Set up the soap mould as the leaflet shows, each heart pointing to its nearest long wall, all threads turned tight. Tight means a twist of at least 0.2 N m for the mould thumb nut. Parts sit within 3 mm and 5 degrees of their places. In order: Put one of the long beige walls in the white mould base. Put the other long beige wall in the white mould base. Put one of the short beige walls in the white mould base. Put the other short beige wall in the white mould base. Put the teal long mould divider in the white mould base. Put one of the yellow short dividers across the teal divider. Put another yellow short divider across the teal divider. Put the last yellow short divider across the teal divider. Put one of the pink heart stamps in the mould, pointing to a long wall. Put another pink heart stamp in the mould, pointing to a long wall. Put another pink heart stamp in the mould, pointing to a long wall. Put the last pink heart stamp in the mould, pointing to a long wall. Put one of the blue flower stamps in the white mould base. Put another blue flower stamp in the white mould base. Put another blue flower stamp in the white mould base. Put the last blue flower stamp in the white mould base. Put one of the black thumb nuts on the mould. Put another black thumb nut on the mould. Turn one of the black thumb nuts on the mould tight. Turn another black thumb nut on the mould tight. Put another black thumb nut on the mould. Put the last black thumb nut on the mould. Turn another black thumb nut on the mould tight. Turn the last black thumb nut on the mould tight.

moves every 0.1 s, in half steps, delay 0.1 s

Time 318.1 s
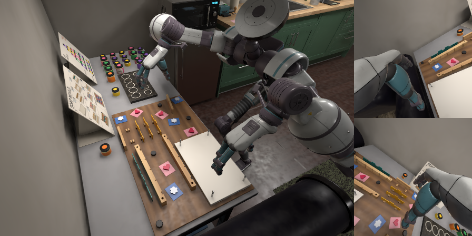C545 R475640456500600500414500449119t521486652i530630654m506630655e475623577 L549638343500600500586500551119t522514652i530370654m506370654e662654353

hold
R500496500 L500496500
R502486501e497512489 L500486500e493498501
R502474501e497516483 L502474501e490490502
R500466500e499506484 L502466501e489480503
R500458500e502494483 L502458501e489472503
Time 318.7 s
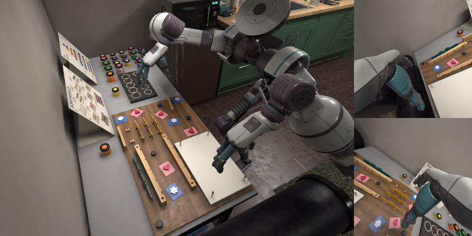C545 R476636456500600499414500449119t521486652i530630654m506630655e474625575 L549634343500600500586500551119t522514652i530370654m506370654e660652353

R503450499e503486481 L500448500e485468503
R502446501e505482482 L500446500e483466503
R500450500499500502500e505476487 L500448500499500502500e487462503
R500456500e504476488 L499454502e492464503
R500460500e503478490 L499460502e492468503
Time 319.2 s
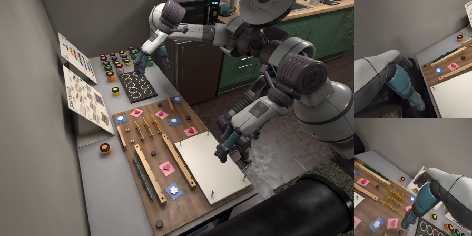C545 R476622456499600499414499449119t521486652i530630654m506630655e475621571 L550620343499600500586501551119t522514652i530370654m506370654e657644354

R500462500e505476491 L500464500e492468503
R500464500e504474493 L500464500e496468503
R500464500e505476491 L500464500e495466502
R500468500e504478493 L500466500e495470502
R500468500e504478493 L500468500e496472503
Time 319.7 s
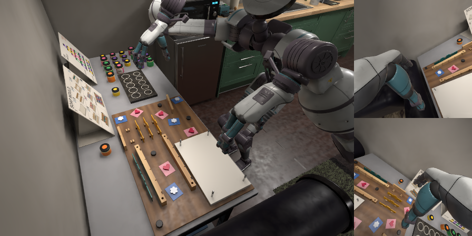C545 R476612456499600499414499449119t521486652i530630654m506630655e476615569 L550610343499600500586501551119t522514652i530370654m506370654e655635355

R500466500e504476493 L500468500e496470503
R500468500e505476494 L500468500e496470503
R500464500e505474494 L500464500e494468504
R500462500e506472492 L500460500e495462504
R500456500e506468492 L500456500e498458504
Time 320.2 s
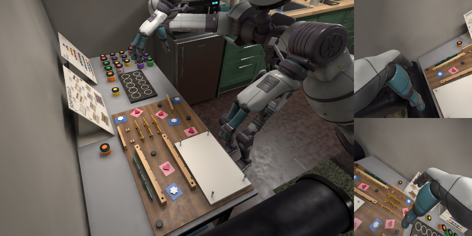C545 R476602456499600499414499449119t521486652i530630654m506630655e477608567 L549600343499600500586501551119t522514652i530370654m506370654e654627355

R500460500e506472492 L500460500e498462504
R501462498e506474492 L500462500e495466504
R501466498e509476491 L500464500e497466505
R500464500e511476492 L500464500e499462506
R497470501e512478495 L500470500e503464508
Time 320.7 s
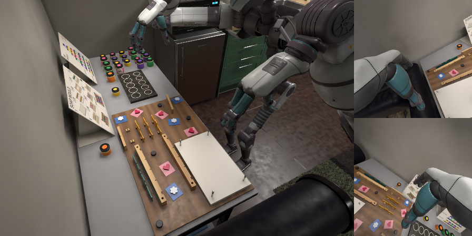C545 R476592456499600499414499449119t521486652i530630654m506630655e479601565 L549590343499600500586501551119t522514652i530370654m506370654e653617357

R498482499e512488495 L498480499e505470507
R498494499503500499500e508504488 L498494499501500498500e500486504
R499504497e504514488 L498504499e495500502
L496504498
hold
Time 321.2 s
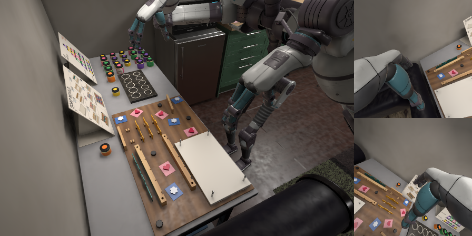C545 R475589456500600500414500449119t521486652i530630654m506630655e481600563 L549587343500600500586500551119t522514652i530370654m506370654e653611358

R501494503
hold
L496508507t500497501i500503501m500503500
L484534519t500494501i500506501m500507500
L468560531t500491501i500509501m500510500
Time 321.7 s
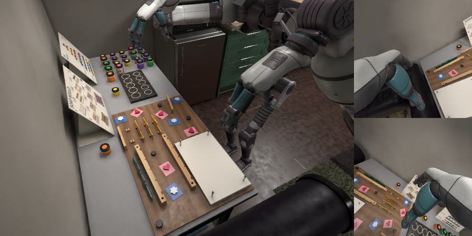C545 R476589456500600500414500449119t521486652i530630654m506630655e481600563 L548588344499600500586500551119t522512652i530372654m506371654e653612358

L460574538500502500500t500490500i500510500m500510500
L459580544t500490500i500510500m500510500
L459582546500502500500t499490500i500510500m500511500
L459584546500502500500t500489500i500510500m500511500
L459584546500502500500t500489500i500510500m500511500
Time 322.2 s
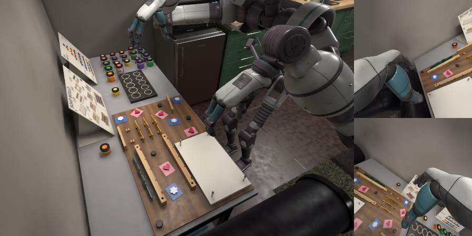C545 R475589456500600500414500449119t521486652i530630654m506630655e481600563 L538609355500600500587500550087t521496653i530389655m506389654e652622361

L457584545500502500500t500489500i500510500m500511500
L457584545500502500500t500489500i500511500m500511500
L457584545499502502500t500490500i500511500m500511500
L459584546499502502500t500491500i500511500m500511500
L459584546t500491500i500511500m500511500
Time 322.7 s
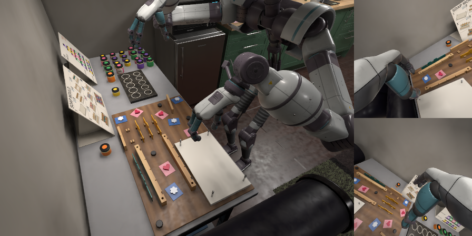C545 R475589456500600500414500449119t521486652i530630654m506630655e481600563 L526632367500600499588500548053t521480653i530406655m506406654e648634365

L459584546500502500500t500491500i500506500m500506500
L459584546t500491500i500506500m500505500
L457584545499502502500t500499500m500502500e480538521
L457584545499502502500t501489497i500512497m500506498
L459582544t500499500i500502500m500502500
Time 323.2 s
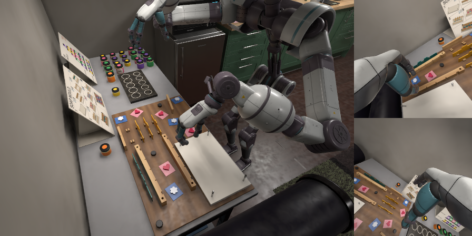C545 R475589456500600500414500449119t521486652i530630654m506630655e481600563 L514655379500600499588500547032t521469653i530417655m506416654e642645370

L459584546500502500500t500498500i500502500
L457584545499504502500t501490498i500505499m500503500
L457584545t500500501i500497500m500500501
L459584546m500499500
L465576538500502500500i500494501
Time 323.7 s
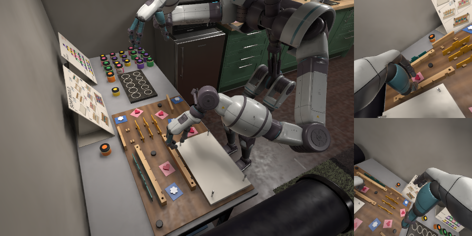C545 R475589456500600500414500449119t521486652i530630654m506630655e481600563 L503678392500600499589500545021t522462652i530421654m506419655e634657379

L479564523
L491544509e503514508
L498520504e506504501
hold
hold
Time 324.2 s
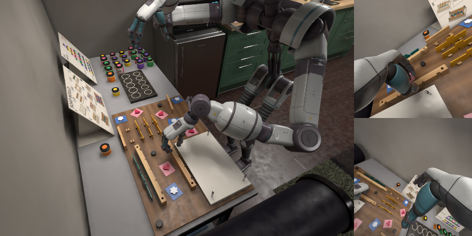C545 R475589456500600500414500449119t521486652i530630654m506630655e481600563 L499691396500600499590500544028t522466654i530418654m506418654e631663384

hold
L498524499499500502500
L495546497
L498554499
L498542499
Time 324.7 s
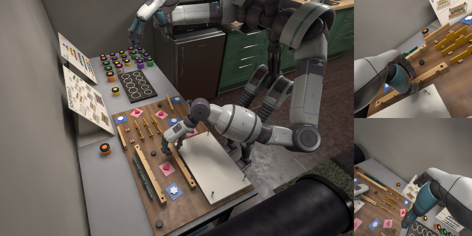C545 R475589456500600500414500449119t521486652i530630654m506630655e481600563 L498697396500600499590501544028t522466654i530418654m506418654e633665385

L500526500
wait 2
Lt500503500
Lt500498500i500501500m500501500
Lt500495500i500504500m500505500
Lt500496500i500508500m500508500
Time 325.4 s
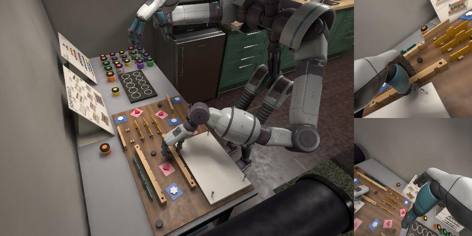C545 R475589456500600500414500449119t521486652i530630654m506630655e481600563 L498701396499600499590501544026t522464653i530418654m506418654e633667386

Lt500496500i500504500m500505500
Lt500499500i501500500m500500499
Lt501490497i500504498m500502498
Lt502482494i500510497m500505498
Lt502476492i499514496m500508498
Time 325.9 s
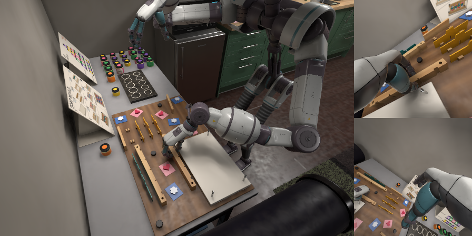C545 R475589456500600500414500449119t521486652i530630654m506630655e481600563 L498701396499600499590501544018t522460653i530422654m506422654e634667386

L500496500t502478492i499514495m500508497
L500480500i499515495
L501460498
L502442496t502478493
L509434496e497474480
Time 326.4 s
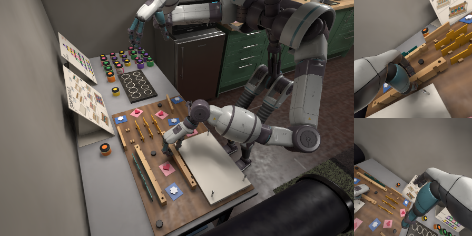C545 R475589456500600500414500449119t521486652i530630654m506630655e481600563 L498696395499600499590501544016t522459653i529423654m505422654e633666385

L532434481e522466471
L560442461498500499500e552464464
L578450452496502498500
L577458454
L558480465
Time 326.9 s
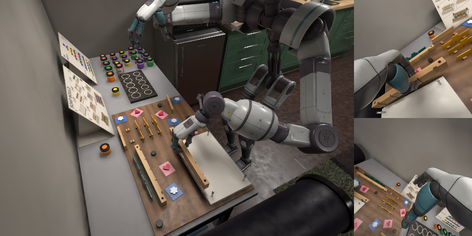C545 R475589456500600500414500449119t521486652i530630654m506630655e481600563 L511680387499600497590502544016t521459653i529423654m505422654e642658378

L537504476499500497500
L516510490
hold
hold
hold
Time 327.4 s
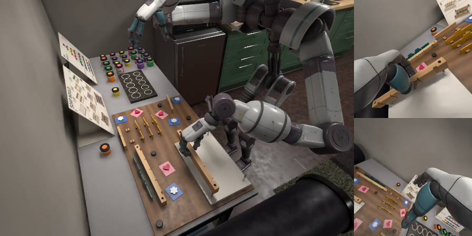C545 R475589456500600500414500449119t521486652i530630654m506630655e481600563 L518680383500600497590501543016t521459653i529423654m505422654e652654375

L502512501496502500500
L504522502494502499500
L504522502496502500500
L500512500497500501500
L500510500
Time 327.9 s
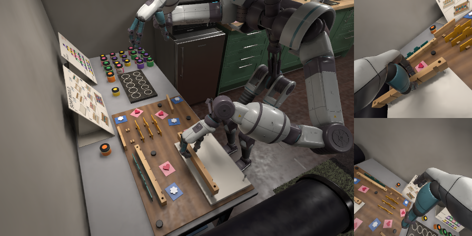C545 R475589456500600500414500449119t521486652i530630654m506630655e481600563 L519684383500600494591503542016t521459653i529423654m505422654e653655375

L499508502
L499506502
hold
hold
hold
L501510498
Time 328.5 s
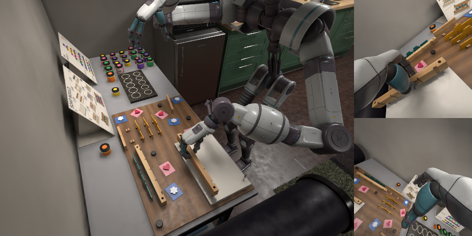C545 R475589456500600500414500449119t521486652i530630654m506630655e481600563 L518685383500600494590503543016t521459653i529423654m505422654e653656376

L500522500
L502530501
L500534500
L500534500
L500528500
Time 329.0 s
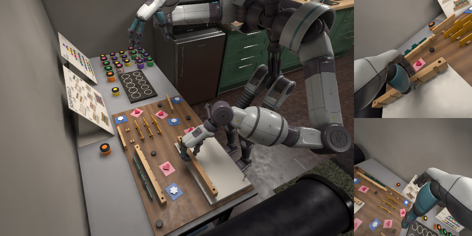C545 R475589456500600500414500449119t521486652i530630654m506630655e481600563 L519692383500600494590503543016t521459653i529423654m505422654e654658377

L500516500
hold
hold
hold
Lt501484495i500511497m501506498
Lt500494498i500504499m500502499
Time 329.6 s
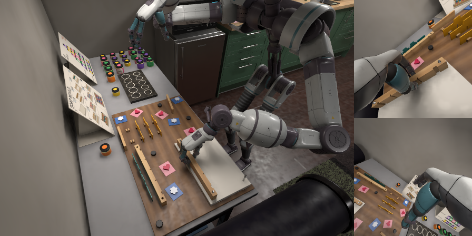C545 R475589456500600500414500449119t521486652i530630654m506630655e481600563 L518695383500600494590503543018t521460653i529422654m506422654e655660378

Lt500501500i500499500m500499500
hold
Lt500501500i500499500m500499500
Lm500499500
Lt500503500i500497500m500497500
Lt500508500i500494500m500494500
Li500494500m500495500
Lt500504500i500497500m500498500
L500496500
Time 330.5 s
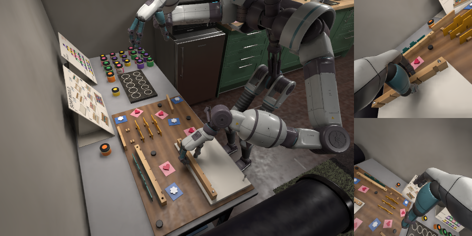C545 R475589456500600500414500449119t521486652i530630654m506630655e481600563 L519696383500600494590503543032t521468653i529415655m505415654e655660378

L501470498e497484489
L496444494e489474481
L481438470
L465454446503498499500
L451478424504498500500
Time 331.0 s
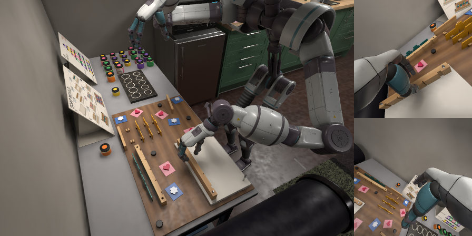C545 R476589456500600500414500449119t521486652i530630654m506630655e481600563 L517686381500600493590503543033t521469653i529415655m505415654e652656375

L445500414504498500500
L444510411
L443510413502496501500
L446510412501496503500
L446510412501496503500
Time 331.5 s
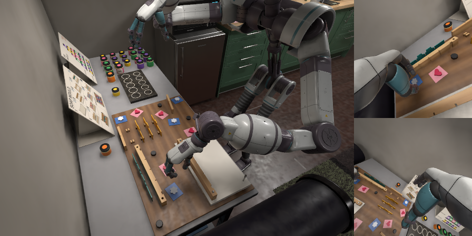C545 R475589456500600500414500449119t521486652i530630654m506630655e481600563 L503685358501600497589500545033t521469653i529415655m505415654e639653375

L446510412501496503500
L448512417e439480505
L461524440499498502500e454486506
L478530464499498502500
L492524485
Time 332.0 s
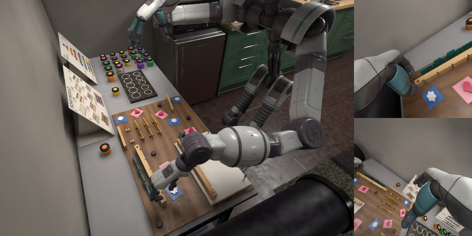C545 R475588456500600500414500449119t521486652i530630654m506630655e481599563 L490688337500600500588500547033t521469653i529415655m505415654e623649377

L498508495
hold
hold
L499524502
L499548502
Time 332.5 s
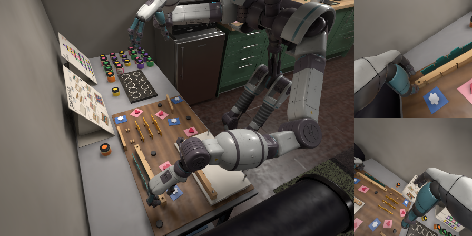C545 R476589456500600500414500449119t521486652i530630654m506630655e481600563 L489691335499600500588501548033t521469653i529415655m505415654e621650377

L499554502
L501540498
L500524500
hold
hold
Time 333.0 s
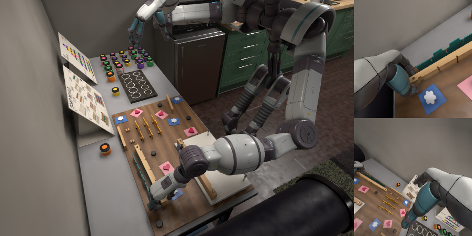C545 R475589456500600500414500449119t521486652i530630654m506630655e481600563 L489702335500600500588500548033t521469653i529415655m505415654e621653380

hold
Lt500498500i501502500m500502500
Lt500495500i501505500m500505500
Lt500491500i500508500m500508500
Lt500490500i500510500m500510500
Lt500497500i500505500m500505500
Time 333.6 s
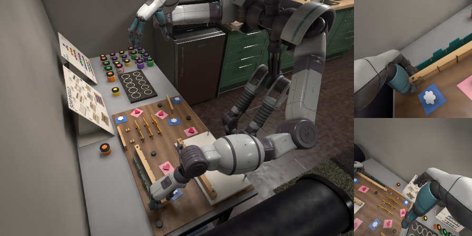C545 R475589456500600500414500449119t521486652i530630654m506630655e481600563 L488702335499600499588501548021t521462653i530421655m505422654e621653380

Lt500501500i500501500m501500500
Lt501494498i500504498m501501499
Lt501487496i500508497m500503498
Lt502483495i499510497m500505498
hold
L501498498i499511497m500505498
L503498495
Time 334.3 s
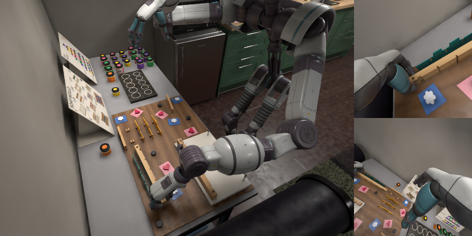C545 R475589456500600500414500449119t521486652i530630654m506630655e481600563 L488702335499600499588501548016t521460653i530423655m506424654e621653380

L505496489
L513496480
L518496469
L521498463
L518498464
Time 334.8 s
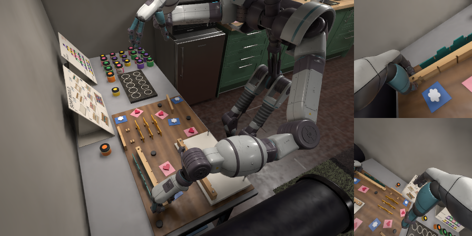C545 R475589456500600500414500449119t521486652i530630654m506630655e481600563 L491701331500600499588501548016t521460653i529423655m505425654e623653379

L517500466
L520500465
L520500465
L518498464
L518500464
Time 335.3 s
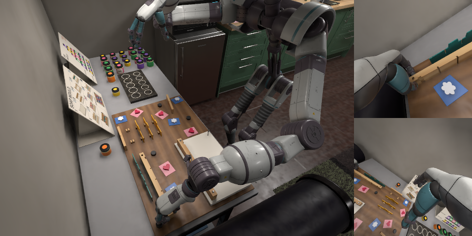C545 R475589456500600500414500449119t521486652i530630654m506630655e481600563 L496701322499600500588501547016t521460653i529423655m505425654e625651377

L519500467
L516502472
L511502479
hold
hold
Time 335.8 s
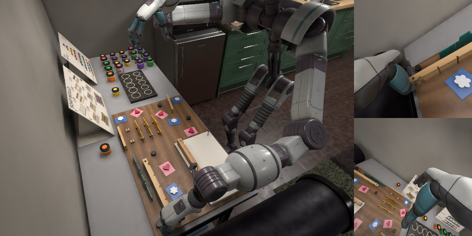C545 R475589456500600500414500449119t521486652i530630654m506630655e481600563 L500702314499600500588501548016t521460653i529423655m505425654e626649376

hold
L500500500
Lt501489497i500508498m501503499
Lt500496499i500503499m500501499
Lt500501500i500499500m500499500
hold
Lt500501500i500499500m500499500
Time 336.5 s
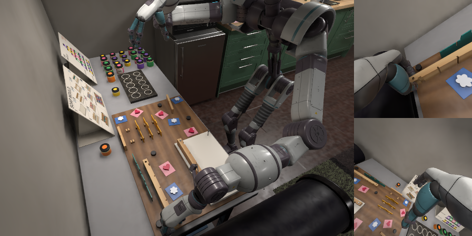C545 R475589456500600500414500449119t521486652i530630654m506630655e481600563 L500702313499600500588501548019t521462653i530422655m505423654e625649376

Li500499500m500499500
Lt500503500i500497500m500497500
Lt500507500i500494500m500493500
hold
Lt500503500
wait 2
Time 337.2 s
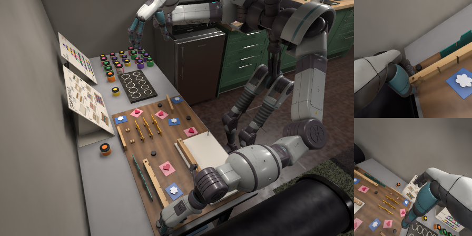C545 R475589456500600500414500449119t521486652i530630654m506630655e481600563 L500702313499600499588501548033t521469653i530415655m505416654e625649376

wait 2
L499468502e505484489
L496438507
L485430530
L471448562
L457470584500502500500
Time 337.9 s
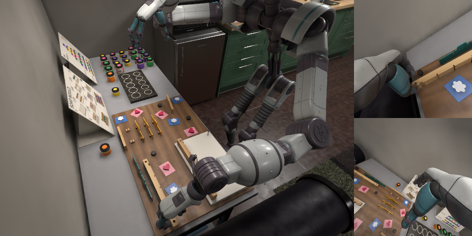C545 R476588456500600500414500449119t521486652i530630654m506630655e481600563 L498691318499600499588501548033t521468653i530415655m505416654e626646374

L454490586
L466514568501502498500
L478524543
L491520518
hold
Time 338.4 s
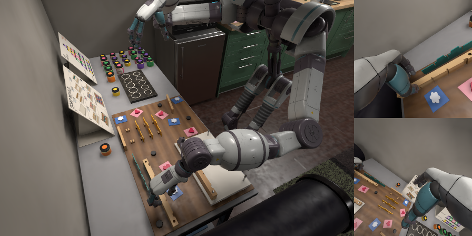C545 R475589456500600500414500449119t521486652i530630654m506630655e481600563 L489691335500600499589501547033t521468653i530415655m505416654e622650377

hold
hold
L500522500
L500546500502502501500
L500554500e504514506
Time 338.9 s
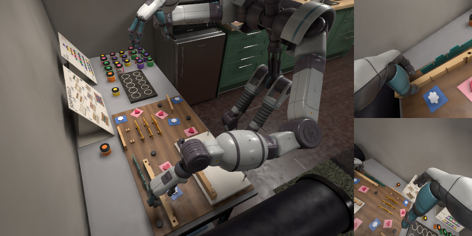C545 R475589456500600500414500449119t521486652i530630654m506630655e481600563 L489695335500600500589500546033t521468653i530415655m505416654e622650378

L500540500
L500522500
hold
hold
hold
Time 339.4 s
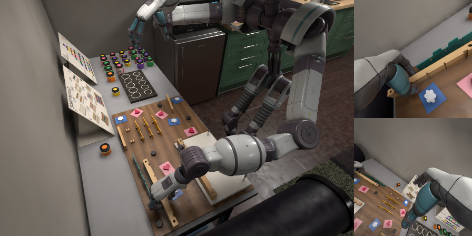C545 R475588456500600500414500449119t521486652i530630654m506630655e481600563 L489702335499600500589500546033t521468653i530415655m505416654e622653379

Lt501498500i500503500m501501500
Lt501494500i500506500m501505500
Lt500491500i500509499m500508500
Lt500490500m500510500
Lt500497500i500503500m500505500
Lt500498499i500503499m500500499
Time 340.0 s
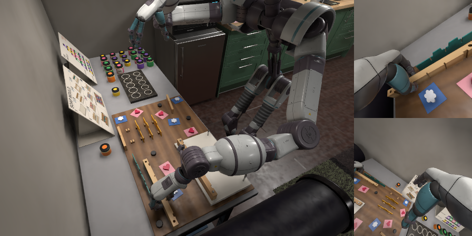C545 R475589456500600500414500449119t521486652i530630654m506630655e481600563 L489702335499600500589501546019t521462653i530422655m506422655e622653379

Lt501489496i500508497m500503497
Lt502480493i500513495m500506497
L500498500t502478492i500514495m500507497
L500478500t502479493
L500458500
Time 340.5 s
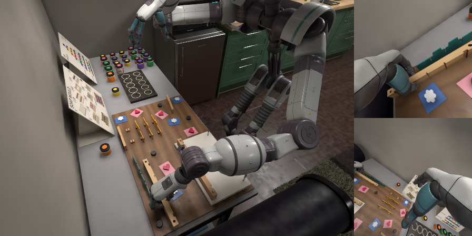C545 R475589456500600500414500449119t521486652i530630654m506630655e481600563 L489702335499600500589500546017t522460652i530423654m506423654e622653379

L500444500
L502436501
L506416505500508500500
L512406515500520500500
L531434532503542499500
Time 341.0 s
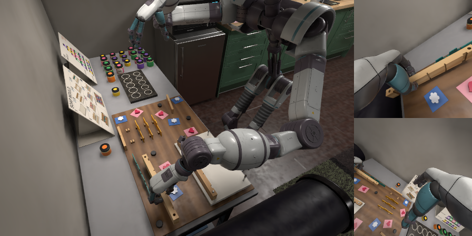C545 R475589456500600500414500449119t521486652i530630654m506630655e481600563 L490686336499600500590501544016t522460652i530423654m505423653e623648376

L545470548503562499500
L554494552504572500500e547490483
L551498553504574500500e536490487
L551498553504574500500
L552498556505574498500
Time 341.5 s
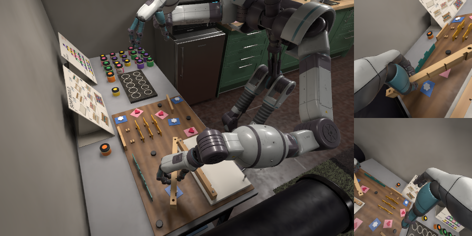C545 R476588456500600500414500449119t521486652i530630654m506630655e481600563 L501677348499600499600501491016t522460652i530424654m505423653e633644371

L551496555505574498500
L551498555504574497500
L552500556505574496500
L552498556505574496500
L551498555505574496500
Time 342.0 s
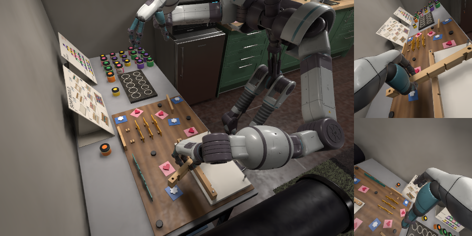C545 R475589456500600500414500449119t521486652i530630654m506630655e481600563 L515677363500600500572500430016t522460652i530424654m505423653e635644370

L551498555503574495500
L550498557502574496500e479492501
L551498558502574496500e481488497
L552498556503574495500e486470488
L551498555501574494500e490448479
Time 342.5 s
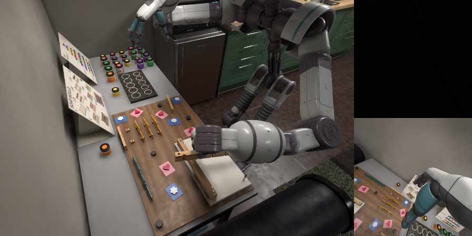C545 R475589456500600500414500449119t521486652i530630654m506630655e481600563 L529676377501600499511499401016t522460652i530424654m505423653e632642370

L551496555500574496500e490434475
L552496556500574496500e492434476
L554498557501572494500e489434478
L552498556500572496500e487432482
L552496556502572496500e483430485
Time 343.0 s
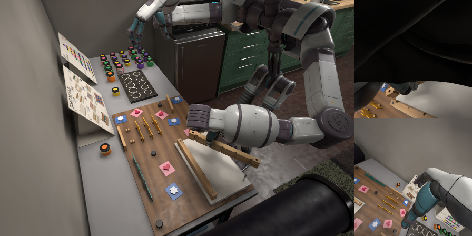C545 R475589456500600500414500449119t521486652i530630654m506630655e481600563 L543676392502600497446498416016t522460652i530424654m505423653e631626364

L550500552500570496500e480430487
L538514540500552496500e481450493
L524524523500532496500e486470497
L512520511501516498500e491486500
hold
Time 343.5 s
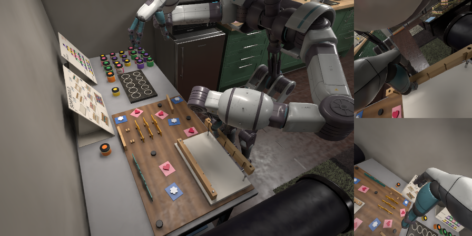C545 R475589456500600500414500449119t521486652i530630654m506630655e481600563 L553678404502600495411499455016t522460652i530424654m505423653e627612361

hold
hold
L502508501499500497500e496496500
L500516500497500496500e491492500
L501520498495500497500e488490501
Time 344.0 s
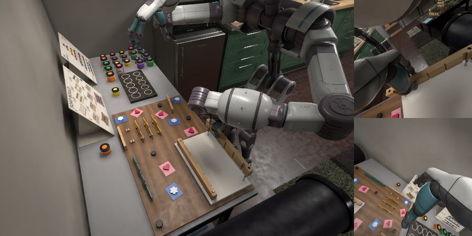C545 R476589456500600500414500449119t521486652i530630654m506630655e481600563 L554680404502600496410500457016t521460652i530424654m505423653e627611361

L499518497e491490500
L500514500498500499500e491488500
L502510501e494484499
L500508500e494484499
L500508500e496490500
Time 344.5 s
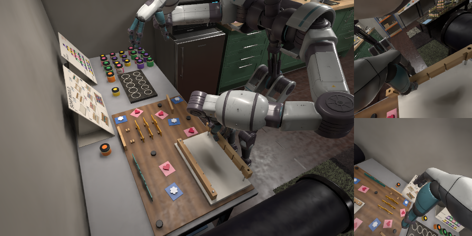C545 R475589456500600500414500449119t521486652i530630654m506630655e481600563 L554685404504600494410500457016t521460652i530424654m505423653e624608361

L500506500e496494500
hold
hold
hold
L500510500
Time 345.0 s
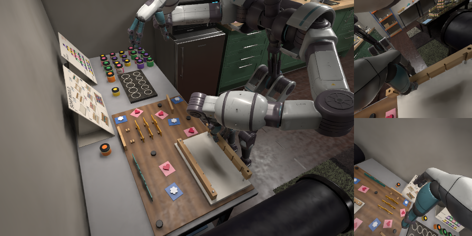C545 R475589456500600500414500449119t521486652i530630654m506630655e481600563 L554686404504600494410500457016t521460652i530424654m505423653e624606361

L499522502
L501532503
L500534500
L500534500
L500528500
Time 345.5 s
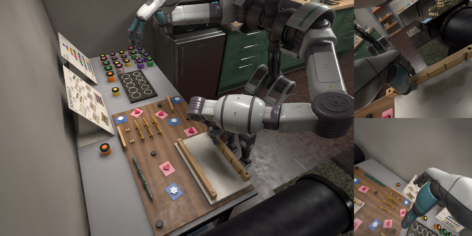C545 R475589456500600500414500449119t521486652i530630654m506630655e481600563 L554692404504600494410501457016t521460652i530424654m505423653e623610362

L502518501
hold
hold
hold
Lt501484495i499511497m501504499
Lt500495499i500504499m500502500
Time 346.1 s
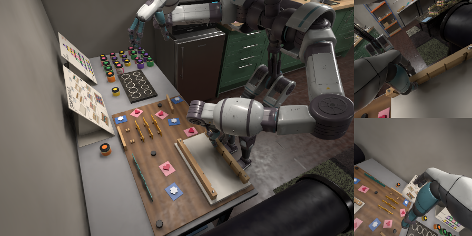C545 R475589456500600500414500449119t521486652i530630654m506630655e481600563 L554696404504600494410500457017t521460652i530423654m506423653e623612362

Lt500501500i500499500m499500500
Lm500499500
Li500499500
Lt500500499i500499500m500499500
Lt500502500i500498500m500498500
Li500498500m500497500
L500498500i500499500m500499500
L500484500t500501500i500499500m500499500e501486498
L500470500t500502500i500499500m500499500e502480496
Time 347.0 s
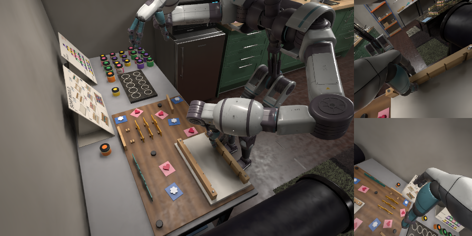C545 R475589456500600500414500449119t521486652i530630654m506630655e481600563 L554696404504600493410500457024t521464653i530420654m506419654e623612362

L498460499e505480496
L500462500i500499500e505482496
L498474499e501488498
hold
hold
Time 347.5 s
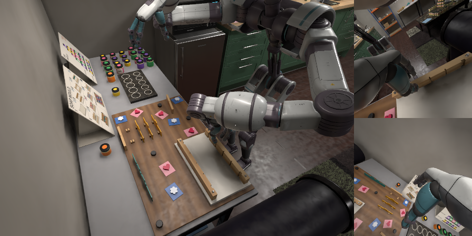C545 R475588456500600500414500449119t521486652i530630654m506630655e481600563 L554688404503600493410500457027t521466653i530419654m505418654e623607362

L500500500
L498498504i500501500m500501500
L484490523502502501500t501499500m501500500
L467484546502504501500t501492499i500505499m500502500
L449488569502504501500t500499500i500501500m500501500
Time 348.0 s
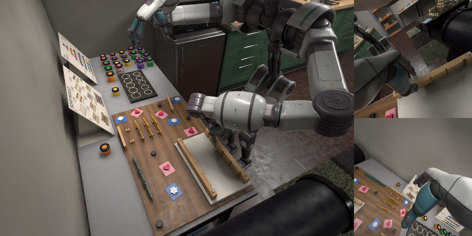C545 R476589456500600500414500449119t521486652i530630654m506630655e481600563 L553687406503600494409500457026t521466653i530419654m506419654e622607362

L438498583502504501500t500495499i500503499m500502499e417508532
L435502588502506501500t499503501i500498501m500500501e411508538
L435500588502506501500t500498500i500501500m500501500e414510541
L435500588502504501500t501493499i500504499m500502500e414512546
L435500588504504502500t500502500i500499500m500499500e416512549
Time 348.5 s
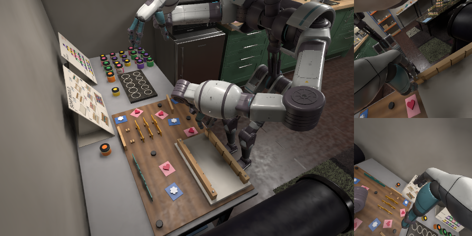C545 R475589456500600500414500449119t521486652i530630654m506630655e481600563 L537686428503600495408501462022t521462653i530421654m506420654e601610371

L435500588504506502500t500504501e419512553
L437500589503506504500t499506501e422512557
L437500589503506504500e424510562
L435500588e426508566
L435500588504504502500e428508571
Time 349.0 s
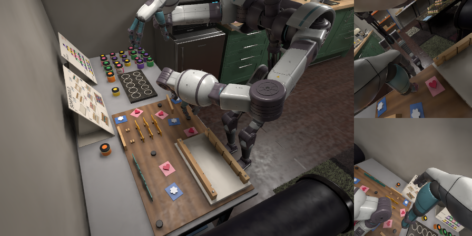C545 R475589456500600500414500449119t521486652i530630654m506630655e481600563 L519686452502600497406501467024t521464653i530420654m506419654e578613386

L437502589504506502500e431508575
L435498588503506504500e433504578
L435500588501506503500e436506582
L436502586501504503500e439506585
L440508582503504504500e446506585
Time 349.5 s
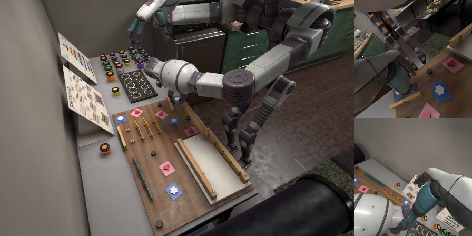C545 R475589456500600500414500449119t521486652i530630654m506630655e481600563 L501686476501600499404501471024t521464653i530420654m506419654e559615408

L457522559503504504500
L477536531
L494530508
L498510499
hold
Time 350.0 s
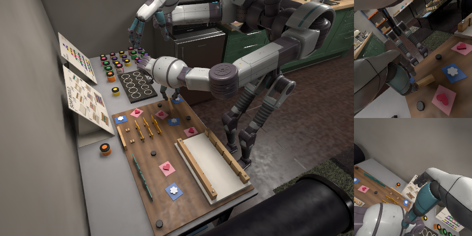C545 R475589456500600500414500449119t521486652i530630654m506630655e481600563 L492692489501600500404501473024t521464653i530420654m506419654e550618423

hold
L500524500
L499546497
L499552497e502520510
L499540497
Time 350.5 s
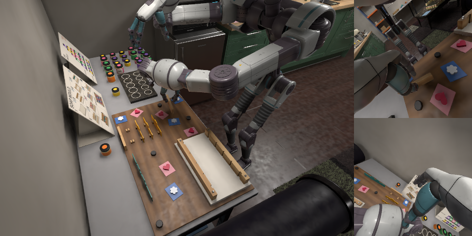C545 R476589456500600500414500449119t521486652i530630654m506630655e481600563 L492697489500600501404500473024t521464653i530420654m506419654e551621424

L500522500
L502508501
hold
hold
Lt500499500m500501500
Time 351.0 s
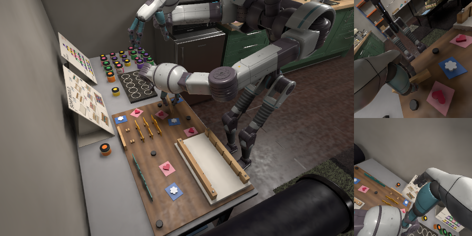C545 R476589456500600500414500449119t521486652i530630654m506630655e481600563 L492702489500600501404500473024t521464653i530420654m506419654e551623425

Lt500496500i500504500m500505500
hold
Lt500496500i500504500m500505500
Lt500496500i500504500m500505500
Li500504500m500505500
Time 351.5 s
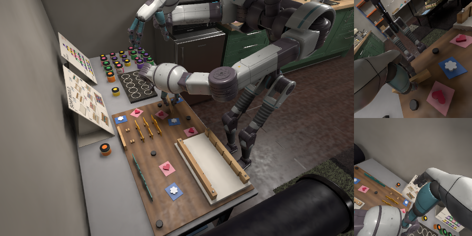C545 R475589456500600500414500449119t521486652i530630654m506630655e481600563 L492702489500600501404500473015t521460653i530424654m506425654e551623425

Lt500497500i500504500m500505500
Lt500501500i500504500m500500499
Li500504500m500499500
Lt500497499i500501499m500502499
Lt501489497i500504498m500504499
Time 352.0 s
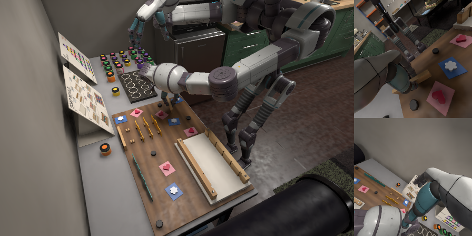C545 R475589456500600500414500449119t521486652i530630654m506630655e481600563 L492702489500600501404500473011t521460653i530429655m506427654e551623425

Lt502483495i499507497m500506498
L500496500t502483495i499509497m500506498
L500478500t501485496
L502456496500498500500
L514446473500482500500i500510496
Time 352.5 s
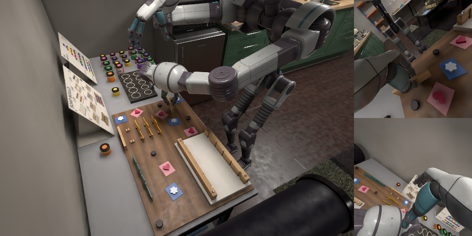C545 R475589456500600500414500449119t521486652i530630654m506630655e481600563 L492699489500600501404500473007t522456653i529428654m505429654e551622424

L528450445500464500500e544478414
L542464418500448500500e570486385
R502500496500500500500 L550478402501438498500e593498375
L553486397503432499500e611504375
L551484396503432499500e621500382
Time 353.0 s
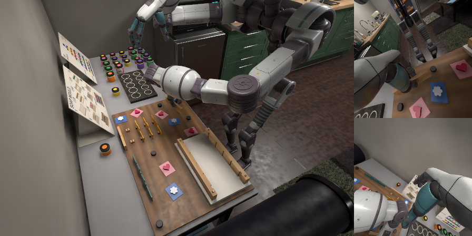C545 R475589456500600500414500449119t521486652i530630654m506630655e481600563 L501689470499600499423499436007t522456653i530429654m505429654e565618401

L554486398503432499500e627498392
L554488399503434499500e633494402
L553486397503434499500e637490412
L553486397503432499500e642488424
L554486398502432501500e645484435
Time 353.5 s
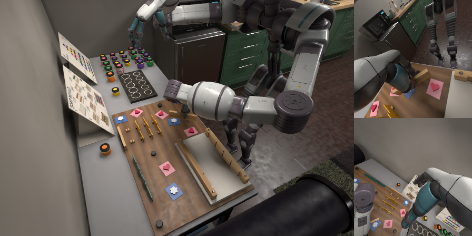C545 R475589456500600500414500449119t521486652i530630654m506630655e481600563 L515685443500600500475500403007t522456653i530429654m505429654e599616373

L552484398502434501500e644478446
L553486401502436501500e639478456
L548488406500438500500e631478468
L536504429500454500500e597488482
L522520457500472500500e557498493
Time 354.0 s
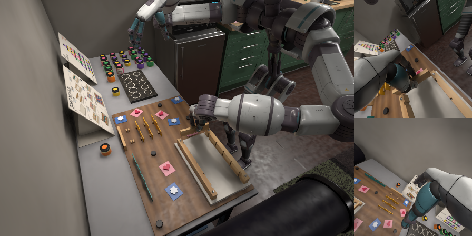C545 R476589456500600500414500449119t521486652i530630654m506630655e481600563 L529681417499600500534500406007t522456653i530429654m505429654e636611359

L509520482500488500500
hold
Lt500486495i500509497m501507497
hold
L502500501
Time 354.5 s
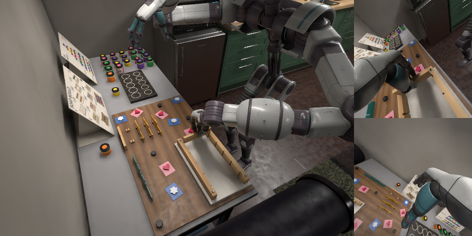C545 R475589456500600500414500449119t521486652i530630654m506630655e481600563 L530684413499600500542500409007t522456653i530429654m506429654e644611359

L502506501497502501500
L501510503495504502500
L501510503
L499508502
L500508500
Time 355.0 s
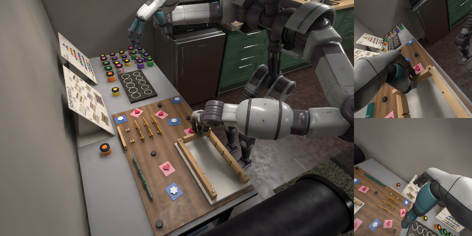C545 R475589456500600500414500449119t521486652i530630654m506630655e481600563 L531686413498600497540498408007t522456653i530429654m506429654e643611359

L500508500
hold
L500502500
R500500500
hold
L500502500
L501510498502500501500
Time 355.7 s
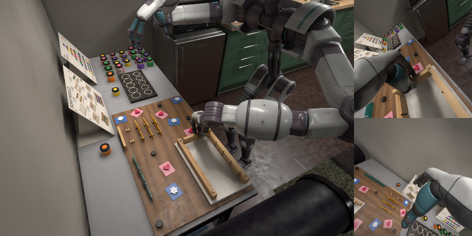C545 R475589456500600500414500449119t521486652i530630654m506630655e481600563 L530687413498600497540498408007t522456653i530429654m506429654e643612359

L501518498504500502500
L501526498
L500528500
L500530500
L500526500e497504501
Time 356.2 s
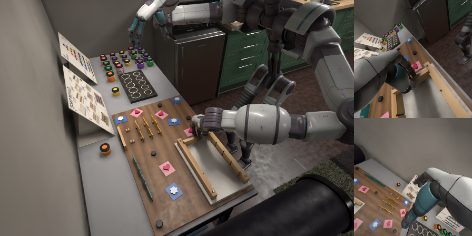C545 R475589456500600500414500449119t521486652i530630654m506630655e481600563 L531693413498600499540500408007t522456653i530429654m506429654e643615359

L500514500
L500504500
hold
hold
Lt500493498i500505498m500504498
Lt501500500i500501500m500501500
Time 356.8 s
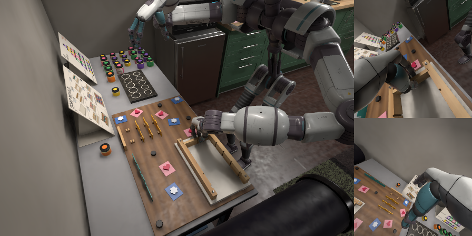C545 R476589456500600500414500449119t521486652i530630654m506630655e481600563 L530696413497600499540500408007t522456653i530429654m506429654e643615360

Lt500501500i500499500m500499500
Li500499500
Lt500500499i500499500m500498500
Lt500501500i500498500
Lt500503500i500497500m500497500
Li500497500
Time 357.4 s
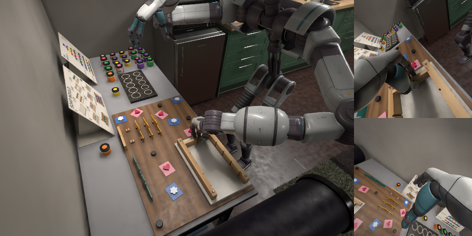C545 R475589456500600500414500449119t521486652i530630654m506630655e481600563 L531696413498600499540500408012t522459653i530426654m506427655e643615360

Lt500501500m500496500
hold
L500482500
L500450500i500499500
L479434501502490501500t500501500
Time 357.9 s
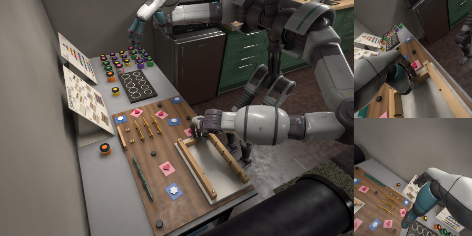C545 R475589456500600500414500449119t521486652i530630654m506630655e481600563 L530693413497600499540500408017t522461653i530424654m506423655e643615359

L446440504502474501500
L415460504504462500500e454484501
L394486505504452500500e441492506
L385504505504448502500e434500511
L385508506502446505500e432500515
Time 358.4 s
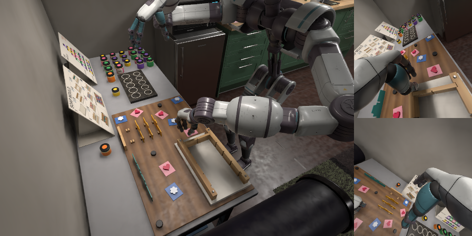C545 R475589456500600500414500449119t521486652i530630654m506630655e481600563 L511683414498600501566502425018t522461653i530423654m506423655e635611360

L385506506501446507500e428500517
L386506507504446506500e425502520
L386508507503446508500
L383506505500448509500
L384508508499448506500
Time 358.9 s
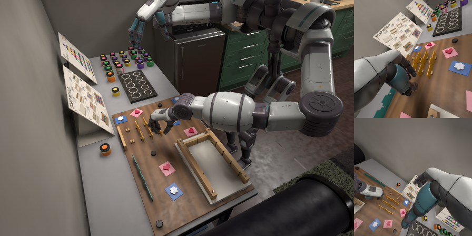C545 R476589456500600500414500449119t521486652i530630654m506630655e481600563 L480684415494600502594507466018t522462653i530423654m506423655e614611365

L385508509499446506500
L385506509498446508500e409528555
L385506506498446508500e407528565
L385508506496446507500e401530575
L385510509496446507500e397528587
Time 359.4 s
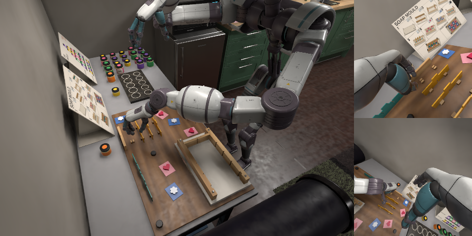C545 R476588456500600500414500449119t521486652i530630654m506630655e481600563 L449686417490599500598510515018t522462653i530423654m506423655e590617379

L405516510495454506500e413524583
L436524506495470506500e440520564
L470528502495484504500
L489516499
hold
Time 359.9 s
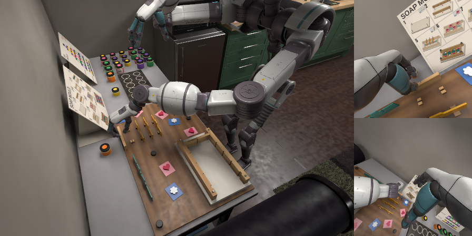C545 R475589456500600500414500449119t521486652i530630654m506630655e481600563 L431691418487599495589513543019t522462653i530423654m506423655e571623397

L501502498
hold
hold
L500524500
L500546500
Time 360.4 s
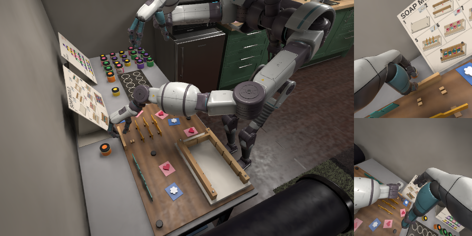C545 R475589456500600500414500449119t521486652i530630654m506630655e481600563 L430691418487599494589515542019t522462653i530423654m506423655e570624397

L500554500
L499542502
L500524500
hold
hold
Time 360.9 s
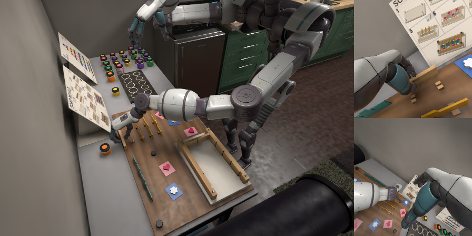C545 R475589456500600500414500449119t521486652i530630654m506630655e481600563 L430702418487599494589514543019t522462653i530423654m506423655e570629400

hold
Lm500502500
Lt500496501i500504501m500505500
Lm500505500
Lt500496500i500505500m500506500
L500500500t500494500i500507500m500506500
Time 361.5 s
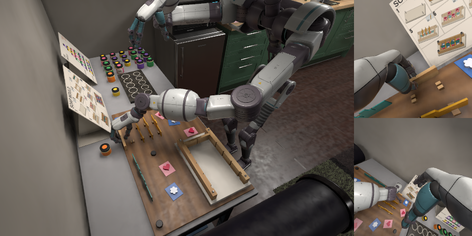C545 R475589456500600500414500449119t521486652i530630654m506630655e481600563 L431702418487599494589514543013t522459654i530425655m506427655e570629400

Lt500499499i500507499m500501499
Lt500498499i499502499m500502499
Lt500491497i499504497m500503498
Lt501484495i499507497m501505498
Lt502481494i500510496m501506498
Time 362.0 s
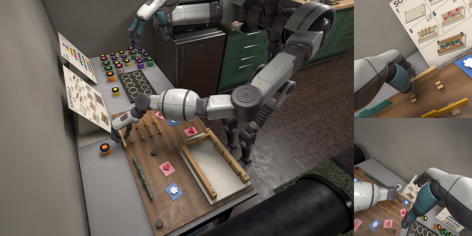C545 R475589456500600500414500449119t521486652i530630654m506630655e481600563 L431702418487599494589514543009t522459653i530430655m505430654e570629400

L500496500
L500476500t501483495i500511496e497482492
L503452499e502470483
L515432492500504500500e516464468
L533426483501512498500e534462450
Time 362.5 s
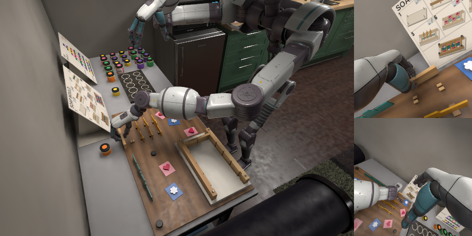C545 R475589456500600500414500449119t521486652i530630654m506630655e481600563 L431697418487599494589515543007t522457653i530430654m506430655e570626398

L560448466502522496500e563468429
L585478451502532496500e586476418
L596496443502536496500e600480418
L596492443503538495500e601476426
L599496447503538495500e598476435
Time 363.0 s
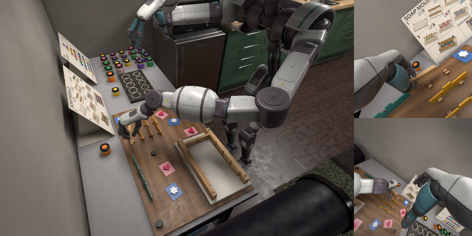C545 R475588456500600500414500449119t521486652i530630654m506630655e481600563 L448685409487599496597514522007t522457653i530430654m506430655e588618380

L596494448503536495500e596472443
L596494448503536495500e592472451
L597496446503536495500e589476458
L598496444503536495500e587482466
L595492445503538495500e583488473
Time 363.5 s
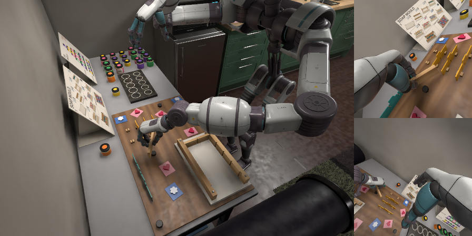C545 R475589456500600500414500449119t521486652i530630654m506630655e481600563 L474684395490600500599510489007t522457653i530430654m506430655e614612365

L596496448503538495500e579496477
L596496448500536496500e576500483
L594496447500536496500e572502487
L596494448500538496500e565502491
L599498447501538494500e560504492
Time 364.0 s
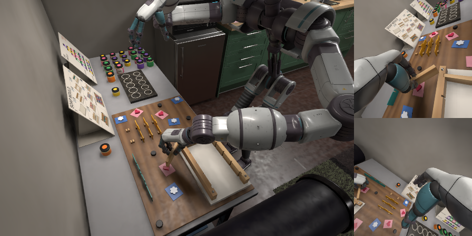C545 R475588456500600500414500449119t521486652i530630654m506630655e481600563 L500682381493600502590507456007t522457653i530430654m506430655e636610360

L597496446500536496500e557498493
L594496447500536496500e552496495
L594494447500536496500e547494497
L596496448498538495500e541494499
L596494448498538495500e543488499
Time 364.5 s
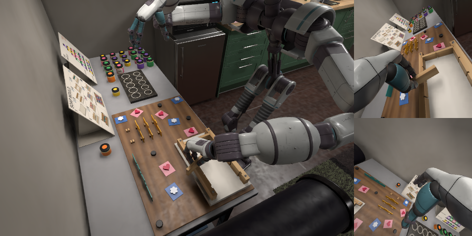C545 R475589456500600500414500449119t521486652i530630654m506630655e481600563 L526681367496600502570504429007t522457653i530430654m506430655e652610358

L596496448498536495500
L592498451498534495500
L568512463498526495500
L544524475499516497500
L519522489499508497500
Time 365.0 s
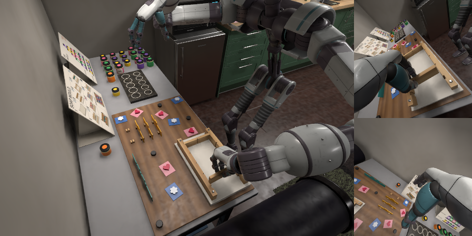C545 R476588456500600500414500449119t521486652i530630654m506630655e481600563 L550681355499600500545501411007t522457653i530430654m506430655e663608358

L505508496
hold
Lt502483495i499510497m500507497
hold
L503500499505500503500
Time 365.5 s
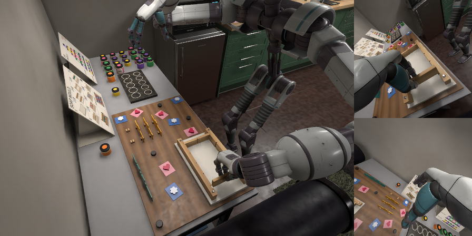C545 R475589456500600500414500449119t521486652i530630654m506630655e481600563 L552683353500600500542500409007t522457653i530430655m506430655e663609358

L501500498508500506500
L501502498508500506500
L503502499506500505500
L503500499505500503500
hold
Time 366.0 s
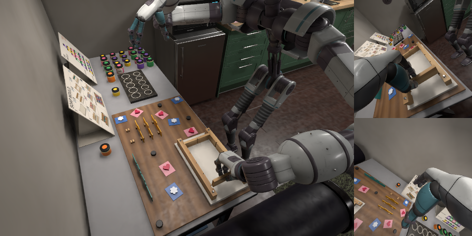C545 R475589456500600500414500449119t521486652i530630654m506630655e481600563 L552684353495600505542506409007t522457653i530430655m506430655e664610358

L499500502
hold
hold
hold
L500506500501502498500
L498510499502506496500
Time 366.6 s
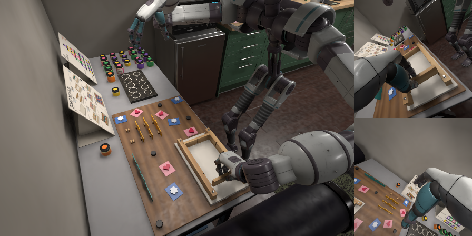C545 R475589456500600500414500449119t521486652i530630654m506630655e481600563 L552684354495600506542508409007t522457653i530430655m506430655e664610358

L498512499
L498510499
L501510498e498496499
L503508499
hold
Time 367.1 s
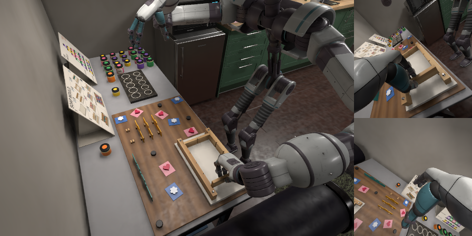C545 R475589456500600500414500449119t521486652i530630654m506630655e481600563 L552686353497600507539508408007t522457653i530430655m506430655e661611358

L500500500
hold
hold
L500514500
L500530500
L500542500
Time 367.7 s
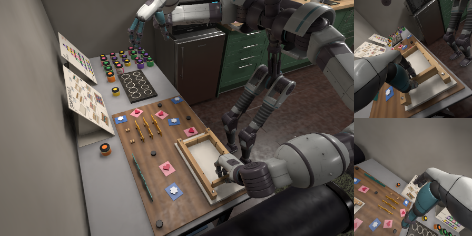C545 R475589456500600500414500449119t521486652i530630654m506630655e481600563 L552688353497600507540508408007t522457653i530430655m506430655e661611358

L500540500
L499526502
hold
hold
hold
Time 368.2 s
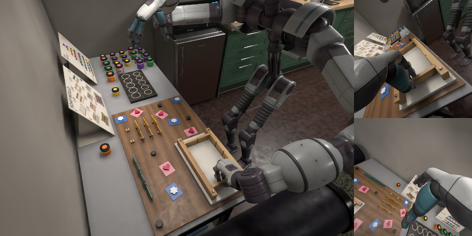C545 R475589456500600500414500449119t521486652i530630654m506630655e481600563 L552695353497600507540508409007t522457653i530430655m506430655e660614359

Lt501487496i500508497m500504498
Lt500496499i500503499m500501499
Lt500501500i500499500m500499500
hold
Li500499500m500499500
Lt500501500i500499500m500499500
Lt500503500i500497500m500497500
Lt500505500i500494500m500494500
Lt500503500i500495500
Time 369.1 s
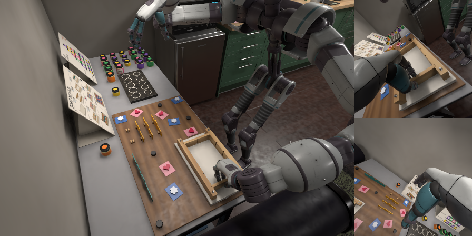C545 R475589456500600500414500449119t521486652i530630654m506630655e481600563 L552696353497600507540508408012t522460654i530427655m506428655e660614359

Lt500500499i500498500
L501498498
L501484498t500499500
L500470500
L499460502
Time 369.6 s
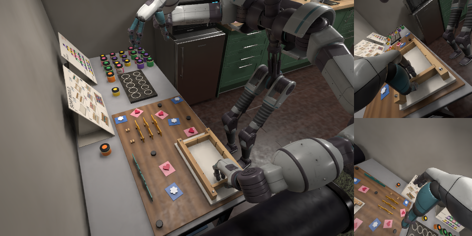C545 R475589456500600500414500449119t521486652i530630654m506630655e481600563 L552694353497600507540508409019t522462653i530423655m506422655e660614359

L500460500e504480497
L500474500
L500492500
hold
L499500497
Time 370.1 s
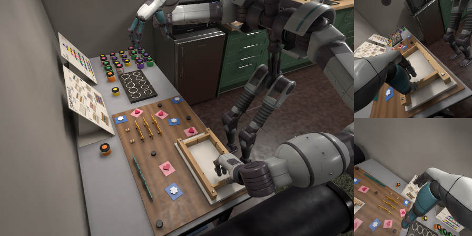C545 R476589456500600500414500449119t521486652i530630654m506630655e481600563 L552687354497600507539508408019t522462653i530423655m506422655e661611358

hold
hold
L467500503500482500500t500499500m500501500
L431500508500462500500
L404500512500450500500
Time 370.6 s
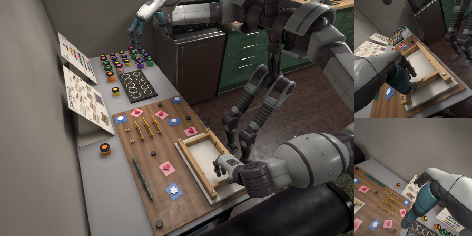C545 R476588456500600500414500449119t521486652i530630654m506630655e481600563 L550687353496600507544508411018t522462653i530423655m506423655e661611358

L388500513499442502500e469502500
L384500513499436502500e462500499
L383498514498436504500e460496500
L383500514498436504500e453492501
L383498514498438504500e445484501
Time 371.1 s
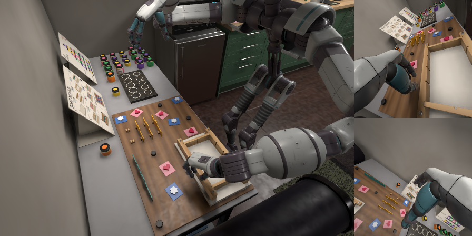C545 R475589456500600500414500449119t521486652i530630654m506630655e481600563 L521687356495600505584507446017t522461653i530423655m506423655e650612358

L392500514498442504500
L402498513497448505500
L409498512497450505500e437492508
L409498512498450504500e434522516
L403498514496450503500e428554526
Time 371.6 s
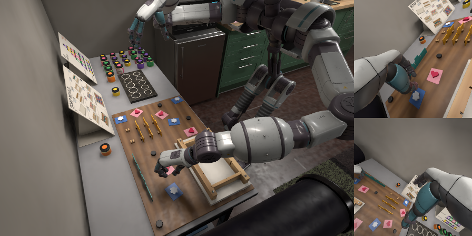C545 R475589456500600500414500449119t521486652i530630654m506630655e481600563 L493687359492600502600508495017t522461653i530423655m506423655e633609360

L397502513497446501500e412562536
L391502512496442503500
L411514511496452503500
L444524509495470502500
L476520503496486500500
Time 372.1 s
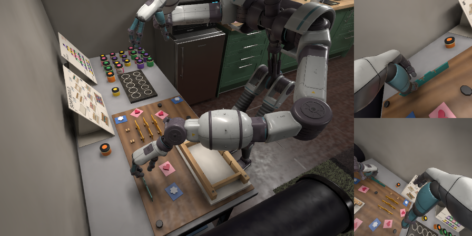C545 R475589456500600500414500449119t521486652i530630654m506630655e481600563 L467688362492600498591508541017t522461653i530423655m506423655e609620369

L494506499497494501500
hold
L502502501
L499504502
L499524502
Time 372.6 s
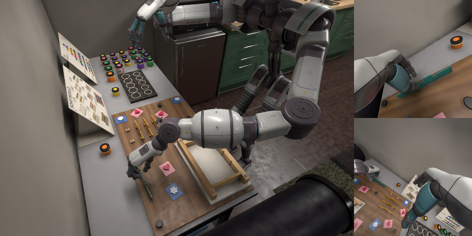C545 R476588456500600500414500449119t521486652i530630654m506630655e481600563 L464690362492600496588509547017t522461653i530423655m506423655e605622371

L499544502497502501500
L500554500
L499544497499500502500
L500526500
hold
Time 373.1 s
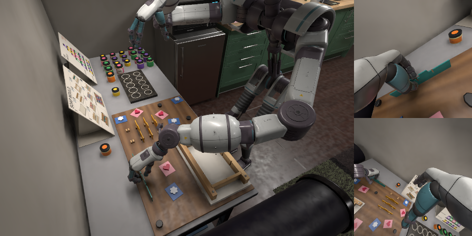C545 R475589456500600500414500449119t521486652i530630654m506630655e481600563 L464700362491600495588510546017t522461653i530423655m506423655e605627373

hold
hold
hold
Lt500497500i500504500m500504500
Lt500495500i500506500m500506500
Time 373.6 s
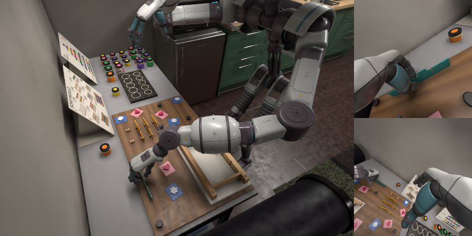C545 R475589456500600500414500449119t521486652i530630654m506630655e481600563 L464701362491599495588510546017t522461653i530423655m506423655e605628374

Lt500495500i500507500m500506500
Lt499495500i500507500m500506500
Lt499495500i500507500m500506500
Lt500495500m500505500
L500490500t500499499i500503499m500501499e499488497
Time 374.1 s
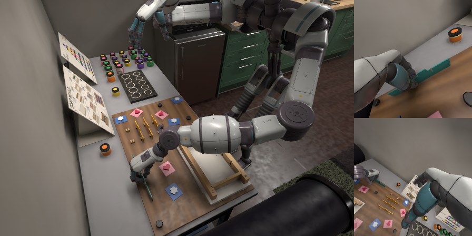C545 R475589456500600500414500449119t521486652i530630654m506630655e481600563 L464701362491599495588510546001t521454654i530433656m506433655e605628374

L500470500t501494498i500504498m500501499e502478492
L513450502t501490496i499507497m500503498
L542448510t501487496i499508497
L569452515m501504498
L591468519i500508497
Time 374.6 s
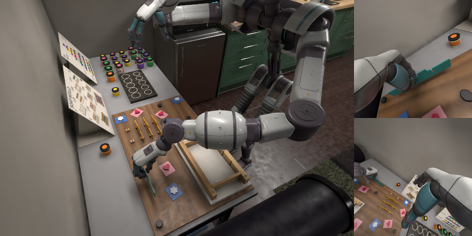C545 R475589456500600500414500449119t521486652i530630654m506630655e481600563 L469691364491599495588511546000t521453653i529434655m505433655e609623370

L603482523e596484466
L606488525m500504498e596480470
L604488524e596482475
L606490525e596484479
L606488525e596482484
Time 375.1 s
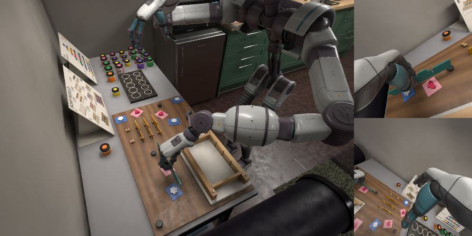C545 R475589456500600500414500449119t521486652i530630654m506630655e481600563 L496686370490599494588511546000t521453653i530434655m506433654e634619362

L604484524503502499500e596478488
L605486522e596476493
L606490525e594474496
L604486524
L604486524
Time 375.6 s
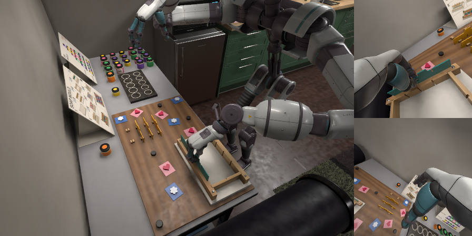C545 R476589456500600500414500449119t521486652i530630654m506630655e481600563 L525682376490599495588512545000t521453653i530434655m506433654e660614359

L592494522
L566514516
L537522507
L513516502
L502506501501502498500
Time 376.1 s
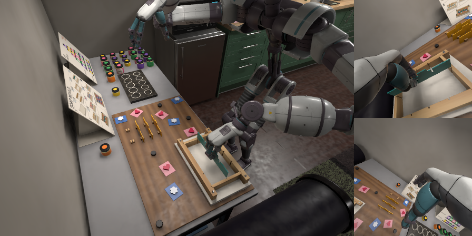C545 R476589456500600500414500449119t521486652i530630654m506630655e481600563 L543683380490599495588511545000t521453653i530434655m506433654e679609360

hold
hold
L500506500502498496500
L498514499
L498516499504500497500
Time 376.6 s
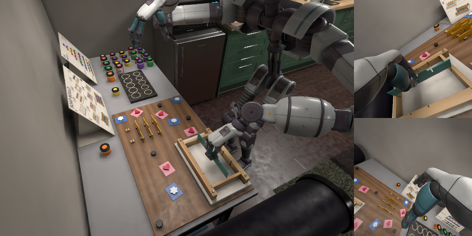C545 R476588456500600500414500449119t521486652i530630654m506630655e481600563 L543685381492600496589509546000t521453653i530434655m506433654e679609360

L499512497
L501506498500500500500
hold
hold
hold
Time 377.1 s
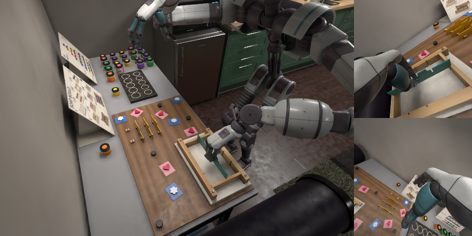C545 R476589456500600500414500449119t521486652i530630654m506630655e481600563 L543687380493600497589508545000t521453653i530434655m506433654e678610360

L500514500
L499530502
L501540503e491508500
L502540501
L500524500
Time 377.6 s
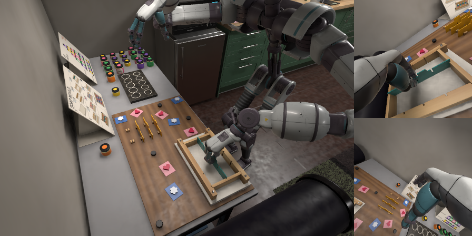C545 R475589456500600500414500449119t521486652i530630654m506630655e481600563 L543694381493600497589508545000t521453653i530434655m506433654e677612360

L500508500
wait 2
Lt501494498i500504498m500502499
Lt501500500i500501500m500501500
Lt500501500i500499500m500499500
hold
Lt500501500i500499500m500499500
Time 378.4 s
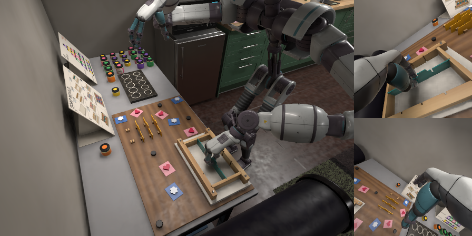C545 R475589456500600500414500449119t521486652i530630654m506630655e481600563 L543695380493600497589508545001t521454653i530433655m506432655e676613360

Li500499500m500498500
Lt500505500i500495500m500495500
Lt500508500i500491500m500492500
Lt500506500
Lt500502500
hold
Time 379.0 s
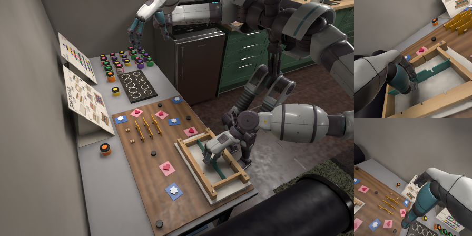C545 R475589456500600500414500449119t521486652i530630654m506630655e481600563 L543696380493600497589508545016t521461653i530425655m506425655e676613360

hold
L500484500
L500454500
L488432505
L470426514
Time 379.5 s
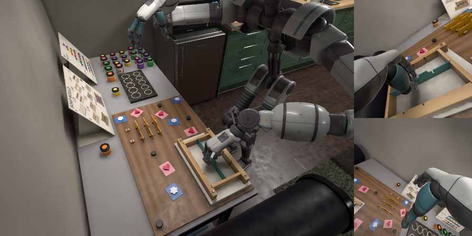C545 R475589456500600500414500449119t521486652i530630654m506630655e481600563 L542691380492600497589508546017t521461653i530423655m506424655e677611360

L445444528
L422478539e412518491
L408504545e394528496
L404508548e392534501
L408508548e395534507
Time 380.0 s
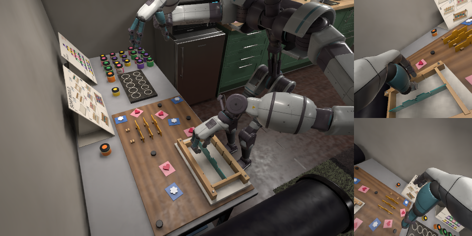C545 R476589456500600500414500449119t521486652i530630654m506630655e481600563 L527681388493600497589508545017t521461653i530423655m506424655e660613359

L410510549497502501500e397532513
L407506547e397526517
L408508548e399526523
L408510548e401524526
L407508547e404520530
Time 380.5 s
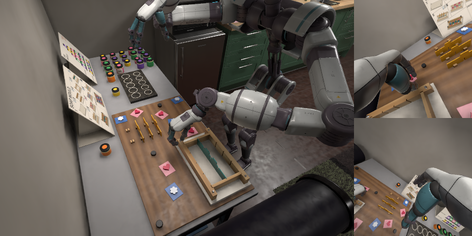C545 R476589456500600500414500449119t521486652i530630654m506630655e481600563 L502683401493600497589508545017t521461653i530423655m506424655e632621363

L408508548499502502500e404520534
L408506548e407518538
L408508548e408516543
L407508547e411512547
L408508548e414510550
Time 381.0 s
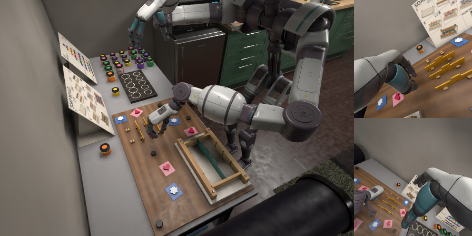C545 R476589456500600500414500449119t521486652i530630654m506630655e481600563 L477685414493600497589508544017t521461653i530423655m506424655e606626372

L411510547e417510552
L425514538e433510547
L450526524
L475526510498502504500
L494514504
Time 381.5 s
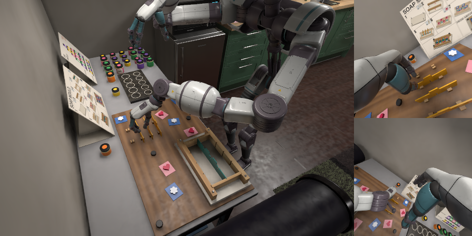C545 R475589456500600500414500449119t521486652i530630654m506630655e481600563 L455689425493600497589508544017t521461653i530423655m506424655e586629385

hold
hold
L501502498
hold
hold
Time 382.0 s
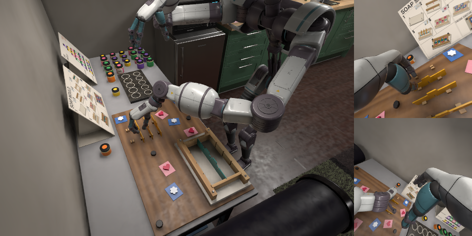C545 R476589456500600500414500449119t521486652i530630654m506630655e481600563 L455691425492600496590509543017t521461653i530423655m506424655e586630386

hold
L501502498
hold
hold
hold
L499522502
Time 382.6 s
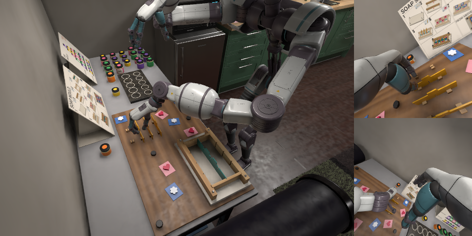C545 R475589456500600500414500449119t521486652i530630654m506630655e481600563 L455691425492600496590509543017t521461653i530423655m506424655e586630386

L499544502
L499552502
L497538501e498514508
L500524500e498504504
hold
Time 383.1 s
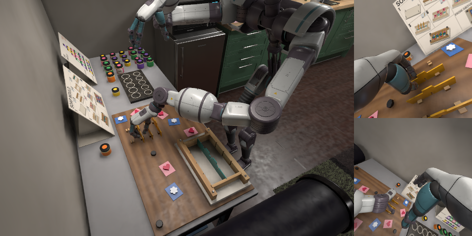C545 R475589456500600500414500449119t521486652i530630654m506630655e481600563 L454701425492600496590509543017t521461653i530423655m506424655e586635388

hold
hold
hold
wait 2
L500498500
hold
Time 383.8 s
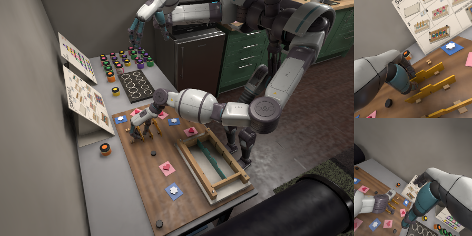C545 R475589456500600500414500449119t521486652i530630654m506630655e481600563 L454702425492600496590509543017t521461653i530423655m506424655e586635388

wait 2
Lt500497500i500503500m500502500
Lt500494500i500507500m500505500
Lt500494500m500505500
Lt500495500i500507500m500506500
Lt500495500i500507500m500506500
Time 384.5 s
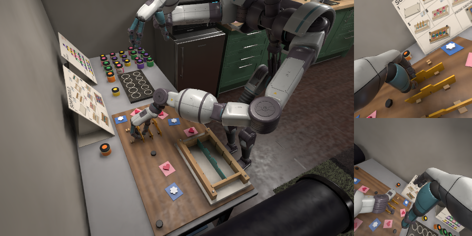C545 R475589456500600500414500449119t521486652i530630654m506630655e481600563 L454701425492600496590509543008t521456653i530429655m506428655e586635388

Lt500495500i500505499m500506500
L500496500t500499500m500501500
L500480500t501495498i499505498m500501499
L500458500t501490496i499508497m500502498
L500440500t501487496i499509497m501503498
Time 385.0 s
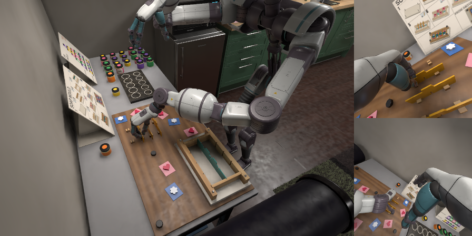C545 R475589456500600500414500449119t521486652i530630654m506630655e481600563 L454700425492600496590509543000t521454654i530434655m506433655e586634388

L506434496500502500500t501488496e503466481
L535438484501520498500i500509497m500504498e539460455
L570450468501542498500e583458430
L596468452503556499500e615460419
L607486449503564499500e626460425
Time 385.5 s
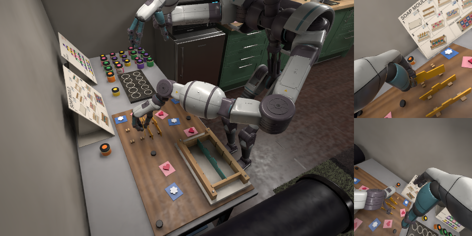C545 R475589457500600500414500449119t521486652i530630654m506630655e481600563 L461684422491600497595509529000t521453653i530435655m506433654e594625378

L606496451503564499500e619460437
L598494453503560499500e605446448
L592496457504556497500e590448460
L586494459504554497500
L584496458504552497500
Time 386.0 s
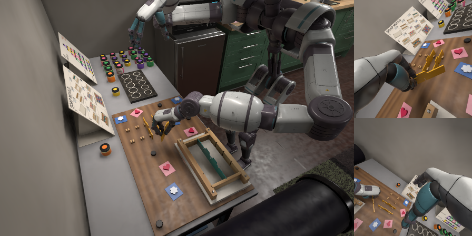C545 R475589456500600500414500449119t521486652i530630654m506630655e481600563 L489681410491600501596509474000t521453653i530435655m505433654e623613363

L585496456503552499500
L587496457503554499500
L592496457504558497500
L600496454502562496500
L587506461502554496500
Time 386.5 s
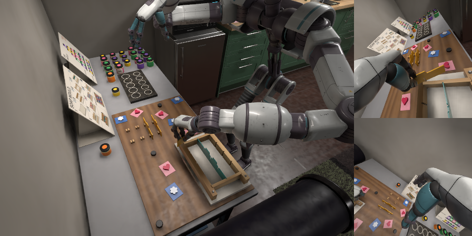C545 R476589456500600500414500449119t521486652i530630654m506630655e481600563 L512680399493600505572509431000t521453653i530435655m505433654e642613359

L559522472502538496500
L531524484502520496500
L512514495502508496500
hold
L500500500
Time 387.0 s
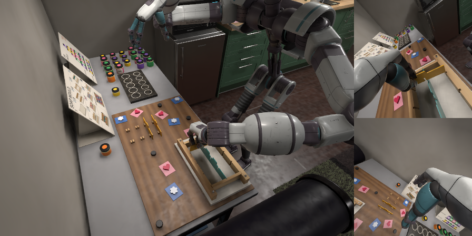C545 R475589456500600500414500449119t521486652i530630654m506630655e481600563 L526683393495600508548509413000t521453653i530435655m505433654e647615359

hold
hold
L501506498500500496500
L499508497501500494500
L498508499501500494500
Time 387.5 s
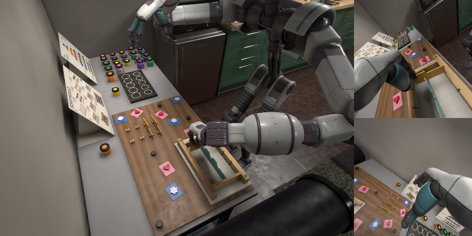C545 R476589456500600500414500449119t521486652i530630654m506630655e481600563 L527683393497600508548508413000t521453653i530435655m505433654e646615359

L499508502501498494500
L500508500
L500508500
L500508500
L500508500
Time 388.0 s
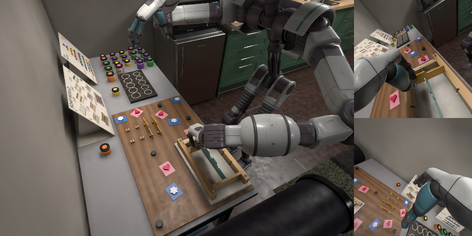C545 R475589456500600500414500449119t521486652i530630654m506630655e481600563 L527686393501600509549507413000t521453653i530435655m505433654e644616360

hold
hold
L500500500
Lt502487496i499508497m501503499
L500502500
L500510500
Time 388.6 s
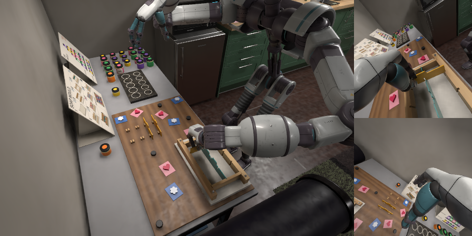C545 R475589456500600500414500449119t521486652i530630654m506630655e481600563 L526687393501600509549507413000t521453653i530435655m505433654e644617360

L500518500
L500526500
L500530500
L500532500
L500526500e495506502
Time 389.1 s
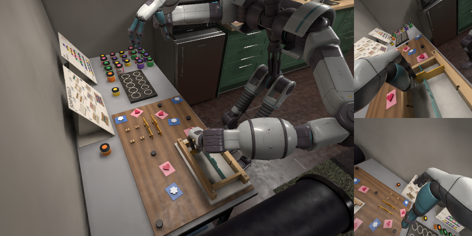C545 R475589456500600500414500449119t521486652i530630654m506630655e481600563 L527692393501600509549507413000t521453653i530435655m506433655e644619360

L500516500e496500500
hold
hold
hold
hold
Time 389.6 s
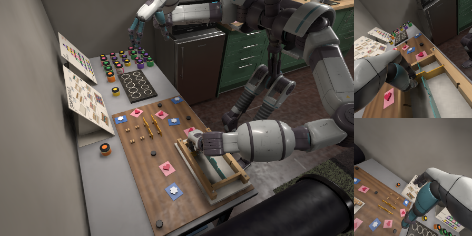C545 R476589456500600500414500449119t521486652i530630654m506630655e481600563 L526695393501600509549507413000t521453653i530435655m506433654e643620360

Lt502491497i500506498m500503499
Lt501497499i500502499m500501499
Lt500501500i500499500m500499500
hold
Lt500501500i500499500m500499500
Li500499500m500499500
Lt500503500i500497500m500497500
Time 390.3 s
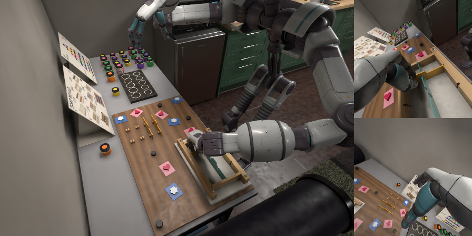C545 R475589456500600500414500449119t521486652i530630654m506630655e481600563 L526696393501600509549507413002t521455653i530433655m506431654e643620360

Lt500507500i500492500m500493500
Li500491500m500493500
Lt500504500
Lt500501500
hold
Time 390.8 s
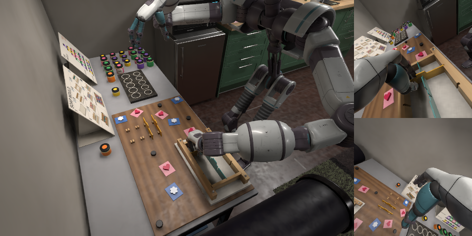C545 R475589456500600500414500449119t521486652i530630654m506630655e481600563 L526696393501600509549507413017t521461653i530424655m506423654e643620361

L500496500
L499470502
L494444504500496500500
L469438518499478502500
L443452536499458502500e491478495
L426478548499446502500e479482498
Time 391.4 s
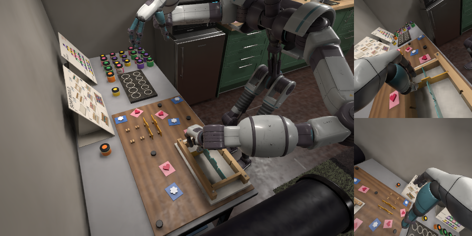C545 R476589456500600500414500449119t521486652i530630654m506630655e481600563 L524687394500600508555507417018t521461653i530423655m506423654e644617360

L418498550499442502500e468488502
L420506551498444504500
L426506548498446504500
L431506548497448505500e454514510
L431506548497448505500e452548520
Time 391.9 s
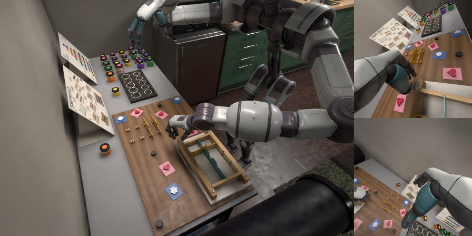C545 R475589456500600500414500449119t521486652i530630654m506630655e481600563 L503685407496600506589506454018t521461653i530423655m506423654e634613360

L426506552497448505500e445578533
L419508553496444503500e431596548
L410510557496436503500e409590559
L407510560495432504500e391570568
L407506560494434504500e380554578
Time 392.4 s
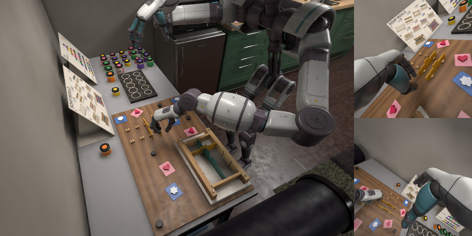C545 R476589456500600500414500449119t521486652i530630654m506630655e481600563 L482686420493600502600507504018t521461653i530423655m506423654e616632370

L425514550494446504500e397542573
L451528534495464502500
L477528515495482502500
hold
hold
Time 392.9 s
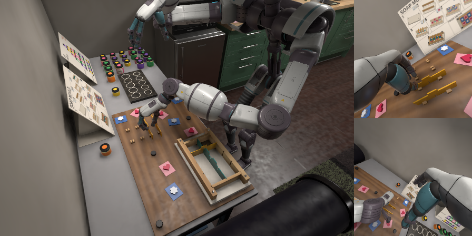C545 R475589456500600500414500449119t521486652i530630654m506630655e481600563 L466691431492600497590509543018t521461653i530423655m506423654e594642386

L502500501500500500500
hold
hold
hold
L500524500
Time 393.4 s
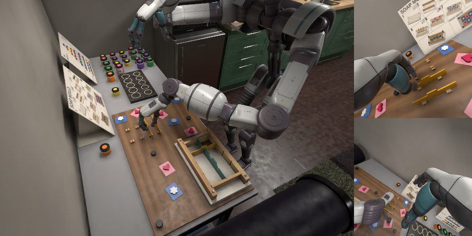C545 R475589456500600500414500449119t521486652i530630654m506630655e481600563 L466691430492600496590509543018t521461653i530423655m506423654e594642386

L500546500
L500554500
L498542499e504514506
L500524500
hold
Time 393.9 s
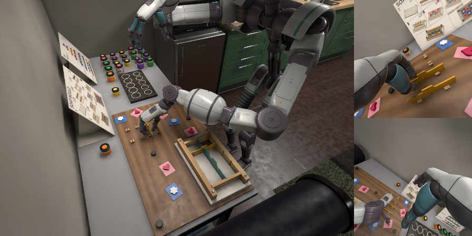C545 R475589456500600500414500449119t521486652i530630654m506630655e481600563 L466701430492600496590509544018t521461653i530423655m506423654e595646388

hold
hold
Lt500497500i500504500m500502500
Lt500494500i500507499m500505500
Li500507499
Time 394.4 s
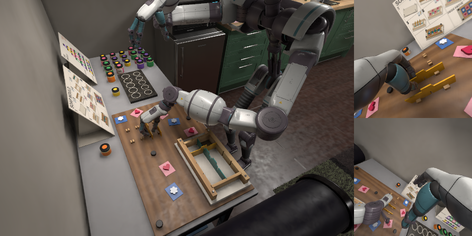C545 R475589456500600500414500449119t521486652i530630654m506630655e481600563 L466702430492600496590509543015t521460653i530425655m506424654e595646388

Lt500495500i500506500m500505500
Lt500495500i500504500m500505500
Lt500495500i500505500m500505500
L500498500t500497500i500502500m500505500
L500480500t501497499i499503499m500500499
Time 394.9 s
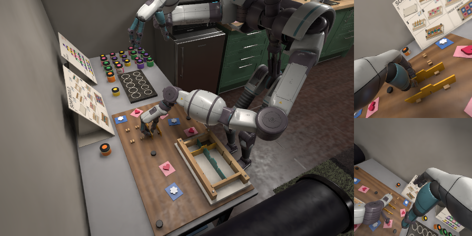C545 R476589456500600500414500449119t521486652i530630654m506630655e481600563 L466702430492600496590509543001t521453654i530433655m506432655e595646388

L500460500t501492497i499505498m500501499
L500444500t501488495i499508496m500502498
L504438497500502500500e497470485
L519428485500512500500t501488496i500508497m500504498e518458464
L539428468500526500500e548452446
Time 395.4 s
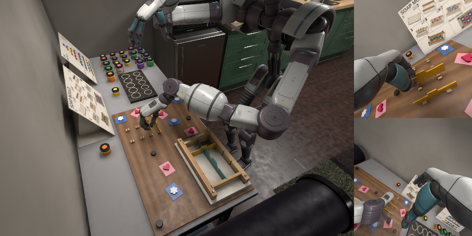C545 R475589456500600500414500449119t521486652i530630654m506630655e481600563 L466689430491600496590510542000t521452653i529434654m506432654e595642386

L565454448501542498500e589456431
L585482434501554498500e616456427
L594498425503558499500e628454430
L594500426504560497500
L587500430504558497500
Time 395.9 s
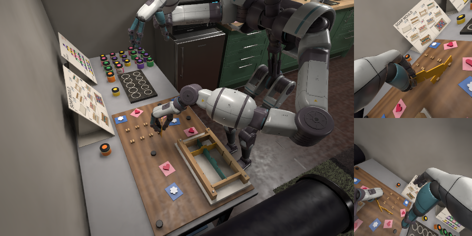C545 R476589456500600500414500449119t521486652i530630654m506630655e481600563 L486681415491600498600509499000t521452653i530434654m506432654e618630369

L581498434503554499500e591444466
L580500435503552499500e578452475
L577498436503550499500
L579504437504550497500
L581502434504554497500
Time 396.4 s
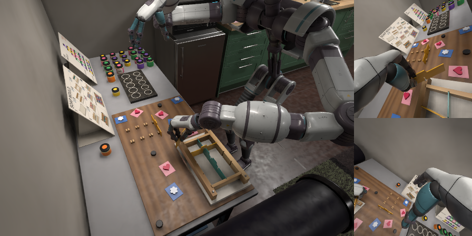C545 R476589456500600500414500449119t521486652i530630654m506630655e481600563 L508680398491600502587509452000t521452653i530434654m506432654e642618360

L585500429502556496500
L587500430502558496500e530496498
L580504435502554496500e519494498
L558518453501540498500
L534528473501524498500
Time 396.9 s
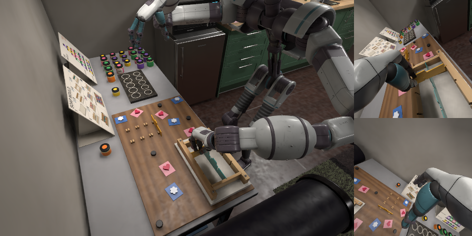C545 R476588456500600500414500449119t521486652i530630654m506630655e481600563 L530680381494600506554509416000t521452653i530434654m506432654e653617359

L514522489
hold
L500500500
L501500498499500497500
L501500498
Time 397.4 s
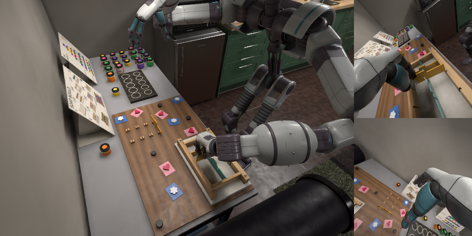C545 R475589456500600500414500449119t521486652i530630654m506630655e481600563 L533684379495600507548508413000t521452653i530434654m506432654e654619360

hold
L500502500501500498500
L502508501502500496500
L502512501503500495500
L500512500
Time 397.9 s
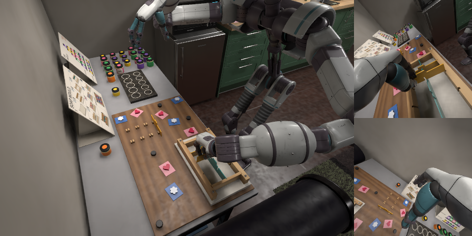C545 R475589456500600500414500449119t521486652i530630654m506630655e481600563 L533685379498600508548508413000t521452653i530434654m506432654e653619360

L500510500
L500510500
L500508500
hold
hold
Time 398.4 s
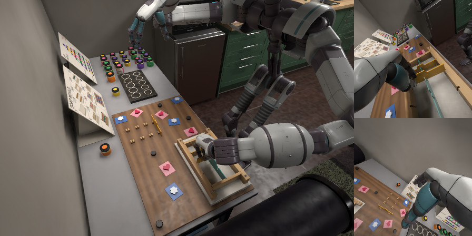C545 R476589456500600500414500449119t521486652i530630654m506630655e481600563 L533687379499600508548508413000t521452653i530434654m506432654e652620360

L499510502498500499500
L499520502
L499528502
L500530500
L500528500
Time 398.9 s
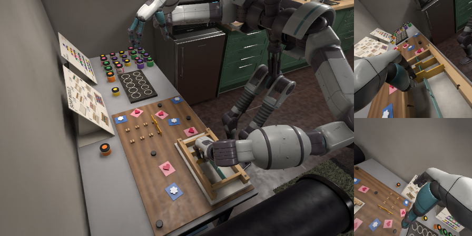C545 R475589456500600500414500449119t521486652i530630654m506630655e481600563 L533692379499600507548507413000t521452653i530434654m506432654e651622361

L500526500e496504500
L500516500
hold
hold
hold
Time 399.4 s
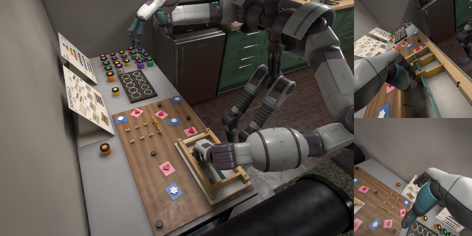C545 R476589456500600500414500449119t521486652i530630654m506630655e481600563 L533696379499600508548507413000t521452653i530434654m506432654e650623361

Lt501491498i500506498m500503499
Lt500497499i500502499m500501499
Lt500501500i500499500m500499500
L501504498
Lt500501500i500499500m500499500
Li500499500m500499500
Lt500503500i500497500m500497500
Lt501507500i500492500m500493500
Li500492500
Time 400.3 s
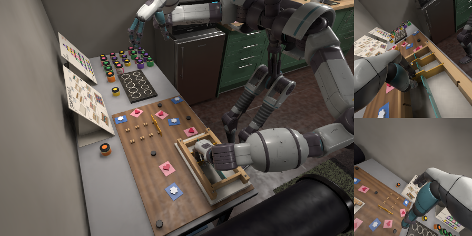C545 R475589456500600500414500449119t521486652i530630654m506630655e481600563 L533697379499600507548507413004t520455653i530432654m506430654e650623361

Lt501504500
Lt500501500
hold
L500494500
L499466502
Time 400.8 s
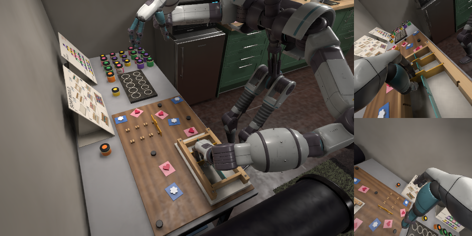C545 R475589456500600500414500449119t521486652i530630654m506630655e481600563 L533696379499600507548507413017t521461653i530424654m506424654e650623361

L492436507500496500500
L468436531500476500500
L444458561500456500500e500482496
L431482575499446502500e492488498
L426498575499442502500e484496501
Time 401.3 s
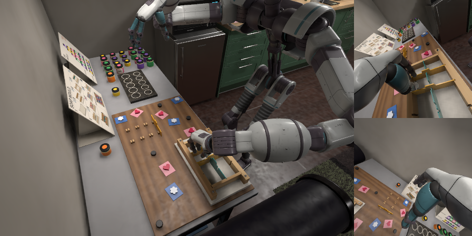C545 R476589456500600500414500449119t521486652i530630654m506630655e481600563 L527685385498600507563506422017t521461653i530424654m506424654e651619360

L431506575501444503500e472500502
L434506572500448504500e467508503
L435506570500450504500e462538512
L434506572498450504500e455576527
L433508574498448504500e447606543
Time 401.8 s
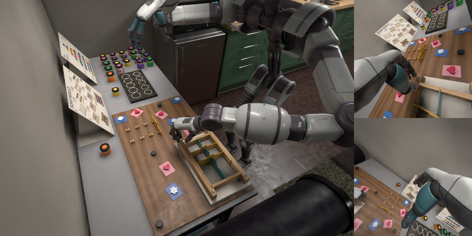C545 R475589456500600500414500449119t521486652i530630654m506630655e481600563 L508685404495600505592507462017t521461653i530424654m506424654e642621361

L427506577497444505500e430620559
L422508584496438503500e406608569
L415508587496434503500e384586578
L413504588494434504500e371568587
L431516575495446502500e388554582
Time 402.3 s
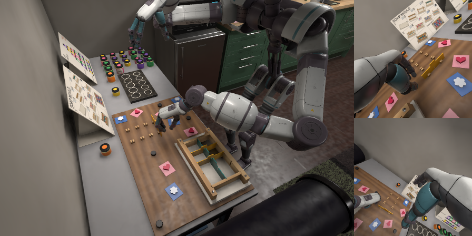C545 R476588456500600500414500449119t521486652i530630654m506630655e481600563 L488686424492600501599508515017t521461653i530424654m506424654e620647376

L454528551495462502500e427540564
L477526527496480503500
L495514511497492501500
hold
hold
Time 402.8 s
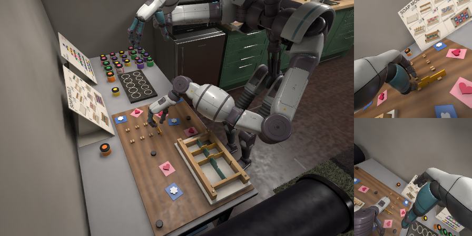C545 R475589456500600500414500449119t521486652i530630654m506630655e481600563 L477691436492600497590509544017t521461653i530424654m506424654e603657390

hold
hold
L499526497
L499548497
L501554498
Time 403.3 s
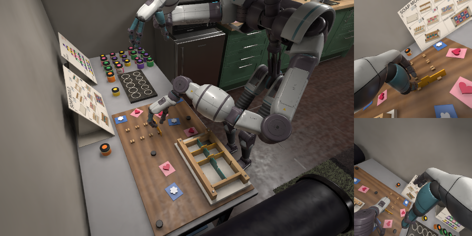C545 R475589456500600500414500449119t521486652i530630654m506630655e481600563 L477693436492600496590509544017t521461653i530424654m506424654e604657391

L500540500
L500524500
hold
hold
hold
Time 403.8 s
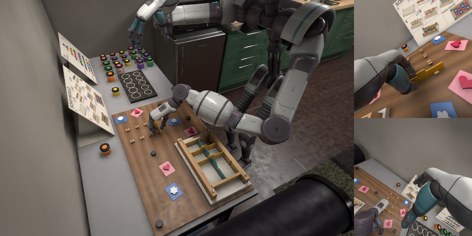C545 R475589456500600500414500449119t521486652i530630654m506630655e481600563 L477702436492600496590509544017t521461653i530424654m506424654e606661392

Lt500498500i500501500m500501500
Lt500495500i500505500m500504500
Lt500495500
Lt500495500i500505500m500504500
Lt500496500i500505500m500504500
Lt500496500i500505500m500504500
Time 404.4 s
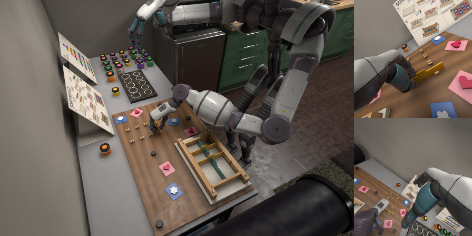C545 R475589456500600500414500449119t521486652i530630654m506630655e481600563 L477702436492600496590509544006t521455653i530429655m506428654e606661392

Lt500496500i500505500m500504500
Lt499500500i500501500m500504500
Lt500499499i499502499m501500500
Lt501494498i499504498m500500499
Lt501489497i499507498m500501499
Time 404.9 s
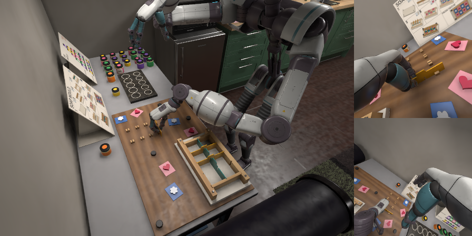C545 R475589456500600500414500449119t521486652i530630654m506630655e481600563 L477702436492600496590509544001t521454653i530433655m506432654e606661392

Lt501487496i500508497m500503498
L499496502
L499480502e495488493
L500462500m500503499e493480487
L501446498
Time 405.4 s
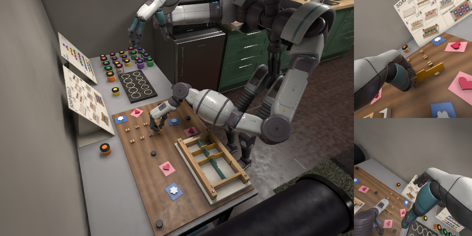C545 R475589456500600500414500449119t521486652i530630654m506630655e481600563 L477699436492600496590509544000t521452653i530433655m506432653e605660392

L504438497500502500500
L514428485500510500500
L529428465500522500500e533454449
L551452440500536500500e574448430
L568482420501546498500
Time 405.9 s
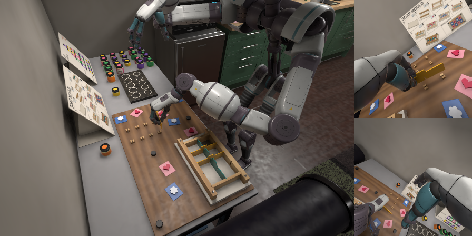C545 R475589456500600500414500449119t521486652i530630654m506630655e481600563 L481681431490599496594510533000t521452653i530433654m506432654e607652385

L577498411503552499500
L577500411503554499500
L577500411503554499500
L576500413504552497500
L575500410504552497500
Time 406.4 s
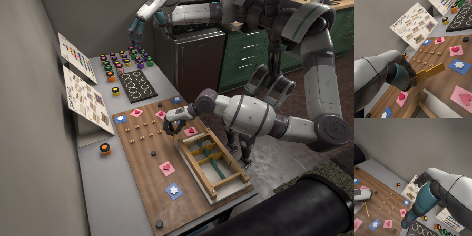C545 R476589456500600500414500449119t521486652i530630654m506630655e481600563 L501681408491600500599509485000t521452653i530433654m506432654e636638368

L575500410503552499500
L573500409503552499500
L575500410503552499500e546472490
L574500412503552499500e530478493
L574500412501552498500
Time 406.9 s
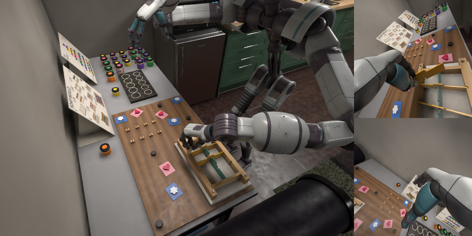C545 R476589456500600500414500449119t521486652i530630654m506630655e481600563 L522680385492600504580509441000t521452653i530433654m506432654e655627362

L573500414502554496500
L569504418502550496500
L551516440501536498500
L532528464499522497500
L514522485
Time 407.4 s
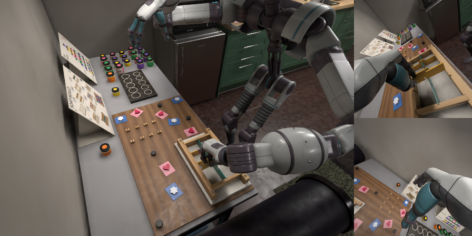C545 R475589456500600500414500449119t521486652i530630654m506630655e481600563 L538682366494600507550509414000t521452653i530434654m506432654e659626362

L503508495499504497500
hold
L500502500499500497500
hold
hold
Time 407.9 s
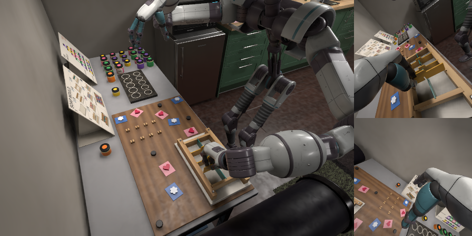C545 R475589456500600500414500449119t521486652i530630654m506630655e481600563 L539684365496600507548508413000t521452653i530434654m506432654e657627362

L502506501500502500500
L502512501
L502514501501502498500
L500510500e496496498
L500508500
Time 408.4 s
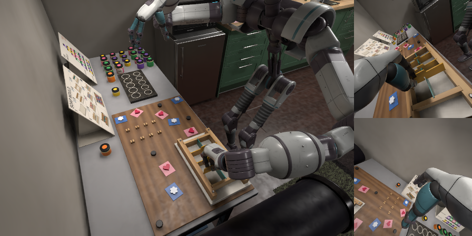C545 R475589456500600500414500449119t521486652i530630654m506630655e481600563 L540686365497600507547508412000t521452653i530434654m506432654e657628362

L500506500
hold
L500502500
hold
hold
L500516500
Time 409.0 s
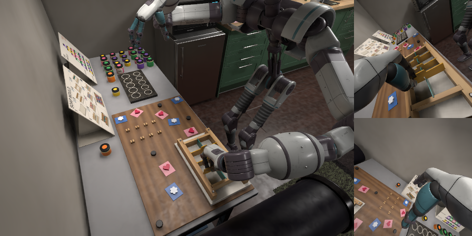C545 R475589456500600500414500449119t521486652i530630654m506630655e481600563 L540687365497600507547508412000t521452653i530434654m506432654e656627362

L500532500501500503500
L500542500
L500538500
L500524500
L500508500
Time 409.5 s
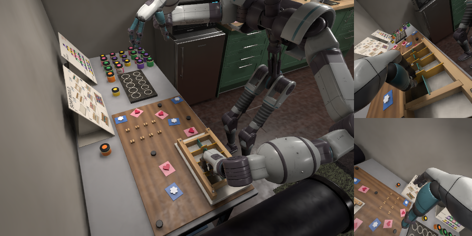C545 R475589456500600500414500449119t521486652i530630654m506630655e481600563 L540696365496600508546509412000t521452653i530434654m506432654e656631363

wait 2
Lt501492498i500506498
Lt500497499i500502499m500501499
Lt500501500i500499500m500499500
hold
Lt500501500i500499500m500499500
Li500499500m500499500
Lt500503500i500497500m500497500
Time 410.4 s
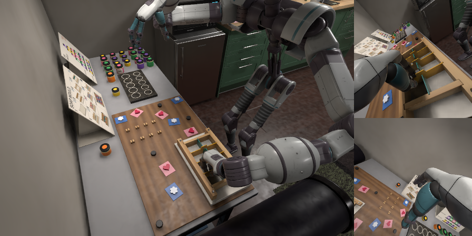C545 R475589456500600500414500449119t521486652i530630654m506630655e481600563 L540696365496600508547509412002t521454653i530432655m506430654e656631363

hold
Li500497500
hold
L500498500
L500482500
L501466498i500499500
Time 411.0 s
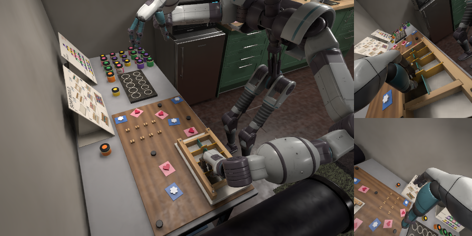C545 R475589456500600500414500449119t521486652i530630654m506630655e481600563 L540696365496600508547509412008t521456653i530428655m506428654e656631363

L500454500
L499454502
L500472500
L500492500
hold
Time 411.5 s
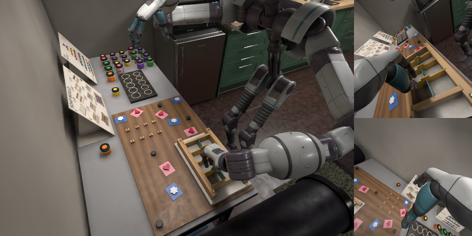C545 R476588456500600500414500449119t521486652i530630654m506630655e481600563 L540686365495600507547509412009t521456653i530427655m506428654e657628362

hold
Lt501500500i500499500
Lt518494500i500483503m500493503
Lt547475489i503448499m500473508
Lt559454471i505418481m499423500
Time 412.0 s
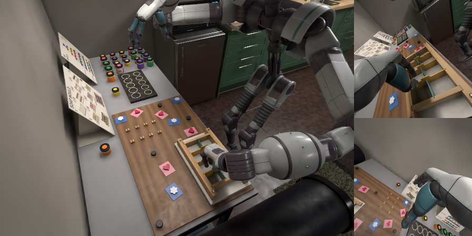C545 R475589456500600500414500449119t521486652i530630654m506630655e481600563 L540686365496600508547509412013t532453654i530416657m505423656e657628362

Lt542440454i506423467m501399474
Lt505438447i504453471m501421466
Lt490460466i502480483
Lt491483485i501492492m501493494
Lt500502502i496507508m500511509
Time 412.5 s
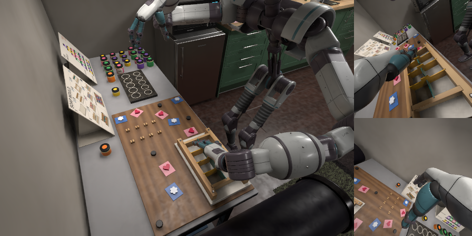C545 R475589456500600500414500449119t521486652i530630654m506630655e481600563 L540686365496600508547509412034t578375593i537327624m506315630e657628362

Lt497518512i489545530m499558526
Lt486534516i489587534m500609503
Lt470548509i495598518m502610455
Lt461551495i499564502m503566443
Lt470538492i500528496
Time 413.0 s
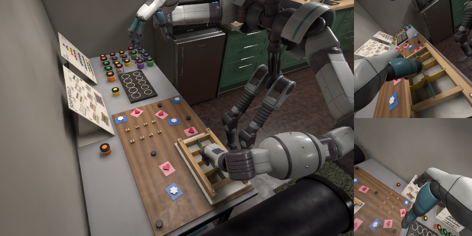C545 R475589456500600500414500449119t521486652i530630654m506630655e481600563 L540686365496600508547509412000t555415609i526421658m507439619e657628362

Lt483518494i500505499m501503490
Lt490504494i501504499m500501493
Lt497501497i500505499m500500494
Lt498501498
Lt499501498
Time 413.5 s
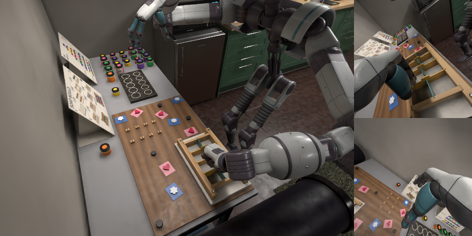C545 R475589456500600500414500449119t521486652i530630654m506630655e481600563 L540686365496600508547509412000t531445602i525438654m508446593e657628362

Li500502500
hold
Lt500490505
Lt500487507
Lt500488507
Lt500498512
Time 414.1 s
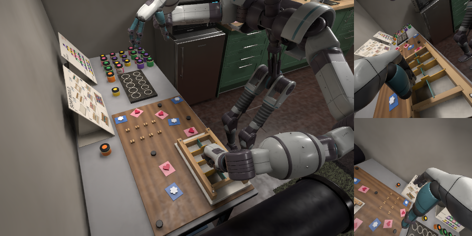C545 R475589456500600500414500449119t521486652i530630654m506630655e481600563 L540686365496600508547509412000t530441603i525434656m508446593e657628362

Lt499511516
Lt500515517
Lt499513515
Lt499511513
Lt498510512
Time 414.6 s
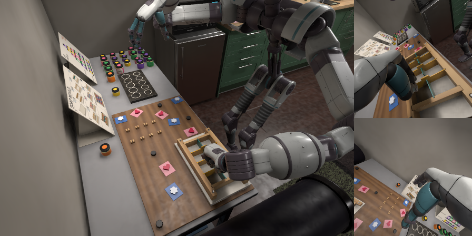C545 R475589456500600500414500449119t521486652i530630654m506630655e481600563 L540686365496600508547509412000t529453624i526440654m508446593e657628362

Lt498511511
Lt498512510
Lt498512509
Lt498512509
L499498502500498500500t498512508
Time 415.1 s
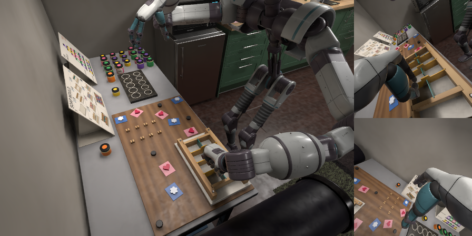C545 R475589456500600500414500449119t521486652i530630654m506630655e481600563 L540686365496600508547509412006t526470641i526442653m508446593e657628362

L495492518498484499500t498513506e517488497
L491488536499466497500t498513505e538480497
L486490554499446497500t498512504
L483496568498434499500t499510503
L482500570497434501500t499507501
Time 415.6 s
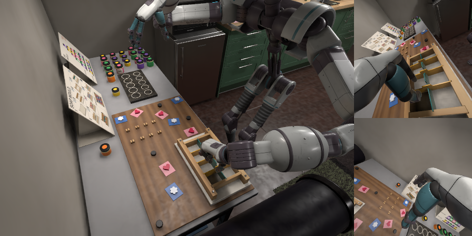C545 R475589456500600500414500449119t521486652i530630654m506630655e481600563 L537685372496600506566507425027t522491652i526442653m508446593e663625362

L483500563497440501500
L483498559500446500500t500501500
L483500556500448500500
L484500554500448500500
L484500557500446500500
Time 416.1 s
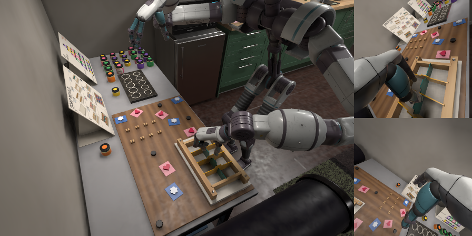C545 R475589456500600500414500449119t521486652i530630654m506630655e481600563 L533685388496600501596504471033t521497653i526442653m508446593e670622362

L483500561498444499500
L482500562498442499500
L477500567499436497500
L477500571499430497500
L475500575497426496500
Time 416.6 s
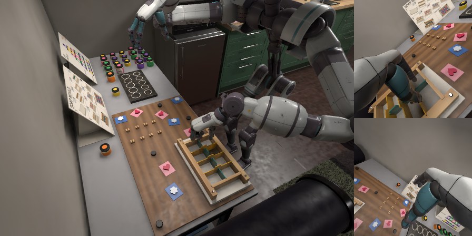C545 R476589456500600500414500449119t521486652i530630654m506630655e481600563 L528685404498600501597502524033t521497653i526442653m508446593e661633364

L476500578497426496500
L474498577499426497500
L477504576500428496500e361576571
L479530568498434495500e380572576
L482560558497444496500e409562573
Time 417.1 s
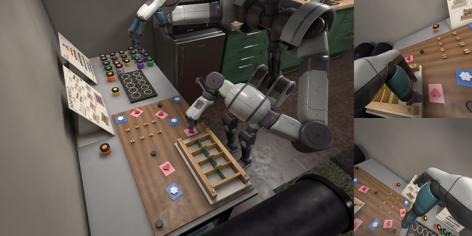C545 R475589456500600500414500449119t521486652i530630654m506630655e481600563 L522685424499600502561499579033t522497653i526442653m508446593e631655378

L490570537497466496500e453540548
L497562514497486496500e488522523
L501536503
L502514501
hold
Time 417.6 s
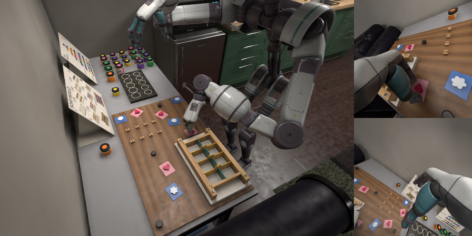C545 R475589456500600500414500449119t521486652i530630654m506630655e481600563 L520699432500600501537499593033t522497653i526442653m508446593e620665389

hold
L502518496500498500500
L504534493500496500500
L503536495
L501528498
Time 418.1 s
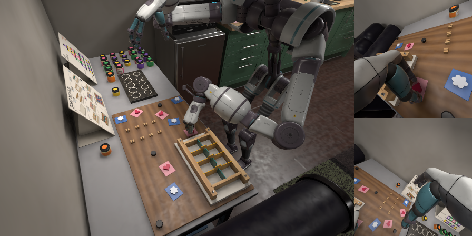C545 R475589456500600500414500449119t521486652i530630654m506630655e481600563 L520703431501600501535499594033t522497653i526442653m508446593e621667390

L500516500
hold
Li500499501
hold
hold
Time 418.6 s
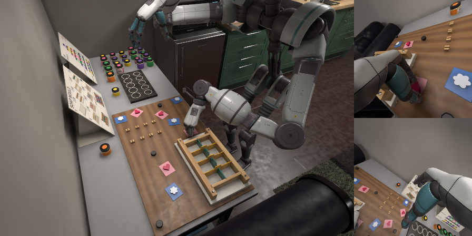C545 R476589456500600500414500449119t521486652i530630654m506630655e481600563 L520706431500600501535499594033t522497653i526442653m508446593e622668390

L501506503
L501502503
hold
L499502502
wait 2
Lt499489500
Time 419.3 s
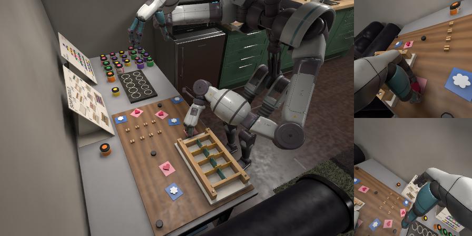C545 R476589456500600500414500449119t521486652i530630654m506630655e481600563 L520706431500600501535499594033t522497653i526442653m508446593e622668390

hold
Lt499489500
Lt499489500
Lt499489500
Lt499489499
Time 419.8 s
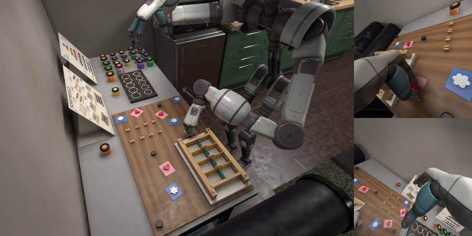C545 R476589456500600500414500449119t521486652i530630654m506630655e481600563 L520706431500600501535499594024t519488653i526441653m508446593e622668390

Lt501490499
Lt502491500
Lt504493500
hold
hold
L500502500
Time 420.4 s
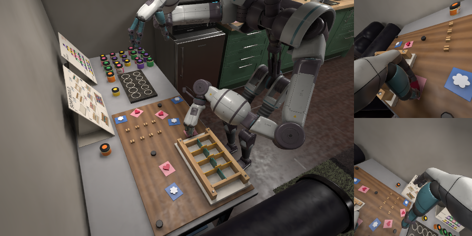C545 R476589456500600500414500449119t521486652i530630654m506630655e481600563 L520706431500600501535499594023t520485653i526439654m508446593e622668390

L500498500
L501490498
L501480498t501495500e495488493
L501460494t499496501e490482488
L499442484i500503499e491476482
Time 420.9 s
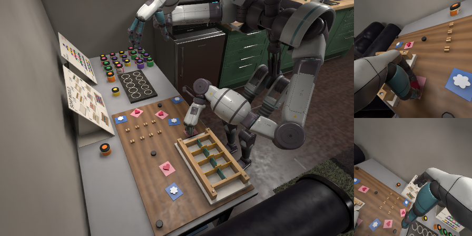C545 R475589456500600500414500449119t521486652i530630654m506630655e481600563 L520704431500600501535499594022t521484653i526437654m508446593e622667390

L502440456t499496500e506468471
L501442427t500493500e522460462
L506454409t501491500i501502499e537460458
L504460403502498501500e541460458
L504464403e542460461
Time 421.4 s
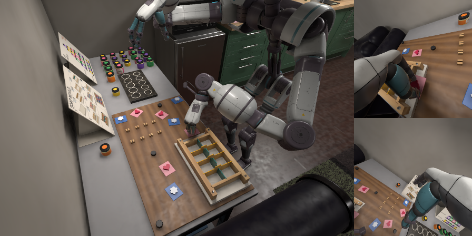C545 R475589456500600500414500449119t521486652i530630654m506630655e481600563 L521689417500600501535499594021t520483654i525436655m508446593e625658382

L505468411e540462466
L503488432
L502508456
L501512480
hold
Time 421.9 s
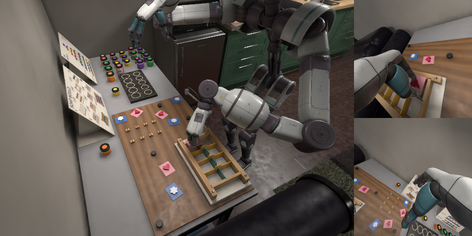C545 R476589456500600500414500449119t521486652i530630654m506630655e481600563 L522684397500600502534498594021t520481654i526434655m508446593e634650374

L500500500
hold
hold
hold
L503502504496496500500
L505504507493494501500
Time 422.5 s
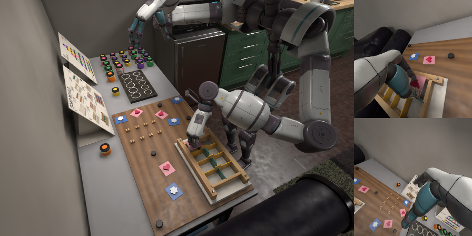C545 R476589456500600500414500449119t521486652i530630654m506630655e481600563 L522685396500600501534499594021t520481654i526434655m508446593e635650374

hold
L501502503
L500512500501500498500
L498524499504500497500
L498528499
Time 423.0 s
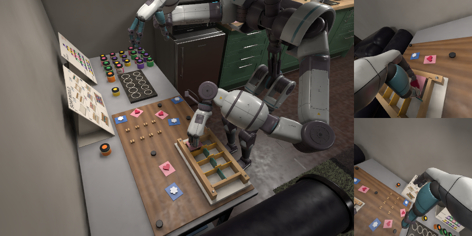C545 R476589456500600500414500449119t521486652i530630654m506630655e481600563 L522687397500600499532501595021t520481654i526434655m508446593e634652375

L499526497503500499500
L498516499503500499500
L500504500
hold
hold
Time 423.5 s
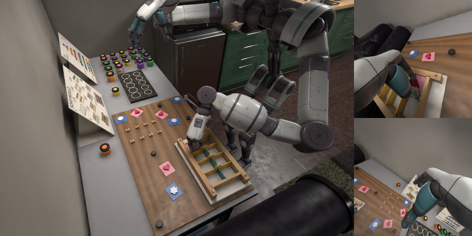C545 R475589456500600500414500449119t521486652i530630654m506630655e481600563 L522691396501600501532499595021t520481654i526434655m508446593e635653376

L498506499504500497500
L497510496506500496500
L497512496509500496500
L498514495507500495500
L499516497505500496500e499496497
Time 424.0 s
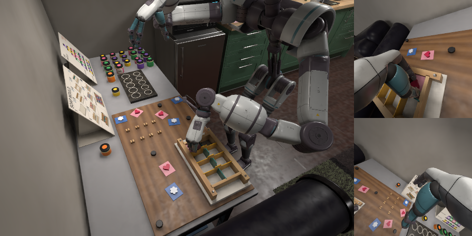C545 R475589456500600500414500449119t521486652i530630654m506630655e481600563 L522693396504600506532493595021t520481654i526434655m508446593e634654376

L498516499503500499500
L500516500
L500518500
L500512500t501499499
Lt502501499
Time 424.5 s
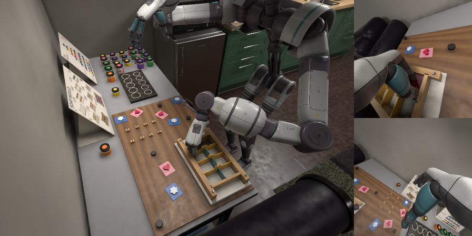C545 R476588456500600500414500449119t521486652i530630654m506630655e481600563 L522697396505600508532491594021t520482654i526436655m508446593e635654377

Lt503501499i500502499
Lt505499499
Lt504507500i500499500
Lt503509500
Lt503508500
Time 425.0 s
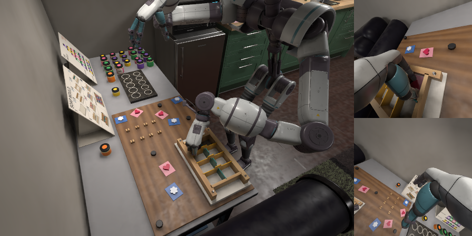C545 R476589456500600500414500449119t521486652i530630654m506630655e481600563 L522698395505600507532491594022t520484653i526437654m508446593e635654377

Lt503508500i500499500
Lt503508500
Lt503508500
Lt503508500
Lt503508500
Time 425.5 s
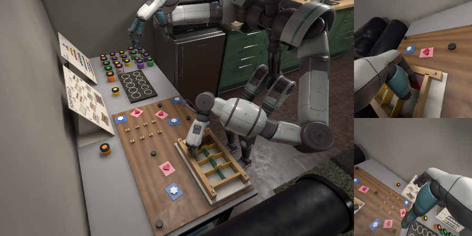C545 R476589456500600500414500449119t521486652i530630654m506630655e481600563 L522698395505600508532491594023t520486653i526439653m508446593e635654376

Li500498501
Lt503509500
hold
hold
L497502505
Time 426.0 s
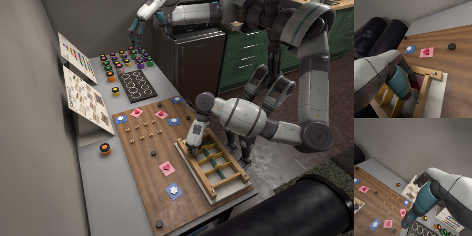C545 R476589456500600500414500449119t521486652i530630654m506630655e481600563 L522698395505600508532491594024t519487653i526439653m508446593e635654376

hold
L496498503t504509499
hold
Lt503509499
Lt500510500
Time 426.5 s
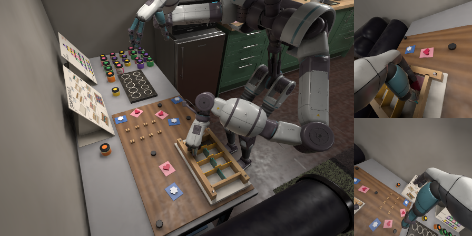C545 R476589456500600500414500449119t521486652i530630654m506630655e481600563 L522698395505600508532491594025t520488653i526440653m508446593e635654376

Lt500507500
Lt501506500
Lt504505500
L496500503
L496490503t509506500
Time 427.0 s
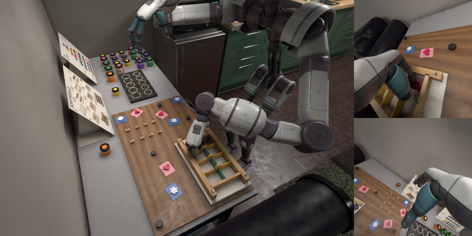C545 R476589456500600500414500449119t521486652i530630654m506630655e481600563 L522697395505600508532491594026t518489653i526439653m508446593e635654376

L496474503t512506500
L495460504t513506500
L497456505t511508500
L493450510500500500500
L486440513500502500500t498504500e471480494
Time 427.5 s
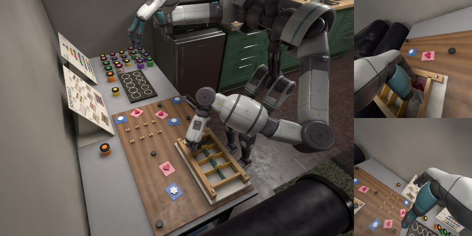C545 R476589456500600500414500449119t521486652i530630654m506630655e481600563 L522689395505600508532491594033t530495653i526437654m508446593e634652376

L468452528500508500500t491500500
L441484551498514499500t491499499
L422510570498520499500t494499499
L414514575497522501500e420510533
L416514576498522504500e425506533
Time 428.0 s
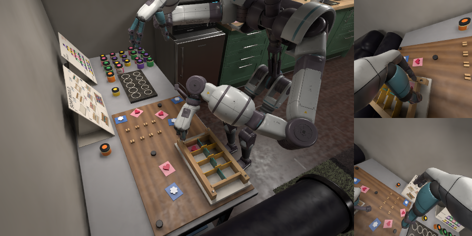C545 R476589456500600500414500449119t521486652i530630654m506630655e481600563 L508683408506600506543492590034t521495653i526437654m508446593e620652379

L417512575498520504500e427506537
L420512574498522504500e429506542
L418512573500522504500e431504543
L419516575500520504500e433502544
L417514575498520504500e433500547
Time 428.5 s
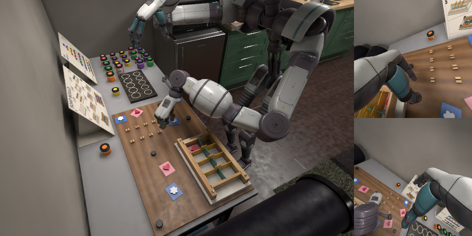C545 R476589456500600500414500449119t521486652i530630654m506630655e481600563 L485687428505600504560494579034t521495652i526437654m508446593e599653390

L417514575498522504500e434498550
L417514575500522504500e438498551
L417514575499522506500e440496552
L418514573499522506500e441492553
L418514573500522504500e444492557
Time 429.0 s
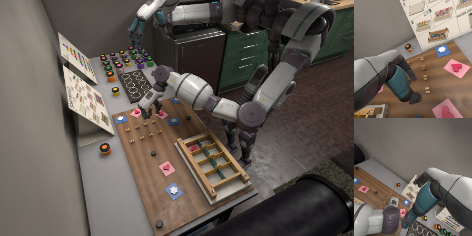C545 R475589456500600500414500449119t521486652i530630654m506630655e481600563 L463691448504600501575496566034t521495652i526437654m508446593e580652404

L417512575500522504500e444490561
L417514575500520504500e445490564
L418514573501520507500e447488565
L431520561502518505500e459490558
L454530542500512504500
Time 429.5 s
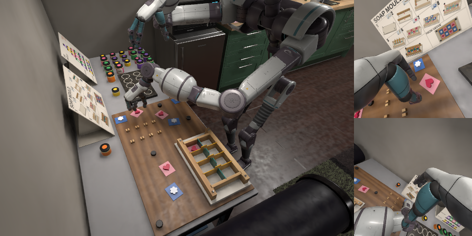C545 R475589456500600500414500449119t521486652i530630654m506630655e481600563 L441694468502600501587498550034t521495652i526437654m508446593e564648422

L477530520500506504500
L491516504
hold
L501500498
hold
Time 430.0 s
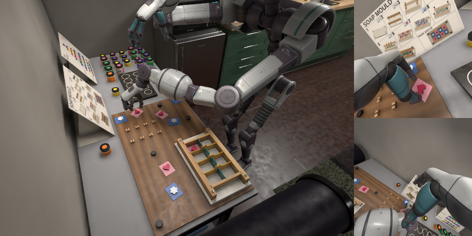C545 R476589456500600500414500449119t521486652i530630654m506630655e481600563 L436699472501600501589499546034t521495652i526437654m508446593e561648428

L504510502499500502500
L510526503498498504500
L511536501500496504500
L504532500
L500520500499500502500
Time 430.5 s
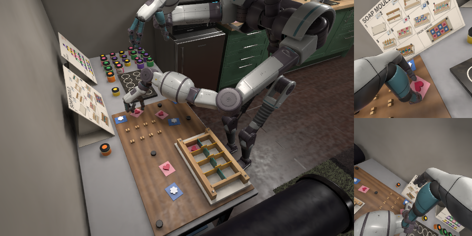C545 R475589456500600500414500449119t521486652i530630654m506630655e481600563 L437704472498600500588501548034t521495652i526437654m508446593e563651428

hold
L500502500
hold
Lt500501500
Lt499492501
Lt498492501
Lt497492501
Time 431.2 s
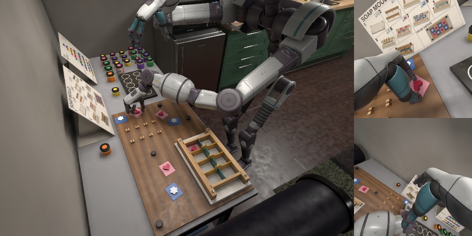C545 R476589456500600500414500449119t521486652i530630654m506630655e481600563 L437706472498600500588502548033t521495653i526437654m508446593e563652429

Lt497490500
Lt498491500
hold
Lt501495500
Lt503497500
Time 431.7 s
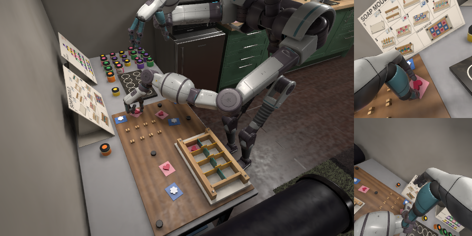C545 R476589456500600500414500449119t521486652i530630654m506630655e481600563 L437706472498600500588501548023t517485653i526437654m508446593e563652429

hold
hold
L500500500
L500496500i500499500
L500490500t501497500
L501480498
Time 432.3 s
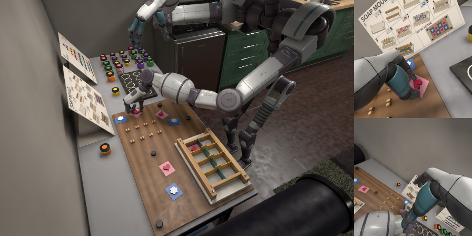C545 R475589456500600500414500449119t521486652i530630654m506630655e481600563 L437705472498600500588502548023t520484653i526435654m508446593e563652429

L506458492e497480479
L516440481500504500500
L540446457501508498500
L563468433501512498500
L576484417501514498500e574502403
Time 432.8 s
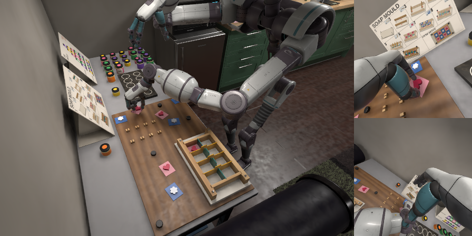C545 R475589456500600500414500449119t521486652i530630654m506630655e481600563 L443694466498600500590502544022t520483653i526434655m508446593e566649420

L577488416501516498500e579496403
L577488416501516498500e582494409
L578490418501514498500e586494416
L578490418501514498500e587490421
L578490418501516498500e591486427
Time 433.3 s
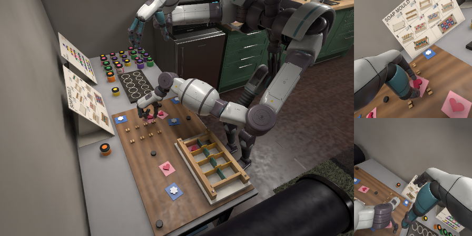C545 R475589456500600500414500449119t521486652i530630654m506630655e481600563 L464690444497600499595503532022t520483653i526434655m508446593e587649396

L577490416501516498500e594482431
L577490416501514498500e593476435
L578490416502514496500e596474439
L577488416501516498500e596470443
L578490416501516498500e598468449
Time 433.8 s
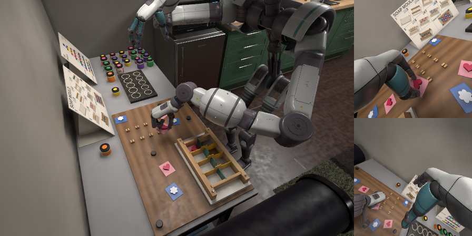C545 R475589456500600500414500449119t521486652i530630654m506630655e481600563 L485687422498600499598502518022t520483653i526434655m508446593e612644378

L578490418501514498500e600464454
L577488416503514499500e597460460
L577490416501514498500e599458465
L578490416501516498500
L576486417501516498500
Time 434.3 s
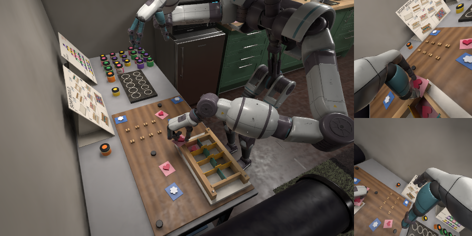C545 R475589456500600500414500449119t521486652i530630654m506630655e481600563 L505684400498600499600502504022t520483653i526434655m508446593e639634366

L577490416503514499500
L577490416503514499500
L577490416501514498500
L574492421500514500500e575454493
L555506440500510500500
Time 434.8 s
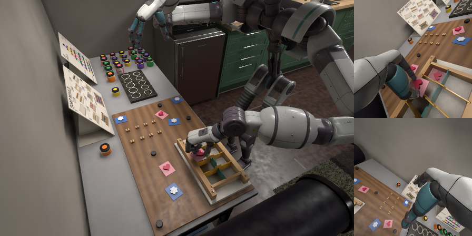C545 R476589456500600500414500449119t521486652i530630654m506630655e481600563 L526681378498600499600502490021t520482653i526435654m508446593e663623361

L534520464501506498500
L515520483501504498500
hold
hold
hold
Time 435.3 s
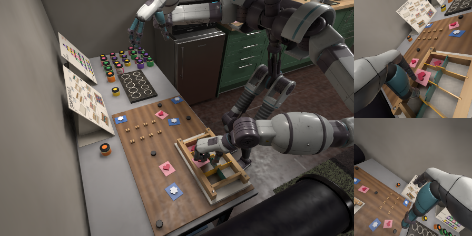C545 R475589456500600500414500449119t521486652i530630654m506630655e481600563 L533684371498600500599502486021t520481653i526435654m508446593e671619361

hold
hold
hold
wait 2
L500496500
L500492500
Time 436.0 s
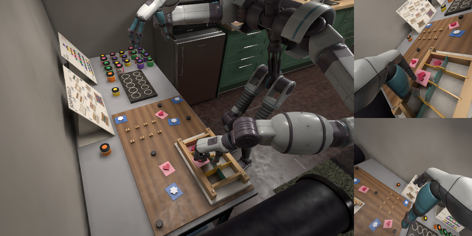C545 R475589456500600500414500449119t521486652i530630654m506630655e481600563 L533684371498600500599501486021t520481653i526435654m508446593e671619361

L500492500
hold
hold
hold
Lt505475486i499499501
Lt509463462i500505499
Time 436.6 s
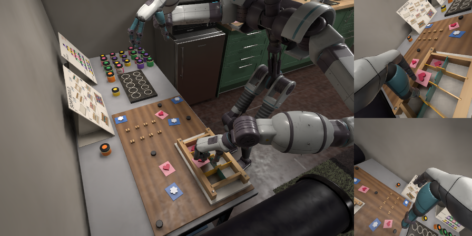C545 R475589456500600500414500449119t521486652i530630654m506630655e481600563 L533683371498600500599501486020t520480653i526435654m508446593e671619361

Lt508470449i499500501
Lt504489462i500503499
Li500499500
Lt501501494i501505499
Li501506499
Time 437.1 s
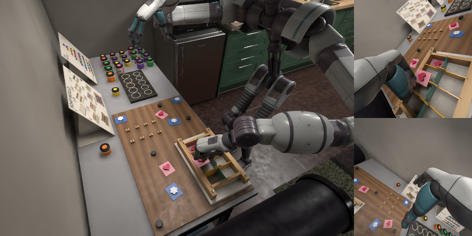C545 R475589456500600500414500449119t521486652i530630654m506630655e481600563 L533683371498600500599502486000t529445602i525437654m508446593e671619361

hold
Li500501500
hold
hold
hold
hold
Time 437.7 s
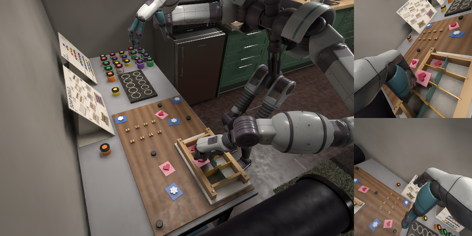C545 R475589456500600500414500449119t521486652i530630654m506630655e481600563 L533683371498600500599502486000t530446600i526440654m508446593e671619361

hold
Lt500488507i500501500
hold
Lt501488507
Lt499504514
Lt500513516
Lt500514516
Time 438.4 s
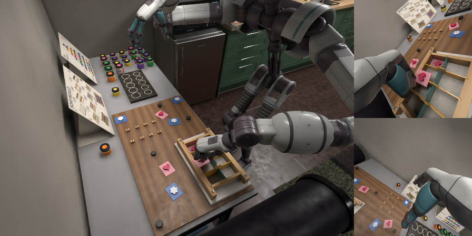C545 R475589456500600500414500449119t521486652i530630654m506630655e481600563 L533683371498600500599502486000t529443611i525432656m508446593e671619361

Lt499512514
Lt499509512
Lt498510512
Lt498511511
Lt498512510
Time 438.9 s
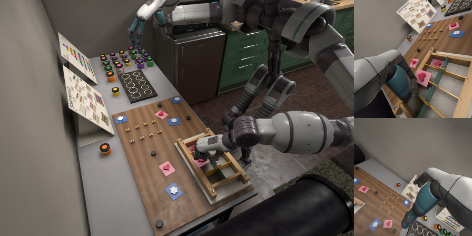C545 R475589456500600500414500449119t521486652i530630654m506630655e481600563 L533683371498600500599502486000t527462634i526443653m508446593e671619361

Lt498512509
L500500500500496500500t498512508
L497500501500482500500t498513507
L496500503500466500500t498513506
L494498504501450498500t498512505
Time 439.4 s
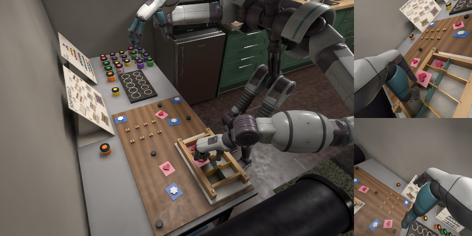C545 R475589456500600500414500449119t521486652i530630654m506630655e481600563 L532683371499600500600501495017t524481648i526443653m508446593e671619361

L494496504501440498500t498510503
L492496503498436499500t498510502
L492498503498434499500
L491498504498434499500e461526502
L492498503499436497500e449526503
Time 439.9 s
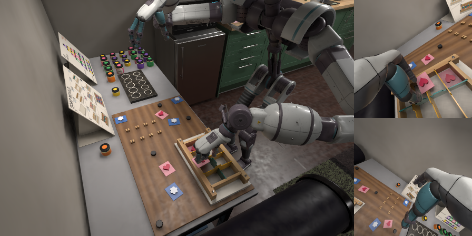C545 R476589456500600500414500449119t521486652i530630654m506630655e481600563 L531682372499600501587500549032t521497653i526443653m508446593e668623362

L492496503499436497500
L491498504497434496500
L491498504497436496500
L491498504499440497500e431532512
L495504502499452497500e443522511
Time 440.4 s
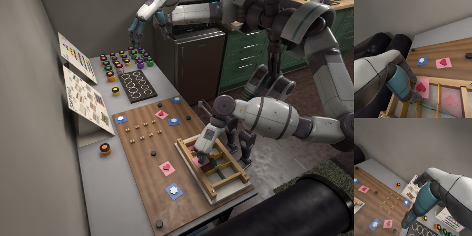C545 R475589456500600500414500449119t521486652i530630654m506630655e481600563 L529682373499600502544499590033t521497653i526443653m508446593e654632364

L497508501497468496500
L499506502497484496500
hold
hold
L502518496501498498500t501499500
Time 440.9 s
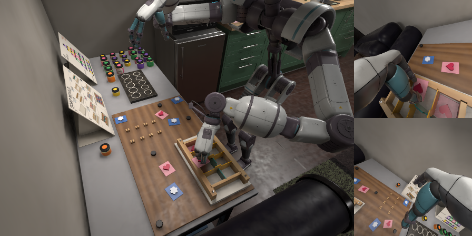C545 R475589456500600500414500449119t521486652i530630654m506630655e481600563 L528683373500600501525499597033t521497653i526443653m508446593e645636366

L501536494
L500538496
L501526498t500499500
L500512500
L502504501t500499500
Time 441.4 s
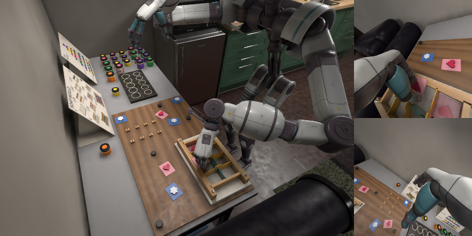C545 R475589456500600500414500449119t521486652i530630654m506630655e481600563 L528690372501600502524498597031t522496653i526443653m508446593e646638367

hold
L500502500t500499500
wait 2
Lt499491500
hold
Lt499492500
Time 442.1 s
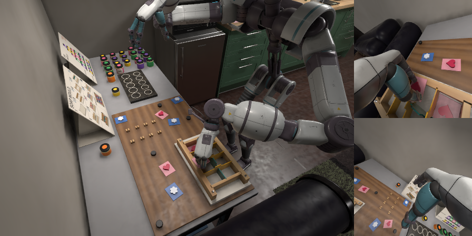C545 R476589456500600500414500449119t521486652i530630654m506630655e481600563 L528690372500600502524498597027t521492653i526443653m508446593e646639367

Lt498493500
hold
Lt498494500
hold
Lt500496501
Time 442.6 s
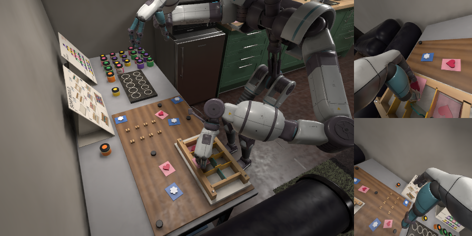C545 R476589456500600500414500449119t521486652i530630654m506630655e481600563 L528690372500600501524499597025t518489653i526441653m508446593e646639367

Lt502497501
hold
hold
L500500500
L500496500
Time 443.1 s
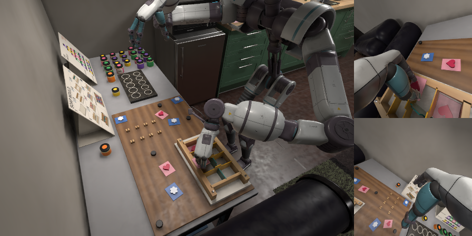C545 R476589456500600500414500449119t521486652i530630654m506630655e481600563 L528690372500600502524498597025t519489654i526441653m508446593e646639367

L498490499t502491500
L500478500t503490500
L503456499501504498500t503490500
L505440498501514498500t503490500e513466484
L512452499500536500500t502490499e542456479
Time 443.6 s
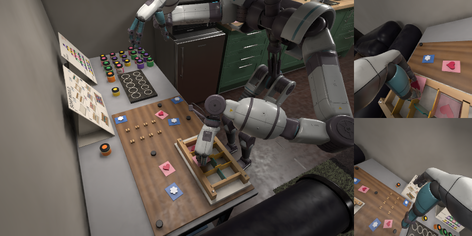C545 R475589456500600500414500449119t521486652i530630654m506630655e481600563 L528683372501600502527498596023t521485654i526439654m508446593e646637366

L521478499500558500500t501490499e574456482
L526494498502568501500e588456486
L526500498504570502500e589456489
L526504498504570502500e582458493
L525502499504570502500e576458496
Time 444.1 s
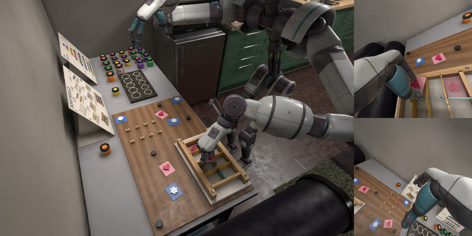C545 R476589456500600500414500449119t521486652i530630654m506630655e481600563 L534678372503600501573498568022t522484654i525437655m508446593e662625362

L523502498504570502500e564458499
L525504499504570502500
L524504497503570504500
L524502497504570502500
L524504497502568501500
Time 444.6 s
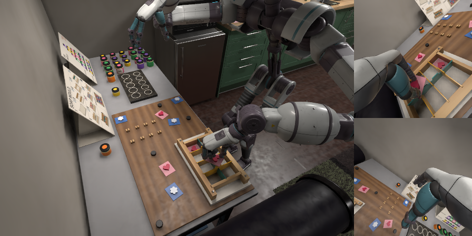C545 R476589456500600500414500449119t521486652i530630654m506630655e481600563 L540679372503600499600497509022t522484654i525437655m508446593e677616361

L521504497502566501500
L523504498503568499500
L523502498504570500500
L523502498503570499500
L523504498503570499500e466514496
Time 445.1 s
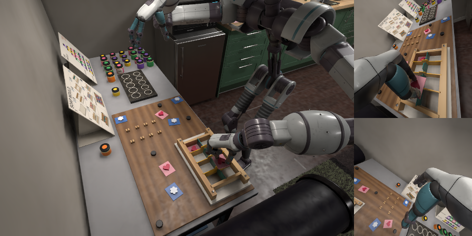C545 R475589456500600500414500449119t521486652i530630654m506630655e481600563 L547679372501600498586498448022t522484654i525437655m508446593e678615361

L523504498503570499500e462514496
L522504500501570498500e457516496
L522504500501570498500
L525504499502570496500
L523502498500570496500
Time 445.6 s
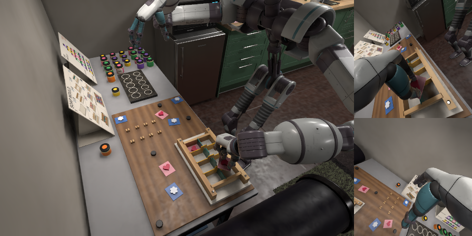C545 R475589456500600500414500449119t521486652i530630654m506630655e481600563 L553680371499600498537498407022t522484654i525437655m508446593e669619361

L522504500499570497500
L522504500499570497500e453506499
L522506500499566497500
L516514499499550497500
L512528499500532496500
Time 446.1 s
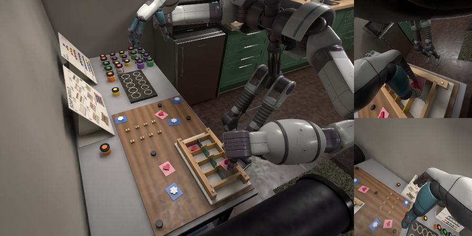C545 R475589456500600500414500449119t521486652i530630654m506630655e481600563 L559681371497600498476498403022t522484654i525437655m508446593e658621360

L504522500499516497500
L502510501499506497500
hold
hold
L503500495501502498500
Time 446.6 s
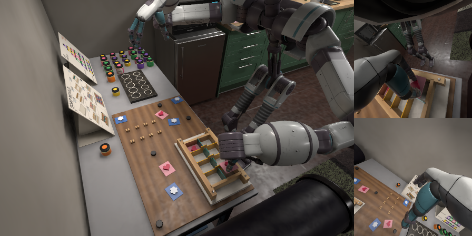C545 R475589456500600500414500449119t521486652i530630654m506630655e481600563 L560685371499600498466498406022t522484654i525437655m508446593e655623361

L503500490502502496500
L502500492502502496500
hold
hold
hold
L500502500501498498500
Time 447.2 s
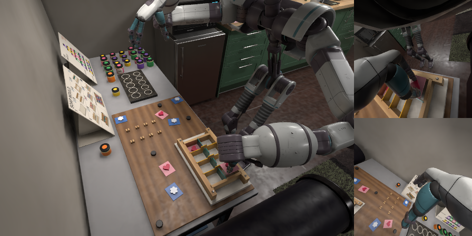C545 R475589456500600500414500449119t521486652i530630654m506630655e481600563 L561685370501600499465500407022t522484654i525437655m508446593e654623361

L498506499
L500516500500500500500
L499526502496500503500
L501528503
L502526501496500503500
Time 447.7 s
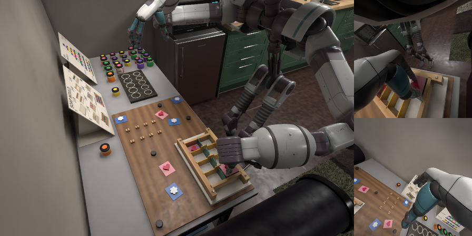C545 R475589456500600500414500449119t521486652i530630654m506630655e481600563 L561689370501600498465499406022t522484654i525437655m508446593e654625361

L502516501
Lt499502500
Lt499504500
hold
L500498500
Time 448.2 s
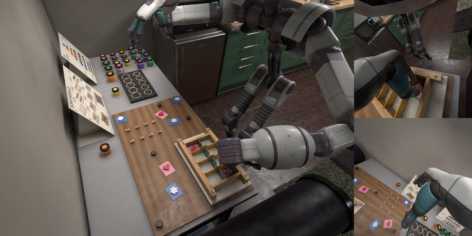C545 R475589456500600500414500449119t521486652i530630654m506630655e481600563 L561691370500600497465497406015t522480653i526443653m508446593e655626362

L500482500
L497466501
L489450512500504500500e491482495
L478448529500510500500e477486497
L458470555500518500500e450502501
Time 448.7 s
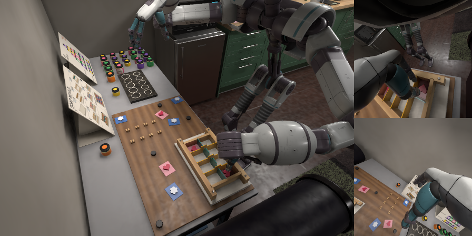C545 R476588456500600500414500449119t521486652i530630654m506630655e481600563 L559683372499600497463497407016t522480653i526443653m508446593e654624361

L442502578501524498500e426522509
L433516587501528498500e413530516
L430512588500528500500e409512516
L434512590500528500500e406498517
L435512588500528500500e403488518
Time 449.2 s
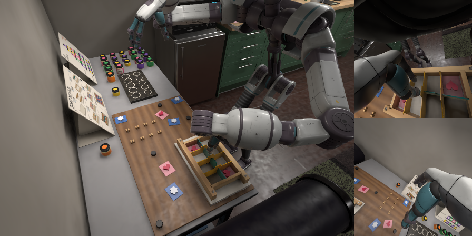C545 R475589456500600500414500449119t521486652i530630654m506630655e481600563 L543684393499600498443498418016t522480653i526443653m508446593e635627364

L433514587502528501500e401488523
L432514589502528501500e401494531
L432512589502530501500e400484534
L435512588500528500500e399488540
L433510587499528502500e399484545
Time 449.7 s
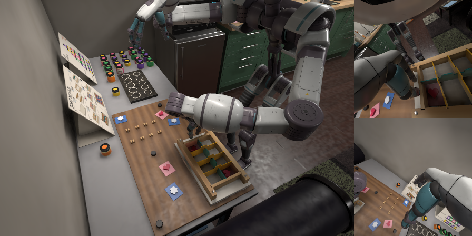C545 R475589456500600500414500449119t521486652i530630654m506630655e481600563 L525687417499600499423499437016t522480653i526443653m508446593e608624371

L434514590501528503500e399480552
L432510589501528503500e400480559
L435512588500528500500e399474565
L435514588500528500500e405480573
L433510587501528503500e412492581
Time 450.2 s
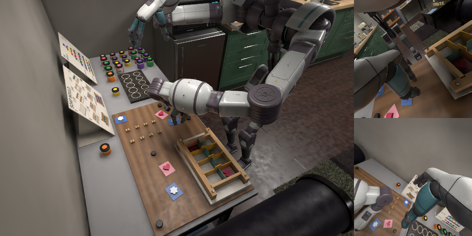C545 R476589456500600500414500449119t521486652i530630654m506630655e481600563 L507691441499600499409499459016t522480653i526443653m508446593e580619386

L434512590501530503500e413484588
L435514588499528502500e412474594
L433512587499528502500e420484600
L437514585499528502500e432500602
L452524563499520502500e453510584
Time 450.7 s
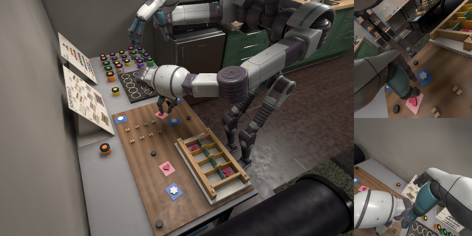C545 R475589456500600500414500449119t521486652i530630654m506630655e481600563 L489694465499600501401499485016t522480653i526443653m508446593e556615411

L472530537499512502500e475514554
L488522514e490510524
hold
hold
hold
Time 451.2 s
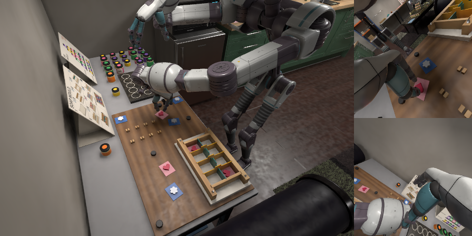C545 R476589456500600500414500449119t521486652i530630654m506630655e481600563 L483699472499600500400499493016t522480653i526443653m508446593e549617425

Lt500503500
Lt500516500
hold
Lt500512500
Lt500505500
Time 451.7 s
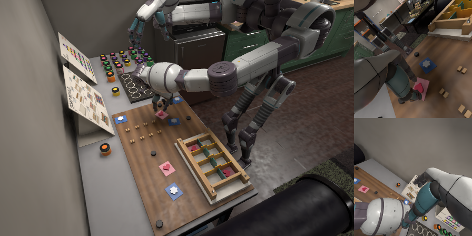C545 R475589456500600500414500449119t521486652i530630654m506630655e481600563 L483699472498600500400498493029t521494653i526443653m508446593e549617425

hold
hold
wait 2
L502518501502498501500t500501500
L502534501501496503500
L502536501
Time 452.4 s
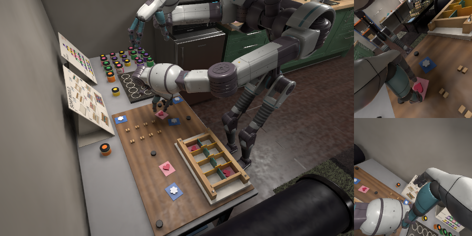C545 R476589456500600500414500449119t521486652i530630654m506630655e481600563 L484702472498600501400498492033t521498653i526443653m508446593e550618424

L500524500t500501500
L500514500
hold
hold
L500502500
Lt500490501
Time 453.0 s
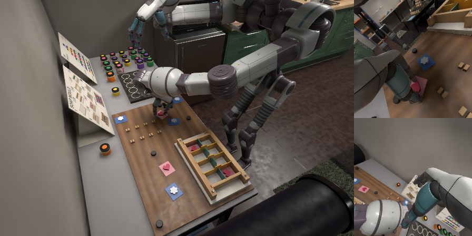C545 R476589456500600500414500449119t521486652i530630654m506630655e481600563 L484706472497600500400497491034t521499653i526443653m508446593e550621425

Lt499489501
Lt499489500
Lt500490500
Lt499489500
Lt499489500
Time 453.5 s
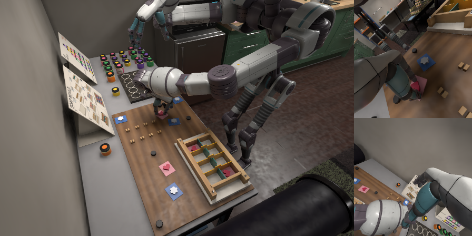C545 R476589456500600500414500449119t521486652i530630654m506630655e481600563 L484706472497600500400497491025t520489654i526442653m508446593e550621425

hold
Lt501491500
Lt503492500
hold
hold
L500500500
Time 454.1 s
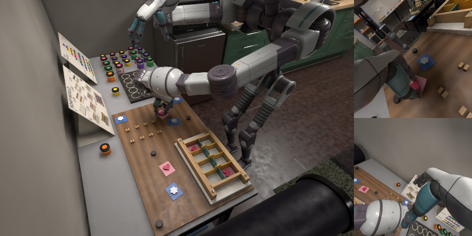C545 R476589456500600500414500449119t521486652i530630654m506630655e481600563 L484706472497600500400497491024t519487654i526441654m508446593e550621425

L500496500
L500490500
L504484497500498500500
L520482479500490500500e518486460
L539482455500480500500e536488429
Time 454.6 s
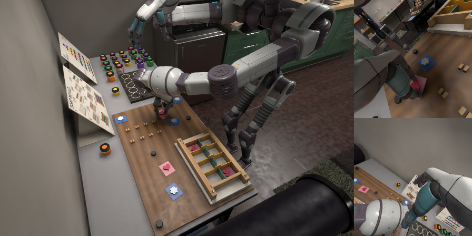C545 R475589456500600500414500449119t521486652i530630654m506630655e481600563 L484704472497600500400497490023t521486654i526439654m508446593e550620424

L553480435502472501500e554492406
L560478425503468499500e568494398
L565476421503466499500t500494500i500502499e577492398
L567478422501466498500e580492404
L566476424501466498500e584490410
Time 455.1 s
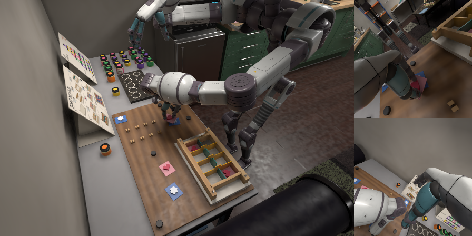C545 R476589456500600500414500449119t521486652i530630654m506630655e481600563 L498699456496600499406496466023t521486654i526439654m508446593e565617400

L566478424502466496500e587492417
L565476421501466498500e592488421
L565476421501466498500e597486428
L566476424503466499500e599486434
L565476425503466499500e601486439
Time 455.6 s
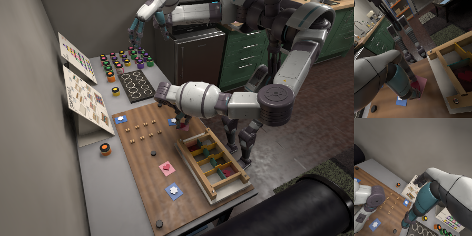C545 R475589456500600500414500449119t521486652i530630654m506630655e481600563 L515692435497600498421496439023t520487654i526441653m508446593e589614378

L566478424501466498500e602486444
L564476423501466498500e603484452
L564478423501466498500e604484459
L563478424501466498500e606482464
L565478425501468498500e603482469
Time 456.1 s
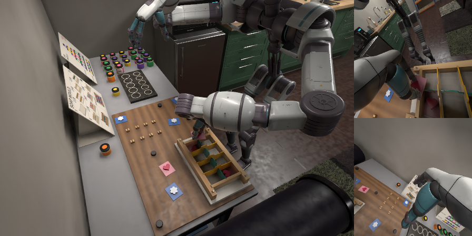C545 R475589456500600500414500449119t521486652i530630654m506630655e481600563 L533686415498600498444497417023t520487654i526441653m508446593e618610364

L560482430501470498500e599486477
L545498447500478500500e574494486
L526514466500486500500e541498494
L512516486501494498500
L502506496
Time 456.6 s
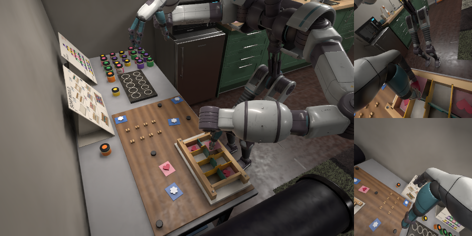C545 R476588456500600500414500449119t521486652i530630654m506630655e481600563 L547684399498600498466497406023t520487654i526441653m508446593e639607358

hold
hold
L500502500499498497500
L500504500500494496500
L500504500502494496500
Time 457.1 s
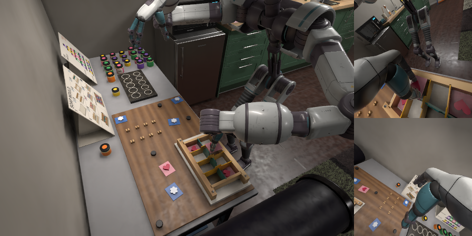C545 R476589456500600500414500449119t521486652i530630654m506630655e481600563 L547685398500600498467498406023t520487654i526441653m508446593e639607358

L498504499502496496500
hold
L500502500
L502512501497500501500
L503524504495498502500
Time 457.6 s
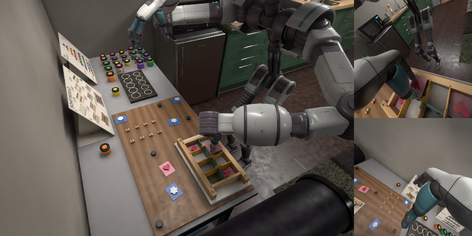C545 R475589456500600500414500449119t521486652i530630654m506630655e481600563 L547686398502600499470500405023t520487654i526441653m508446593e639608359

L503528504494500504500
L502526501
L500516500497500501500
hold
hold
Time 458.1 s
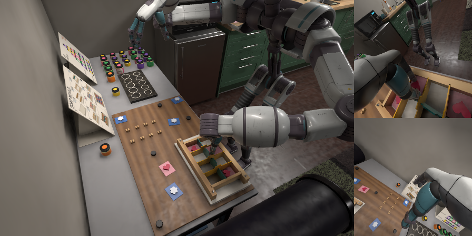C545 R475589456500600500414500449119t521486652i530630654m506630655e481600563 L548692399501600495470495405023t520487654i526441653m508446593e639610359

hold
L501504503496500503500
L503508504493498505500
L504512505490498506500
L503512504490500506500
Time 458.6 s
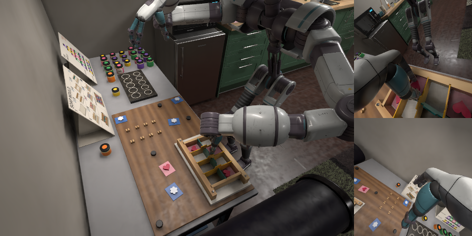C545 R475589456500600500414500449119t521486652i530630654m506630655e481600563 L547693399499600492471492405023t520487654i526441653m508446593e640610359

L501512503493500505500
L501514503494500504500e503496499
L502518501e496496500
L500520500e497504501
L500514500
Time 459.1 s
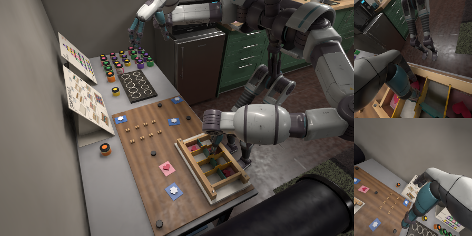C545 R475589456500600500414500449119t521486652i530630654m506630655e481600563 L548697399495599485471485405023t520487654i526441653m508446593e641609359

hold
Lt502493500i501504499
hold
Lt503493500
Lt503494500i500501499
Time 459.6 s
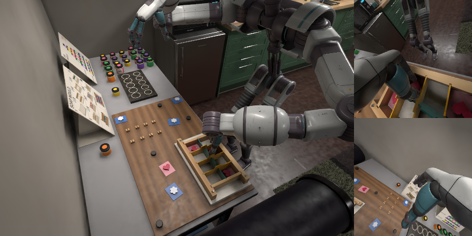C545 R475589456500600500414500449119t521486652i530630654m506630655e481600563 L548698399495599485471485405023t520487654i526441653m508446593e641610359

Lt503509500i499500500
Li500499500
Lt503509499i500499500
Lt503508499
Lt503508499
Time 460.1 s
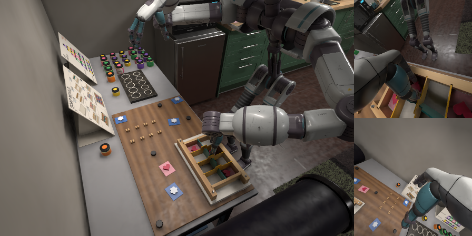C545 R475589456500600500414500449119t521486652i530630654m506630655e481600563 L548699400495599485471485406027t521493654i527445652m508446593e640610359

Lt503508499
Lt502508499
Lt502508499
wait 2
Lt502507499
Lt501508499
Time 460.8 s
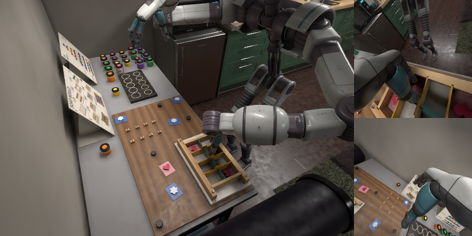C545 R475589456500600500414500449119t521486652i530630654m506630655e481600563 L548698400495599485471485406029t520495654i527447651m508446593e640610359

Lt500507499
Lt503507500
L500490496t507507500
L500474496t511507500
L500456496t513507499
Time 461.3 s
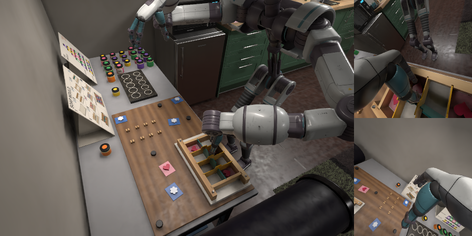C545 R475589456500600500414500449119t521486652i530630654m506630655e481600563 L548697400495599485471485406030t519497654i527447651m508446593e640610359

L503442495t513508499
L503444495
L503452495t508509499e506476496
L502472496t497504499
Lt489500500
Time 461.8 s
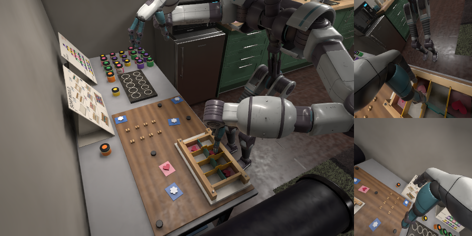C545 R476588456500600500414500449119t521486652i530630654m506630655e481600563 L548684399495599485471484406037t532503653i527447651m508446593e643605358

Lt488499500
hold
L500498500t496499500
hold
hold
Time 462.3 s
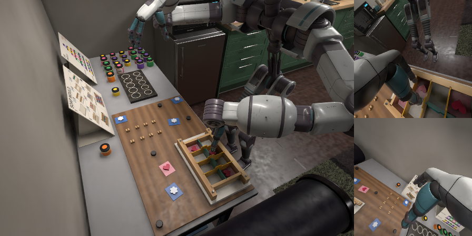C545 R475589456500600500414500449119t521486652i530630654m506630655e481600563 L548684399495599485471485405036t519502653i527447651m508446593e643604358

L500498500
hold
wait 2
Lt504472495i499494502
Lt509449473
Lt510449450
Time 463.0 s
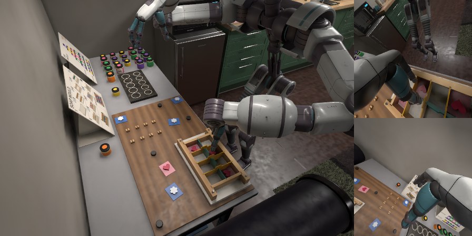C545 R475589456500600500414500449119t521486652i530630654m506630655e481600563 L548683399495599485471485405029t519495653i527446651m508446593e643604358

Li499495502
Lt503490473
Lt502496490
Lt501498497
Lt501499497
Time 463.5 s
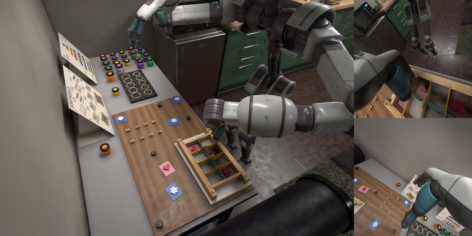C545 R475589456500600500414500449119t521486652i530630654m506630655e481600563 L548683399495599485471485405000t529447605i526440654m508446593e643604358

Lt501498495
hold
Lt500499497
Lt500499498
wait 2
Lt500488507
hold
Lt501488507
Lt500503514
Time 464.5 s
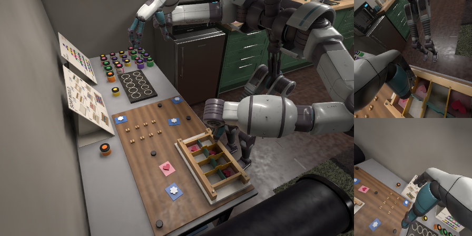C545 R475589456500600500414500449119t521486652i530630654m506630655e481600563 L548683399495599485471485405000t529441606i525433656m508446593e643604358

Lt500514517
Lt500515516
Lt499514515
Lt498512512
Lt498511511
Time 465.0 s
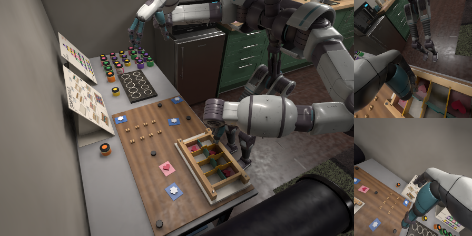C545 R475589456500600500414500449119t521486652i530630654m506630655e481600563 L548683399495599485471485405000t528455627i526440654m508446593e643604358

Lt498512510
Lt498511510
Lt498512509
Lt498513508
Lt498513506
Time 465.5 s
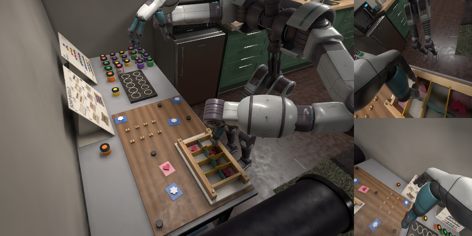C545 R475589456500600500414500449119t521486652i530630654m506630655e481600563 L548683399495599485471485405009t525473644i526440654m508446593e643604358

Lt498513505
L500502500t498513504
Lt498511503
Lt499508501
hold
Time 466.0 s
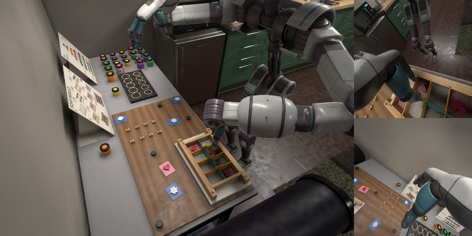C545 R475589456500600500414500449119t521486652i530630654m506630655e481600563 L548684399495599485471485405033t521496653i526440654m508446593e643604358

hold
L488502496500480500500
L474502489503458499500
L466504483503440499500
L461506480502432501500e519500498
L459506479504428502500e519496498
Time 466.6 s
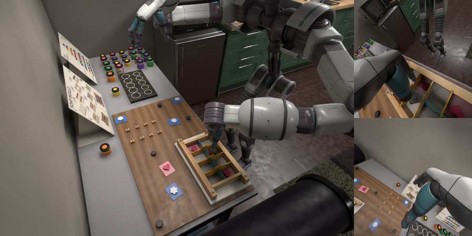C545 R475589456500600500414500449119t521486652i530630654m506630655e481600563 L543684397500599486498486401034t521497653i526440654m508446593e644605358

L457504478504428502500e521496497
L457504478503428504500e523500498
L459506479501428503500e523498498
L460504477500426504500e519494498
L460506477502426505500e514490498
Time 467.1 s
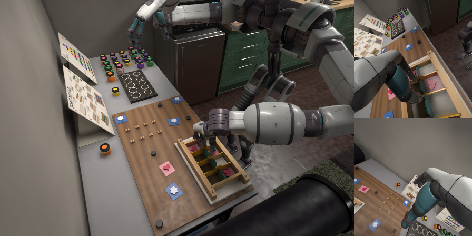C545 R475588456500600500414500449119t521486652i530630654m506630655e481600563 L532685392508599491560488421034t521497653i526440654m508446593e648605357

L460504477502428505500e512496499
L459504479500428504500e503496499
L461506480500430504500e496498500
L461504480499430506500e493502501
L461504480497430505500e483506503
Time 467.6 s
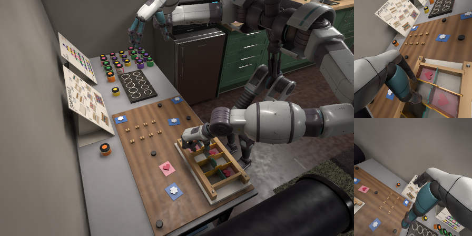C545 R476589456500600500414500449119t521486652i530630654m506630655e481600563 L521687387510599499596490475034t521497653i526440654m508446593e648603357

L463508481495428504500e471514503
L458506481495428504500e462518505
L458506481495428504500e453522508
L459502479495426504500e445520510
L461504480496426503500e435522514
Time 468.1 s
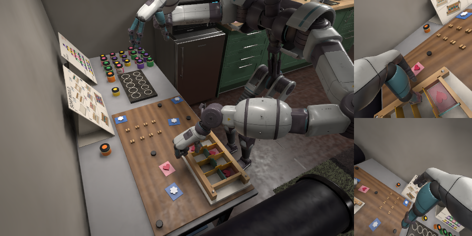C545 R476589456500600500414500449119t521486652i530630654m506630655e481600563 L510688382506600504592493540034t521497653i526440654m508446593e639607358

L460506482495428502500e426522518
L458504481493428501500e417522523
L458504481493426501500e409522528
L458508481493426501500e407522533
L458514481494428499500e406524540
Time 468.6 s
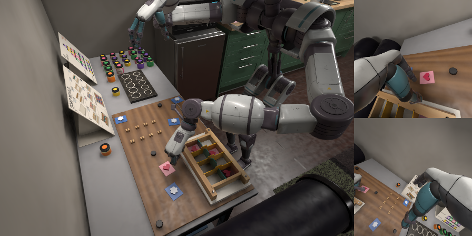C545 R476589456500600500414500449119t521486652i530630654m506630655e481600563 L500689376501600505546495589034t521497653i526440654m508446593e620613363

L462526483494434499500e408528545
L474542489494454499500e434530536
L487548495496478498500e465526525
L499536497
L501512498
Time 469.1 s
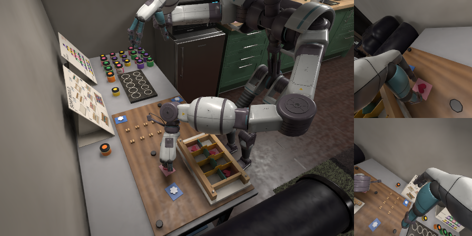C545 R475589456500600500414500449119t521486652i530630654m506630655e481600563 L491698373500600503500497600034t521497653i526440654m508446593e601620373

hold
hold
L499516502497498501500t500499500
L502532501497496501500
L502536501
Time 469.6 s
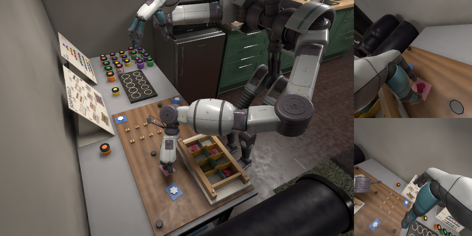C545 R476588456500600500414500449119t521486652i530630654m506630655e481600563 L491700373500600501499499600034t521497653i526440654m508446593e601621373

L500524500t500499500
L500512500
hold
Lt500499500
hold
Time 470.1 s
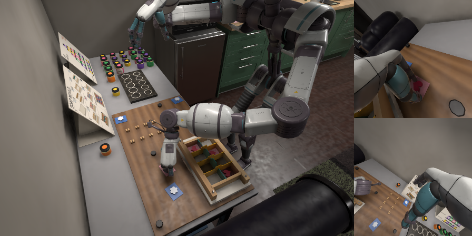C545 R476589456500600500414500449119t521486652i530630654m506630655e481600563 L492706372499600501498499600032t521495653i526441654m508446593e600624375

Lt499490500
Lt499490500
Lt499491500
Lt499492500
L500502500t499492500
hold
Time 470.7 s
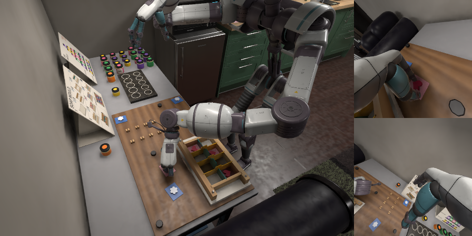C545 R476589456500600500414500449119t521486652i530630654m506630655e481600563 L492706373499600501498499600024t520487653i526439654m508446593e600624375

hold
Lt501494500
Lt501495500
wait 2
L500500500
L500496500
L500490500
L500478500t502494500
L503454499500504500500e509472487
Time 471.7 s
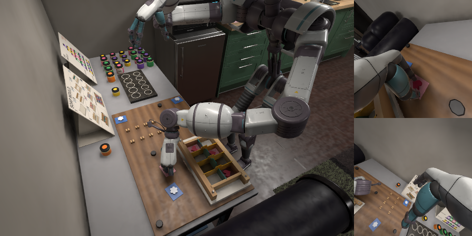C545 R475589456500600500414500449119t521486652i530630654m506630655e481600563 L492705373499600501498499600023t519485653i525438654m508446593e601624374

L509434500500512500500t503495501e521460477
L528432498500532500500e558458462
L546448499500556500500e592460451
L558466496500568500500t500493500e613462450
L561480495503572499500e618468457
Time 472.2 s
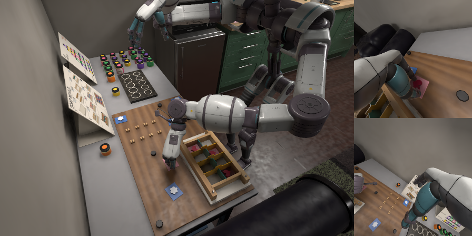C545 R475589456500600500414500449119t521486652i530630654m506630655e481600563 L497690373499600500522500598022t522484654i525437655m508446593e612615367

L560486497503574499500e621470465
L559486499502574501500e619472473
L559484499502572501500e616472480
L560484497504572500500e608470486
L560484497504572500500e601470491
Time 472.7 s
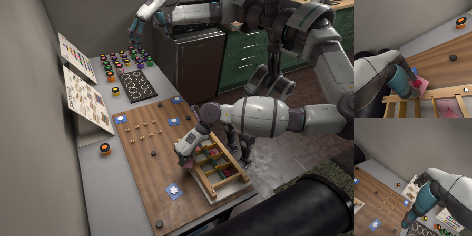C545 R475589456500600500414500449119t521486652i530630654m506630655e481600563 L513686372501600499578500563022t521483654i525437655m508446593e642607358

L560486497502572501500e588466495
L554486496502566501500e571462498
L549488496504560500500
L538496495504550500500
L529514497502538501500
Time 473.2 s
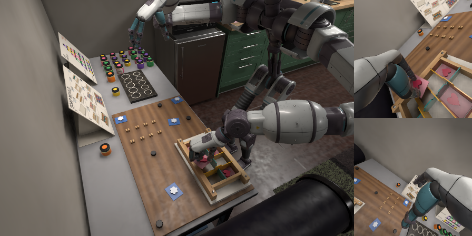C545 R476589456500600500414500449119t521486652i530630654m506630655e481600563 L528682372501600498600500505022t521483654i525437655m508446593e663598357

L517520497502522501500
L507512499503510499500
L500502500
hold
hold
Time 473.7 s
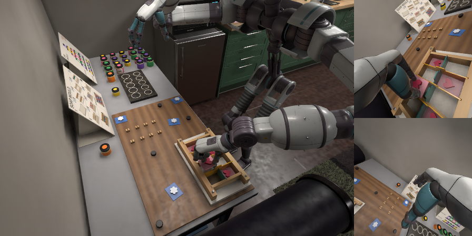C545 R475589456500600500414500449119t521486652i530630654m506630655e481600563 L532684371500600499599500485022t521483654i525437655m508446593e666599357

L502502501503504499500
L504506502505508498500
hold
L500504500
L497512501499500497500
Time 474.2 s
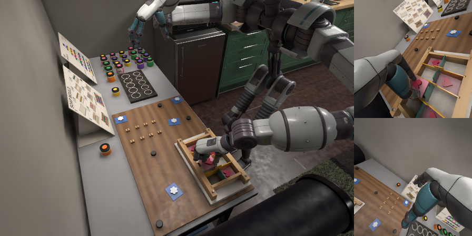C545 R475589456500600500414500449119t521486652i530630654m506630655e481600563 L533685372501600502598500482022t521483654i525437655m508446593e666599357

L497524501498500495500
L497528501498500495500
L497526501498500495500e480502499
L500516500e489496499
hold
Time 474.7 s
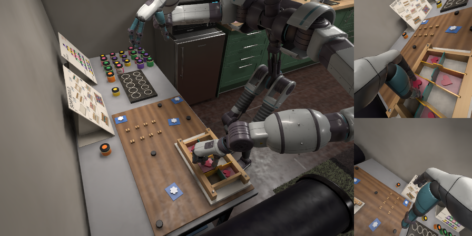C545 R475589456500600500414500449119t521486652i530630654m506630655e481600563 L532691372505600501598495482022t521483654i525437655m508446593e662600357

hold
Lt499493499
L498500499t499491499
L497504501498500495500t498490499
L497508501498500490500t499489499
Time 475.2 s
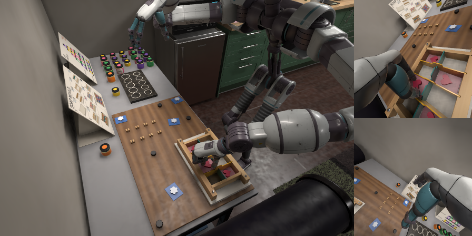C545 R476589456500600500414500449119t521486652i530630654m506630655e481600563 L532691372505600500598495482021t521482654i525436655m508446593e661600357

L495512502497500489500
L496512500497500489500
L496512500497500492500
L496516500498500495500
L498520499
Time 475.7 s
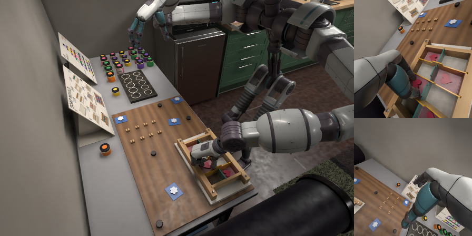C545 R475589456500600500414500449119t521486652i530630654m506630655e481600563 L532694372514599498597486482020t520481654i525435655m508446593e656600357

L500520500
L500514500500502500500
hold
Lt501493500i501503499
hold
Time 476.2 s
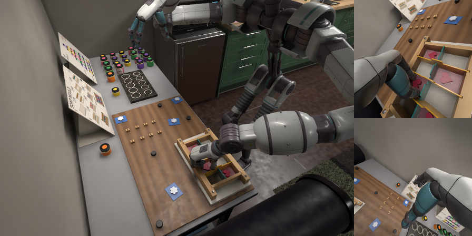C545 R476589456500600500414500449119t521486652i530630654m506630655e481600563 L532697372515599498597485482020t521481654i525435655m508446593e654602357

Lt501509500i499500500
Lt502508500i500499500
Lt502508500
Lt500508499
Lt498507499i499496501
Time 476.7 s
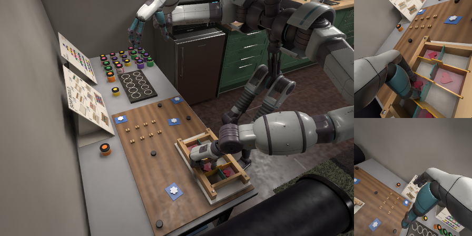C545 R475589456500600500414500449119t521486652i530630654m506630655e481600563 L531698372515599498597485482024t524487654i526439654m508446593e654602357

Lt494507499
Lt492505499
Lt492505499
Lt492504499
Lt493504499
hold
Lt493503499
hold
L501498498
L501486498t492503499
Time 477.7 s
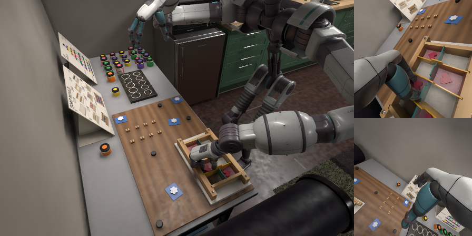C545 R475589456500600500414500449119t521486652i530630654m506630655e481600563 L532698372515599498597485483025t523489654i526440654m508446593e654602357

L501470498t492504499
L499462497t492505499
L500460496t492506500
L502460496
L500458496e505480498
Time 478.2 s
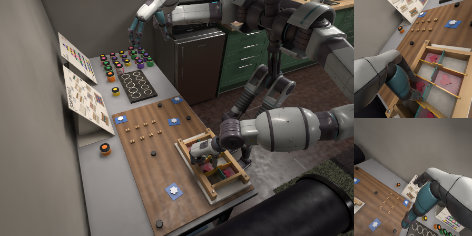C545 R475589456500600500414500449119t521486652i530630654m506630655e481600563 L531691372515599498597485482026t518488654i526439654m508446593e656600357

L494452495t498504499
L482448491502502501500t504497500
L455478477502504505500t506494500
L431516463501504507500
L418536454501506507500t503496500e428520504
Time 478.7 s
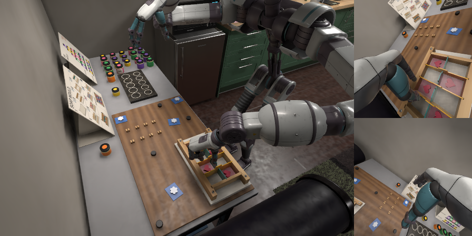C545 R476588456500600500414500449119t521486652i530630654m506630655e481600563 L527680369513599498597487481028t517490654i526439654m508446593e654597356

L414536452500506509500e427522508
L416534453500506509500e429528511
L420534455502506510500e426536514
L422536456501504512500e428540517
L425538457499504511500e431540521
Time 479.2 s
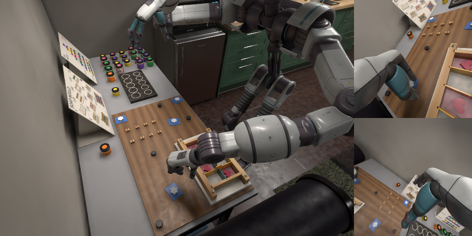C545 R475589456500600500414500449119t521486652i530630654m506630655e481600563 L505689357506600500597494475024t519486653i526439654m508446593e634604359

L445538467
L469540482498502504500
L488526492
hold
hold
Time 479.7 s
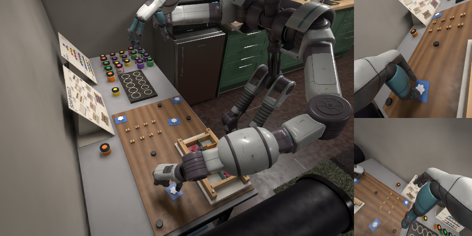C545 R475589456500600500414500449119t521486652i530630654m506630655e481600563 L492699350502600500596498472024t519486653i526439654m508446593e621613363

hold
L499502502t500503500
Lt501509500
Lt502509500
hold
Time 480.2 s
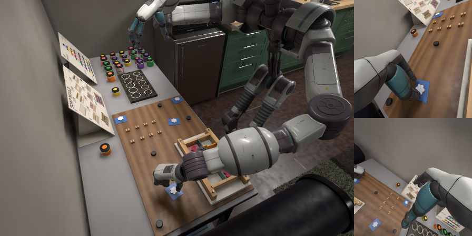C545 R475589456500600500414500449119t521486652i530630654m506630655e481600563 L492699350501600499596499473027t519490654i526439654m508446593e621613363

hold
hold
hold
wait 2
L503516499501500503500t500502500
L505532498502502505500
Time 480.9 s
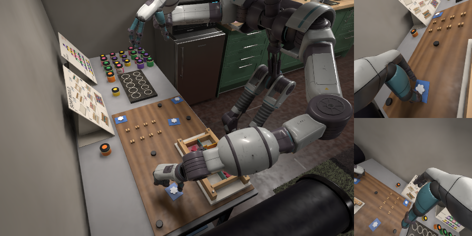C545 R475589456500600500414500449119t521486652i530630654m506630655e481600563 L492699350501600499596499473033t521496654i526439654m508446593e621613363

L506536496
L501526498
L498512499
hold
hold
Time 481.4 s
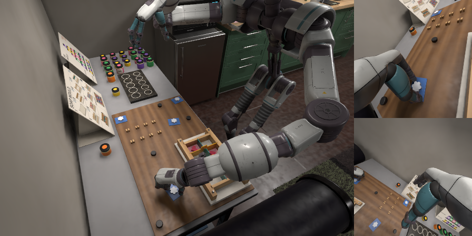C545 R475589456500600500414500449119t521486652i530630654m506630655e481600563 L493706350499600500596501472035t521497654i525438654m508446593e621617364

hold
Lt500491500
Lt499489500
Lt499489500
Lt498489500
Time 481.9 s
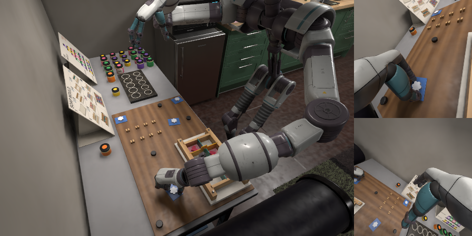C545 R476589456500600500414500449119t521486652i530630654m506630655e481600563 L493705350499600500596501472028t521490654i525438654m508446593e622617364

Lt498489500
Lt499489499
Lt501490499
Lt503491500
Lt504493500i500501500
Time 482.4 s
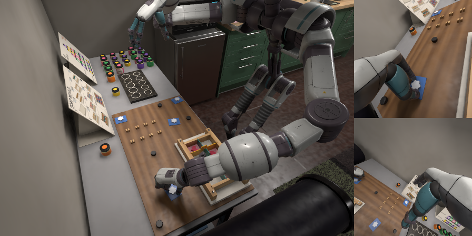C545 R476589456500600500414500449119t521486652i530630654m506630655e481600563 L493705350499600500596501472024t518485653i525435655m508446593e621617364

Lt505493500
hold
hold
L500500500
L500496500
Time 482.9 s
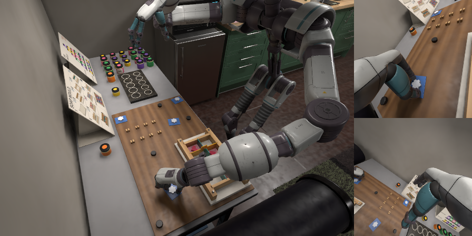C545 R476589456500600500414500449119t521486652i530630654m506630655e481600563 L493705350499600500596501472024t522484654i525433656m508446593e622617364

L498490499
L500480500500498500500t499494500
L503458504500494500500t498494499e513466488
L509440509500490500500t497494499e526450484
L520446517498478499500e537438481
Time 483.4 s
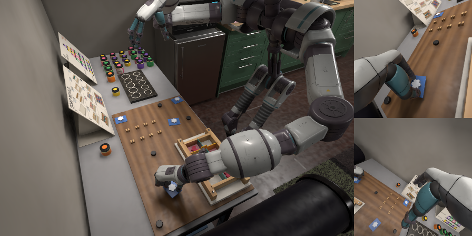C545 R475589456500600500414500449119t521486652i530630654m506630655e481600563 L493699350499600500597501475023t521482653i524431656m508446593e623614363

L534468526501466498500t499495500e546438481
L537478532503462499500t502496500
L536480534502460501500e547466488
L536482536500460500500e551494492
L537488537501458498500e549518496
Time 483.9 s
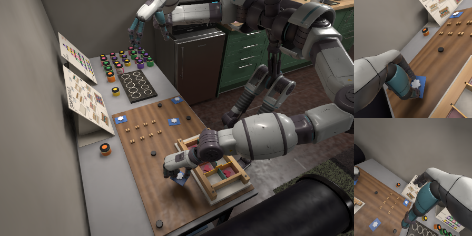C545 R475589456500600500414500449119t521486652i530630654m506630655e481600563 L502690358499600500600501506023t521482653i524431656m508446593e635600358

L543486540501452498500e550536499
L549482545500444500500e549544500
L555480550500438500500e539538502
L558478554500434500500e521522502
L558476554498432499500e502510501
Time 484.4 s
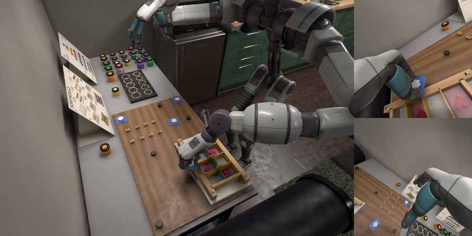C545 R476589456500600500414500449119t521486652i530630654m506630655e481600563 L515686370499600500584501554024t521482653i524431656m508446593e648608358

L558478554499434497500e486508502
L549488545499444497500e479510503
L534508531499460497500
L520522519500476496500
hold
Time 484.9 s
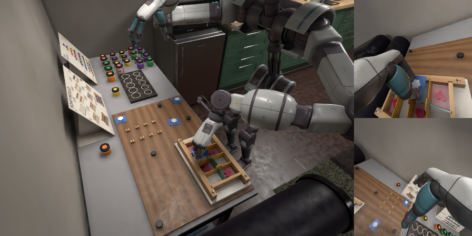C545 R475589456500600500414500449119t521486652i530630654m506630655e481600563 L528683381497600499549502587024t521482653i524431656m508446593e647611358

hold
hold
L502500501
hold
hold
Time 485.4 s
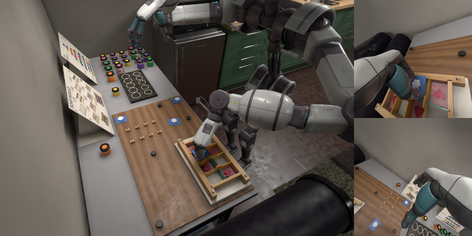C545 R475589456500600500414500449119t521486652i530630654m506630655e481600563 L528684382499600499547501588024t521482653i524431656m508446593e646612359

L502504501499502502500
L505506503500504504500
L505506503500502504500
hold
L500510500502500501500
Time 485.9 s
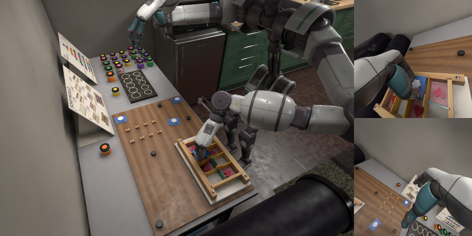C545 R476589456500600500414500449119t521486652i530630654m506630655e481600563 L529685382496600499548503588024t521482653i524431656m508446593e648613359

L498522499
L499530497
L499528497501500498500
L500516500
hold
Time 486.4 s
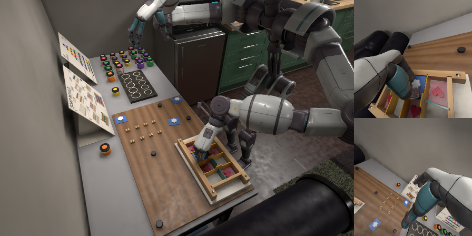C545 R475589456500600500414500449119t521486652i530630654m506630655e481600563 L529691382497600500548501588024t521482653i524431656m508446593e647615359

hold
hold
L499514497503500499500
L498526495505500498500
L497528496505500498500e495504502
L499522497e496500500
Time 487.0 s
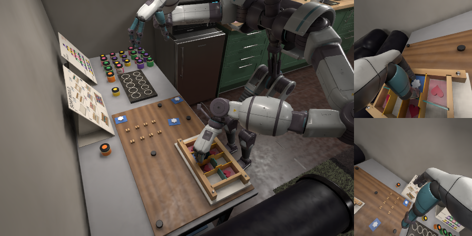C545 R476589456500600500414500449119t521486652i530630654m506630655e481600563 L529694382498600502548499588024t521482653i524431656m508446593e647616359

hold
L502506501
Lt499497500i500503499
hold
Lt498507499i500499500
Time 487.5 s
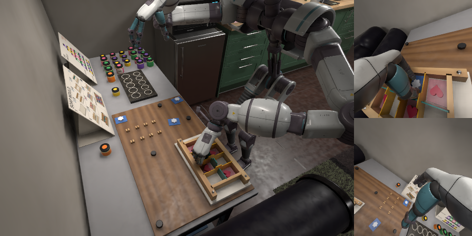C545 R476589456500600500414500449119t521486652i530630654m506630655e481600563 L528696381498600503548498588023t522482654i524432656m508446593e646616359

Lt499508500i500499500
hold
Lt498508499i500499500
Lt498508499
hold
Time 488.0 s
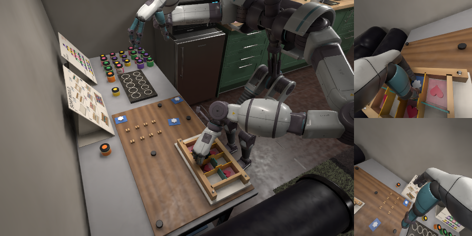C545 R475589456500600500414500449119t521486652i530630654m506630655e481600563 L528696381498600503548498588025t523486654i525435655m508446593e646616359

hold
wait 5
L502502501
L500500500
L500498500
hold
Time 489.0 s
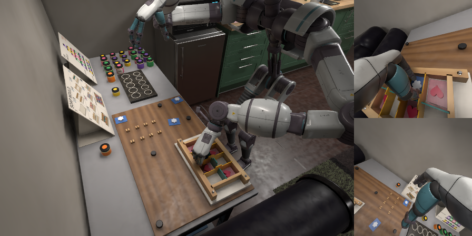C545 R475589456500600500414500449119t521486652i530630654m506630655e481600563 L528696381498600503548498588026t523488654i525436654m508446593e646616359

Lt497507499
Lt497507499
hold
Lt496507499
L502500501t496508499i500497501
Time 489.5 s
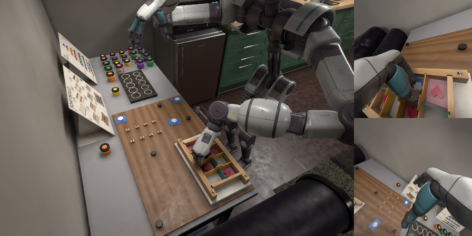C545 R475589456500600500414500449119t521486652i530630654m506630655e481600563 L528696381498600503548498588026t523488653i525436654m508446593e646616359

L500500500t496509499
hold
Lt497505500
hold
hold
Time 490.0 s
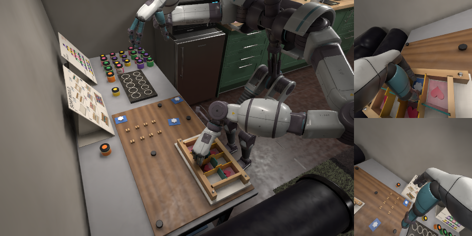C545 R475589456500600500414500449119t521486652i530630654m506630655e481600563 L528696381498600503548498588028t523490653i525436654m508446593e646616359

Lt497505499
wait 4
Lt496506500
hold
Lt497505500
Lt497503499
hold
hold
L501502498i500498500
L499502497
Lt497504500
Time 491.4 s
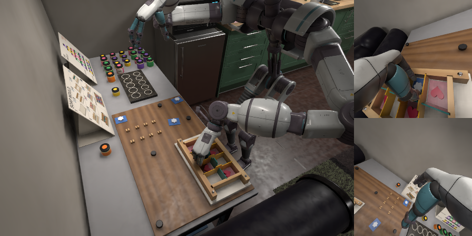C545 R475589456500600500414500449119t521486652i530630654m506630655e481600563 L528696381498600503548498588028t522490653i526437654m508446593e646616359

Li499496502
Li499495502
hold
Lt497490500i500497501
Lt496481499i500497501
Lt495484499
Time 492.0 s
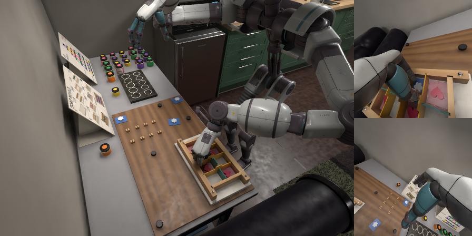C545 R475589456500600500414500449119t521486652i530630654m506630655e481600563 L528696381498600503548498588028t521489654i525436655m508446593e646616359

Lt499490499
Lt502497499
hold
Lt502500500
hold
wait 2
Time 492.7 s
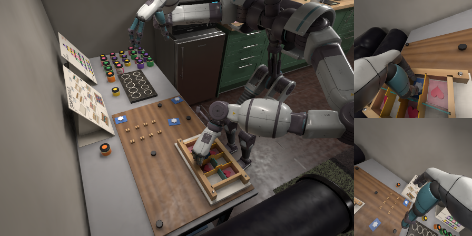C545 R476589456500600500414500449119t521486652i530630654m506630655e481600563 L528696381498600503548498588011t520472652i526436655m508446593e646616359

L499488497
L499474497
L500460500
L499454502
L499456502
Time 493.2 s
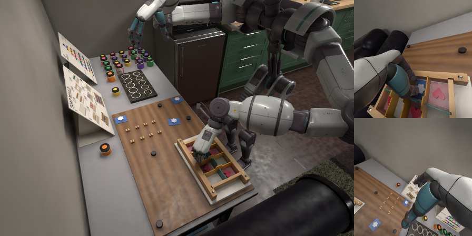C545 R475589456500600500414500449119t521486652i530630654m506630655e481600563 L528689380498600503548498588012t520472652i525434655m508446593e647614359

L500466500
L500480500e498486499
hold
hold
hold
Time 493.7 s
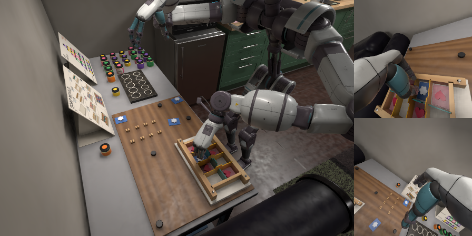C545 R475588456500600500414500449119t521486652i530630654m506630655e481600563 L528683380498600503548498588012t520473652i525434655m508446593e648611358

hold
hold
Lt506478482i500506499
Lt509471457
Lt508479452
hold
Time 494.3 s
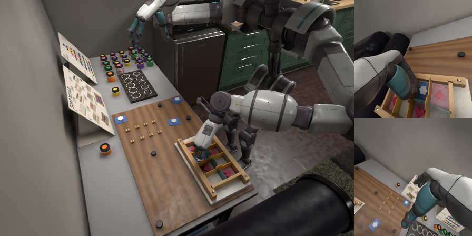C545 R475589456500600500414500449119t521486652i530630654m506630655e481600563 L528683380498600503548498588000t526451635i525438654m508446593e648611358

hold
hold
Lt500499497
hold
hold
Lt501498497
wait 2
Lt500499499
hold
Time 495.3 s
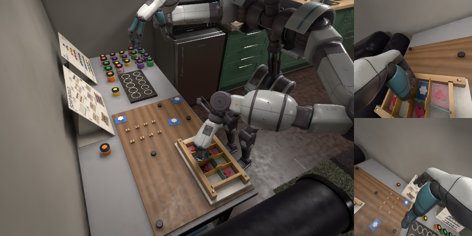C545 R475589456500600500414500449119t521486652i530630654m506630655e481600563 L528683380498600503548498588000t529446600i526440654m508446593e648611358

Lt500488507
hold
Lt501488507
Lt500504514i501507498
Lt500513516
Lt500514516
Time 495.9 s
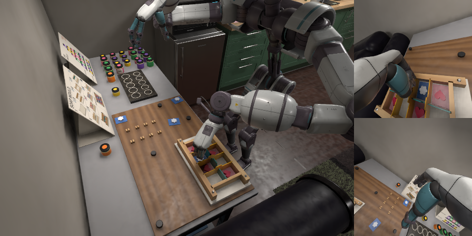C545 R475589456500600500414500449119t521486652i530630654m506630655e481600563 L528683380498600503548498588000t529443612i524432656m508446593e648611358

Lt499513514
Lt499511512
Lt498511512
Lt498512511
Lt498513510
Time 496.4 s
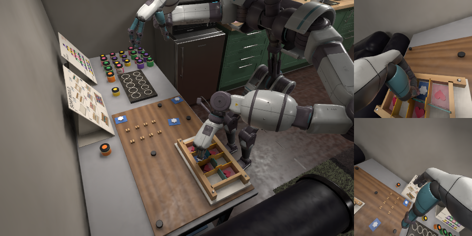C545 R475589456500600500414500449119t521486652i530630654m506630655e481600563 L528683380498600503548498588000t527463636i526441654m508446593e648611358

Lt498512509
Lt498512508
L496500507500508500500t498513507
L493502523500528500500t498513505
L487504538500546500500t498512504
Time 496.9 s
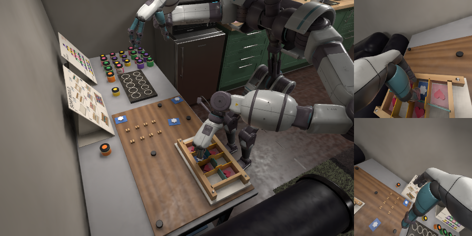C545 R475589456500600500414500449119t521486652i530630654m506630655e481600563 L527683382498600503553498585020t524483649i526441654m508446593e648611358

L484506550500560500500t498510503
L483506556500568500500t498508502e513490497
L482508558500570500500t499505501e506486496
L480506557502570501500e501488498
L480506557502570501500e496490498
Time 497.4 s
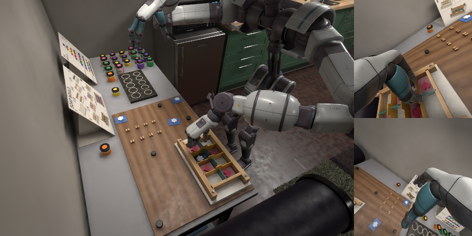C545 R476589456500600500414500449119t521486652i530630654m506630655e481600563 L523685396502600502591498542034t521497653i526441654m508446593e649609358

L480506557502570501500e487488498
L482508558502572501500e476490499
L479504559504572502500e466488501
L481506560504570502500e458492503
L480504557502570501500e448492505
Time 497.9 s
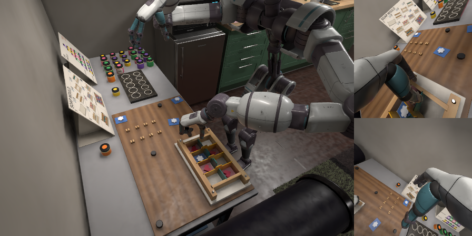C545 R476589456500600500414500449119t521486652i530630654m506630655e481600563 L518687412502600500597498478034t521498653i526441653m508446593e644607358

L481506560502570501500
L479506559502570501500
L479506559503570499500
L481506560501572498500
L479506559500572500500e417522527
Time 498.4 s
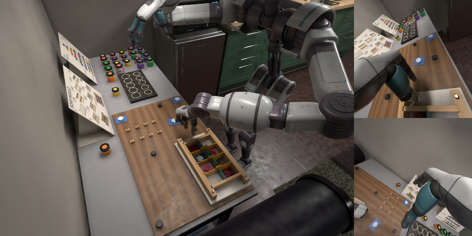C545 R476589456500600500414500449119t521486652i530630654m506630655e481600563 L513689427501600499564498423034t521498653i526441653m508446593e628608361

L480508562501570498500e411520533
L480506562501570498500e408522539
L481506560501572498500e406520544
L481506560500572500500e403516549
L478506561500570500500e403512554
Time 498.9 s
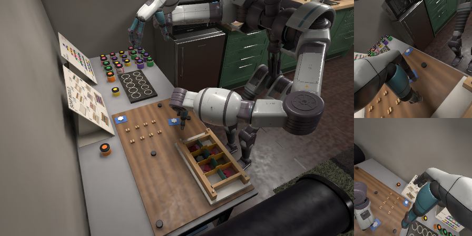C545 R475589456500600500414500449119t521486652i530630654m506630655e481600563 L508691443500600498503498400034t521498653i526441653m508446593e605614370

L481508560500570500500e402510560
L481508560501570498500e403508567
L479508559498570499500e407504572
L484518550498558499500e422506566
L490534533498538499500
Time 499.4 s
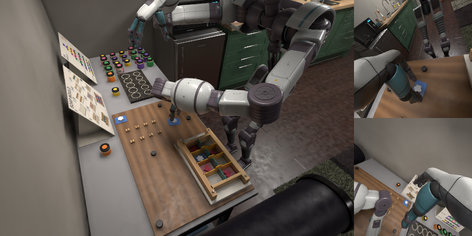C545 R475589456500600500414500449119t521486652i530630654m506630655e481600563 L502693459498600500442499418034t521498653i526441653m508446593e580617386

L497536514498520499500
L500520504
hold
L500500500
hold
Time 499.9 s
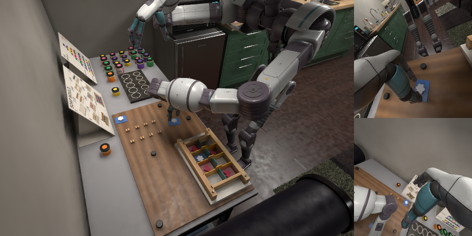C545 R476589456500600500414500449119t521486652i530630654m506630655e481600563 L502699462499600499432499426034t521498653i526441653m508446593e573620393

L500508500t500501500
L498524499
L498534499
L499532497500498500500
L501520498
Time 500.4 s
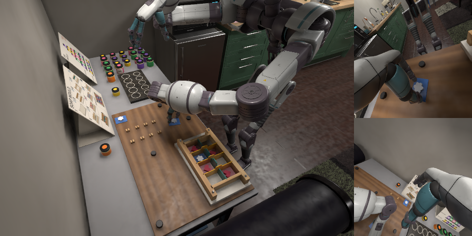C545 R475589456500600500414500449119t521486652i530630654m506630655e481600563 L501704462499600499432499426035t521498653i526441653m508446593e573623394

L502510501
Le497494501
hold
hold
Lt499489501
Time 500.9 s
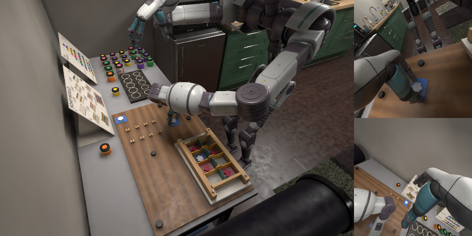C545 R476589456500600500414500449119t521486652i530630654m506630655e481600563 L501706462499600499433499426035t521499653i526441653m508446593e573623394

hold
Lt500490500
Lt500490500
Lt500490500
Lt500490500
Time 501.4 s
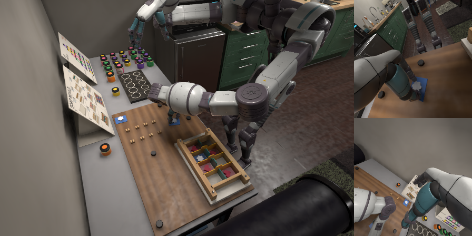C545 R476589456500600500414500449119t521486652i530630654m506630655e481600563 L501706461499600499433499426028t520491654i526440654m508446593e573623394

L500502500t501490500
Lt502491500
Lt503492500
hold
hold
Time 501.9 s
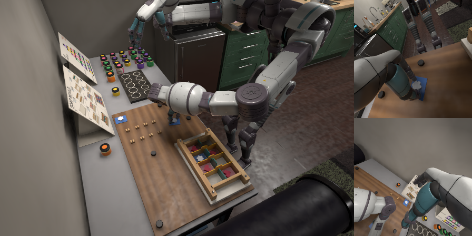C545 R476589456500600500414500449119t521486652i530630654m506630655e481600563 L501706461499600499433499426026t520489654i525438654m508446593e573623394

L500500500
L500496500
L500490500
L500480500
L505460496
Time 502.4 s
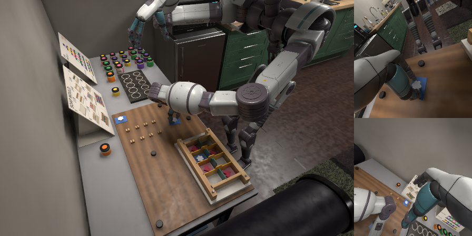C545 R475589456500600500414500449119t521486652i530630654m506630655e481600563 L501704461499600499433499426026t521488654i525437655m508446593e573623394

L511444483e514470476
L529446456500496500500e536466456
L547462434501492498500e559474442
L557476419503492499500e572484438
L557482415503492499500e577484441
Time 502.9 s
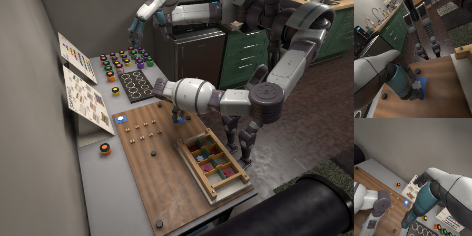C545 R475589456500600500414500449119t521486652i530630654m506630655e481600563 L509693451499600499436498423026t521488654i525437655m508446593e581616385

L559486415501492498500e579486446
L558486417499492497500e579486450
L558486417498492499500t500493500e579486455
L558486417500492500500e580484458
L559486415501492498500e580482462
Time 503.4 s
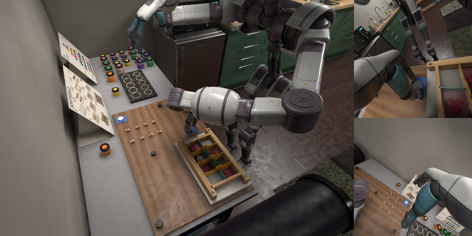C545 R475589456500600500414500449119t521486652i530630654m506630655e481600563 L525688428498600499442498419026t521488654i525437655m508446593e603612370

L559488415499492497500t500493500e579484468
L557484415499492497500e579484473
L558484417501492498500e578484475
L558488417500492500500e576484478
L558486417498492499500e576484483
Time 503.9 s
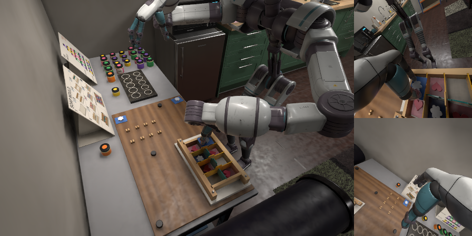C545 R475589456500600500414500449119t521486652i530630654m506630655e481600563 L541685406499600500448499415026t521488654i525437655m508446593e625608361

L556482416498492499500e573482485
L555490423499492497500e566486489
L541506442499494497500e546496494
L523518464e523502498
L510518485
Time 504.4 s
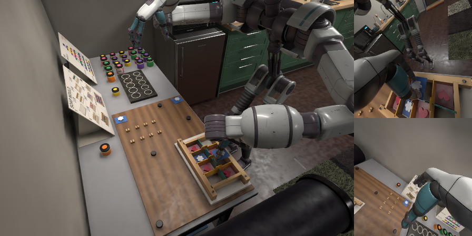C545 R476588456500600500414500449119t521486652i530630654m506630655e481600563 L554683386499600499454499411026t520487654i525437655m508446593e643604358

hold
hold
hold
L500502500499498497500
L498504499498498495500
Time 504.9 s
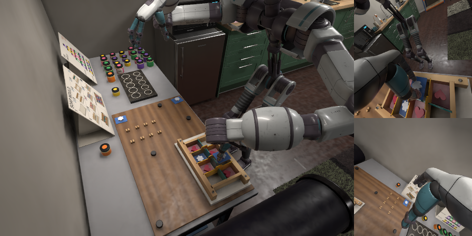C545 R475589456500600500414500449119t521486652i530630654m506630655e481600563 L555685385500600499454499411026t520487654i525437655m508446593e644605358

L498504499499500493500
L498504499499500493500
hold
L500502500
L502512501
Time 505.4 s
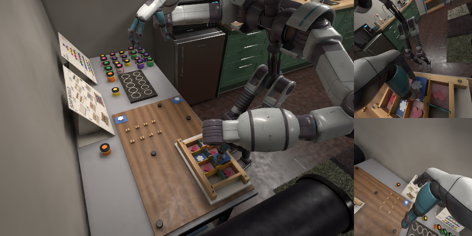C545 R475589456500600500414500449119t521486652i530630654m506630655e481600563 L555686385505600498454500411026t520487654i525437655m508446593e641605358

L502522501
L500528500497500501500
L500526500
L502516501
hold
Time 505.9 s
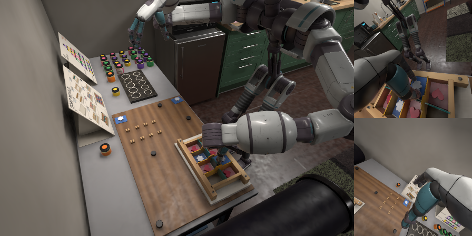C545 R475589456500600500414500449119t521486652i530630654m506630655e481600563 L555691385504600497454499411026t520487654i525437655m508446593e641608358

L500500500
hold
hold
L499508502496500503500
L501516503495500504500
L503520504496500503500
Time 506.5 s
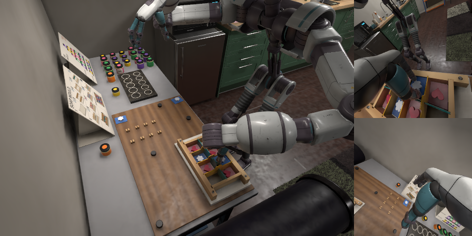C545 R475589456500600500414500449119t521486652i530630654m506630655e481600563 L555692385503600496454498411026t520487654i525437655m508446593e641608358

L502518501
L500516500e496498500
L500514500
L500508500
hold
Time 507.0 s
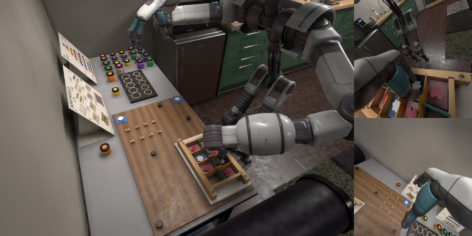C545 R475589456500600500414500449119t521486652i530630654m506630655e481600563 L555697385502600494455496411026t520487654i525437655m508446593e641609358

Lt501493500i500502499
hold
Lt502508500i500499500
Lt503510499i500499500
Lt503509499
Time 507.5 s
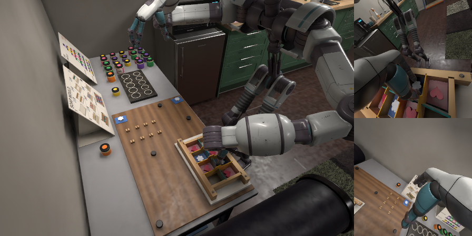C545 R475589456500600500414500449119t521486652i530630654m506630655e481600563 L555697385502600494455496411027t521490654i526439654m508446593e641609358

Lt501508499
Lt499505499
Lt498503500
Lt496501500
Lt496502500
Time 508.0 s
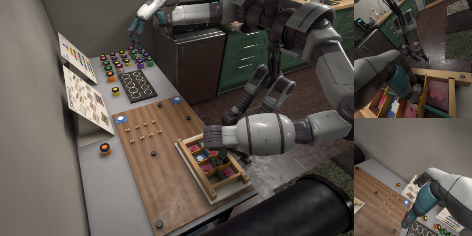C545 R476589456500600500414500449119t521486652i530630654m506630655e481600563 L555697386502600494455496411031t523496654i526442653m508446593e641609358

Lt496501500
hold
hold
L498498504t498502499
L502496505
L500482504t499502499
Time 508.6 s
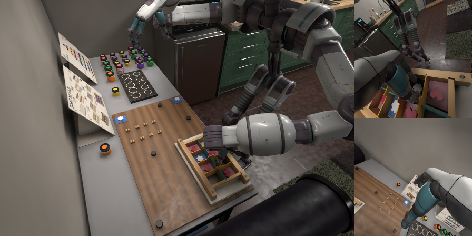C545 R476589456500600500414500449119t521486652i530630654m506630655e481600563 L555697386502600494455496411031t520496654i526442653m508446593e641609358

L500468500t500501499
L500460500t502499500
L500458500t502498500
L498456499t501497500
L496456503
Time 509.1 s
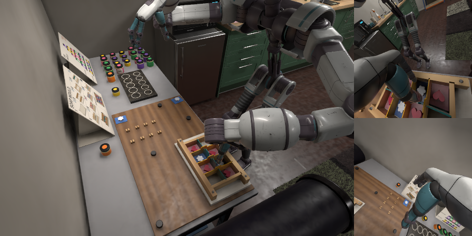C545 R476589456500600500414500449119t521486652i530630654m506630655e481600563 L555688386502600494455495411031t521495653i526442653m508446593e643606358

L489458521500506500500t500498500e489480499
L478462547500512500500e468482502
L468480576500518500500e447498507
L463504595501522498500e431512512
L461516603503524499500e420516516
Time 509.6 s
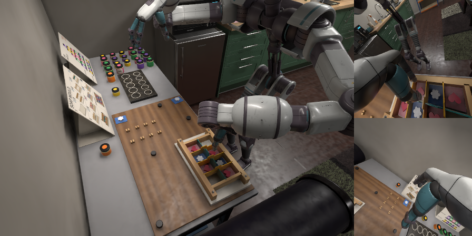C545 R476589456500600500414500449119t521486652i530630654m506630655e481600563 L550679398501600494446495416029t522493653i526442653m508446593e638603358

L461516603502524501500e418516519
L463514604502526501500e416518524
L461512603502526501500e413516530
L463514604502524501500e410518535
L460516605502524501500e410520540
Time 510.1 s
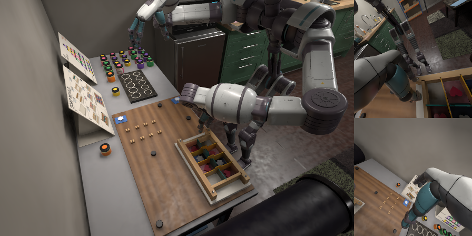C545 R476589456500600500414500449119t521486652i530630654m506630655e481600563 L540684426500600495428496431029t522493653i526442653m508446593e615607364

L461516603502524501500e409520546
L461516603502524501500e408518552
L461514603502524501500e410518557
L463514604502524501500e412518563
L463514604504524502500e414516568
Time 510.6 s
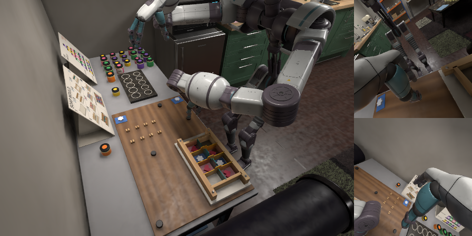C545 R475589456500600500414500449119t521486652i530630654m506630655e481600563 L529688455499600496414497449029t522493653i526442653m508446593e589612378

L461514603504524502500e415516574
L461514603502524501500e416516581
L461514603502524501500e420516587
L461514603502524501500e424514592
L461514603502524501500e429514596
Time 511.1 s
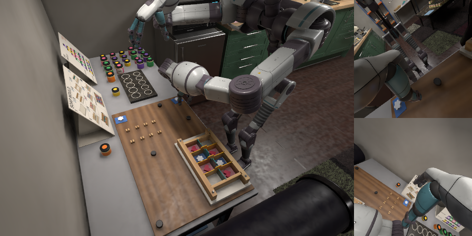C545 R475589456500600500414500449119t521486652i530630654m506630655e481600563 L518692483498600499405498470029t522493653i526442653m508446593e566617399

L461516603502526501500e435512601
L464516598502524501500e442510601
L474524574501516503500e460512578
L484532545501510503500
L491522518
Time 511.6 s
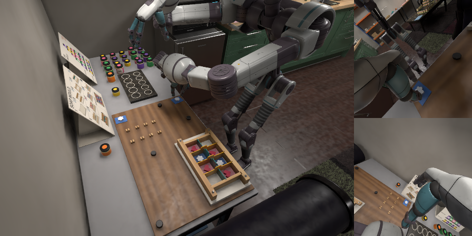C545 R475589457500600500414500449119t521486652i530630654m506630655e481600563 L509697507499600500401499489029t522493653i526442653m508446593e550620425

hold
hold
hold
Lt500503500
L500500500t500507500
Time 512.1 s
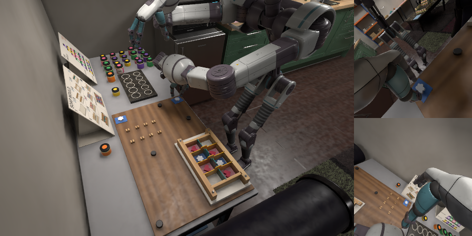C545 R476589456500600500414500449119t521486652i530630654m506630655e481600563 L508699508498600500400498491029t522493653i526442653m508446593e549622428

Lt500507500
hold
hold
hold
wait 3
L503518499t500499500
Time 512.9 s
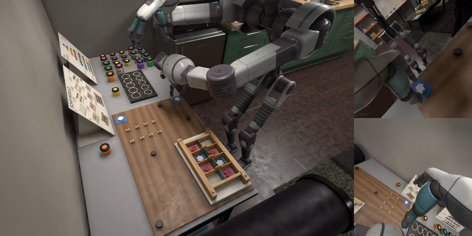C545 R475589456500600500414500449119t521486652i530630654m506630655e481600563 L508699508498600500400498490036t521500653i526442653m508446593e549622427

L504534500499498502500
L503536499
L500524500
L500514500
hold
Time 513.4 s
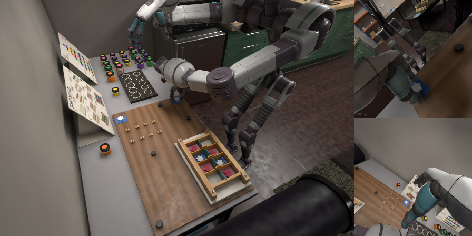C545 R475589456500600500414500449119t521486652i530630654m506630655e481600563 L509706508497600500401497490035t521500653i526442653m508446593e550626428

L500500500500500500500
hold
Lt499489501
hold
Lt500489500
Lt500489500
Lt499489500
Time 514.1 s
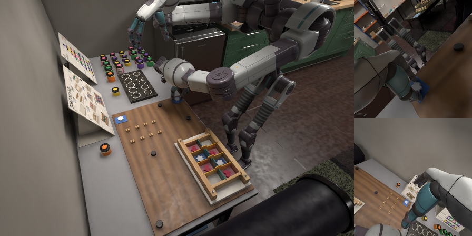C545 R475589456500600500414500449119t521486652i530630654m506630655e481600563 L509706508497600500401497490029t521492654i526441653m508446593e550626428

Lt499489500
hold
Lt501490500
Lt503490500
hold
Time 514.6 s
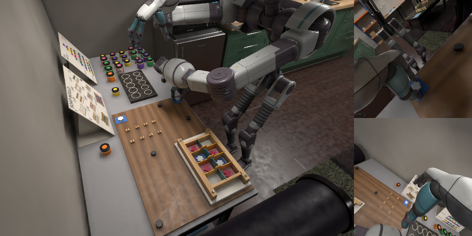C545 R475589456500600500414500449119t521486652i530630654m506630655e481600563 L509706508498600500401498490027t519489654i526439654m508446593e550626428

hold
L500498500
L500496500
L500490500e496488498
L500480500
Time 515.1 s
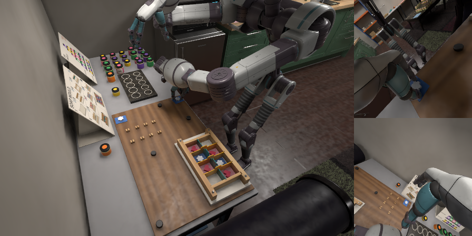C545 R475589456500600500414500449119t521486652i530630654m506630655e481600563 L509706508497600500401498490026t521488654i526438654m508446593e550626428

L502456496500498500500
L504438484500490500500
L508438450500472500500e526470432
L515452418501452498500e552478398
L520472394501440498500e577492380
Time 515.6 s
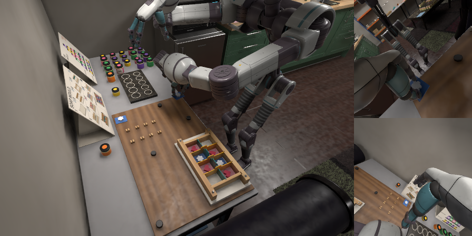C545 R475589457500600499414500449119t521486652i530630654m506630655e481600563 L510694504497600499402497480026t521488654i526438654m508446593e552619420

L521486385503436499500e591498378
L523494384503436499500e602500384
L522492386501434498500e609498392
L521490387501434498500e613496401
L521494387503436499500e616494409
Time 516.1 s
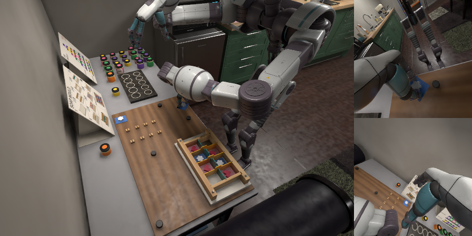C545 R475589456500600500414500449119t521486652i530630654m506630655e481600563 L515689474498600498430497429026t521488654i526438654m508446593e577618389

L521494385502436501500e620492419
L521492385500436500500e622488428
L521492387500436500500e621486438
L523492388502436501500e621486447
L521490387502436501500e621482456
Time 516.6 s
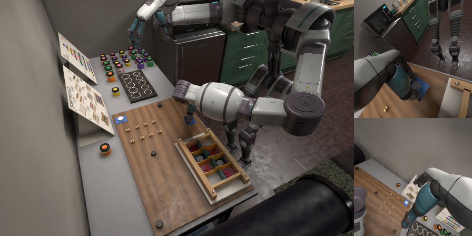C545 R476589456500600500414500449119t521486652i530630654m506630655e481600563 L521687443499600497483497402026t521488654i526438654m508446593e608615368

L522492386500436500500e615478464
L522492386500436500500e611478471
L521492387500436500500e607480478
L521492387499436502500e602480485
L520492387499436502500e598478489
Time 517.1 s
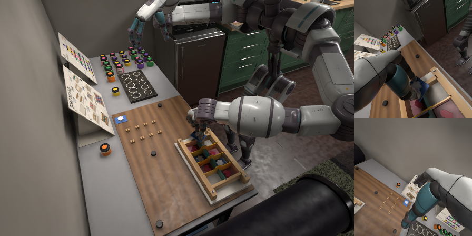C545 R475589456500600500414500449119t521486652i530630654m506630655e481600563 L527684413501600498542498409026t521488654i526438654m508446593e639609359

L521492387499436502500e589478493
L521490387499436502500e582476497
L521492387499434502500e576478501
L520492387499434502500e566480502
L520492387497436501500e556482504
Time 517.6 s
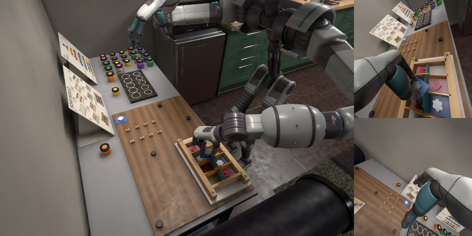C545 R476589456500600500414500449119t521486652i530630654m506630655e481600563 L533682382502600499587498450026t521488654i526438654m508446593e662603357

L520494395497440501500e543484504
L513508421497456501500e528494503
L508524453497474501500
L502520479497488501500
hold
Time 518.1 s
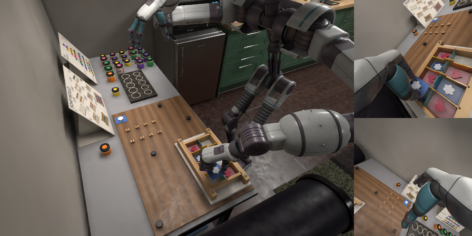C545 R476589456500600500414500449119t521486652i530630654m506630655e481600563 L537683358501600500600499494026t521488654i526438654m508446593e672601358

hold
hold
hold
L500504500503502499500
L500506500506504501500
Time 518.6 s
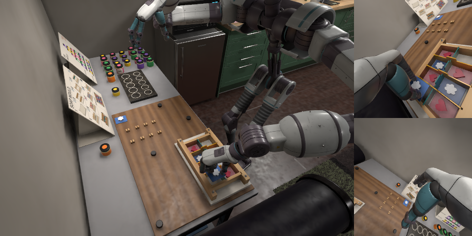C545 R476589456500600500414500449119t521486652i530630654m506630655e481600563 L537684358501600499600499496026t521488654i526438654m508446593e672601358

L502506501506504501500
L503506499506504501500
hold
L500504500
L499512502
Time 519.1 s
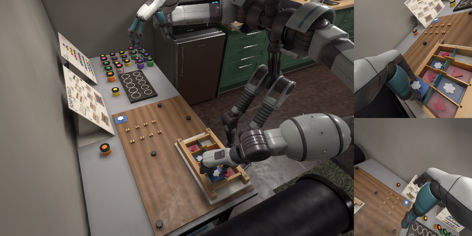C545 R476589456500600500414500449119t521486652i530630654m506630655e481600563 L538685358500600504600500493026t521488654i526438654m508446593e672602358

L499524502
L500530500501500498500
L501526498
L500514500
hold
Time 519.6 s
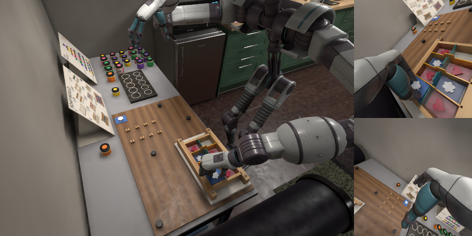C545 R475589456500600500414500449119t521486652i530630654m506630655e481600563 L537691358501600505600499493026t521488654i526438654m508446593e670604358

L500500500
hold
L500502500
L497510501499500497500
L497520501500500496500
L497522501
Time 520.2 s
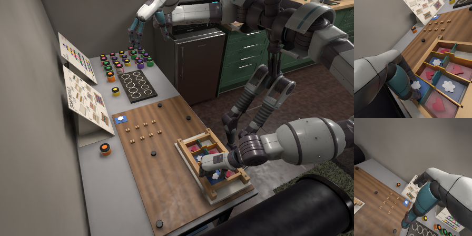C545 R476589456500600500414500449119t521486652i530630654m506630655e481600563 L537692358502600504600498493026t521488654i526438654m508446593e670605358

L498520499
L498516499
L500516500
hold
hold
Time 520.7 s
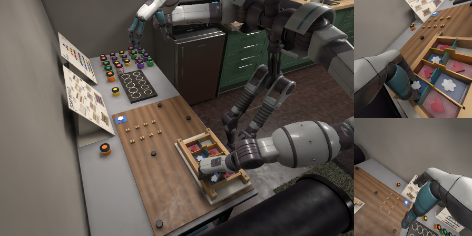C545 R476589456500600500414500449119t521486652i530630654m506630655e481600563 L537697358503600505600497493026t521488654i526438654m508446593e668607358

L500500500
hold
Lt501507500
Lt501509499
Lt502509499
Lt502508499
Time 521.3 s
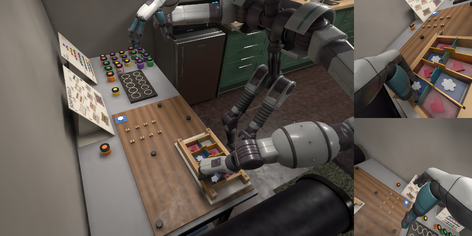C545 R475589456500600500414500449119t521486652i530630654m506630655e481600563 L537698358503600505600497493030t522494654i526440654m508446593e668607358

Lt501506500
Lt500505500
Lt500503500
Lt500502500
Lt500501500
Lt500501500
Lt500501500
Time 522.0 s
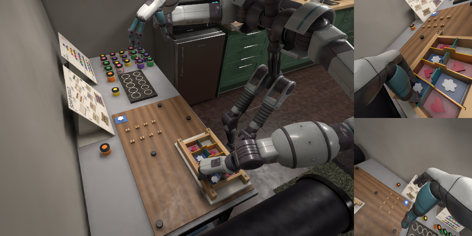C545 R475589456500600500414500449119t521486652i530630654m506630655e481600563 L537698358503600505600497493032t521496654i526442653m508446593e668607358

Lt500501500
hold
Lt500501499
hold
Lt501501499
Lt501502500
L500502500
L498504499t501501501
Lt501499501
L497502501
L496500500
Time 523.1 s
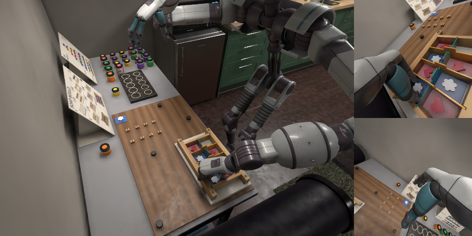C545 R475589456500600500414500449119t521486652i530630654m506630655e481600563 L537698358503600505600497493032t522496654i526442653m508446593e667607358

Lt499499500
L497496501t499500500
hold
L500496500
hold
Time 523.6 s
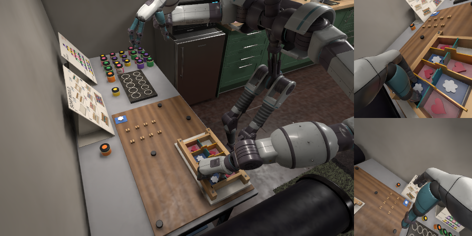C545 R475589456500600500414500449119t521486652i530630654m506630655e481600563 L536698358503600505600497493030t522495654i526442653m508446593e667607358

hold
hold
Rt506503501i500503499m500501500
Rt542529502i502516493m500510499
Rt570565487i505533481m500527494
Rt565597462i507541470m500545482
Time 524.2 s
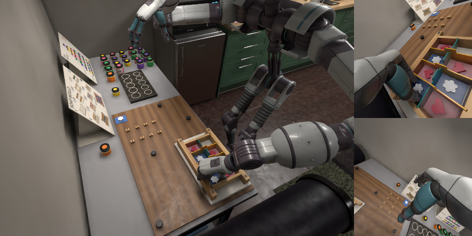C545 R475589456500600500414500449117t549502655i531640649m506637654e481600563 L536698358503600505600497493031t521495654i526442653m508446593e667607358

Rt519606443i505528477m501540479
Rt483578454m501528480
Ri501506494m500514488
Rt486511496i499500500m500505495
Rt495493507i492475519m499474518
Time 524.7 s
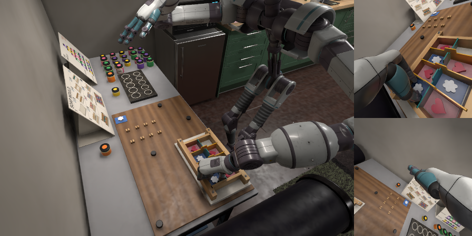C545 R475589456500600500414500449037t580623595i537672626m506688628e481600563 L536698358503600505600497493031t521495654i526442653m508446593e667607358

Rt491475514i489433533m499414525
Rt478458513i491405523m501379485
Rt464448500i498419506m503403449
Rt466457494i501454496m502456448
Rt476473493i501483496
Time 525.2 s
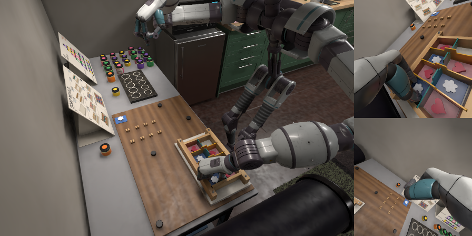C545 R476589456500600500414500449000t548575607i526570656m507558611e481600563 L536698358503600505600497493031t521495654i526442653m508446593e667607358

Rt487488494i500495498m501497491
Rt492497495i501495499m500499494
Rt497500495
Rt499501497i500499500
Rt499501498
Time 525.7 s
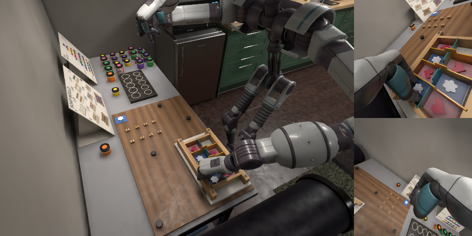C545 R475589456500600500414500449000t530554601i526560654m508554593e481600563 L536698358503600505600497493031t521495654i526442653m508446593e667607358

hold
hold
Rt500512507
hold
Rt501512507
Rt500496514
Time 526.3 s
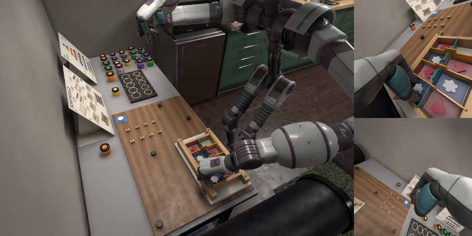C545 R475589456500600500414500449000t529559607i525568656m508554593e481600563 L536698358503600505600497493031t521495654i526442653m508446593e667607358

Rt500487516
Rt500486516
Rt499488514
Rt499490512
Rt498490512
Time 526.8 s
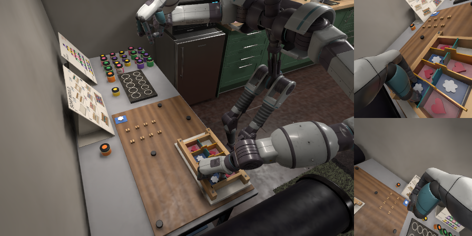C545 R475589456500600500414500449000t528544627i526559653m508554593e481600563 L536698358503600505600497493031t521495654i526442653m508446593e667607358

Rt498488511
Rt498487510
Rt498487509
R497504501t498488508
R484526501500506500500t498487507e499490529
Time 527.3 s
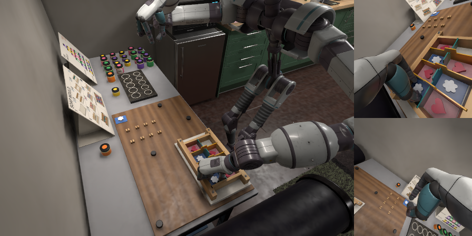C545 R475589456500600500414500449011t525525644i526558653m508554593e481600563 L536698358503600505600497493031t521495654i526442653m508446593e667607358

R470552502500512500500t498487505e498478548
R456574507500516500500t498488504e500490549
R448588509498518499500t498490503e502520535
R444590508498518499500t499492502e504538527
R445592506500518500500t499495501e504542518
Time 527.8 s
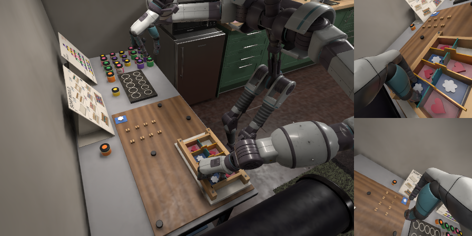C545 R465606457500600500408500461029t522507652i526558653m508554593e481599572 L536698358503600505600497493031t521495654i526442653m508446593e667607358

R446590504500518500500e505540516
R448590505499518502500
R447590507499520502500
R447592507499520502500
R445590506499518502500e507536504
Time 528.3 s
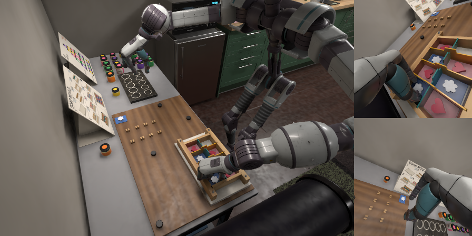C545 R451630459501600500403501478033t521503653i526558653m508554593e483610575 L536698358503600505600497493031t521495654i526442653m508446593e667607358

R447590507500518500500e506532501
R447588507500518500500e508534497
R448590505499518502500e508536493
R448590505499520502500e507534490
R447592507499520502500e510540485
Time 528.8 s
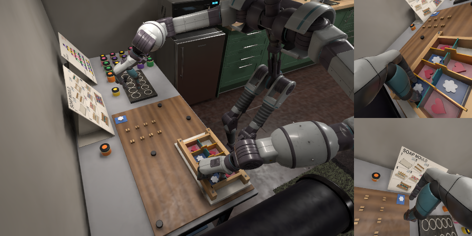C545 R436654460501600499400501495033t521503653i526558653m508554593e485620575 L536698358503600504600497493031t521495654i526442653m508446593e667607358

R446590504499518502500e514548480
R446588504499518502500
R447590507501518503500
R448588505501518503500
R448588505499520502500e509528469
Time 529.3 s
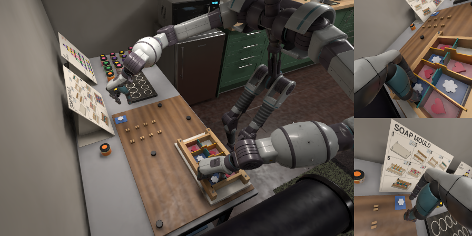C545 R422678462502600500401502512033t521503653i526558653m508554593e488631569 L536698358503600504600497493031t521495654i526442653m508446593e667607358

R453586505499518502500e510524467
R464572504498512504500e510522476
R482552500498506504500
R495530502
hold
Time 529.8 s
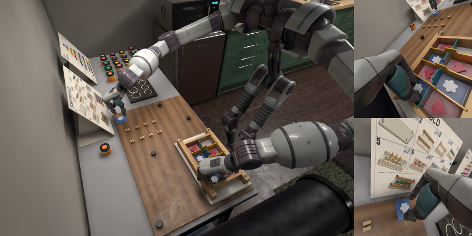C545 R412698463501600499403502524033t521503653i526558653m508554593e491637562 L536698358503600505600497493031t521495654i526442653m508446593e667607358

R501498498
R501500498
hold
hold
R499520497501504498500t500501500
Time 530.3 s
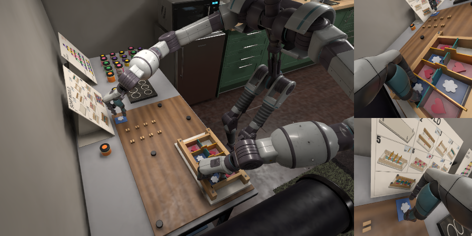C545 R412698463501600499403501524033t521503653i526558653m508554593e491638562 L536698358503600505600497493031t521495654i526442653m508446593e667607358

R499540497502506496500
R501544498
R499530502
R499516502
R502506501t500501500
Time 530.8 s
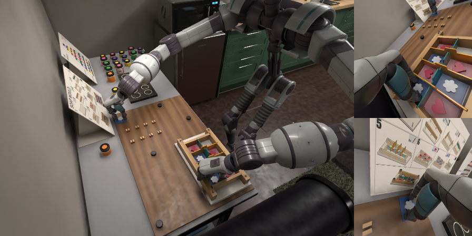C545 R412706463502600499404502526032t521504653i526557653m508554593e492641558 L536698358503600505600497493031t521495654i526442653m508446593e667607358

Rt501504501
hold
Ri500501501
R500502500
R500500500
Rt501502501
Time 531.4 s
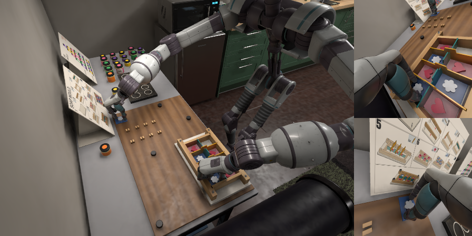C545 R412705463502600499404502526031t522505654i526558653m508554593e492641559 L536698358503600505600497493031t521495654i526442653m508446593e667607358

Rt501501500
Rt501499500
hold
Rt498510500
Rt497511500
Rt496511500
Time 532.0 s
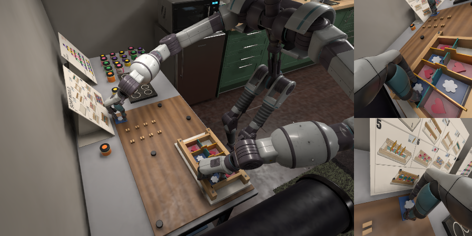C545 R412705463502600499404502526030t522506654i526559653m508554593e492641559 L536698358503600505600497493031t521495654i526442653m508446593e667607358

Rt497511500
Rt499511500
Rt501510500
Rt504508500
Rt506507500
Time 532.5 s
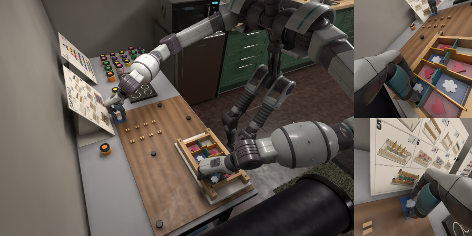C545 R412705463502600499404502526025t517512654i526562654m508554593e492641559 L536698358503600505600497493031t521495654i526442653m508446593e667607358

hold
hold
R499500502
R499496502
R500490500
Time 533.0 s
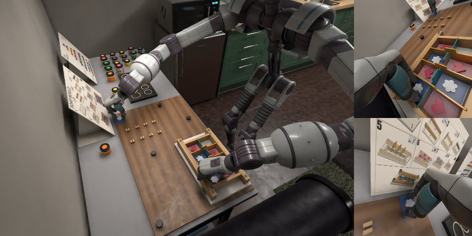C545 R412705463502600499404502526026t522512654i526562654m508554593e492641559 L536698358503600505600497493031t521495654i526442653m508446593e667607358

R504484497500498500500
R529484488500480500500t499507500e494492524
R557486475500460500500t498507500e496496543
R581486465500444500500t497507500e498500553
R598484458499434497500e498498553
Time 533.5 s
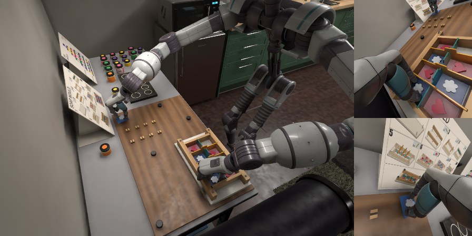C545 R418702460501600500401501512025t521513654i526564655m508554593e492640564 L536698358503600505600497493031t521495654i526442653m508446593e667607358

R603484456499430497500t500506500e497494550
R601482455499428497500t503506500e497490541
R601484455499428497500e497490532
R601482455499428497500e495488522
R603482456500428496500e495488513
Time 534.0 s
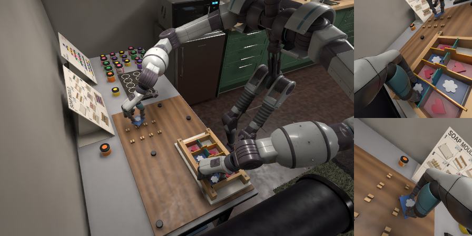C545 R445697448500600502413501450025t520513654i526564655m508554593e491638575 L536698358503600505600497493031t521495654i526442653m508446593e667607358

R601480455498428495500e494486504
R602482453498428495500e495484493 Le498492499
R602482453499428497500e493484483
R602480453499428497500e492484471
R603484456500428496500e494488463
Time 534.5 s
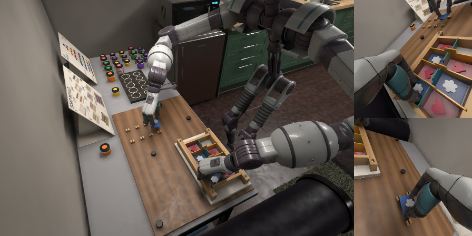C545 R472692436499600503463502407025t521513654i526564655m508554593e489634574 L536697358503600504600497493031t521495654i526442653m508446593e667606358

R602480453500428496500e495488453
R602480453499428497500e499492441
R602482453499428497500e501498431
R602480453500428496500e506498422
R602482453502428496500e511502412
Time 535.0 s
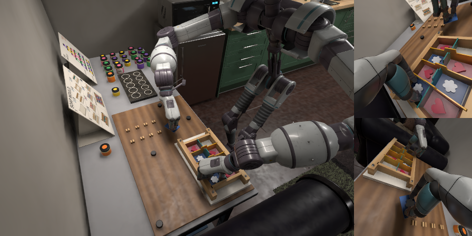C545 R500687424498600502528503404025t521513654i526564655m508554593e488632561 L536698358503600505600497493031t521495654i526442653m508446593e667606358

R601480452501428498500e516500403
R602482453501428498500e521500396
R602480453501428498500e527496390
R602480453501430498500e534494385
R597484455501434498500e539492388
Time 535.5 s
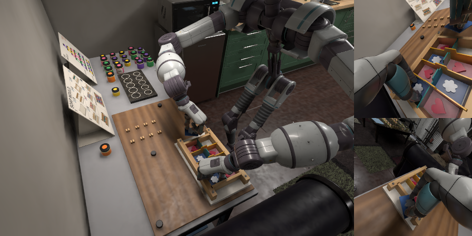C545 R527683412497600501582503442025t521513654i526564655m508554593e493631535 L536698358503600505600497493031t521495654i526442653m508446593e667606358

R573500467501450498500e536498413
R546516481501468498500e527504447
R520518492
R504504497500496500500
hold
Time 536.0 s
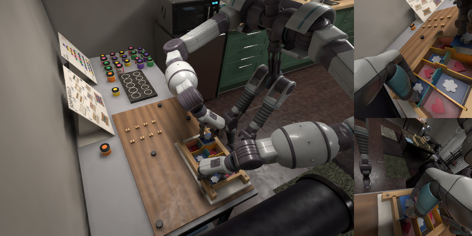C545 R544684405498600500597502478025t521513654i526564655m508554593e501631516 L536698358503600505600497493031t521495654i526442653m508446593e667606358

hold
R503500499504502497500
R504500502507502495500
R502502501508504493500
R502502501505504494500
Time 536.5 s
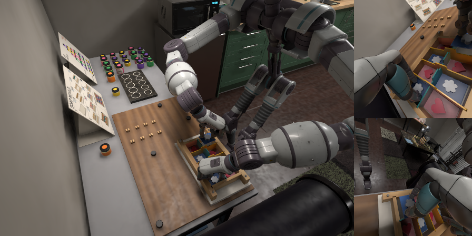C545 R544684405500600502597501478025t521513654i526564655m508554593e501632515 L536698358503600505600497493031t521495654i526442653m508446593e667606358

hold
R499500502501500498500
hold
R500500500
hold
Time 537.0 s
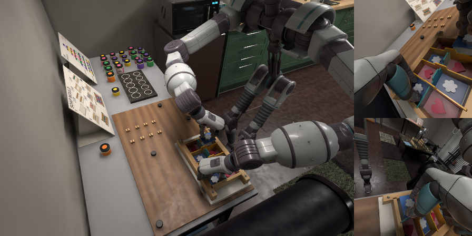C545 R544684406503600505597498476025t521513654i526564655m508554593e502633515 L536698358503600505600497493031t521495654i526442653m508446593e667606358

R500504500
R499508502
R500516500
R500524500502500501500
R502528501
R500526500
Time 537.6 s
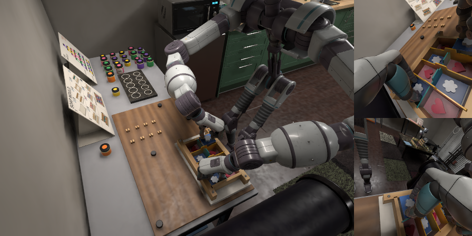C545 R545687406503600506597498476025t521513654i526564655m508554593e502634515 L536698358503600505600497493031t521495654i526442653m508446593e667606358

R501514498
R500504500
hold
hold
R503508499502500505500
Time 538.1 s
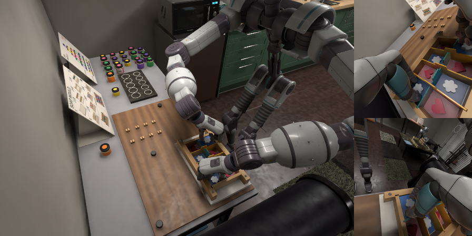C545 R544691406503600506597499476025t521513654i526564655m508554593e503636515 L536698358503600505600497493031t521495654i526442653m508446593e667606358

R503518499503502508500
R503520499504502506500
R503520499
R503520499e502500496
R500520500e501502498
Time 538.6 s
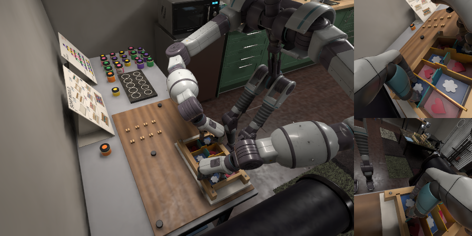C545 R545695406499600508597503475025t521513654i526564655m508554593e504636514 L536698358503600505600497493031t521495654i526442653m508446593e667606358

hold
hold
R504504502i500498499
hold
Rt500493500i500501500
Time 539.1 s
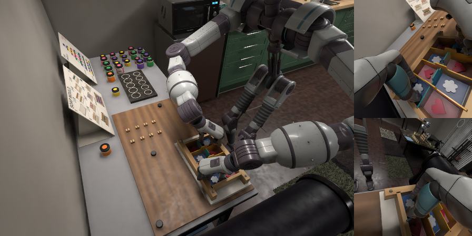C545 R544697405499600508597503475025t521513654i526562654m508554593e504637514 L536698358503600505600497493031t521495654i526442653m508446593e667606358

Rt501491499
Rt502491499i500501500
R504502502t503491499
Rt503494500
Rt502496500
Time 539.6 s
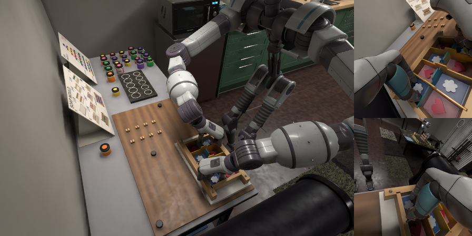C545 R545697405499600508597503475030t522506654i526559653m508554593e504637513 L536698358503600505600497493031t521495654i526442653m508446593e667606358

hold
Rt501497500
hold
Rt500498500
Rt500497500
Rt499497500
Rt499496500
R501500503t499495499 L500498500t500498499
R501490503t499494499 L500488500
R501478503t498493498 L500476500
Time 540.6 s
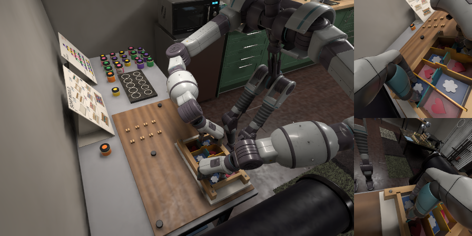C545 R545697405499600508597503475030t521506654i526559653m508554593e504637513 L536698358503600505600497493030t521494654i526442653m508446593e667606358

R501464503t499494499 L500464500
R499456502 L500458500
R498458499t500496499 L500460500
R499468497t501501500 L500470500
R500484500502500501500t501505500 L500484500
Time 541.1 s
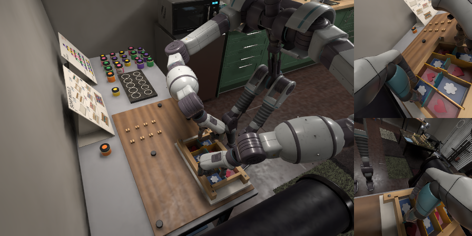C545 R545688406499600508597503475038t520500653i525563654m508554593e503633514 L536688358503600504600497493029t522493653i526442653m508446593e669603358

Rt501506501
hold
Rt500503500
hold
R500494500
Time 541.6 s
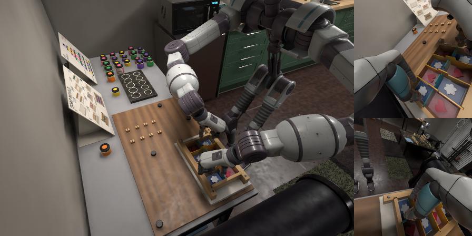C545 R545686406498600508597504475031t521507654i525563654m508554593e502632513 L536686358503600505600497493029t522493653i526442653m508446593e669603358

R500490500
hold
hold
hold
Rt504531486i500500501
Rt508547459
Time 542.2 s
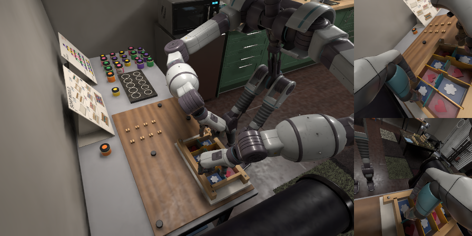C545 R545685406498600508597504475031t521507653i525563654m508554593e502632513 L536686358503600505600497493029t522493653i526442653m508446593e669603358

Rt507539449i500498500
Rt504516462i500496499
Ri500497499
Ri500497499
Rt500501497
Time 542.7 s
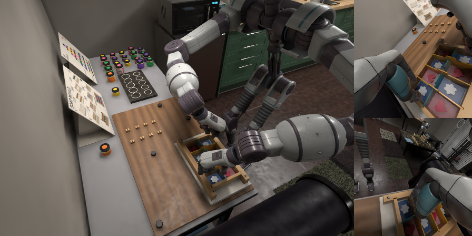C545 R545685406498600508597504475000t529554603i526561654m508554593e502632513 L536686358503600505600497493029t522493653i526442653m508446593e669603358

Ri500499500
hold
R491504500496492498500
R472510502494480495500e502500496
R455516504491468491500e505502491
R443520507490460488500e510504485
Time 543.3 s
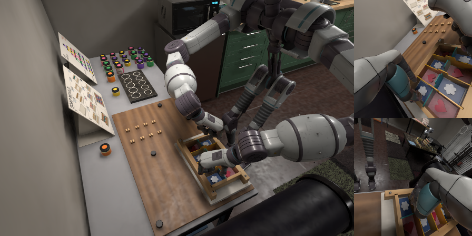C545 R541686406500600505599500485000t529554600i526560654m508554593e502632513 L536686358503600505600497493029t522493653i526442653m508446593e669603358

R448526505492462489500
R465532502495474493500
R483530503497486496500
hold
hold
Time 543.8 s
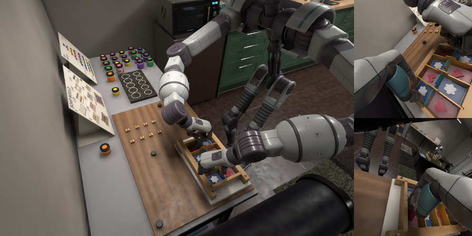C545 R532693407508600499599492510000t529554600i526560654m508554593e505634510 L536687358503600505600497493029t522493653i526442653m508446593e669603358

hold
hold
R499510497502500501500
R499520497
R501522498
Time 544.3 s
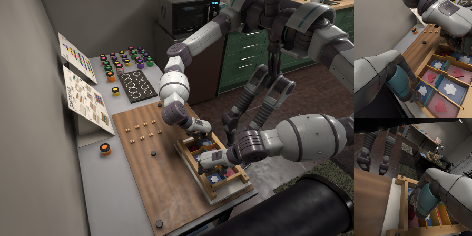C545 R532694406507600500599493510000t529554600i526560654m508554593e506634509 L536686358503600505600497493029t522493653i526442653m508446593e669603358

R500518500
R502512501
R504508502
R504502502
R504500502
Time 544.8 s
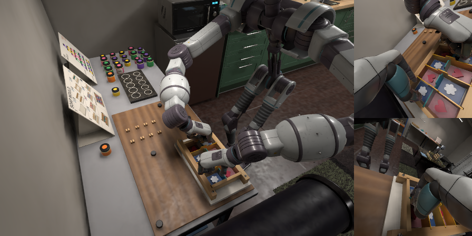C545 R532698406507600500599493510000t529554600i526560654m508554593e507636509 L536686358503600505600497493029t522493653i526442653m508446593e669603358

R504500502
R504498502
R500492500
R498486499
R500478500
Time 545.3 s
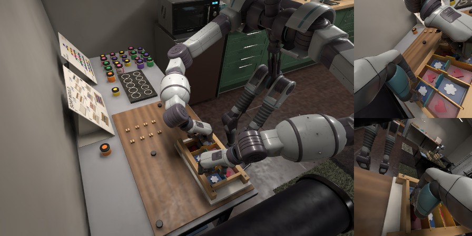C545 R533697407507600500599493510000t529554600i526560654m508554593e507637509 L536686358503600505600497493029t522493653i526442653m508446593e669603358

R502472501e490482502
R503480499
hold
hold
hold
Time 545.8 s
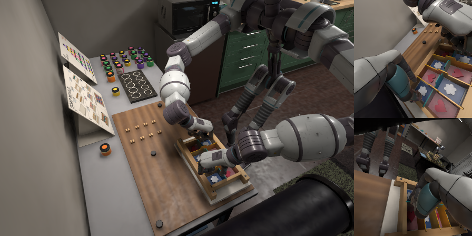C545 R533693407507600500599493510000t529554600i526560654m508554593e505634509 L536686358503600505600497493029t522493653i526442653m508446593e669603358

R495510502
R492518503
R494522504
R497518501
R500514500
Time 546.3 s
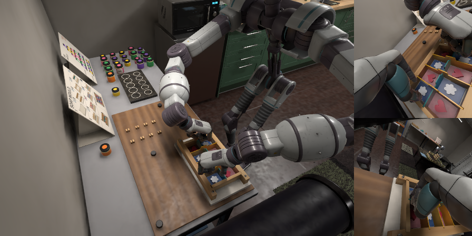C545 R532696407507600500599493509000t529554600i526560654m508554593e506635509 L536686358503600505600497493029t522493653i526442653m508446593e669603358

R501512498
R503508499
R506502501
R506500501
R506500501
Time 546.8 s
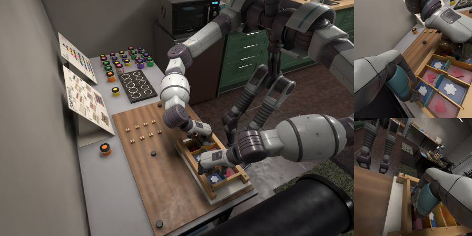C545 R533698407507600500599493510000t529554600i526560654m508554593e507637509 L536686358503600505600497493029t522493653i526442653m508446593e669603358

hold
R500496500
R500490500
R500484500
R500478500
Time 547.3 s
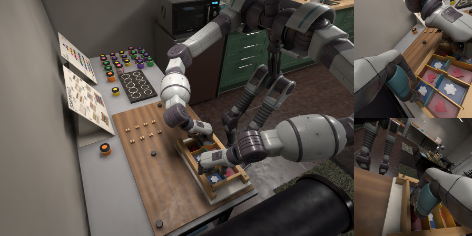C545 R533697407507600500599493510000t529554600i526560654m508554593e506636510 L536687358503600505600497493029t522493653i526442653m508446593e669603358

R502474501
R502482501
hold
hold
hold
Lt500502500i499485504m500500505
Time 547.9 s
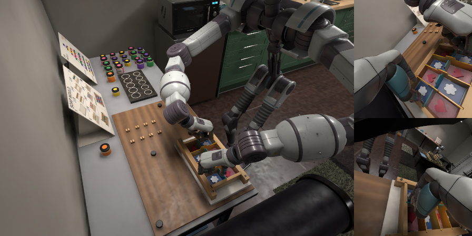C545 R533693407507600500599493510000t529554600i526560654m508554593e506635510 L536687358503600505600497493029t522493653i526442653m508446593e669603358

Lt500508501i500464507m499494526
Lt500512501i503444504m499467552
Lt500514500i507443498m500437553
Li507463495m502434531
Lt500508498i505483496m502464508
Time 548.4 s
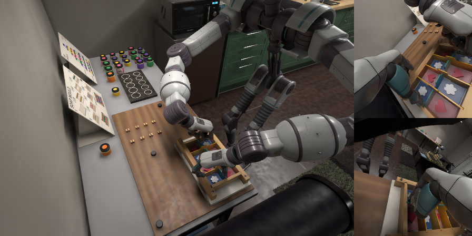C545 R533693407507600500599493510000t529554600i526560654m508554593e506635510 L536686358503600505600497493096t521508654i530382657m507400652e669603358

Li502493498m501481500
hold
hold
R500486500
R500472500e491482500
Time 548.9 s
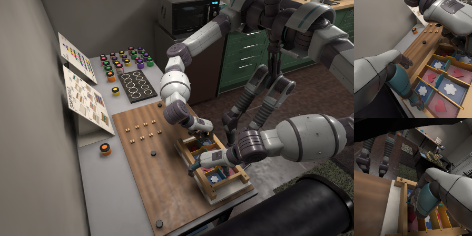C545 R533693407507600500599493510000t529554600i526560654m508554593e506635510 L536686358503600505600497493119t521513652i534370654m509370655e669603358

R500464500e491476500
R500468500e493482501
R500480500
R500494500
hold
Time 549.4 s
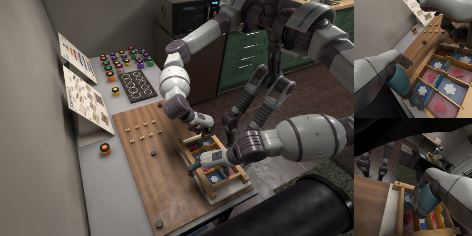C545 R534685407507600500599493510000t529554600i526560654m508554593e504631510 L536687358503600505600497493119t521514652i534370654m509370655e669603358

hold
hold
Rt500501506i500507502m500500504
Rt498490535i499531505m499506525
Rt493461552i502553503m499533551
Rt492439542i506559498m501563553
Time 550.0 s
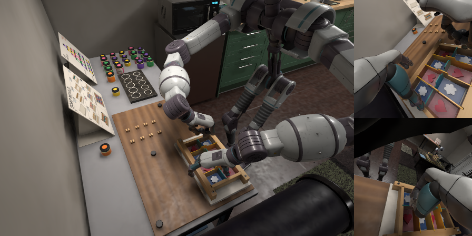C545 R534685407507600500599493510000t528552623i525576658m507556610e504631510 L536686358503600505600497493119t521514652i534370654m509370655e669603358

Rt495444517m502566532
Rt499472502i506521496m502537509
Rt500488499i504511497m501518500
Rt500495499m500508500
Rt500496499
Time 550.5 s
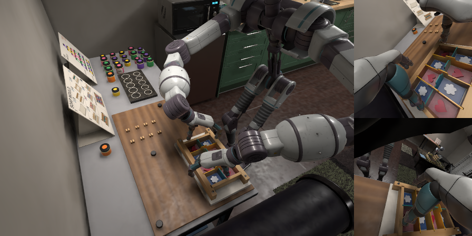C545 R534685407507600500599493510118t521489653i533628654m509626655e504631510 L536686358503600505600497493119t521514652i534370654m509370655e669603358

hold
R498500504t500504501i500498501m500499500 Lt500499501i500502501m500502500
R483502525500498500500t500508501i500494501m500495500 Lt500496501i500505501m500505500
R463506551500494500500t500511501i500492501m500491500 L495500504500496500500t500492502i500508501m500508500
R448508572500492500500t500511500i500491500m500490500 L473502518498480499500t500490501i500509500m500510500
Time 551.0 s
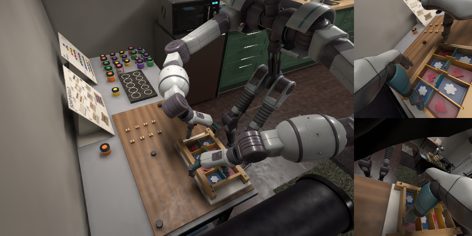C545 R531686411507600500599493511112t522493653i534625655m509627655e503631512 L536687358503600505600497493117t521511652i533374655m509373655e669603358

R443508581500490500500t500510500i500491500m500489500e467500569 L451502534497462501500t500489501i500509500m500511500
R445508577500490500500t500510500i500490500m500489500e470496563 L439504541497454501500i500510500m500511500
R451508569502492501500t500510500i500490500m500489500e476496555 L436504542496450503500t500495500i500510500m500511500
R453510566502492501500t500511500i500490500m500489500e480498553 L431504543496446503500i500511500m500510500
R449510573503492499500t500511500i500490500m500489500e479498559 L424504549496440503500t500499498i500510500m500510500
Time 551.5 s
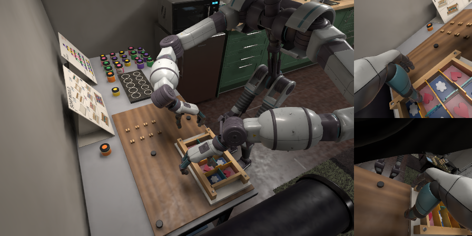C545 R517688431506600500598494519079t522510653i534609655m509609655e495632529 L522687367501600504595498530086t521497655i533391655m509391655e659605357

R443510581503490499500t500510500i500489500m500489500e479496563 L416504556495434502500t500495499i500511500m500511500
R439510585500490500500t500509500i500489500m500490500e482494567 L409504559492432503500t500492500i500511500m500511500
R439508585500490500500t500508500i500489500m500490500e483494568 L407504560492430503500t500490500i500511500m500511500
R439508585502490501500t500501500i500495500m500494500e485494564 L409504559493430501500t500489500i500505500m500505500
R441510585502490501500t500502500i500496500m500496500e488494563 L409506559494430499500t500489500i500504500m500505500
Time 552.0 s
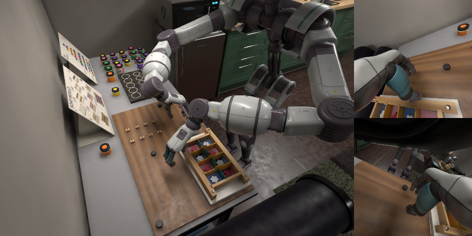C545 R501690453506600501596494528048t522524653i534592655m509592655e490630547 L499689381497600501560501580060t521488653i533408655m509408655e629614362

R439508584502490501500t500499500e489488562 L407502558492430498500t500489500
R440510586502490501500t500507499i500495499m500496499e485468560 L409508559493430496500t501500500m500501500
R439510588502488501500t500501500i500499500m500499500e483460559 L412520558493432496500t501491499i500506499m500506499
R439506585500490500500t500501500m500501500e489470557 L425530550493444496500t500498500i500501500m500500499
R441510585500490500500m500501500e493478557 L460546531495466497500t500495500i500499500m500499500
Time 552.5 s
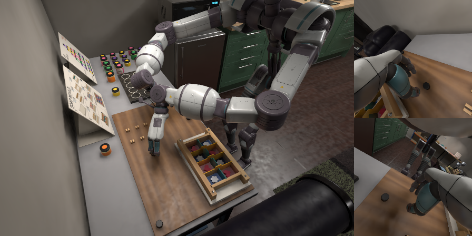C545 R485693476505600501593495537041t522527653i534588655m509588654e486624564 L476692396499600497501503600043t522476653i533413654m509413654e587623383

R446510576502490501500e493464546 L486544511496486500500
R465520552502494501500e495476527 L500526500e495522513
R482528527502496501500t500501500 L501508498499500502500e500512504
R492520512
hold
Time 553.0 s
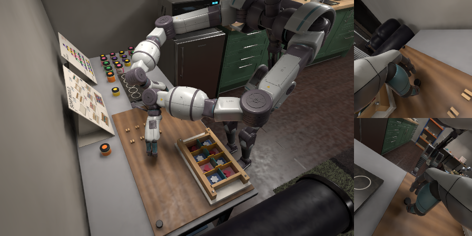C545 R475698491505600502590495543042t522526653i534589655m509589654e485620575 L473699398500600495490505599043t522474653i534411655m509411655e577630393

hold
hold
R503518499 L501518498
R500536500 L501536498
R500540500 L501540498
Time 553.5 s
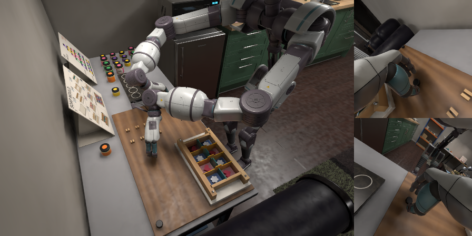C545 R475701491504600502590495543042t522527653i534589655m509589654e485621574 L473701398500600495491505599043t522474653i534411655m509411655e577630393

R498528499 L498526499
R500514500 L500512500
L502504501
hold
Lt499500500
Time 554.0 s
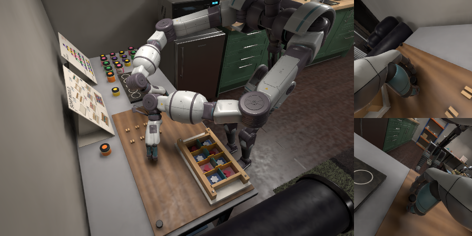C545 R474706491504600502590495543042t522527653i534589655m509589654e486624573 L473706398500600495491505599043t522474653i533411655m509411655e577633395

Rt500502500i500497500m500499500 L500502500t499499500i500502500m500502500
Rt500505500i500493500m500495500 Lt499495500i500506500m500505500
Rt500509500i500491500m500492500 Lt499492500i500509500m500509500
Rt499511500m500490500 Lt499489500i500510500m500510500
Rt499504500i500494500m500495500 Lt499489500i500506500m500505500
Rt500503500m500495500 Lt500495500i500504500m500505500
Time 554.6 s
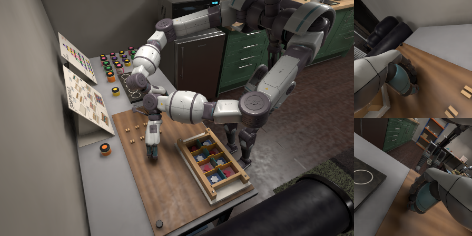C545 R474706491504600502590495543025t522535653i534580655m509581654e486624573 L472706398500600495491505599028t522468654i534419655m509419655e577633395

Rt500503499i500497499m500498499 Li500501500m500501500
Rt501514496i499494498m500494498 Lt501492497i499505498m500504498
Rt502522493i498490496m500491496 L501498498t501485495i499507497m500506497
Rt502519494i498491497 L501480498t501484495i499508498m500507497
Ri498490497 L500454500t501483495i499508498m500508497e499474488
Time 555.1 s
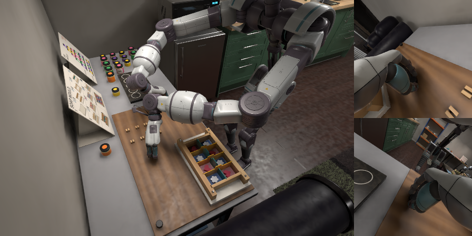C545 R474706491505600502590495543018t522539653i534577654m509578654e486624573 L473706398500600495491505599019t522463653i533423654m509423654e578633394

L505426498t502480494i499510497m499509496e504462479
R502496501 L520414492500498500500t501481494e515462470
R502476501i499491497 L551434479e541474454
R505454496t501517495 L583468468501498498500t501482495m500509497e568488442
R523446476499498502500 L599486460e583496439
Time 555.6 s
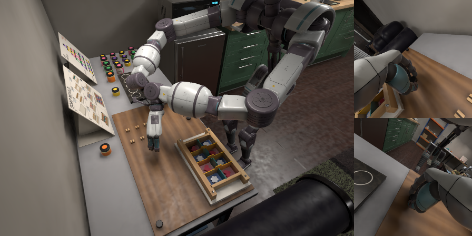C545 R474704491505600502590495543018t522539653i534576654m509578654e486623574 L478689396499600494490506599018t521462653i534424654m508423654e582625387

R546450454500494500500t501516496i499492498e495480475 L602492458501498498500e588498442
R566466437501490498500m499492497e497490453 L603496461501496498500t502483495i498508498m500508497e590498447
R574478425500488500500t502515496i498493498e499500441 L603498461t501484496i498507498e592494451
R579488424500488500500t501514496m499493497e502508434 L603498461501498498500t501485496m499507497e594492456
R579486424501490498500t501512496i499494498e506506431 L603496461501496498500t501486496e595490459
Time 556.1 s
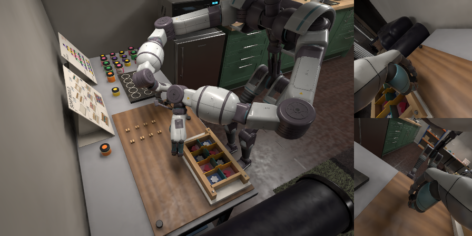C545 R487693478504600502587496549018t521539653i534576655m509578654e484619566 L505686386499600494488506599018t522462653i534424654m509423654e606624372

R579484424501490498500t501511497m500494498e509504426 L603494461t501487497i499506498m499506498e597488464
R578486425500488500500i499495498e511506425 L603498461t501488497e600486468
R579484424498488499500t501513496i499494498e515504422 L601496460501498498500e599482472
R579486424498488499500e517504419 L602496462501496498500e599480477
R579486424500488500500t501514496m500493497e520496416 L602496462m500505498e601478482
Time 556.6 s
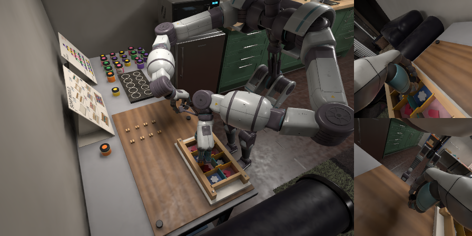C545 R509689458504600503582496558018t521539653i534576654m509578654e487621546 L532685375499600494486506599018t521462653i534424654m508423654e633621362

R579486424500490500500e519472409 L600496461501498498500t501489497e604476486
R579484424500490500500t501515496i498493498e524468409 L600494461501496498500e604470490
R578486425498488499500e532486411 L602494462
R578486425499488497500e538498412 L600496461
R575488428498490499500e541498415 L595498463501498498500
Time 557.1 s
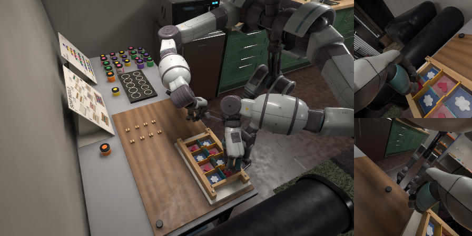C545 R531685437503600503575496566018t521539653i534576654m509578654e493616521 L559684365500600494483506598018t521462653i534424654m508423654e661613359

R558504444500492500500 L572512474
R535518466 L542522483502498501500
R514520487498498499500 L517518493
R502508496
hold
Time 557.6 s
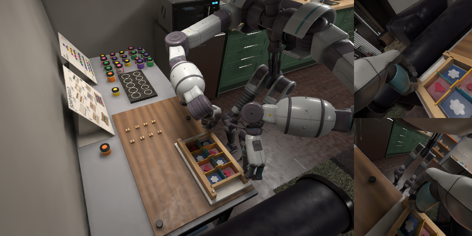C545 R544686424503600504571495571018t521539653i533577654m509578654e502618506 L576687359500600495482505598018t521462653i534424654m508423654e679608360

hold
R499506502 L500508500498500499500
R499512502 L501514498
R497514501 L498514499
R497510501 L498508499
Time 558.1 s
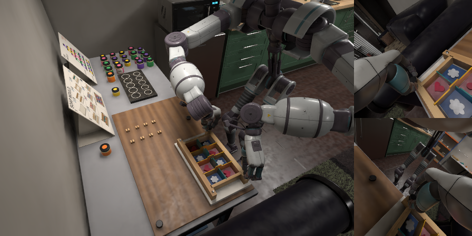C545 R544688425504600503570495571018t521539653i533577654m509578654e502619506 L576688359501600494482506598018t521462653i534424654m508423654e678609360

L500506500
hold
Lt501488497i499507498m500506498
hold
R500502500500506500500 L499502502500506500500
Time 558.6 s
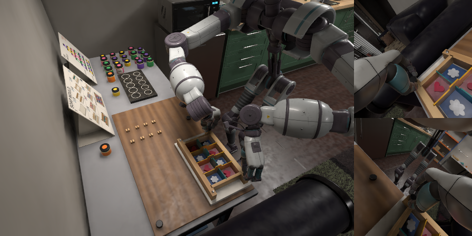C545 R543689425504600503570495571018t521539653i533577654m509578654e502620506 L576689359501600494482506598018t521462653i534424654m509423654e678609360

R499502502500536500500e482506531 L499502502500536500500
R501502503500568500500 L500502500500568500500
R501502503498584499500e463522582 L502502501502584501500
R501502503498588499500 L502502501502588501500
R501502503499588497500e465516599 L502502501501590503500
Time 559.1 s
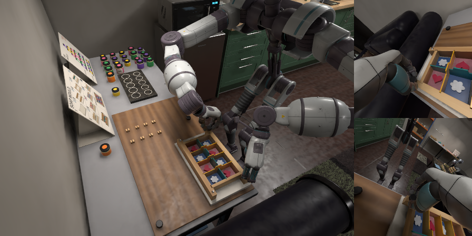C545 R543689425504600501596496529018t521539653i533576654m509578654e497622517 L576689359499600494531506595018t521462653i534424654m509423654e690604363

R501502503497588496500 L500500500501588503500
R501502503496580498500 L500500500501580503500
R501502503496572498500e478500579 L500502500504574502500
R502502501497564496500 L498502499504566502500
R502502501497554496500 L498500499503554504500
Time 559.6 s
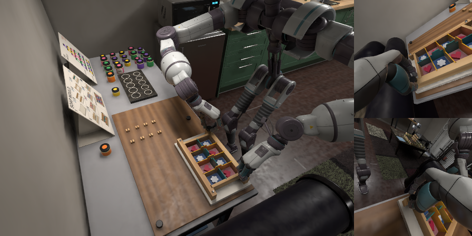C545 R544689426503600498590496457018t521539653i533576654m509578654e489624540 L576689359497600496587504549018t521462653i534425654m508423654e707595369

R502502501498548499500e487488543 L498502499501546503500t501489497i499505499
R502502501498546499500 L498502499502544501500
R502502501498546499500 L498502499502544501500t501489497i499504499m500505498
R502502501498544499500 L498502499502544501500m500504498
R502502501498544499500t503514496i499494499e500508527 L498502499503542499500t501490498i499503499
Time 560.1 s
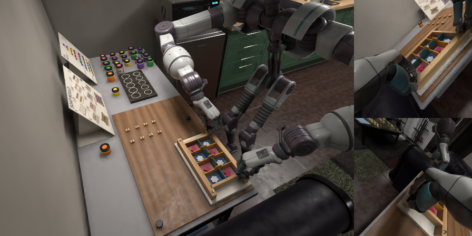C545 R544689426502600496563495423018t520539653i533576654m509578654e486620551 L576689359495600498600505507018t521463653i534425654m508424654e709593370

R502502501498544499500 L498502499503542499500
R504502502498546499500 L498502499500548500500t501489497
R504504500500554500500 L499502497500554500500
R504504500500558500500t503512497i499494498 L499500497501558498500
R504504500499566502500i499495498 L497500496503568499500t499488497i499505498
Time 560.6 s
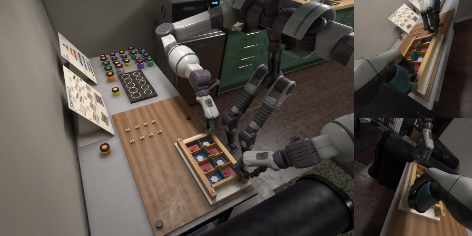C545 R544689426501600495523495403018t521539653i533576655m509579654e487625556 L576689358495600500593505463018t523463653i533424655m508424654e705595368

R504504500499578502500m500493498 L497500496503578499500t499487497i499507498m500505499e434528475
R505502498497586501500t502511497 L496500498501584498500t499486496m500505498
R505502498499588502500t502512497e541574447 L496500498500588496500t499486496m500506498
R504502497499590502500 L496502498500588496500
R505502496501588503500e550560415 L496502498502588496500t499488497m500505498e404528481
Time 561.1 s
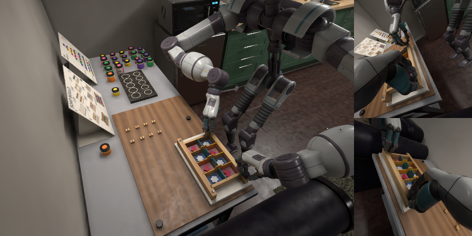C545 R544689426498600495451495413018t521539653i534577655m509579654e494643551 L576689358496600503543505410018t523462653i534424655m509424654e688603362

R505502496501588503500 L497502501500588496500i499506498
R505504496501588503500e564552405 L495502502500588496500t498489497
R505502498501566503500 L496502503500566496500t498489497m500504498
R505502498503530504500 L496502503500530496500
hold
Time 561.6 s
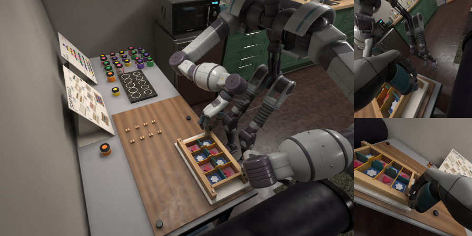C545 R545689425496600497407495465018t521540653i533577655m509579654e508658532 L576689358500600506476505403018t522462653i534424654m509424654e667609358

hold
Rt503510497m499492497 Lt498488496m500505498
Rt501505499i500497499m500496499 Lt499494498i499503499m500502499
Rt499500500i500499500m501500500 Lt500500501i500499500m500499500
Rt500499500i500501500m500501500 Lt500501500
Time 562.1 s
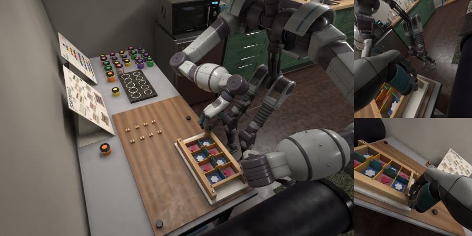C545 R545689425494600498406494465019t521540653i534578655m509580655e509658530 L576689358501600505475505403019t522463653i534424654m509423654e666609358

Rt500499500 Li500499500m500499500
Rt500499500i500501500m500501500 Lt500500499i500499500m500499500
Rt500498500i500501500m500501500 Lt499501500i500498500m500498500
Rt500494500i499506500m500505500 Lt499505500i500494500m500494500
Rt500494500i499506499m500505499 Lt499505500i500493500
Lt499504500i500495500m500496501
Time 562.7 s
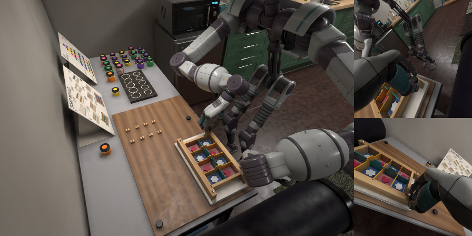C545 R545689425495600498406494465026t521536653i534581655m509583655e509658530 L576689359501600505475505403026t523467653i534420654m509420654e665609358

Ri500501500m501500500 L501500498t499500500m500498501
R498500499500478500500t501499500m500498500 L501500498498478499500
R496498500500444500500e453462557 L503500499498444499500
R494496504500422500500 L504498502500422500500
R497496505499414497500e439440588 L504496502501414503500
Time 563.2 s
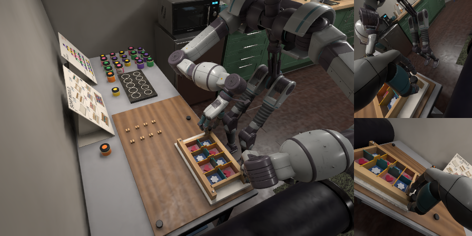C545 R545689424495600497415494448033t521532653i533585655m509585654e505655534 L576690358501600504494504400033t521469653i534415654m509416655e670608359

R500498504499412497500 L504498502501412503500
R496498503499412497500e453438579 L503500499501412503500
R496500503500412496500 L503500499501412503500
R496498503498412495500e459424549 L503498499500412504500
R496498503498420495500 L502498501498420504500
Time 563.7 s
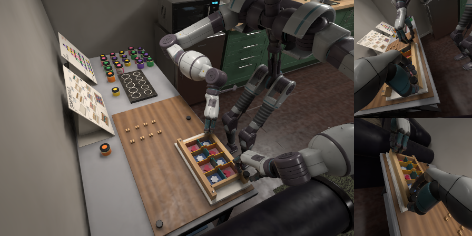C545 R545689425497600496479495402033t522532653i533585655m509585654e492638553 L576689358498600503568504426033t521469653i534415654m509416655e692602363

R495498502498432495500 L501498503498430504500
R496498500500438496500 L499498502498438504500
R496500498499446497500e484432483 L499500502501446503500
R496498498499452497500 L501500503501452503500
R496498498501456498500 L501500503499456502500
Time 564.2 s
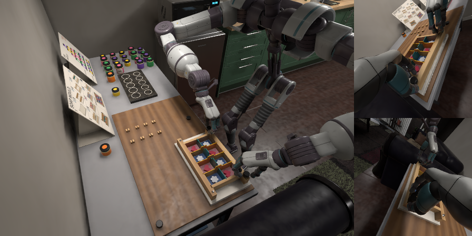C545 R544689426500600495541495409033t522532653i533585655m509585654e485620554 L576689358496600500598504481033t521469653i534415654m509416655e706595368

R498500499502458496500 L501500503499458502500
R498500499501456498500e504500475 L498500504499456502500
R498502499501456498500e504494471 L499500502499456502500
R499500497501456498500 L499500502497456501500
R500500500501454498500 L500500500497456501500
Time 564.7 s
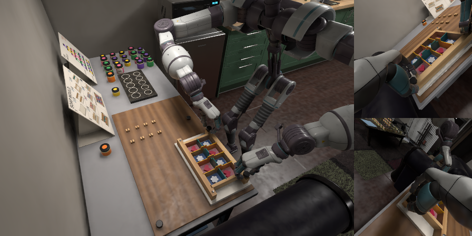C545 R544689425503600495574495433033t522532653i533585655m509585654e485616548 L575689359495600499598505521033t521469653i534415654m509416655e709593370

R500500500503448499500e514516455 L500500500498448499500
R498500499502440501500 L500498500498440499500
R499500497502432501500e520506429 L498498499497432501500
R499504497502424501500 L498502499497422501500
R498500495504418502500e531492404 L500500500498416499500e435534474
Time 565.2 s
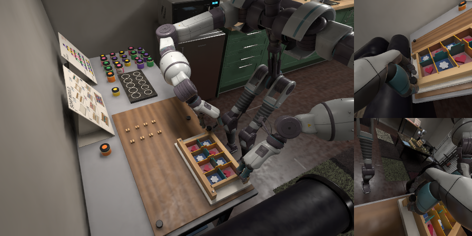C545 R544689426505600497598494479033t522532653i533585655m509585654e489620536 L576689359496600496574506567033t521469653i534415654m509416655e705596368

R500500496504414502500 L500502500499414497500
R500498496503412504500e539480401 L497498501497412496500
R501500498503412504500 L495504506499414497500
R501498498503424504500e538476421 L491502509499426497500
R501500498503458504500 L496504507498458495500
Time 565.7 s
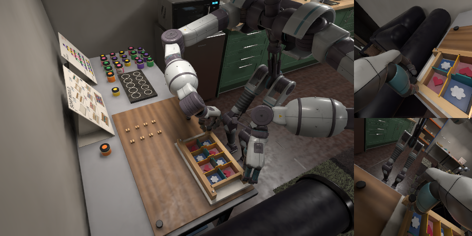C545 R544689425505600501583495555033t522532653i533585655m509585654e498618512 L575689359497600495504505600033t521469653i534415654m509416655e685606361

R498500499503486504500 L498502504
L500502504500498496500
hold
L500500500
R500500500t500501500i500498500m500498500 Lt500497500i500502500
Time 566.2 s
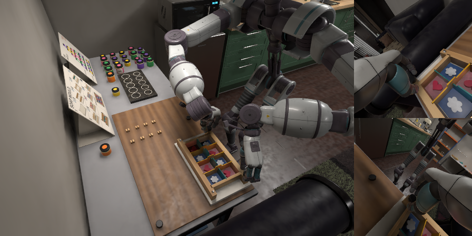C545 R544689425504600503571495570033t522532653i533585655m509585654e501616506 L575689360500600494485506599034t521469653i534415654m509415655e677610360

Rt500504500i500495500m500496500 Lt500495500i500505500
Rm500496500 Lt500495500
Rt500503500i500495500m500496500 Lt500496500i500505500
Rt500503500i500495500m500496500 Lt500496500i500505500
Rt500503500m500496500 Lt500501500i499500500m500501500
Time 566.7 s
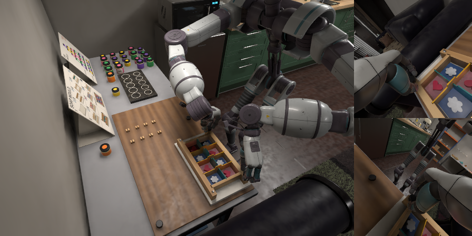C545 R544689425504600503571495570024t522535653i533580655m509580654e501616506 L575689360501600494485506599026t522464653i534420655m509415655e677610360

Rt500503500i500499500 Lt501492498i499504499m500506498
Rt500507498i500495498m500497498 Lt502480494i498509497m499512496
Rt501519494i499490496m499491496 Lt503470488i498515494m499516493
Rt502522493i498488496m499490496 Lt502475490i498513495m499515494
Rt502520494i498489497 Lt502475490i498514495m500516494
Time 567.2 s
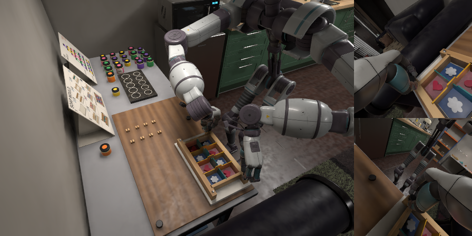C545 R544689425504600503571495570019t522538653i534576654m509578654e501616506 L575689359501600494485506599016t522457652i533424654m508418654e677610360

Li498513496
R500500500500510500500 L503498499500510500500
R499500502500544500500t502518495i499490497 L505498496500542500500t502477491i498512496m499515494
R501500503500574500500e466516568 L508498493500570500500t501478492i498511497m499513495
R500500504500584500500t501517495i498491497m500492497 L507498495502584501500t501479492i498508497m500511496
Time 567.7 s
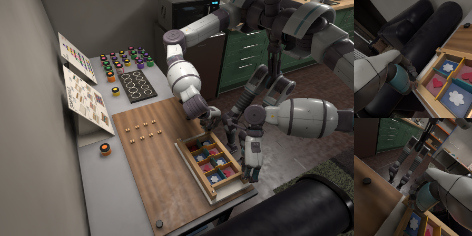C545 R544689425504600502585495553017t522539653i534576654m508577654e499617510 L575689359500600494505506600015t523458652i534426653m508420654e682608361

R501500503498586499500t502516495e459512594 L507498495501588503500t499480493m500509497
R501502503498588499500t502514496i498493498m500493498 L505498494501588503500t498481494i498507498m500508497
R501500503496584498500i499494498m500494498e466504597 L503498495499584502500t498481494i499507498
R499500502496576498500t502513496 L501498494501578503500t498482494
R502502501497570496500e478492574 L501500494503570504500t498482494i499506498m500507497
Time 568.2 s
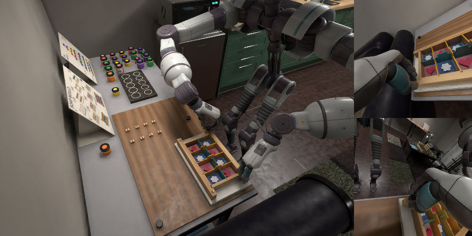C545 R544689425503600499597496478018t521538653i534576654m509577654e490619532 L576689360498600495575505566016t524459652i533425654m508420654e703597367

R502500501497562496500 L499498493503562504500t498483494
R502500501498552499500e485478546 L499498493501552503500
R502500501498546499500t502515496e486460531 L496498494501546503500t497483495
R500500500498544499500t502516495i499493498m500493497 L496498494501544503500t497481494
R500500500498544499500 L496498494501544503500
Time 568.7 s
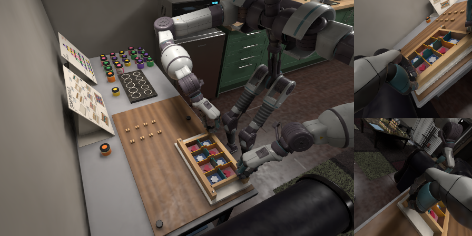C545 R544689425503600497573495432018t521538653i534576654m509577654e485613546 L576689359496600498598504521017t524460653i533426654m508420654e709593370

R500500500497544501500e490460515 L495498493500544500500
R502500501497544501500e492452507 L495498493500544500500
R502500501500542500500 L495498493501544503500
R502500501500546500500 L495498493501546503500
R502502501500552500500 L494498495500552500500
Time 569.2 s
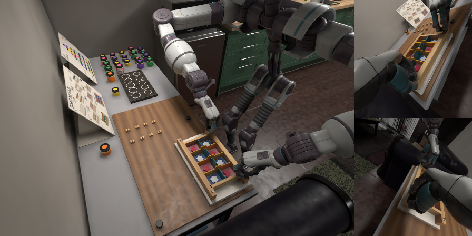C545 R544689425502600495540495409018t521538652i534576654m509578654e483604549 L577689359495600500598505480016t523459652i533425654m508420654e707594369

R502502501499554502500 L494498495500556500500t496483494m501507498
R502502501499564502500t504515496m499491497 L494498495502564501500
R503502499499576502500t504516496i498492498e520582492 L493498496502576501500e434526475
R503502499499584502500 L491498495503584499500
R503502499499588502500e531574448 L490498497501586498500
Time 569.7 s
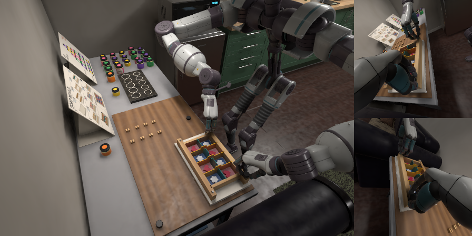C545 R544689425499600495481495402018t522539653i534576655m508577654e486621552 L577689358496600502569505428017t523459652i534425654m509419654e697599364

R501502498499588502500t502515496m500492497 L491500500501586498500
R501502498501586503500t502513496i499492497m500493497e543560416 L490500502501588498500
R504502497503588504500t502512497i499493498m500494498 L491500504501588498500
R504502497503588504500i499494498m500495498e558558404 L490500506500588496500i499505498m499507497e405520488
R503502499503564504500t502512497 L490500506500566496500e428510492
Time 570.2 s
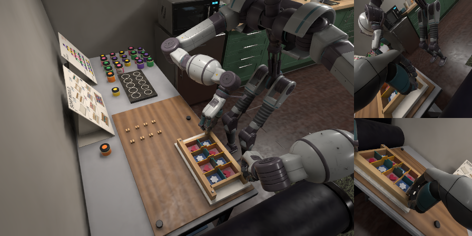C545 R544689425497600496416495447018t522538653i534575654m509577654e496639536 L577689357499600505496505400017t522460652i533426654m509420654e675608359

R503502499503530504500i499495498
Rt503511497 L493500510501508498500t501482494i499507498m500508497
Lt501480494i498508498m500509497
Rt503512497 L494500508
Rt501505499i499497499m500497499 Lt499490498i499503499m500503499
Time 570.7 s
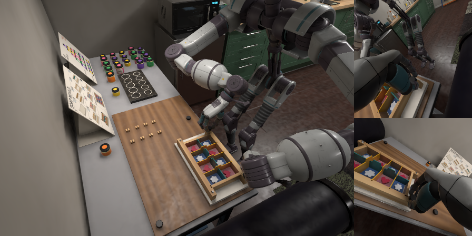C545 R544689425495600497406494466018t522538653i534576654m509578654e502644527 L576689357501600505475505403016t524460653i534426654m509421654e666609358

R502500501t499500500i500500501m500501500 Lt499500500i500500499m500499500
Rt500499500i500501500 Lt499500500i500499500
Rt500499500 Lt498500499i500499500m500498500
Rt500499500i500500499m500501500 Lt498500499i500499500
Rt500498500i500501500 Lt498500499i500499500m500498500
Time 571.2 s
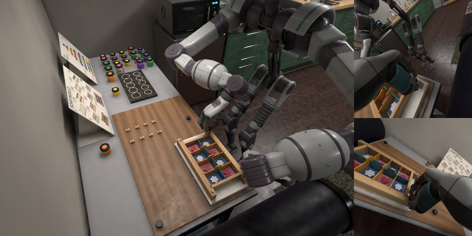C545 R545689425495600498406494466022t521537653i534578655m509579654e502644526 L576689358501600505475505403022t525464653i534424654m509419654e665609358

Rt500495500i500506500m500505500 Lt498502500i500496500m500496500
Rt500495500i500508500m500506500 Li500496500m500497500
Ri500506500m500504500 Lt498501500m500499500
Ri500502500 Lt498501499i500499500
R498500499500478500500 L500500500500478500500t498500499
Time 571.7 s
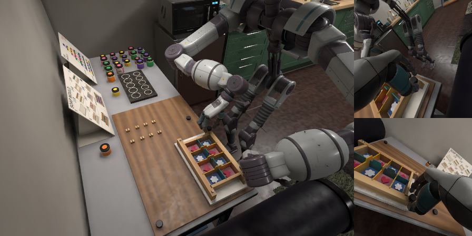C545 R545689425495600498406494466034t521532653i534585654m509585655e502644526 L576689358501600505475505403028t523466653i534420654m509416654e665609358

R498500499500442500500e459460553 L501500498500444500500i500501500
R496498503500420500500 L503498499500420500500i500500499
R499496506498414499500e449440586 L503496499499414502500t500501500i500498500
R500498504499414497500 L502498501499414502500t500502501i500496501m500499500
R496498503499414497500e460436578 L503498499501412503500
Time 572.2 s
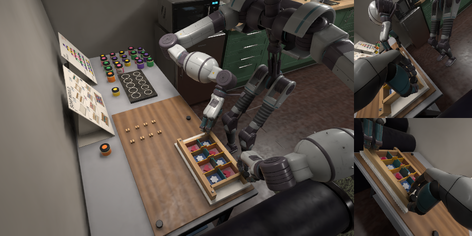C545 R545689425495600496442494419034t521531653i534585654m509585655e493634539 L575689358499600504533504406029t522467652i534419653m509416654e678606360

R496500503499412497500 L503500499500412504500i500498501
R496498503500412496500e469418547 L503498499500414504500i500499500
R496498503498420495500 L502498501500420504500
R496494500498432495500e483414503 L502498501498430504500
R496498500500440496500 L501500503499438502500
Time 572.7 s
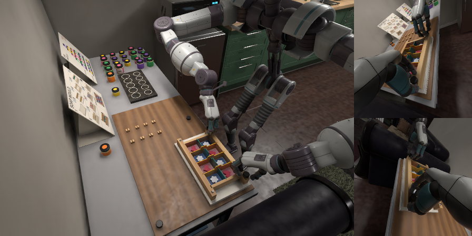C545 R545689426499600495515495401034t521531653i534585654m509585655e484615552 L576689358497600502589504455032t522468653i534416654m509416654e699598365

R495498497499446497500 L497498501499446502500
R495500497499452497500 L499500502498452504500
R495498497501454498500 L498498504498456504500
R496498498501456498500e504518488 L500498504499456502500
R498498499501456498500e506562496 L499498502499456502500
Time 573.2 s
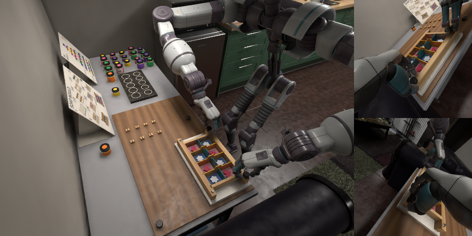C545 R544689425501600495559495419034t521531653i534585654m509585655e483599547 L575689358496600499600504501032t522468653i534416654m509416654e707594369

R500502500501456498500e511584497 L499500502499456502500
R498500499501456498500e516584490 L499500502499456502500
R499498497501456498500e521574481 L500500500499456502500
R501500498502448501500 L500500500498450499500
R501502498502440501500 L500500500498442499500
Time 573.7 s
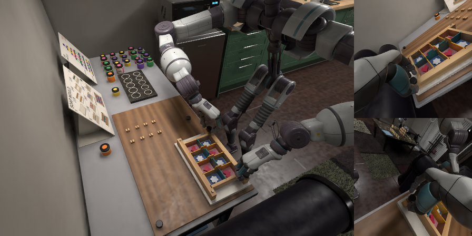C545 R544689425504600496586494450034t521531653i534585654m509585655e486618545 L575689358495600498591505541032t522468653i534416654m509416654e709593369

R497502496502434501500 L498500499498434499500
R497502496504426502500 L498502499498424499500
R499500497504418502500e530490405 L500500500498416499500e437534474
R499500497504414502500 L501500498498414499500
R500498496503414504500e536476402 L497500501496414498500
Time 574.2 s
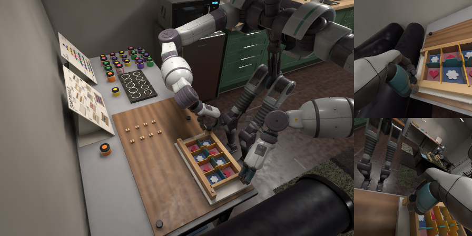C545 R544689425506600499599495516034t521531653i534585654m509585655e493622527 L575689358496600496544505590032t522468653i534416654m509416654e699599366

R502500496503414504500e536460402 L495504506498414495500
R499498497503424504500 L491502509500426496500
R498498499503456504500 L495502506500458496500
R500500500
hold
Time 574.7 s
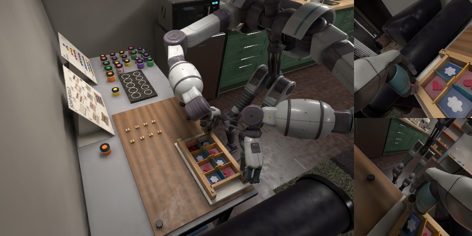C545 R544689425504600502573495569034t521531653i534585654m509585655e500617507 L574689359499600495487505599032t522468653i534416654m509416654e679610361

hold
Rt500502500i500498500m500497500 Lt500498500i500502500m500501500
Rt500504500i500495500m500495500 Lt500495500i500504500m500504500
Rt500504500m500495500 Li500504500
Rt500504500i500495500m500495500 Lt499496500i500504500m500499500
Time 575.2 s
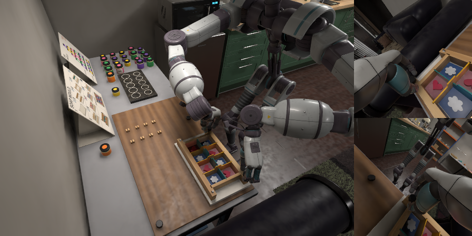C545 R544689425503600503573496568028t521534653i534582654m509582655e501616506 L574689359500600495487505599027t522465653i534418654m509417654e678610360

Rt500503500i500495500m500495500 Lt499497500i500504500m500498500
Rt500503500 L499500502t500497500i500504500
Rt500501500i499500500m500499499 Lt501496499i499501499m500504499
Rt501514496i499494498m500493497 Lt502485495i499506497m500510497
Rt503525492i498489496m499488495 Lt503475491i498512496m499515495
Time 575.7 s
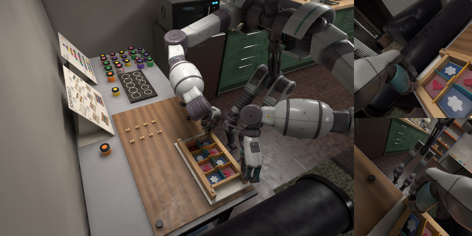C545 R544689425503600503573496568021t521536653i534578655m509578655e501616506 L574689359500600495487505599020t522460653i534422654m509416654e678610360

Rm499488495 Lt503470488i498515495m499517494
Rt502523493i498489497m499488495 Lm499517493
Rt502521493 Lm500518493
R499500502500510500500t502520494i499490497m500489496e496496507 L503498499500510500500t502473489m500517494
R499500502500542500500t501518494i499491497m500490496e480502535 L506498496500540500500t502475490i498512496m499516494
R501500503500572500500t501516495i499492497m500491496 L507498495500570500500t501476491i498510497m499515495
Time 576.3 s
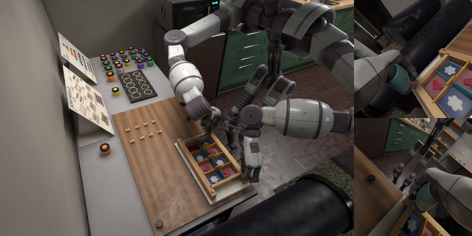C545 R544689425503600503575496566017t521539653i534576654m508577654e501616507 L574689359501600495490505599015t523457652i534425653m509418654e679609361

R500500504500584500500t501514496i498493498m500492497e461518586 L509498496499584502500t500478492i498508498m499512496
R498500504498586499500t502514496i499494498 L506498496499586502500t499480493i499507498m500510496
R499500502498588499500e463510600 L504498493501586503500t498482494i499507498
R501500503496586498500i499494498 L504498493501584503500t497484495i499506498m500508497
R501500503496576498500t502514496e473496585 L501498494501576503500t497485495i499505498
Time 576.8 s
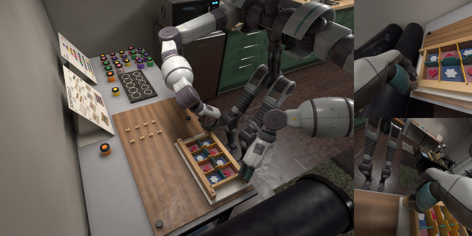C545 R544689425503600500600497499018t521538653i534576654m509577654e491619528 L575689359498600495559505580016t524459652i534426654m508420654e700599366

R501500503497568496500 L501500494501568503500t497485495i499504499m500507498
R502500501497560496500e481484560 L499500493501560503500
R502500501496552498500 L499498493501552503500t497485495i499503499
R502500501498546499500e487470534 L496498494502546501500
R500500500498544499500e487454525 L496498494502544501500
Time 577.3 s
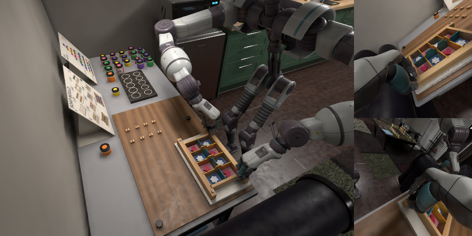C545 R544689425503600497581496442018t521538653i534576654m509577654e486615544 L576689359496600497595505532016t524460653i533426654m508420654e709594369

R500500500498544499500 L496498494501544503500
R502500501498544499500e490458515 L496498494501544503500t497483494
R502500501500544500500e492456507 L495498493502544501500
R502500501500544500500 L495498493502544501500
R502502501499548502500 L495498493502548501500
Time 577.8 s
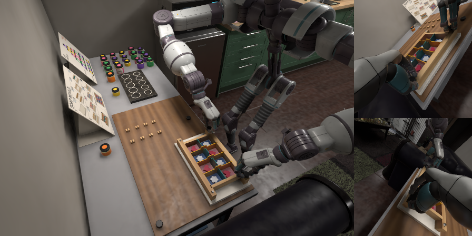C545 R544689425502600496551495414018t521538653i534576654m509577655e483604548 L576689359496600499600504492017t523460652i533426653m508421654e707594369

R502500501497554501500 L495498493500554500500t496482494i500505499m500507497
R502502501498556499500 L492498494500558500500t496481494
R502502501500566500500e514578507 L492498494502566501500
R503502499499578502500 L492498494502576501500t496483495e430528475
R503502499498586504500 L491498495501584498500t495484495i499503499e415530473
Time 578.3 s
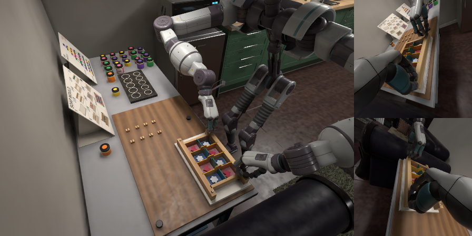C545 R544689425500600495502495400018t521539652i534576654m509578655e485616552 L577689358496600502582504444016t523460652i534426654m509420654e699599365

R503500499498586504500t503515496 L490498497501586498500t495485495m500507497e410532474
R501502498499586502500e536566429 L489500499501588498500t495486495i499502499m500506497e406532477
R502500496501588503500 L490500502501588498500e406526481
R502500496501588503500 L489500503501586498500t500485495i499504498m500507497
R504502497503586504500e558560408 L489500503501586498500t501483495i499505498
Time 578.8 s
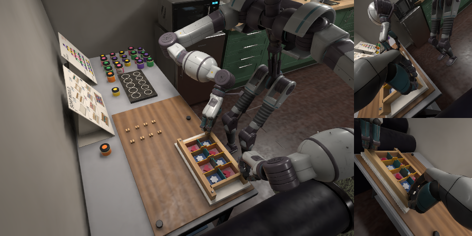C545 R544689425497600495430495429018t521538653i534576654m509577655e493635539 L577690358498600504518504402017t523460653i534426654m509420654e678606360

R503500499503560504500 L490500506502562496500t500481494i499506498m499508497
R503500499503526504500 L492500507500528496500t499479493i498507498m499509497
Lt497480493
Lm500508497
Rt503512497i499495499m500492497 Lt497482494i499507498m500507497
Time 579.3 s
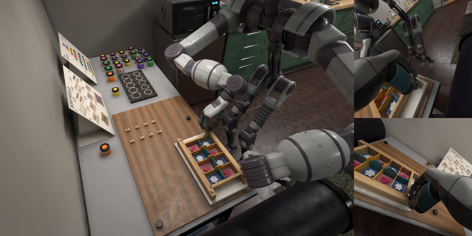C545 R545689425495600497406494465018t521539653i534576654m509577655e501644526 L576690357502600504475505403016t526460652i533426654m508422654e665609358

Rt501505499i499498500m500496499 L494500508502500501500t498492498i500503499m500503499
Rt499500500i500500499m499500500 Lt500501500i500499500m499500500
Rt500499500i500500499m500501500 L495500506m500499500
Ri500501500
Rt500499499m500501499 Lt499499500i500499500m500498500
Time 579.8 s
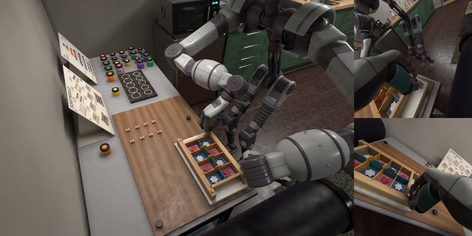C545 R545689425494600498406494465021t520537653i534578654m508579655e502643526 L576690358501600505475505403020t527463653i533424654m508422654e665609358

Rt500498500i500502500m500502500 Lt498500500i500498500m500497500
Rt500494500i500506500m500506500 Lt498503499i500495500m500496500
Rt500495501i500507500m501507500 Lt497503499
Ri500505500m501504499 Lm500499500
Rt501499500i500501500m500500499 Li499500500
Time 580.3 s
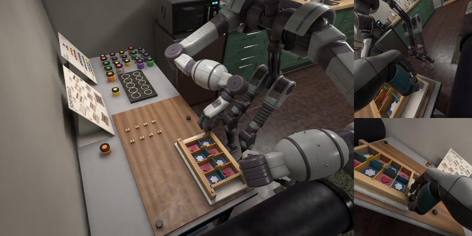C545 R545689425494600498406494465031t521532653i534583654m509585655e502644526 L575690358501600505475505403027t526466653i533420654m508417654e665609358

R500500500500474500500t501500500m500499500 L500500500500474500500i500501500
R498500499500440500500e458456557 L501500498500440500500t500499500
R496498503500420500500 L503498499500420500500t501499500
R499498506499414497500e449438586 L503496499499414502500t499501500i500497500m500499500
R499500506499414497500 L503498499499414502500t498502501m501499501
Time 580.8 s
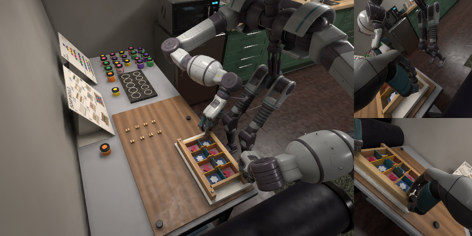C545 R544689424494600497425494434033t521531653i534584654m509585655e495636535 L575690358501600505511505401027t525466652i533420654m508417654e674608359

R496498503499414497500e461436577 L503498499501414503500t497502501
R498500504500412496500 L502500501500412504500i500498501
R496498503500412496500e470418545 L503498499500412504500m500499500
R496498503498422495500 L502498501500422504500t499500500
R496496500498432495500 L502498501498434504500
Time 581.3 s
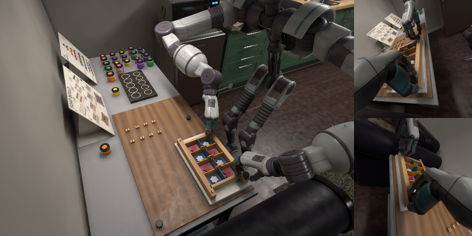C545 R545689425497600496496496400033t521531653i534584654m509585655e485618551 L575690358498600503579503439032t522469653i533416655m509416655e696600364

R496500500500440496500e488412483 L501500503499440502500
R494498499499446497500 L499498502498446504500
R495498497501452498500 L499498502498452504500
R496498498501456498500 L499498502499454502500
R496500498501456498500e504532493 L501498503499456502500
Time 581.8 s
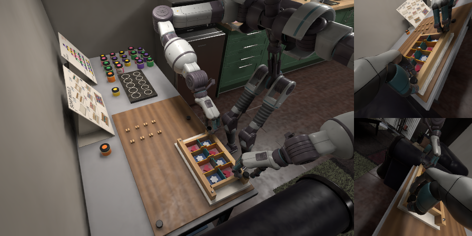C545 R544689425501600495549495413033t521531653i534584654m509585655e483598547 L575689358496600500599504488033t522468653i533416655m509415654e706595368

R498502499501456498500e507572499 L499498502499456502500
R500502500501456498500e512588499 L496500503499456502500
R500500500501456498500e518586491 L497500501499456502500
R500502500503454499500e520576479 L499500502497456501500
R499500497502448501500 L501500503498450499500
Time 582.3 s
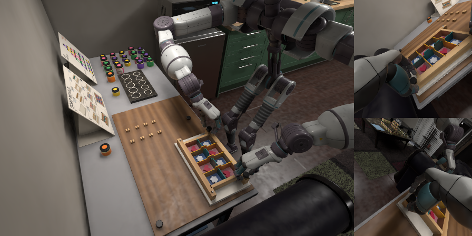C545 R544689425503600495580495440033t521531653i534584654m509585655e485614546 L575689358495600498595505530033t522468653i533416655m509415654e708593369

R499502497502442501500 L500502500498440499500
R497500496502434501500 L498498499497432501500
R498502499504424502500e527500415 L500500500498424499500
R499502497504418502500 L500500500498418499500e434534475
R500500496504414502500 L499500497496414498500
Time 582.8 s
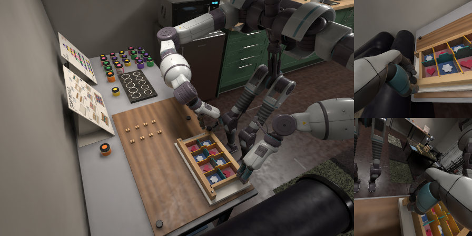C545 R544689425505600498600495494033t521531653i534584654m509585655e491622531 L575689358496600496563505577033t522468653i533416655m509415654e703598367

R500502496504414502500e538476398 L497502501497414496500
R497500496503414504500e537454400 L493502505499416497500
R499498497504426505500 L491502509500430496500
R501498498504460505500 L496502507498462495500
R500500500503488504500 L500502504498488495500
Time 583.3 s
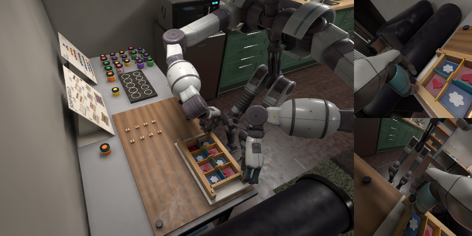C545 R544689425505600502576495565033t521531653i534584654m509585655e500616508 L574689359498600495493505600033t522468653i533416655m509415654e681609361

L501500503
hold
hold
hold
L501502498
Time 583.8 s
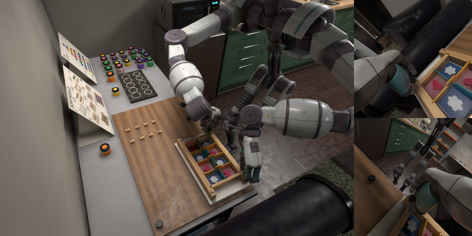C545 R544689425504600503572495569033t521531653i534584654m509585655e501615506 L574689359501600494488506599033t522468653i533416655m509415655e678610360

L500502500
hold
hold
R498502499
Rt500501500m500499500 Lt500499500i500502500m500501500
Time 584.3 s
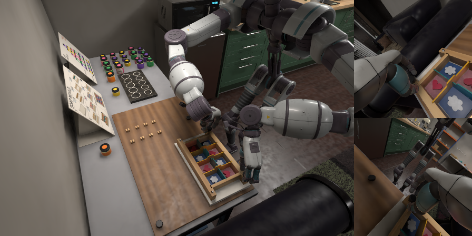C545 R544689425503600503573495569033t521531653i534584654m509585655e501615506 L574690359501600494488506599033t522468653i533416655m509415655e678610360

R500500500t500504500i500496500m500495500 Lt500495500i500505500m500505500
Rt500505500 Li500506500
Ri500496500m500495500 Lt500495500i500506500m500500499
Rt500504500i500496500m500495500 L500500500t499496500m500499500
Rt500504500i500496500 Lt499500500m500502500
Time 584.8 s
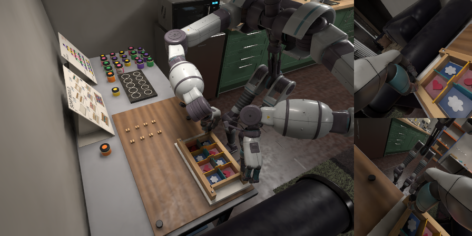C545 R544689425503600503573495569024t521536653i534580654m509580655e501615506 L574690359501600494488506599024t522463653i533422655m509416654e678610360

Rt500502499i499500500m500498499 Lt501492497i500505498m500507498
Rt501513496i499496498m499493497 Lt502482494i499510496m499512496
Rt502519494i498493497m499491495 Lt502478493i498512496m499513495
Rt501517495i499493498m499491496
Rt501517495i499492498m500490496 Lt501486496i499507498m500509497
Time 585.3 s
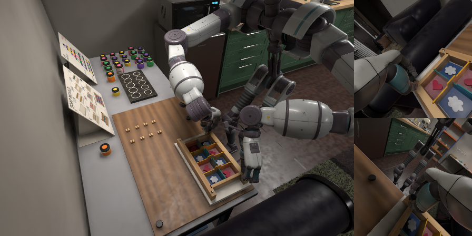C545 R544689425503600504573495569018t522539652i533577654m509578654e501615506 L574690359501600494488506599016t522459652i533425654m508419654e678610360

Rt501517495 Lt501487496
R500500500500502500500 L502500501500502500500t501488496i499506498
R500500500500530500500i499493498 L504498497500528500500t501489496m500508497
R499500502498564499500t501516495i499494498e467510560 L507498495502560501500t500490497i499505498
R501500503497582501500t501517495i499493498 L509498496501578503500t500486496i499505498
R501500503498586499500t501519494i499492498m499489496 L506498496501584503500t500482494i499507498m500508497
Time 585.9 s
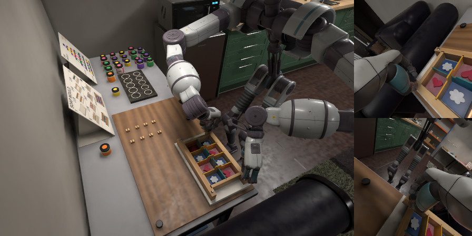C545 R543689425504600503586496550018t522539652i534577654m509578654e498617512 L574690359500600495510505599017t523461652i533426654m509420654e685607362

R501500503499586497500t502521493i498491497m499488495e462512597 L505498496499588502500t500478492i498509497m500509496
R501500503498586499500 L503496495501588503500t499479493
R502500501496580498500t502520494i499492498m499489496e471496588 L503496495501580503500
R502500501496570498500t501519494i499493498 L501498494501570503500i499508497
R500500500496564498500 L499498493501562503500
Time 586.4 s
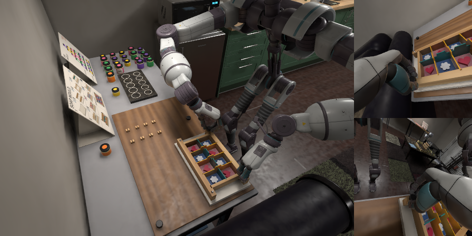C545 R544689425503600499597497475018t522539653i533576654m509578654e489618535 L575690359498600496577504563017t523460652i533426654m509421654e705596368

R501500498496556498500t501518494m500490496e484484553 L499496493503554504500t499481494i499507498m499508497
R501500498496548498500t501517495 L496496494503548504500
R501500498498544499500i499494498m500491497e487458525 L496498494501546503500
R500500500498544499500t500517495m500492497e487448516 L496498494499544502500
R500500500498544499500t500516495 L496498494502544501500t498482494i499506498
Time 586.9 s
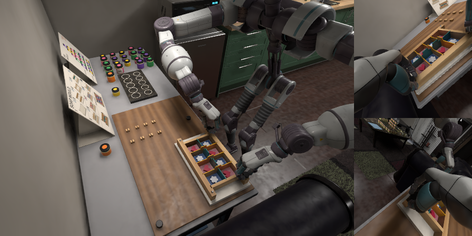C545 R544689425503600497573496431018t522539653i533576654m509577654e485611546 L576690359496600498598504519016t523460652i534427654m508421654e708593369

R500500500498544499500i499495498e492454507 L496498494502544501500
R500500500500544500500 L495496493501544503500i499505498m501507498
R501500498500544500500 L495496493500546500500t497483494m501506498
R501500498498548499500 L495498493500550500500
R500500500498554499500t501517494i499494498m500491496 L494498495502552501500
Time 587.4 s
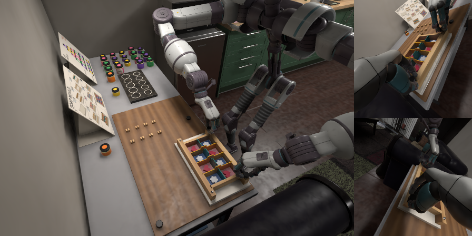C545 R544689425501600495539495408018t521539653i534576653m509578654e483603549 L576690358496600500597504477017t523460652i534426654m509421654e705595368

R500502500499560502500 L494496495502558501500e455518482
R501502498499572502500t501518494i499493498m499489495e517580497 L494496495500570500500e439522478
R501500498499582502500t501520494i499492498m499488495 L494496495500582500500t497482494i498506498m499508497e423530474
R501500498499586502500t501522493i498491498m499488495 L493498496501586498500e414534474
R502500496499586502500 L492498498501586498500e411530477
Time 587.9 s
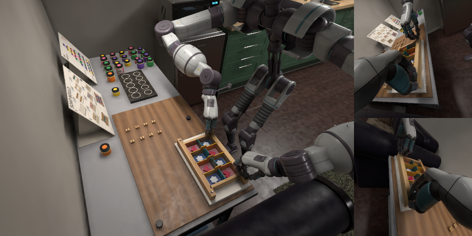C545 R544689425499600495479494402018t521539652i534576654m509578654e486622550 L576690358496600502567505426017t523460652i534426654m509420654e693601363

R499500497501588503500t501521494i498493498 L491498500501586498500
R499500497501588503500t502520494i499493498m500489496e549560413 L492498503502588496500t497481494i499507498
R501500498503586504500t502519494i499494498m500491496 L491498504500588496500
R501502498503576504500t501517494i499495498e553550417 L490500506499576497500
R500500500503544504500t501516495i499496498m499492496 L492498507501544498500t498481494i499506498
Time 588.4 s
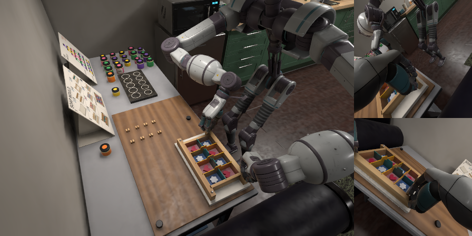C545 R545689424496600495415495448018t521538653i533575654m509578654e497640532 L576690357499600505494505400017t522461652i534426654m508421654e671608359

Rm499492497
R499500502504502502500t503518495i499495499m499490497 Lt497482494i499505498
R499500502t503521494i499493498m500489496
Rt502514496i499495499m500493497 Lt498488496i499503499m500504498
Rt500503499i500499499m500498499 Lt499497499i500501500m500501500
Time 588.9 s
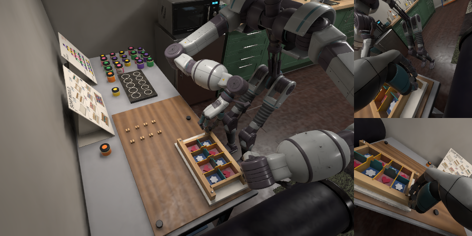C545 R545689424495600497406494465018t520539652i533576654m508578655e501643526 L576690357501600505475505403017t522461652i534427653m508421654e665609358

Rt499499500i500500499m500501500 Lt500501500i500499500m500499500
Ri500501500
Rt500499500i500501500m500501500 Lt499499500i500499500m500498500
Ri500501500m500501500 L496500503t498499499i500499500m500498500
Rt500496500i500504500m500504500 Lt498501499i500496500m500496500
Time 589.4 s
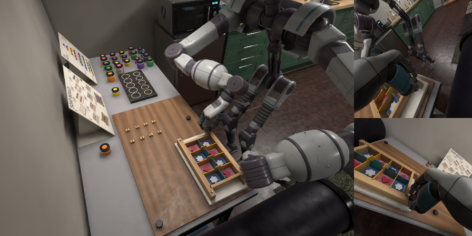C545 R545689424495600498406494465022t520537653i533578654m509579655e502643526 L576690358501600505475505403022t524465653i534425654m508420654e665609358

Ri500505500 Lt497503499i500491500m500496500
Lt497504500
Rt500498500m500502500 Li500495501
R500500500500490500500t501499501i500501501 L500500500500490500500
R500500500500458500500i500501501 L499500497498458499500t500500501
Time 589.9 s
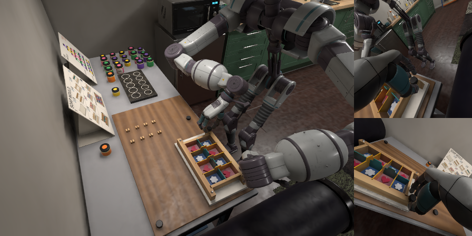C545 R544689425495600498406494465030t520533653i534583654m509584655e502643526 L575690358501600505475505403033t521469653i534416654m508416654e665610358

R497498501500428500500i500501501e450448567 L500500496498428499500m501500500
R498498504500416500500t501499500i500501500 L503498499499416502500e580478510
R500498504499416497500 L504496502501414503500
R498498504499414497500e461442581 L502496501501412503500
R498500504500414496500 L503500499501412503500
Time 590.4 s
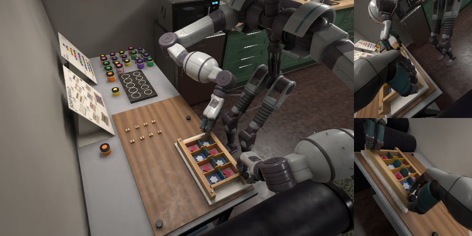C545 R544689424495600496442494418033t521531654i534584655m509585655e491631541 L575690357499600504534504406033t521469653i534416655m509416654e681606360

R497498501498414495500e468426553 L503500499500414504500
R497500501498418495500 L502500501500416504500
R495498502500426496500 L501498503500426504500
R496498500500434496500e487410491 L501498503498434504500
R496498500500442496500 L500498500498442504500
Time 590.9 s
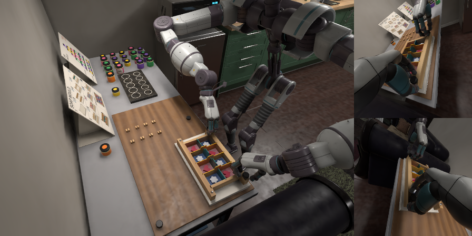C545 R545689425499600495515495401033t521531654i534584654m509585655e484611551 L575690357497600502590504456033t521469653i534416655m509416654e700598366

R496498498499452497500 L499498502498450504500
R496500498501458498500 L501500503499454502500
R496500498501458498500 L500500504499456502500
R497498496501458498500e505544496 L498498504499458502500
R501502498501456498500e508582502 L498500504499458502500
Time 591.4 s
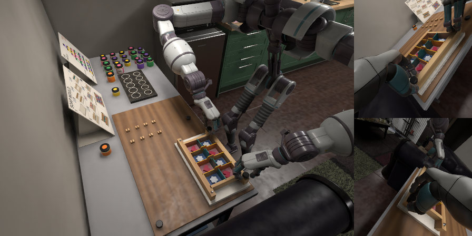C545 R544689425501600495557495418033t521531654i534584654m509585655e483598545 L575690357496600499600504503033t521469653i534416655m509416654e707594369

R500502500501456498500e512590499 L496500503499456502500
R500500500501456498500e516582490 L497500501499456502500
R500500500503452499500e520566474 L499500502498452499500
R499500497502446501500 L499500502498444499500
R497502496502440501500 L500500500497438501500
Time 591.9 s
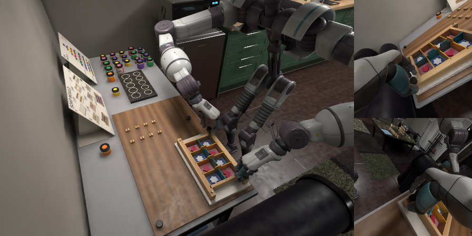C545 R544689425504600496586494449033t521531654i534584654m509585655e487618544 L575690358496600498590505543033t521469653i534416655m509416654e708594369

R499502497502430501500e523506424 L501500498498430499500
R499500497504420502500 L500500500498420499500
R498500495504416502500e532488402 L497500501498414499500e424538473
R500502496504416502500 L498502499499414497500
R499500497503416504500e538472403 L495500502497414496500
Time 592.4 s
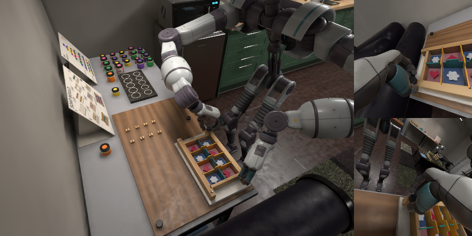C545 R544689425506600499599494514033t521531654i534584654m509585655e493621524 L575690358496600496542506591033t521469653i534416655m509416654e697601365

R499500497503416504500e538458407 L493504510498418495500
R499498497503442504500 L493502510500444496500
hold
L501500503500496496500
Lt501500500
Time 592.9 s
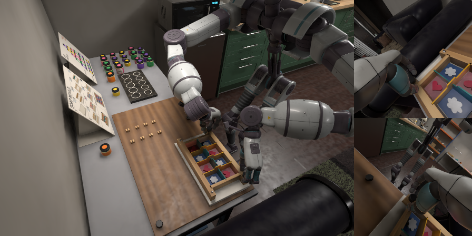C545 R544689424505600502576495565033t521531654i534584654m509585655e500616507 L574690358499600495486505599033t521469653i534416655m509416654e678609360

hold
hold
Rt500504500i500498500m500497500 Lt500496500i500503500m500499500
Rt500506500i500496500m500495500 Lt500494500i500505500
Rt500506500i500496500m500495500 Lt500494500i500505500
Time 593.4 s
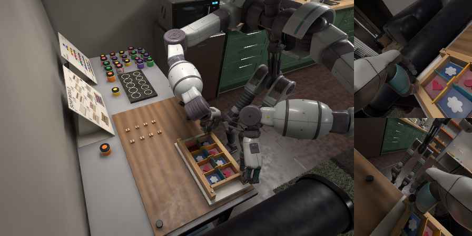C545 R544689424504600503576495565032t522532653i534584654m509584655e500615507 L574690359501600495487505599033t521469654i534416655m509415654e678610360

Rt500505500i500495500m501494500 Lt500495500i500505500
Rt500504500i500495500 Lt500494498i499503499m499503499
Rt500503499i500499500m500498499 Lt501483495i498508498m499510498
Rt501512497i499497499m499494497 Lt503472489i498514495m499515495
Rt501515495i499495498m499493496
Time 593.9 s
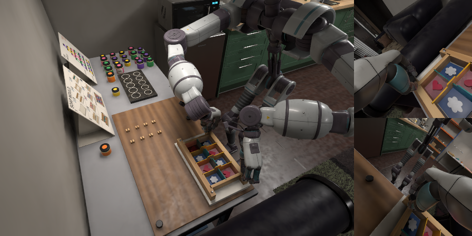C545 R544689424504600503576495565021t522537654i534578655m509579655e500615507 L574690359501600495487505599019t522459652i533423654m509417654e677610360

Rt501512496i499496498m500494497 Lt502480493i499510496m500510496
Rt501512497i500495499m500492498 Lt502482494i498509497m500510497
R500500500500512500500t501513497i499494499m500492498 L501498498500512500500i498508498
R499500502500544500500t501515496m499491497e479506541 L505498496500544500500t501483495m500509497
R501500503500572500500i499493498 L508498493499572502500t501482494
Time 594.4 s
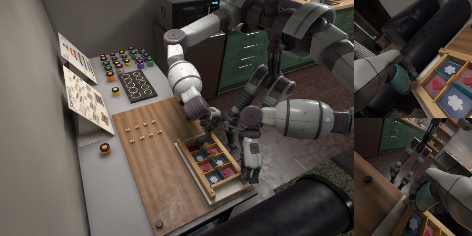C545 R544689424504600503580495559019t522539653i534578654m509578655e500616508 L574690358501600495494505600016t522458652i533425654m509418654e678609360

R501500503500584500500e460514587 L507498495499584502500t501480493m500509497
R501500503498586499500i499494498 L507500495499586502500
R501500503498586499500t501514496i499495498e464506598 L504498493501586503500
R501500503496584498500t501513496m500493497 L502498492501584503500t499481494i499507498m500507498
R502500501496574498500i499496499e473492580 L501498494501576503500t498482494i499506498m500506498
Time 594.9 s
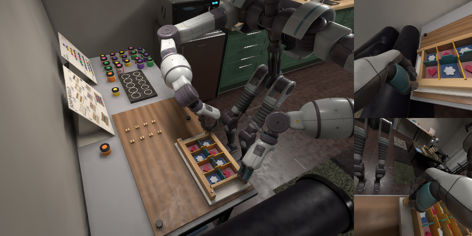C545 R544689425503600500599497486018t521539653i534577654m508578655e491618528 L575690359498600495566505575016t524459653i533425654m509420653e700599366

R502500501496566498500 L499498493501568503500t497483494m500505498
R500500500496558498500t502515496i499495499 L497498492501560503500t497484495i499505498
R501500498496550498500e487476543 L497498492501552503500t497484495m500504498
R501500498498546499500m500492497e488460528 L496498494501546503500i499504499
R500500500498544499500e488448519 L496498494501544503500
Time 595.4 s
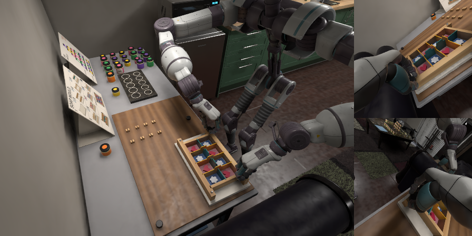C545 R544689425503600497577496436018t522539653i533577654m508578654e485613544 L575690358496600497596504528017t523460653i533426654m509420654e708594369

R500500500498544499500 L497498496502544501500t498483494i499505498m500506497
R500500500498544499500e492446507 L496498495502544501500
R499500502498544499500t501513496m500493497 L496498495502544501500
R502500501498542499500 L496498495502546501500t498480493i499506498
R502500501500546500500t500513497m500493498 L496498495500550500500t498478493i499507498m500508498
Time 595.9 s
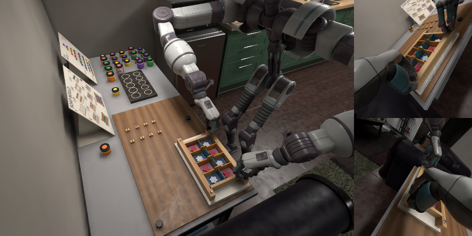C545 R544689425502600495545495411018t522539653i534578654m509578654e483601547 L576690358496600500599504488017t523459652i533425654m509419653e707594369

R502500501500552500500 L494496495500554500500t498478492m499509497
R503500499499558502500e507570517 L494496495502558501500
R503502499499568502500t502512496i499496498m500493497 L494498495502568501500t498480493m500508497
R501502498499578502500t502510497i499497499m500494497e520584488 L493498496502578501500t498481493i499506498e431526476
R501500498499584502500t502509497 L492498498501584498500t497482494m500507497
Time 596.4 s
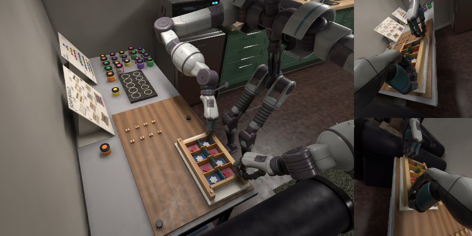C545 R545689425499600495492495400019t521539653i533578654m509578655e485615551 L576690357496600502577504437016t523459652i534425654m509419654e698599365

R501500498499586502500t501511497i500495499m500493497e530572446 L491498500501586498500
R501500498499586502500t501516496i499494498m499492497 L491498500501588498500t497483494i498505498
R501500498501586503500t501517495i499494498m499492497e542558418 L492498503501588498500
R501500498503586504500t502517495 L490498506502588496500
R501500498503584504500e556554412 L490500506502586496500t498480493e407516489
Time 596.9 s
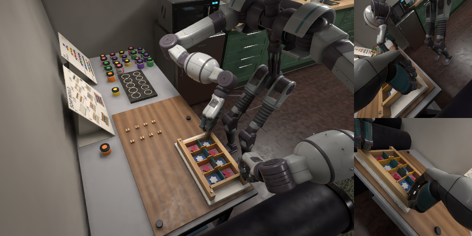C545 R545689424497600495423495436018t521538653i533577654m508577654e493634538 L576690356498600504509504400017t522460652i533426653m509419653e677607360

R501500498503556504500 L491500509501558498500
R500500500503522504500 L493498510499524497500t502478492i499508497m500508497
hold
L493498510501502498500t501477492
Rt502514497i499496499m500493498 Lt499480494i499507498m500506498
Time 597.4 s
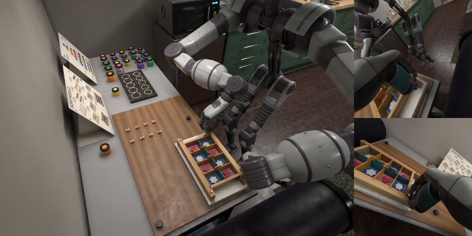C545 R545690424495600497407494465018t521539653i533577654m508577654e501642526 L576690356501600504475504403016t524460652i533426653m509421653e665609358

Rt501506499i500498500m500497499 L495498509t499492498i499503499m500503499
Rt500500499i500501500m500500499 Lt499500500i499500500m500499500
Rt500499500m500501500 Lt499500500i500499500
Lt499500500i500499500m500498500
Rt500499500i500501500m500501500 Lt499499499i500499500m500498500
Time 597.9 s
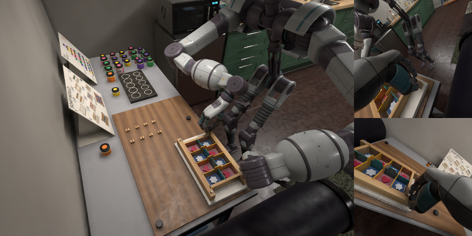C545 R545689424495600497407494465022t521536653i533578654m508579655e501642526 L575690357501600504475505403021t525464653i534425654m509420653e664609358

Rt500499500i500503500m500502500 Lt498500499i500497500m500497500
R500500500t500495500i500506500m500506500 Lt498501499i500495500m500497500
Ri500506500 Lt497501499i500497500m500498500
Ri500503501 Lm500501500
Rm501501500 L500500500500498500500
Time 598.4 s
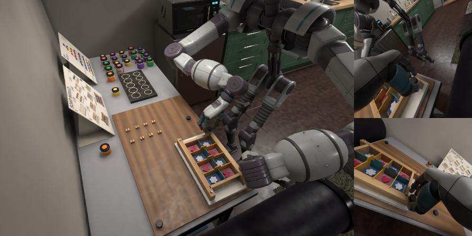C545 R545689424495600498407494465032t521532653i534584654m508585655e501642525 L575690357501600505475505403028t524467653i534421653m509416653e664609358

R500500500500472500500 L498500499500472500500
R498500499500438500500t501500500e456454556 L497500496500436500500t499498500
R496498503500420500500 L501500498500418500500
R500496504499416497500e451440583 L503498499499414502500t500501500i500498500m500499500
R500498504499414497500 L504498500500412504500
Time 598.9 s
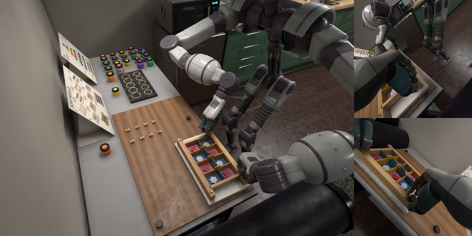C545 R545690424495600497431494428033t521532653i534584655m509585655e494634534 L575690357500600504521504402026t523466652i533421654m509418653e673608359

R496498503499414497500e464438576 L503498499500412504500t500502500i500498500
R496500503500414496500 L504500502501412503500t500502501i500498501m500499501
R496498503500416496500e472418542 L502498501501412503500t499501501i500497501m500499501
R496500503498424495500 L502498501500420504500t499501501m500499501
R496496500498434495500 L502498501498432504500
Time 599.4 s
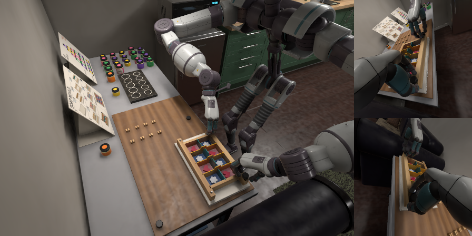C545 R545690425498600495503495400033t522532653i534584655m509585655e485616549 L575690357497600502585503448032t522468653i533417654m509416654e696600364

R498498499500440496500 L501500503498440504500
R496496498499448497500e497416471 L499498502498446504500
R495498497499454497500 L499498502498454504500
R495498497501458498500 L499498502499456502500
R496500498501460498500e502526492 L500500504499456502500
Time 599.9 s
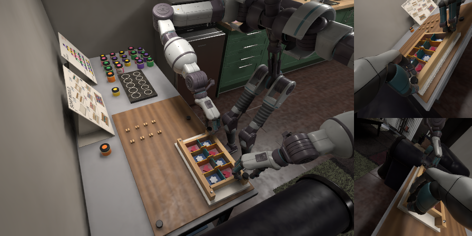C545 R544689425501600495551495414033t522532653i533584655m509585655e483596545 L575690357496600500600504496033t522469654i533416654m509416654e706595368

R499498497501458498500e504572505 L500500504499456502500
R499502502501456498500e509592505 L498500504499456502500
R498498499501456498500e513586496 L496498503499456502500
R500502500503456499500e517580484 L499502502498456499500
R499500497502448501500 L500500500498448499500
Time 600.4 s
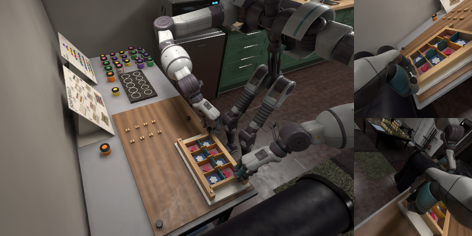C545 R544689425504600496580495440033t522532653i533584655m509585655e485612545 L574690358495600498593505537033t522469654i533416654m509416654e708594369

R499500497502440501500 L498498499497438501500
R499500497502432501500 L498500499497428501500
R497502496502424501500e527504417 L500502500498420499500e446528477
R497502496504418502500 L500502500498416499500
R498500495504416502500e537486400 L498498499496414498500
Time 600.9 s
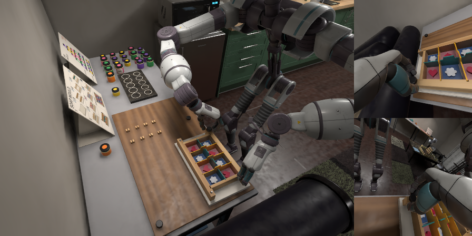C545 R544689425505600498600495499033t522532653i533584655m509585655e490621531 L574689357496600496552506585033t522469654i533416654m509416654e701599366

R502500496504416502500 L498502504499412497500
R502500496504416502500e540468404 L493504505500414496500
R501502498503430504500e533462418 L491506509500432496500
R497498496503464504500 L494502508498464495500
L500500504
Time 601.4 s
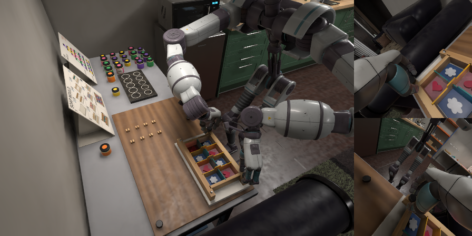C545 R544690424505600502577495563033t522532653i533584655m509585655e500616509 L573690358499600495484505599032t521468653i533416654m509416654e679609360

hold
R502498501501500503500
hold
hold
hold
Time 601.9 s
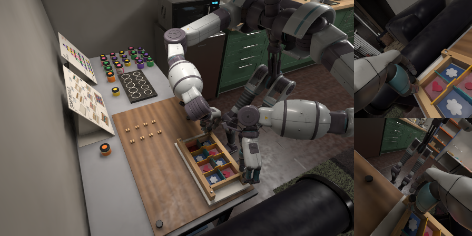C545 R544689424503600503577495564033t522532653i533584655m509585655e500614507 L573690358501600494483506598033t521469654i533416654m509415654e676610360

R502500501
hold
R500500500
Lt500500499
Rt500502500i500497500m500498500 Lt500497499i500501500m500501500
Rt500505500i500494500m500495500 Lt500494500i500504500m500505500
Rt500505500i500494500m500495500 Lt500496500m500501500
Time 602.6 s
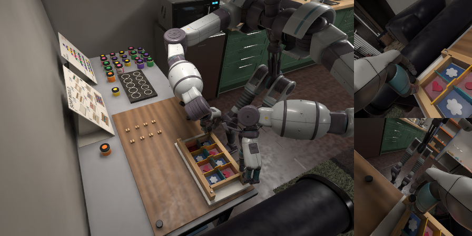C545 R544689424503600503577495564030t522533653i534583655m509584655e500614506 L573690358501600494483506598031t522467653i533416654m509416655e676611360

Rt500505500i500495500m500494500 Lt500497500i500505500
Rt500504500 Lt500497500i500505500m500499499
Rt500508498i499495498m499496498
Rt501518494i499490496m499492496 Lt500501500i500501500m500501500
Rt502520493i499490496m499492496 Lt500495498i499503499m500505499
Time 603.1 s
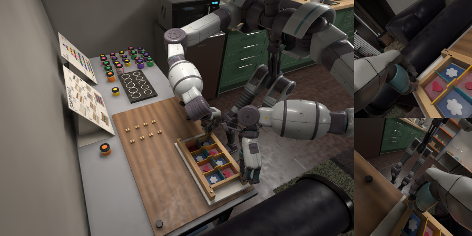C545 R544689424503600503577495564020t522537653i533577655m509578654e500614506 L573690358501600494483506598023t522462653i534422655m509415654e676611360

Rt502517494i499491497m500493497 L500500500t501484495i499509497m500510497
Rt502518494i498490497m500492497 Lt503473490i498514495m499515495
Rt502520494i498489497m500491497 Lt503471489i498515495m499516494
Rt502521494i498488497 Lm499516494
R500498500500504500500 L502498501500504500500
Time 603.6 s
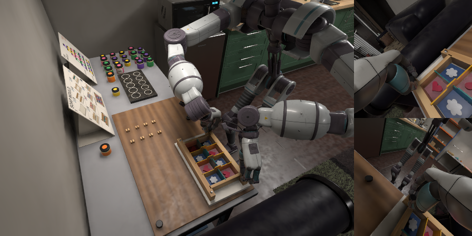C545 R544690424503600503577495564018t521539652i534576654m509577654e500615507 L573690358501600494483506598015t522457652i534426654m509418654e676611360

R500498500500532500500t502519494i498489497 L505498498502532501500t502475491i498512496
R501498503498564499500t502517495i498491497m500492497e468512562 L510498494502564501500t502478492i498511496m500514495
R500498504498580499500t502514496i498492497m500493497 L510498494499580502500t501480493i498509497m500512496
R501500503498584499500t502513497m500494498e460510592 L507500495499586502500t499482494i498507498m500509497
R501500503498586499500t502512497i499494498m499495498 L505498494499588502500t498484495i499506498m500507497
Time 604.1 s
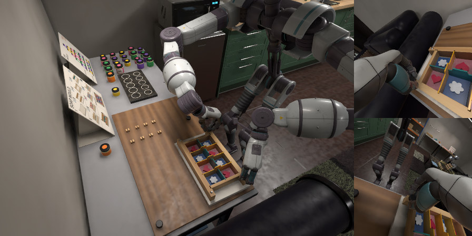C545 R544689424504600501597496522018t521538653i534576654m509577654e495617517 L574690358499600495530506595015t524459652i534426654m509420654e688605362

R499500502498584499500e464500596 L504498493501586503500t498486495i499505498m500506497
R499500502496578498500t503512497 L504498493501580503500t497487496m500505498
R502500501496570498500e476484573 L501498494501574503500i499504499
R502498501496564498500 L499498493501566503500t498484495i499505499m500506498
R502498501496554498500 L499498493501556503500t498483494m500507497
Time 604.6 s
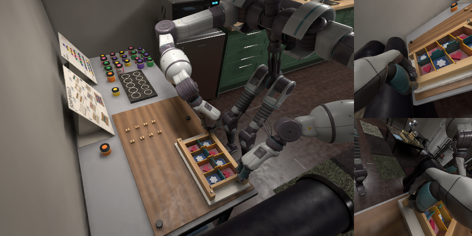C545 R544689425503600498588496453019t521538653i534576654m508577654e487615539 L575690358497600496587504550016t523460653i533427654m509420654e706595368

R500500500498546499500e486470531 L497498492501548503500t498484495m500506498
R500500500498544499500e487448516 L497498492501544503500t498485495i499504498
R500500500498544499500 L497498492501544503500
R500498500498542499500e494438504 L496498491502544501500
R500498500498542499500 L495498493502544501500t497485495i499504499m500505498
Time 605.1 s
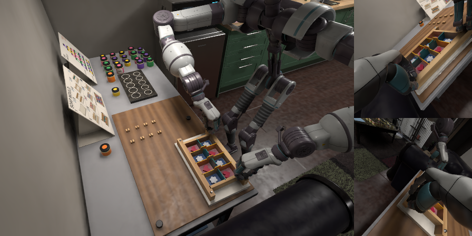C545 R544689425502600496560495420019t521538653i534576654m508577654e484605546 L575690358495600499600505508016t523460652i533426654m509420654e708594369

R502500501500542500500 L495498493499542502500t497483495m500506498
R502500501500544500500 L496498494500546500500
R502500501499550502500 L496498494500554500500
R502500501497556501500 L495498493502558501500t497485495
R503500499499564502500e510580512 L494498495502566501500
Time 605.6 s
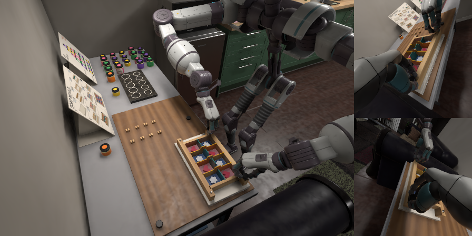C545 R545689425501600495521495402018t521538653i534576654m508578654e483604549 L575690357496600500593504464016t523459653i534426654m509420654e703596367

R503500499499576502500 L494498495502576501500t496487496i499504499m500505498e436524476
R501500498499582502500 L494498495500584500500
R501500498499584502500e529572452 L491498495501588498500i499503499
R501500498498586504500 L492498498501588498500
R502500496500586504500e542558418 L491500500501588498500
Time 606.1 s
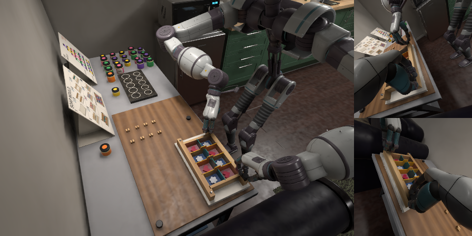C545 R545689424499600495451495413018t521538653i534576654m508578654e488625546 L576690356497600504545505411017t523460653i533426654m509419654e687603362

R502500496501586503500 L489500503501588498500
R502500496503584504500e553554408 L488500505500588496500
R503498499503566504500 L490500506500570496500t500487496i499505498
R503500499503532504500
L493498510501510498500
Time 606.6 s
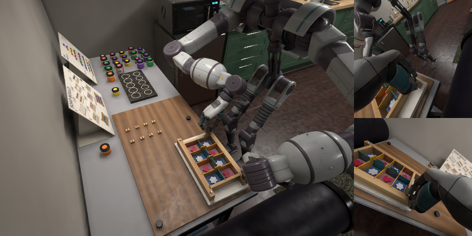C545 R545689424496600497407495464018t521538653i534576654m508578654e500640527 L575690356500600505476505403017t524460653i533426654m509420654e666609358

R502498501501502503500 Lt498485495i499506498m499506497
L494500508
Lt498483495
Rt502506499i499497499m500497499 L494498508500500500500t499492498i499503499m500503499
Rt500501500i500501500m500499500 Lt500501500i499500500m501500500
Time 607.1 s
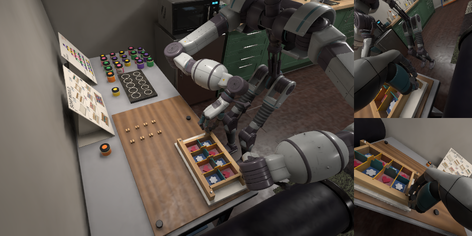C545 R545689424495600497406494466018t521538653i534576654m508578654e501641525 L575690356501600505475505403016t525461653i534427654m509421653e664610358

Rt500499500m500501500 Li500499500m500499500
Lt499500500i500499500
Rt500499500i500501500m500501500 Lt498499500i500499500m500498501
Rt500499500 Lt498500500i500499500
Rt500495500i500505500m500505500 Lt497503499i500495500m500495500
Rt501495500i500507500m500507500 Lt495504499i500491500m500496500
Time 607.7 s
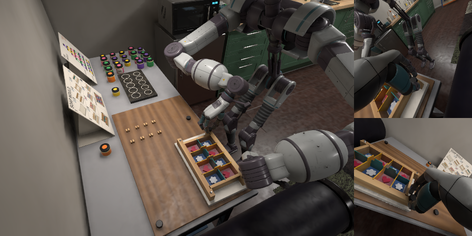C545 R545689424495600497406494466023t520536653i534579655m508580655e501641525 L575690357501600505475505403023t527465653i533424654m509419654e664610358

Ri499505500m501505500 Lt494504499
Rm501501500 L500500500t495503500
Lt499501501
hold
R498500499500480500500 L501500498500480500500t501499500
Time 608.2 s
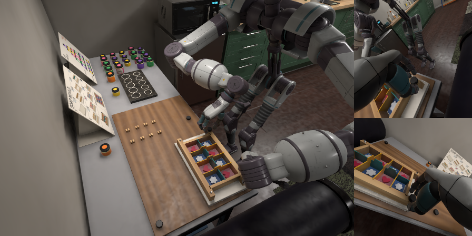C545 R545689424495600497406494465033t521532653i533585655m509585655e501641525 L574690357501600505475505403034t520470653i534415654m509416654e664610358

R498500499500448500500e463460546 L499500497500446500500e546486503
R497498501500426500500 L500498496500422500500
R498498504500418500500e450440580 L501496498499414502500
R500500504499416497500 L504500502501412503500
R498498504499416497500e460440578 L504498500501412503500
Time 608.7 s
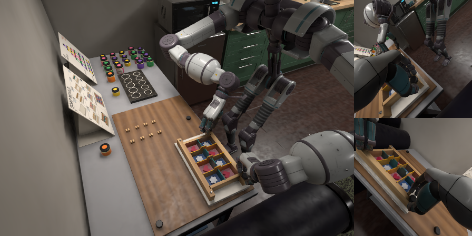C545 R545690424495600497433494426033t521532653i533585655m509585655e492631536 L574690356500600504524504403033t521469653i533415654m509416654e676607360

R496498503499416497500 L504498500501412503500
R496498503500416496500e470424550 L503498499500412504500
R496498503498422495500 L502498501500420504500
R496496500498432495500e484416510 L502498501498430504500
R496498500500440496500 L499498502498438504500
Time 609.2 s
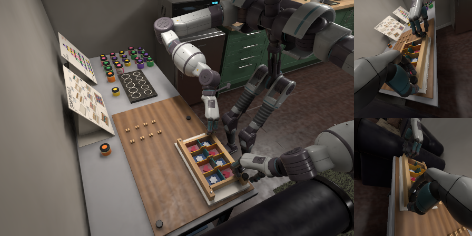C545 R545689425498600495503495400033t521532653i533585655m509585655e484613549 L574690356497600502586504449033t521469653i533415654m509416654e698599365

R495498497499448497500 L499498502498444504500
R496500498499454497500 L501500503501452503500
R496498498501458498500 L499500502499456502500
R495498497501458498500 L498500504499456502500
R497498496501458498500e503544499 L498500504499456502500
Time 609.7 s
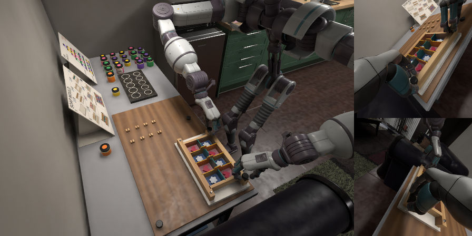C545 R545689425501600495549495413033t521532653i533585655m509585655e483594544 L574690356496600500600504497033t521469653i533415654m509416654e706595368

R498500499501458498500e503586511 L498498504499458502500
R497502501501458498500e508596506 L498498504497458501500
R498500499501458498500e513588496 L499500502498456499500
R501500498501452498500 L500500500500448500500
R499500497502442501500 L500500500499440502500
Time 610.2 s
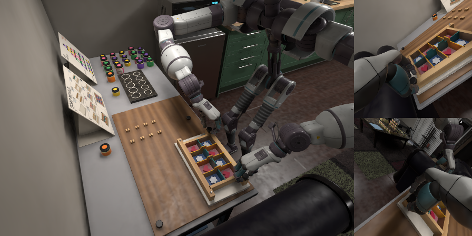C545 R544689424503600496579495438033t521531653i533585655m509585655e485612544 L574690357496600498593505537033t521469653i533415654m509416654e707594369

R499500497502436501500 L498500499497432501500
R500500496502428501500 L499500497498424499500
R499502497502420501500e529502412 L500500500499418497500e434532475
R497500496504418502500 L500500500499414497500
R500500496504418502500e538486403 L497500501497412496500
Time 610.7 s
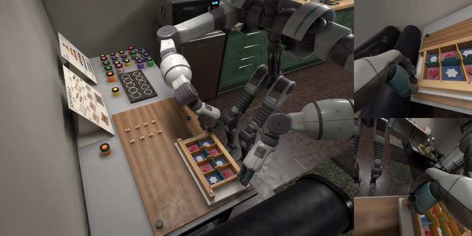C545 R544689424505600498600495497033t521531653i533585655m509585655e491619529 L574690357496600496551505586033t521469653i533415654m509416654e698600365

R500500496504416502500 L496506507498414495500
R500500496503424504500e538480416 L491504509498424495500
R501500498503454504500 L494504508500454496500
hold
hold
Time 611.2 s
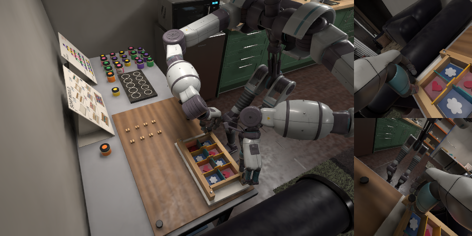C545 R544689424505600502581495559033t521531653i533585655m509585655e499617509 L573690357499600495485505599033t521469653i533415654m509416654e677610360

L501500503499500497500
hold
hold
hold
R498500499 L502500501
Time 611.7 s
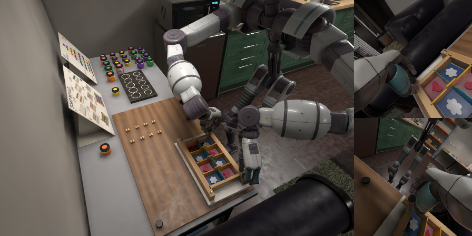C545 R544689424504600503581495559033t521531653i533585655m509585655e500616508 L573690358501600494484506599034t521469653i533415654m509415654e676610360

hold
hold
Rt500501500i500499500m500499500 Lt500501500i500498500
Rt500504500i500496500m500496500 Lt500497500i500502500m500503500
Rt500505500i500495500m500494500 Lt500496500i500506500m500504500
Rt500505500i500495500m500494500 Li500509500m500501500
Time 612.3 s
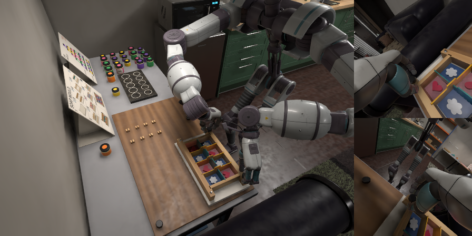C545 R544689424504600503581495559028t521534653i533582655m509583655e500616508 L573690358501600494484506599032t521468653i534416654m509416654e676610360

Rt500504500i500495500m500495500 Lt500497500i500503500m500499500
Rt500499500i500499500m500499500 Lt500497500i500503500
Rt501510497i499495498m499494497 Li500502500
Rt502521493i499490496m499490495 Lt500497500
Rt502523492i499489496m499489495 Lt500501500i500499500
Rt502523493i499489497m500488496 Lt501492498i499504499m500505498
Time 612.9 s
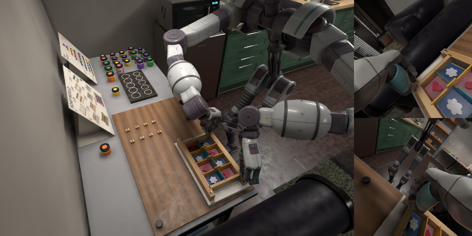C545 R544689424504600503581495559018t522539652i533577654m509578654e500616508 L573690358501600494484506599023t522462653i534422654m509415655e676610360

Rt502523492m499488495 Lt502480494i498510497m499511496
Ri498489497m499487495 Lt503469488i498516495m499516494
Rt502522493m499488495 Lt503470488i498516494m499516494
Rt501520494i498490497m500489496 Li498516494m499517494
R500500500t501518494i498491497m500490496 Lt502472489i497515495
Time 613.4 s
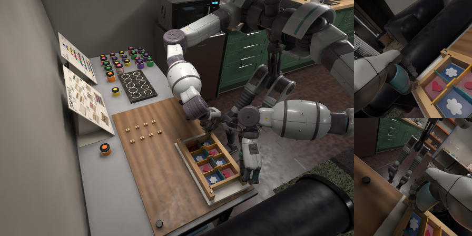C545 R544689424504600503581495559017t522540652i534577654m508578654e500616508 L573690358501600494484506599015t523457652i534425654m508418654e676610360

R499500502500522500500t501517495i499492497m500491496 L504500497500522500500t502474490i497513496m500515495
R499500502500554500500t501515496e473510553 L507498495500554500500t502476491i498512496m500514495
R501500503498576499500t501514496i499493498m500491497 L510498494500576500500t501479492i499509497m501512496
R501500503498582499500e461510590 L510500494501586503500t500481493i499507497m500510496
R499500502498584499500m499492497 L505500494501588503500t498484494i498506498m500508497
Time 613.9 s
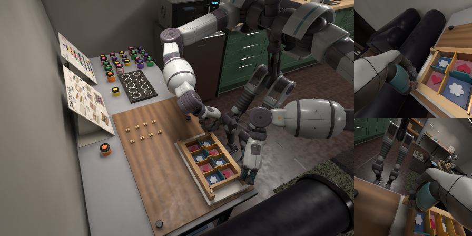C545 R544689424504600501598496522018t521539653i534576654m509578654e495618518 L573690358500600495526505596015t524458652i534427654m509420654e687606362

R501500503498584499500e467502595 L504498493501588503500t498485495i498504498m500507497
R501500503498580499500 L504498493501582503500t497486496i499504499m500506498
R500500500496572498500e476488573 L502498492501574503500t498483495i499505499
R500500500497564496500t502513496i499494498 L499498493501568503500t498481494i499506498m500507497
R502500501497556496500e484476548 L497498492501558503500
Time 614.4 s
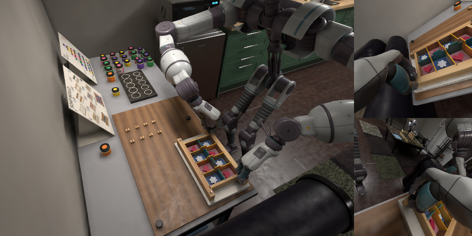C545 R544689424503600498588496452018t521539653i534576654m508578654e487617539 L574690358497600497585504552016t523460652i533427654m508420654e705596368

R501500498498548499500m500493497 L497498492501550503500t498483494i499505498
R500500500497544501500t502515496m500493497 L497498492501546503500
R500500500498542499500t502516495i498493498m500492497 L496498494501544503500t498484495i499504499m500506498
R500500500498542499500t501517495e495494522 L495498493501544503500
R500500500498542499500 L494498495501544503500t498482494
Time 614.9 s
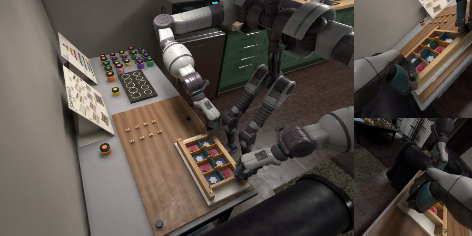C545 R544689424503600496559495420018t522539653i533577654m509578654e484610548 L575690358496600499599504510016t523459652i534427654m508420654e707594369

R500500500498540499500 L494498495502544501500
R500500500500542500500 L491500495502544501500t498483494
R500500500499548502500 L491500495502550501500
R501500498499554502500 L490498497500558500500
R501502498500560500500 L490498497499564502500t497484495
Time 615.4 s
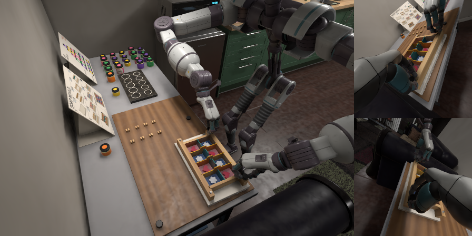C545 R545689424501600495521495402018t521539652i533577654m509578654e484614552 L575690357496600501594504467016t523460652i533427654m508420654e703596367

R501502498500570500500 L492498494502574501500t497483495e438524477
R501500498499580502500t502515496i499493498 L495498493502582501500e425526475
R501500498499584502500 L492498494500586500500e416530475
R501500498499584502500e536564438 L490498497501586498500e408532478
R501500498501582503500 L489498499501588498500t497485495e403530480
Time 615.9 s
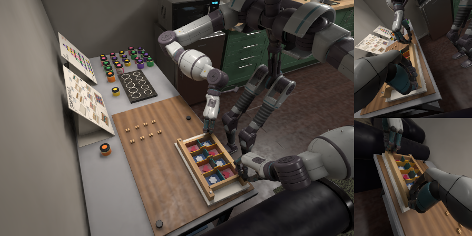C545 R545689424499600494453495412018t521539653i533576654m509578654e491634549 L575690356496600503549505413016t523459652i534427654m508420654e688603362

R501502498503582504500 L490500502501588498500e401526483
R501502498503584504500 L488500505501588498500i499503499m501506498e401524488
R501500498503574504500t502514496i499495498m500493497 L490500506499578497500t497486496e417518491
R501500498503542504500 L489500508499546497500t501485495i499504498
Lm499506497
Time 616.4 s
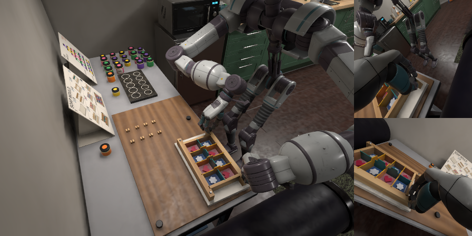C545 R545689424496600496407495463018t521538653i533576654m509578654e503648530 L575690355500600505477505403017t523460653i533427654m509420654e666609358

Rt503515496
Rt503516495i499494498m500492497 Lt499483495i499505499
Rt502511497i499496499m500495498 Lt499488497i499504499m500504499
Rt500502500i500499500m500499500 Lt500497500i500501500m500501500
Rt500499500i500501500m500501500 Lt500501500i500499500m500499500
hold
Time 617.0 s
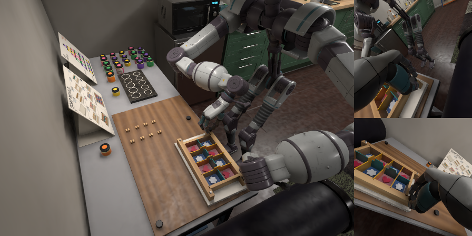C545 R545689424495600497406494465019t521538653i533577654m509578655e504650527 L575690356501600504475505403017t525462653i534427654m509421654e664609358

Rt500499500i500501500m500501500 Lt499500499i500499499m500498500
Ri500501500m500501500 Li500499499m500498500
Rt500497500i500504500m500504500 Lt498502499i500496500m500496500
Rt500495500i500506500m500506500 Lt497502499i500495500
Rt501495500m500504500 Lm500499500
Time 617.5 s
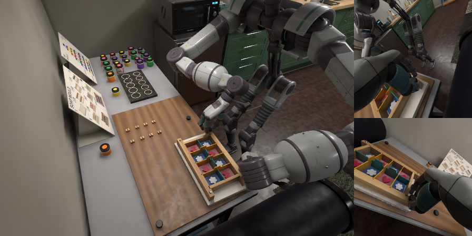C545 R545689424495600497407494465024t520535653i533579654m509581655e504649527 L574690356501600505475505403024t526465653i534424653m509418653e663609358

Rt501498500 Lt498500500i500499500
R500500500500490500500 L500500500500490500500
R500500500500456500500 L501500498500458500500
R497500501500424500500e447446574 L502498496500428500500
R497498505500412500500 L503498499500414500500t501499500
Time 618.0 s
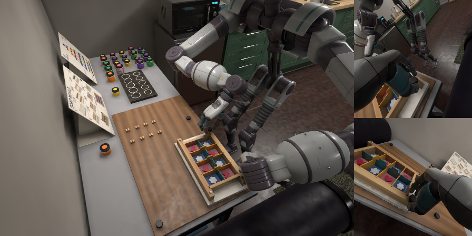C545 R545690423495600497412494452033t521531653i533584654m509585655e502647530 L574690356501600505488505401028t523467652i534421653m509417653e666609358

R499498506499410497500i500501500e447436590 L502496501501412503500t500501501i500497501m500499501
R500500504500408496500 L504500500501412503500t499501501i500496501
R496498503499410497500e460430569 L504498497501412503500t499501501
R496500503498414495500 L503500499500416504500t499501500i500498500m500499500
R495500502498418495500 L502498501500420504500t499501500i500498500
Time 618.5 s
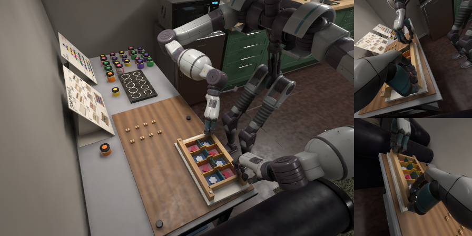C545 R545690424496600496477495403033t521531653i533585654m509585655e489629549 L574690356498600504563504423031t523468653i534417654m509416654e689603362

R496498500498426495500e477414506 L502498501498430504500
R496496500500436496500 L502498501499440502500
R496498498500442496500e489416474 L500500500499444502500
R495500497499448497500 L500500500498448504500
R495498497501454498500 L499498502498454504500
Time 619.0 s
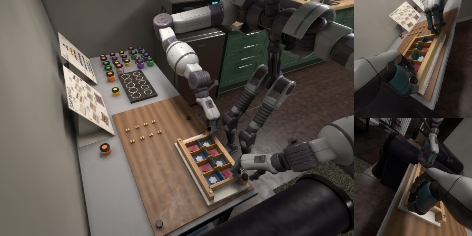C545 R545690425501600495541495409033t521531653i533585654m509585655e483608550 L574690356497600501597504475033t522469653i534415654m509415654e703597367

R498498499501454498500 L500498504499456502500
R498498499501454498500e510552489 L498500504499458502500
R498500499501454498500e516578490 L498500504499458502500
R501502498503454499500e520582483 L499500502499456502500
R501500498503454499500 L499500502499456502500
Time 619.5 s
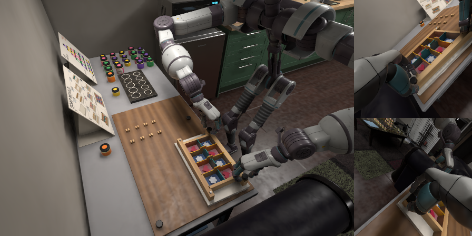C545 R544689424503600495576495435033t521531653i533585654m509585655e485614546 L574690357495600499599505516033t522469653i534415654m509415654e707594369

R501502498503452499500 L499500502498454499500
R499500497502444501500 L498498499498446499500
R499502497502436501500 L498500499498438499500
R499500497503428499500 L501500498498430499500
R499500497503418499500e532492406 L501500498498420499500e448526478
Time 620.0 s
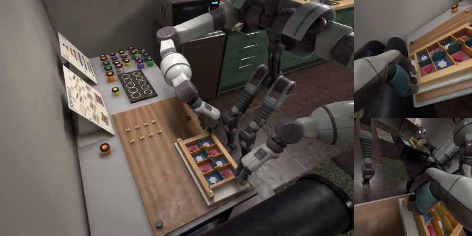C545 R544689424504600497598495479033t521531653i533585654m509585655e490623535 L574689357496600497580505560033t522469653i534415654m509415654e705596368

R500500496502412501500 L501500498498414499500
R500500496503410504500e539468397 L498500499496414498500
R501502498503426504500e533462413 L498506504497414496500
R501498498504460502500 L492502507500414496500
L491502509500430496500
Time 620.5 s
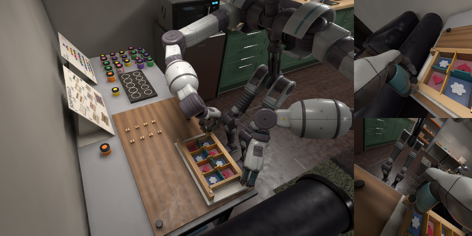C545 R544689424505600501585495552033t521531653i533585654m509585655e499618512 L574690356497600495515506599033t522469653i534415654m509415654e688605362

L494502508498464495500
hold
hold
hold
hold
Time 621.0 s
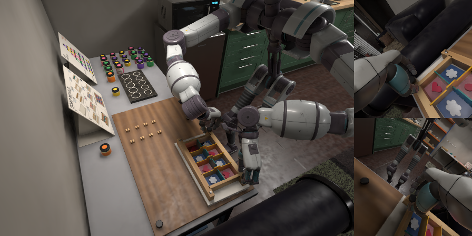C545 R544689424504600502583495556033t521531653i533585654m509585655e500617510 L573690357500600494483506598033t522469653i534415654m509415654e676611360

hold
R497500501 L499500502
hold
R500500500
hold
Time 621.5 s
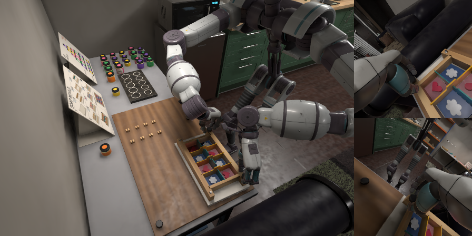C545 R544689424504600502583495556033t521531653i533585654m509585655e500617510 L573690357500600494483506598033t522469653i534415654m509415654e676611360

L499502502
Rt500501500m500498499 Lt500498500
Rt500504500i500497500m500495499 Lt500495500i500504500
Rt500504500m500495500 L500500500m501500500
Rt500504500i500497500m500496500 Lt500495500i500504500
Rt500503500i500497500m500501500 Lt500496500i500504500
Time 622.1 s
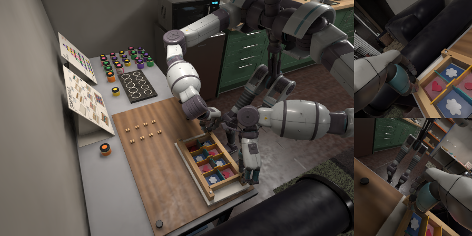C545 R544689424504600502583495556027t521534653i533583654m509581654e500617510 L573690357501600494483506598028t522465653i534418654m509414654e676611360

Rt500503500i500497500 Lt500496500i500504500
Rt500501500i500497500m500501500 Lt500496500i500504500
Rt500498500i500497500 Lt499496500i500499500
Ri500496500 Lt499496500
Ri500499500 Lt500498499i499502500m499501500
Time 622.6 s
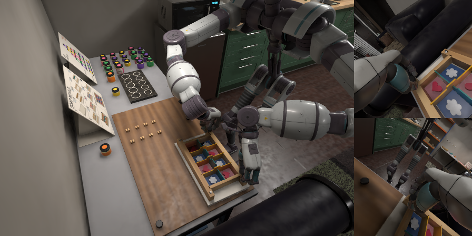C545 R544689424504600502583495556024t521536653i533578654m509581654e500617510 L573690357501600494483506598021t522459653i534421655m510414654e676611360

Rt501509498i500498499m500497499 Lt501490496i499507498m499506498
Rt502519495i499494498m499492497 Lt502482493i498512497m499510497
Rt502524493i499490497m499490496 Lt502481493m500510496
Rt501517495i499492498m499492497 Lt501484495i499509498m500508498
Rm500492497
Rt501517495
R502500501500504500500i498492497m500491497 L500500500500504500500m500508497
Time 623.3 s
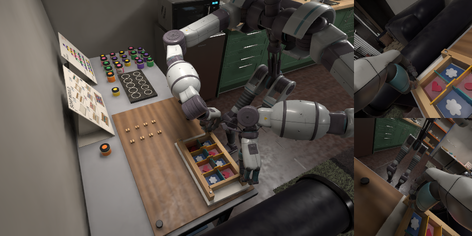C545 R544689424504600502583495556018t522540652i534576654m508580654e500617510 L573690357501600494483506598016t522457652i534424655m509416654e676611360

R502500501500534500500t501521493i498491497m500490496 L505500498500532500500
R501500503499568502500t502522492i498490496e466512570 L510498494502564501500
R503498504497586501500t502524491i498489496m499489495 L510498494502580501500t502479493i498508497m500510497
R502500501498592499500m499488496e460510601 L507498495499586502500t501476492i498509497m500510497
R502500501497592496500 L505498494499588502500t501473490i498511496m499511496
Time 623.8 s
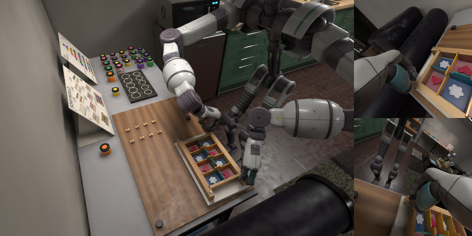C545 R544689424503600501598497518017t521540652i533575653m509579653e494620522 L573690357499600495522505597016t523457653i534425654m509418653e688605362

R502498501496590498500t503524492e467494600 L505498491501586503500
R503498499496584498500 L502498492501580503500m500511496
R501500498496576498500e476460564 L499498493501572503500t500474490i498509497
R499500497496568498500e479444545 L496498494503564504500
R499500497496558498500 L496498494503556504500
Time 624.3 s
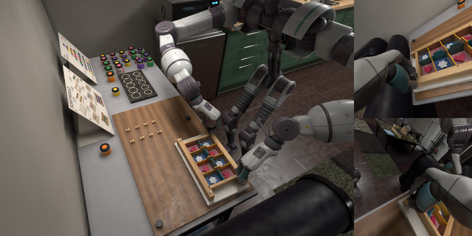C545 R544689425503600497581496442017t521540652i533576653m508579654e486615543 L574690358497600496583504555015t523457653i534427654m509418654e705596368

R498500499498550499500 L496498494501548503500
R498500499498546499500e494500524 L496498495501544503500
R498500499498544499500e502540530 L494498495501544503500
R499500497498544499500e510572534 L493498496502544501500
R499500497498546499500e516584531 L490498497502544501500
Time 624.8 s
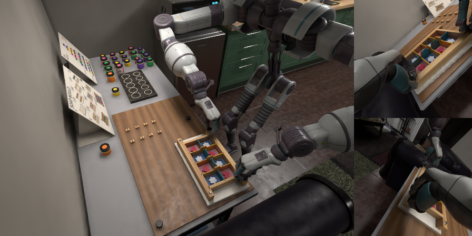C545 R545689425502600495546495411017t520540652i533576653m509580654e484612551 L575690357496600498599505513015t523457653i534427654m509418654e707594369

R498500499499546502500 L492498498502544501500
R498500499499550502500 L489498499501548503500
R497500496499556502500 L489498499502554501500
R498500499500562500500t508524492i498491497m499487494 L490498502502558501500
R498500499499570502500 L493498501502566501500
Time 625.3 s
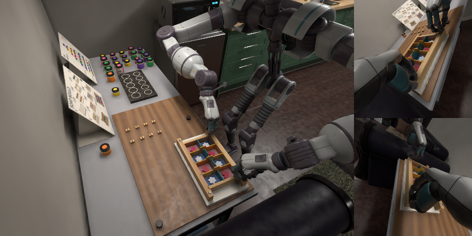C545 R545689424500600494502494400017t517540652i533574653m509580654e488630555 L574690356496600501595504470015t523458653i534427654m509418654e703597367

R497500496499582502500e534566455 L496498500502578501500t497474490e436522476
R499498497499570502500t512524492m499485494 L496498498501584498500
R498498499499536502500 L495496497501586498500
L493496501501570498500
R495498502t516524492i498494498 L492496503501536498500t493476490
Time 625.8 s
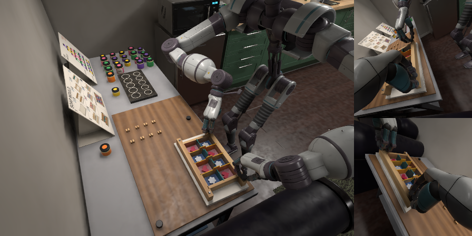C545 R545689424498600494448494415015t514541652i533573653m508581654e496644547 L575690356496600503553505416012t527455652i533428653m508418654e687603362

hold
Rt511526491i498493498m500483493 Lt491478491i499505498m500511496
hold
R496498500502520501500 L490496502500520500500
R492498498502552501500e527528451 L484498501500554500500t490478491i499504499
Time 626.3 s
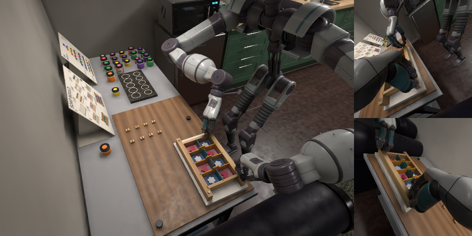C545 R545689424497600494448494415015t520541652i533572653m509581654e496644547 L575690356498600504540505409009t527454652i533430653m508418654e682605360

R489500499500558500500t506523491m499481492e531530448 L480498499501558498500
R493500501500532500500t501520493 L483496498501532498500t488481491i500502499m500512495
Rt496516494i500496499m498480492 L490496502m500514495
Lt487485493i499504498m501513495
Rt494516494m499480491
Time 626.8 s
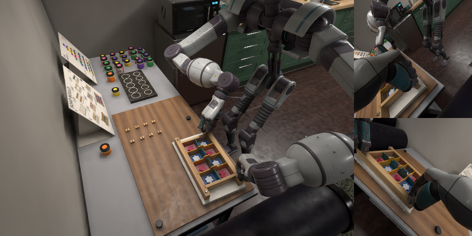C545 R543689423496600495424494435004t530549651i532567652m509580654e501650539 L573690355499600505510505401005t528450651i533432652m508417654e671608359

R499500506502500501500t494515494i499495498m500480491 L489496503500520500500
L477496506500554500500t499480492i500504499m499513496
L472494506500558500500e422510494
R500500504t493515494m498479491 L477494506500532500500i499505499
Rt492513495i500497499m498481492 L487494507498510499500t496480492i499506498m499512496
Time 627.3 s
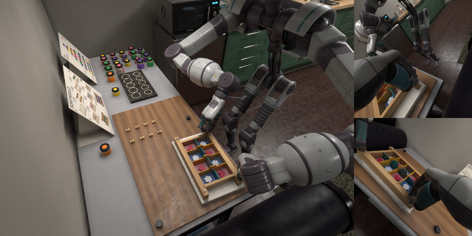C545 R543689423495600496424494436004t529549651i532566652m509580654e501649539 L571690355501600506483506402002t529449651i533433652m509419654e662610358

Rt491508498i501500500m499484494
Rt492510497i500499500m500483493 Li499506498
Rt493514495i499497499m500481492 Lt496479491m499512496
Rt496507497i499498499m500490496 Lt495482492i499504498m500510496
Rt500500499i501500500m499500500 Lt494497497i500495500m500504498
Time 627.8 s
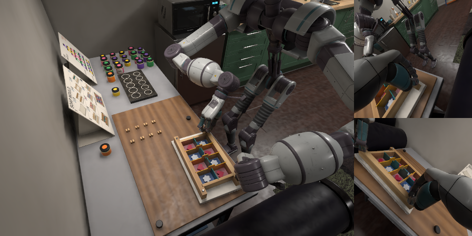C545 R543689423495600496424494436004t528548652i532566652m509580655e500649539 L570690356501600505479505402002t529449652i532434652m509421654e660610358

Rt500499500i501501500m499500500 Lt492513501i501485502m501497500
Ri500502500m500501500 Lt492519502i501483503m500495501
Rt499499500 Lt491519502m500494501
Rt499498500i500502500m500500499 Lt492515501m500497501
Rt498493500i500506501m500503499 Lt498505500m500499500
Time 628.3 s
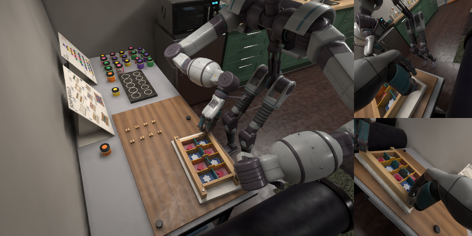C545 R543689424495600496424494435008t529547651i533567652m508583656e500649539 L569690356501600505478505402030t522467653i533417655m509416654e660610358

Rt495485501i501513502m500507499 Lt501499500
Rt494484501i501513502m501507499 Lt502496500
Rt495491502i501510502m501503500
Rt497497501m501498500
Rm500496500
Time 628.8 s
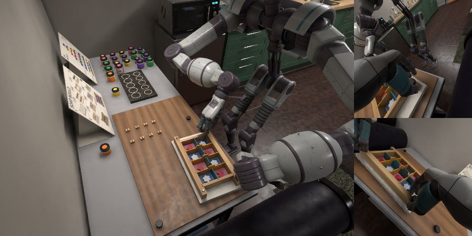C545 R543689424496600496424494435035t523531653i534582654m509590654e500649539 L569690356501600505478505402033t521469653i533416655m509415655e660610358

Ri500501500m500496500
Ri500501500
L500500500
hold
R494500504 L496500500
R487500509 L486500502
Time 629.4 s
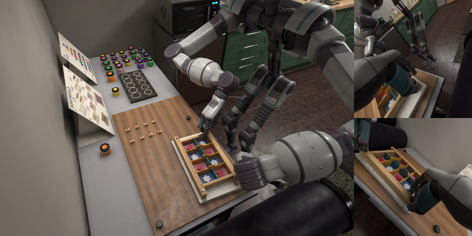C545 R543689424496600496424494435033t522531653i534584655m509585654e500649539 L569690356501600505478505402033t521469653i533416655m509415655e660610358

R486500511500484500500 L483500503500482500500
R492500507500456500500 L490502502500448500500
R496500503500438500500e462454561 L501500498500424500500
R499498502498432499500 L505500498499416502500
R499496502499430497500 L505498498501414503500e596472511
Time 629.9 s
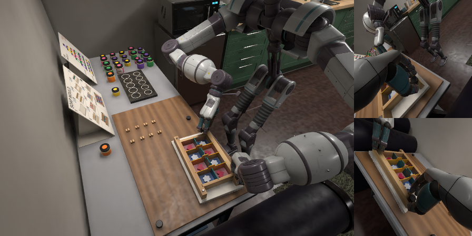C545 R541690425496600496444494417033t522531653i534584655m509585654e495644548 L567690357501600505511505401033t521469653i533416655m509415655e666610358

R498500504499428497500 L504500500501414503500
R496498500499444497500 L503498499500414504500
R496498500499474497500 L502500501500414504500
L504498500500420504500
R500500500 L504498500499430502500
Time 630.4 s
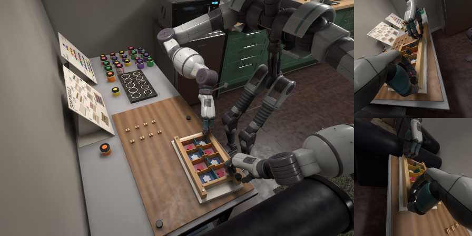C545 R541689426498600494492494400033t521531653i534584655m509585654e489632557 L567690356497600503578504438033t521469653i533416655m509415655e688603362

L502498501499436502500
L499498502498444504500
L500500504498450504500
L501500503499454502500
L501498503499454502500
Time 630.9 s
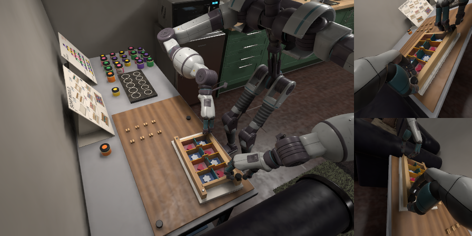C545 R541689426499600494492494401033t521531653i534584655m509585654e489633558 L567690356496600500599504490033t521469653i533416655m509415655e699598366

L501498503499454502500
L499500502499454502500
L499500502497456501500
L499500502497452501500
L499500502498442499500
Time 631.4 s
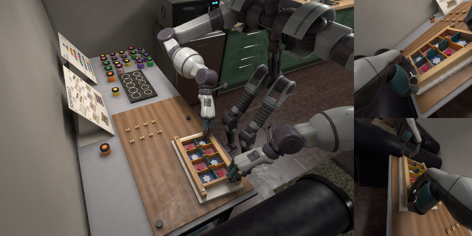C545 R541689426499600494492494401033t521531653i534584655m509585654e489633558 L567689357495600498595505532033t521469653i533416655m509415655e702597366

L499500502498436499500
L498498499497456501500e478506491
L500500500497482501500
hold
L502502501
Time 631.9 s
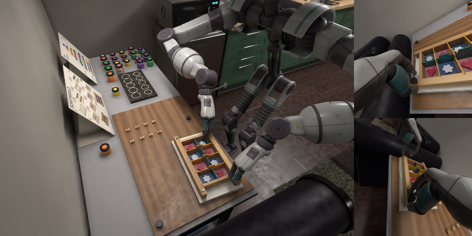C545 R541689426499600494492494401033t521531653i534584655m509585654e489633558 L566689356495600496574506567033t521469653i533416655m509415655e698599365

hold
hold
R500500500t500503500i500497500m500497500 L502502501501500498500t500497500i500504500m500503500
R502500501t500505500i500495500m500495500 L504502500t500495500i500506500m500505500
Ri500495500m500495500e496492498 Lt500495500i500506500m500505500
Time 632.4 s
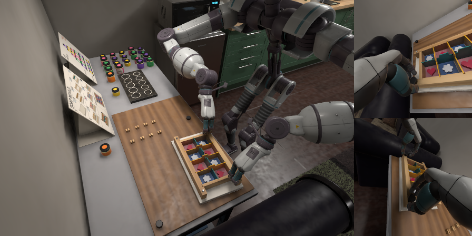C545 R541689426499600494492494401030t522533653i534583655m509584654e489633558 L567690357496600496574506567030t521467653i533418655m509417655e697599365

Rt500504500i500495500m500495500 Lt500496500i500506500m500505500
Rt500504500i500495500m500495500 Lt500496500i500506500m500505500
Rt500504500i500495500m500495500 Lt500501500i500501500m500505500
Rt500504499i499498499m500498499 Lt500495499i499504499m500502499
Rt501514496i499494498m500494497 L500502500500502500500t501483495i499509497m500506497
Rt502524492i498489496m499489495 L500502500500518500500t502478493i498511496m500508496
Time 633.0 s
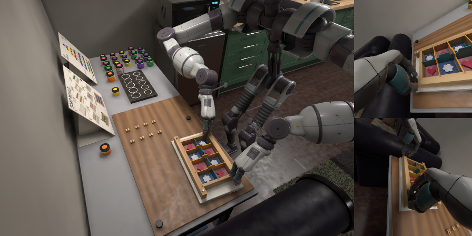C545 R541689426499600494492494401020t522537654i534577655m509578655e489632557 L567690356496600496574505567021t521464654i534423655m509423655e698599365

Rt502527490i498487495m499487494 L500500500500536500500t502480494
Rt502527490i498486495m499486494 L501500498500546500500t502478493i498511496m499509496
Rt502526491 L500500500502548501500t500478493i498513496m499510496
L498500499502548501500t499475492i498515495m499510496
L498500499502546501500t497473491i498516495m500510496
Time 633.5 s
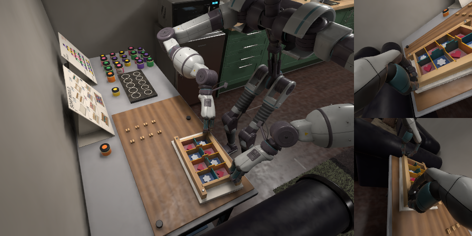C545 R541689426499600494492494401017t522539653i534575654m509577654e489632557 L567690356496600497591505542017t526461653i533424655m508425654e701597366

L498498499502546501500t496473490
L498498499500544500500
L497498501500530500500t494473490i497516494
hold
Lt491474490
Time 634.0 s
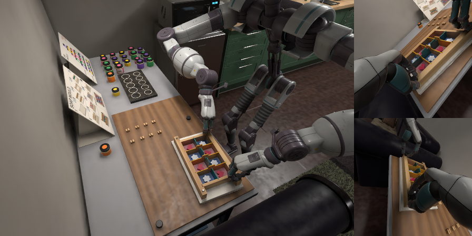C545 R541689426499600494492494401017t522539653i534575654m509577654e489632557 L567690356495600499600505506015t529461653i534424655m508427653e701597366

hold
hold
Lt489474490m501507497
Rt503532488i497485495m499485494
Rt503533487m499484493
Ri497484494
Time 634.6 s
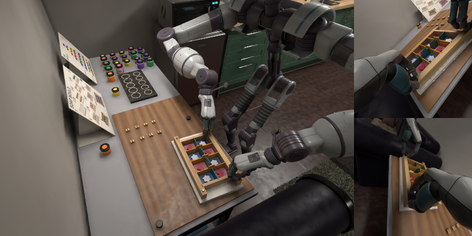C545 R541689426499600494492494401016t522539653i534575654m508576654e489632557 L567690356495600499600505505016t527461653i534424655m508427653e701597366

Lt489473490
R500500500500508500500
R501500498500524500500
R501500498500536500500 Lt489473490
R501500498500540500500
R498498499499542502500
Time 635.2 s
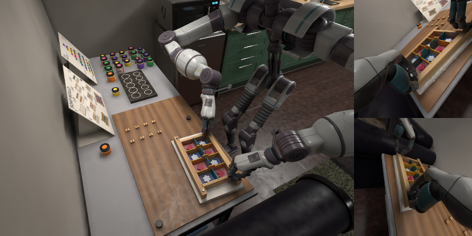C545 R541689426498600495473494404016t518539653i534573654m508577654e490636556 L567690356495600499600505505016t525461653i534424655m508426654e701597366

R498498499499544502500e518528469
R499498497499544502500t510533487i496487495m500483492
R496498498499544502500
R496498498500544500500
R496498500502544501500t516533488m499481492e521522455 Lt490473490m500507497
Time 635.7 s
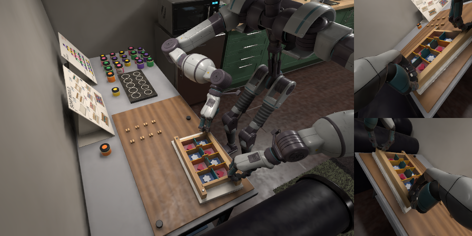C545 R542689425497600494439494421015t512540652i534572653m509579655e496645548 L567690356495600499600505505016t523461653i534424655m508426654e701597366

R496498500501536503500
R497498501501520503500t520533487m498480491
R496498503
hold
Rt519534487
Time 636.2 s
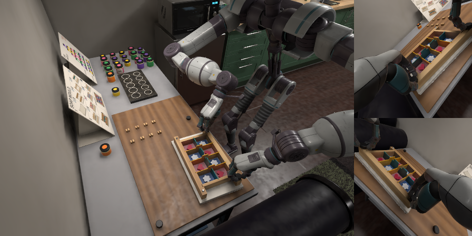C545 R542689425496600495425494434015t514540652i533571653m510579655e499649542 L567690356495600500600505505016t521462653i534424655m508426654e701597366

Lt494468487i497518494m500509496
L496500503t501469488i497520493m500510496
Rt519534486m497479490 L498500504501502503500t506470489
Lt511474491m500509496
L499500506501510498500t512473491
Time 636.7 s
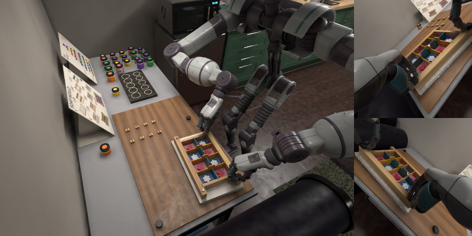C545 R542689425496600496425494434015t520540653i533571653m509579655e499649541 L567690356494600500600506505009t509456650i536425655m509428653e701597366

Rt507531487 L498500504499528497500t512473490i495520492
Rt491518492i499489496m500482492 L499500502498542499500
Rm500484493 L499500502500548500500t512472489m500506496
Rt491517493m500484493 L501500503500548500500t513479493i495519492m500501499
Rt492518492i498488495m500483492 L501500503500548500500t513480493m500499500
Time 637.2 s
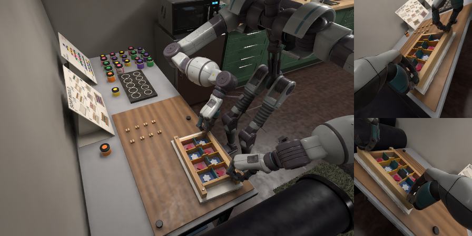C545 R541689424496600495424494435000t534555648i533569653m508575654e499649541 L567690356495600501597506475007t512455651i536423655m509433651e698598365

Rm500482492 L500500504501540498500t512477492i494523491m500499501
Ri498487495 L500500504501522498500t511473489i494526490m500501500
Rt492519492 L502500505t510473490i495525491m499506497
Li496525490m499506496
Ri498487495 Li496526490
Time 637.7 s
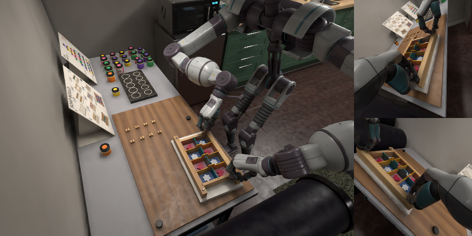C545 R541689425495600495424494435000t535555649i533569653m509575655e499649541 L567690356495600502589506454008t516456651i534421656m508436650e694601363

Rt495515493i498489496m499484492 Lt506485495i497515495m500500501
Rt492500500i499500499m500495496 Lt500499500i499501500m500497503
Rt489480504i501514501m500508499 Lt500501500i500499500m501496502
Rt488472504i501518501m500514499
Rt486469504i501516501m500514500 Lt501500500i500499500m500496501
Rt487475502m500508501 Lt501500500
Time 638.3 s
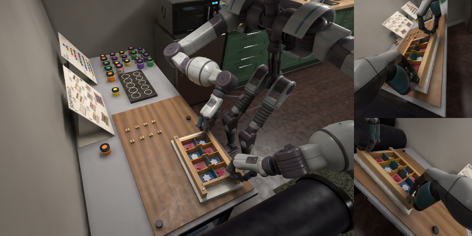C545 R541689425495600495424494435019t530543651i534581654m509582654e499649541 L567690356495600502588506454011t515459652i534419656m508436649e694601363

Rt495493500m500502500 Lt501504500i500496500m500492502
Rt500502500m500499500 Lt504509500i500494499m501482503
Lt507514501i500493499m501476504
Rt502504500 Lt506514501i500494499
Lt503506501i500497500m500493502
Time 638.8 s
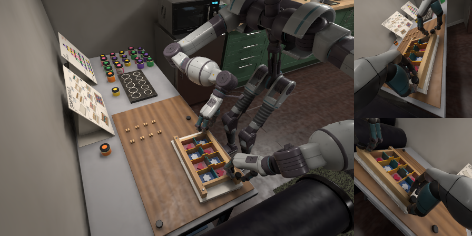C545 R541689425495600496424494435044t520525653i534589654m509590654e499649541 L567690357495600502588506453032t519468652i534413655m509418653e693601363

Rt501501500
R500492500 L500490500m500501500
R500472500 L501470498
R499452502500494500500 L488458492500492500500t500499500
R495444509500484500500e478460513 L464458482500474500500
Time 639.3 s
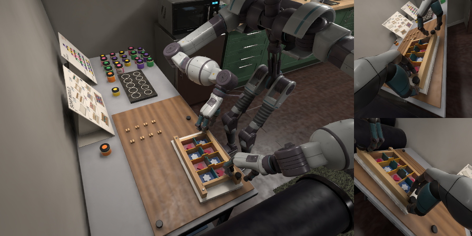C545 R541687425495600496424494435042t521527653i534589654m509589654e499648541 L567687356495600502588505454043t522474653i534410655m509411654e694600364

R489456517500468500500 L439474474500458500500
R481484524501448498500 L422496465499448497500e455504486
R477510531501438498500 L415516459499442497500e446508484
R477516533499436497500 L412516457497442501500
R481516533500436496500 L417516460497444501500
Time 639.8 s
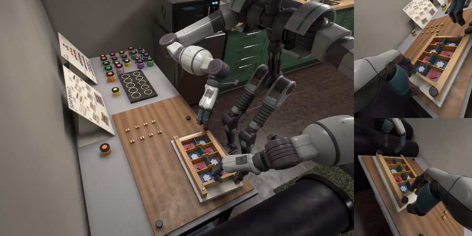C545 R538679430496600495452494413042t521527653i534589654m509589654e491637554 L551683348496600501599504491043t522473653i534410655m509411654e686601361

R482514531499434497500e479448581 L415512459496442503500e433540491
R478516534499432497500 L410516456496438503500e424558495
R477516533500434496500 L412522457497438501500
R478514529500436496500e483436534 L415518459496442500500
R479514528500440496500e486438518 L419516461496444500500
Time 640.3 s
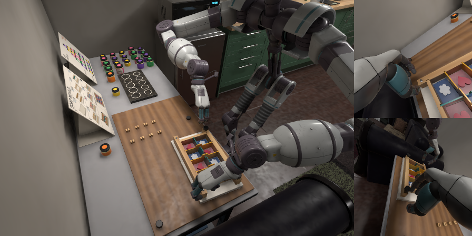C545 R533683439499600495511495401042t521527653i534589654m509589654e486624573 L528687337496600500590504544043t522473653i534410655m509411654e666611359

R477512527501442498500 L422514463495446502500
R479512528501444498500 L424514464496448500500
R481516528502442496500 L422518463496446498500
R478516529502436496500e505532489 L414518458496442500500
R478516529501432498500e506536480 L410520456496440500500
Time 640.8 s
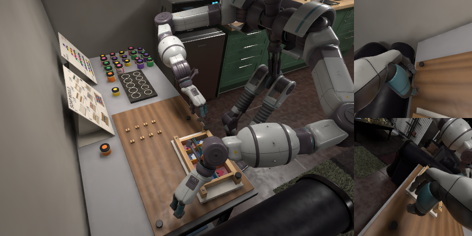C545 R528687446502600496561495421042t521527653i534589654m509589654e484616576 L507691326497600498557503582042t522473653i534410655m509411654e638621361

R480518530501432498500e504526471 L412518457496440498500
R480516530503432499500e502512461 L421516462495446497500
R481516533503428499500e502506452 L445526476494462499500
R480518535503426499500e502504447 L470530489496478500500
R481518533502426501500e500500446 L492520494496490500500
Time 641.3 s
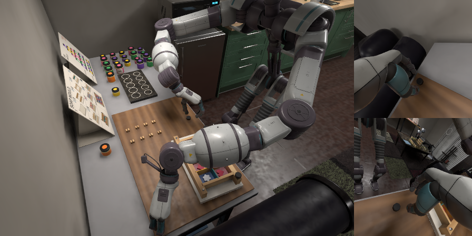C545 R523691455505600497596495474042t521527653i534589654m509589654e485622569 L486696316499600497512503599042t522473653i534410655m509411654e601626375

R483520529504432502500e501498449 L499508497
R486528522504450502500e503504459
R491532513504470502500e506506471
R495524509504486502500
hold
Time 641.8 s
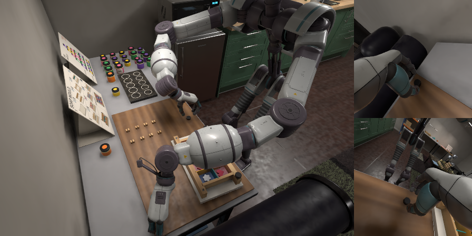C545 R519697462505600500597495525042t521527653i534589654m509589654e486623559 L486699315499600495508505600042t522473653i534410655m509411654e598627377

hold
hold
hold
hold
R500500500 L500498500
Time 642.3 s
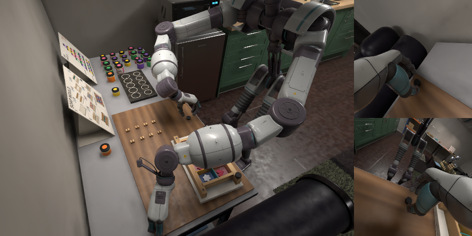C545 R519698462504600501596496527042t521527653i534589654m509589654e486623558 L485699315499600495508505600042t522473653i534410655m509411654e598627377

hold
L499498497
hold
L500500500
hold
R500514500 L500514500
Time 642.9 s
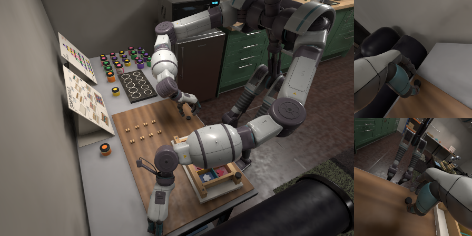C545 R519698462504600501596496526042t521527653i534589654m509589654e486623558 L485699315499600495508505600042t522473653i534410655m509411654e598627377

R500532500 L500532500
R502538501 L499538502
R500530500 L498530499
R500516500 L500516500
hold
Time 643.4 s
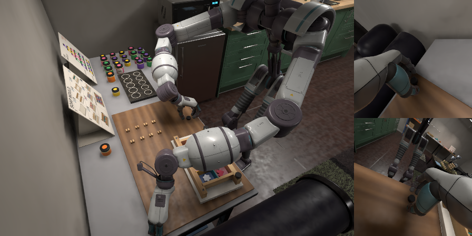C545 R519705462505600501596495526042t521527653i534589654m509589654e487627557 L485705315499600495508505600042t522473653i534410655m509411654e596630379

L502502501
hold
R498502499
Lt499500500
Rt500502500i500499500m500498500 Lt499498500i500504499m500502500
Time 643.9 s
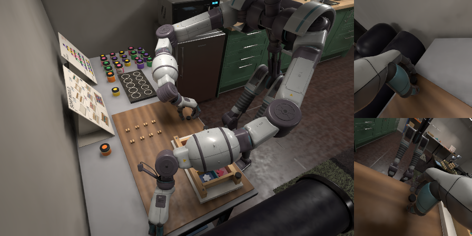C545 R519706462504600501596496526042t521527653i534589654m509589654e487627557 L485706315499600495508505600042t522473653i534410655m509411654e596630379

Rt500505500i500495500m500495500 Lt500495500i500508499m500506500
Rt500509500i500492500m500492500 Lt500492500i500510500m500509500
Rt500511500i500490500m500490500 L501502498t500489500i500510500m500510500
Rt500504499i499499500m500498499 Lt500490500i500504500m500505500
Rt500498500i500501500m500500501 Lt500496500i500503500m500504500
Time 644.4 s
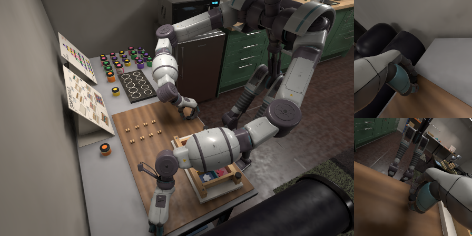C545 R519706462504600501596496526023t522536653i534580654m509580654e487627557 L485706315499600495508505600023t522465653i534422655m509421654e596630379

Rt500498500i500499500m500501500 Lm500501500
Rt500498500i500496500m500501500 Lt501488496i499507498m500507497
Rt500499500 Lt502477492i498511496m499511495
Rt500505499i499499499m500497499 Lt502479493
Rt502519495i499494498m499490497 Li498510497
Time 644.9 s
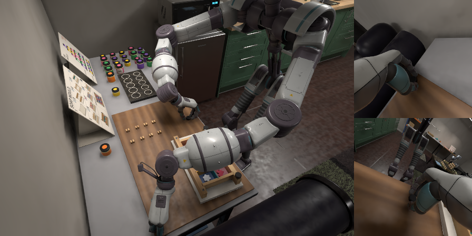C545 R519706462504600501596496526026t521534653i534578654m509582654e487627557 L485706315499600495508505600018t522461653i534424654m509423654e596630379

Rt500499501i500502501m500501501 Lt501482494
Rt500502500i500499500m500499500
Rt501516495i499492497m500492497 Lt501482495m500510497
Rt503531489i498485495m499486494
Rt503531488i498486495m499486494 Lt501483495m500509497
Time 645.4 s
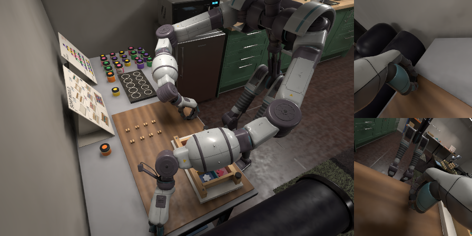C545 R519706462504600501596496526018t521539652i533577653m509579654e487627557 L485706315499600495508505600017t522462653i534424654m508423654e596630379

R500494500i498485496m499485494 L500494500t500484495i499509497
R500474500t503528489i498485495e494484504 L500476500t500485496i499508498m500507497
R497454492t503524492i498487496m500486495e490474497 L505456503500498500500t500486496i499507498e513478484
R490442470t502517494i498491497m500490496e494472477 L524442514500492500500t500487496i498506498m500506497e530474472
R483446446t501514496i498493498m500491497e499476453 L544444529500486500500t500488497e549480466
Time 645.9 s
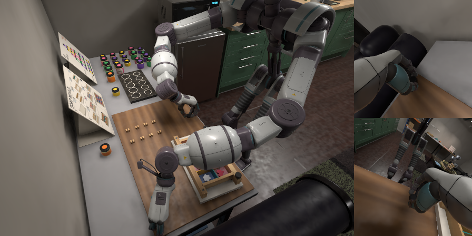C545 R518699461504600500596496526017t521540652i534576654m508579654e486624557 L486700316499600494507506600018t522462653i534425654m509423654e598628377

R476458423t501513496m500492497e505480428 L565460540501482498500m500506498e563490465
R470472409t502515496e511486412 L577474548503478499500e567498469
R467476402500500500500t502517495i499492498m500491497e519486404 L582480551503476499500t501486496e565500473
R467476402t502519494i499491497m500490496e523484402 L583476553504476497500e561498477
R468476405e528484400 L584476556502476496500e556498482
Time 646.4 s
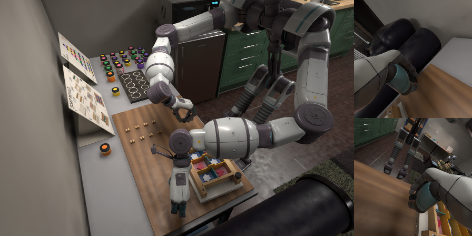C545 R511689438506600501596494526018t521539652i533577654m509578654e488619538 L505690328499600494488506599018t521462653i533425654m509423654e615625368

R468476405t502518494e536482399 L584478556502476496500e553498484
R466474404m500491496e542478396 L581476552504476497500e549498487
R470484413e546482400 L575484547504478497500e543500490
R478504437e541494424 L554504534502484496500
R488516462e528502454 L532518521502490496500t500487496
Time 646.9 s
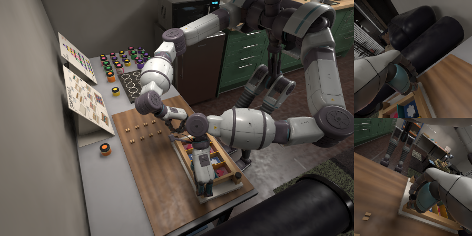C545 R503683414506600501596494526018t521539652i534576654m509578654e499615510 L526684341500600494468505595018t521462653i533424654m509423654e630625364

R492516485 L512516511
hold
Lt501486496i499507498m499508497
hold
hold
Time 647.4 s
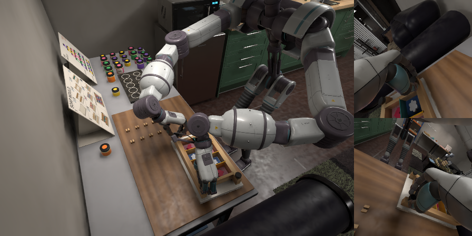C545 R501686411505600501596495526018t521539652i534576654m509578654e503615503 L528687343501600495465505594018t521462653i534424654m509423654e632626364

hold
L501502498
hold
L502500501
hold
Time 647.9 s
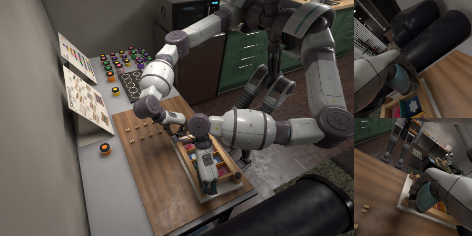C545 R501686411505600501596495526018t521539652i534576654m509578654e503616503 L529687343502600495465505594018t521462653i534425654m508423654e632626364

hold
R499506502 L501506498
R500514504t503519494i498491497m499490496 L504512497
R499516502 L504514497
R500512500 L501512498
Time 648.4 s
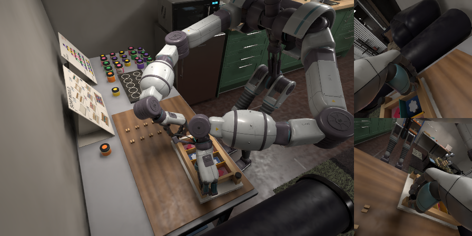C545 R501688412505600501596495526018t521539652i534576654m509578654e503616504 L529688343502600495465505594018t521462653i534425654m508424654e633627364

hold
Rt502513496i499494498m500493497
Rt502515496i499493498
Rt502518495i499492498m500492497
Rt502522493i498491497m500490496 Lt501484496i499507498
L501502498
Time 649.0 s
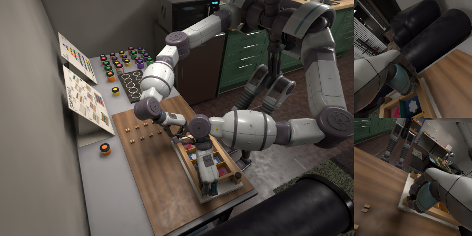C545 R501689412505600501596495526018t522539653i533576654m509578653e503617503 L529688343501600495465505594018t521463653i534425654m508424654e633627364

Ri498490497 L501494498
L500494500t501485496
hold
Lt500487497i499506498m500507497
Rt502520494i499490497m499490497 Lt500488497
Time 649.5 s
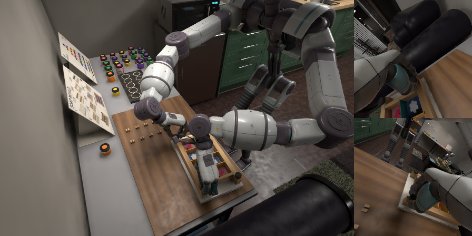C545 R501688412505600501596495526018t522539652i533576654m509578653e503617504 L529688343502600495465505594018t521462653i534425654m508423654e633627364

Lm500506497
Ri499491497 Lt501489497i499505499m500506498
Rt502519494m500491496 L501502498m500505498
Rt502518495i498492497m500491497 L501506498
Rt502517495m500492497 L501510498
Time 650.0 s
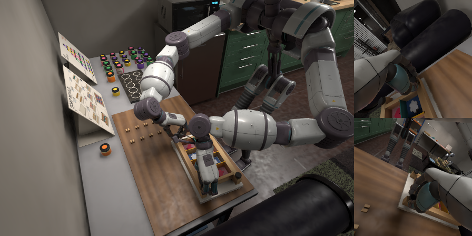C545 R501688412505600501596495526017t522539653i534576654m509578654e503617504 L529688343501600495465505594018t521463653i534425655m508423654e633627364

L500512500t500490498
L500512500t500491498i499504499
hold
hold
L500502500
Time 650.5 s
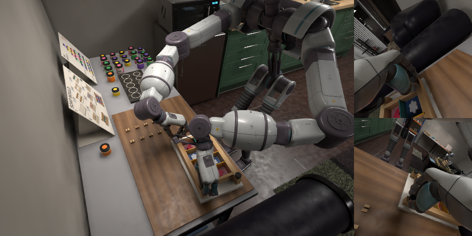C545 R501688412505600500596495526018t522539653i533576654m509578654e503617503 L529688343501600495465505594018t521463653i534425655m508423654e633627364

L500494500
L498494499
hold
hold
hold
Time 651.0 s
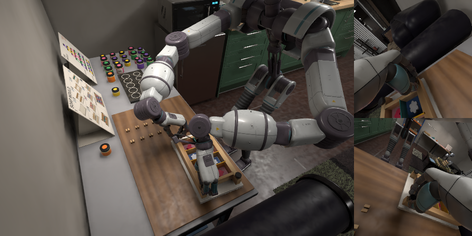C545 R501688412505600501596495526018t522539653i533576654m509578654e503617504 L529687343501600495465505594019t521463653i534425655m508423654e633627364

L500506500
L500510500
L501512498
L501510498
L500510500
hold
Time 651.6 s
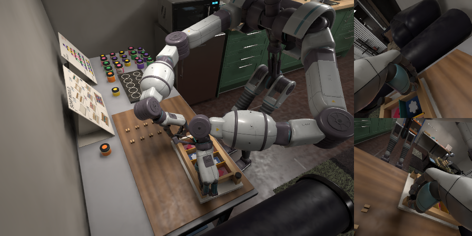C545 R501688412505600500596495526018t522539653i533576654m509578654e503617504 L529688343501600495465505594018t521463653i534425655m508423654e633628364

hold
L500502500
L500494500
L501494498
hold
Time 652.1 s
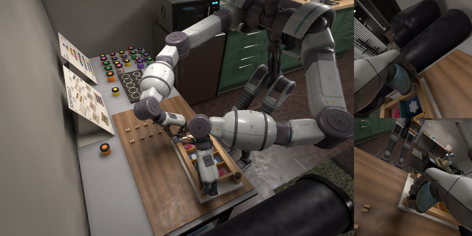C545 R501688412505600501596495526018t522539653i533576654m509578654e503617504 L529688343501600495465505594018t521463653i534425655m508423654e633628364

Lt501491498m500504499
hold
hold
L500506500t501492498i499504498e498494499
L500510500
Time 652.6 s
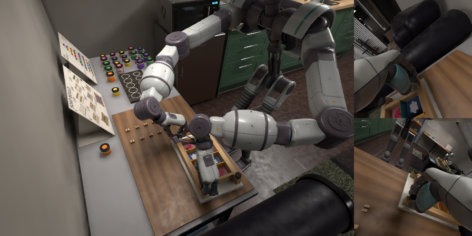C545 R501688412505600501596495526018t522539653i533576654m509578654e503617504 L529687343501600495465505594019t521463653i534425655m508423654e633627364

L500510500
L500510500t501490498m500505498
L498510499t501488497i499506499m500506498
Lt501487496i499507498m500507497
hold
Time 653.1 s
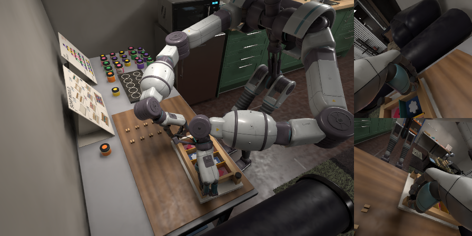C545 R501688412505600500596495526018t522539653i533576654m509578654e503617503 L529688343501600495465505594018t521462653i534425654m508423654e633627364

Lt502487497
L500508500t502486497
L500500500t502484496i498507498m500508497
L500494500
L498494499t501485496m500507498
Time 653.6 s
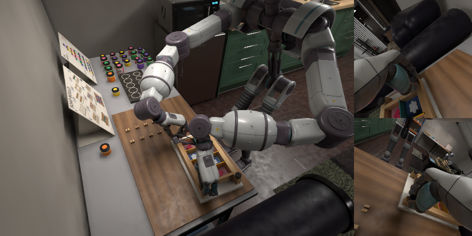C545 R501688412505600501596495526018t522539653i533576654m509578654e503617503 L530688343501600495465505594018t522463653i534425654m509424654e633627364

Rt501518495m500491497 L498494499t501486497i499507498
Lt501487497m500506498
Lt501488497i499506498
L500502500t501491497i499505498m500505498
L498504499t500492498i499504499m500504498
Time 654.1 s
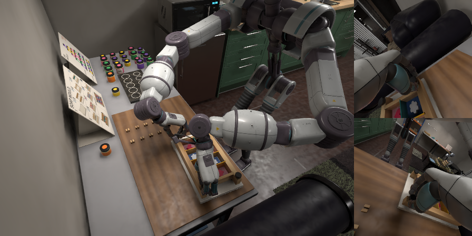C545 R501688412505600501596495526018t522539653i533576654m509578654e503617504 L529687342501600495465505594018t522463653i534425654m509423654e633627364

Rt501516495i499492498 L498508499t500493498
L498510499t501490497m500505498
L498510499t501489497i499505498
L500508500t501488497
Rt500515496i498493498m499492497 L500506500t501487497i499506498m500506498
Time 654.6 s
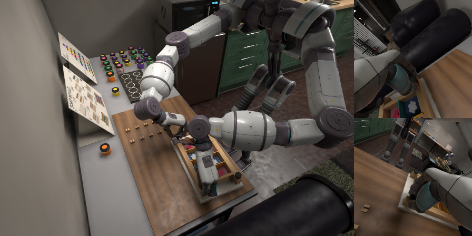C545 R501688412505600501596495526018t522539653i534576654m509578654e503617504 L529689342501600495465505594018t522463653i534425654m509423654e632627364

Lt501485496i499507498m499507497
Rt500514496m500493497 Lt501484496
R500504500500506500500i499494498 L500504500500506500500i498507498
R500504500500536500500 L500504500500536500500t500485496
R500504500500568500500e456514583 L502504501500568500500e571472480
R501504503498584499500 L502504501500584500500
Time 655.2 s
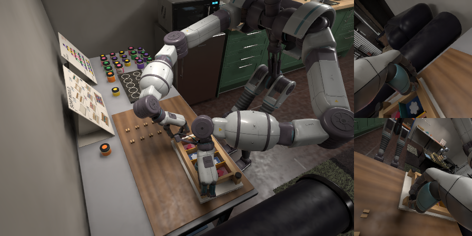C545 R501689412504600500600496509018t521539653i533576654m509578654e501618507 L529689343501600495483505598018t522462653i533425654m508424654e635627364

R501504503498588499500t502516496i499493498m499492497e450516616 L503504499502588501500
R501504503497588496500 L503504499502588501500t500487497
R502504501496588498500e463502612 L503506499501588503500
R502504501496588498500e467484600 L503506499503586504500
R502502501496584498500e469446578 L503504499503582504500m501506498
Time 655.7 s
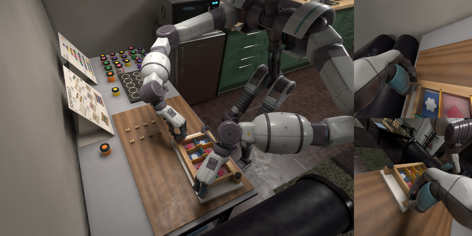C545 R502688412502600497575496434018t520539653i534576654m509578654e489620535 L529689343498600495559505581018t522462653i533425654m508424654e658618360

R500504500496570498500e473420549 L501504498503570504500t500488497i499506498
R500504500496554498500t503514496e481416524 L501504498504556502500m500506498e522470496
R500502500496546498500e489408503 L501506498502548501500t500489497
R500504500498544499500i499494498 L499506497502544501500t500490497m500506498
R500504500498542499500t502513496e499432493 L499504497502542501500i499505498m500505498
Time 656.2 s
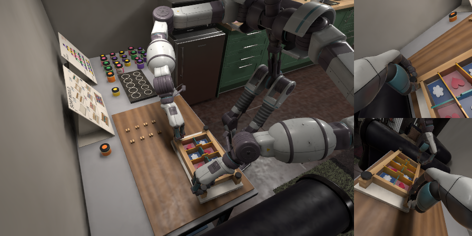C545 R502688412501600495528495404018t521539653i534576654m509578654e483599545 L529689343496600497593505536018t522462653i533425654m509423654e667611359

R502502501498540499500m500493497 L499504497502540501500
R502504501500538500500t502514496m500492497 L499504497502538501500t500487497i499506498m500506498
R502504501500538500500t503515496i498493498m500491497 L499504497502538501500t500485496i499508498m500507498
R503502499500542500500t504516496i498492498 L499504497502542501500t500483495
R501504498500548500500m499490496 L498504499502550501500e476510499
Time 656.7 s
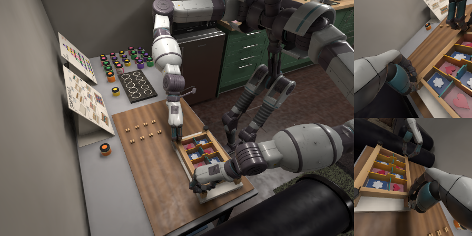C545 R502688412500600494492494401018t520540653i533576654m509579654e483590544 L529689343495600500600505500018t522463653i534425654m509424654e666610359

R501504498499554502500 L498504499500554500500t499485496
R501504498499558502500t503514496e505548489 L498504499500558500500e458514499
R501504498502566501500i499493497m500491497 L498504499502566501500t499487497i499506498m500506498
R502504496502574501500e515538454 L496504498503574499500t499488497
R502504496501582503500t502512496m500492497 L496504498501582498500t499488497i499505498m500505498
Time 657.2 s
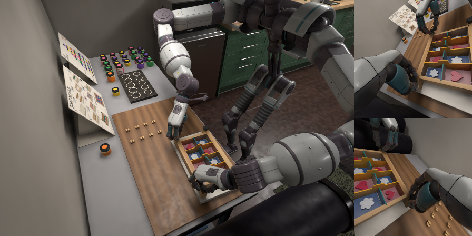C545 R503688412498600495441495419018t521539653i533576654m509579654e484602543 L529689343495600502585506448018t522463653i534425654m509423654e657613359

R502504496501586503500t502513496e526534423 L496504498501586498500t499489497
R500502496502588501500t503515496i498492498m500491497 L496504498501588498500t499490497e382510516
R503502495502588501500t503518495i498491497m500490496 L496504500501588498500i499505499
R503502495504588502500t503519494i498490497m500489496e544538410 L496504500499588497500t499489497
R502502496504580502500i499491497 L495504502500582496500t500487496i499506498m499506497
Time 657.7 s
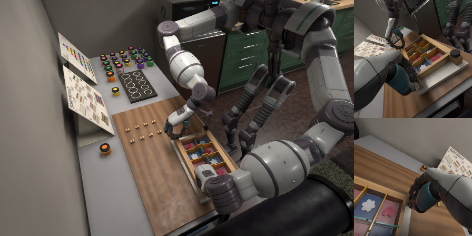C545 R503689411496600497401495486018t521539653i533576654m509578654e491612525 L529690342497600505523506403018t522463653i534425654m509423654e631618362

R502502496504550502500t503518494m499490496 L495502502500552496500t500486497
R504502497504520502500 L496502503
R503502499t504517495 Lt499484496i498508498m500507498
hold
Rt503512497i499494498m500492497 Lt499488497i499506498m500505498
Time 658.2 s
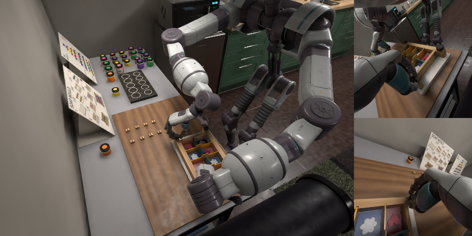C545 R503689411495600500402495517017t521540652i534576654m509579654e497617514 L529689342500600506492506400018t522463653i534425654m509424654e616617366

Rt501504499i499498499m500497499 Lt500496499i500502499m500502499
Rt499500500i500501500m500501500 Lt500501500i500499500m500500499
Rt499500500 Li500499500m500499500
Rt500499500m500501500 Li500499500m500499500
Ri500501500 Lt500501500i500499500m500498500
Rt500497500i500503500m500502500 Lt500502500i500496500m500496500
Rt500494500i500506500m500505500 Lt500505500i500492500m500494500
Ri500506500m500505500 Lt499505500
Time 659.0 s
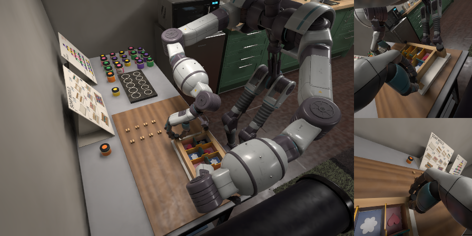C545 R503689411495600500402495517023t521537653i534579654m509582654e497617514 L529690343500600506492506400024t522466653i534423654m509421654e615618366

Rt501496500i500503500m500503500 Lt499503500m500497501
R500500500500494500500m500499500 L500500500500496500500t499500500
R499498502500464500500m500499500e479476532 L500498500500466500500e543496486
R498496504500432500500 L501496498498432499500i499500500
R498494504498416499500e456458581 L505494498499414502500t500499500
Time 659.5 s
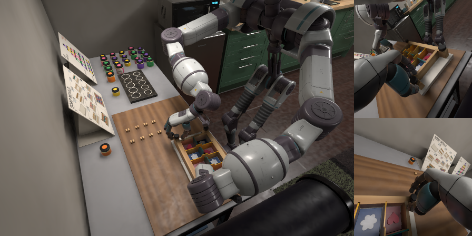C545 R503689411495600500400495506033t521532653i534584654m509585654e495615516 L528690343500600506502505400034t521470653i534416654m509416655e618617365

R502498505498412499500 L504496500501412503500
R500498504498412499500e464466589 L504498500501412503500e620490480
R498500504499412497500 L501502498501412503500
R496498503497412496500e474464577 L501500498500412504500
R496500503497414496500 L502498501500414504500e591466493
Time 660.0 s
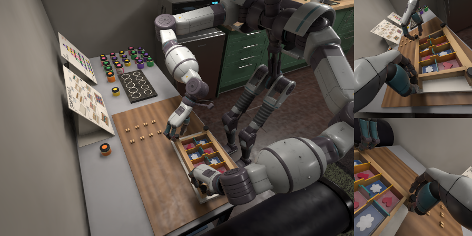C545 R503688411495600497426494432033t521531653i534584654m509585654e486605536 L529689342498600503574503432033t521469653i533416654m509416655e648616359

R496496503497426496500 L504498502500426504500
R496496503497440496500 L502498501500438504500
R499502502497446496500e496454507 L502504501498446504500e537474498
R496500498497452496500e501434485 L501500498498452504500
R496496498499460497500 L500498500499460502500
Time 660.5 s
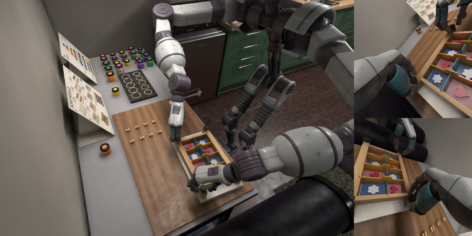C545 R503689412498600495483495402033t521531653i534584654m509585654e483594545 L529689343496600500600504491033t521469653i533416654m509416655e664608358

R497498501501464498500 L502500501499464502500e512484499
R496498500500466500500 L501500503499466502500
R496498498498466499500 L500498500500466500500
R498500499499462497500e494578521 L500502500498462499500
R498500499501458498500e496612529 L497500501498458499500
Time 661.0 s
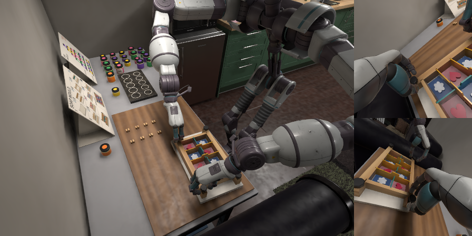C545 R502688411500600494517494402033t521531653i534584654m509585654e484586542 L529689342495600499596505526033t521469653i533416654m509416655e666605358

R497502501501456498500e504616518 L497500501498456499500
R497500501500452500500e511602501 L499498502498452499500
R500500500500442500500 L499500502498444499500
R500502500500434500500 L500502500498434499500e462514499
R497500496502426501500 L498500499498424499500
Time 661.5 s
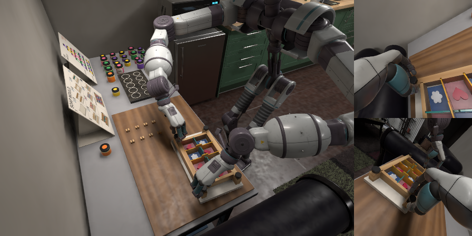C545 R502688412503600495558494419033t521531653i534584654m509585654e485612544 L529689343496600497576505565033t521469653i533416654m509416655e663608358

R497502496502418501500 L497500501498418499500
R497502496503414499500e540504390 L497502501498414499500e414524506
R497502496504412502500 L497504501499412497500
R497498496503412504500 L498502504500412496500
R501502498505414503500e555482382 L500506504500414496500e399528518
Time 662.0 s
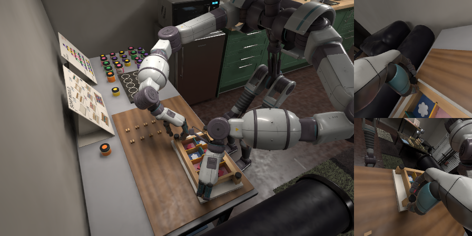C545 R502688412506600496598494481033t521531653i534584654m509585654e494617521 L529689342497600495510505599033t521469653i533416654m509416655e646613359

R499498497505436503500 L498500504498436495500
R499496497504470505500 L498498504498470495500
hold
hold
hold
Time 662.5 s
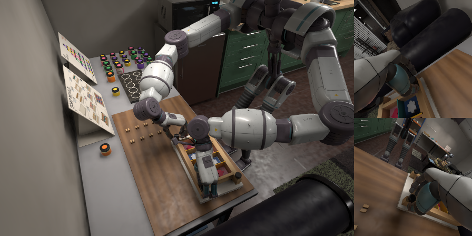C545 R502688411506600500596494526033t521531653i534584654m509585654e502615504 L529689343501600495465505593033t521469653i533416654m509416655e631618362

hold
R499502497 L499502497
R499502497 L498502499
hold
hold
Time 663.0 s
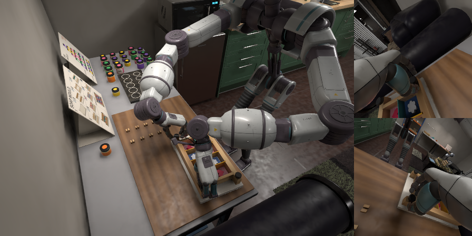C545 R502689411505600501596495526033t521531653i534584654m509585654e503615503 L529690343502600495465505594033t521469653i533416654m509416655e631618362

Rt500499500i500502500 Lt500499500i500499500m500501500
Rt500502500i500498500m500497500 Lt500496500i500503500m500504500
Rt500503500i500496500m500495500 Lt500495500i500504500m500505500
Ri500492500 Lt500495500m500505500
Rt500503500i500497500m500495500 Lt500495500i500504500m500505500
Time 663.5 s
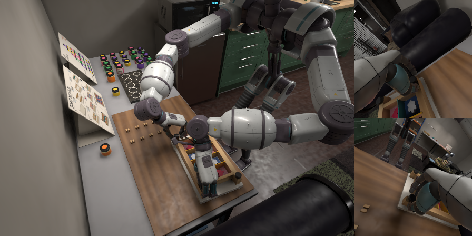C545 R502689411505600501596495526028t522533653i534582654m509581654e503615503 L529690343502600495465505594025t521465653i533419654m509420655e631618362

Rt500503500i500496500m500496500 Li500504500m500501500
Lt500500499i500501500m500501499
Rt500503500m501500500 Lt501488497i500504499m500507497
Rt500505499i499498500m500497499 Lt502478493i499508497m499512495
Rt501518495i498492498m499490496 Lt501486496i499505498m499508497
Rt503529489i497486495m499485493 Lt501486496m499508497
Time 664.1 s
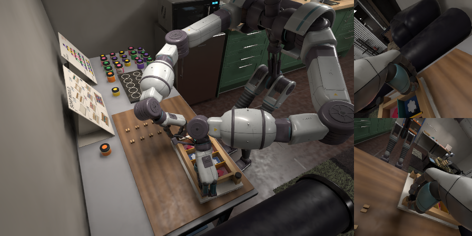C545 R502688411505600501596495526021t522536653i534578654m509578655e503615503 L529690343502600495465505594019t522461653i534423654m509422654e631618362

Rt503527491i498487495m499486494 Lt501486496
Rt503525492 Lm500508497
R502500501500522500500t502523492i498488496m499487495 L501498498500522500500
R501500503500556500500t502522493i498489497m500488496e461506572 L501496498502558501500
R500498504498580499500t501520494i499490497m500490496 L503494499502580501500
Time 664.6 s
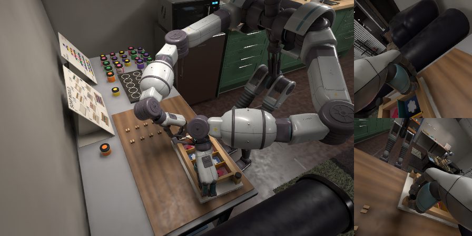C545 R502689411505600501598495520017t522538652i533576654m508576654e501615505 L529690343502600495471505596018t522461653i533423654m508422654e632617361

R502500505498588499500t501518494i499491497 L503496499501588503500t501483495i499505499m500509497e593470485
R503500504498588499500t502517495i499492497m499491496 L501496498501588503500t500481494i499506498m500510496
R501500503496588498500t502515496i499494498m499492497e460496610 L501496498501588503500t500480493i499507498
R501500503496584498500t502514496 L501496498500586504500t500481494i500506498m500509496
R503500504496580498500e471466584 L501496498502580505500
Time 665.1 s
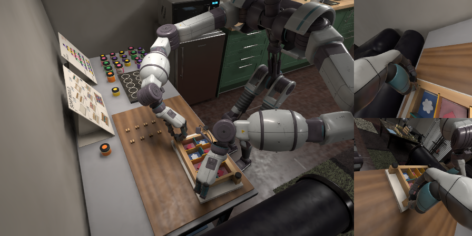C545 R502688412503600498584496445018t521538653i534575654m508576654e489616532 L529690343499600495547505588018t522461653i533423653m509423654e654611358

R502500501496572498500e475446562 L499496497503572504500
R502500501496560498500m500492497 L499496497503560504500t500482495i499504499e532472498
R501500503496552500500 L498496499501552503500
R502500501497548501500e491434509 L498496499501548503500
R502500501498544499500t503515496e497418489 L498496499501546503500t499483495m500508497
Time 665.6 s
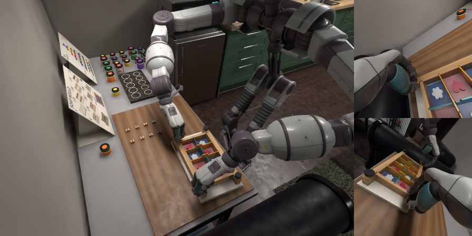C545 R502688412501600495536495407018t521538652i534576654m508576654e484603546 L529690343496600497590505544018t522462653i533423654m509423654e665605358

R502500501498540499500 L496496498501542503500t499484495
R502500501500538500500 L496496498502540501500t499485495i499504499m500507497
R502500501500538500500e501486498 L496496498502538501500i499503499
R502500501500540500500 L496496498502540501500
R502500501499544502500 L496496498502544501500i500503499
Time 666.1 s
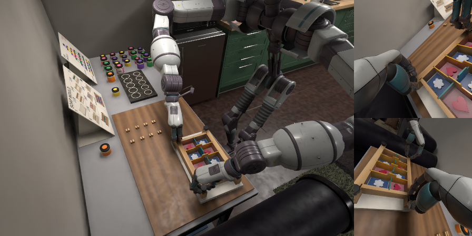C545 R502688412500600494498494400018t521538652i534576654m509576655e483589544 L529690343495600499600505507018t522462653i533423654m509423654e665604358

R503500499499548502500 L496496500502548501500t499483495i500504499m499508497e479530503
R503500499499552502500e503542495 L496496500502552501500t499482495e473546504
R503500499499562502500 L496496500502562501500e459554506
R503500499501574503500 L496496500502574501500
R502500496502582501500e518538442 L496496500502582501500
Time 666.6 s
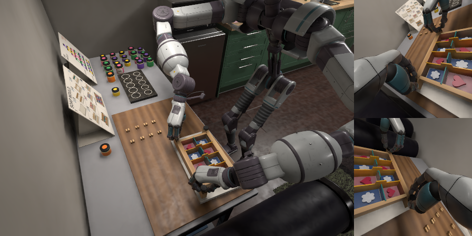C545 R502688412498600494453494412018t521538652i534576654m509577655e484600544 L529690343495600502592505461018t522462653i534423654m509423654e659612358

R502500496502586501500 L495496502500586500500t498484495m500507497
R502500496501586503500e529530416 L495496502500588500500
R502500496501586503500 L495496502501588498500t498486496i499503499
R502500496503588504500e542534409 L494498504501588498500m500507497e372492522
R502500496504588502500 L494496504499588497500t498487496
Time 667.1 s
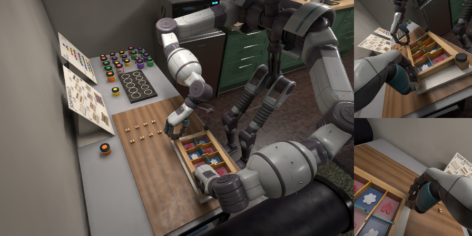C545 R502689411496600496404495471018t521538653i534576654m509576655e490610527 L529690342496600505537506407018t522461653i534423654m509423655e633619362

R502500496504564502500e537526431 L494496504499566497500i500502499
R501500498503530504500 L495496506499530497500
L497496505499508497500
L497496505t498484495i499504499
Rt503513497
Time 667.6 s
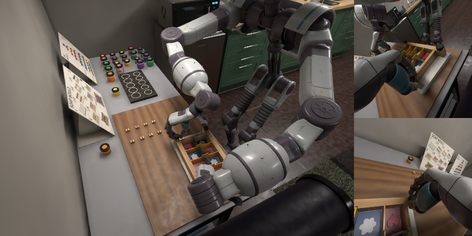C545 R502689411494600500402495517018t521538653i534576654m509577655e496616514 L529690342499600506492506400019t522462653i534423653m509423654e616617366

Rt501506498i499497499m500496498 Lt499492498i500502500m500504499
Rt500501500i500501500m500500501 Lt500501500i500499500m500500501
Rt500499500m500501500 Lm500499500
Ri500501500m500501500 Li500499500
Ri500501500 Lt499500500i500499500m500498500
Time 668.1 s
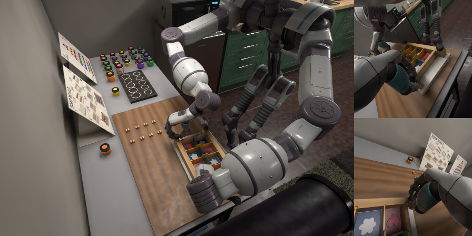C545 R502689411494600500402494516021t521536653i534577654m509578655e496616514 L529690343500600506492506400022t523464653i534422654m509422655e615617366

Rt500499500i500502500m500502500 Li500498500m500498500
Rt500495500i500506500m500506500 Lt499504499i500495500m500494500
Rt501493500m500508499 Li500495500
Rt501496500i500504500m500505499 Lt498504500i500496501m500496500
Rm500501500 Lt499501500
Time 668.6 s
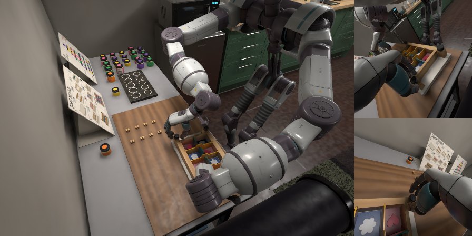C545 R502689411494600500402494516033t521531653i534583654m509585654e497616514 L529689343500600506492506400032t522469653i534417654m509416655e615617366

R502500501500478500500t500501500i499501500 L501500498500478500500e525496490
R502500501501442498500 L501500498500444500500
R499498502500420500500e460462574 L504498497500420500500
R500498504498414499500 L504498500500412500500
R500498504498412499500e463464586 L504496500501412503500e624492478
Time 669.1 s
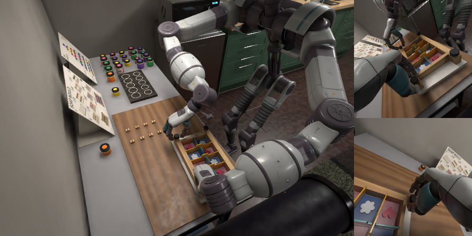C545 R502689411494600499404494473033t521531653i533584654m509585655e492611522 L528690343499600505534505406033t521469653i534416655m509416655e627617362

R499502506499412497500 L504500502501412503500
R498498504499412497500e473466580 L503498499500412504500
R498500504499414497500 L503498499500412504500e598472492
R496498503497422496500 L503496499500422504500e577462494
R495498504497436496500 L502498501500436504500
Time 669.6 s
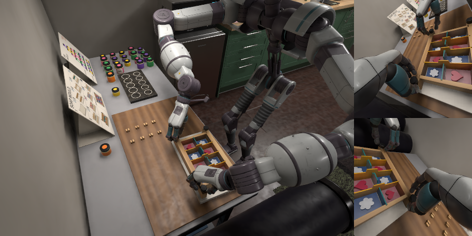C545 R503689411496600496452495412033t521531653i533584654m509585655e484601541 L529689342497600502592504460033t521469653i534416655m509416655e655613358

R496500503497444496500e495456515 L502502501500444504500
R496500500499448497500 L500500500501448503500
R496498500499456497500 L500498500499456502500
R497498501499462497500 L502498501499462502500e514478498
R497498501499464497500 L502500501499464502500
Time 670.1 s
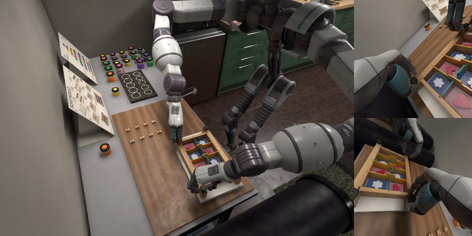C545 R503689412499600495498495400033t521531653i533584654m509585655e483589544 L529689343495600500600505506033t521469653i534416655m509416655e665606358

R496498500498466499500 L500498500499464502500
R496500498500462500500e496556516 L499500502498462499500
R498502499500458500500e497598523 L499500502498458499500
R497502501501456498500e503612520 L497500501498456499500
R497500501501454498500e511604505 L498500499500454500500
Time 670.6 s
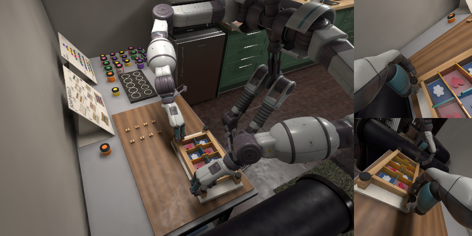C545 R502689412501600494534495406033t521531653i533584654m509585655e483597545 L529689343495600498591505542033t521469653i534416655m509416655e666605358

R500500500500444500500e519606485 L500500500500444500500
R499502497500432500500 L500500500498432499500
R498504499503422499500 L499502502498422499500e446518500
R497500496502416501500 L497500501498416499500
R497502496502414501500 L497500501497414496500
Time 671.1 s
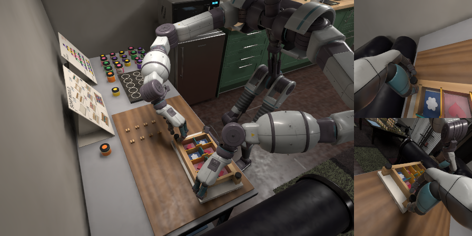C545 R502688412504600495581494442033t521531653i533584654m509585655e488619538 L529689343495600496550505586033t521469653i534416655m509416655e659609358

R497502496504414502500 L499504502500414496500e404524507
R498500495504414502500e548480379 L497504501500414496500
R500498496503412504500e553464379 L498502504500412496500
R502498496504432505500 L498500504498432495500
R499498497504468505500 L500500504498468495500
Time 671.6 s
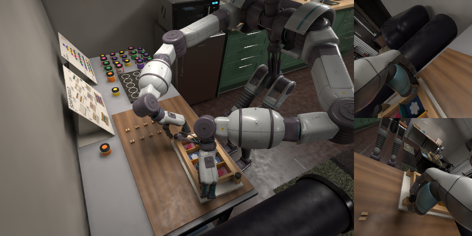C545 R502689411507600498598494518033t521531653i533584654m509585655e499618510 L528689343499600496474504596033t521469653i534416655m509416655e636615360

L500502504500492496500
L501500503
hold
R500500500502500501500
Rm501498500 Lt500498500i500502500m500502500
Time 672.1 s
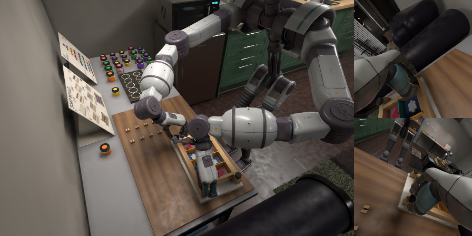C545 R502689412505600500597495525033t521531653i533584654m509585655e502616504 L528689343501600495466505594033t521469653i534416655m509416655e631616362

Rt500504501i500497501m501495500 Lt500495500i500505500m500506500
Rm500495500 Li500505500
Rt500504500i500496500m500495500 Lt500496500i500505500m500506500
Rt500506500i500494500m500496500 Lt500497500i500504500m500501499
Rt500505499i500497499m500498499 Lt500497500m500501499
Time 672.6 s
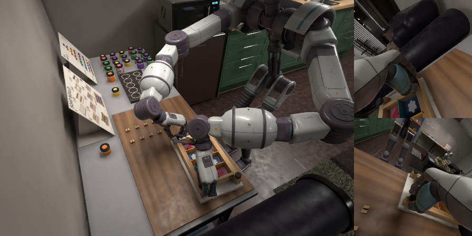C545 R502689412505600501597495525024t522535653i533581655m509579655e502616504 L529689343501600495467505594023t522464653i534422655m509421655e631616362

Rt501515496i499493498m499494497 Lt500499500i500501500m500502499
Rt502523492i499491496m499490495 Lt501492498i499505498m500507498
Rt502519493i499492497 Lt501485496i499508498m499510497
Rt502521493i499491497m500489496 Lt501485495i499508497
Rt502522493i499490498m500488496 Lt501484495i499508497m499510496
Lt501485496m500509497
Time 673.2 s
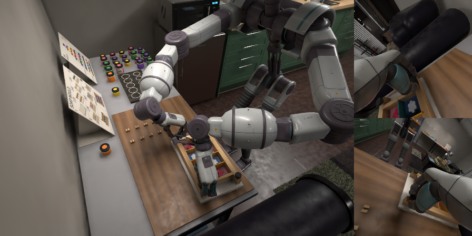C545 R501689412505600501597495525018t522539653i533576653m509577654e502616504 L529689343501600495467505594018t522461652i534424654m509422655e631616362

R502498501500506500500t501517495i499494498m499492497 L502498501500504500500i498507498
R502500501500534500500t500515496i499495498e475502541 L503500499500534500500m500509496
R502500501500568500500t500513497i499496499m499494498 L503500499500568500500
R501500503500584500500t500512497i499496499 L503500499500584500500e587474484
R501500503498588499500t501514496 L503500499501588503500
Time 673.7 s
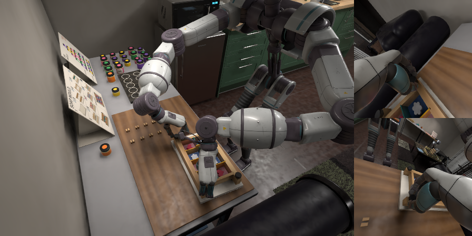C545 R502689412504600500600496492018t521538653i534576654m509577654e498617512 L529689343501600495499505600018t522462653i533424654m509423654e638615360

R502500501496588498500t501515496e455502614 L503500499501588503500t500486496i499507498m499508497
R502500501496586498500t501517495i499494498m500492497 L504500497501586503500
R502500501496582500500t501516495e468482594 L502500496501582503500
R502500501496578500500t501515496i499495499e473456576 L502500496503578504500t500487496i499506498m500507497e559474499
R500500500496568498500 L502500496503568504500
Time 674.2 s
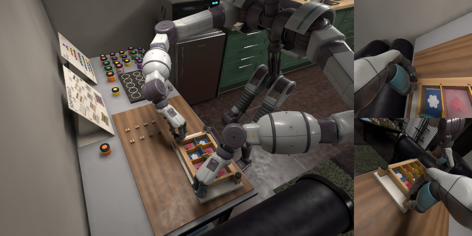C545 R502689412502600497565496424018t521538653i534575654m509577654e487615539 L529689343498600495570505571018t522462653i533424654m508423654e659609358

R500500500496556498500e484444532 L502502496503556504500e525476499
R500500500497550501500 L501502498504550502500t500486496
R500500500497546501500t502513497i499496499m500493498 L499500497502546501500t500485495i499507498
R500500500498544499500e497428492 L499500497501544503500t500484495m500508497
R500500500500540500500t502512497i499497499m500494498 L499500497501542503500
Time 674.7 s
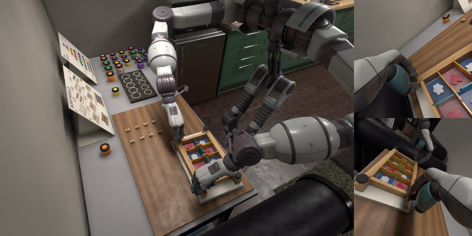C545 R502689412501600495520495402018t521538653i533575654m509577655e483600546 L529690343496600498596505529018t522462652i533424654m509423654e665603357

R500502500500540500500 L500500496502540501500t500483495i499507498
R502502501500540500500t501509498i500497499m499495498 L499500497502540501500
R500502500499544502500 L497500496500542500500
R501502498499548502500e501540503 L497500496500546500500
R501502498500550500500i499497499m500494498 L496500498503550499500e476540503
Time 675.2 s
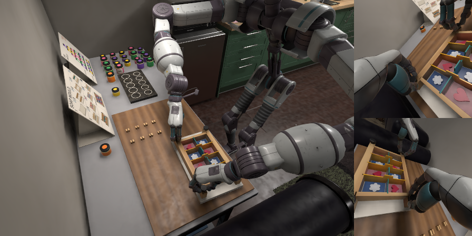C545 R502689412499600494481494402019t521538653i534576654m509578655e483595546 L529690343495600500599505490018t522462652i534425654m509423654e664604357

R501502498500556500500t502508498 L496500498503556499500e467558508
R499500497501568503500 L496500498502568501500
R501502498501580503500e516542450 L496500498502580501500t500484495
R501502498502586501500 L496500498501586498500
R499502497502586501500e527534420 L496500498501586498500
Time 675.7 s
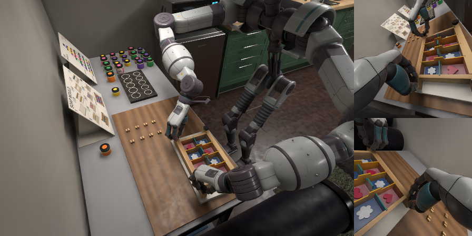C545 R502689411497600495428494431019t522538653i533576654m509578655e485606541 L529690342495600503575506434018t522462652i534424654m509423654e652615359

R502502496502588501500t501510498i499496499 L496500500501586498500
R502502496504588502500t501511497e540534408 L496500500499588497500t499485496e374502523
R502502496504588502500 L495500502499588497500e372488527
R501502498504576502500 L495500502500576496500
R503500499504544502500t502510498i500497499 L496500503498544495500
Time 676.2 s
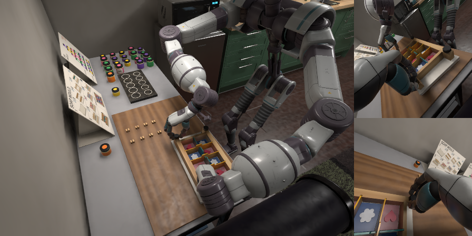C545 R502689411495600498400495504019t521538653i533576654m509578655e494616520 L529690342497600506504506400018t522462653i534425654m509423654e623617364

hold
Lt498485496i499506498m500506498
Rt502509498 Lt498486496
Rt501505499i499498500m500496499 Lt499490498i499504499m500504499
Rt500501500i500499500m500499500 Lt500498500i500501500m500501500
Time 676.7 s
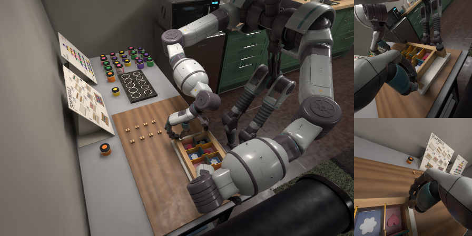C545 R502689411494600500401494516019t521538653i534577655m509578655e497619515 L529690342500600506492505400018t522463653i534425654m509423655e615616366

Rt500499500i500500499m500500499 Lt501500500i500499500m500500499
R500502500i500500499m500500499 Lt500501500m500499500
Rt500499500i500501500m500501500 Li500499500
Rt500499500i500501500m500501500 Lt500500499i500499500m500499500
Rt500496500i500504500m500504500 Lt500503500i500496500m500496500
Rt500494500i500507500m500506500 Lt499505500i500492500m500494500
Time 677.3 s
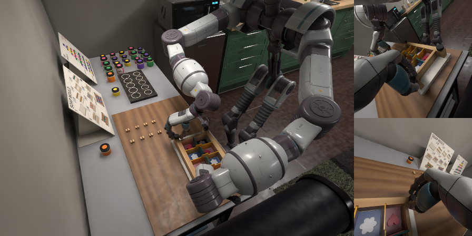C545 R502689411494600500401494516023t521536653i534578654m509581655e497619515 L529690343500600505492505400023t523465653i534423654m509422654e615616366

Rm500505500 Lt499506500i500494500m500494500
Rt500498500m500502500 Lt499503500
Lt499499500
hold
R500500500500490500500 L500500500500490500500
R500500500500458500500e476476535 L500500500500458500500e552498482
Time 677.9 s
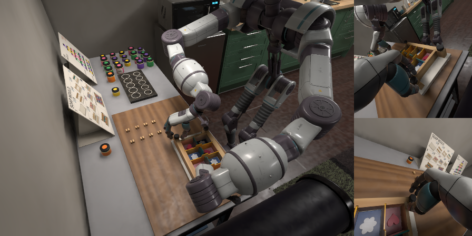C545 R502689411494600500401494516034t521531653i534585654m509586655e497619515 L529690343500600505492505400033t521469653i534416654m509415654e615616366

R501498503500428500500 L503500499500428500500
R500498504500416500500e456460581 L505498498500416500500
R500498504500412500500 L504496500501414503500
R500500504499412497500e466466588 L503496499500412504500e622486481
R499502506499412497500 L503500499500412504500
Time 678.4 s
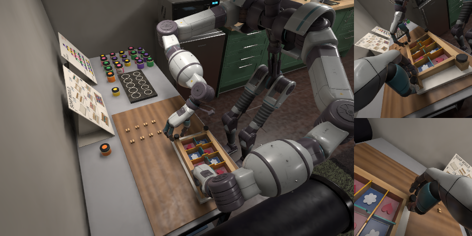C545 R503689411494600498410494457034t521531653i534585654m509586655e489610529 L529690343499600504550504414033t521469653i534416654m509415654e637616360

R497498505497414496500e475464575 L502498501500414504500
R498502504497418496500 L504502502501418503500e589464493
R496498503497428496500 L502498501500430504500
R495498502499440497500 L502498501500440504500
R497500501499446497500e496450503 L502502501499446502500
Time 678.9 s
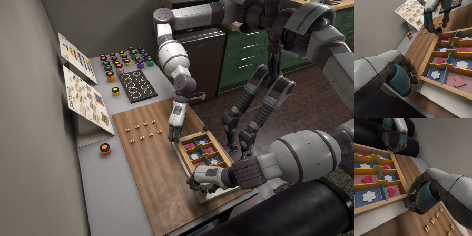C545 R503689412496600495465494407034t521531653i534585654m509586655e483600545 L529689342496600501596504472033t521469653i534416654m509415654e660608358

R498500499499454497500e500434487 L501500498499454502500
R496498500499460497500 L500500500499460502500
R497500501499462497500 L502500501499462502500e510480498
R496498500499464497500 L499498502499464502500
R496500500501464498500e498542508 L499498502497464501500
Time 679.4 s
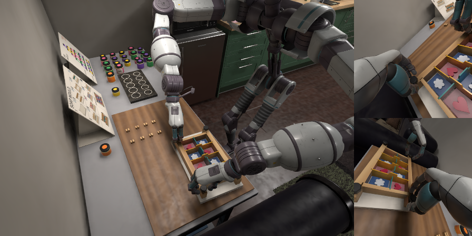C545 R503689412499600494507494400034t521531653i534585654m509586655e484587543 L529690342495600500599505514033t521469653i534416654m509415654e665604358

R498500499501460498500e498590521 L499502502498460499500
R499504502501456498500e503610521 L497500501498456499500
R497500501500454500500e509606509 L497500501498454499500
R498502499500448500500 L500502500498448499500
R498500499501438498500 L500500500498438499500
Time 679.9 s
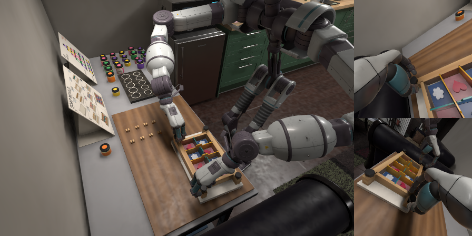C545 R502689412501600495544495410034t521531653i534585654m509586655e484607546 L529689343496600498586505550033t521469653i534416654m509415654e664604358

R499500497501430498500 L500498500498430499500
R499504497502422501500 L500502500498422499500e439518500
R497502496502416501500 L498502499498416499500
R497500496504414502500e540496386 L496502503499414497500
R499502497504414502500 L498504504500414496500
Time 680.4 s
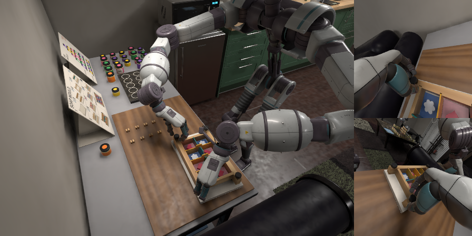C545 R502689412505600496590494457034t521531653i534585654m509586655e491619530 L529689342496600496536505593033t521469653i534416654m509415654e653610358

R500498496504412502500e555480380 L498502504500414496500e401522514
R500500496505420503500 L500504504498422495500
R499496497504452505500 L498500504498454495500
L501502503
hold
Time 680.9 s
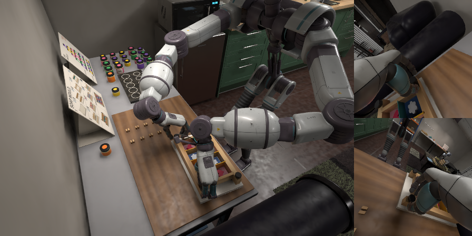C545 R502689411506600499597494525034t521531653i534585654m509586655e502616505 L529690343500600495469504595033t521469653i534416654m509415654e632615361

hold
hold
R499502497t500502499m500499499
Rt500505499i500497500m500495499 Lt500496500i500503500m500504500
Rt500506500i500496500m500495500 Lt500495500i500504500m500505500
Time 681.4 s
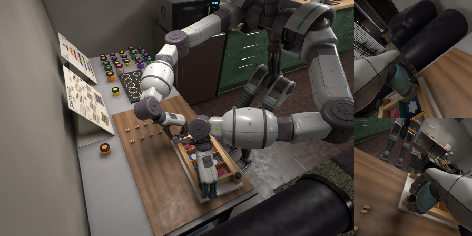C545 R502689412505600501597495525033t521532653i534585654m509585655e502616504 L529690343502600495469505595033t521469653i534416654m509415654e631616361

Rt500503500i500496500m500495500 Li500504500m500505500
Rt500503500i500496500m500495500 Lt500496500i500504500m500505500
Rt500498500i500496500m500496500 Lt500496500i500504500m500504500
Rt500499500i500499500m500500501 Lt500494499m499503499
Rt502513497i499496499m500495498 Lt502482494i498507497m499508496
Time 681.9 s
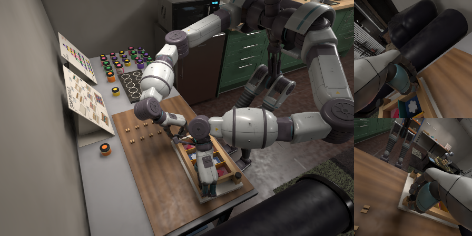C545 R502689412505600501597495525023t521536653i534579654m509578655e503616504 L529690343502600495469505595021t521463653i534422654m509422655e631616361

Rt502520495i498493498m499492496 Lt503472490i498512496m499513494
Rt501514497i499496499m499494497 L500500500500498500500t502480493i498508497m500509496
Rt501514496i499495498m499493497 Lt501486495i499505498m500507497
R502500501500522500500t502515495m500492496 L501500498500522500500t501487496m500506497
R500502500500558500500m500492497e462508566 L501498498500558500500t501487497i499505499m499506498e559478485
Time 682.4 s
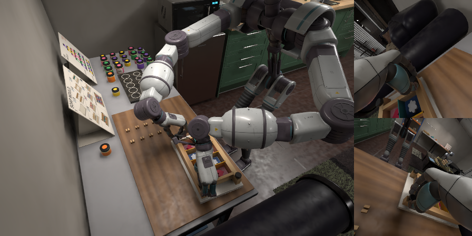C545 R501689412505600501597495525019t521538653i533577654m508578654e503616504 L529690343502600495468505595018t522461652i533423654m509423654e631616361

R502500501500580500500t501516495i499494498m500492497 L501498498499578502500t501483496i499506499m499507498
R502500501498586499500t501519494i499492497m500491496 L501498498501586503500t502478493i499508498m500509497
R502502501496588498500t501523492i499490497m500489495e453506615 L501500498501588503500t502476492i499509497m500509496e593474489
R502500501496588498500t502524492 L502500496501586503500t502478492i499508497
R503500499496584498500t502525491i498490497m499488495 L502498496503584504500t502480494i499506498m500508497
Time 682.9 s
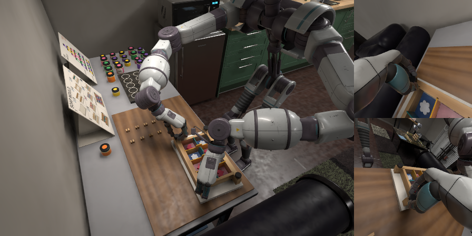C545 R501689412503600499591497459018t521539652i533576653m509577653e491617527 L529690343499600495535505594018t521461653i533424654m509423654e650610358

R503500499496580498500e470466581 L500498496503580504500t501482494m500507497
R503500499496574500500t502524492m499488496e475440559 L499500497503572504500i499506498e545476500
R501500498496560500500 L499500497503560504500t500483495
R501500498496550498500e489444521 L499500497503552504500e514476498
R501500498498546499500t502522493i499492498m499490496 L499500497501548503500
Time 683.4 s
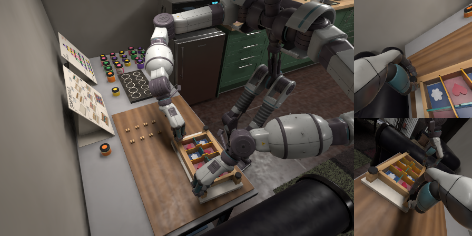C545 R502689412501600496543496410018t521538653i533576653m509577654e484607545 L529690343496600497586505551018t522461653i534424654m509423654e664604358

R501500498497544501500t501520494i499493498m499491496e495426493 L496500498502544501500
R501500498499542502500t501519494m500491496 L497500496502542501500
R501502498500540500500t501518494i499494498e501460489 L497498496502542501500
R499502497500540500500t502517495m500492497 L496498498502540501500
R501502498500542500500 L496500498502542501500
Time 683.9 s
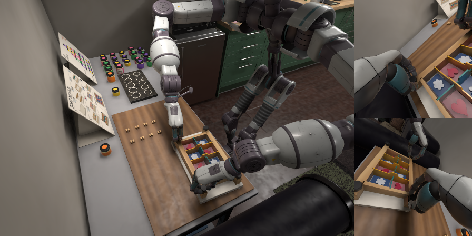C545 R502689412500600495504495400018t520539652i533576653m509577654e483591544 L529690343495600499599505512018t522462653i534423654m509423654e664602357

R501502498499548502500t502518495 L496500498502546501500e487526503
R499502497499552502500m500491496 L496498498502550501500e482542504
R500502496499554502500 L496500498502554501500
R500502496501562503500e508540475 L496500500502564501500
R499502497501572503500 L496498500502572501500
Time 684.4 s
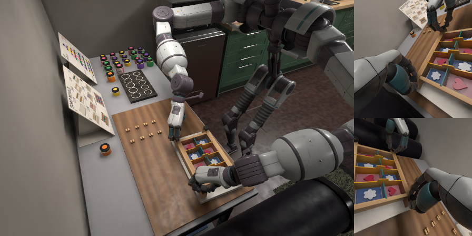C545 R502689411498600495460495408018t520538653i533576653m509577654e483600545 L529690343495600501595505468018t522462653i534423654m509423654e660609358

R500502496501578503500e518534442 L496500500502578501500
R500500496501584503500 L496500500500582500500
R500500496501586503500e531532417 L496498500501586498500
R500502496501588503500 L495498502501588498500
R500502496504588502500e544534410 L495500502499588497500
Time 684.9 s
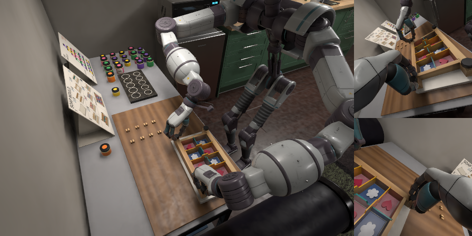C545 R502689411496600496409495458018t519538653i533576653m509578654e488610530 L529690342496600504550506413018t522461653i534423654m509423654e638615360

R500500496504586502500 L495500504499586497500
R501502498504562502500t505518495i499495499 L495498504500562496500
R501500498504528502500
L497498505499506497500
hold
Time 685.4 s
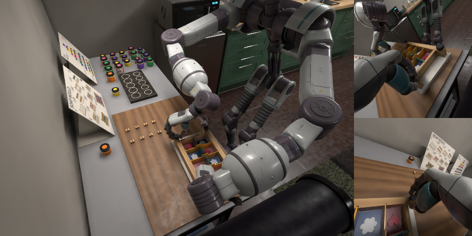C545 R502689411495600500402495517018t519539652i533576654m509578654e497618515 L529690342500600506493506400018t522461653i534423654m509423654e616616366

Rt504515496i499495498m499491497 Lt499484495i499505499m500506498
Rt502507498i500498499m500496498 Lt499493498i499502499m500503499
Rt500499500i500501500m501500500 Lt500501500i500500499m500499500
Rm500501500 Li500499500
Rt500499500i500501500 Lm500499500
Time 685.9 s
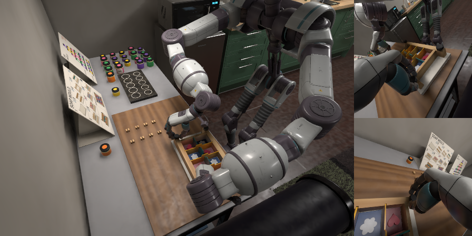C545 R502689411494600500402494517021t519537653i533577654m509579654e497618514 L529690342500600505493505400021t522464653i534423653m509422654e615616366

Ri500501500m500501500 Lt500499500i500499501m500499500
Rt500498500i500502500m500502500 Lt500501500i500498500m500498500
Rt501495500i500505500m500505499 Lt499504500i500495500m500495500
Ri500505500m500505499 Lt499504499m500495500
Rt502496501i500504501m500503500 L500500500t499504500i500496501
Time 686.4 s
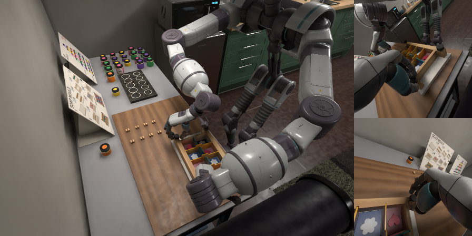C545 R502689410495600501402494517028t519534653i533581654m509584654e497618514 L529690343500600505492505400028t522467653i534419654m509418654e615616366

R499500502500498500500m500500501 Lt500501500m500498501
R499500502500474500500i500501500e484480519 L501500498500476500500
R499500502500440500500i500501500 L501500498500440500500t500499500m500499500e575498476
R501500503500420500500 L505500498500418500500
R503498504500416500500e461464581 L504496500499414502500
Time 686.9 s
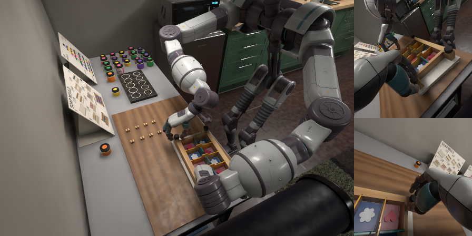C545 R502689410494600500401494488033t521531654i533584655m509585655e494614518 L528690342500600505521505402033t522469653i534416655m509415654e622616364

R502498505499414497500 L504498502501414503500
R500498504499414497500e467466587 L503498499501412503500e616486483
R497502505499414497500 L503502499501412503500
R496498503497414496500e478464570 L500498500500414504500e597468491
R496498503497422496500 L502498501500424504500
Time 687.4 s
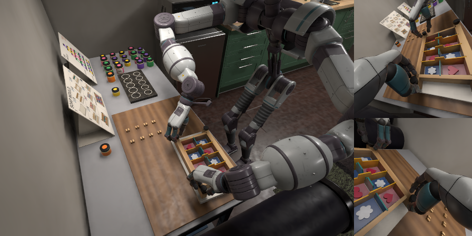C545 R503689411495600497439495421034t521531654i533585655m509585655e486605538 L529690342498600503585503447033t522469653i534416655m509415654e650613359

R498496504497436496500 L503498499500436504500e555466497
R499500502500444496500 L503502499498444504500
R497500501499450497500e498450499 L500500500498450504500
R496498498499456497500 L501500503499456502500
R496498500499460497500 L502498501499460502500e512484499
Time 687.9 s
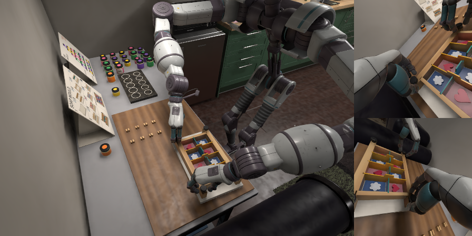C545 R502689411498600495491495401034t521531654i533585655m509585655e483594544 L529690342496600500600504499033t522469653i534416655m509415654e663605358

R497500501499462497500 L500498500499462502500
R497500501501462498500 L500500500499462502500
R498500499501462498500e498554513 L499500502500460500500
R498500499501458498500e498594521 L499500502498458499500
R497502501501458498500e504606518 L497500501498458499500e492504498
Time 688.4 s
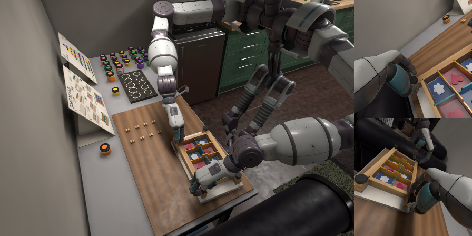C545 R502689411500600495527495404034t521531654i533585655m509585655e483592543 L529690342495600499593505536033t522469653i534416655m509415654e665603358

R498500499499456497500e512602504 L499500502498456499500
R499498497498444499500e522606484 L500498500497444501500
R500502500500432500500e528590458 L500502500498432499500
R497506501503424499500 L500504500498424499500
R496500495503418499500 L496500500498418499500
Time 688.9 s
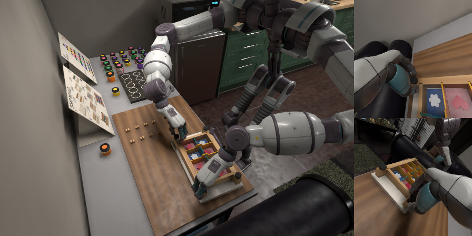C545 R502689412503600495572495430034t521531654i533585655m509585655e487619542 L529689342496600497563505578033t522469653i534416655m509415654e661606358

R497500496503414499500e535498392 L499504502499414497500e415522504
R499502497504414502500 L498502504499414497500
R499500497504414502500e547474380 L498500504500414496500
R502498496504416502500e554464381 L498502504500414496500
R500496496504440505500 L498502504498440495500
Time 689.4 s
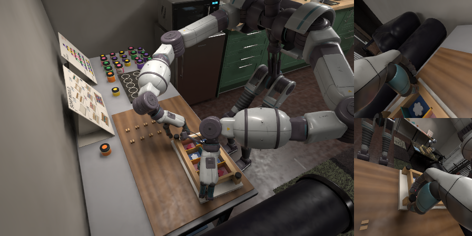C545 R502689411506600498600494502034t521531654i533585655m509585655e497620515 L529690342498600496488504599033t522469653i534416655m509415654e641612359

R499498497504474505500 L500504504498474495500
R499500502 L501502503500494496500
R499498502
hold
hold
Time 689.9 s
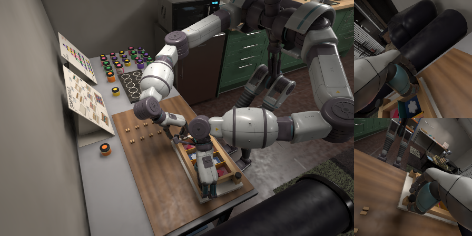C545 R502689411505600500598495521034t521531654i533585655m509585655e502617505 L529690343501600495469505595033t522468653i534416655m509415654e631615361

Rt500504500i500497500m500497500 Lt500498500i500503500m500502500
Rt500507500i500495500m500494500 Lt500496500i500506500m500504500
Ri500495500 Li500506500m500504500
Rt500505500i500495500m500494500 Lt500496500i500505500m500505500
Rt501505499i500498500m500498499 Lt500497500m500505500
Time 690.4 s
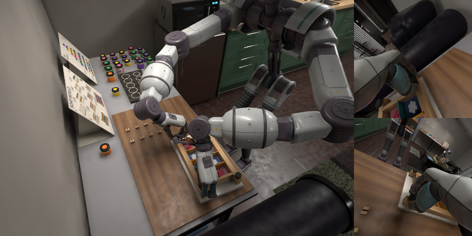C545 R501689411505600501598495521023t521536654i533580655m509579655e502617505 L529690343502600495469505595024t522465653i534422655m509419654e631615361

Rt501512496i499495498m500495497 Lt500496500
Rt502517494i499493497m500493496 Lt500494499i499504499m500502499
Rt501515495 Lt501485495i498509497m499505497
Rt502517495i499493498m499493497 Lt502480493i498511496m499508496
Rt502522493i499491497m499491496 Lt501484495i499509497m500506497
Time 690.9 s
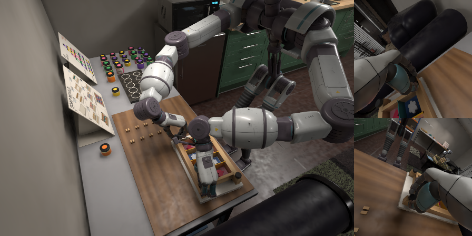C545 R501689411505600501598495521019t521539653i534578654m509578654e502617505 L529690343502600495470505595018t522462653i533424655m509423654e631615361

R502498501500510500500i499490497m499490496 L502498501500510500500t502482495i499510497m500508497
R502498501500542500500t502523492 L503498499500542500500t502481495i499511497
R501498503500572500500t502522493e451512592 L501498498499572502500t502480494i498511497m500509497e576474483
R503498504498584499500 L503498499499584502500t502481494i498510497m500508497
R503498504498586499500e453508615 L503498499501586503500t501482495i498508497m500506498
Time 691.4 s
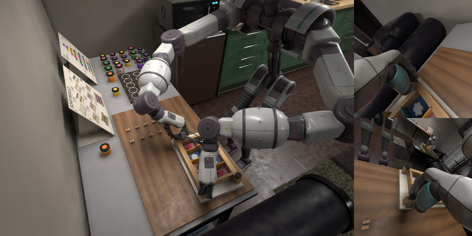C545 R501689411504600500599496485017t521539653i534577654m508577653e497618514 L529690343500600494505506600018t522462653i534426655m509423654e639612359

R504500502496586498500t503521494i498492498m500492498 L501498498502588501500t501484496i499508498
R504500502496584500500t504520494m500493498e465490604 L503498499501586503500t501486496i499507498m499505498
R504498502496580500500t503519494i498493498 L503498499503580504500t501487496i499506498m499504498
R504500500496574498500t503517495m500494498e474454565 L501498498503574504500t501488497m500504499
R503500499496562498500t503516495i499494498m500495498e478440543 L501498498503562504500t501489497i499506498e534478499
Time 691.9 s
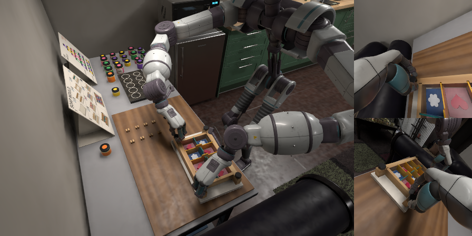C545 R501689412502600497560497420018t520539653i534577654m508576654e487616540 L529690343497600496573505568018t522462653i534425655m508423654e660607358

R503500499497550501500t503515496e484426519 L499498497503552504500
R504500497497544501500i499495499e489406499 L499498497504546502500e510478498
R503500499497542501500t503515496m500496498e496400487 L499498497502542501500
R503500499498542499500t503515496 L499500497501540503500
R503500499498540499500t503514496 L499498497501540503500
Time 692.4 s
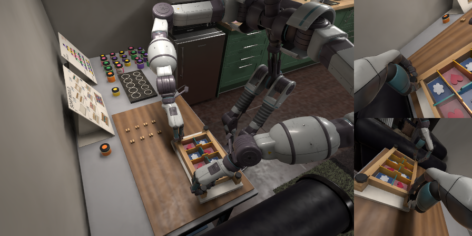C545 R502689412500600495519495402018t520538653i534577654m509577654e483595544 L529690343496600498596505528018t522463653i534425655m509423654e665601357

R503500499500538500500 L499498497502538501500
R503500499499536502500e500502500 L499498497502538501500
R502500496499540502500 L498498499502540501500
R502500496499546502500t504514496 L498498499500546500500t499489497i498505498m500503498e486528502
R502500496499550502500 L496498498500550500500e480546503
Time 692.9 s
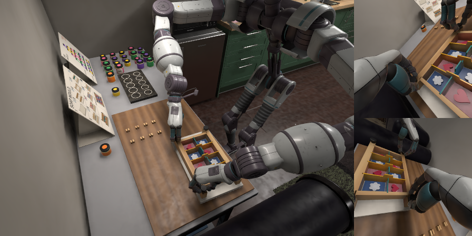C545 R502689412499600495482495402018t520539653i534577654m509577654e483591544 L529690343495600500600505492018t523463653i534425655m509423654e663602357

R502500496499554502500 L498500499503554499500
R503500495501562503500t504515496i499494498e509536473 L498498499503564499500t500487496i499507498
R503500495501572503500 L496498498502574501500t500484496i499508498m499506498
R501500494501580503500e520532438 L496498498502580501500t500483495i499509497
R501500494501584503500 L496498498501584498500
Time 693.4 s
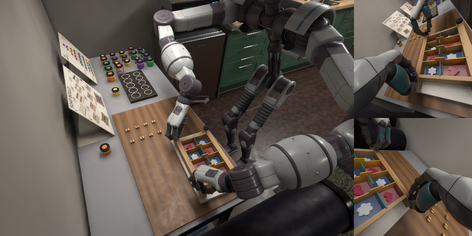C545 R502689412497600496431495428018t520539653i534577654m509577654e485603540 L529690343495600503578506438018t522462653i534425655m509423654e653611358

R501500494500586504500e530530414 L494498499501586498500t500485496
R501500494500586504500 L496498500501586498500i498508498
R501500494503586504500e542534409 L495498502499586497500t500486496
R499500493504584502500 L495498502500584496500
R501500494503558504500 L495498502500558496500t500487497i499507498m500505498
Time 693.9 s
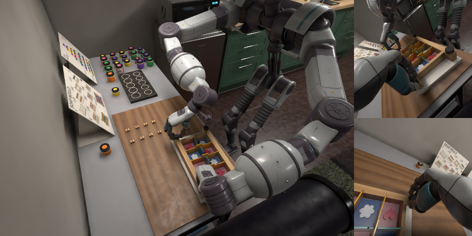C545 R502689411495600499400495499018t520539653i534577654m508577654e492612521 L529690342497600506510506401018t522462653i534425655m508423654e626616363

R500498496503524504500t505516496m500494498 L496498503500524496500t500488497
L496498503499506497500t499489497m500504499
Lt499489497i499506498m500503499e492490503
Lt499490497
Rt506514496i498493498 Lt499491498
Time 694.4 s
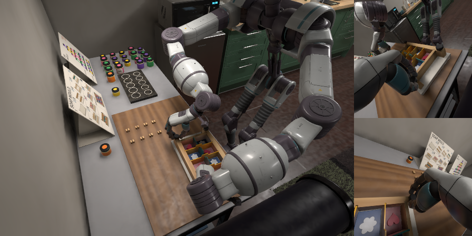C545 R503689411494600501402494517018t520540653i534578654m508578654e497616513 L529690342500600506492506400018t522463653i534425655m509423654e615615366

Rt505511497i498494498m500495498 Lt499492498i499505499m500502499
Rt502505499i499497499m500498499 Lt500497499i499502499m500501499
Rt499500500i501500500m500501500 Lt500499500i500499500m500499500
Rt499500500i501500500 Lt500501500
Rt500499500i500501500m500501500 Li500499500m500499500
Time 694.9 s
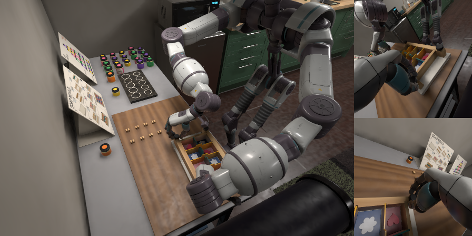C545 R503689411494600501402494517020t520538653i534579654m508579654e497616513 L529690342500600506492506400021t522464653i534424655m509422654e615615366

Ri500501500m500501500 Lt500501500i500499500m500499500
Rt501498500i500503500m500502500 L499500502t499502500i500498500m500497500
Rt501494500i500505500m500506500 Lt499506499i500493499m500494500
Rt502493500m501506500 Lt499506499i499492499
Rt501496500m501503500 Lt499503500i499494500
R500500500500498500500 L500500500500498500500t500500501
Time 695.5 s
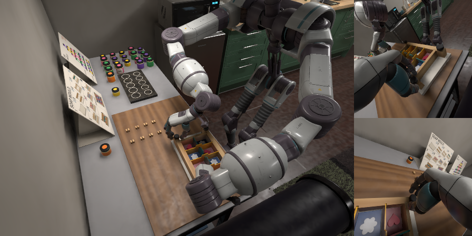C545 R502689411494600501402494517032t520533653i534584654m509585654e497616513 L529690343500600506492506400032t522470653i534417654m509417654e614615366

R500500500500472500500m500499500e484480523 L500500500498472499500t500498500
R499500502500438500500 L501500498498438499500t500498500i500501500
R500498504500418500500e459460576 L505498498500420500500
R502498505499414497500 L504496500501416503500
R503498504499414497500e464466585 L502496501500416504500
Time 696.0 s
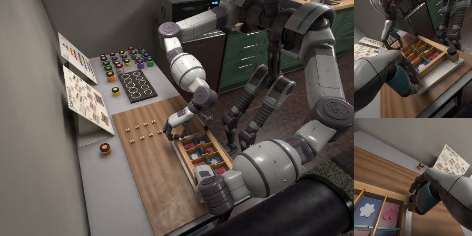C545 R502690410493600500402494479033t521531653i534584654m509585654e492610522 L529690342500600505529505404033t522469653i534415655m509416654e627616362

R500502504499414497500 L502500501501416503500e618484484
R498500504499414497500e473468579 L503500499501414503500
R496498503497414496500e479464568 L503498499500416504500
R498498504497424496500 L502496501500426504500e574468495
R498498504499434497500 L502498501500436504500
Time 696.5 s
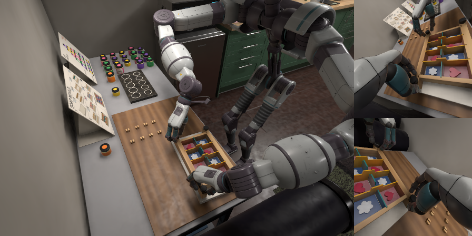C545 R502689411495600497447495415033t521531653i534584654m509585654e484600541 L529690342497600502588504453033t522469653i534415655m509416654e655611358

R497498501499440497500 L500498500498442504500
R497502501500450496500 L502502501499450502500
R497500501500460496500e503450486 L499500502499458502500
R497498501499464497500 L500500500499464502500
R496498500498464499500 L502498501499466502500
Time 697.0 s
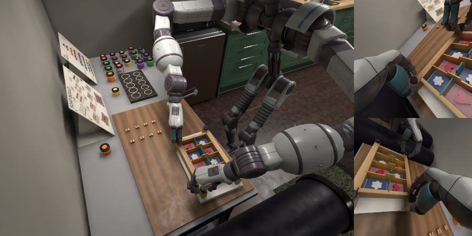C545 R503689411499600496495496400033t521531653i534584654m509585654e484588542 L529690342496600500600504502033t522469653i534415655m509416654e664605358

R498500499499464497500e498520504 L501498503499464502500
R498500499501462498500e495570518 L499500502497462501500
R500502500501458498500e498602526 L497502501498460499500e502514501
R497500501501458498500e504604518 L497500501500460500500
R497502501501456498500e511602505 L499502502500458500500
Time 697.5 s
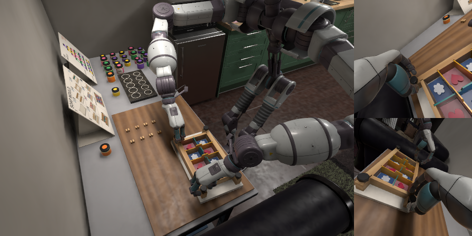C545 R502689411500600495531495405033t521531653i534584654m509585654e483597544 L529689342495600498593505536033t522469653i534415655m509416654e666605358

R499500497500444500500e519600485 L500498500498446499500
R501502498500432500500 L501502503498434499500
R498502499501424498500 L498500499498426499500
R496500498503420499500 L498500499498420499500
R497502496502416501500e536502395 L497502501499416497500e419522504
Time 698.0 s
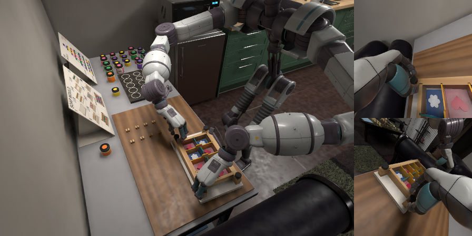C545 R502689412503600496576494436033t521531653i534584654m509585654e488619538 L529689342496600497561505579033t522469653i534415655m509416654e660610358

R498502495502414501500 L496502503499416497500
R498498495504414502500 L496500503497416496500
R501502498505416503500e554470381 L500504504498416495500e404528516
R501498498505440503500 L500502504500440496500
R499496497504474505500
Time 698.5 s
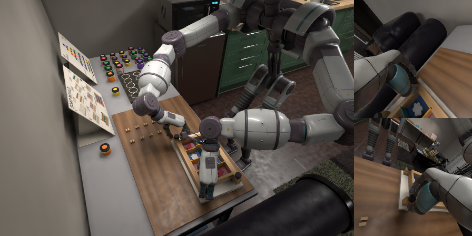C545 R502690411506600498599494509033t521531653i534584654m509585654e499618510 L529690342498600495488505599033t521469653i534415655m509416654e639617360

L503502504500496496500
hold
R500500500502500501500
hold
Rt500502500i500498500m500498500 Lt500498500i500502500m500502500
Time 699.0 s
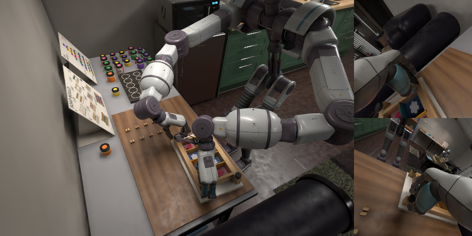C545 R502689411505600501598495520033t521531653i534584654m509585654e502616505 L529690343501600495477505597033t522469653i534415655m509416654e635618361

Rt500505500i500495500m500495500 Lt500496500i500505500m500504500
Lt500496500i500505500m500504500
Rt500504500i500495500m500495500 Lt500496500i500505500m500504500
Rt500504500i500496500m500495500 Lt500497500i500504500m500504500
Rt501504499i499499499m500498499 Lt500496500m500504500
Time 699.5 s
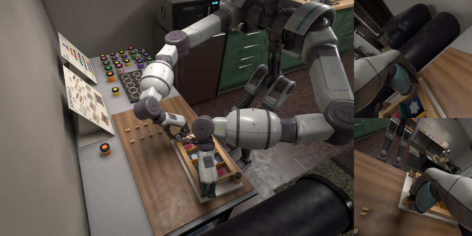C545 R502689411505600501598495520024t521536653i534579654m509580654e502616505 L529690343501600495478505597024t522465653i534421655m509420654e635618361

Rt502514496i499495498m500495497 Lt500493498i499504499m500503499
Rt503523492i498490496m499491495 Lt502481494i499510497m500508497
R500500500t503524492i498489497m499490496 Lt503473490i498514495m500511494
Rt503525491i498488496m499490496 Lt502477492i498512496m500510495
R502498501500510500500t503526491i498487496m500489496 L501500498500510500500t502478493m499510496
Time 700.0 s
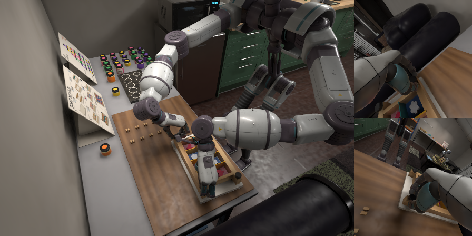C545 R501689411505600501598495520018t521539652i533578654m508577653e502616504 L529690343501600495478505597017t522461652i534424654m509423653e635618361

R501500503500542500500e467502555 L499498497500540500500t502479494
R501500503499572502500t503525491 L502498496500570500500t502480494i499511497m500509497
R501500503497584501500t503523492i498489496m499491496e447510612 L502498496499582502500t502481494i499509497m500508497e586470485
R501500503496586498500t503522493i499490497m499491497 L502500496501584503500t502482495i499508498m500507498
R501500503496586498500t503521493m499492497e459500612 L501500498501586503500t502484496i498507498m500506498
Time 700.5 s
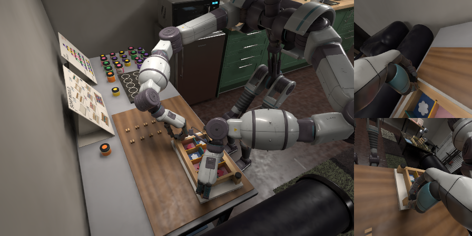C545 R501689411503600499595497469017t520539652i533577654m509576653e494617520 L529690343499600495528505596018t521462653i534425654m509424654e647614359

R502500501496586498500 L502500496501584503500t502485496i499506498m500505498
R502500501496580498500t503520494i498491498e470474586 L500500496501578503500t502486496i499506498m500505498
R502500501496574498500t503519494m500493497e474446563 L499500497503572504500t501487496i499505498m500504498
R503500499497562501500i498492498 L499500497503562504500t501488497
R503500499497552501500t503518495m500494498e486440524 L499500497503552504500t501487496e514474498
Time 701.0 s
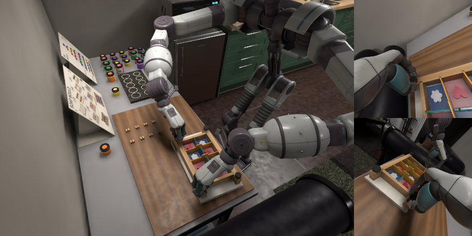C545 R502689412502600497549496413018t520539653i533577654m508576653e485611543 L529690343497600497584505554019t522463653i534424654m509424654e664608358

R501500498496546500500t503517495i499493498 L499500497502546501500t501484496i499507498m500505498
R501500498497544501500m500495498e495434497 L499498497502544501500t501482495i499508498m500506498
R501500498500542500500t503516495e500424487 L499498497502542501500
R501500498500540500500 L497500496501540503500
R503500499499540502500t503516496i499494498 L496500498502540501500t501484495
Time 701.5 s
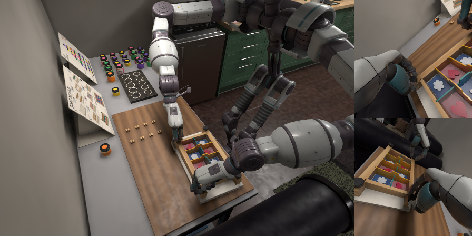C545 R502689412500600496510496401018t520538653i534576654m509577654e483593544 L529690343496600499599505515018t522462653i534424655m509423654e665603358

R503500499497540501500e498512508 L496500498502540501500t501485496i499507498m499505498
R501502498499544502500 L496500500502544501500t501486496e486524502
R501500498500552500500 L496500500502550501500i499506498m500504498e482540504
R502500496499556502500 L496500500502556501500t500486496e470556507
R502500496499566502500 L496500500502566501500
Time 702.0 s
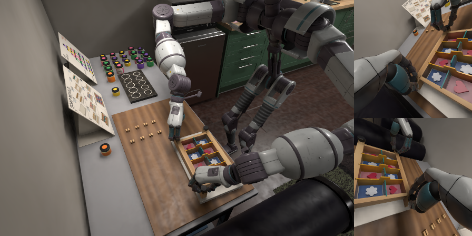C545 R502689412499600495467495406018t520539653i534577654m509577654e483597545 L529690342495600501596505474018t522463653i534424654m509424654e662608358

R500500496501578503500e514542455 L496500498502576501500
R501500494501584503500 L496500500500582500500
R501500494501586503500e525534425 L496500500501584498500t501484496i498507498m500505498
R501500494501586503500 L496498500501586498500
R501500494503586504500e538534412 L496500500501586498500
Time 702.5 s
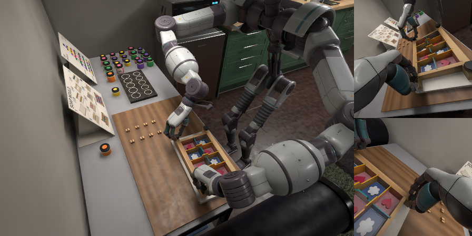C545 R502689411497600496412495452018t519538653i534577654m509577654e487608534 L529690342496600504555505417018t522462653i534424655m509423654e644618360

R501500494503586504500t505515496e542530409 L496500503501586498500e377490525
R501500494503584504500 L496500503499584497500t500486496
R500500496503560504500 L496498503500560496500
R499500497504526502500 L496498503500526496500
hold
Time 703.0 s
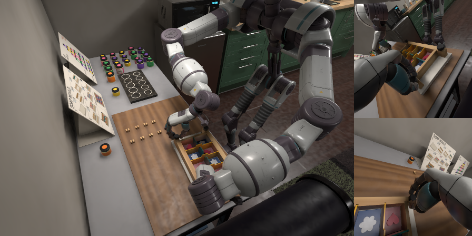C545 R502689411495600500401495516018t519539653i534577654m508577654e496617515 L529690342500600506493506400018t522462653i533423655m509424654e616618366

hold
Rt505513496m500495498 Lt500488497i499506498m499504499
Rt502506498i499497499m500498499 Lt500495499i500503500m500502500
Rt500499500i500501500m500501500 Lt500501500i500499500m501500500
Lm501499500
R499500497500500500500i500501500m500501500
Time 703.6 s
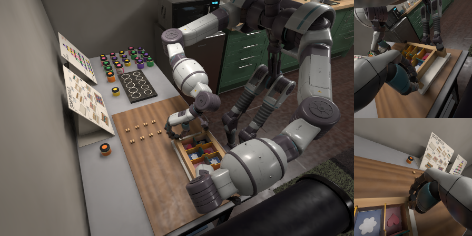C545 R502689411495600501402494517021t519537653i534578654m508579654e497617514 L529690342500600506493506400021t523464653i534423655m510423654e615617366

Rt501500500i500501500m500501500 Lt500500499i500499500m500498500
Rt501498500i500502500m500502500 Lt500501500i500498500m500497500
R500500500t501494500i500505500m500505500 Lt499505500i500493500m499494500
Rt502494500i500505500m500506500 Lt499505500
Rt502497500 Lt499503500m500496500
Rm501501500 Lt499500500i500499500m500498500
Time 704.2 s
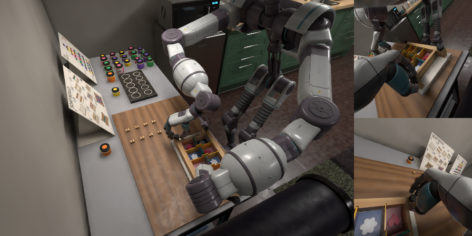C545 R502689411494600500402494517031t520532653i534583654m508584654e497618514 L529690343500600506492506400032t522469653i534417655m509417654e615617366

R500500500500476500500e486482520 L500500500500476500500e530496489
R500500500500440500500i500501500 L500500500500442500500
R501498503500420500500e458462573 L504500500500422500500
R502498505500416500500 L504498500499418502500
R500498504499416497500e464464585 L503496499499416502500e618492479
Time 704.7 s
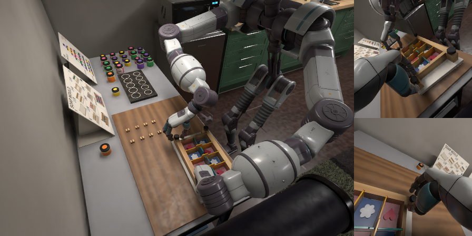C545 R502690410494600499402494481033t521531653i534585654m509585654e492612522 L529690343500600505527505404033t521469653i534415655m509415654e627618363

R500500504499416497500 L502498501500416504500
R498498504499414497500e473466580 L502500501500416504500
R498500504497414496500 L503500499500416504500
R496496503497422496500e484460554 L502496501500424504500e580468493
R497498505497434496500 L502498501500434504500e561462495
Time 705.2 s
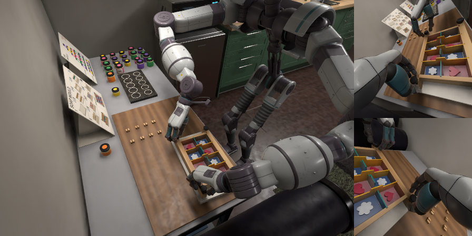C545 R503689411495600497445495417033t521531653i534585654m509585654e485603541 L529690342497600502587503451033t521469653i534415655m509415654e654614359

R497498501497440496500 L500498500500442504500
R497500501500450496500 L502500501501450503500
R498498499499460497500e503436481 L502500501499460502500
R497498501499464497500 L501500503499466502500
R496496500499464497500 L500498500499466502500
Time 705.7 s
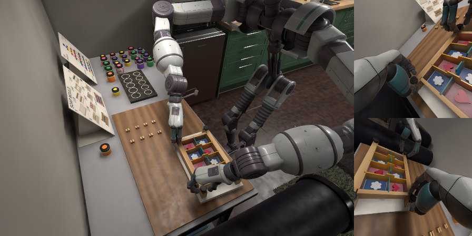C545 R503690411498600495493495400033t521531653i534585654m509585654e483590543 L529690342496600500600504500033t521469653i534415655m509415654e664607358

R496498500501466498500 L499500502499466502500e510508503
R496498498500464500500e497542510 L499500502498464499500
R498500499501462498500e494590526 L499502502498462499500
R499504502501462498500e498606526 L497502501498462499500
R497500501499460497500e504598513 L497498501500462500500
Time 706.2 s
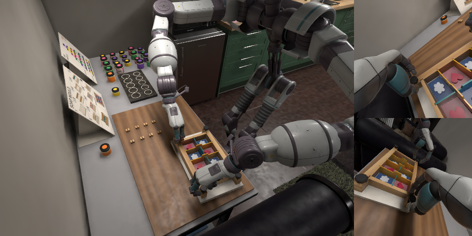C545 R502689411500600495527495404033t521531653i534585654m509585654e483594543 L529690342495600499594505532033t521469653i534415655m509415654e667608358

R498498499500450500500e514606498 L499498502499452502500
R500502500500436500500e523606472 L502502501498436499500
R498502499501424498500 L500500500498424499500
R495502497503418499500 L496498500498420499500
R498502495503416499500 L497504501499418497500
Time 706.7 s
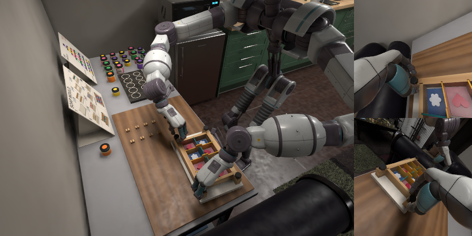C545 R502689412503600495572495430033t521531653i534585654m509585654e488619540 L529689342496600497566505575033t521469653i534415655m509415654e662612359

R500502496502416501500e537494391 L497502501499418497500e416526507
R499500497504416502500 L499504502497418496500
R499498497503416504500 L498500504497416496500
R502500496504434502500e544480408 L499502506500434496500e421522514
R499500497505468503500 L498502504500468496500
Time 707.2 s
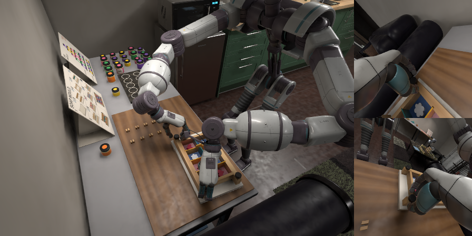C545 R502689412506600498600494501033t521531653i534585654m509585654e498620513 L529690342498600495494505600033t521469653i534415655m509415654e642620361

R498498499 L499500502
hold
hold
hold
Rt500501500m500499500 Lt500498500i500502500m500501500
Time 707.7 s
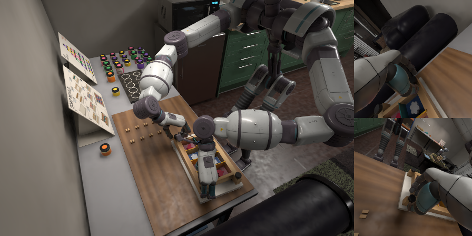C545 R502689411505600500599495515033t521531653i534585654m509585654e501617507 L529690343500600495480505598033t521469653i534415655m509415654e636621362

Rt500504500i500496500m500496500 Lt500495500i500506500m500505500
Ri500493500
Rt500504500i500496500m500496500 Lt500495500i500506500m500505500
Rt500503500i500496500m500496500 Lt500496500m500505500
Rt500503500i500497500m500496500 Lt500501500i500501500m501500500
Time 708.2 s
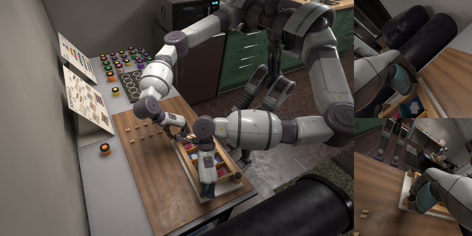C545 R502689411505600501599495515025t521535653i534579654m509581654e501617506 L529690343501600495481505598023t521464653i534421655m509420654e636621362

Rt500501500i500499500m499500500 Lt501489497i499506498m500504498
Rt501514496i499494498m499495498 Lt502478493i498510496m499509496
Rt503527491i498489496m499489495 Lt503476492i498511496m499511495
Rt503530489i498487495m499487494 Li498511497m499511496
Ri498486496m499487495 Lt503479493
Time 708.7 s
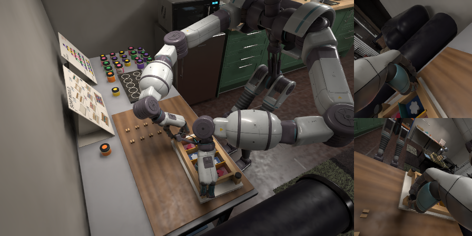C545 R501689411505600501599495515018t522539652i533577654m509577653e501617507 L528690343501600495481505598018t521461652i533424654m509422654e636621362

Rt503527490
R502498501500506500500 L501500498500506500500t502480494m500510496
R502500501499534502500t502525492i498488496m500489496 L501498498500534500500t502482495i499509497m500509497
R502500501499566502500t502522492i498490496m500491496 L503498499500564500500t502483495i499508497m500508497
R501500503498582499500t501520494i498491497m500492497e453514606 L503498499500580500500t501484496i499507498m500507498e586470485
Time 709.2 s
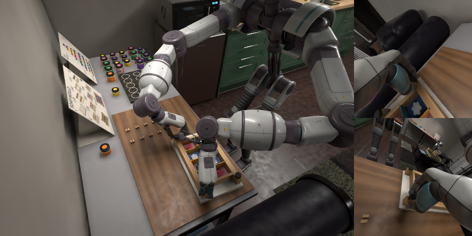C545 R501689411504600500600496498017t522539652i534576654m508577653e499618510 L528690343500600495498505600018t521462653i533425654m509423654e639620361

R501500503498584499500t501518494i499492497m500493497 L502498496502584501500t501486496i499506498m500506498
R502500501496584498500t501517495i499492498e461500608 L502498496501584503500i499506498m500505498
R502500501496584498500t502516495i499493498m500493497 L502500496501584503500t500487496i499505498
R502500501496582500500 L502498496503582504500t500488497i499504499m500504498
R503500499496578500500e471442566 L502500496503578504500e548472498
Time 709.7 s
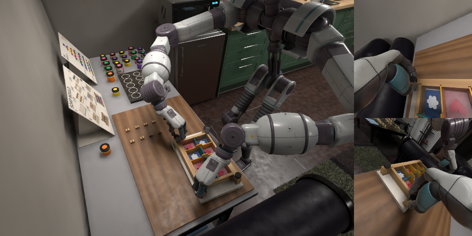C545 R502689412502600498570497428018t521539653i534576654m508577653e488619537 L529690343498600495568505573018t522462653i533425654m509423654e659613359

R503500499496566500500e474404534 L502500496503564504500t500486496i499505498m500505498
R501500498496550498500t502518495i498492498e485394508 L499498497503550504500e515476497
R501500498498542499500t502519494e493400492 L499500497503542504500t500487496
R500500500498540499500 L499498497501540503500t500485496i499506499m499506498
R500500500499538502500 L499498497502538501500t500484495i499507498
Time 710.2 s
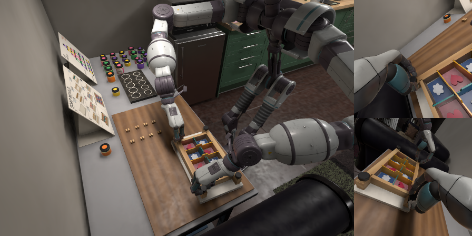C545 R502689412501600495524495403018t521538653i533576654m508577653e483596544 L529690343495600498595505530018t522462653i533424654m509423654e666607358

R500500500499538502500e502462492 L497498496502538501500t500483495i499508498m499507497
R501500498500538500500 L497498496502538501500t500484495
R501500498500538500500 L497498496500538500500i499507498m500506498
R499500497499540502500t503518495i499493497 L496498498500540500500t499485496m500505498e480502499
R499500497499548502500 L497498496502546501500
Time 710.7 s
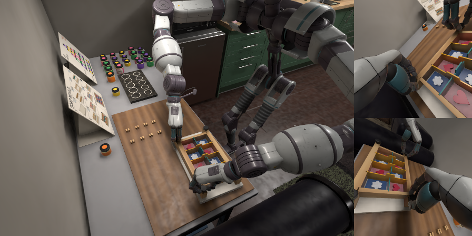C545 R502689412499600495489495401018t520539652i533576654m508577654e483590543 L529690343495600500600504495018t522462653i533425654m508423654e665607358

R499500497499554502500e503546499 L497498496502552501500t499486496i499506498e467512499
R499500497499560502500t504519494i499492497m500492497 L496498498502560501500t498486496
R500500496501570503500m500491497e510542467 L496498498502570501500t498487496i499505498
R500500496501580503500t504520494 L496500498502578501500m500504498
R500500496501584503500i498491498e522534430 L495498497500582500500e402518508
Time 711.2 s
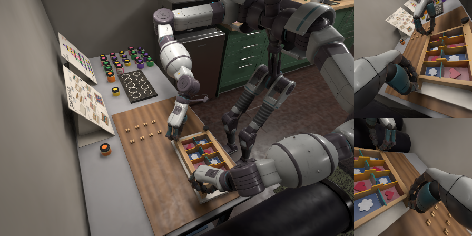C545 R502689411497600496437495422018t521539652i534576654m509577654e484601542 L529690343495600503582505443018t522462653i533424654m508423654e655612358

R500500496501586503500i498492498 L494498499501584498500t499486496i499506498m500505498
R500500496501586503500e535530414 L494498499501584498500t499484495i499508498m500507497
R500500496501584503500t503519495m500492497 L494498499501584498500t499483495
R500500496504584502500t503517495i499493498m500493497e543534412 L495498502499584497500
R500500496504576502500i499494498 L494498504499574497500t498484495e394492527
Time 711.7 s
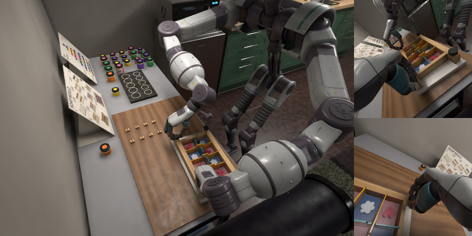C545 R502689411495600498401495489018t520538653i533576654m509577654e491611523 L529690342497600506519506402018t522462653i534424654m509423654e628616362

R502500496504544502500t504516495m500494497 L494498504500544496500t498485496i499507498
R501500498t504515496
Rt505515496m500492497
R501498498502500501500t505516496 Lt498486496i499506498m500506498
Rt503510497i499495498m500495498 L496498503t499491498i499504499m500504499
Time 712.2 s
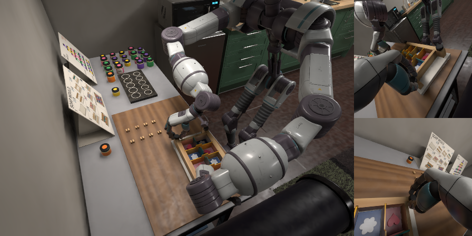C545 R502689411494600500402494516018t520539653i533576654m509578654e497615514 L529690342501600506492506400018t521462653i534425654m509423654e614615366

Rt500502500i500499500m500499500 Lt500498500i500501500m500501500
Rt500499500i500501500m500501500 Lt500501500i500499500m500500499
Lm500499500
Rt500499500i500501500 Li500499500
Ri500501500m500501500 Lt499500500i500499500m500498500
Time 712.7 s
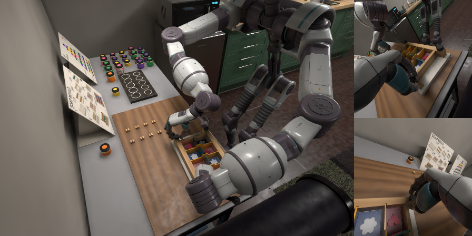C545 R502689411494600500402494517022t520537653i533578654m509580654e497615513 L529690342501600506492506400022t522465653i534423655m509422654e614615366

Rt500496500i500503500m500503500 Lt499503500i500496500m500496500
Rt501495500i500505500m500506500 Lt499505499i499491499m500495500
Ri500505500 Lt499506499i499493499m500496500
Rt501498500m500502500 Lt500502500i500496500
R499502502500490500500t501499500i500502500 L500500500499490502500
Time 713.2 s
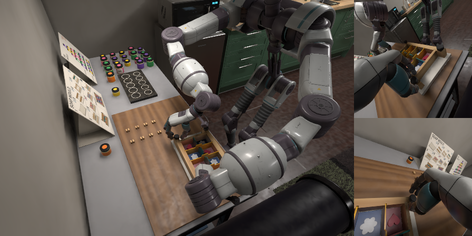C545 R502689411494600501402494517032t520532653i533583654m509586654e497615513 L529690343501600506492506400034t521470653i534415654m509416654e614615366

R499502502500458500500m500499500 L501500498499458502500
R499500502500426500500e462466566 L501500498500426500500i500501500m500499500
R500498504500414500500 L504498500500414500500
R502498505501412498500e461462586 L504496500499412502500e623490475
R500500504499412497500 L503498499500412504500
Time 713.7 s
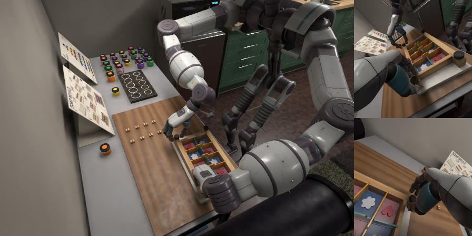C545 R502690411494600499407494464033t521532653i533585654m509585654e491610524 L529690342500600504544504410034t521469653i534415654m509415654e630616362

R498496504497414496500e470466581 L500498500500412504500
R499502506499416497500 L502502501501414503500e601478491
R499496502497418496500 L503496499500420504500e582464493
R497498501497430496500 L503496499500432504500
R496500503499442497500 L504500502500442504500
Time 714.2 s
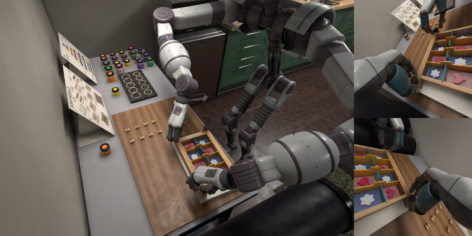C545 R502689411496600496459495409033t521532653i533585654m509585654e484600542 L529690342497600502594503466034t521469653i534416654m509415654e656609358

R497500501499448497500e497452505 L502500501498448504500e535472498
R498498499499454497500e502434487 L500500500498454504500
R497496501499462497500e506432474 L499498502499462502500
R497498501499466497500 L502500501500466500500
R496498498499468497500e504480488 L500498500499466502500e505486498
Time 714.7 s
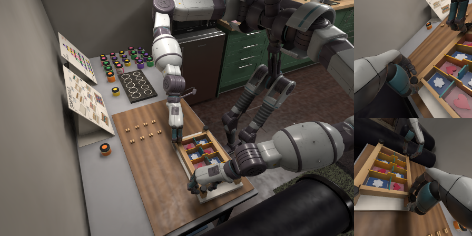C545 R502689412498600495500495400033t521532653i533585654m509585654e484586541 L529690342495600500600505509034t521469653i534416654m509415654e664603357

R496498498501468498500e496528507 L499502502497466501500
R497500501501464498500e493574523 L499500502498464499500
R499502502501458498500e495606527 L499500502500460500500
R498500499500456500500e503614521 L499498502500456500500
R498502499500454500500e510608507 L499500502498454499500
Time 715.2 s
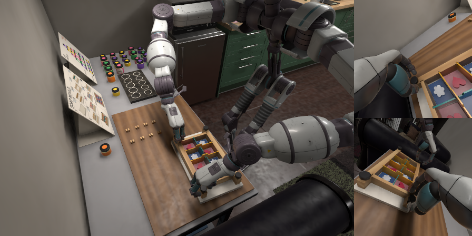C545 R502689411501600495534495406033t521532653i533585654m509585654e483596544 L529690342495600498590505543034t521469653i534416654m509415654e665602357

R499500497501444498500e521606486 L500500500498444499500
R498502499501430498500 L500502500498432499500
R498504499501422498500 L497502501498422499500
R497502496502416501500 L497502501498416499500
R499502497504414502500 L499502502498414499500e415520504
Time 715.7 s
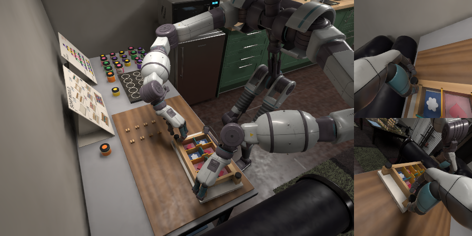C545 R502689412504600496582494443033t521531653i533585654m509585654e488619537 L529689342497600496550505587034t521469653i534416654m509415654e657606357

R500500496504414502500 L498502504499412497500
R500498496504412502500e550478380 L498502504500412496500
R500498496504412502500e555464378 L497502505500414496500
R498498495504432505500 L498502504498434495500
R499498497504468505500 L500504504498466495500
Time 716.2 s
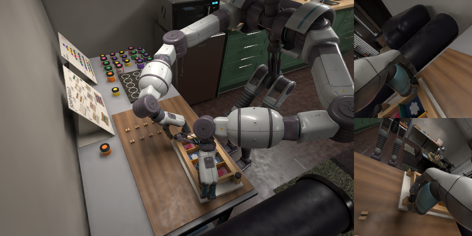C545 R502689411507600499598494519033t521531653i533585654m509585654e500618509 L528690343499600495473504596034t521469653i534416654m509415654e635612360

R499498502504492505500 L501500503500490496500
hold
hold
hold
Rt500501500i500499500m500499500 Lt500498500i500501500m500501500
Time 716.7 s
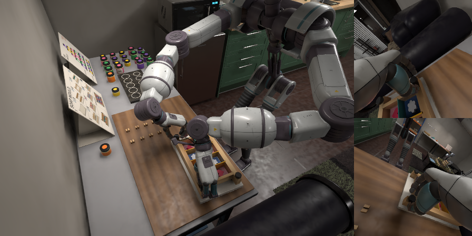C545 R502689412505600501596495526033t521531653i533585654m509585654e503616503 L529690343502600495465505593033t521469653i534416654m509415654e630614361

Rt500504500i500496500m500495500 Lt500495500i500504500m500504500
hold
R500500500t500504500i500496500m500495500 Lt500496500i500504500m500504500
Rt500503500i500496500m500495500 Lt500496500i500504500m500504500
Rt500503500i500496500m500495500 Lt500496500i500504500m500504500
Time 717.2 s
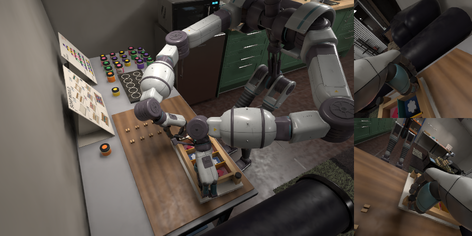C545 R502689411504600501596495526024t522536653i533580654m509579654e503616503 L529690343502600495465505594024t521464653i534420654m509420654e630614361

Rt500498500i500496500m500499500 Lt500501500i500504500m500504500
Rt500499500i500501500m500499500 Lt500499500i499500500m500499500
Rt501511497i499496498m500494497 Lt501488496i499505498m500504498
Rt502523494i498490497m499489496 Lt502475492i498510497m499509496
Rt502526491i498488496m499487494 Lt503473491i498512496m499512495
L500500500t503473491i498512496m499512495
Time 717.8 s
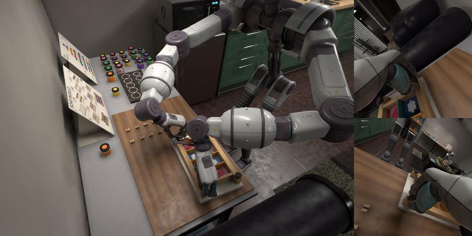C545 R502689411504600501596495526019t522538653i533577654m509577654e503616503 L529690343502600495465505594018t521462653i534423654m509422654e630614361

R500500500500504500500t502519494i499490497m500489495 L500500500500506500500t503472490i498513495m500512495
R500500500500530500500e477502536 L501500498500534500500t503471489i498514495e534484490
R499502502500558500500 L502500496500566500500
R501502503498572499500t501522493i498489497m499487495e453510593 L504500497499580502500m499513495
R501502503498576499500t502526491i498488496m499486494 L502500496501582503500
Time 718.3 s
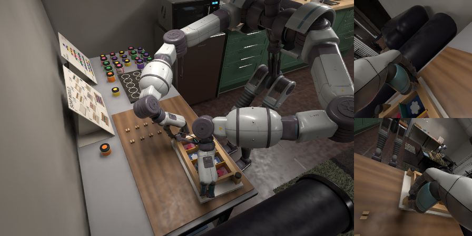C545 R502689411504600501600496505018t522539652i534576654m509577654e499617510 L529690343501600495489505599017t521461653i534424654m509423654e636612360

R501502503498576499500t503529490i498487496m499485494 L502500496502584501500e588474491
R502502501496576498500 L500500496502584501500
R502502501496576498500e466494593 L500500496503584504500
R502500501496570498500 L500500496503582504500
R502500501496544498500 L500500496503574504500
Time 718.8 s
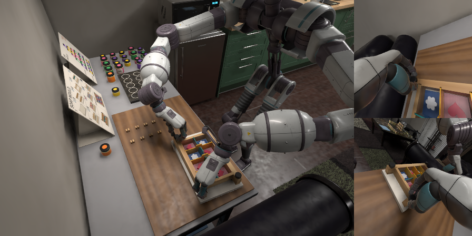C545 R502689412503600498579496439017t521538653i534575654m510576654e489617534 L529690343498600495562505579017t521461653i534424654m508424654e658606357

L500500496503566504500e530474499
L497500496503560504500
L497498496501554503500
Rt503527490 L497498496502548501500e496486498
Rt504528490m498485493 L496498498502546501500
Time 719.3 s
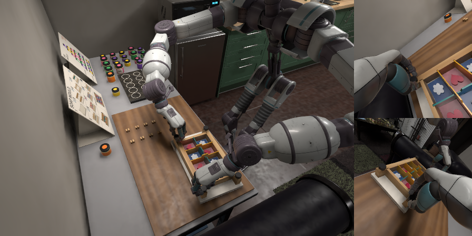C545 R502689412503600496566495425017t521539653i534575654m510577655e487615541 L529690343496600498595505530016t523461653i534424654m508424653e665601357

Rt504529489 L496500498502546501500
L496500498502548501500t498471489m500510495
L496500498502548501500
L498500499502550501500
L497500501502552501500e468520502
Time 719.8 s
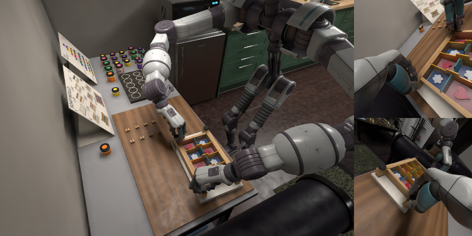C545 R502689412503600496566495425017t521539653i534575654m508576654e487616541 L529690342496600500599504488016t526461653i534423654m508426653e662602357

L496498500502554501500t494471489m500509496
L496498500502554501500
L496498503500554500500
L496498503500554500500t491472489i497516495m501507497
L495498504500554500500e437510504
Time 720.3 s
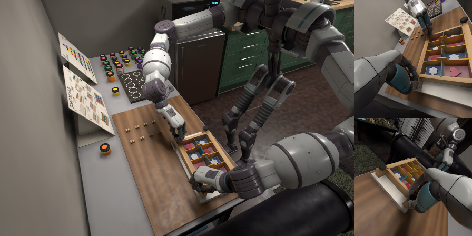C545 R502689412503600496566495425017t521539653i534575654m508576654e487615541 L529690342496600502582505444015t529460653i534422654m508427652e652608358

L497498505502542501500t489473489i497517494m501506497
L497498505501522498500
L499498506501510498500
Lt487473489
hold
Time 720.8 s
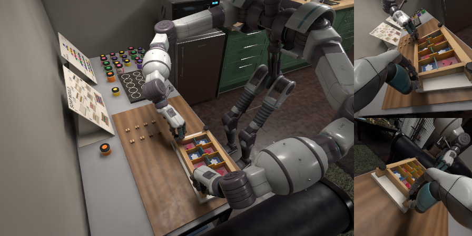C545 R502689412503600496566495425017t522539653i534575654m508576654e487616541 L529690342497600504564505423015t529460653i534421655m508428652e643610358

R503500499499516502500 Lt494486496i499509498m500502499
R503500499499544502500e487466529 Lt501500500i500501500m500500501
R503500499500560500500e484432528 Lt500499500m500501500
R500500500498558499500 Li500501500
R500500500497550501500
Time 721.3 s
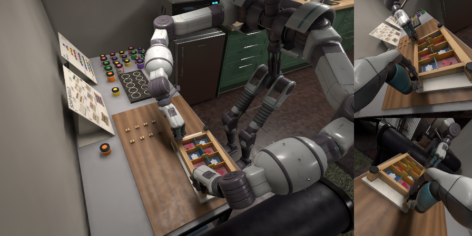C545 R502689412502600496544496410017t522539653i534575654m508576654e484608545 L528690342497600504564505423017t531462653i534421655m508429653e642609359

R502500501499544502500
R503502499500544500500e496486507 Lt498496499
R503502499500546500500t504525492i497488496m500487495e499538520 Lt498495499
R503500499497548501500t505527490m500486494e502576526 Li499502499m501500499
R501502498499550502500t507529489i497488495e511596523 L501500503500500500500t497494498
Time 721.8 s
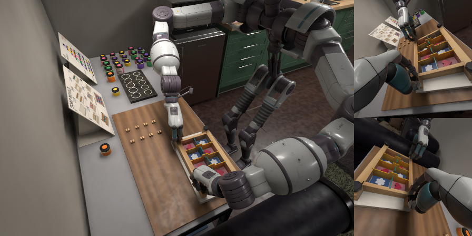C545 R502689412500600495502495400017t519539652i534574654m508577654e483601548 L529690342497600504563505423018t530462653i534421655m508428653e642610358

R501502498499550502500
R501500498499548502500m499485493 Lt490497499m501496501
R499500497499548502500 Lt491495499i500503499m501499501
R499500497499548502500 Lt493491498i499505499m500502500
R499500497499548502500t512529490m499484493 L499500502t498484496i499507498m500507498
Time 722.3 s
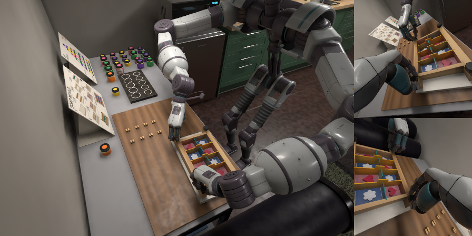C545 R502689411498600495459494409017t516538652i533574653m509577654e486618550 L529690342497600504563505423019t526463653i534421655m509425653e642610358

R498500499502550501500 L499500502t500484496m500508497
R498500499502550501500t515530490 Lt500486496i499505498m500506497
R498500499501550503500e516516456 Lt500488497i500504499m500505498
R498500499501550503500 Lt500489497m500504498
R498500499502550501500t517530489m498483492 Li500503499
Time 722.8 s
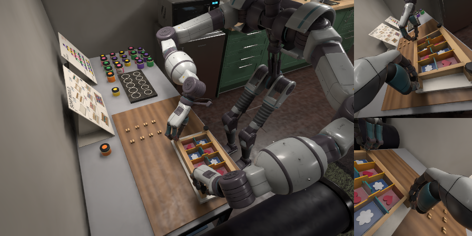C545 R503689411496600495424494435016t514539652i533573653m509578655e489625542 L529690342497600504563505423018t526462653i533422654m509425653e642609358

R497500501502550501500i498492497m498482492 Lt500490497
R496500503502542501500e517512457 Li499503499
R495500504502524501500 Li499504499m500505498
Rt503526491i499493498m499478491 Lt499492498i499503499
Rt496518493m499477490 Lt500491498i499504499
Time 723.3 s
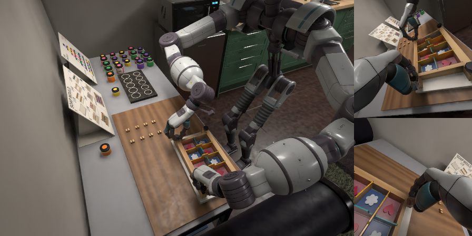C545 R503689409495600497407494465006t531548650i532568652m508579655e493629531 L529690342497600504563505423018t527462653i534422654m509425653e642609358

Rt492516494i499493498m500482493 Lm499506498
Rt492517493i499492497m500482492
hold
R498502508t493519493i499492497m498481492 L502498501
hold
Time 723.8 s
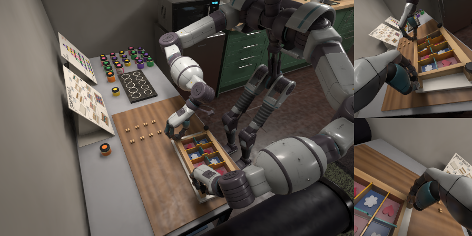C545 R502689410494600497406494466000t533552650i532567652m509576656e493629531 L529690342497600504563505423018t527462653i534421654m508425654e642609359

L502498501t500490498i499505499
Rt493520492i499490497m499480491 Lt501489497m500507497
Lt501488497i499506499
Rt496519492 L502498501t501490498i499505499m500506498
Rt494513495i499495498m498485493 Lt500491498m500505498
Rt491496500i500507500m499497496 Lt499493498i499504499m500504498
Rt489481502i501513501m499508498 Lt498494498m500504499
Rt488478503i501514502m499510499 Lt498495499i500503499m500503499
Rt486476503i501513502m499510500
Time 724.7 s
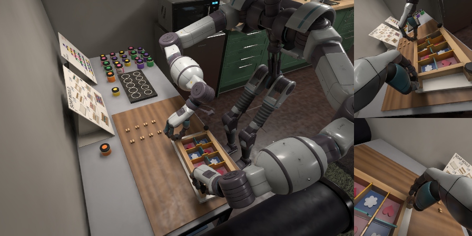C545 R502689410494600497406494466014t531544651i533576653m509580654e493629531 L529690342497600504563505423019t526462653i533421655m508424654e642609358

Rt489484501m500505500
Rt497497500i500504500m500501500
Rt502503500m500499500 Lt498495498i499502499
Rt503505500m500499500 Lm501502499
Lt498496499
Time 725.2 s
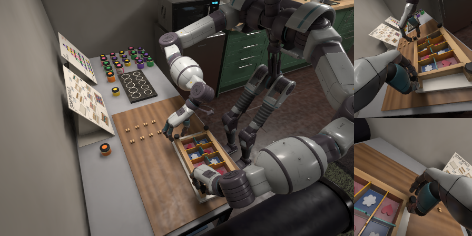C545 R502689411494600498406494466038t520528653i534586655m509587654e493629532 L529690342497600504563505423019t526462653i533421655m508424654e642609359

Lt500494499i500504500m500505498
Lt501490497i500506499m500508497
Lt502488497
Lt501490497m500506497
Lt500491498i499504499m500505498
Lt499492498
Lt499493498m500504498
R502498501 Li499503499
Lt499494499m500504499
Lt499493499
Lt500492498i499504499m500506498
Lt500493498m500505498
R501500503500488500500 Lt498495498i500503499m500503498
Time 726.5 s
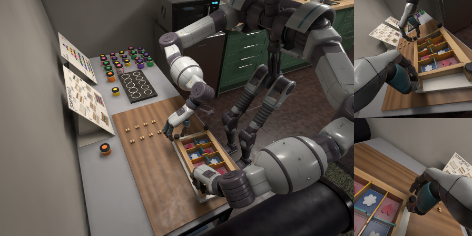C545 R502689411494600498406494466037t521529653i534586655m509587654e493629531 L529690342497600504563505423019t526462654i533421655m509424654e642609358

R501500507500460500500 Lt498496499m500503499
R502500510500436500500e470474568 Lt498495499
R500498509501426498500e470466572 Lt500492498i499505499m500507498
R500496504499434497500e478472561 Lt501490498m500507497
R499496502496464498500 Lt501491498m500505498
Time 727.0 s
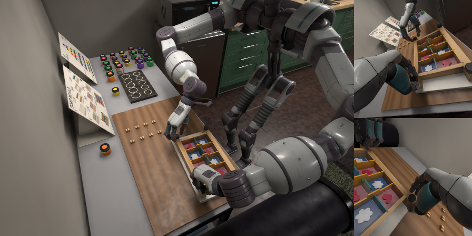C545 R502689412495600497431495428037t521529653i534586655m509587654e489624542 L529690343497600504563505423019t526462653i533422655m509424654e643610358

Lt500492498i499504499
Lt499493498i499503499m500504498
Lt498495499m500503499
Rt500503500i500497500m500498500 Li500502499
Rt500505500i500495500m500495500 Li500503499
Ri500495500
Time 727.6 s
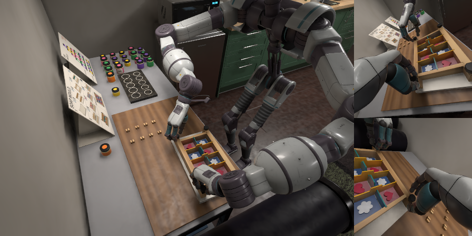C545 R502689412496600495439494421035t521530653i534585655m509586654e487623547 L529690342497600504563505423019t526462654i533421655m509424654e642609358

Rt500505500i500495500m500495500
Rt500504500i500495500m500495500
Rt500504500i500495500m500495500
Rt500504500i500499500m500495500
Rt500503499i500497499m500498499
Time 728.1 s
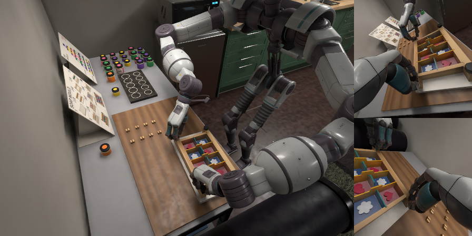C545 R502689412496600495438494421021t521537653i534578655m509578655e487623547 L529690342497600504563505423019t526462654i534421655m509424654e642609358

Rt502516495i499491497m500493497
Rt503527490i498485495m499488494
Rt503527490m499487494
Rt503528490i497485495m499486494
Ri497484495
Rt503528489
Rt503529489
Rt503530489i497484494m500486494
R501498498500506500500i497483494
R501498498500524500500t504531488m499485494
R501498498500542500500e512514463
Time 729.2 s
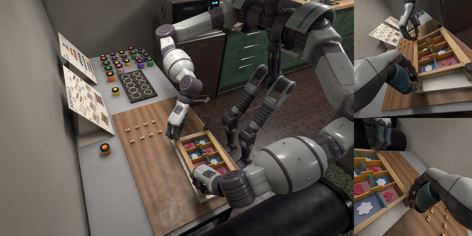C545 R502689412496600495435494424017t521539653i534576655m509577654e487623547 L529690342497600504563505423019t526462654i534421655m509424654e643609358

R501500498500548500500
R501500498502550501500
R500498500502550501500e520516447
R500498500502550501500t511531488m500483492
R500498500502550501500
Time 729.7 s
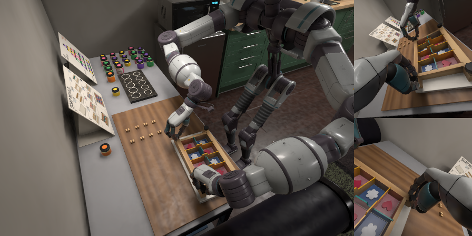C545 R503689412496600497409495459015t514540652i535573654m508578655e491628536 L529690342497600504563505423019t526462654i534421655m509424654e643609358

R499498502502544501500t516531489i497488496
hold
R501498503502508501500t520531488i496488495m498481491 Lt498496499m500503499
hold
Rt521531488
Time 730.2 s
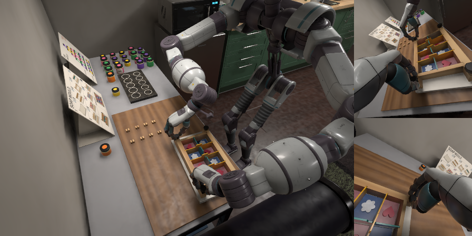C545 R503689411495600498402495481014t511541651i534572654m510579655e496632528 L529690342497600504563505423019t526462654i534421655m509424654e643609358

Rt514519495i498492497m498488495 Lt499497499i500502499m500502499
Rt502503500i500498500m500498500 Lt500499500i500501500m500501500
Rt500499500i501500500m501500500 Lt500501500i500499500m500499500
Rm501501500
Rt501500500i499501500 Lt500501500i500499500m500499500
Rt501499500i499501500m500501500 Lt500501500i500499500m500499500
Rt501496499i499504499m500503499 Lt500504500i500496500m500495500
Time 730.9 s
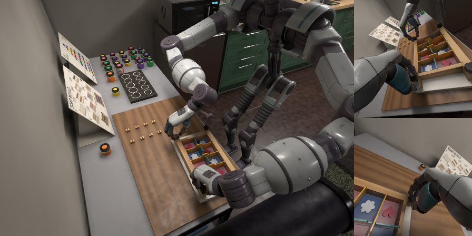C545 R503689412495600498402495482019t510539652i535575654m511581655e496632528 L529690342497600504563505423022t526463654i534419655m509422655e643609358

Rt506491501i500510500m499507499 Lt498507500i500493500m500490500
Rt508489501i500515499m499509499 Lt497510500i500490500m500486500
Rt507491501i499514500m499508500 Lt497508500i500494500m500492500
Rt505495501i499506500m499504500 Lt497504500
R500500500i499501501m499500500
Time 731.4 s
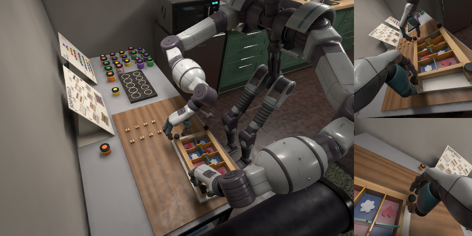C545 R503689412495600499402495482044t519527653i534591654m509591654e496632528 L529690343497600504563505423044t523474654i534410655m509409655e643609358

Rm500499500e496492498
Rt501500500
R500490500 L500490500
R500470500 L500468500
R499444506 L505444498
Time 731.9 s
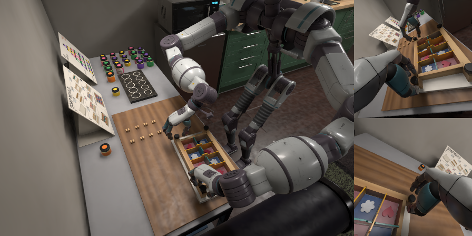C545 R503687412495600499402495482044t521526653i534591655m509591654e495631528 L529688342497600504563505423045t522474654i534410655m509409655e643609358

R501424521e485464512 L520424492498500499500e523464494
R502412535501500498500e477456522 L532412485e535458493
R505408543502500496500e476458530 L541406481497500496500e539458493
R506412550503498495500e478464534 L547412479e540464496
R502410548503498495500e476444535 L545410478497500496500
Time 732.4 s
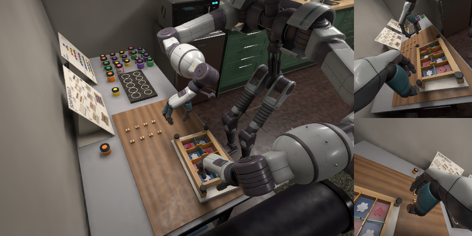C545 R504666420496600499402496481044t521526653i534591655m509591654e491622532 L537667339498600502563503422044t522474654i534410655m509409655e651600357

R501424546503500495500e474422534 L540424478497500496500
R502452535503500495500e480432526 L533452483
R503478521e488460519 L521478490
R500494509
R497498501 L499500497
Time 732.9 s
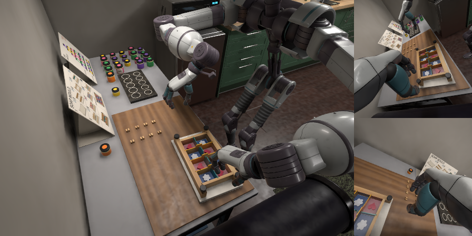C545 R504652429499600499402499481044t521526653i534591655m509591654e485608541 L545653335499600500563501423044t522474654i534410655m509409655e659594356

hold
hold
hold
Re497488501
Re497480501
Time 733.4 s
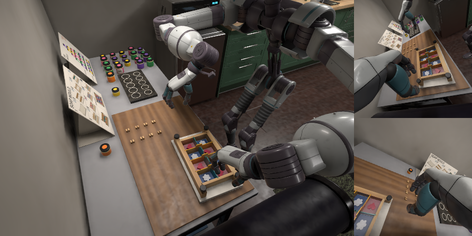C545 R504652429500600500402500481044t521526653i534591655m509591654e485607541 L545653335499600500563501422044t522474654i534410655m509409655e659594356

hold
hold
hold
hold
Rt501500500
Rt519507501i501513501m500505502
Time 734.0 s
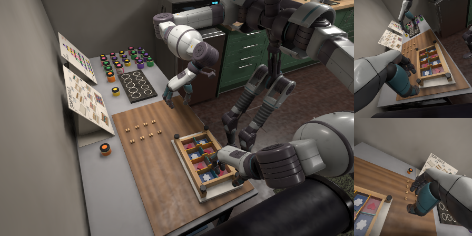C545 R504652429500600500402500481044t521526653i534591655m509591654e485605541 L545653335499600500563501422044t522474654i534410655m509409655e659594356

Rt551532491i502540496m500526504
Rt563557472i503567480m499568494
Rt544574452i502564471m497585474
Rt501574445i502544471m497564469
Rt483549464m498530478
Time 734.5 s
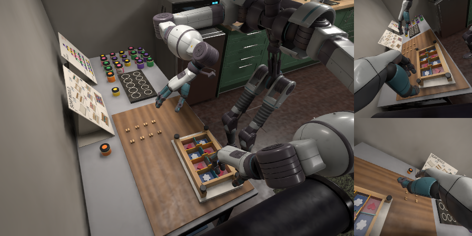C545 R504652429500600500402500481055t592593618i537664633m508671642e485605541 L545653335499600500563501423044t522474654i534410655m509409655e659594356

Rt488519485i500503496m499505495
Rt499497503i495485514m499489509
Rt497482513i488451532m499443527
Rt486466517i490411531m500391504
Rt470452509i495405515m502388457
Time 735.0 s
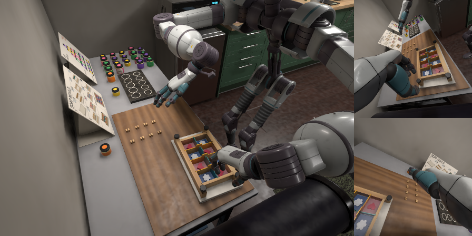C545 R504652429500600500402500481010t574614603i529643648m505647652e485605541 L545653335499600500563501423044t522474654i534410655m509409655e659594356

Rt462449495i499441501m503433441
Rt472464491i499476496m502480461
Rt483480495i500495499m501497486
Rt492496495i500498499m500499495
R502502496t498498499m500500497
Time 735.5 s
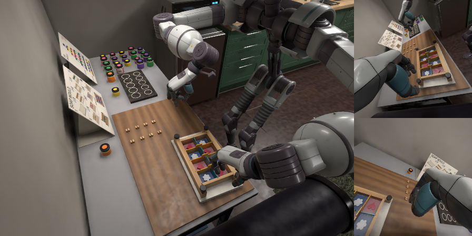C545 R504652429500600500402500481000t533556603i525567656m508554595e485605541 L545653335499600500563501423044t522474654i534410655m509409655e659594356

R514512476t498498498i500495499
R526524453500502500500e516512447
R537534431i500497499e524516427
R543538421500504500500t499501499e532520415
R546544418500504500500i500499500e538524412 L501500498
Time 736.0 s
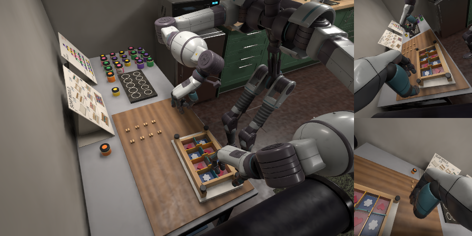C545 R510657418500600500402500482000t531554600i526560654m508554593e488607531 L545653335500600500563501423044t522474654i534410655m509409655e659594356

R546542418499504502500i500499500e542524414
R545542420e544522417
R545542420497502501500i500499500e548522419
R546542418497504501500e553522422
R546542418e558522422
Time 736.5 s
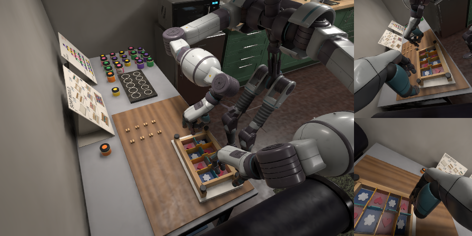C545 R523669396500600500401500485000t530555600i526561654m508554593e500613507 L545653335500600500563501423044t522474654i534410655m509409655e659594356

R544540417497504501500e560520425
R544542419e566520428
R545542420497502501500e570518428
R545542420499502502500e577516429
R545544420497504501500e580518431
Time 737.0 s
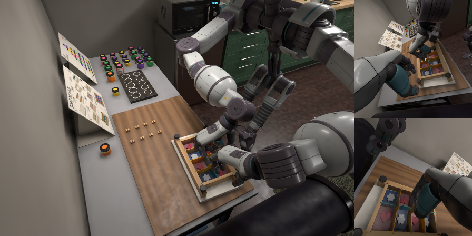C545 R535680374500600500401500489000t530555600i526560654m508554593e517618486 L545652335500600500563501423044t522474654i534410655m509409655e659594356

R541544424497504501500
R528546449
R514540473
R502526492
hold
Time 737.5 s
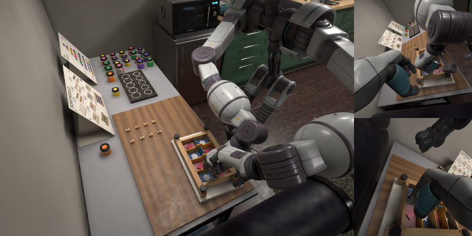C545 R543692360500600501400500491000t530555600i526560654m508554593e535623473 L545653334499600500563501423044t522474654i534410655m509409655e659594356

hold
hold
hold
hold
R503512499
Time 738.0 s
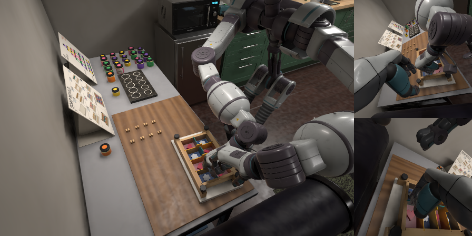C545 R542692360500600500400500491000t530555600i526560654m508554593e535624473 L545653335499600500563501423044t522474654i534410655m509409655e659594356

R504522500
R504524500
R500518500
R498514499
R498510499
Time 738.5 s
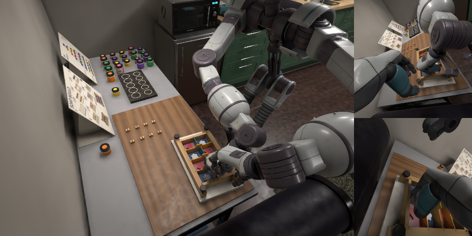C545 R543697360500600500400500491000t530555600i526560654m508554593e537626473 L545653335499600500563501423044t522474654i534410655m509409655e659594356

R497504501
R495500502
R493500501e496492500
R494500499
R496498498
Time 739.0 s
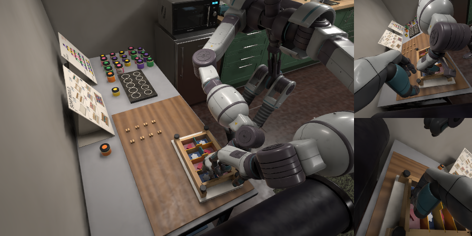C545 R542698360500600499400500491000t530555600i526560654m508554593e537626473 L545652335499600500563501423044t522474654i534410655m509409655e659594356

R500498500
R500492500
R500486500
R500478500
R497472501
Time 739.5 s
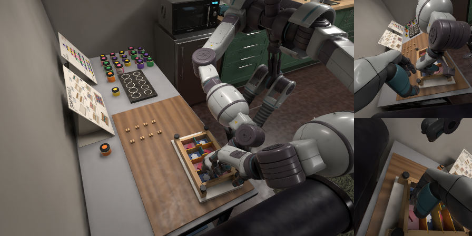C545 R542696360500600499400500491000t530555600i526560654m508554593e536625473 L545653335499600500563501423044t522474654i534410655m509409655e659594356

R497480501
hold
hold
hold
R503510499
R506520501
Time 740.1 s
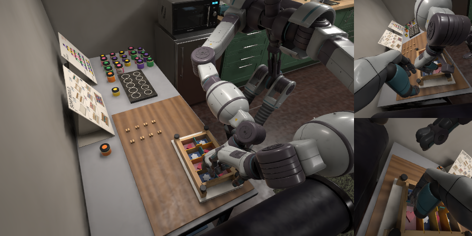C545 R541692360500600499400500491000t530555600i526560654m508554593e535624473 L545653335499600500563501423044t522474654i534410655m509409655e659594356

R505522503
R502520501
R500518500
R500516500
Re504518505
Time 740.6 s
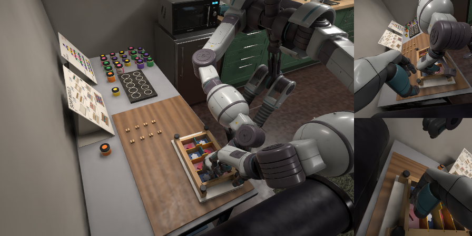C545 R542698360500600500400500491000t530555600i526560654m508554593e537627473 L545653335499600500563501423044t522474654i534410655m509409655e659594356

R497504501
R496502500
R494500499
R498498499
R500496500
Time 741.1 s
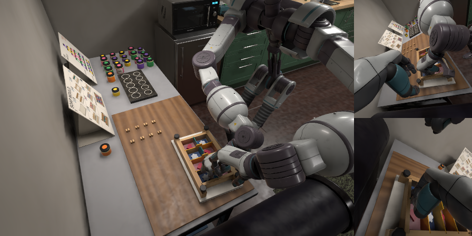C545 R541699360500600500400500491000t530555600i526560654m508554593e537629474 L545652335499600500563501423044t522474654i534410655m509409655e659594356

R500488500
R499482502
R499476502
R498474499
R498482499
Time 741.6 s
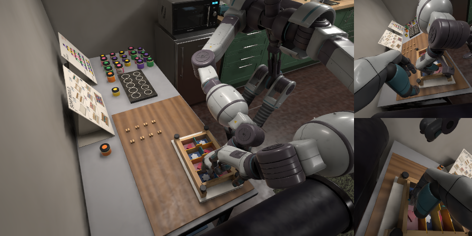C545 R541695360500600499400500491000t530555600i526560654m508554593e536628474 L545653335499600500563501423044t522474654i534410655m509409655e659594356

hold
hold
hold
R500476500
R498452504 L504500502498496499500
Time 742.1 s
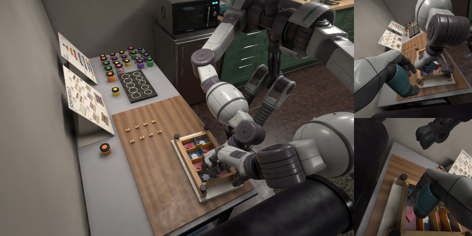C545 R541693360500600500400500491000t530555600i526560654m508554593e536627474 L545653335499600500563501423044t522474654i534410655m509409655e659594356

R487436520 L519498507498480499500
R476436542 L539498515500460500500
R465442565e427476550 L557496520500444500500
R456452583e414456564 L568494526499434502500
R449462591e414458573 L570494526501428503500
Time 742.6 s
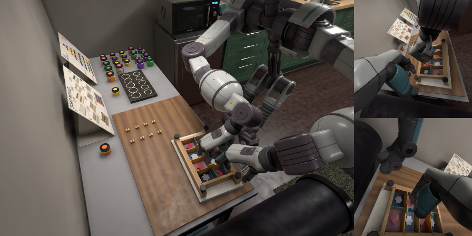C545 R535677370500600499400499490000t530555600i526560654m508554593e524621481 L554652338501600499585499447044t522474654i534410655m509409655e674593358

R448462593e422472575 L569494528501428503500
R449464591e429484578 L570498526501430503500
R447462590e435476579 L564500524499434502500
R449460591e437448580 L549510518500450500500
R449462591e440446582 L529522513502470501500
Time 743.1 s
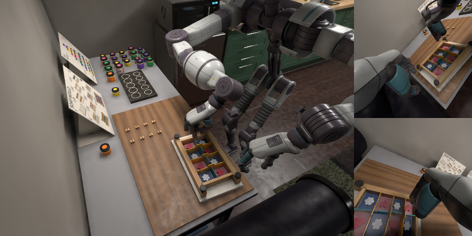C545 R522666395499600498400499490000t530555600i526560654m508554593e503613502 L572652344500600499600500508044t522474654i534410655m509409655e706591368

R447464590e444438584 L512520506500486500500
R447466590e449436586
R447460590e456446590 L498500499500500500500
R449462591e464466594
R451462592e469476596
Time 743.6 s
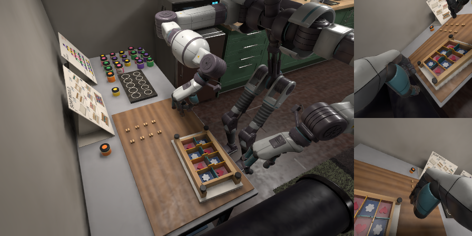C545 R508656419499600498400499490000t530555600i526560654m508554593e489598525 L574655345500600499598500518044t522474654i534410655m509409655e711591371

R454466586e474478595
R464488567
R475508541
R488514519
hold
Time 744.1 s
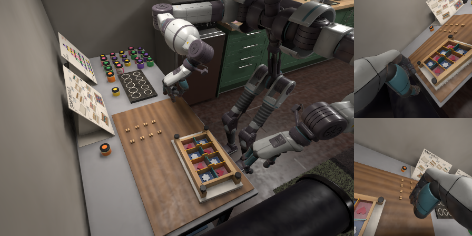C545 R499652437500600499400500490000t530555600i526560654m508554593e483595547 L574655346500600499598500518044t522474654i534410655m509409655e711591371

hold
hold
hold
hold
R498500499 L497502501
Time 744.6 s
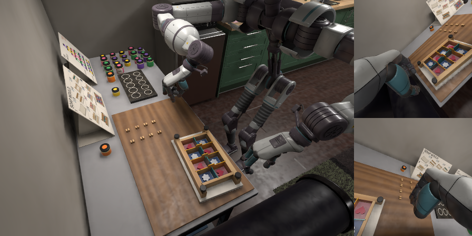C545 R499652437500600499400500490000t530555600i526560654m508554593e483595547 L574655345500600499598500518044t522474654i534410655m509409655e711591371

R498500499
hold
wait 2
Rt499501509i499510503m500500505
Rt497491534i498531505m499506526
Rt494462551i504553503m499533551
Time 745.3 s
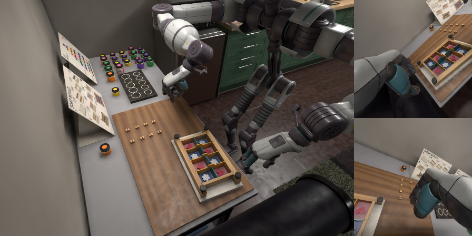C545 R498652437500600499400500490000t530555601i525562655m508554594e483595547 L574655346500600499598500518044t522474654i534410655m509409655e711591370

Rt493435540i507553498m500562552
Rt495443518i508532497m502565532
Rt498469501i506518496m502539508
Rt499489498i503510497m501519500
hold
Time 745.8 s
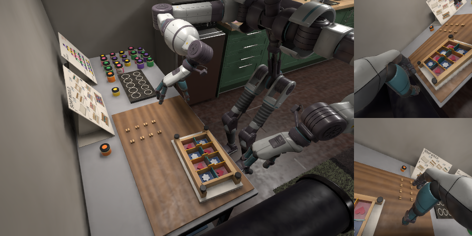C545 R498652437500600499400500490113t522490653i532624656m509622655e483595547 L574655346500600499598500518044t522474654i534410655m509409655e711591370

hold
Rm500502500
hold
hold
hold
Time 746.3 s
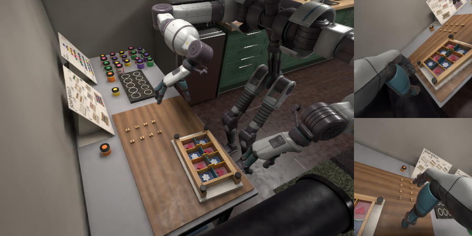C545 R498652437500600499400500490119t521487652i534630654m509630655e483595547 L574655346500600499598500518044t522474654i534410655m509409655e711591370

hold
hold
hold
hold
hold
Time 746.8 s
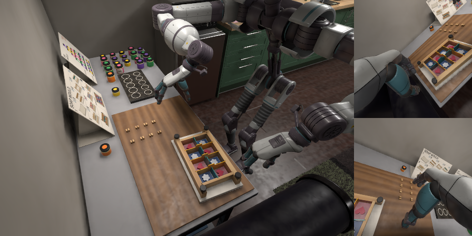C545 R498652437500600499400500490119t521487652i534630654m509630655e483595547 L574655346500600499598500518044t522474654i534410655m509409655e711591370

hold
hold
hold
hold
hold
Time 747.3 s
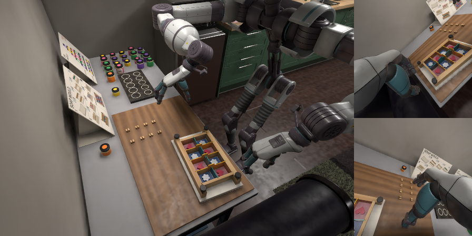C545 R498652437500600499400500490119t521487652i534630654m509630655e483595547 L574655346500600499598500518044t522474654i534410655m509409655e711591370

done
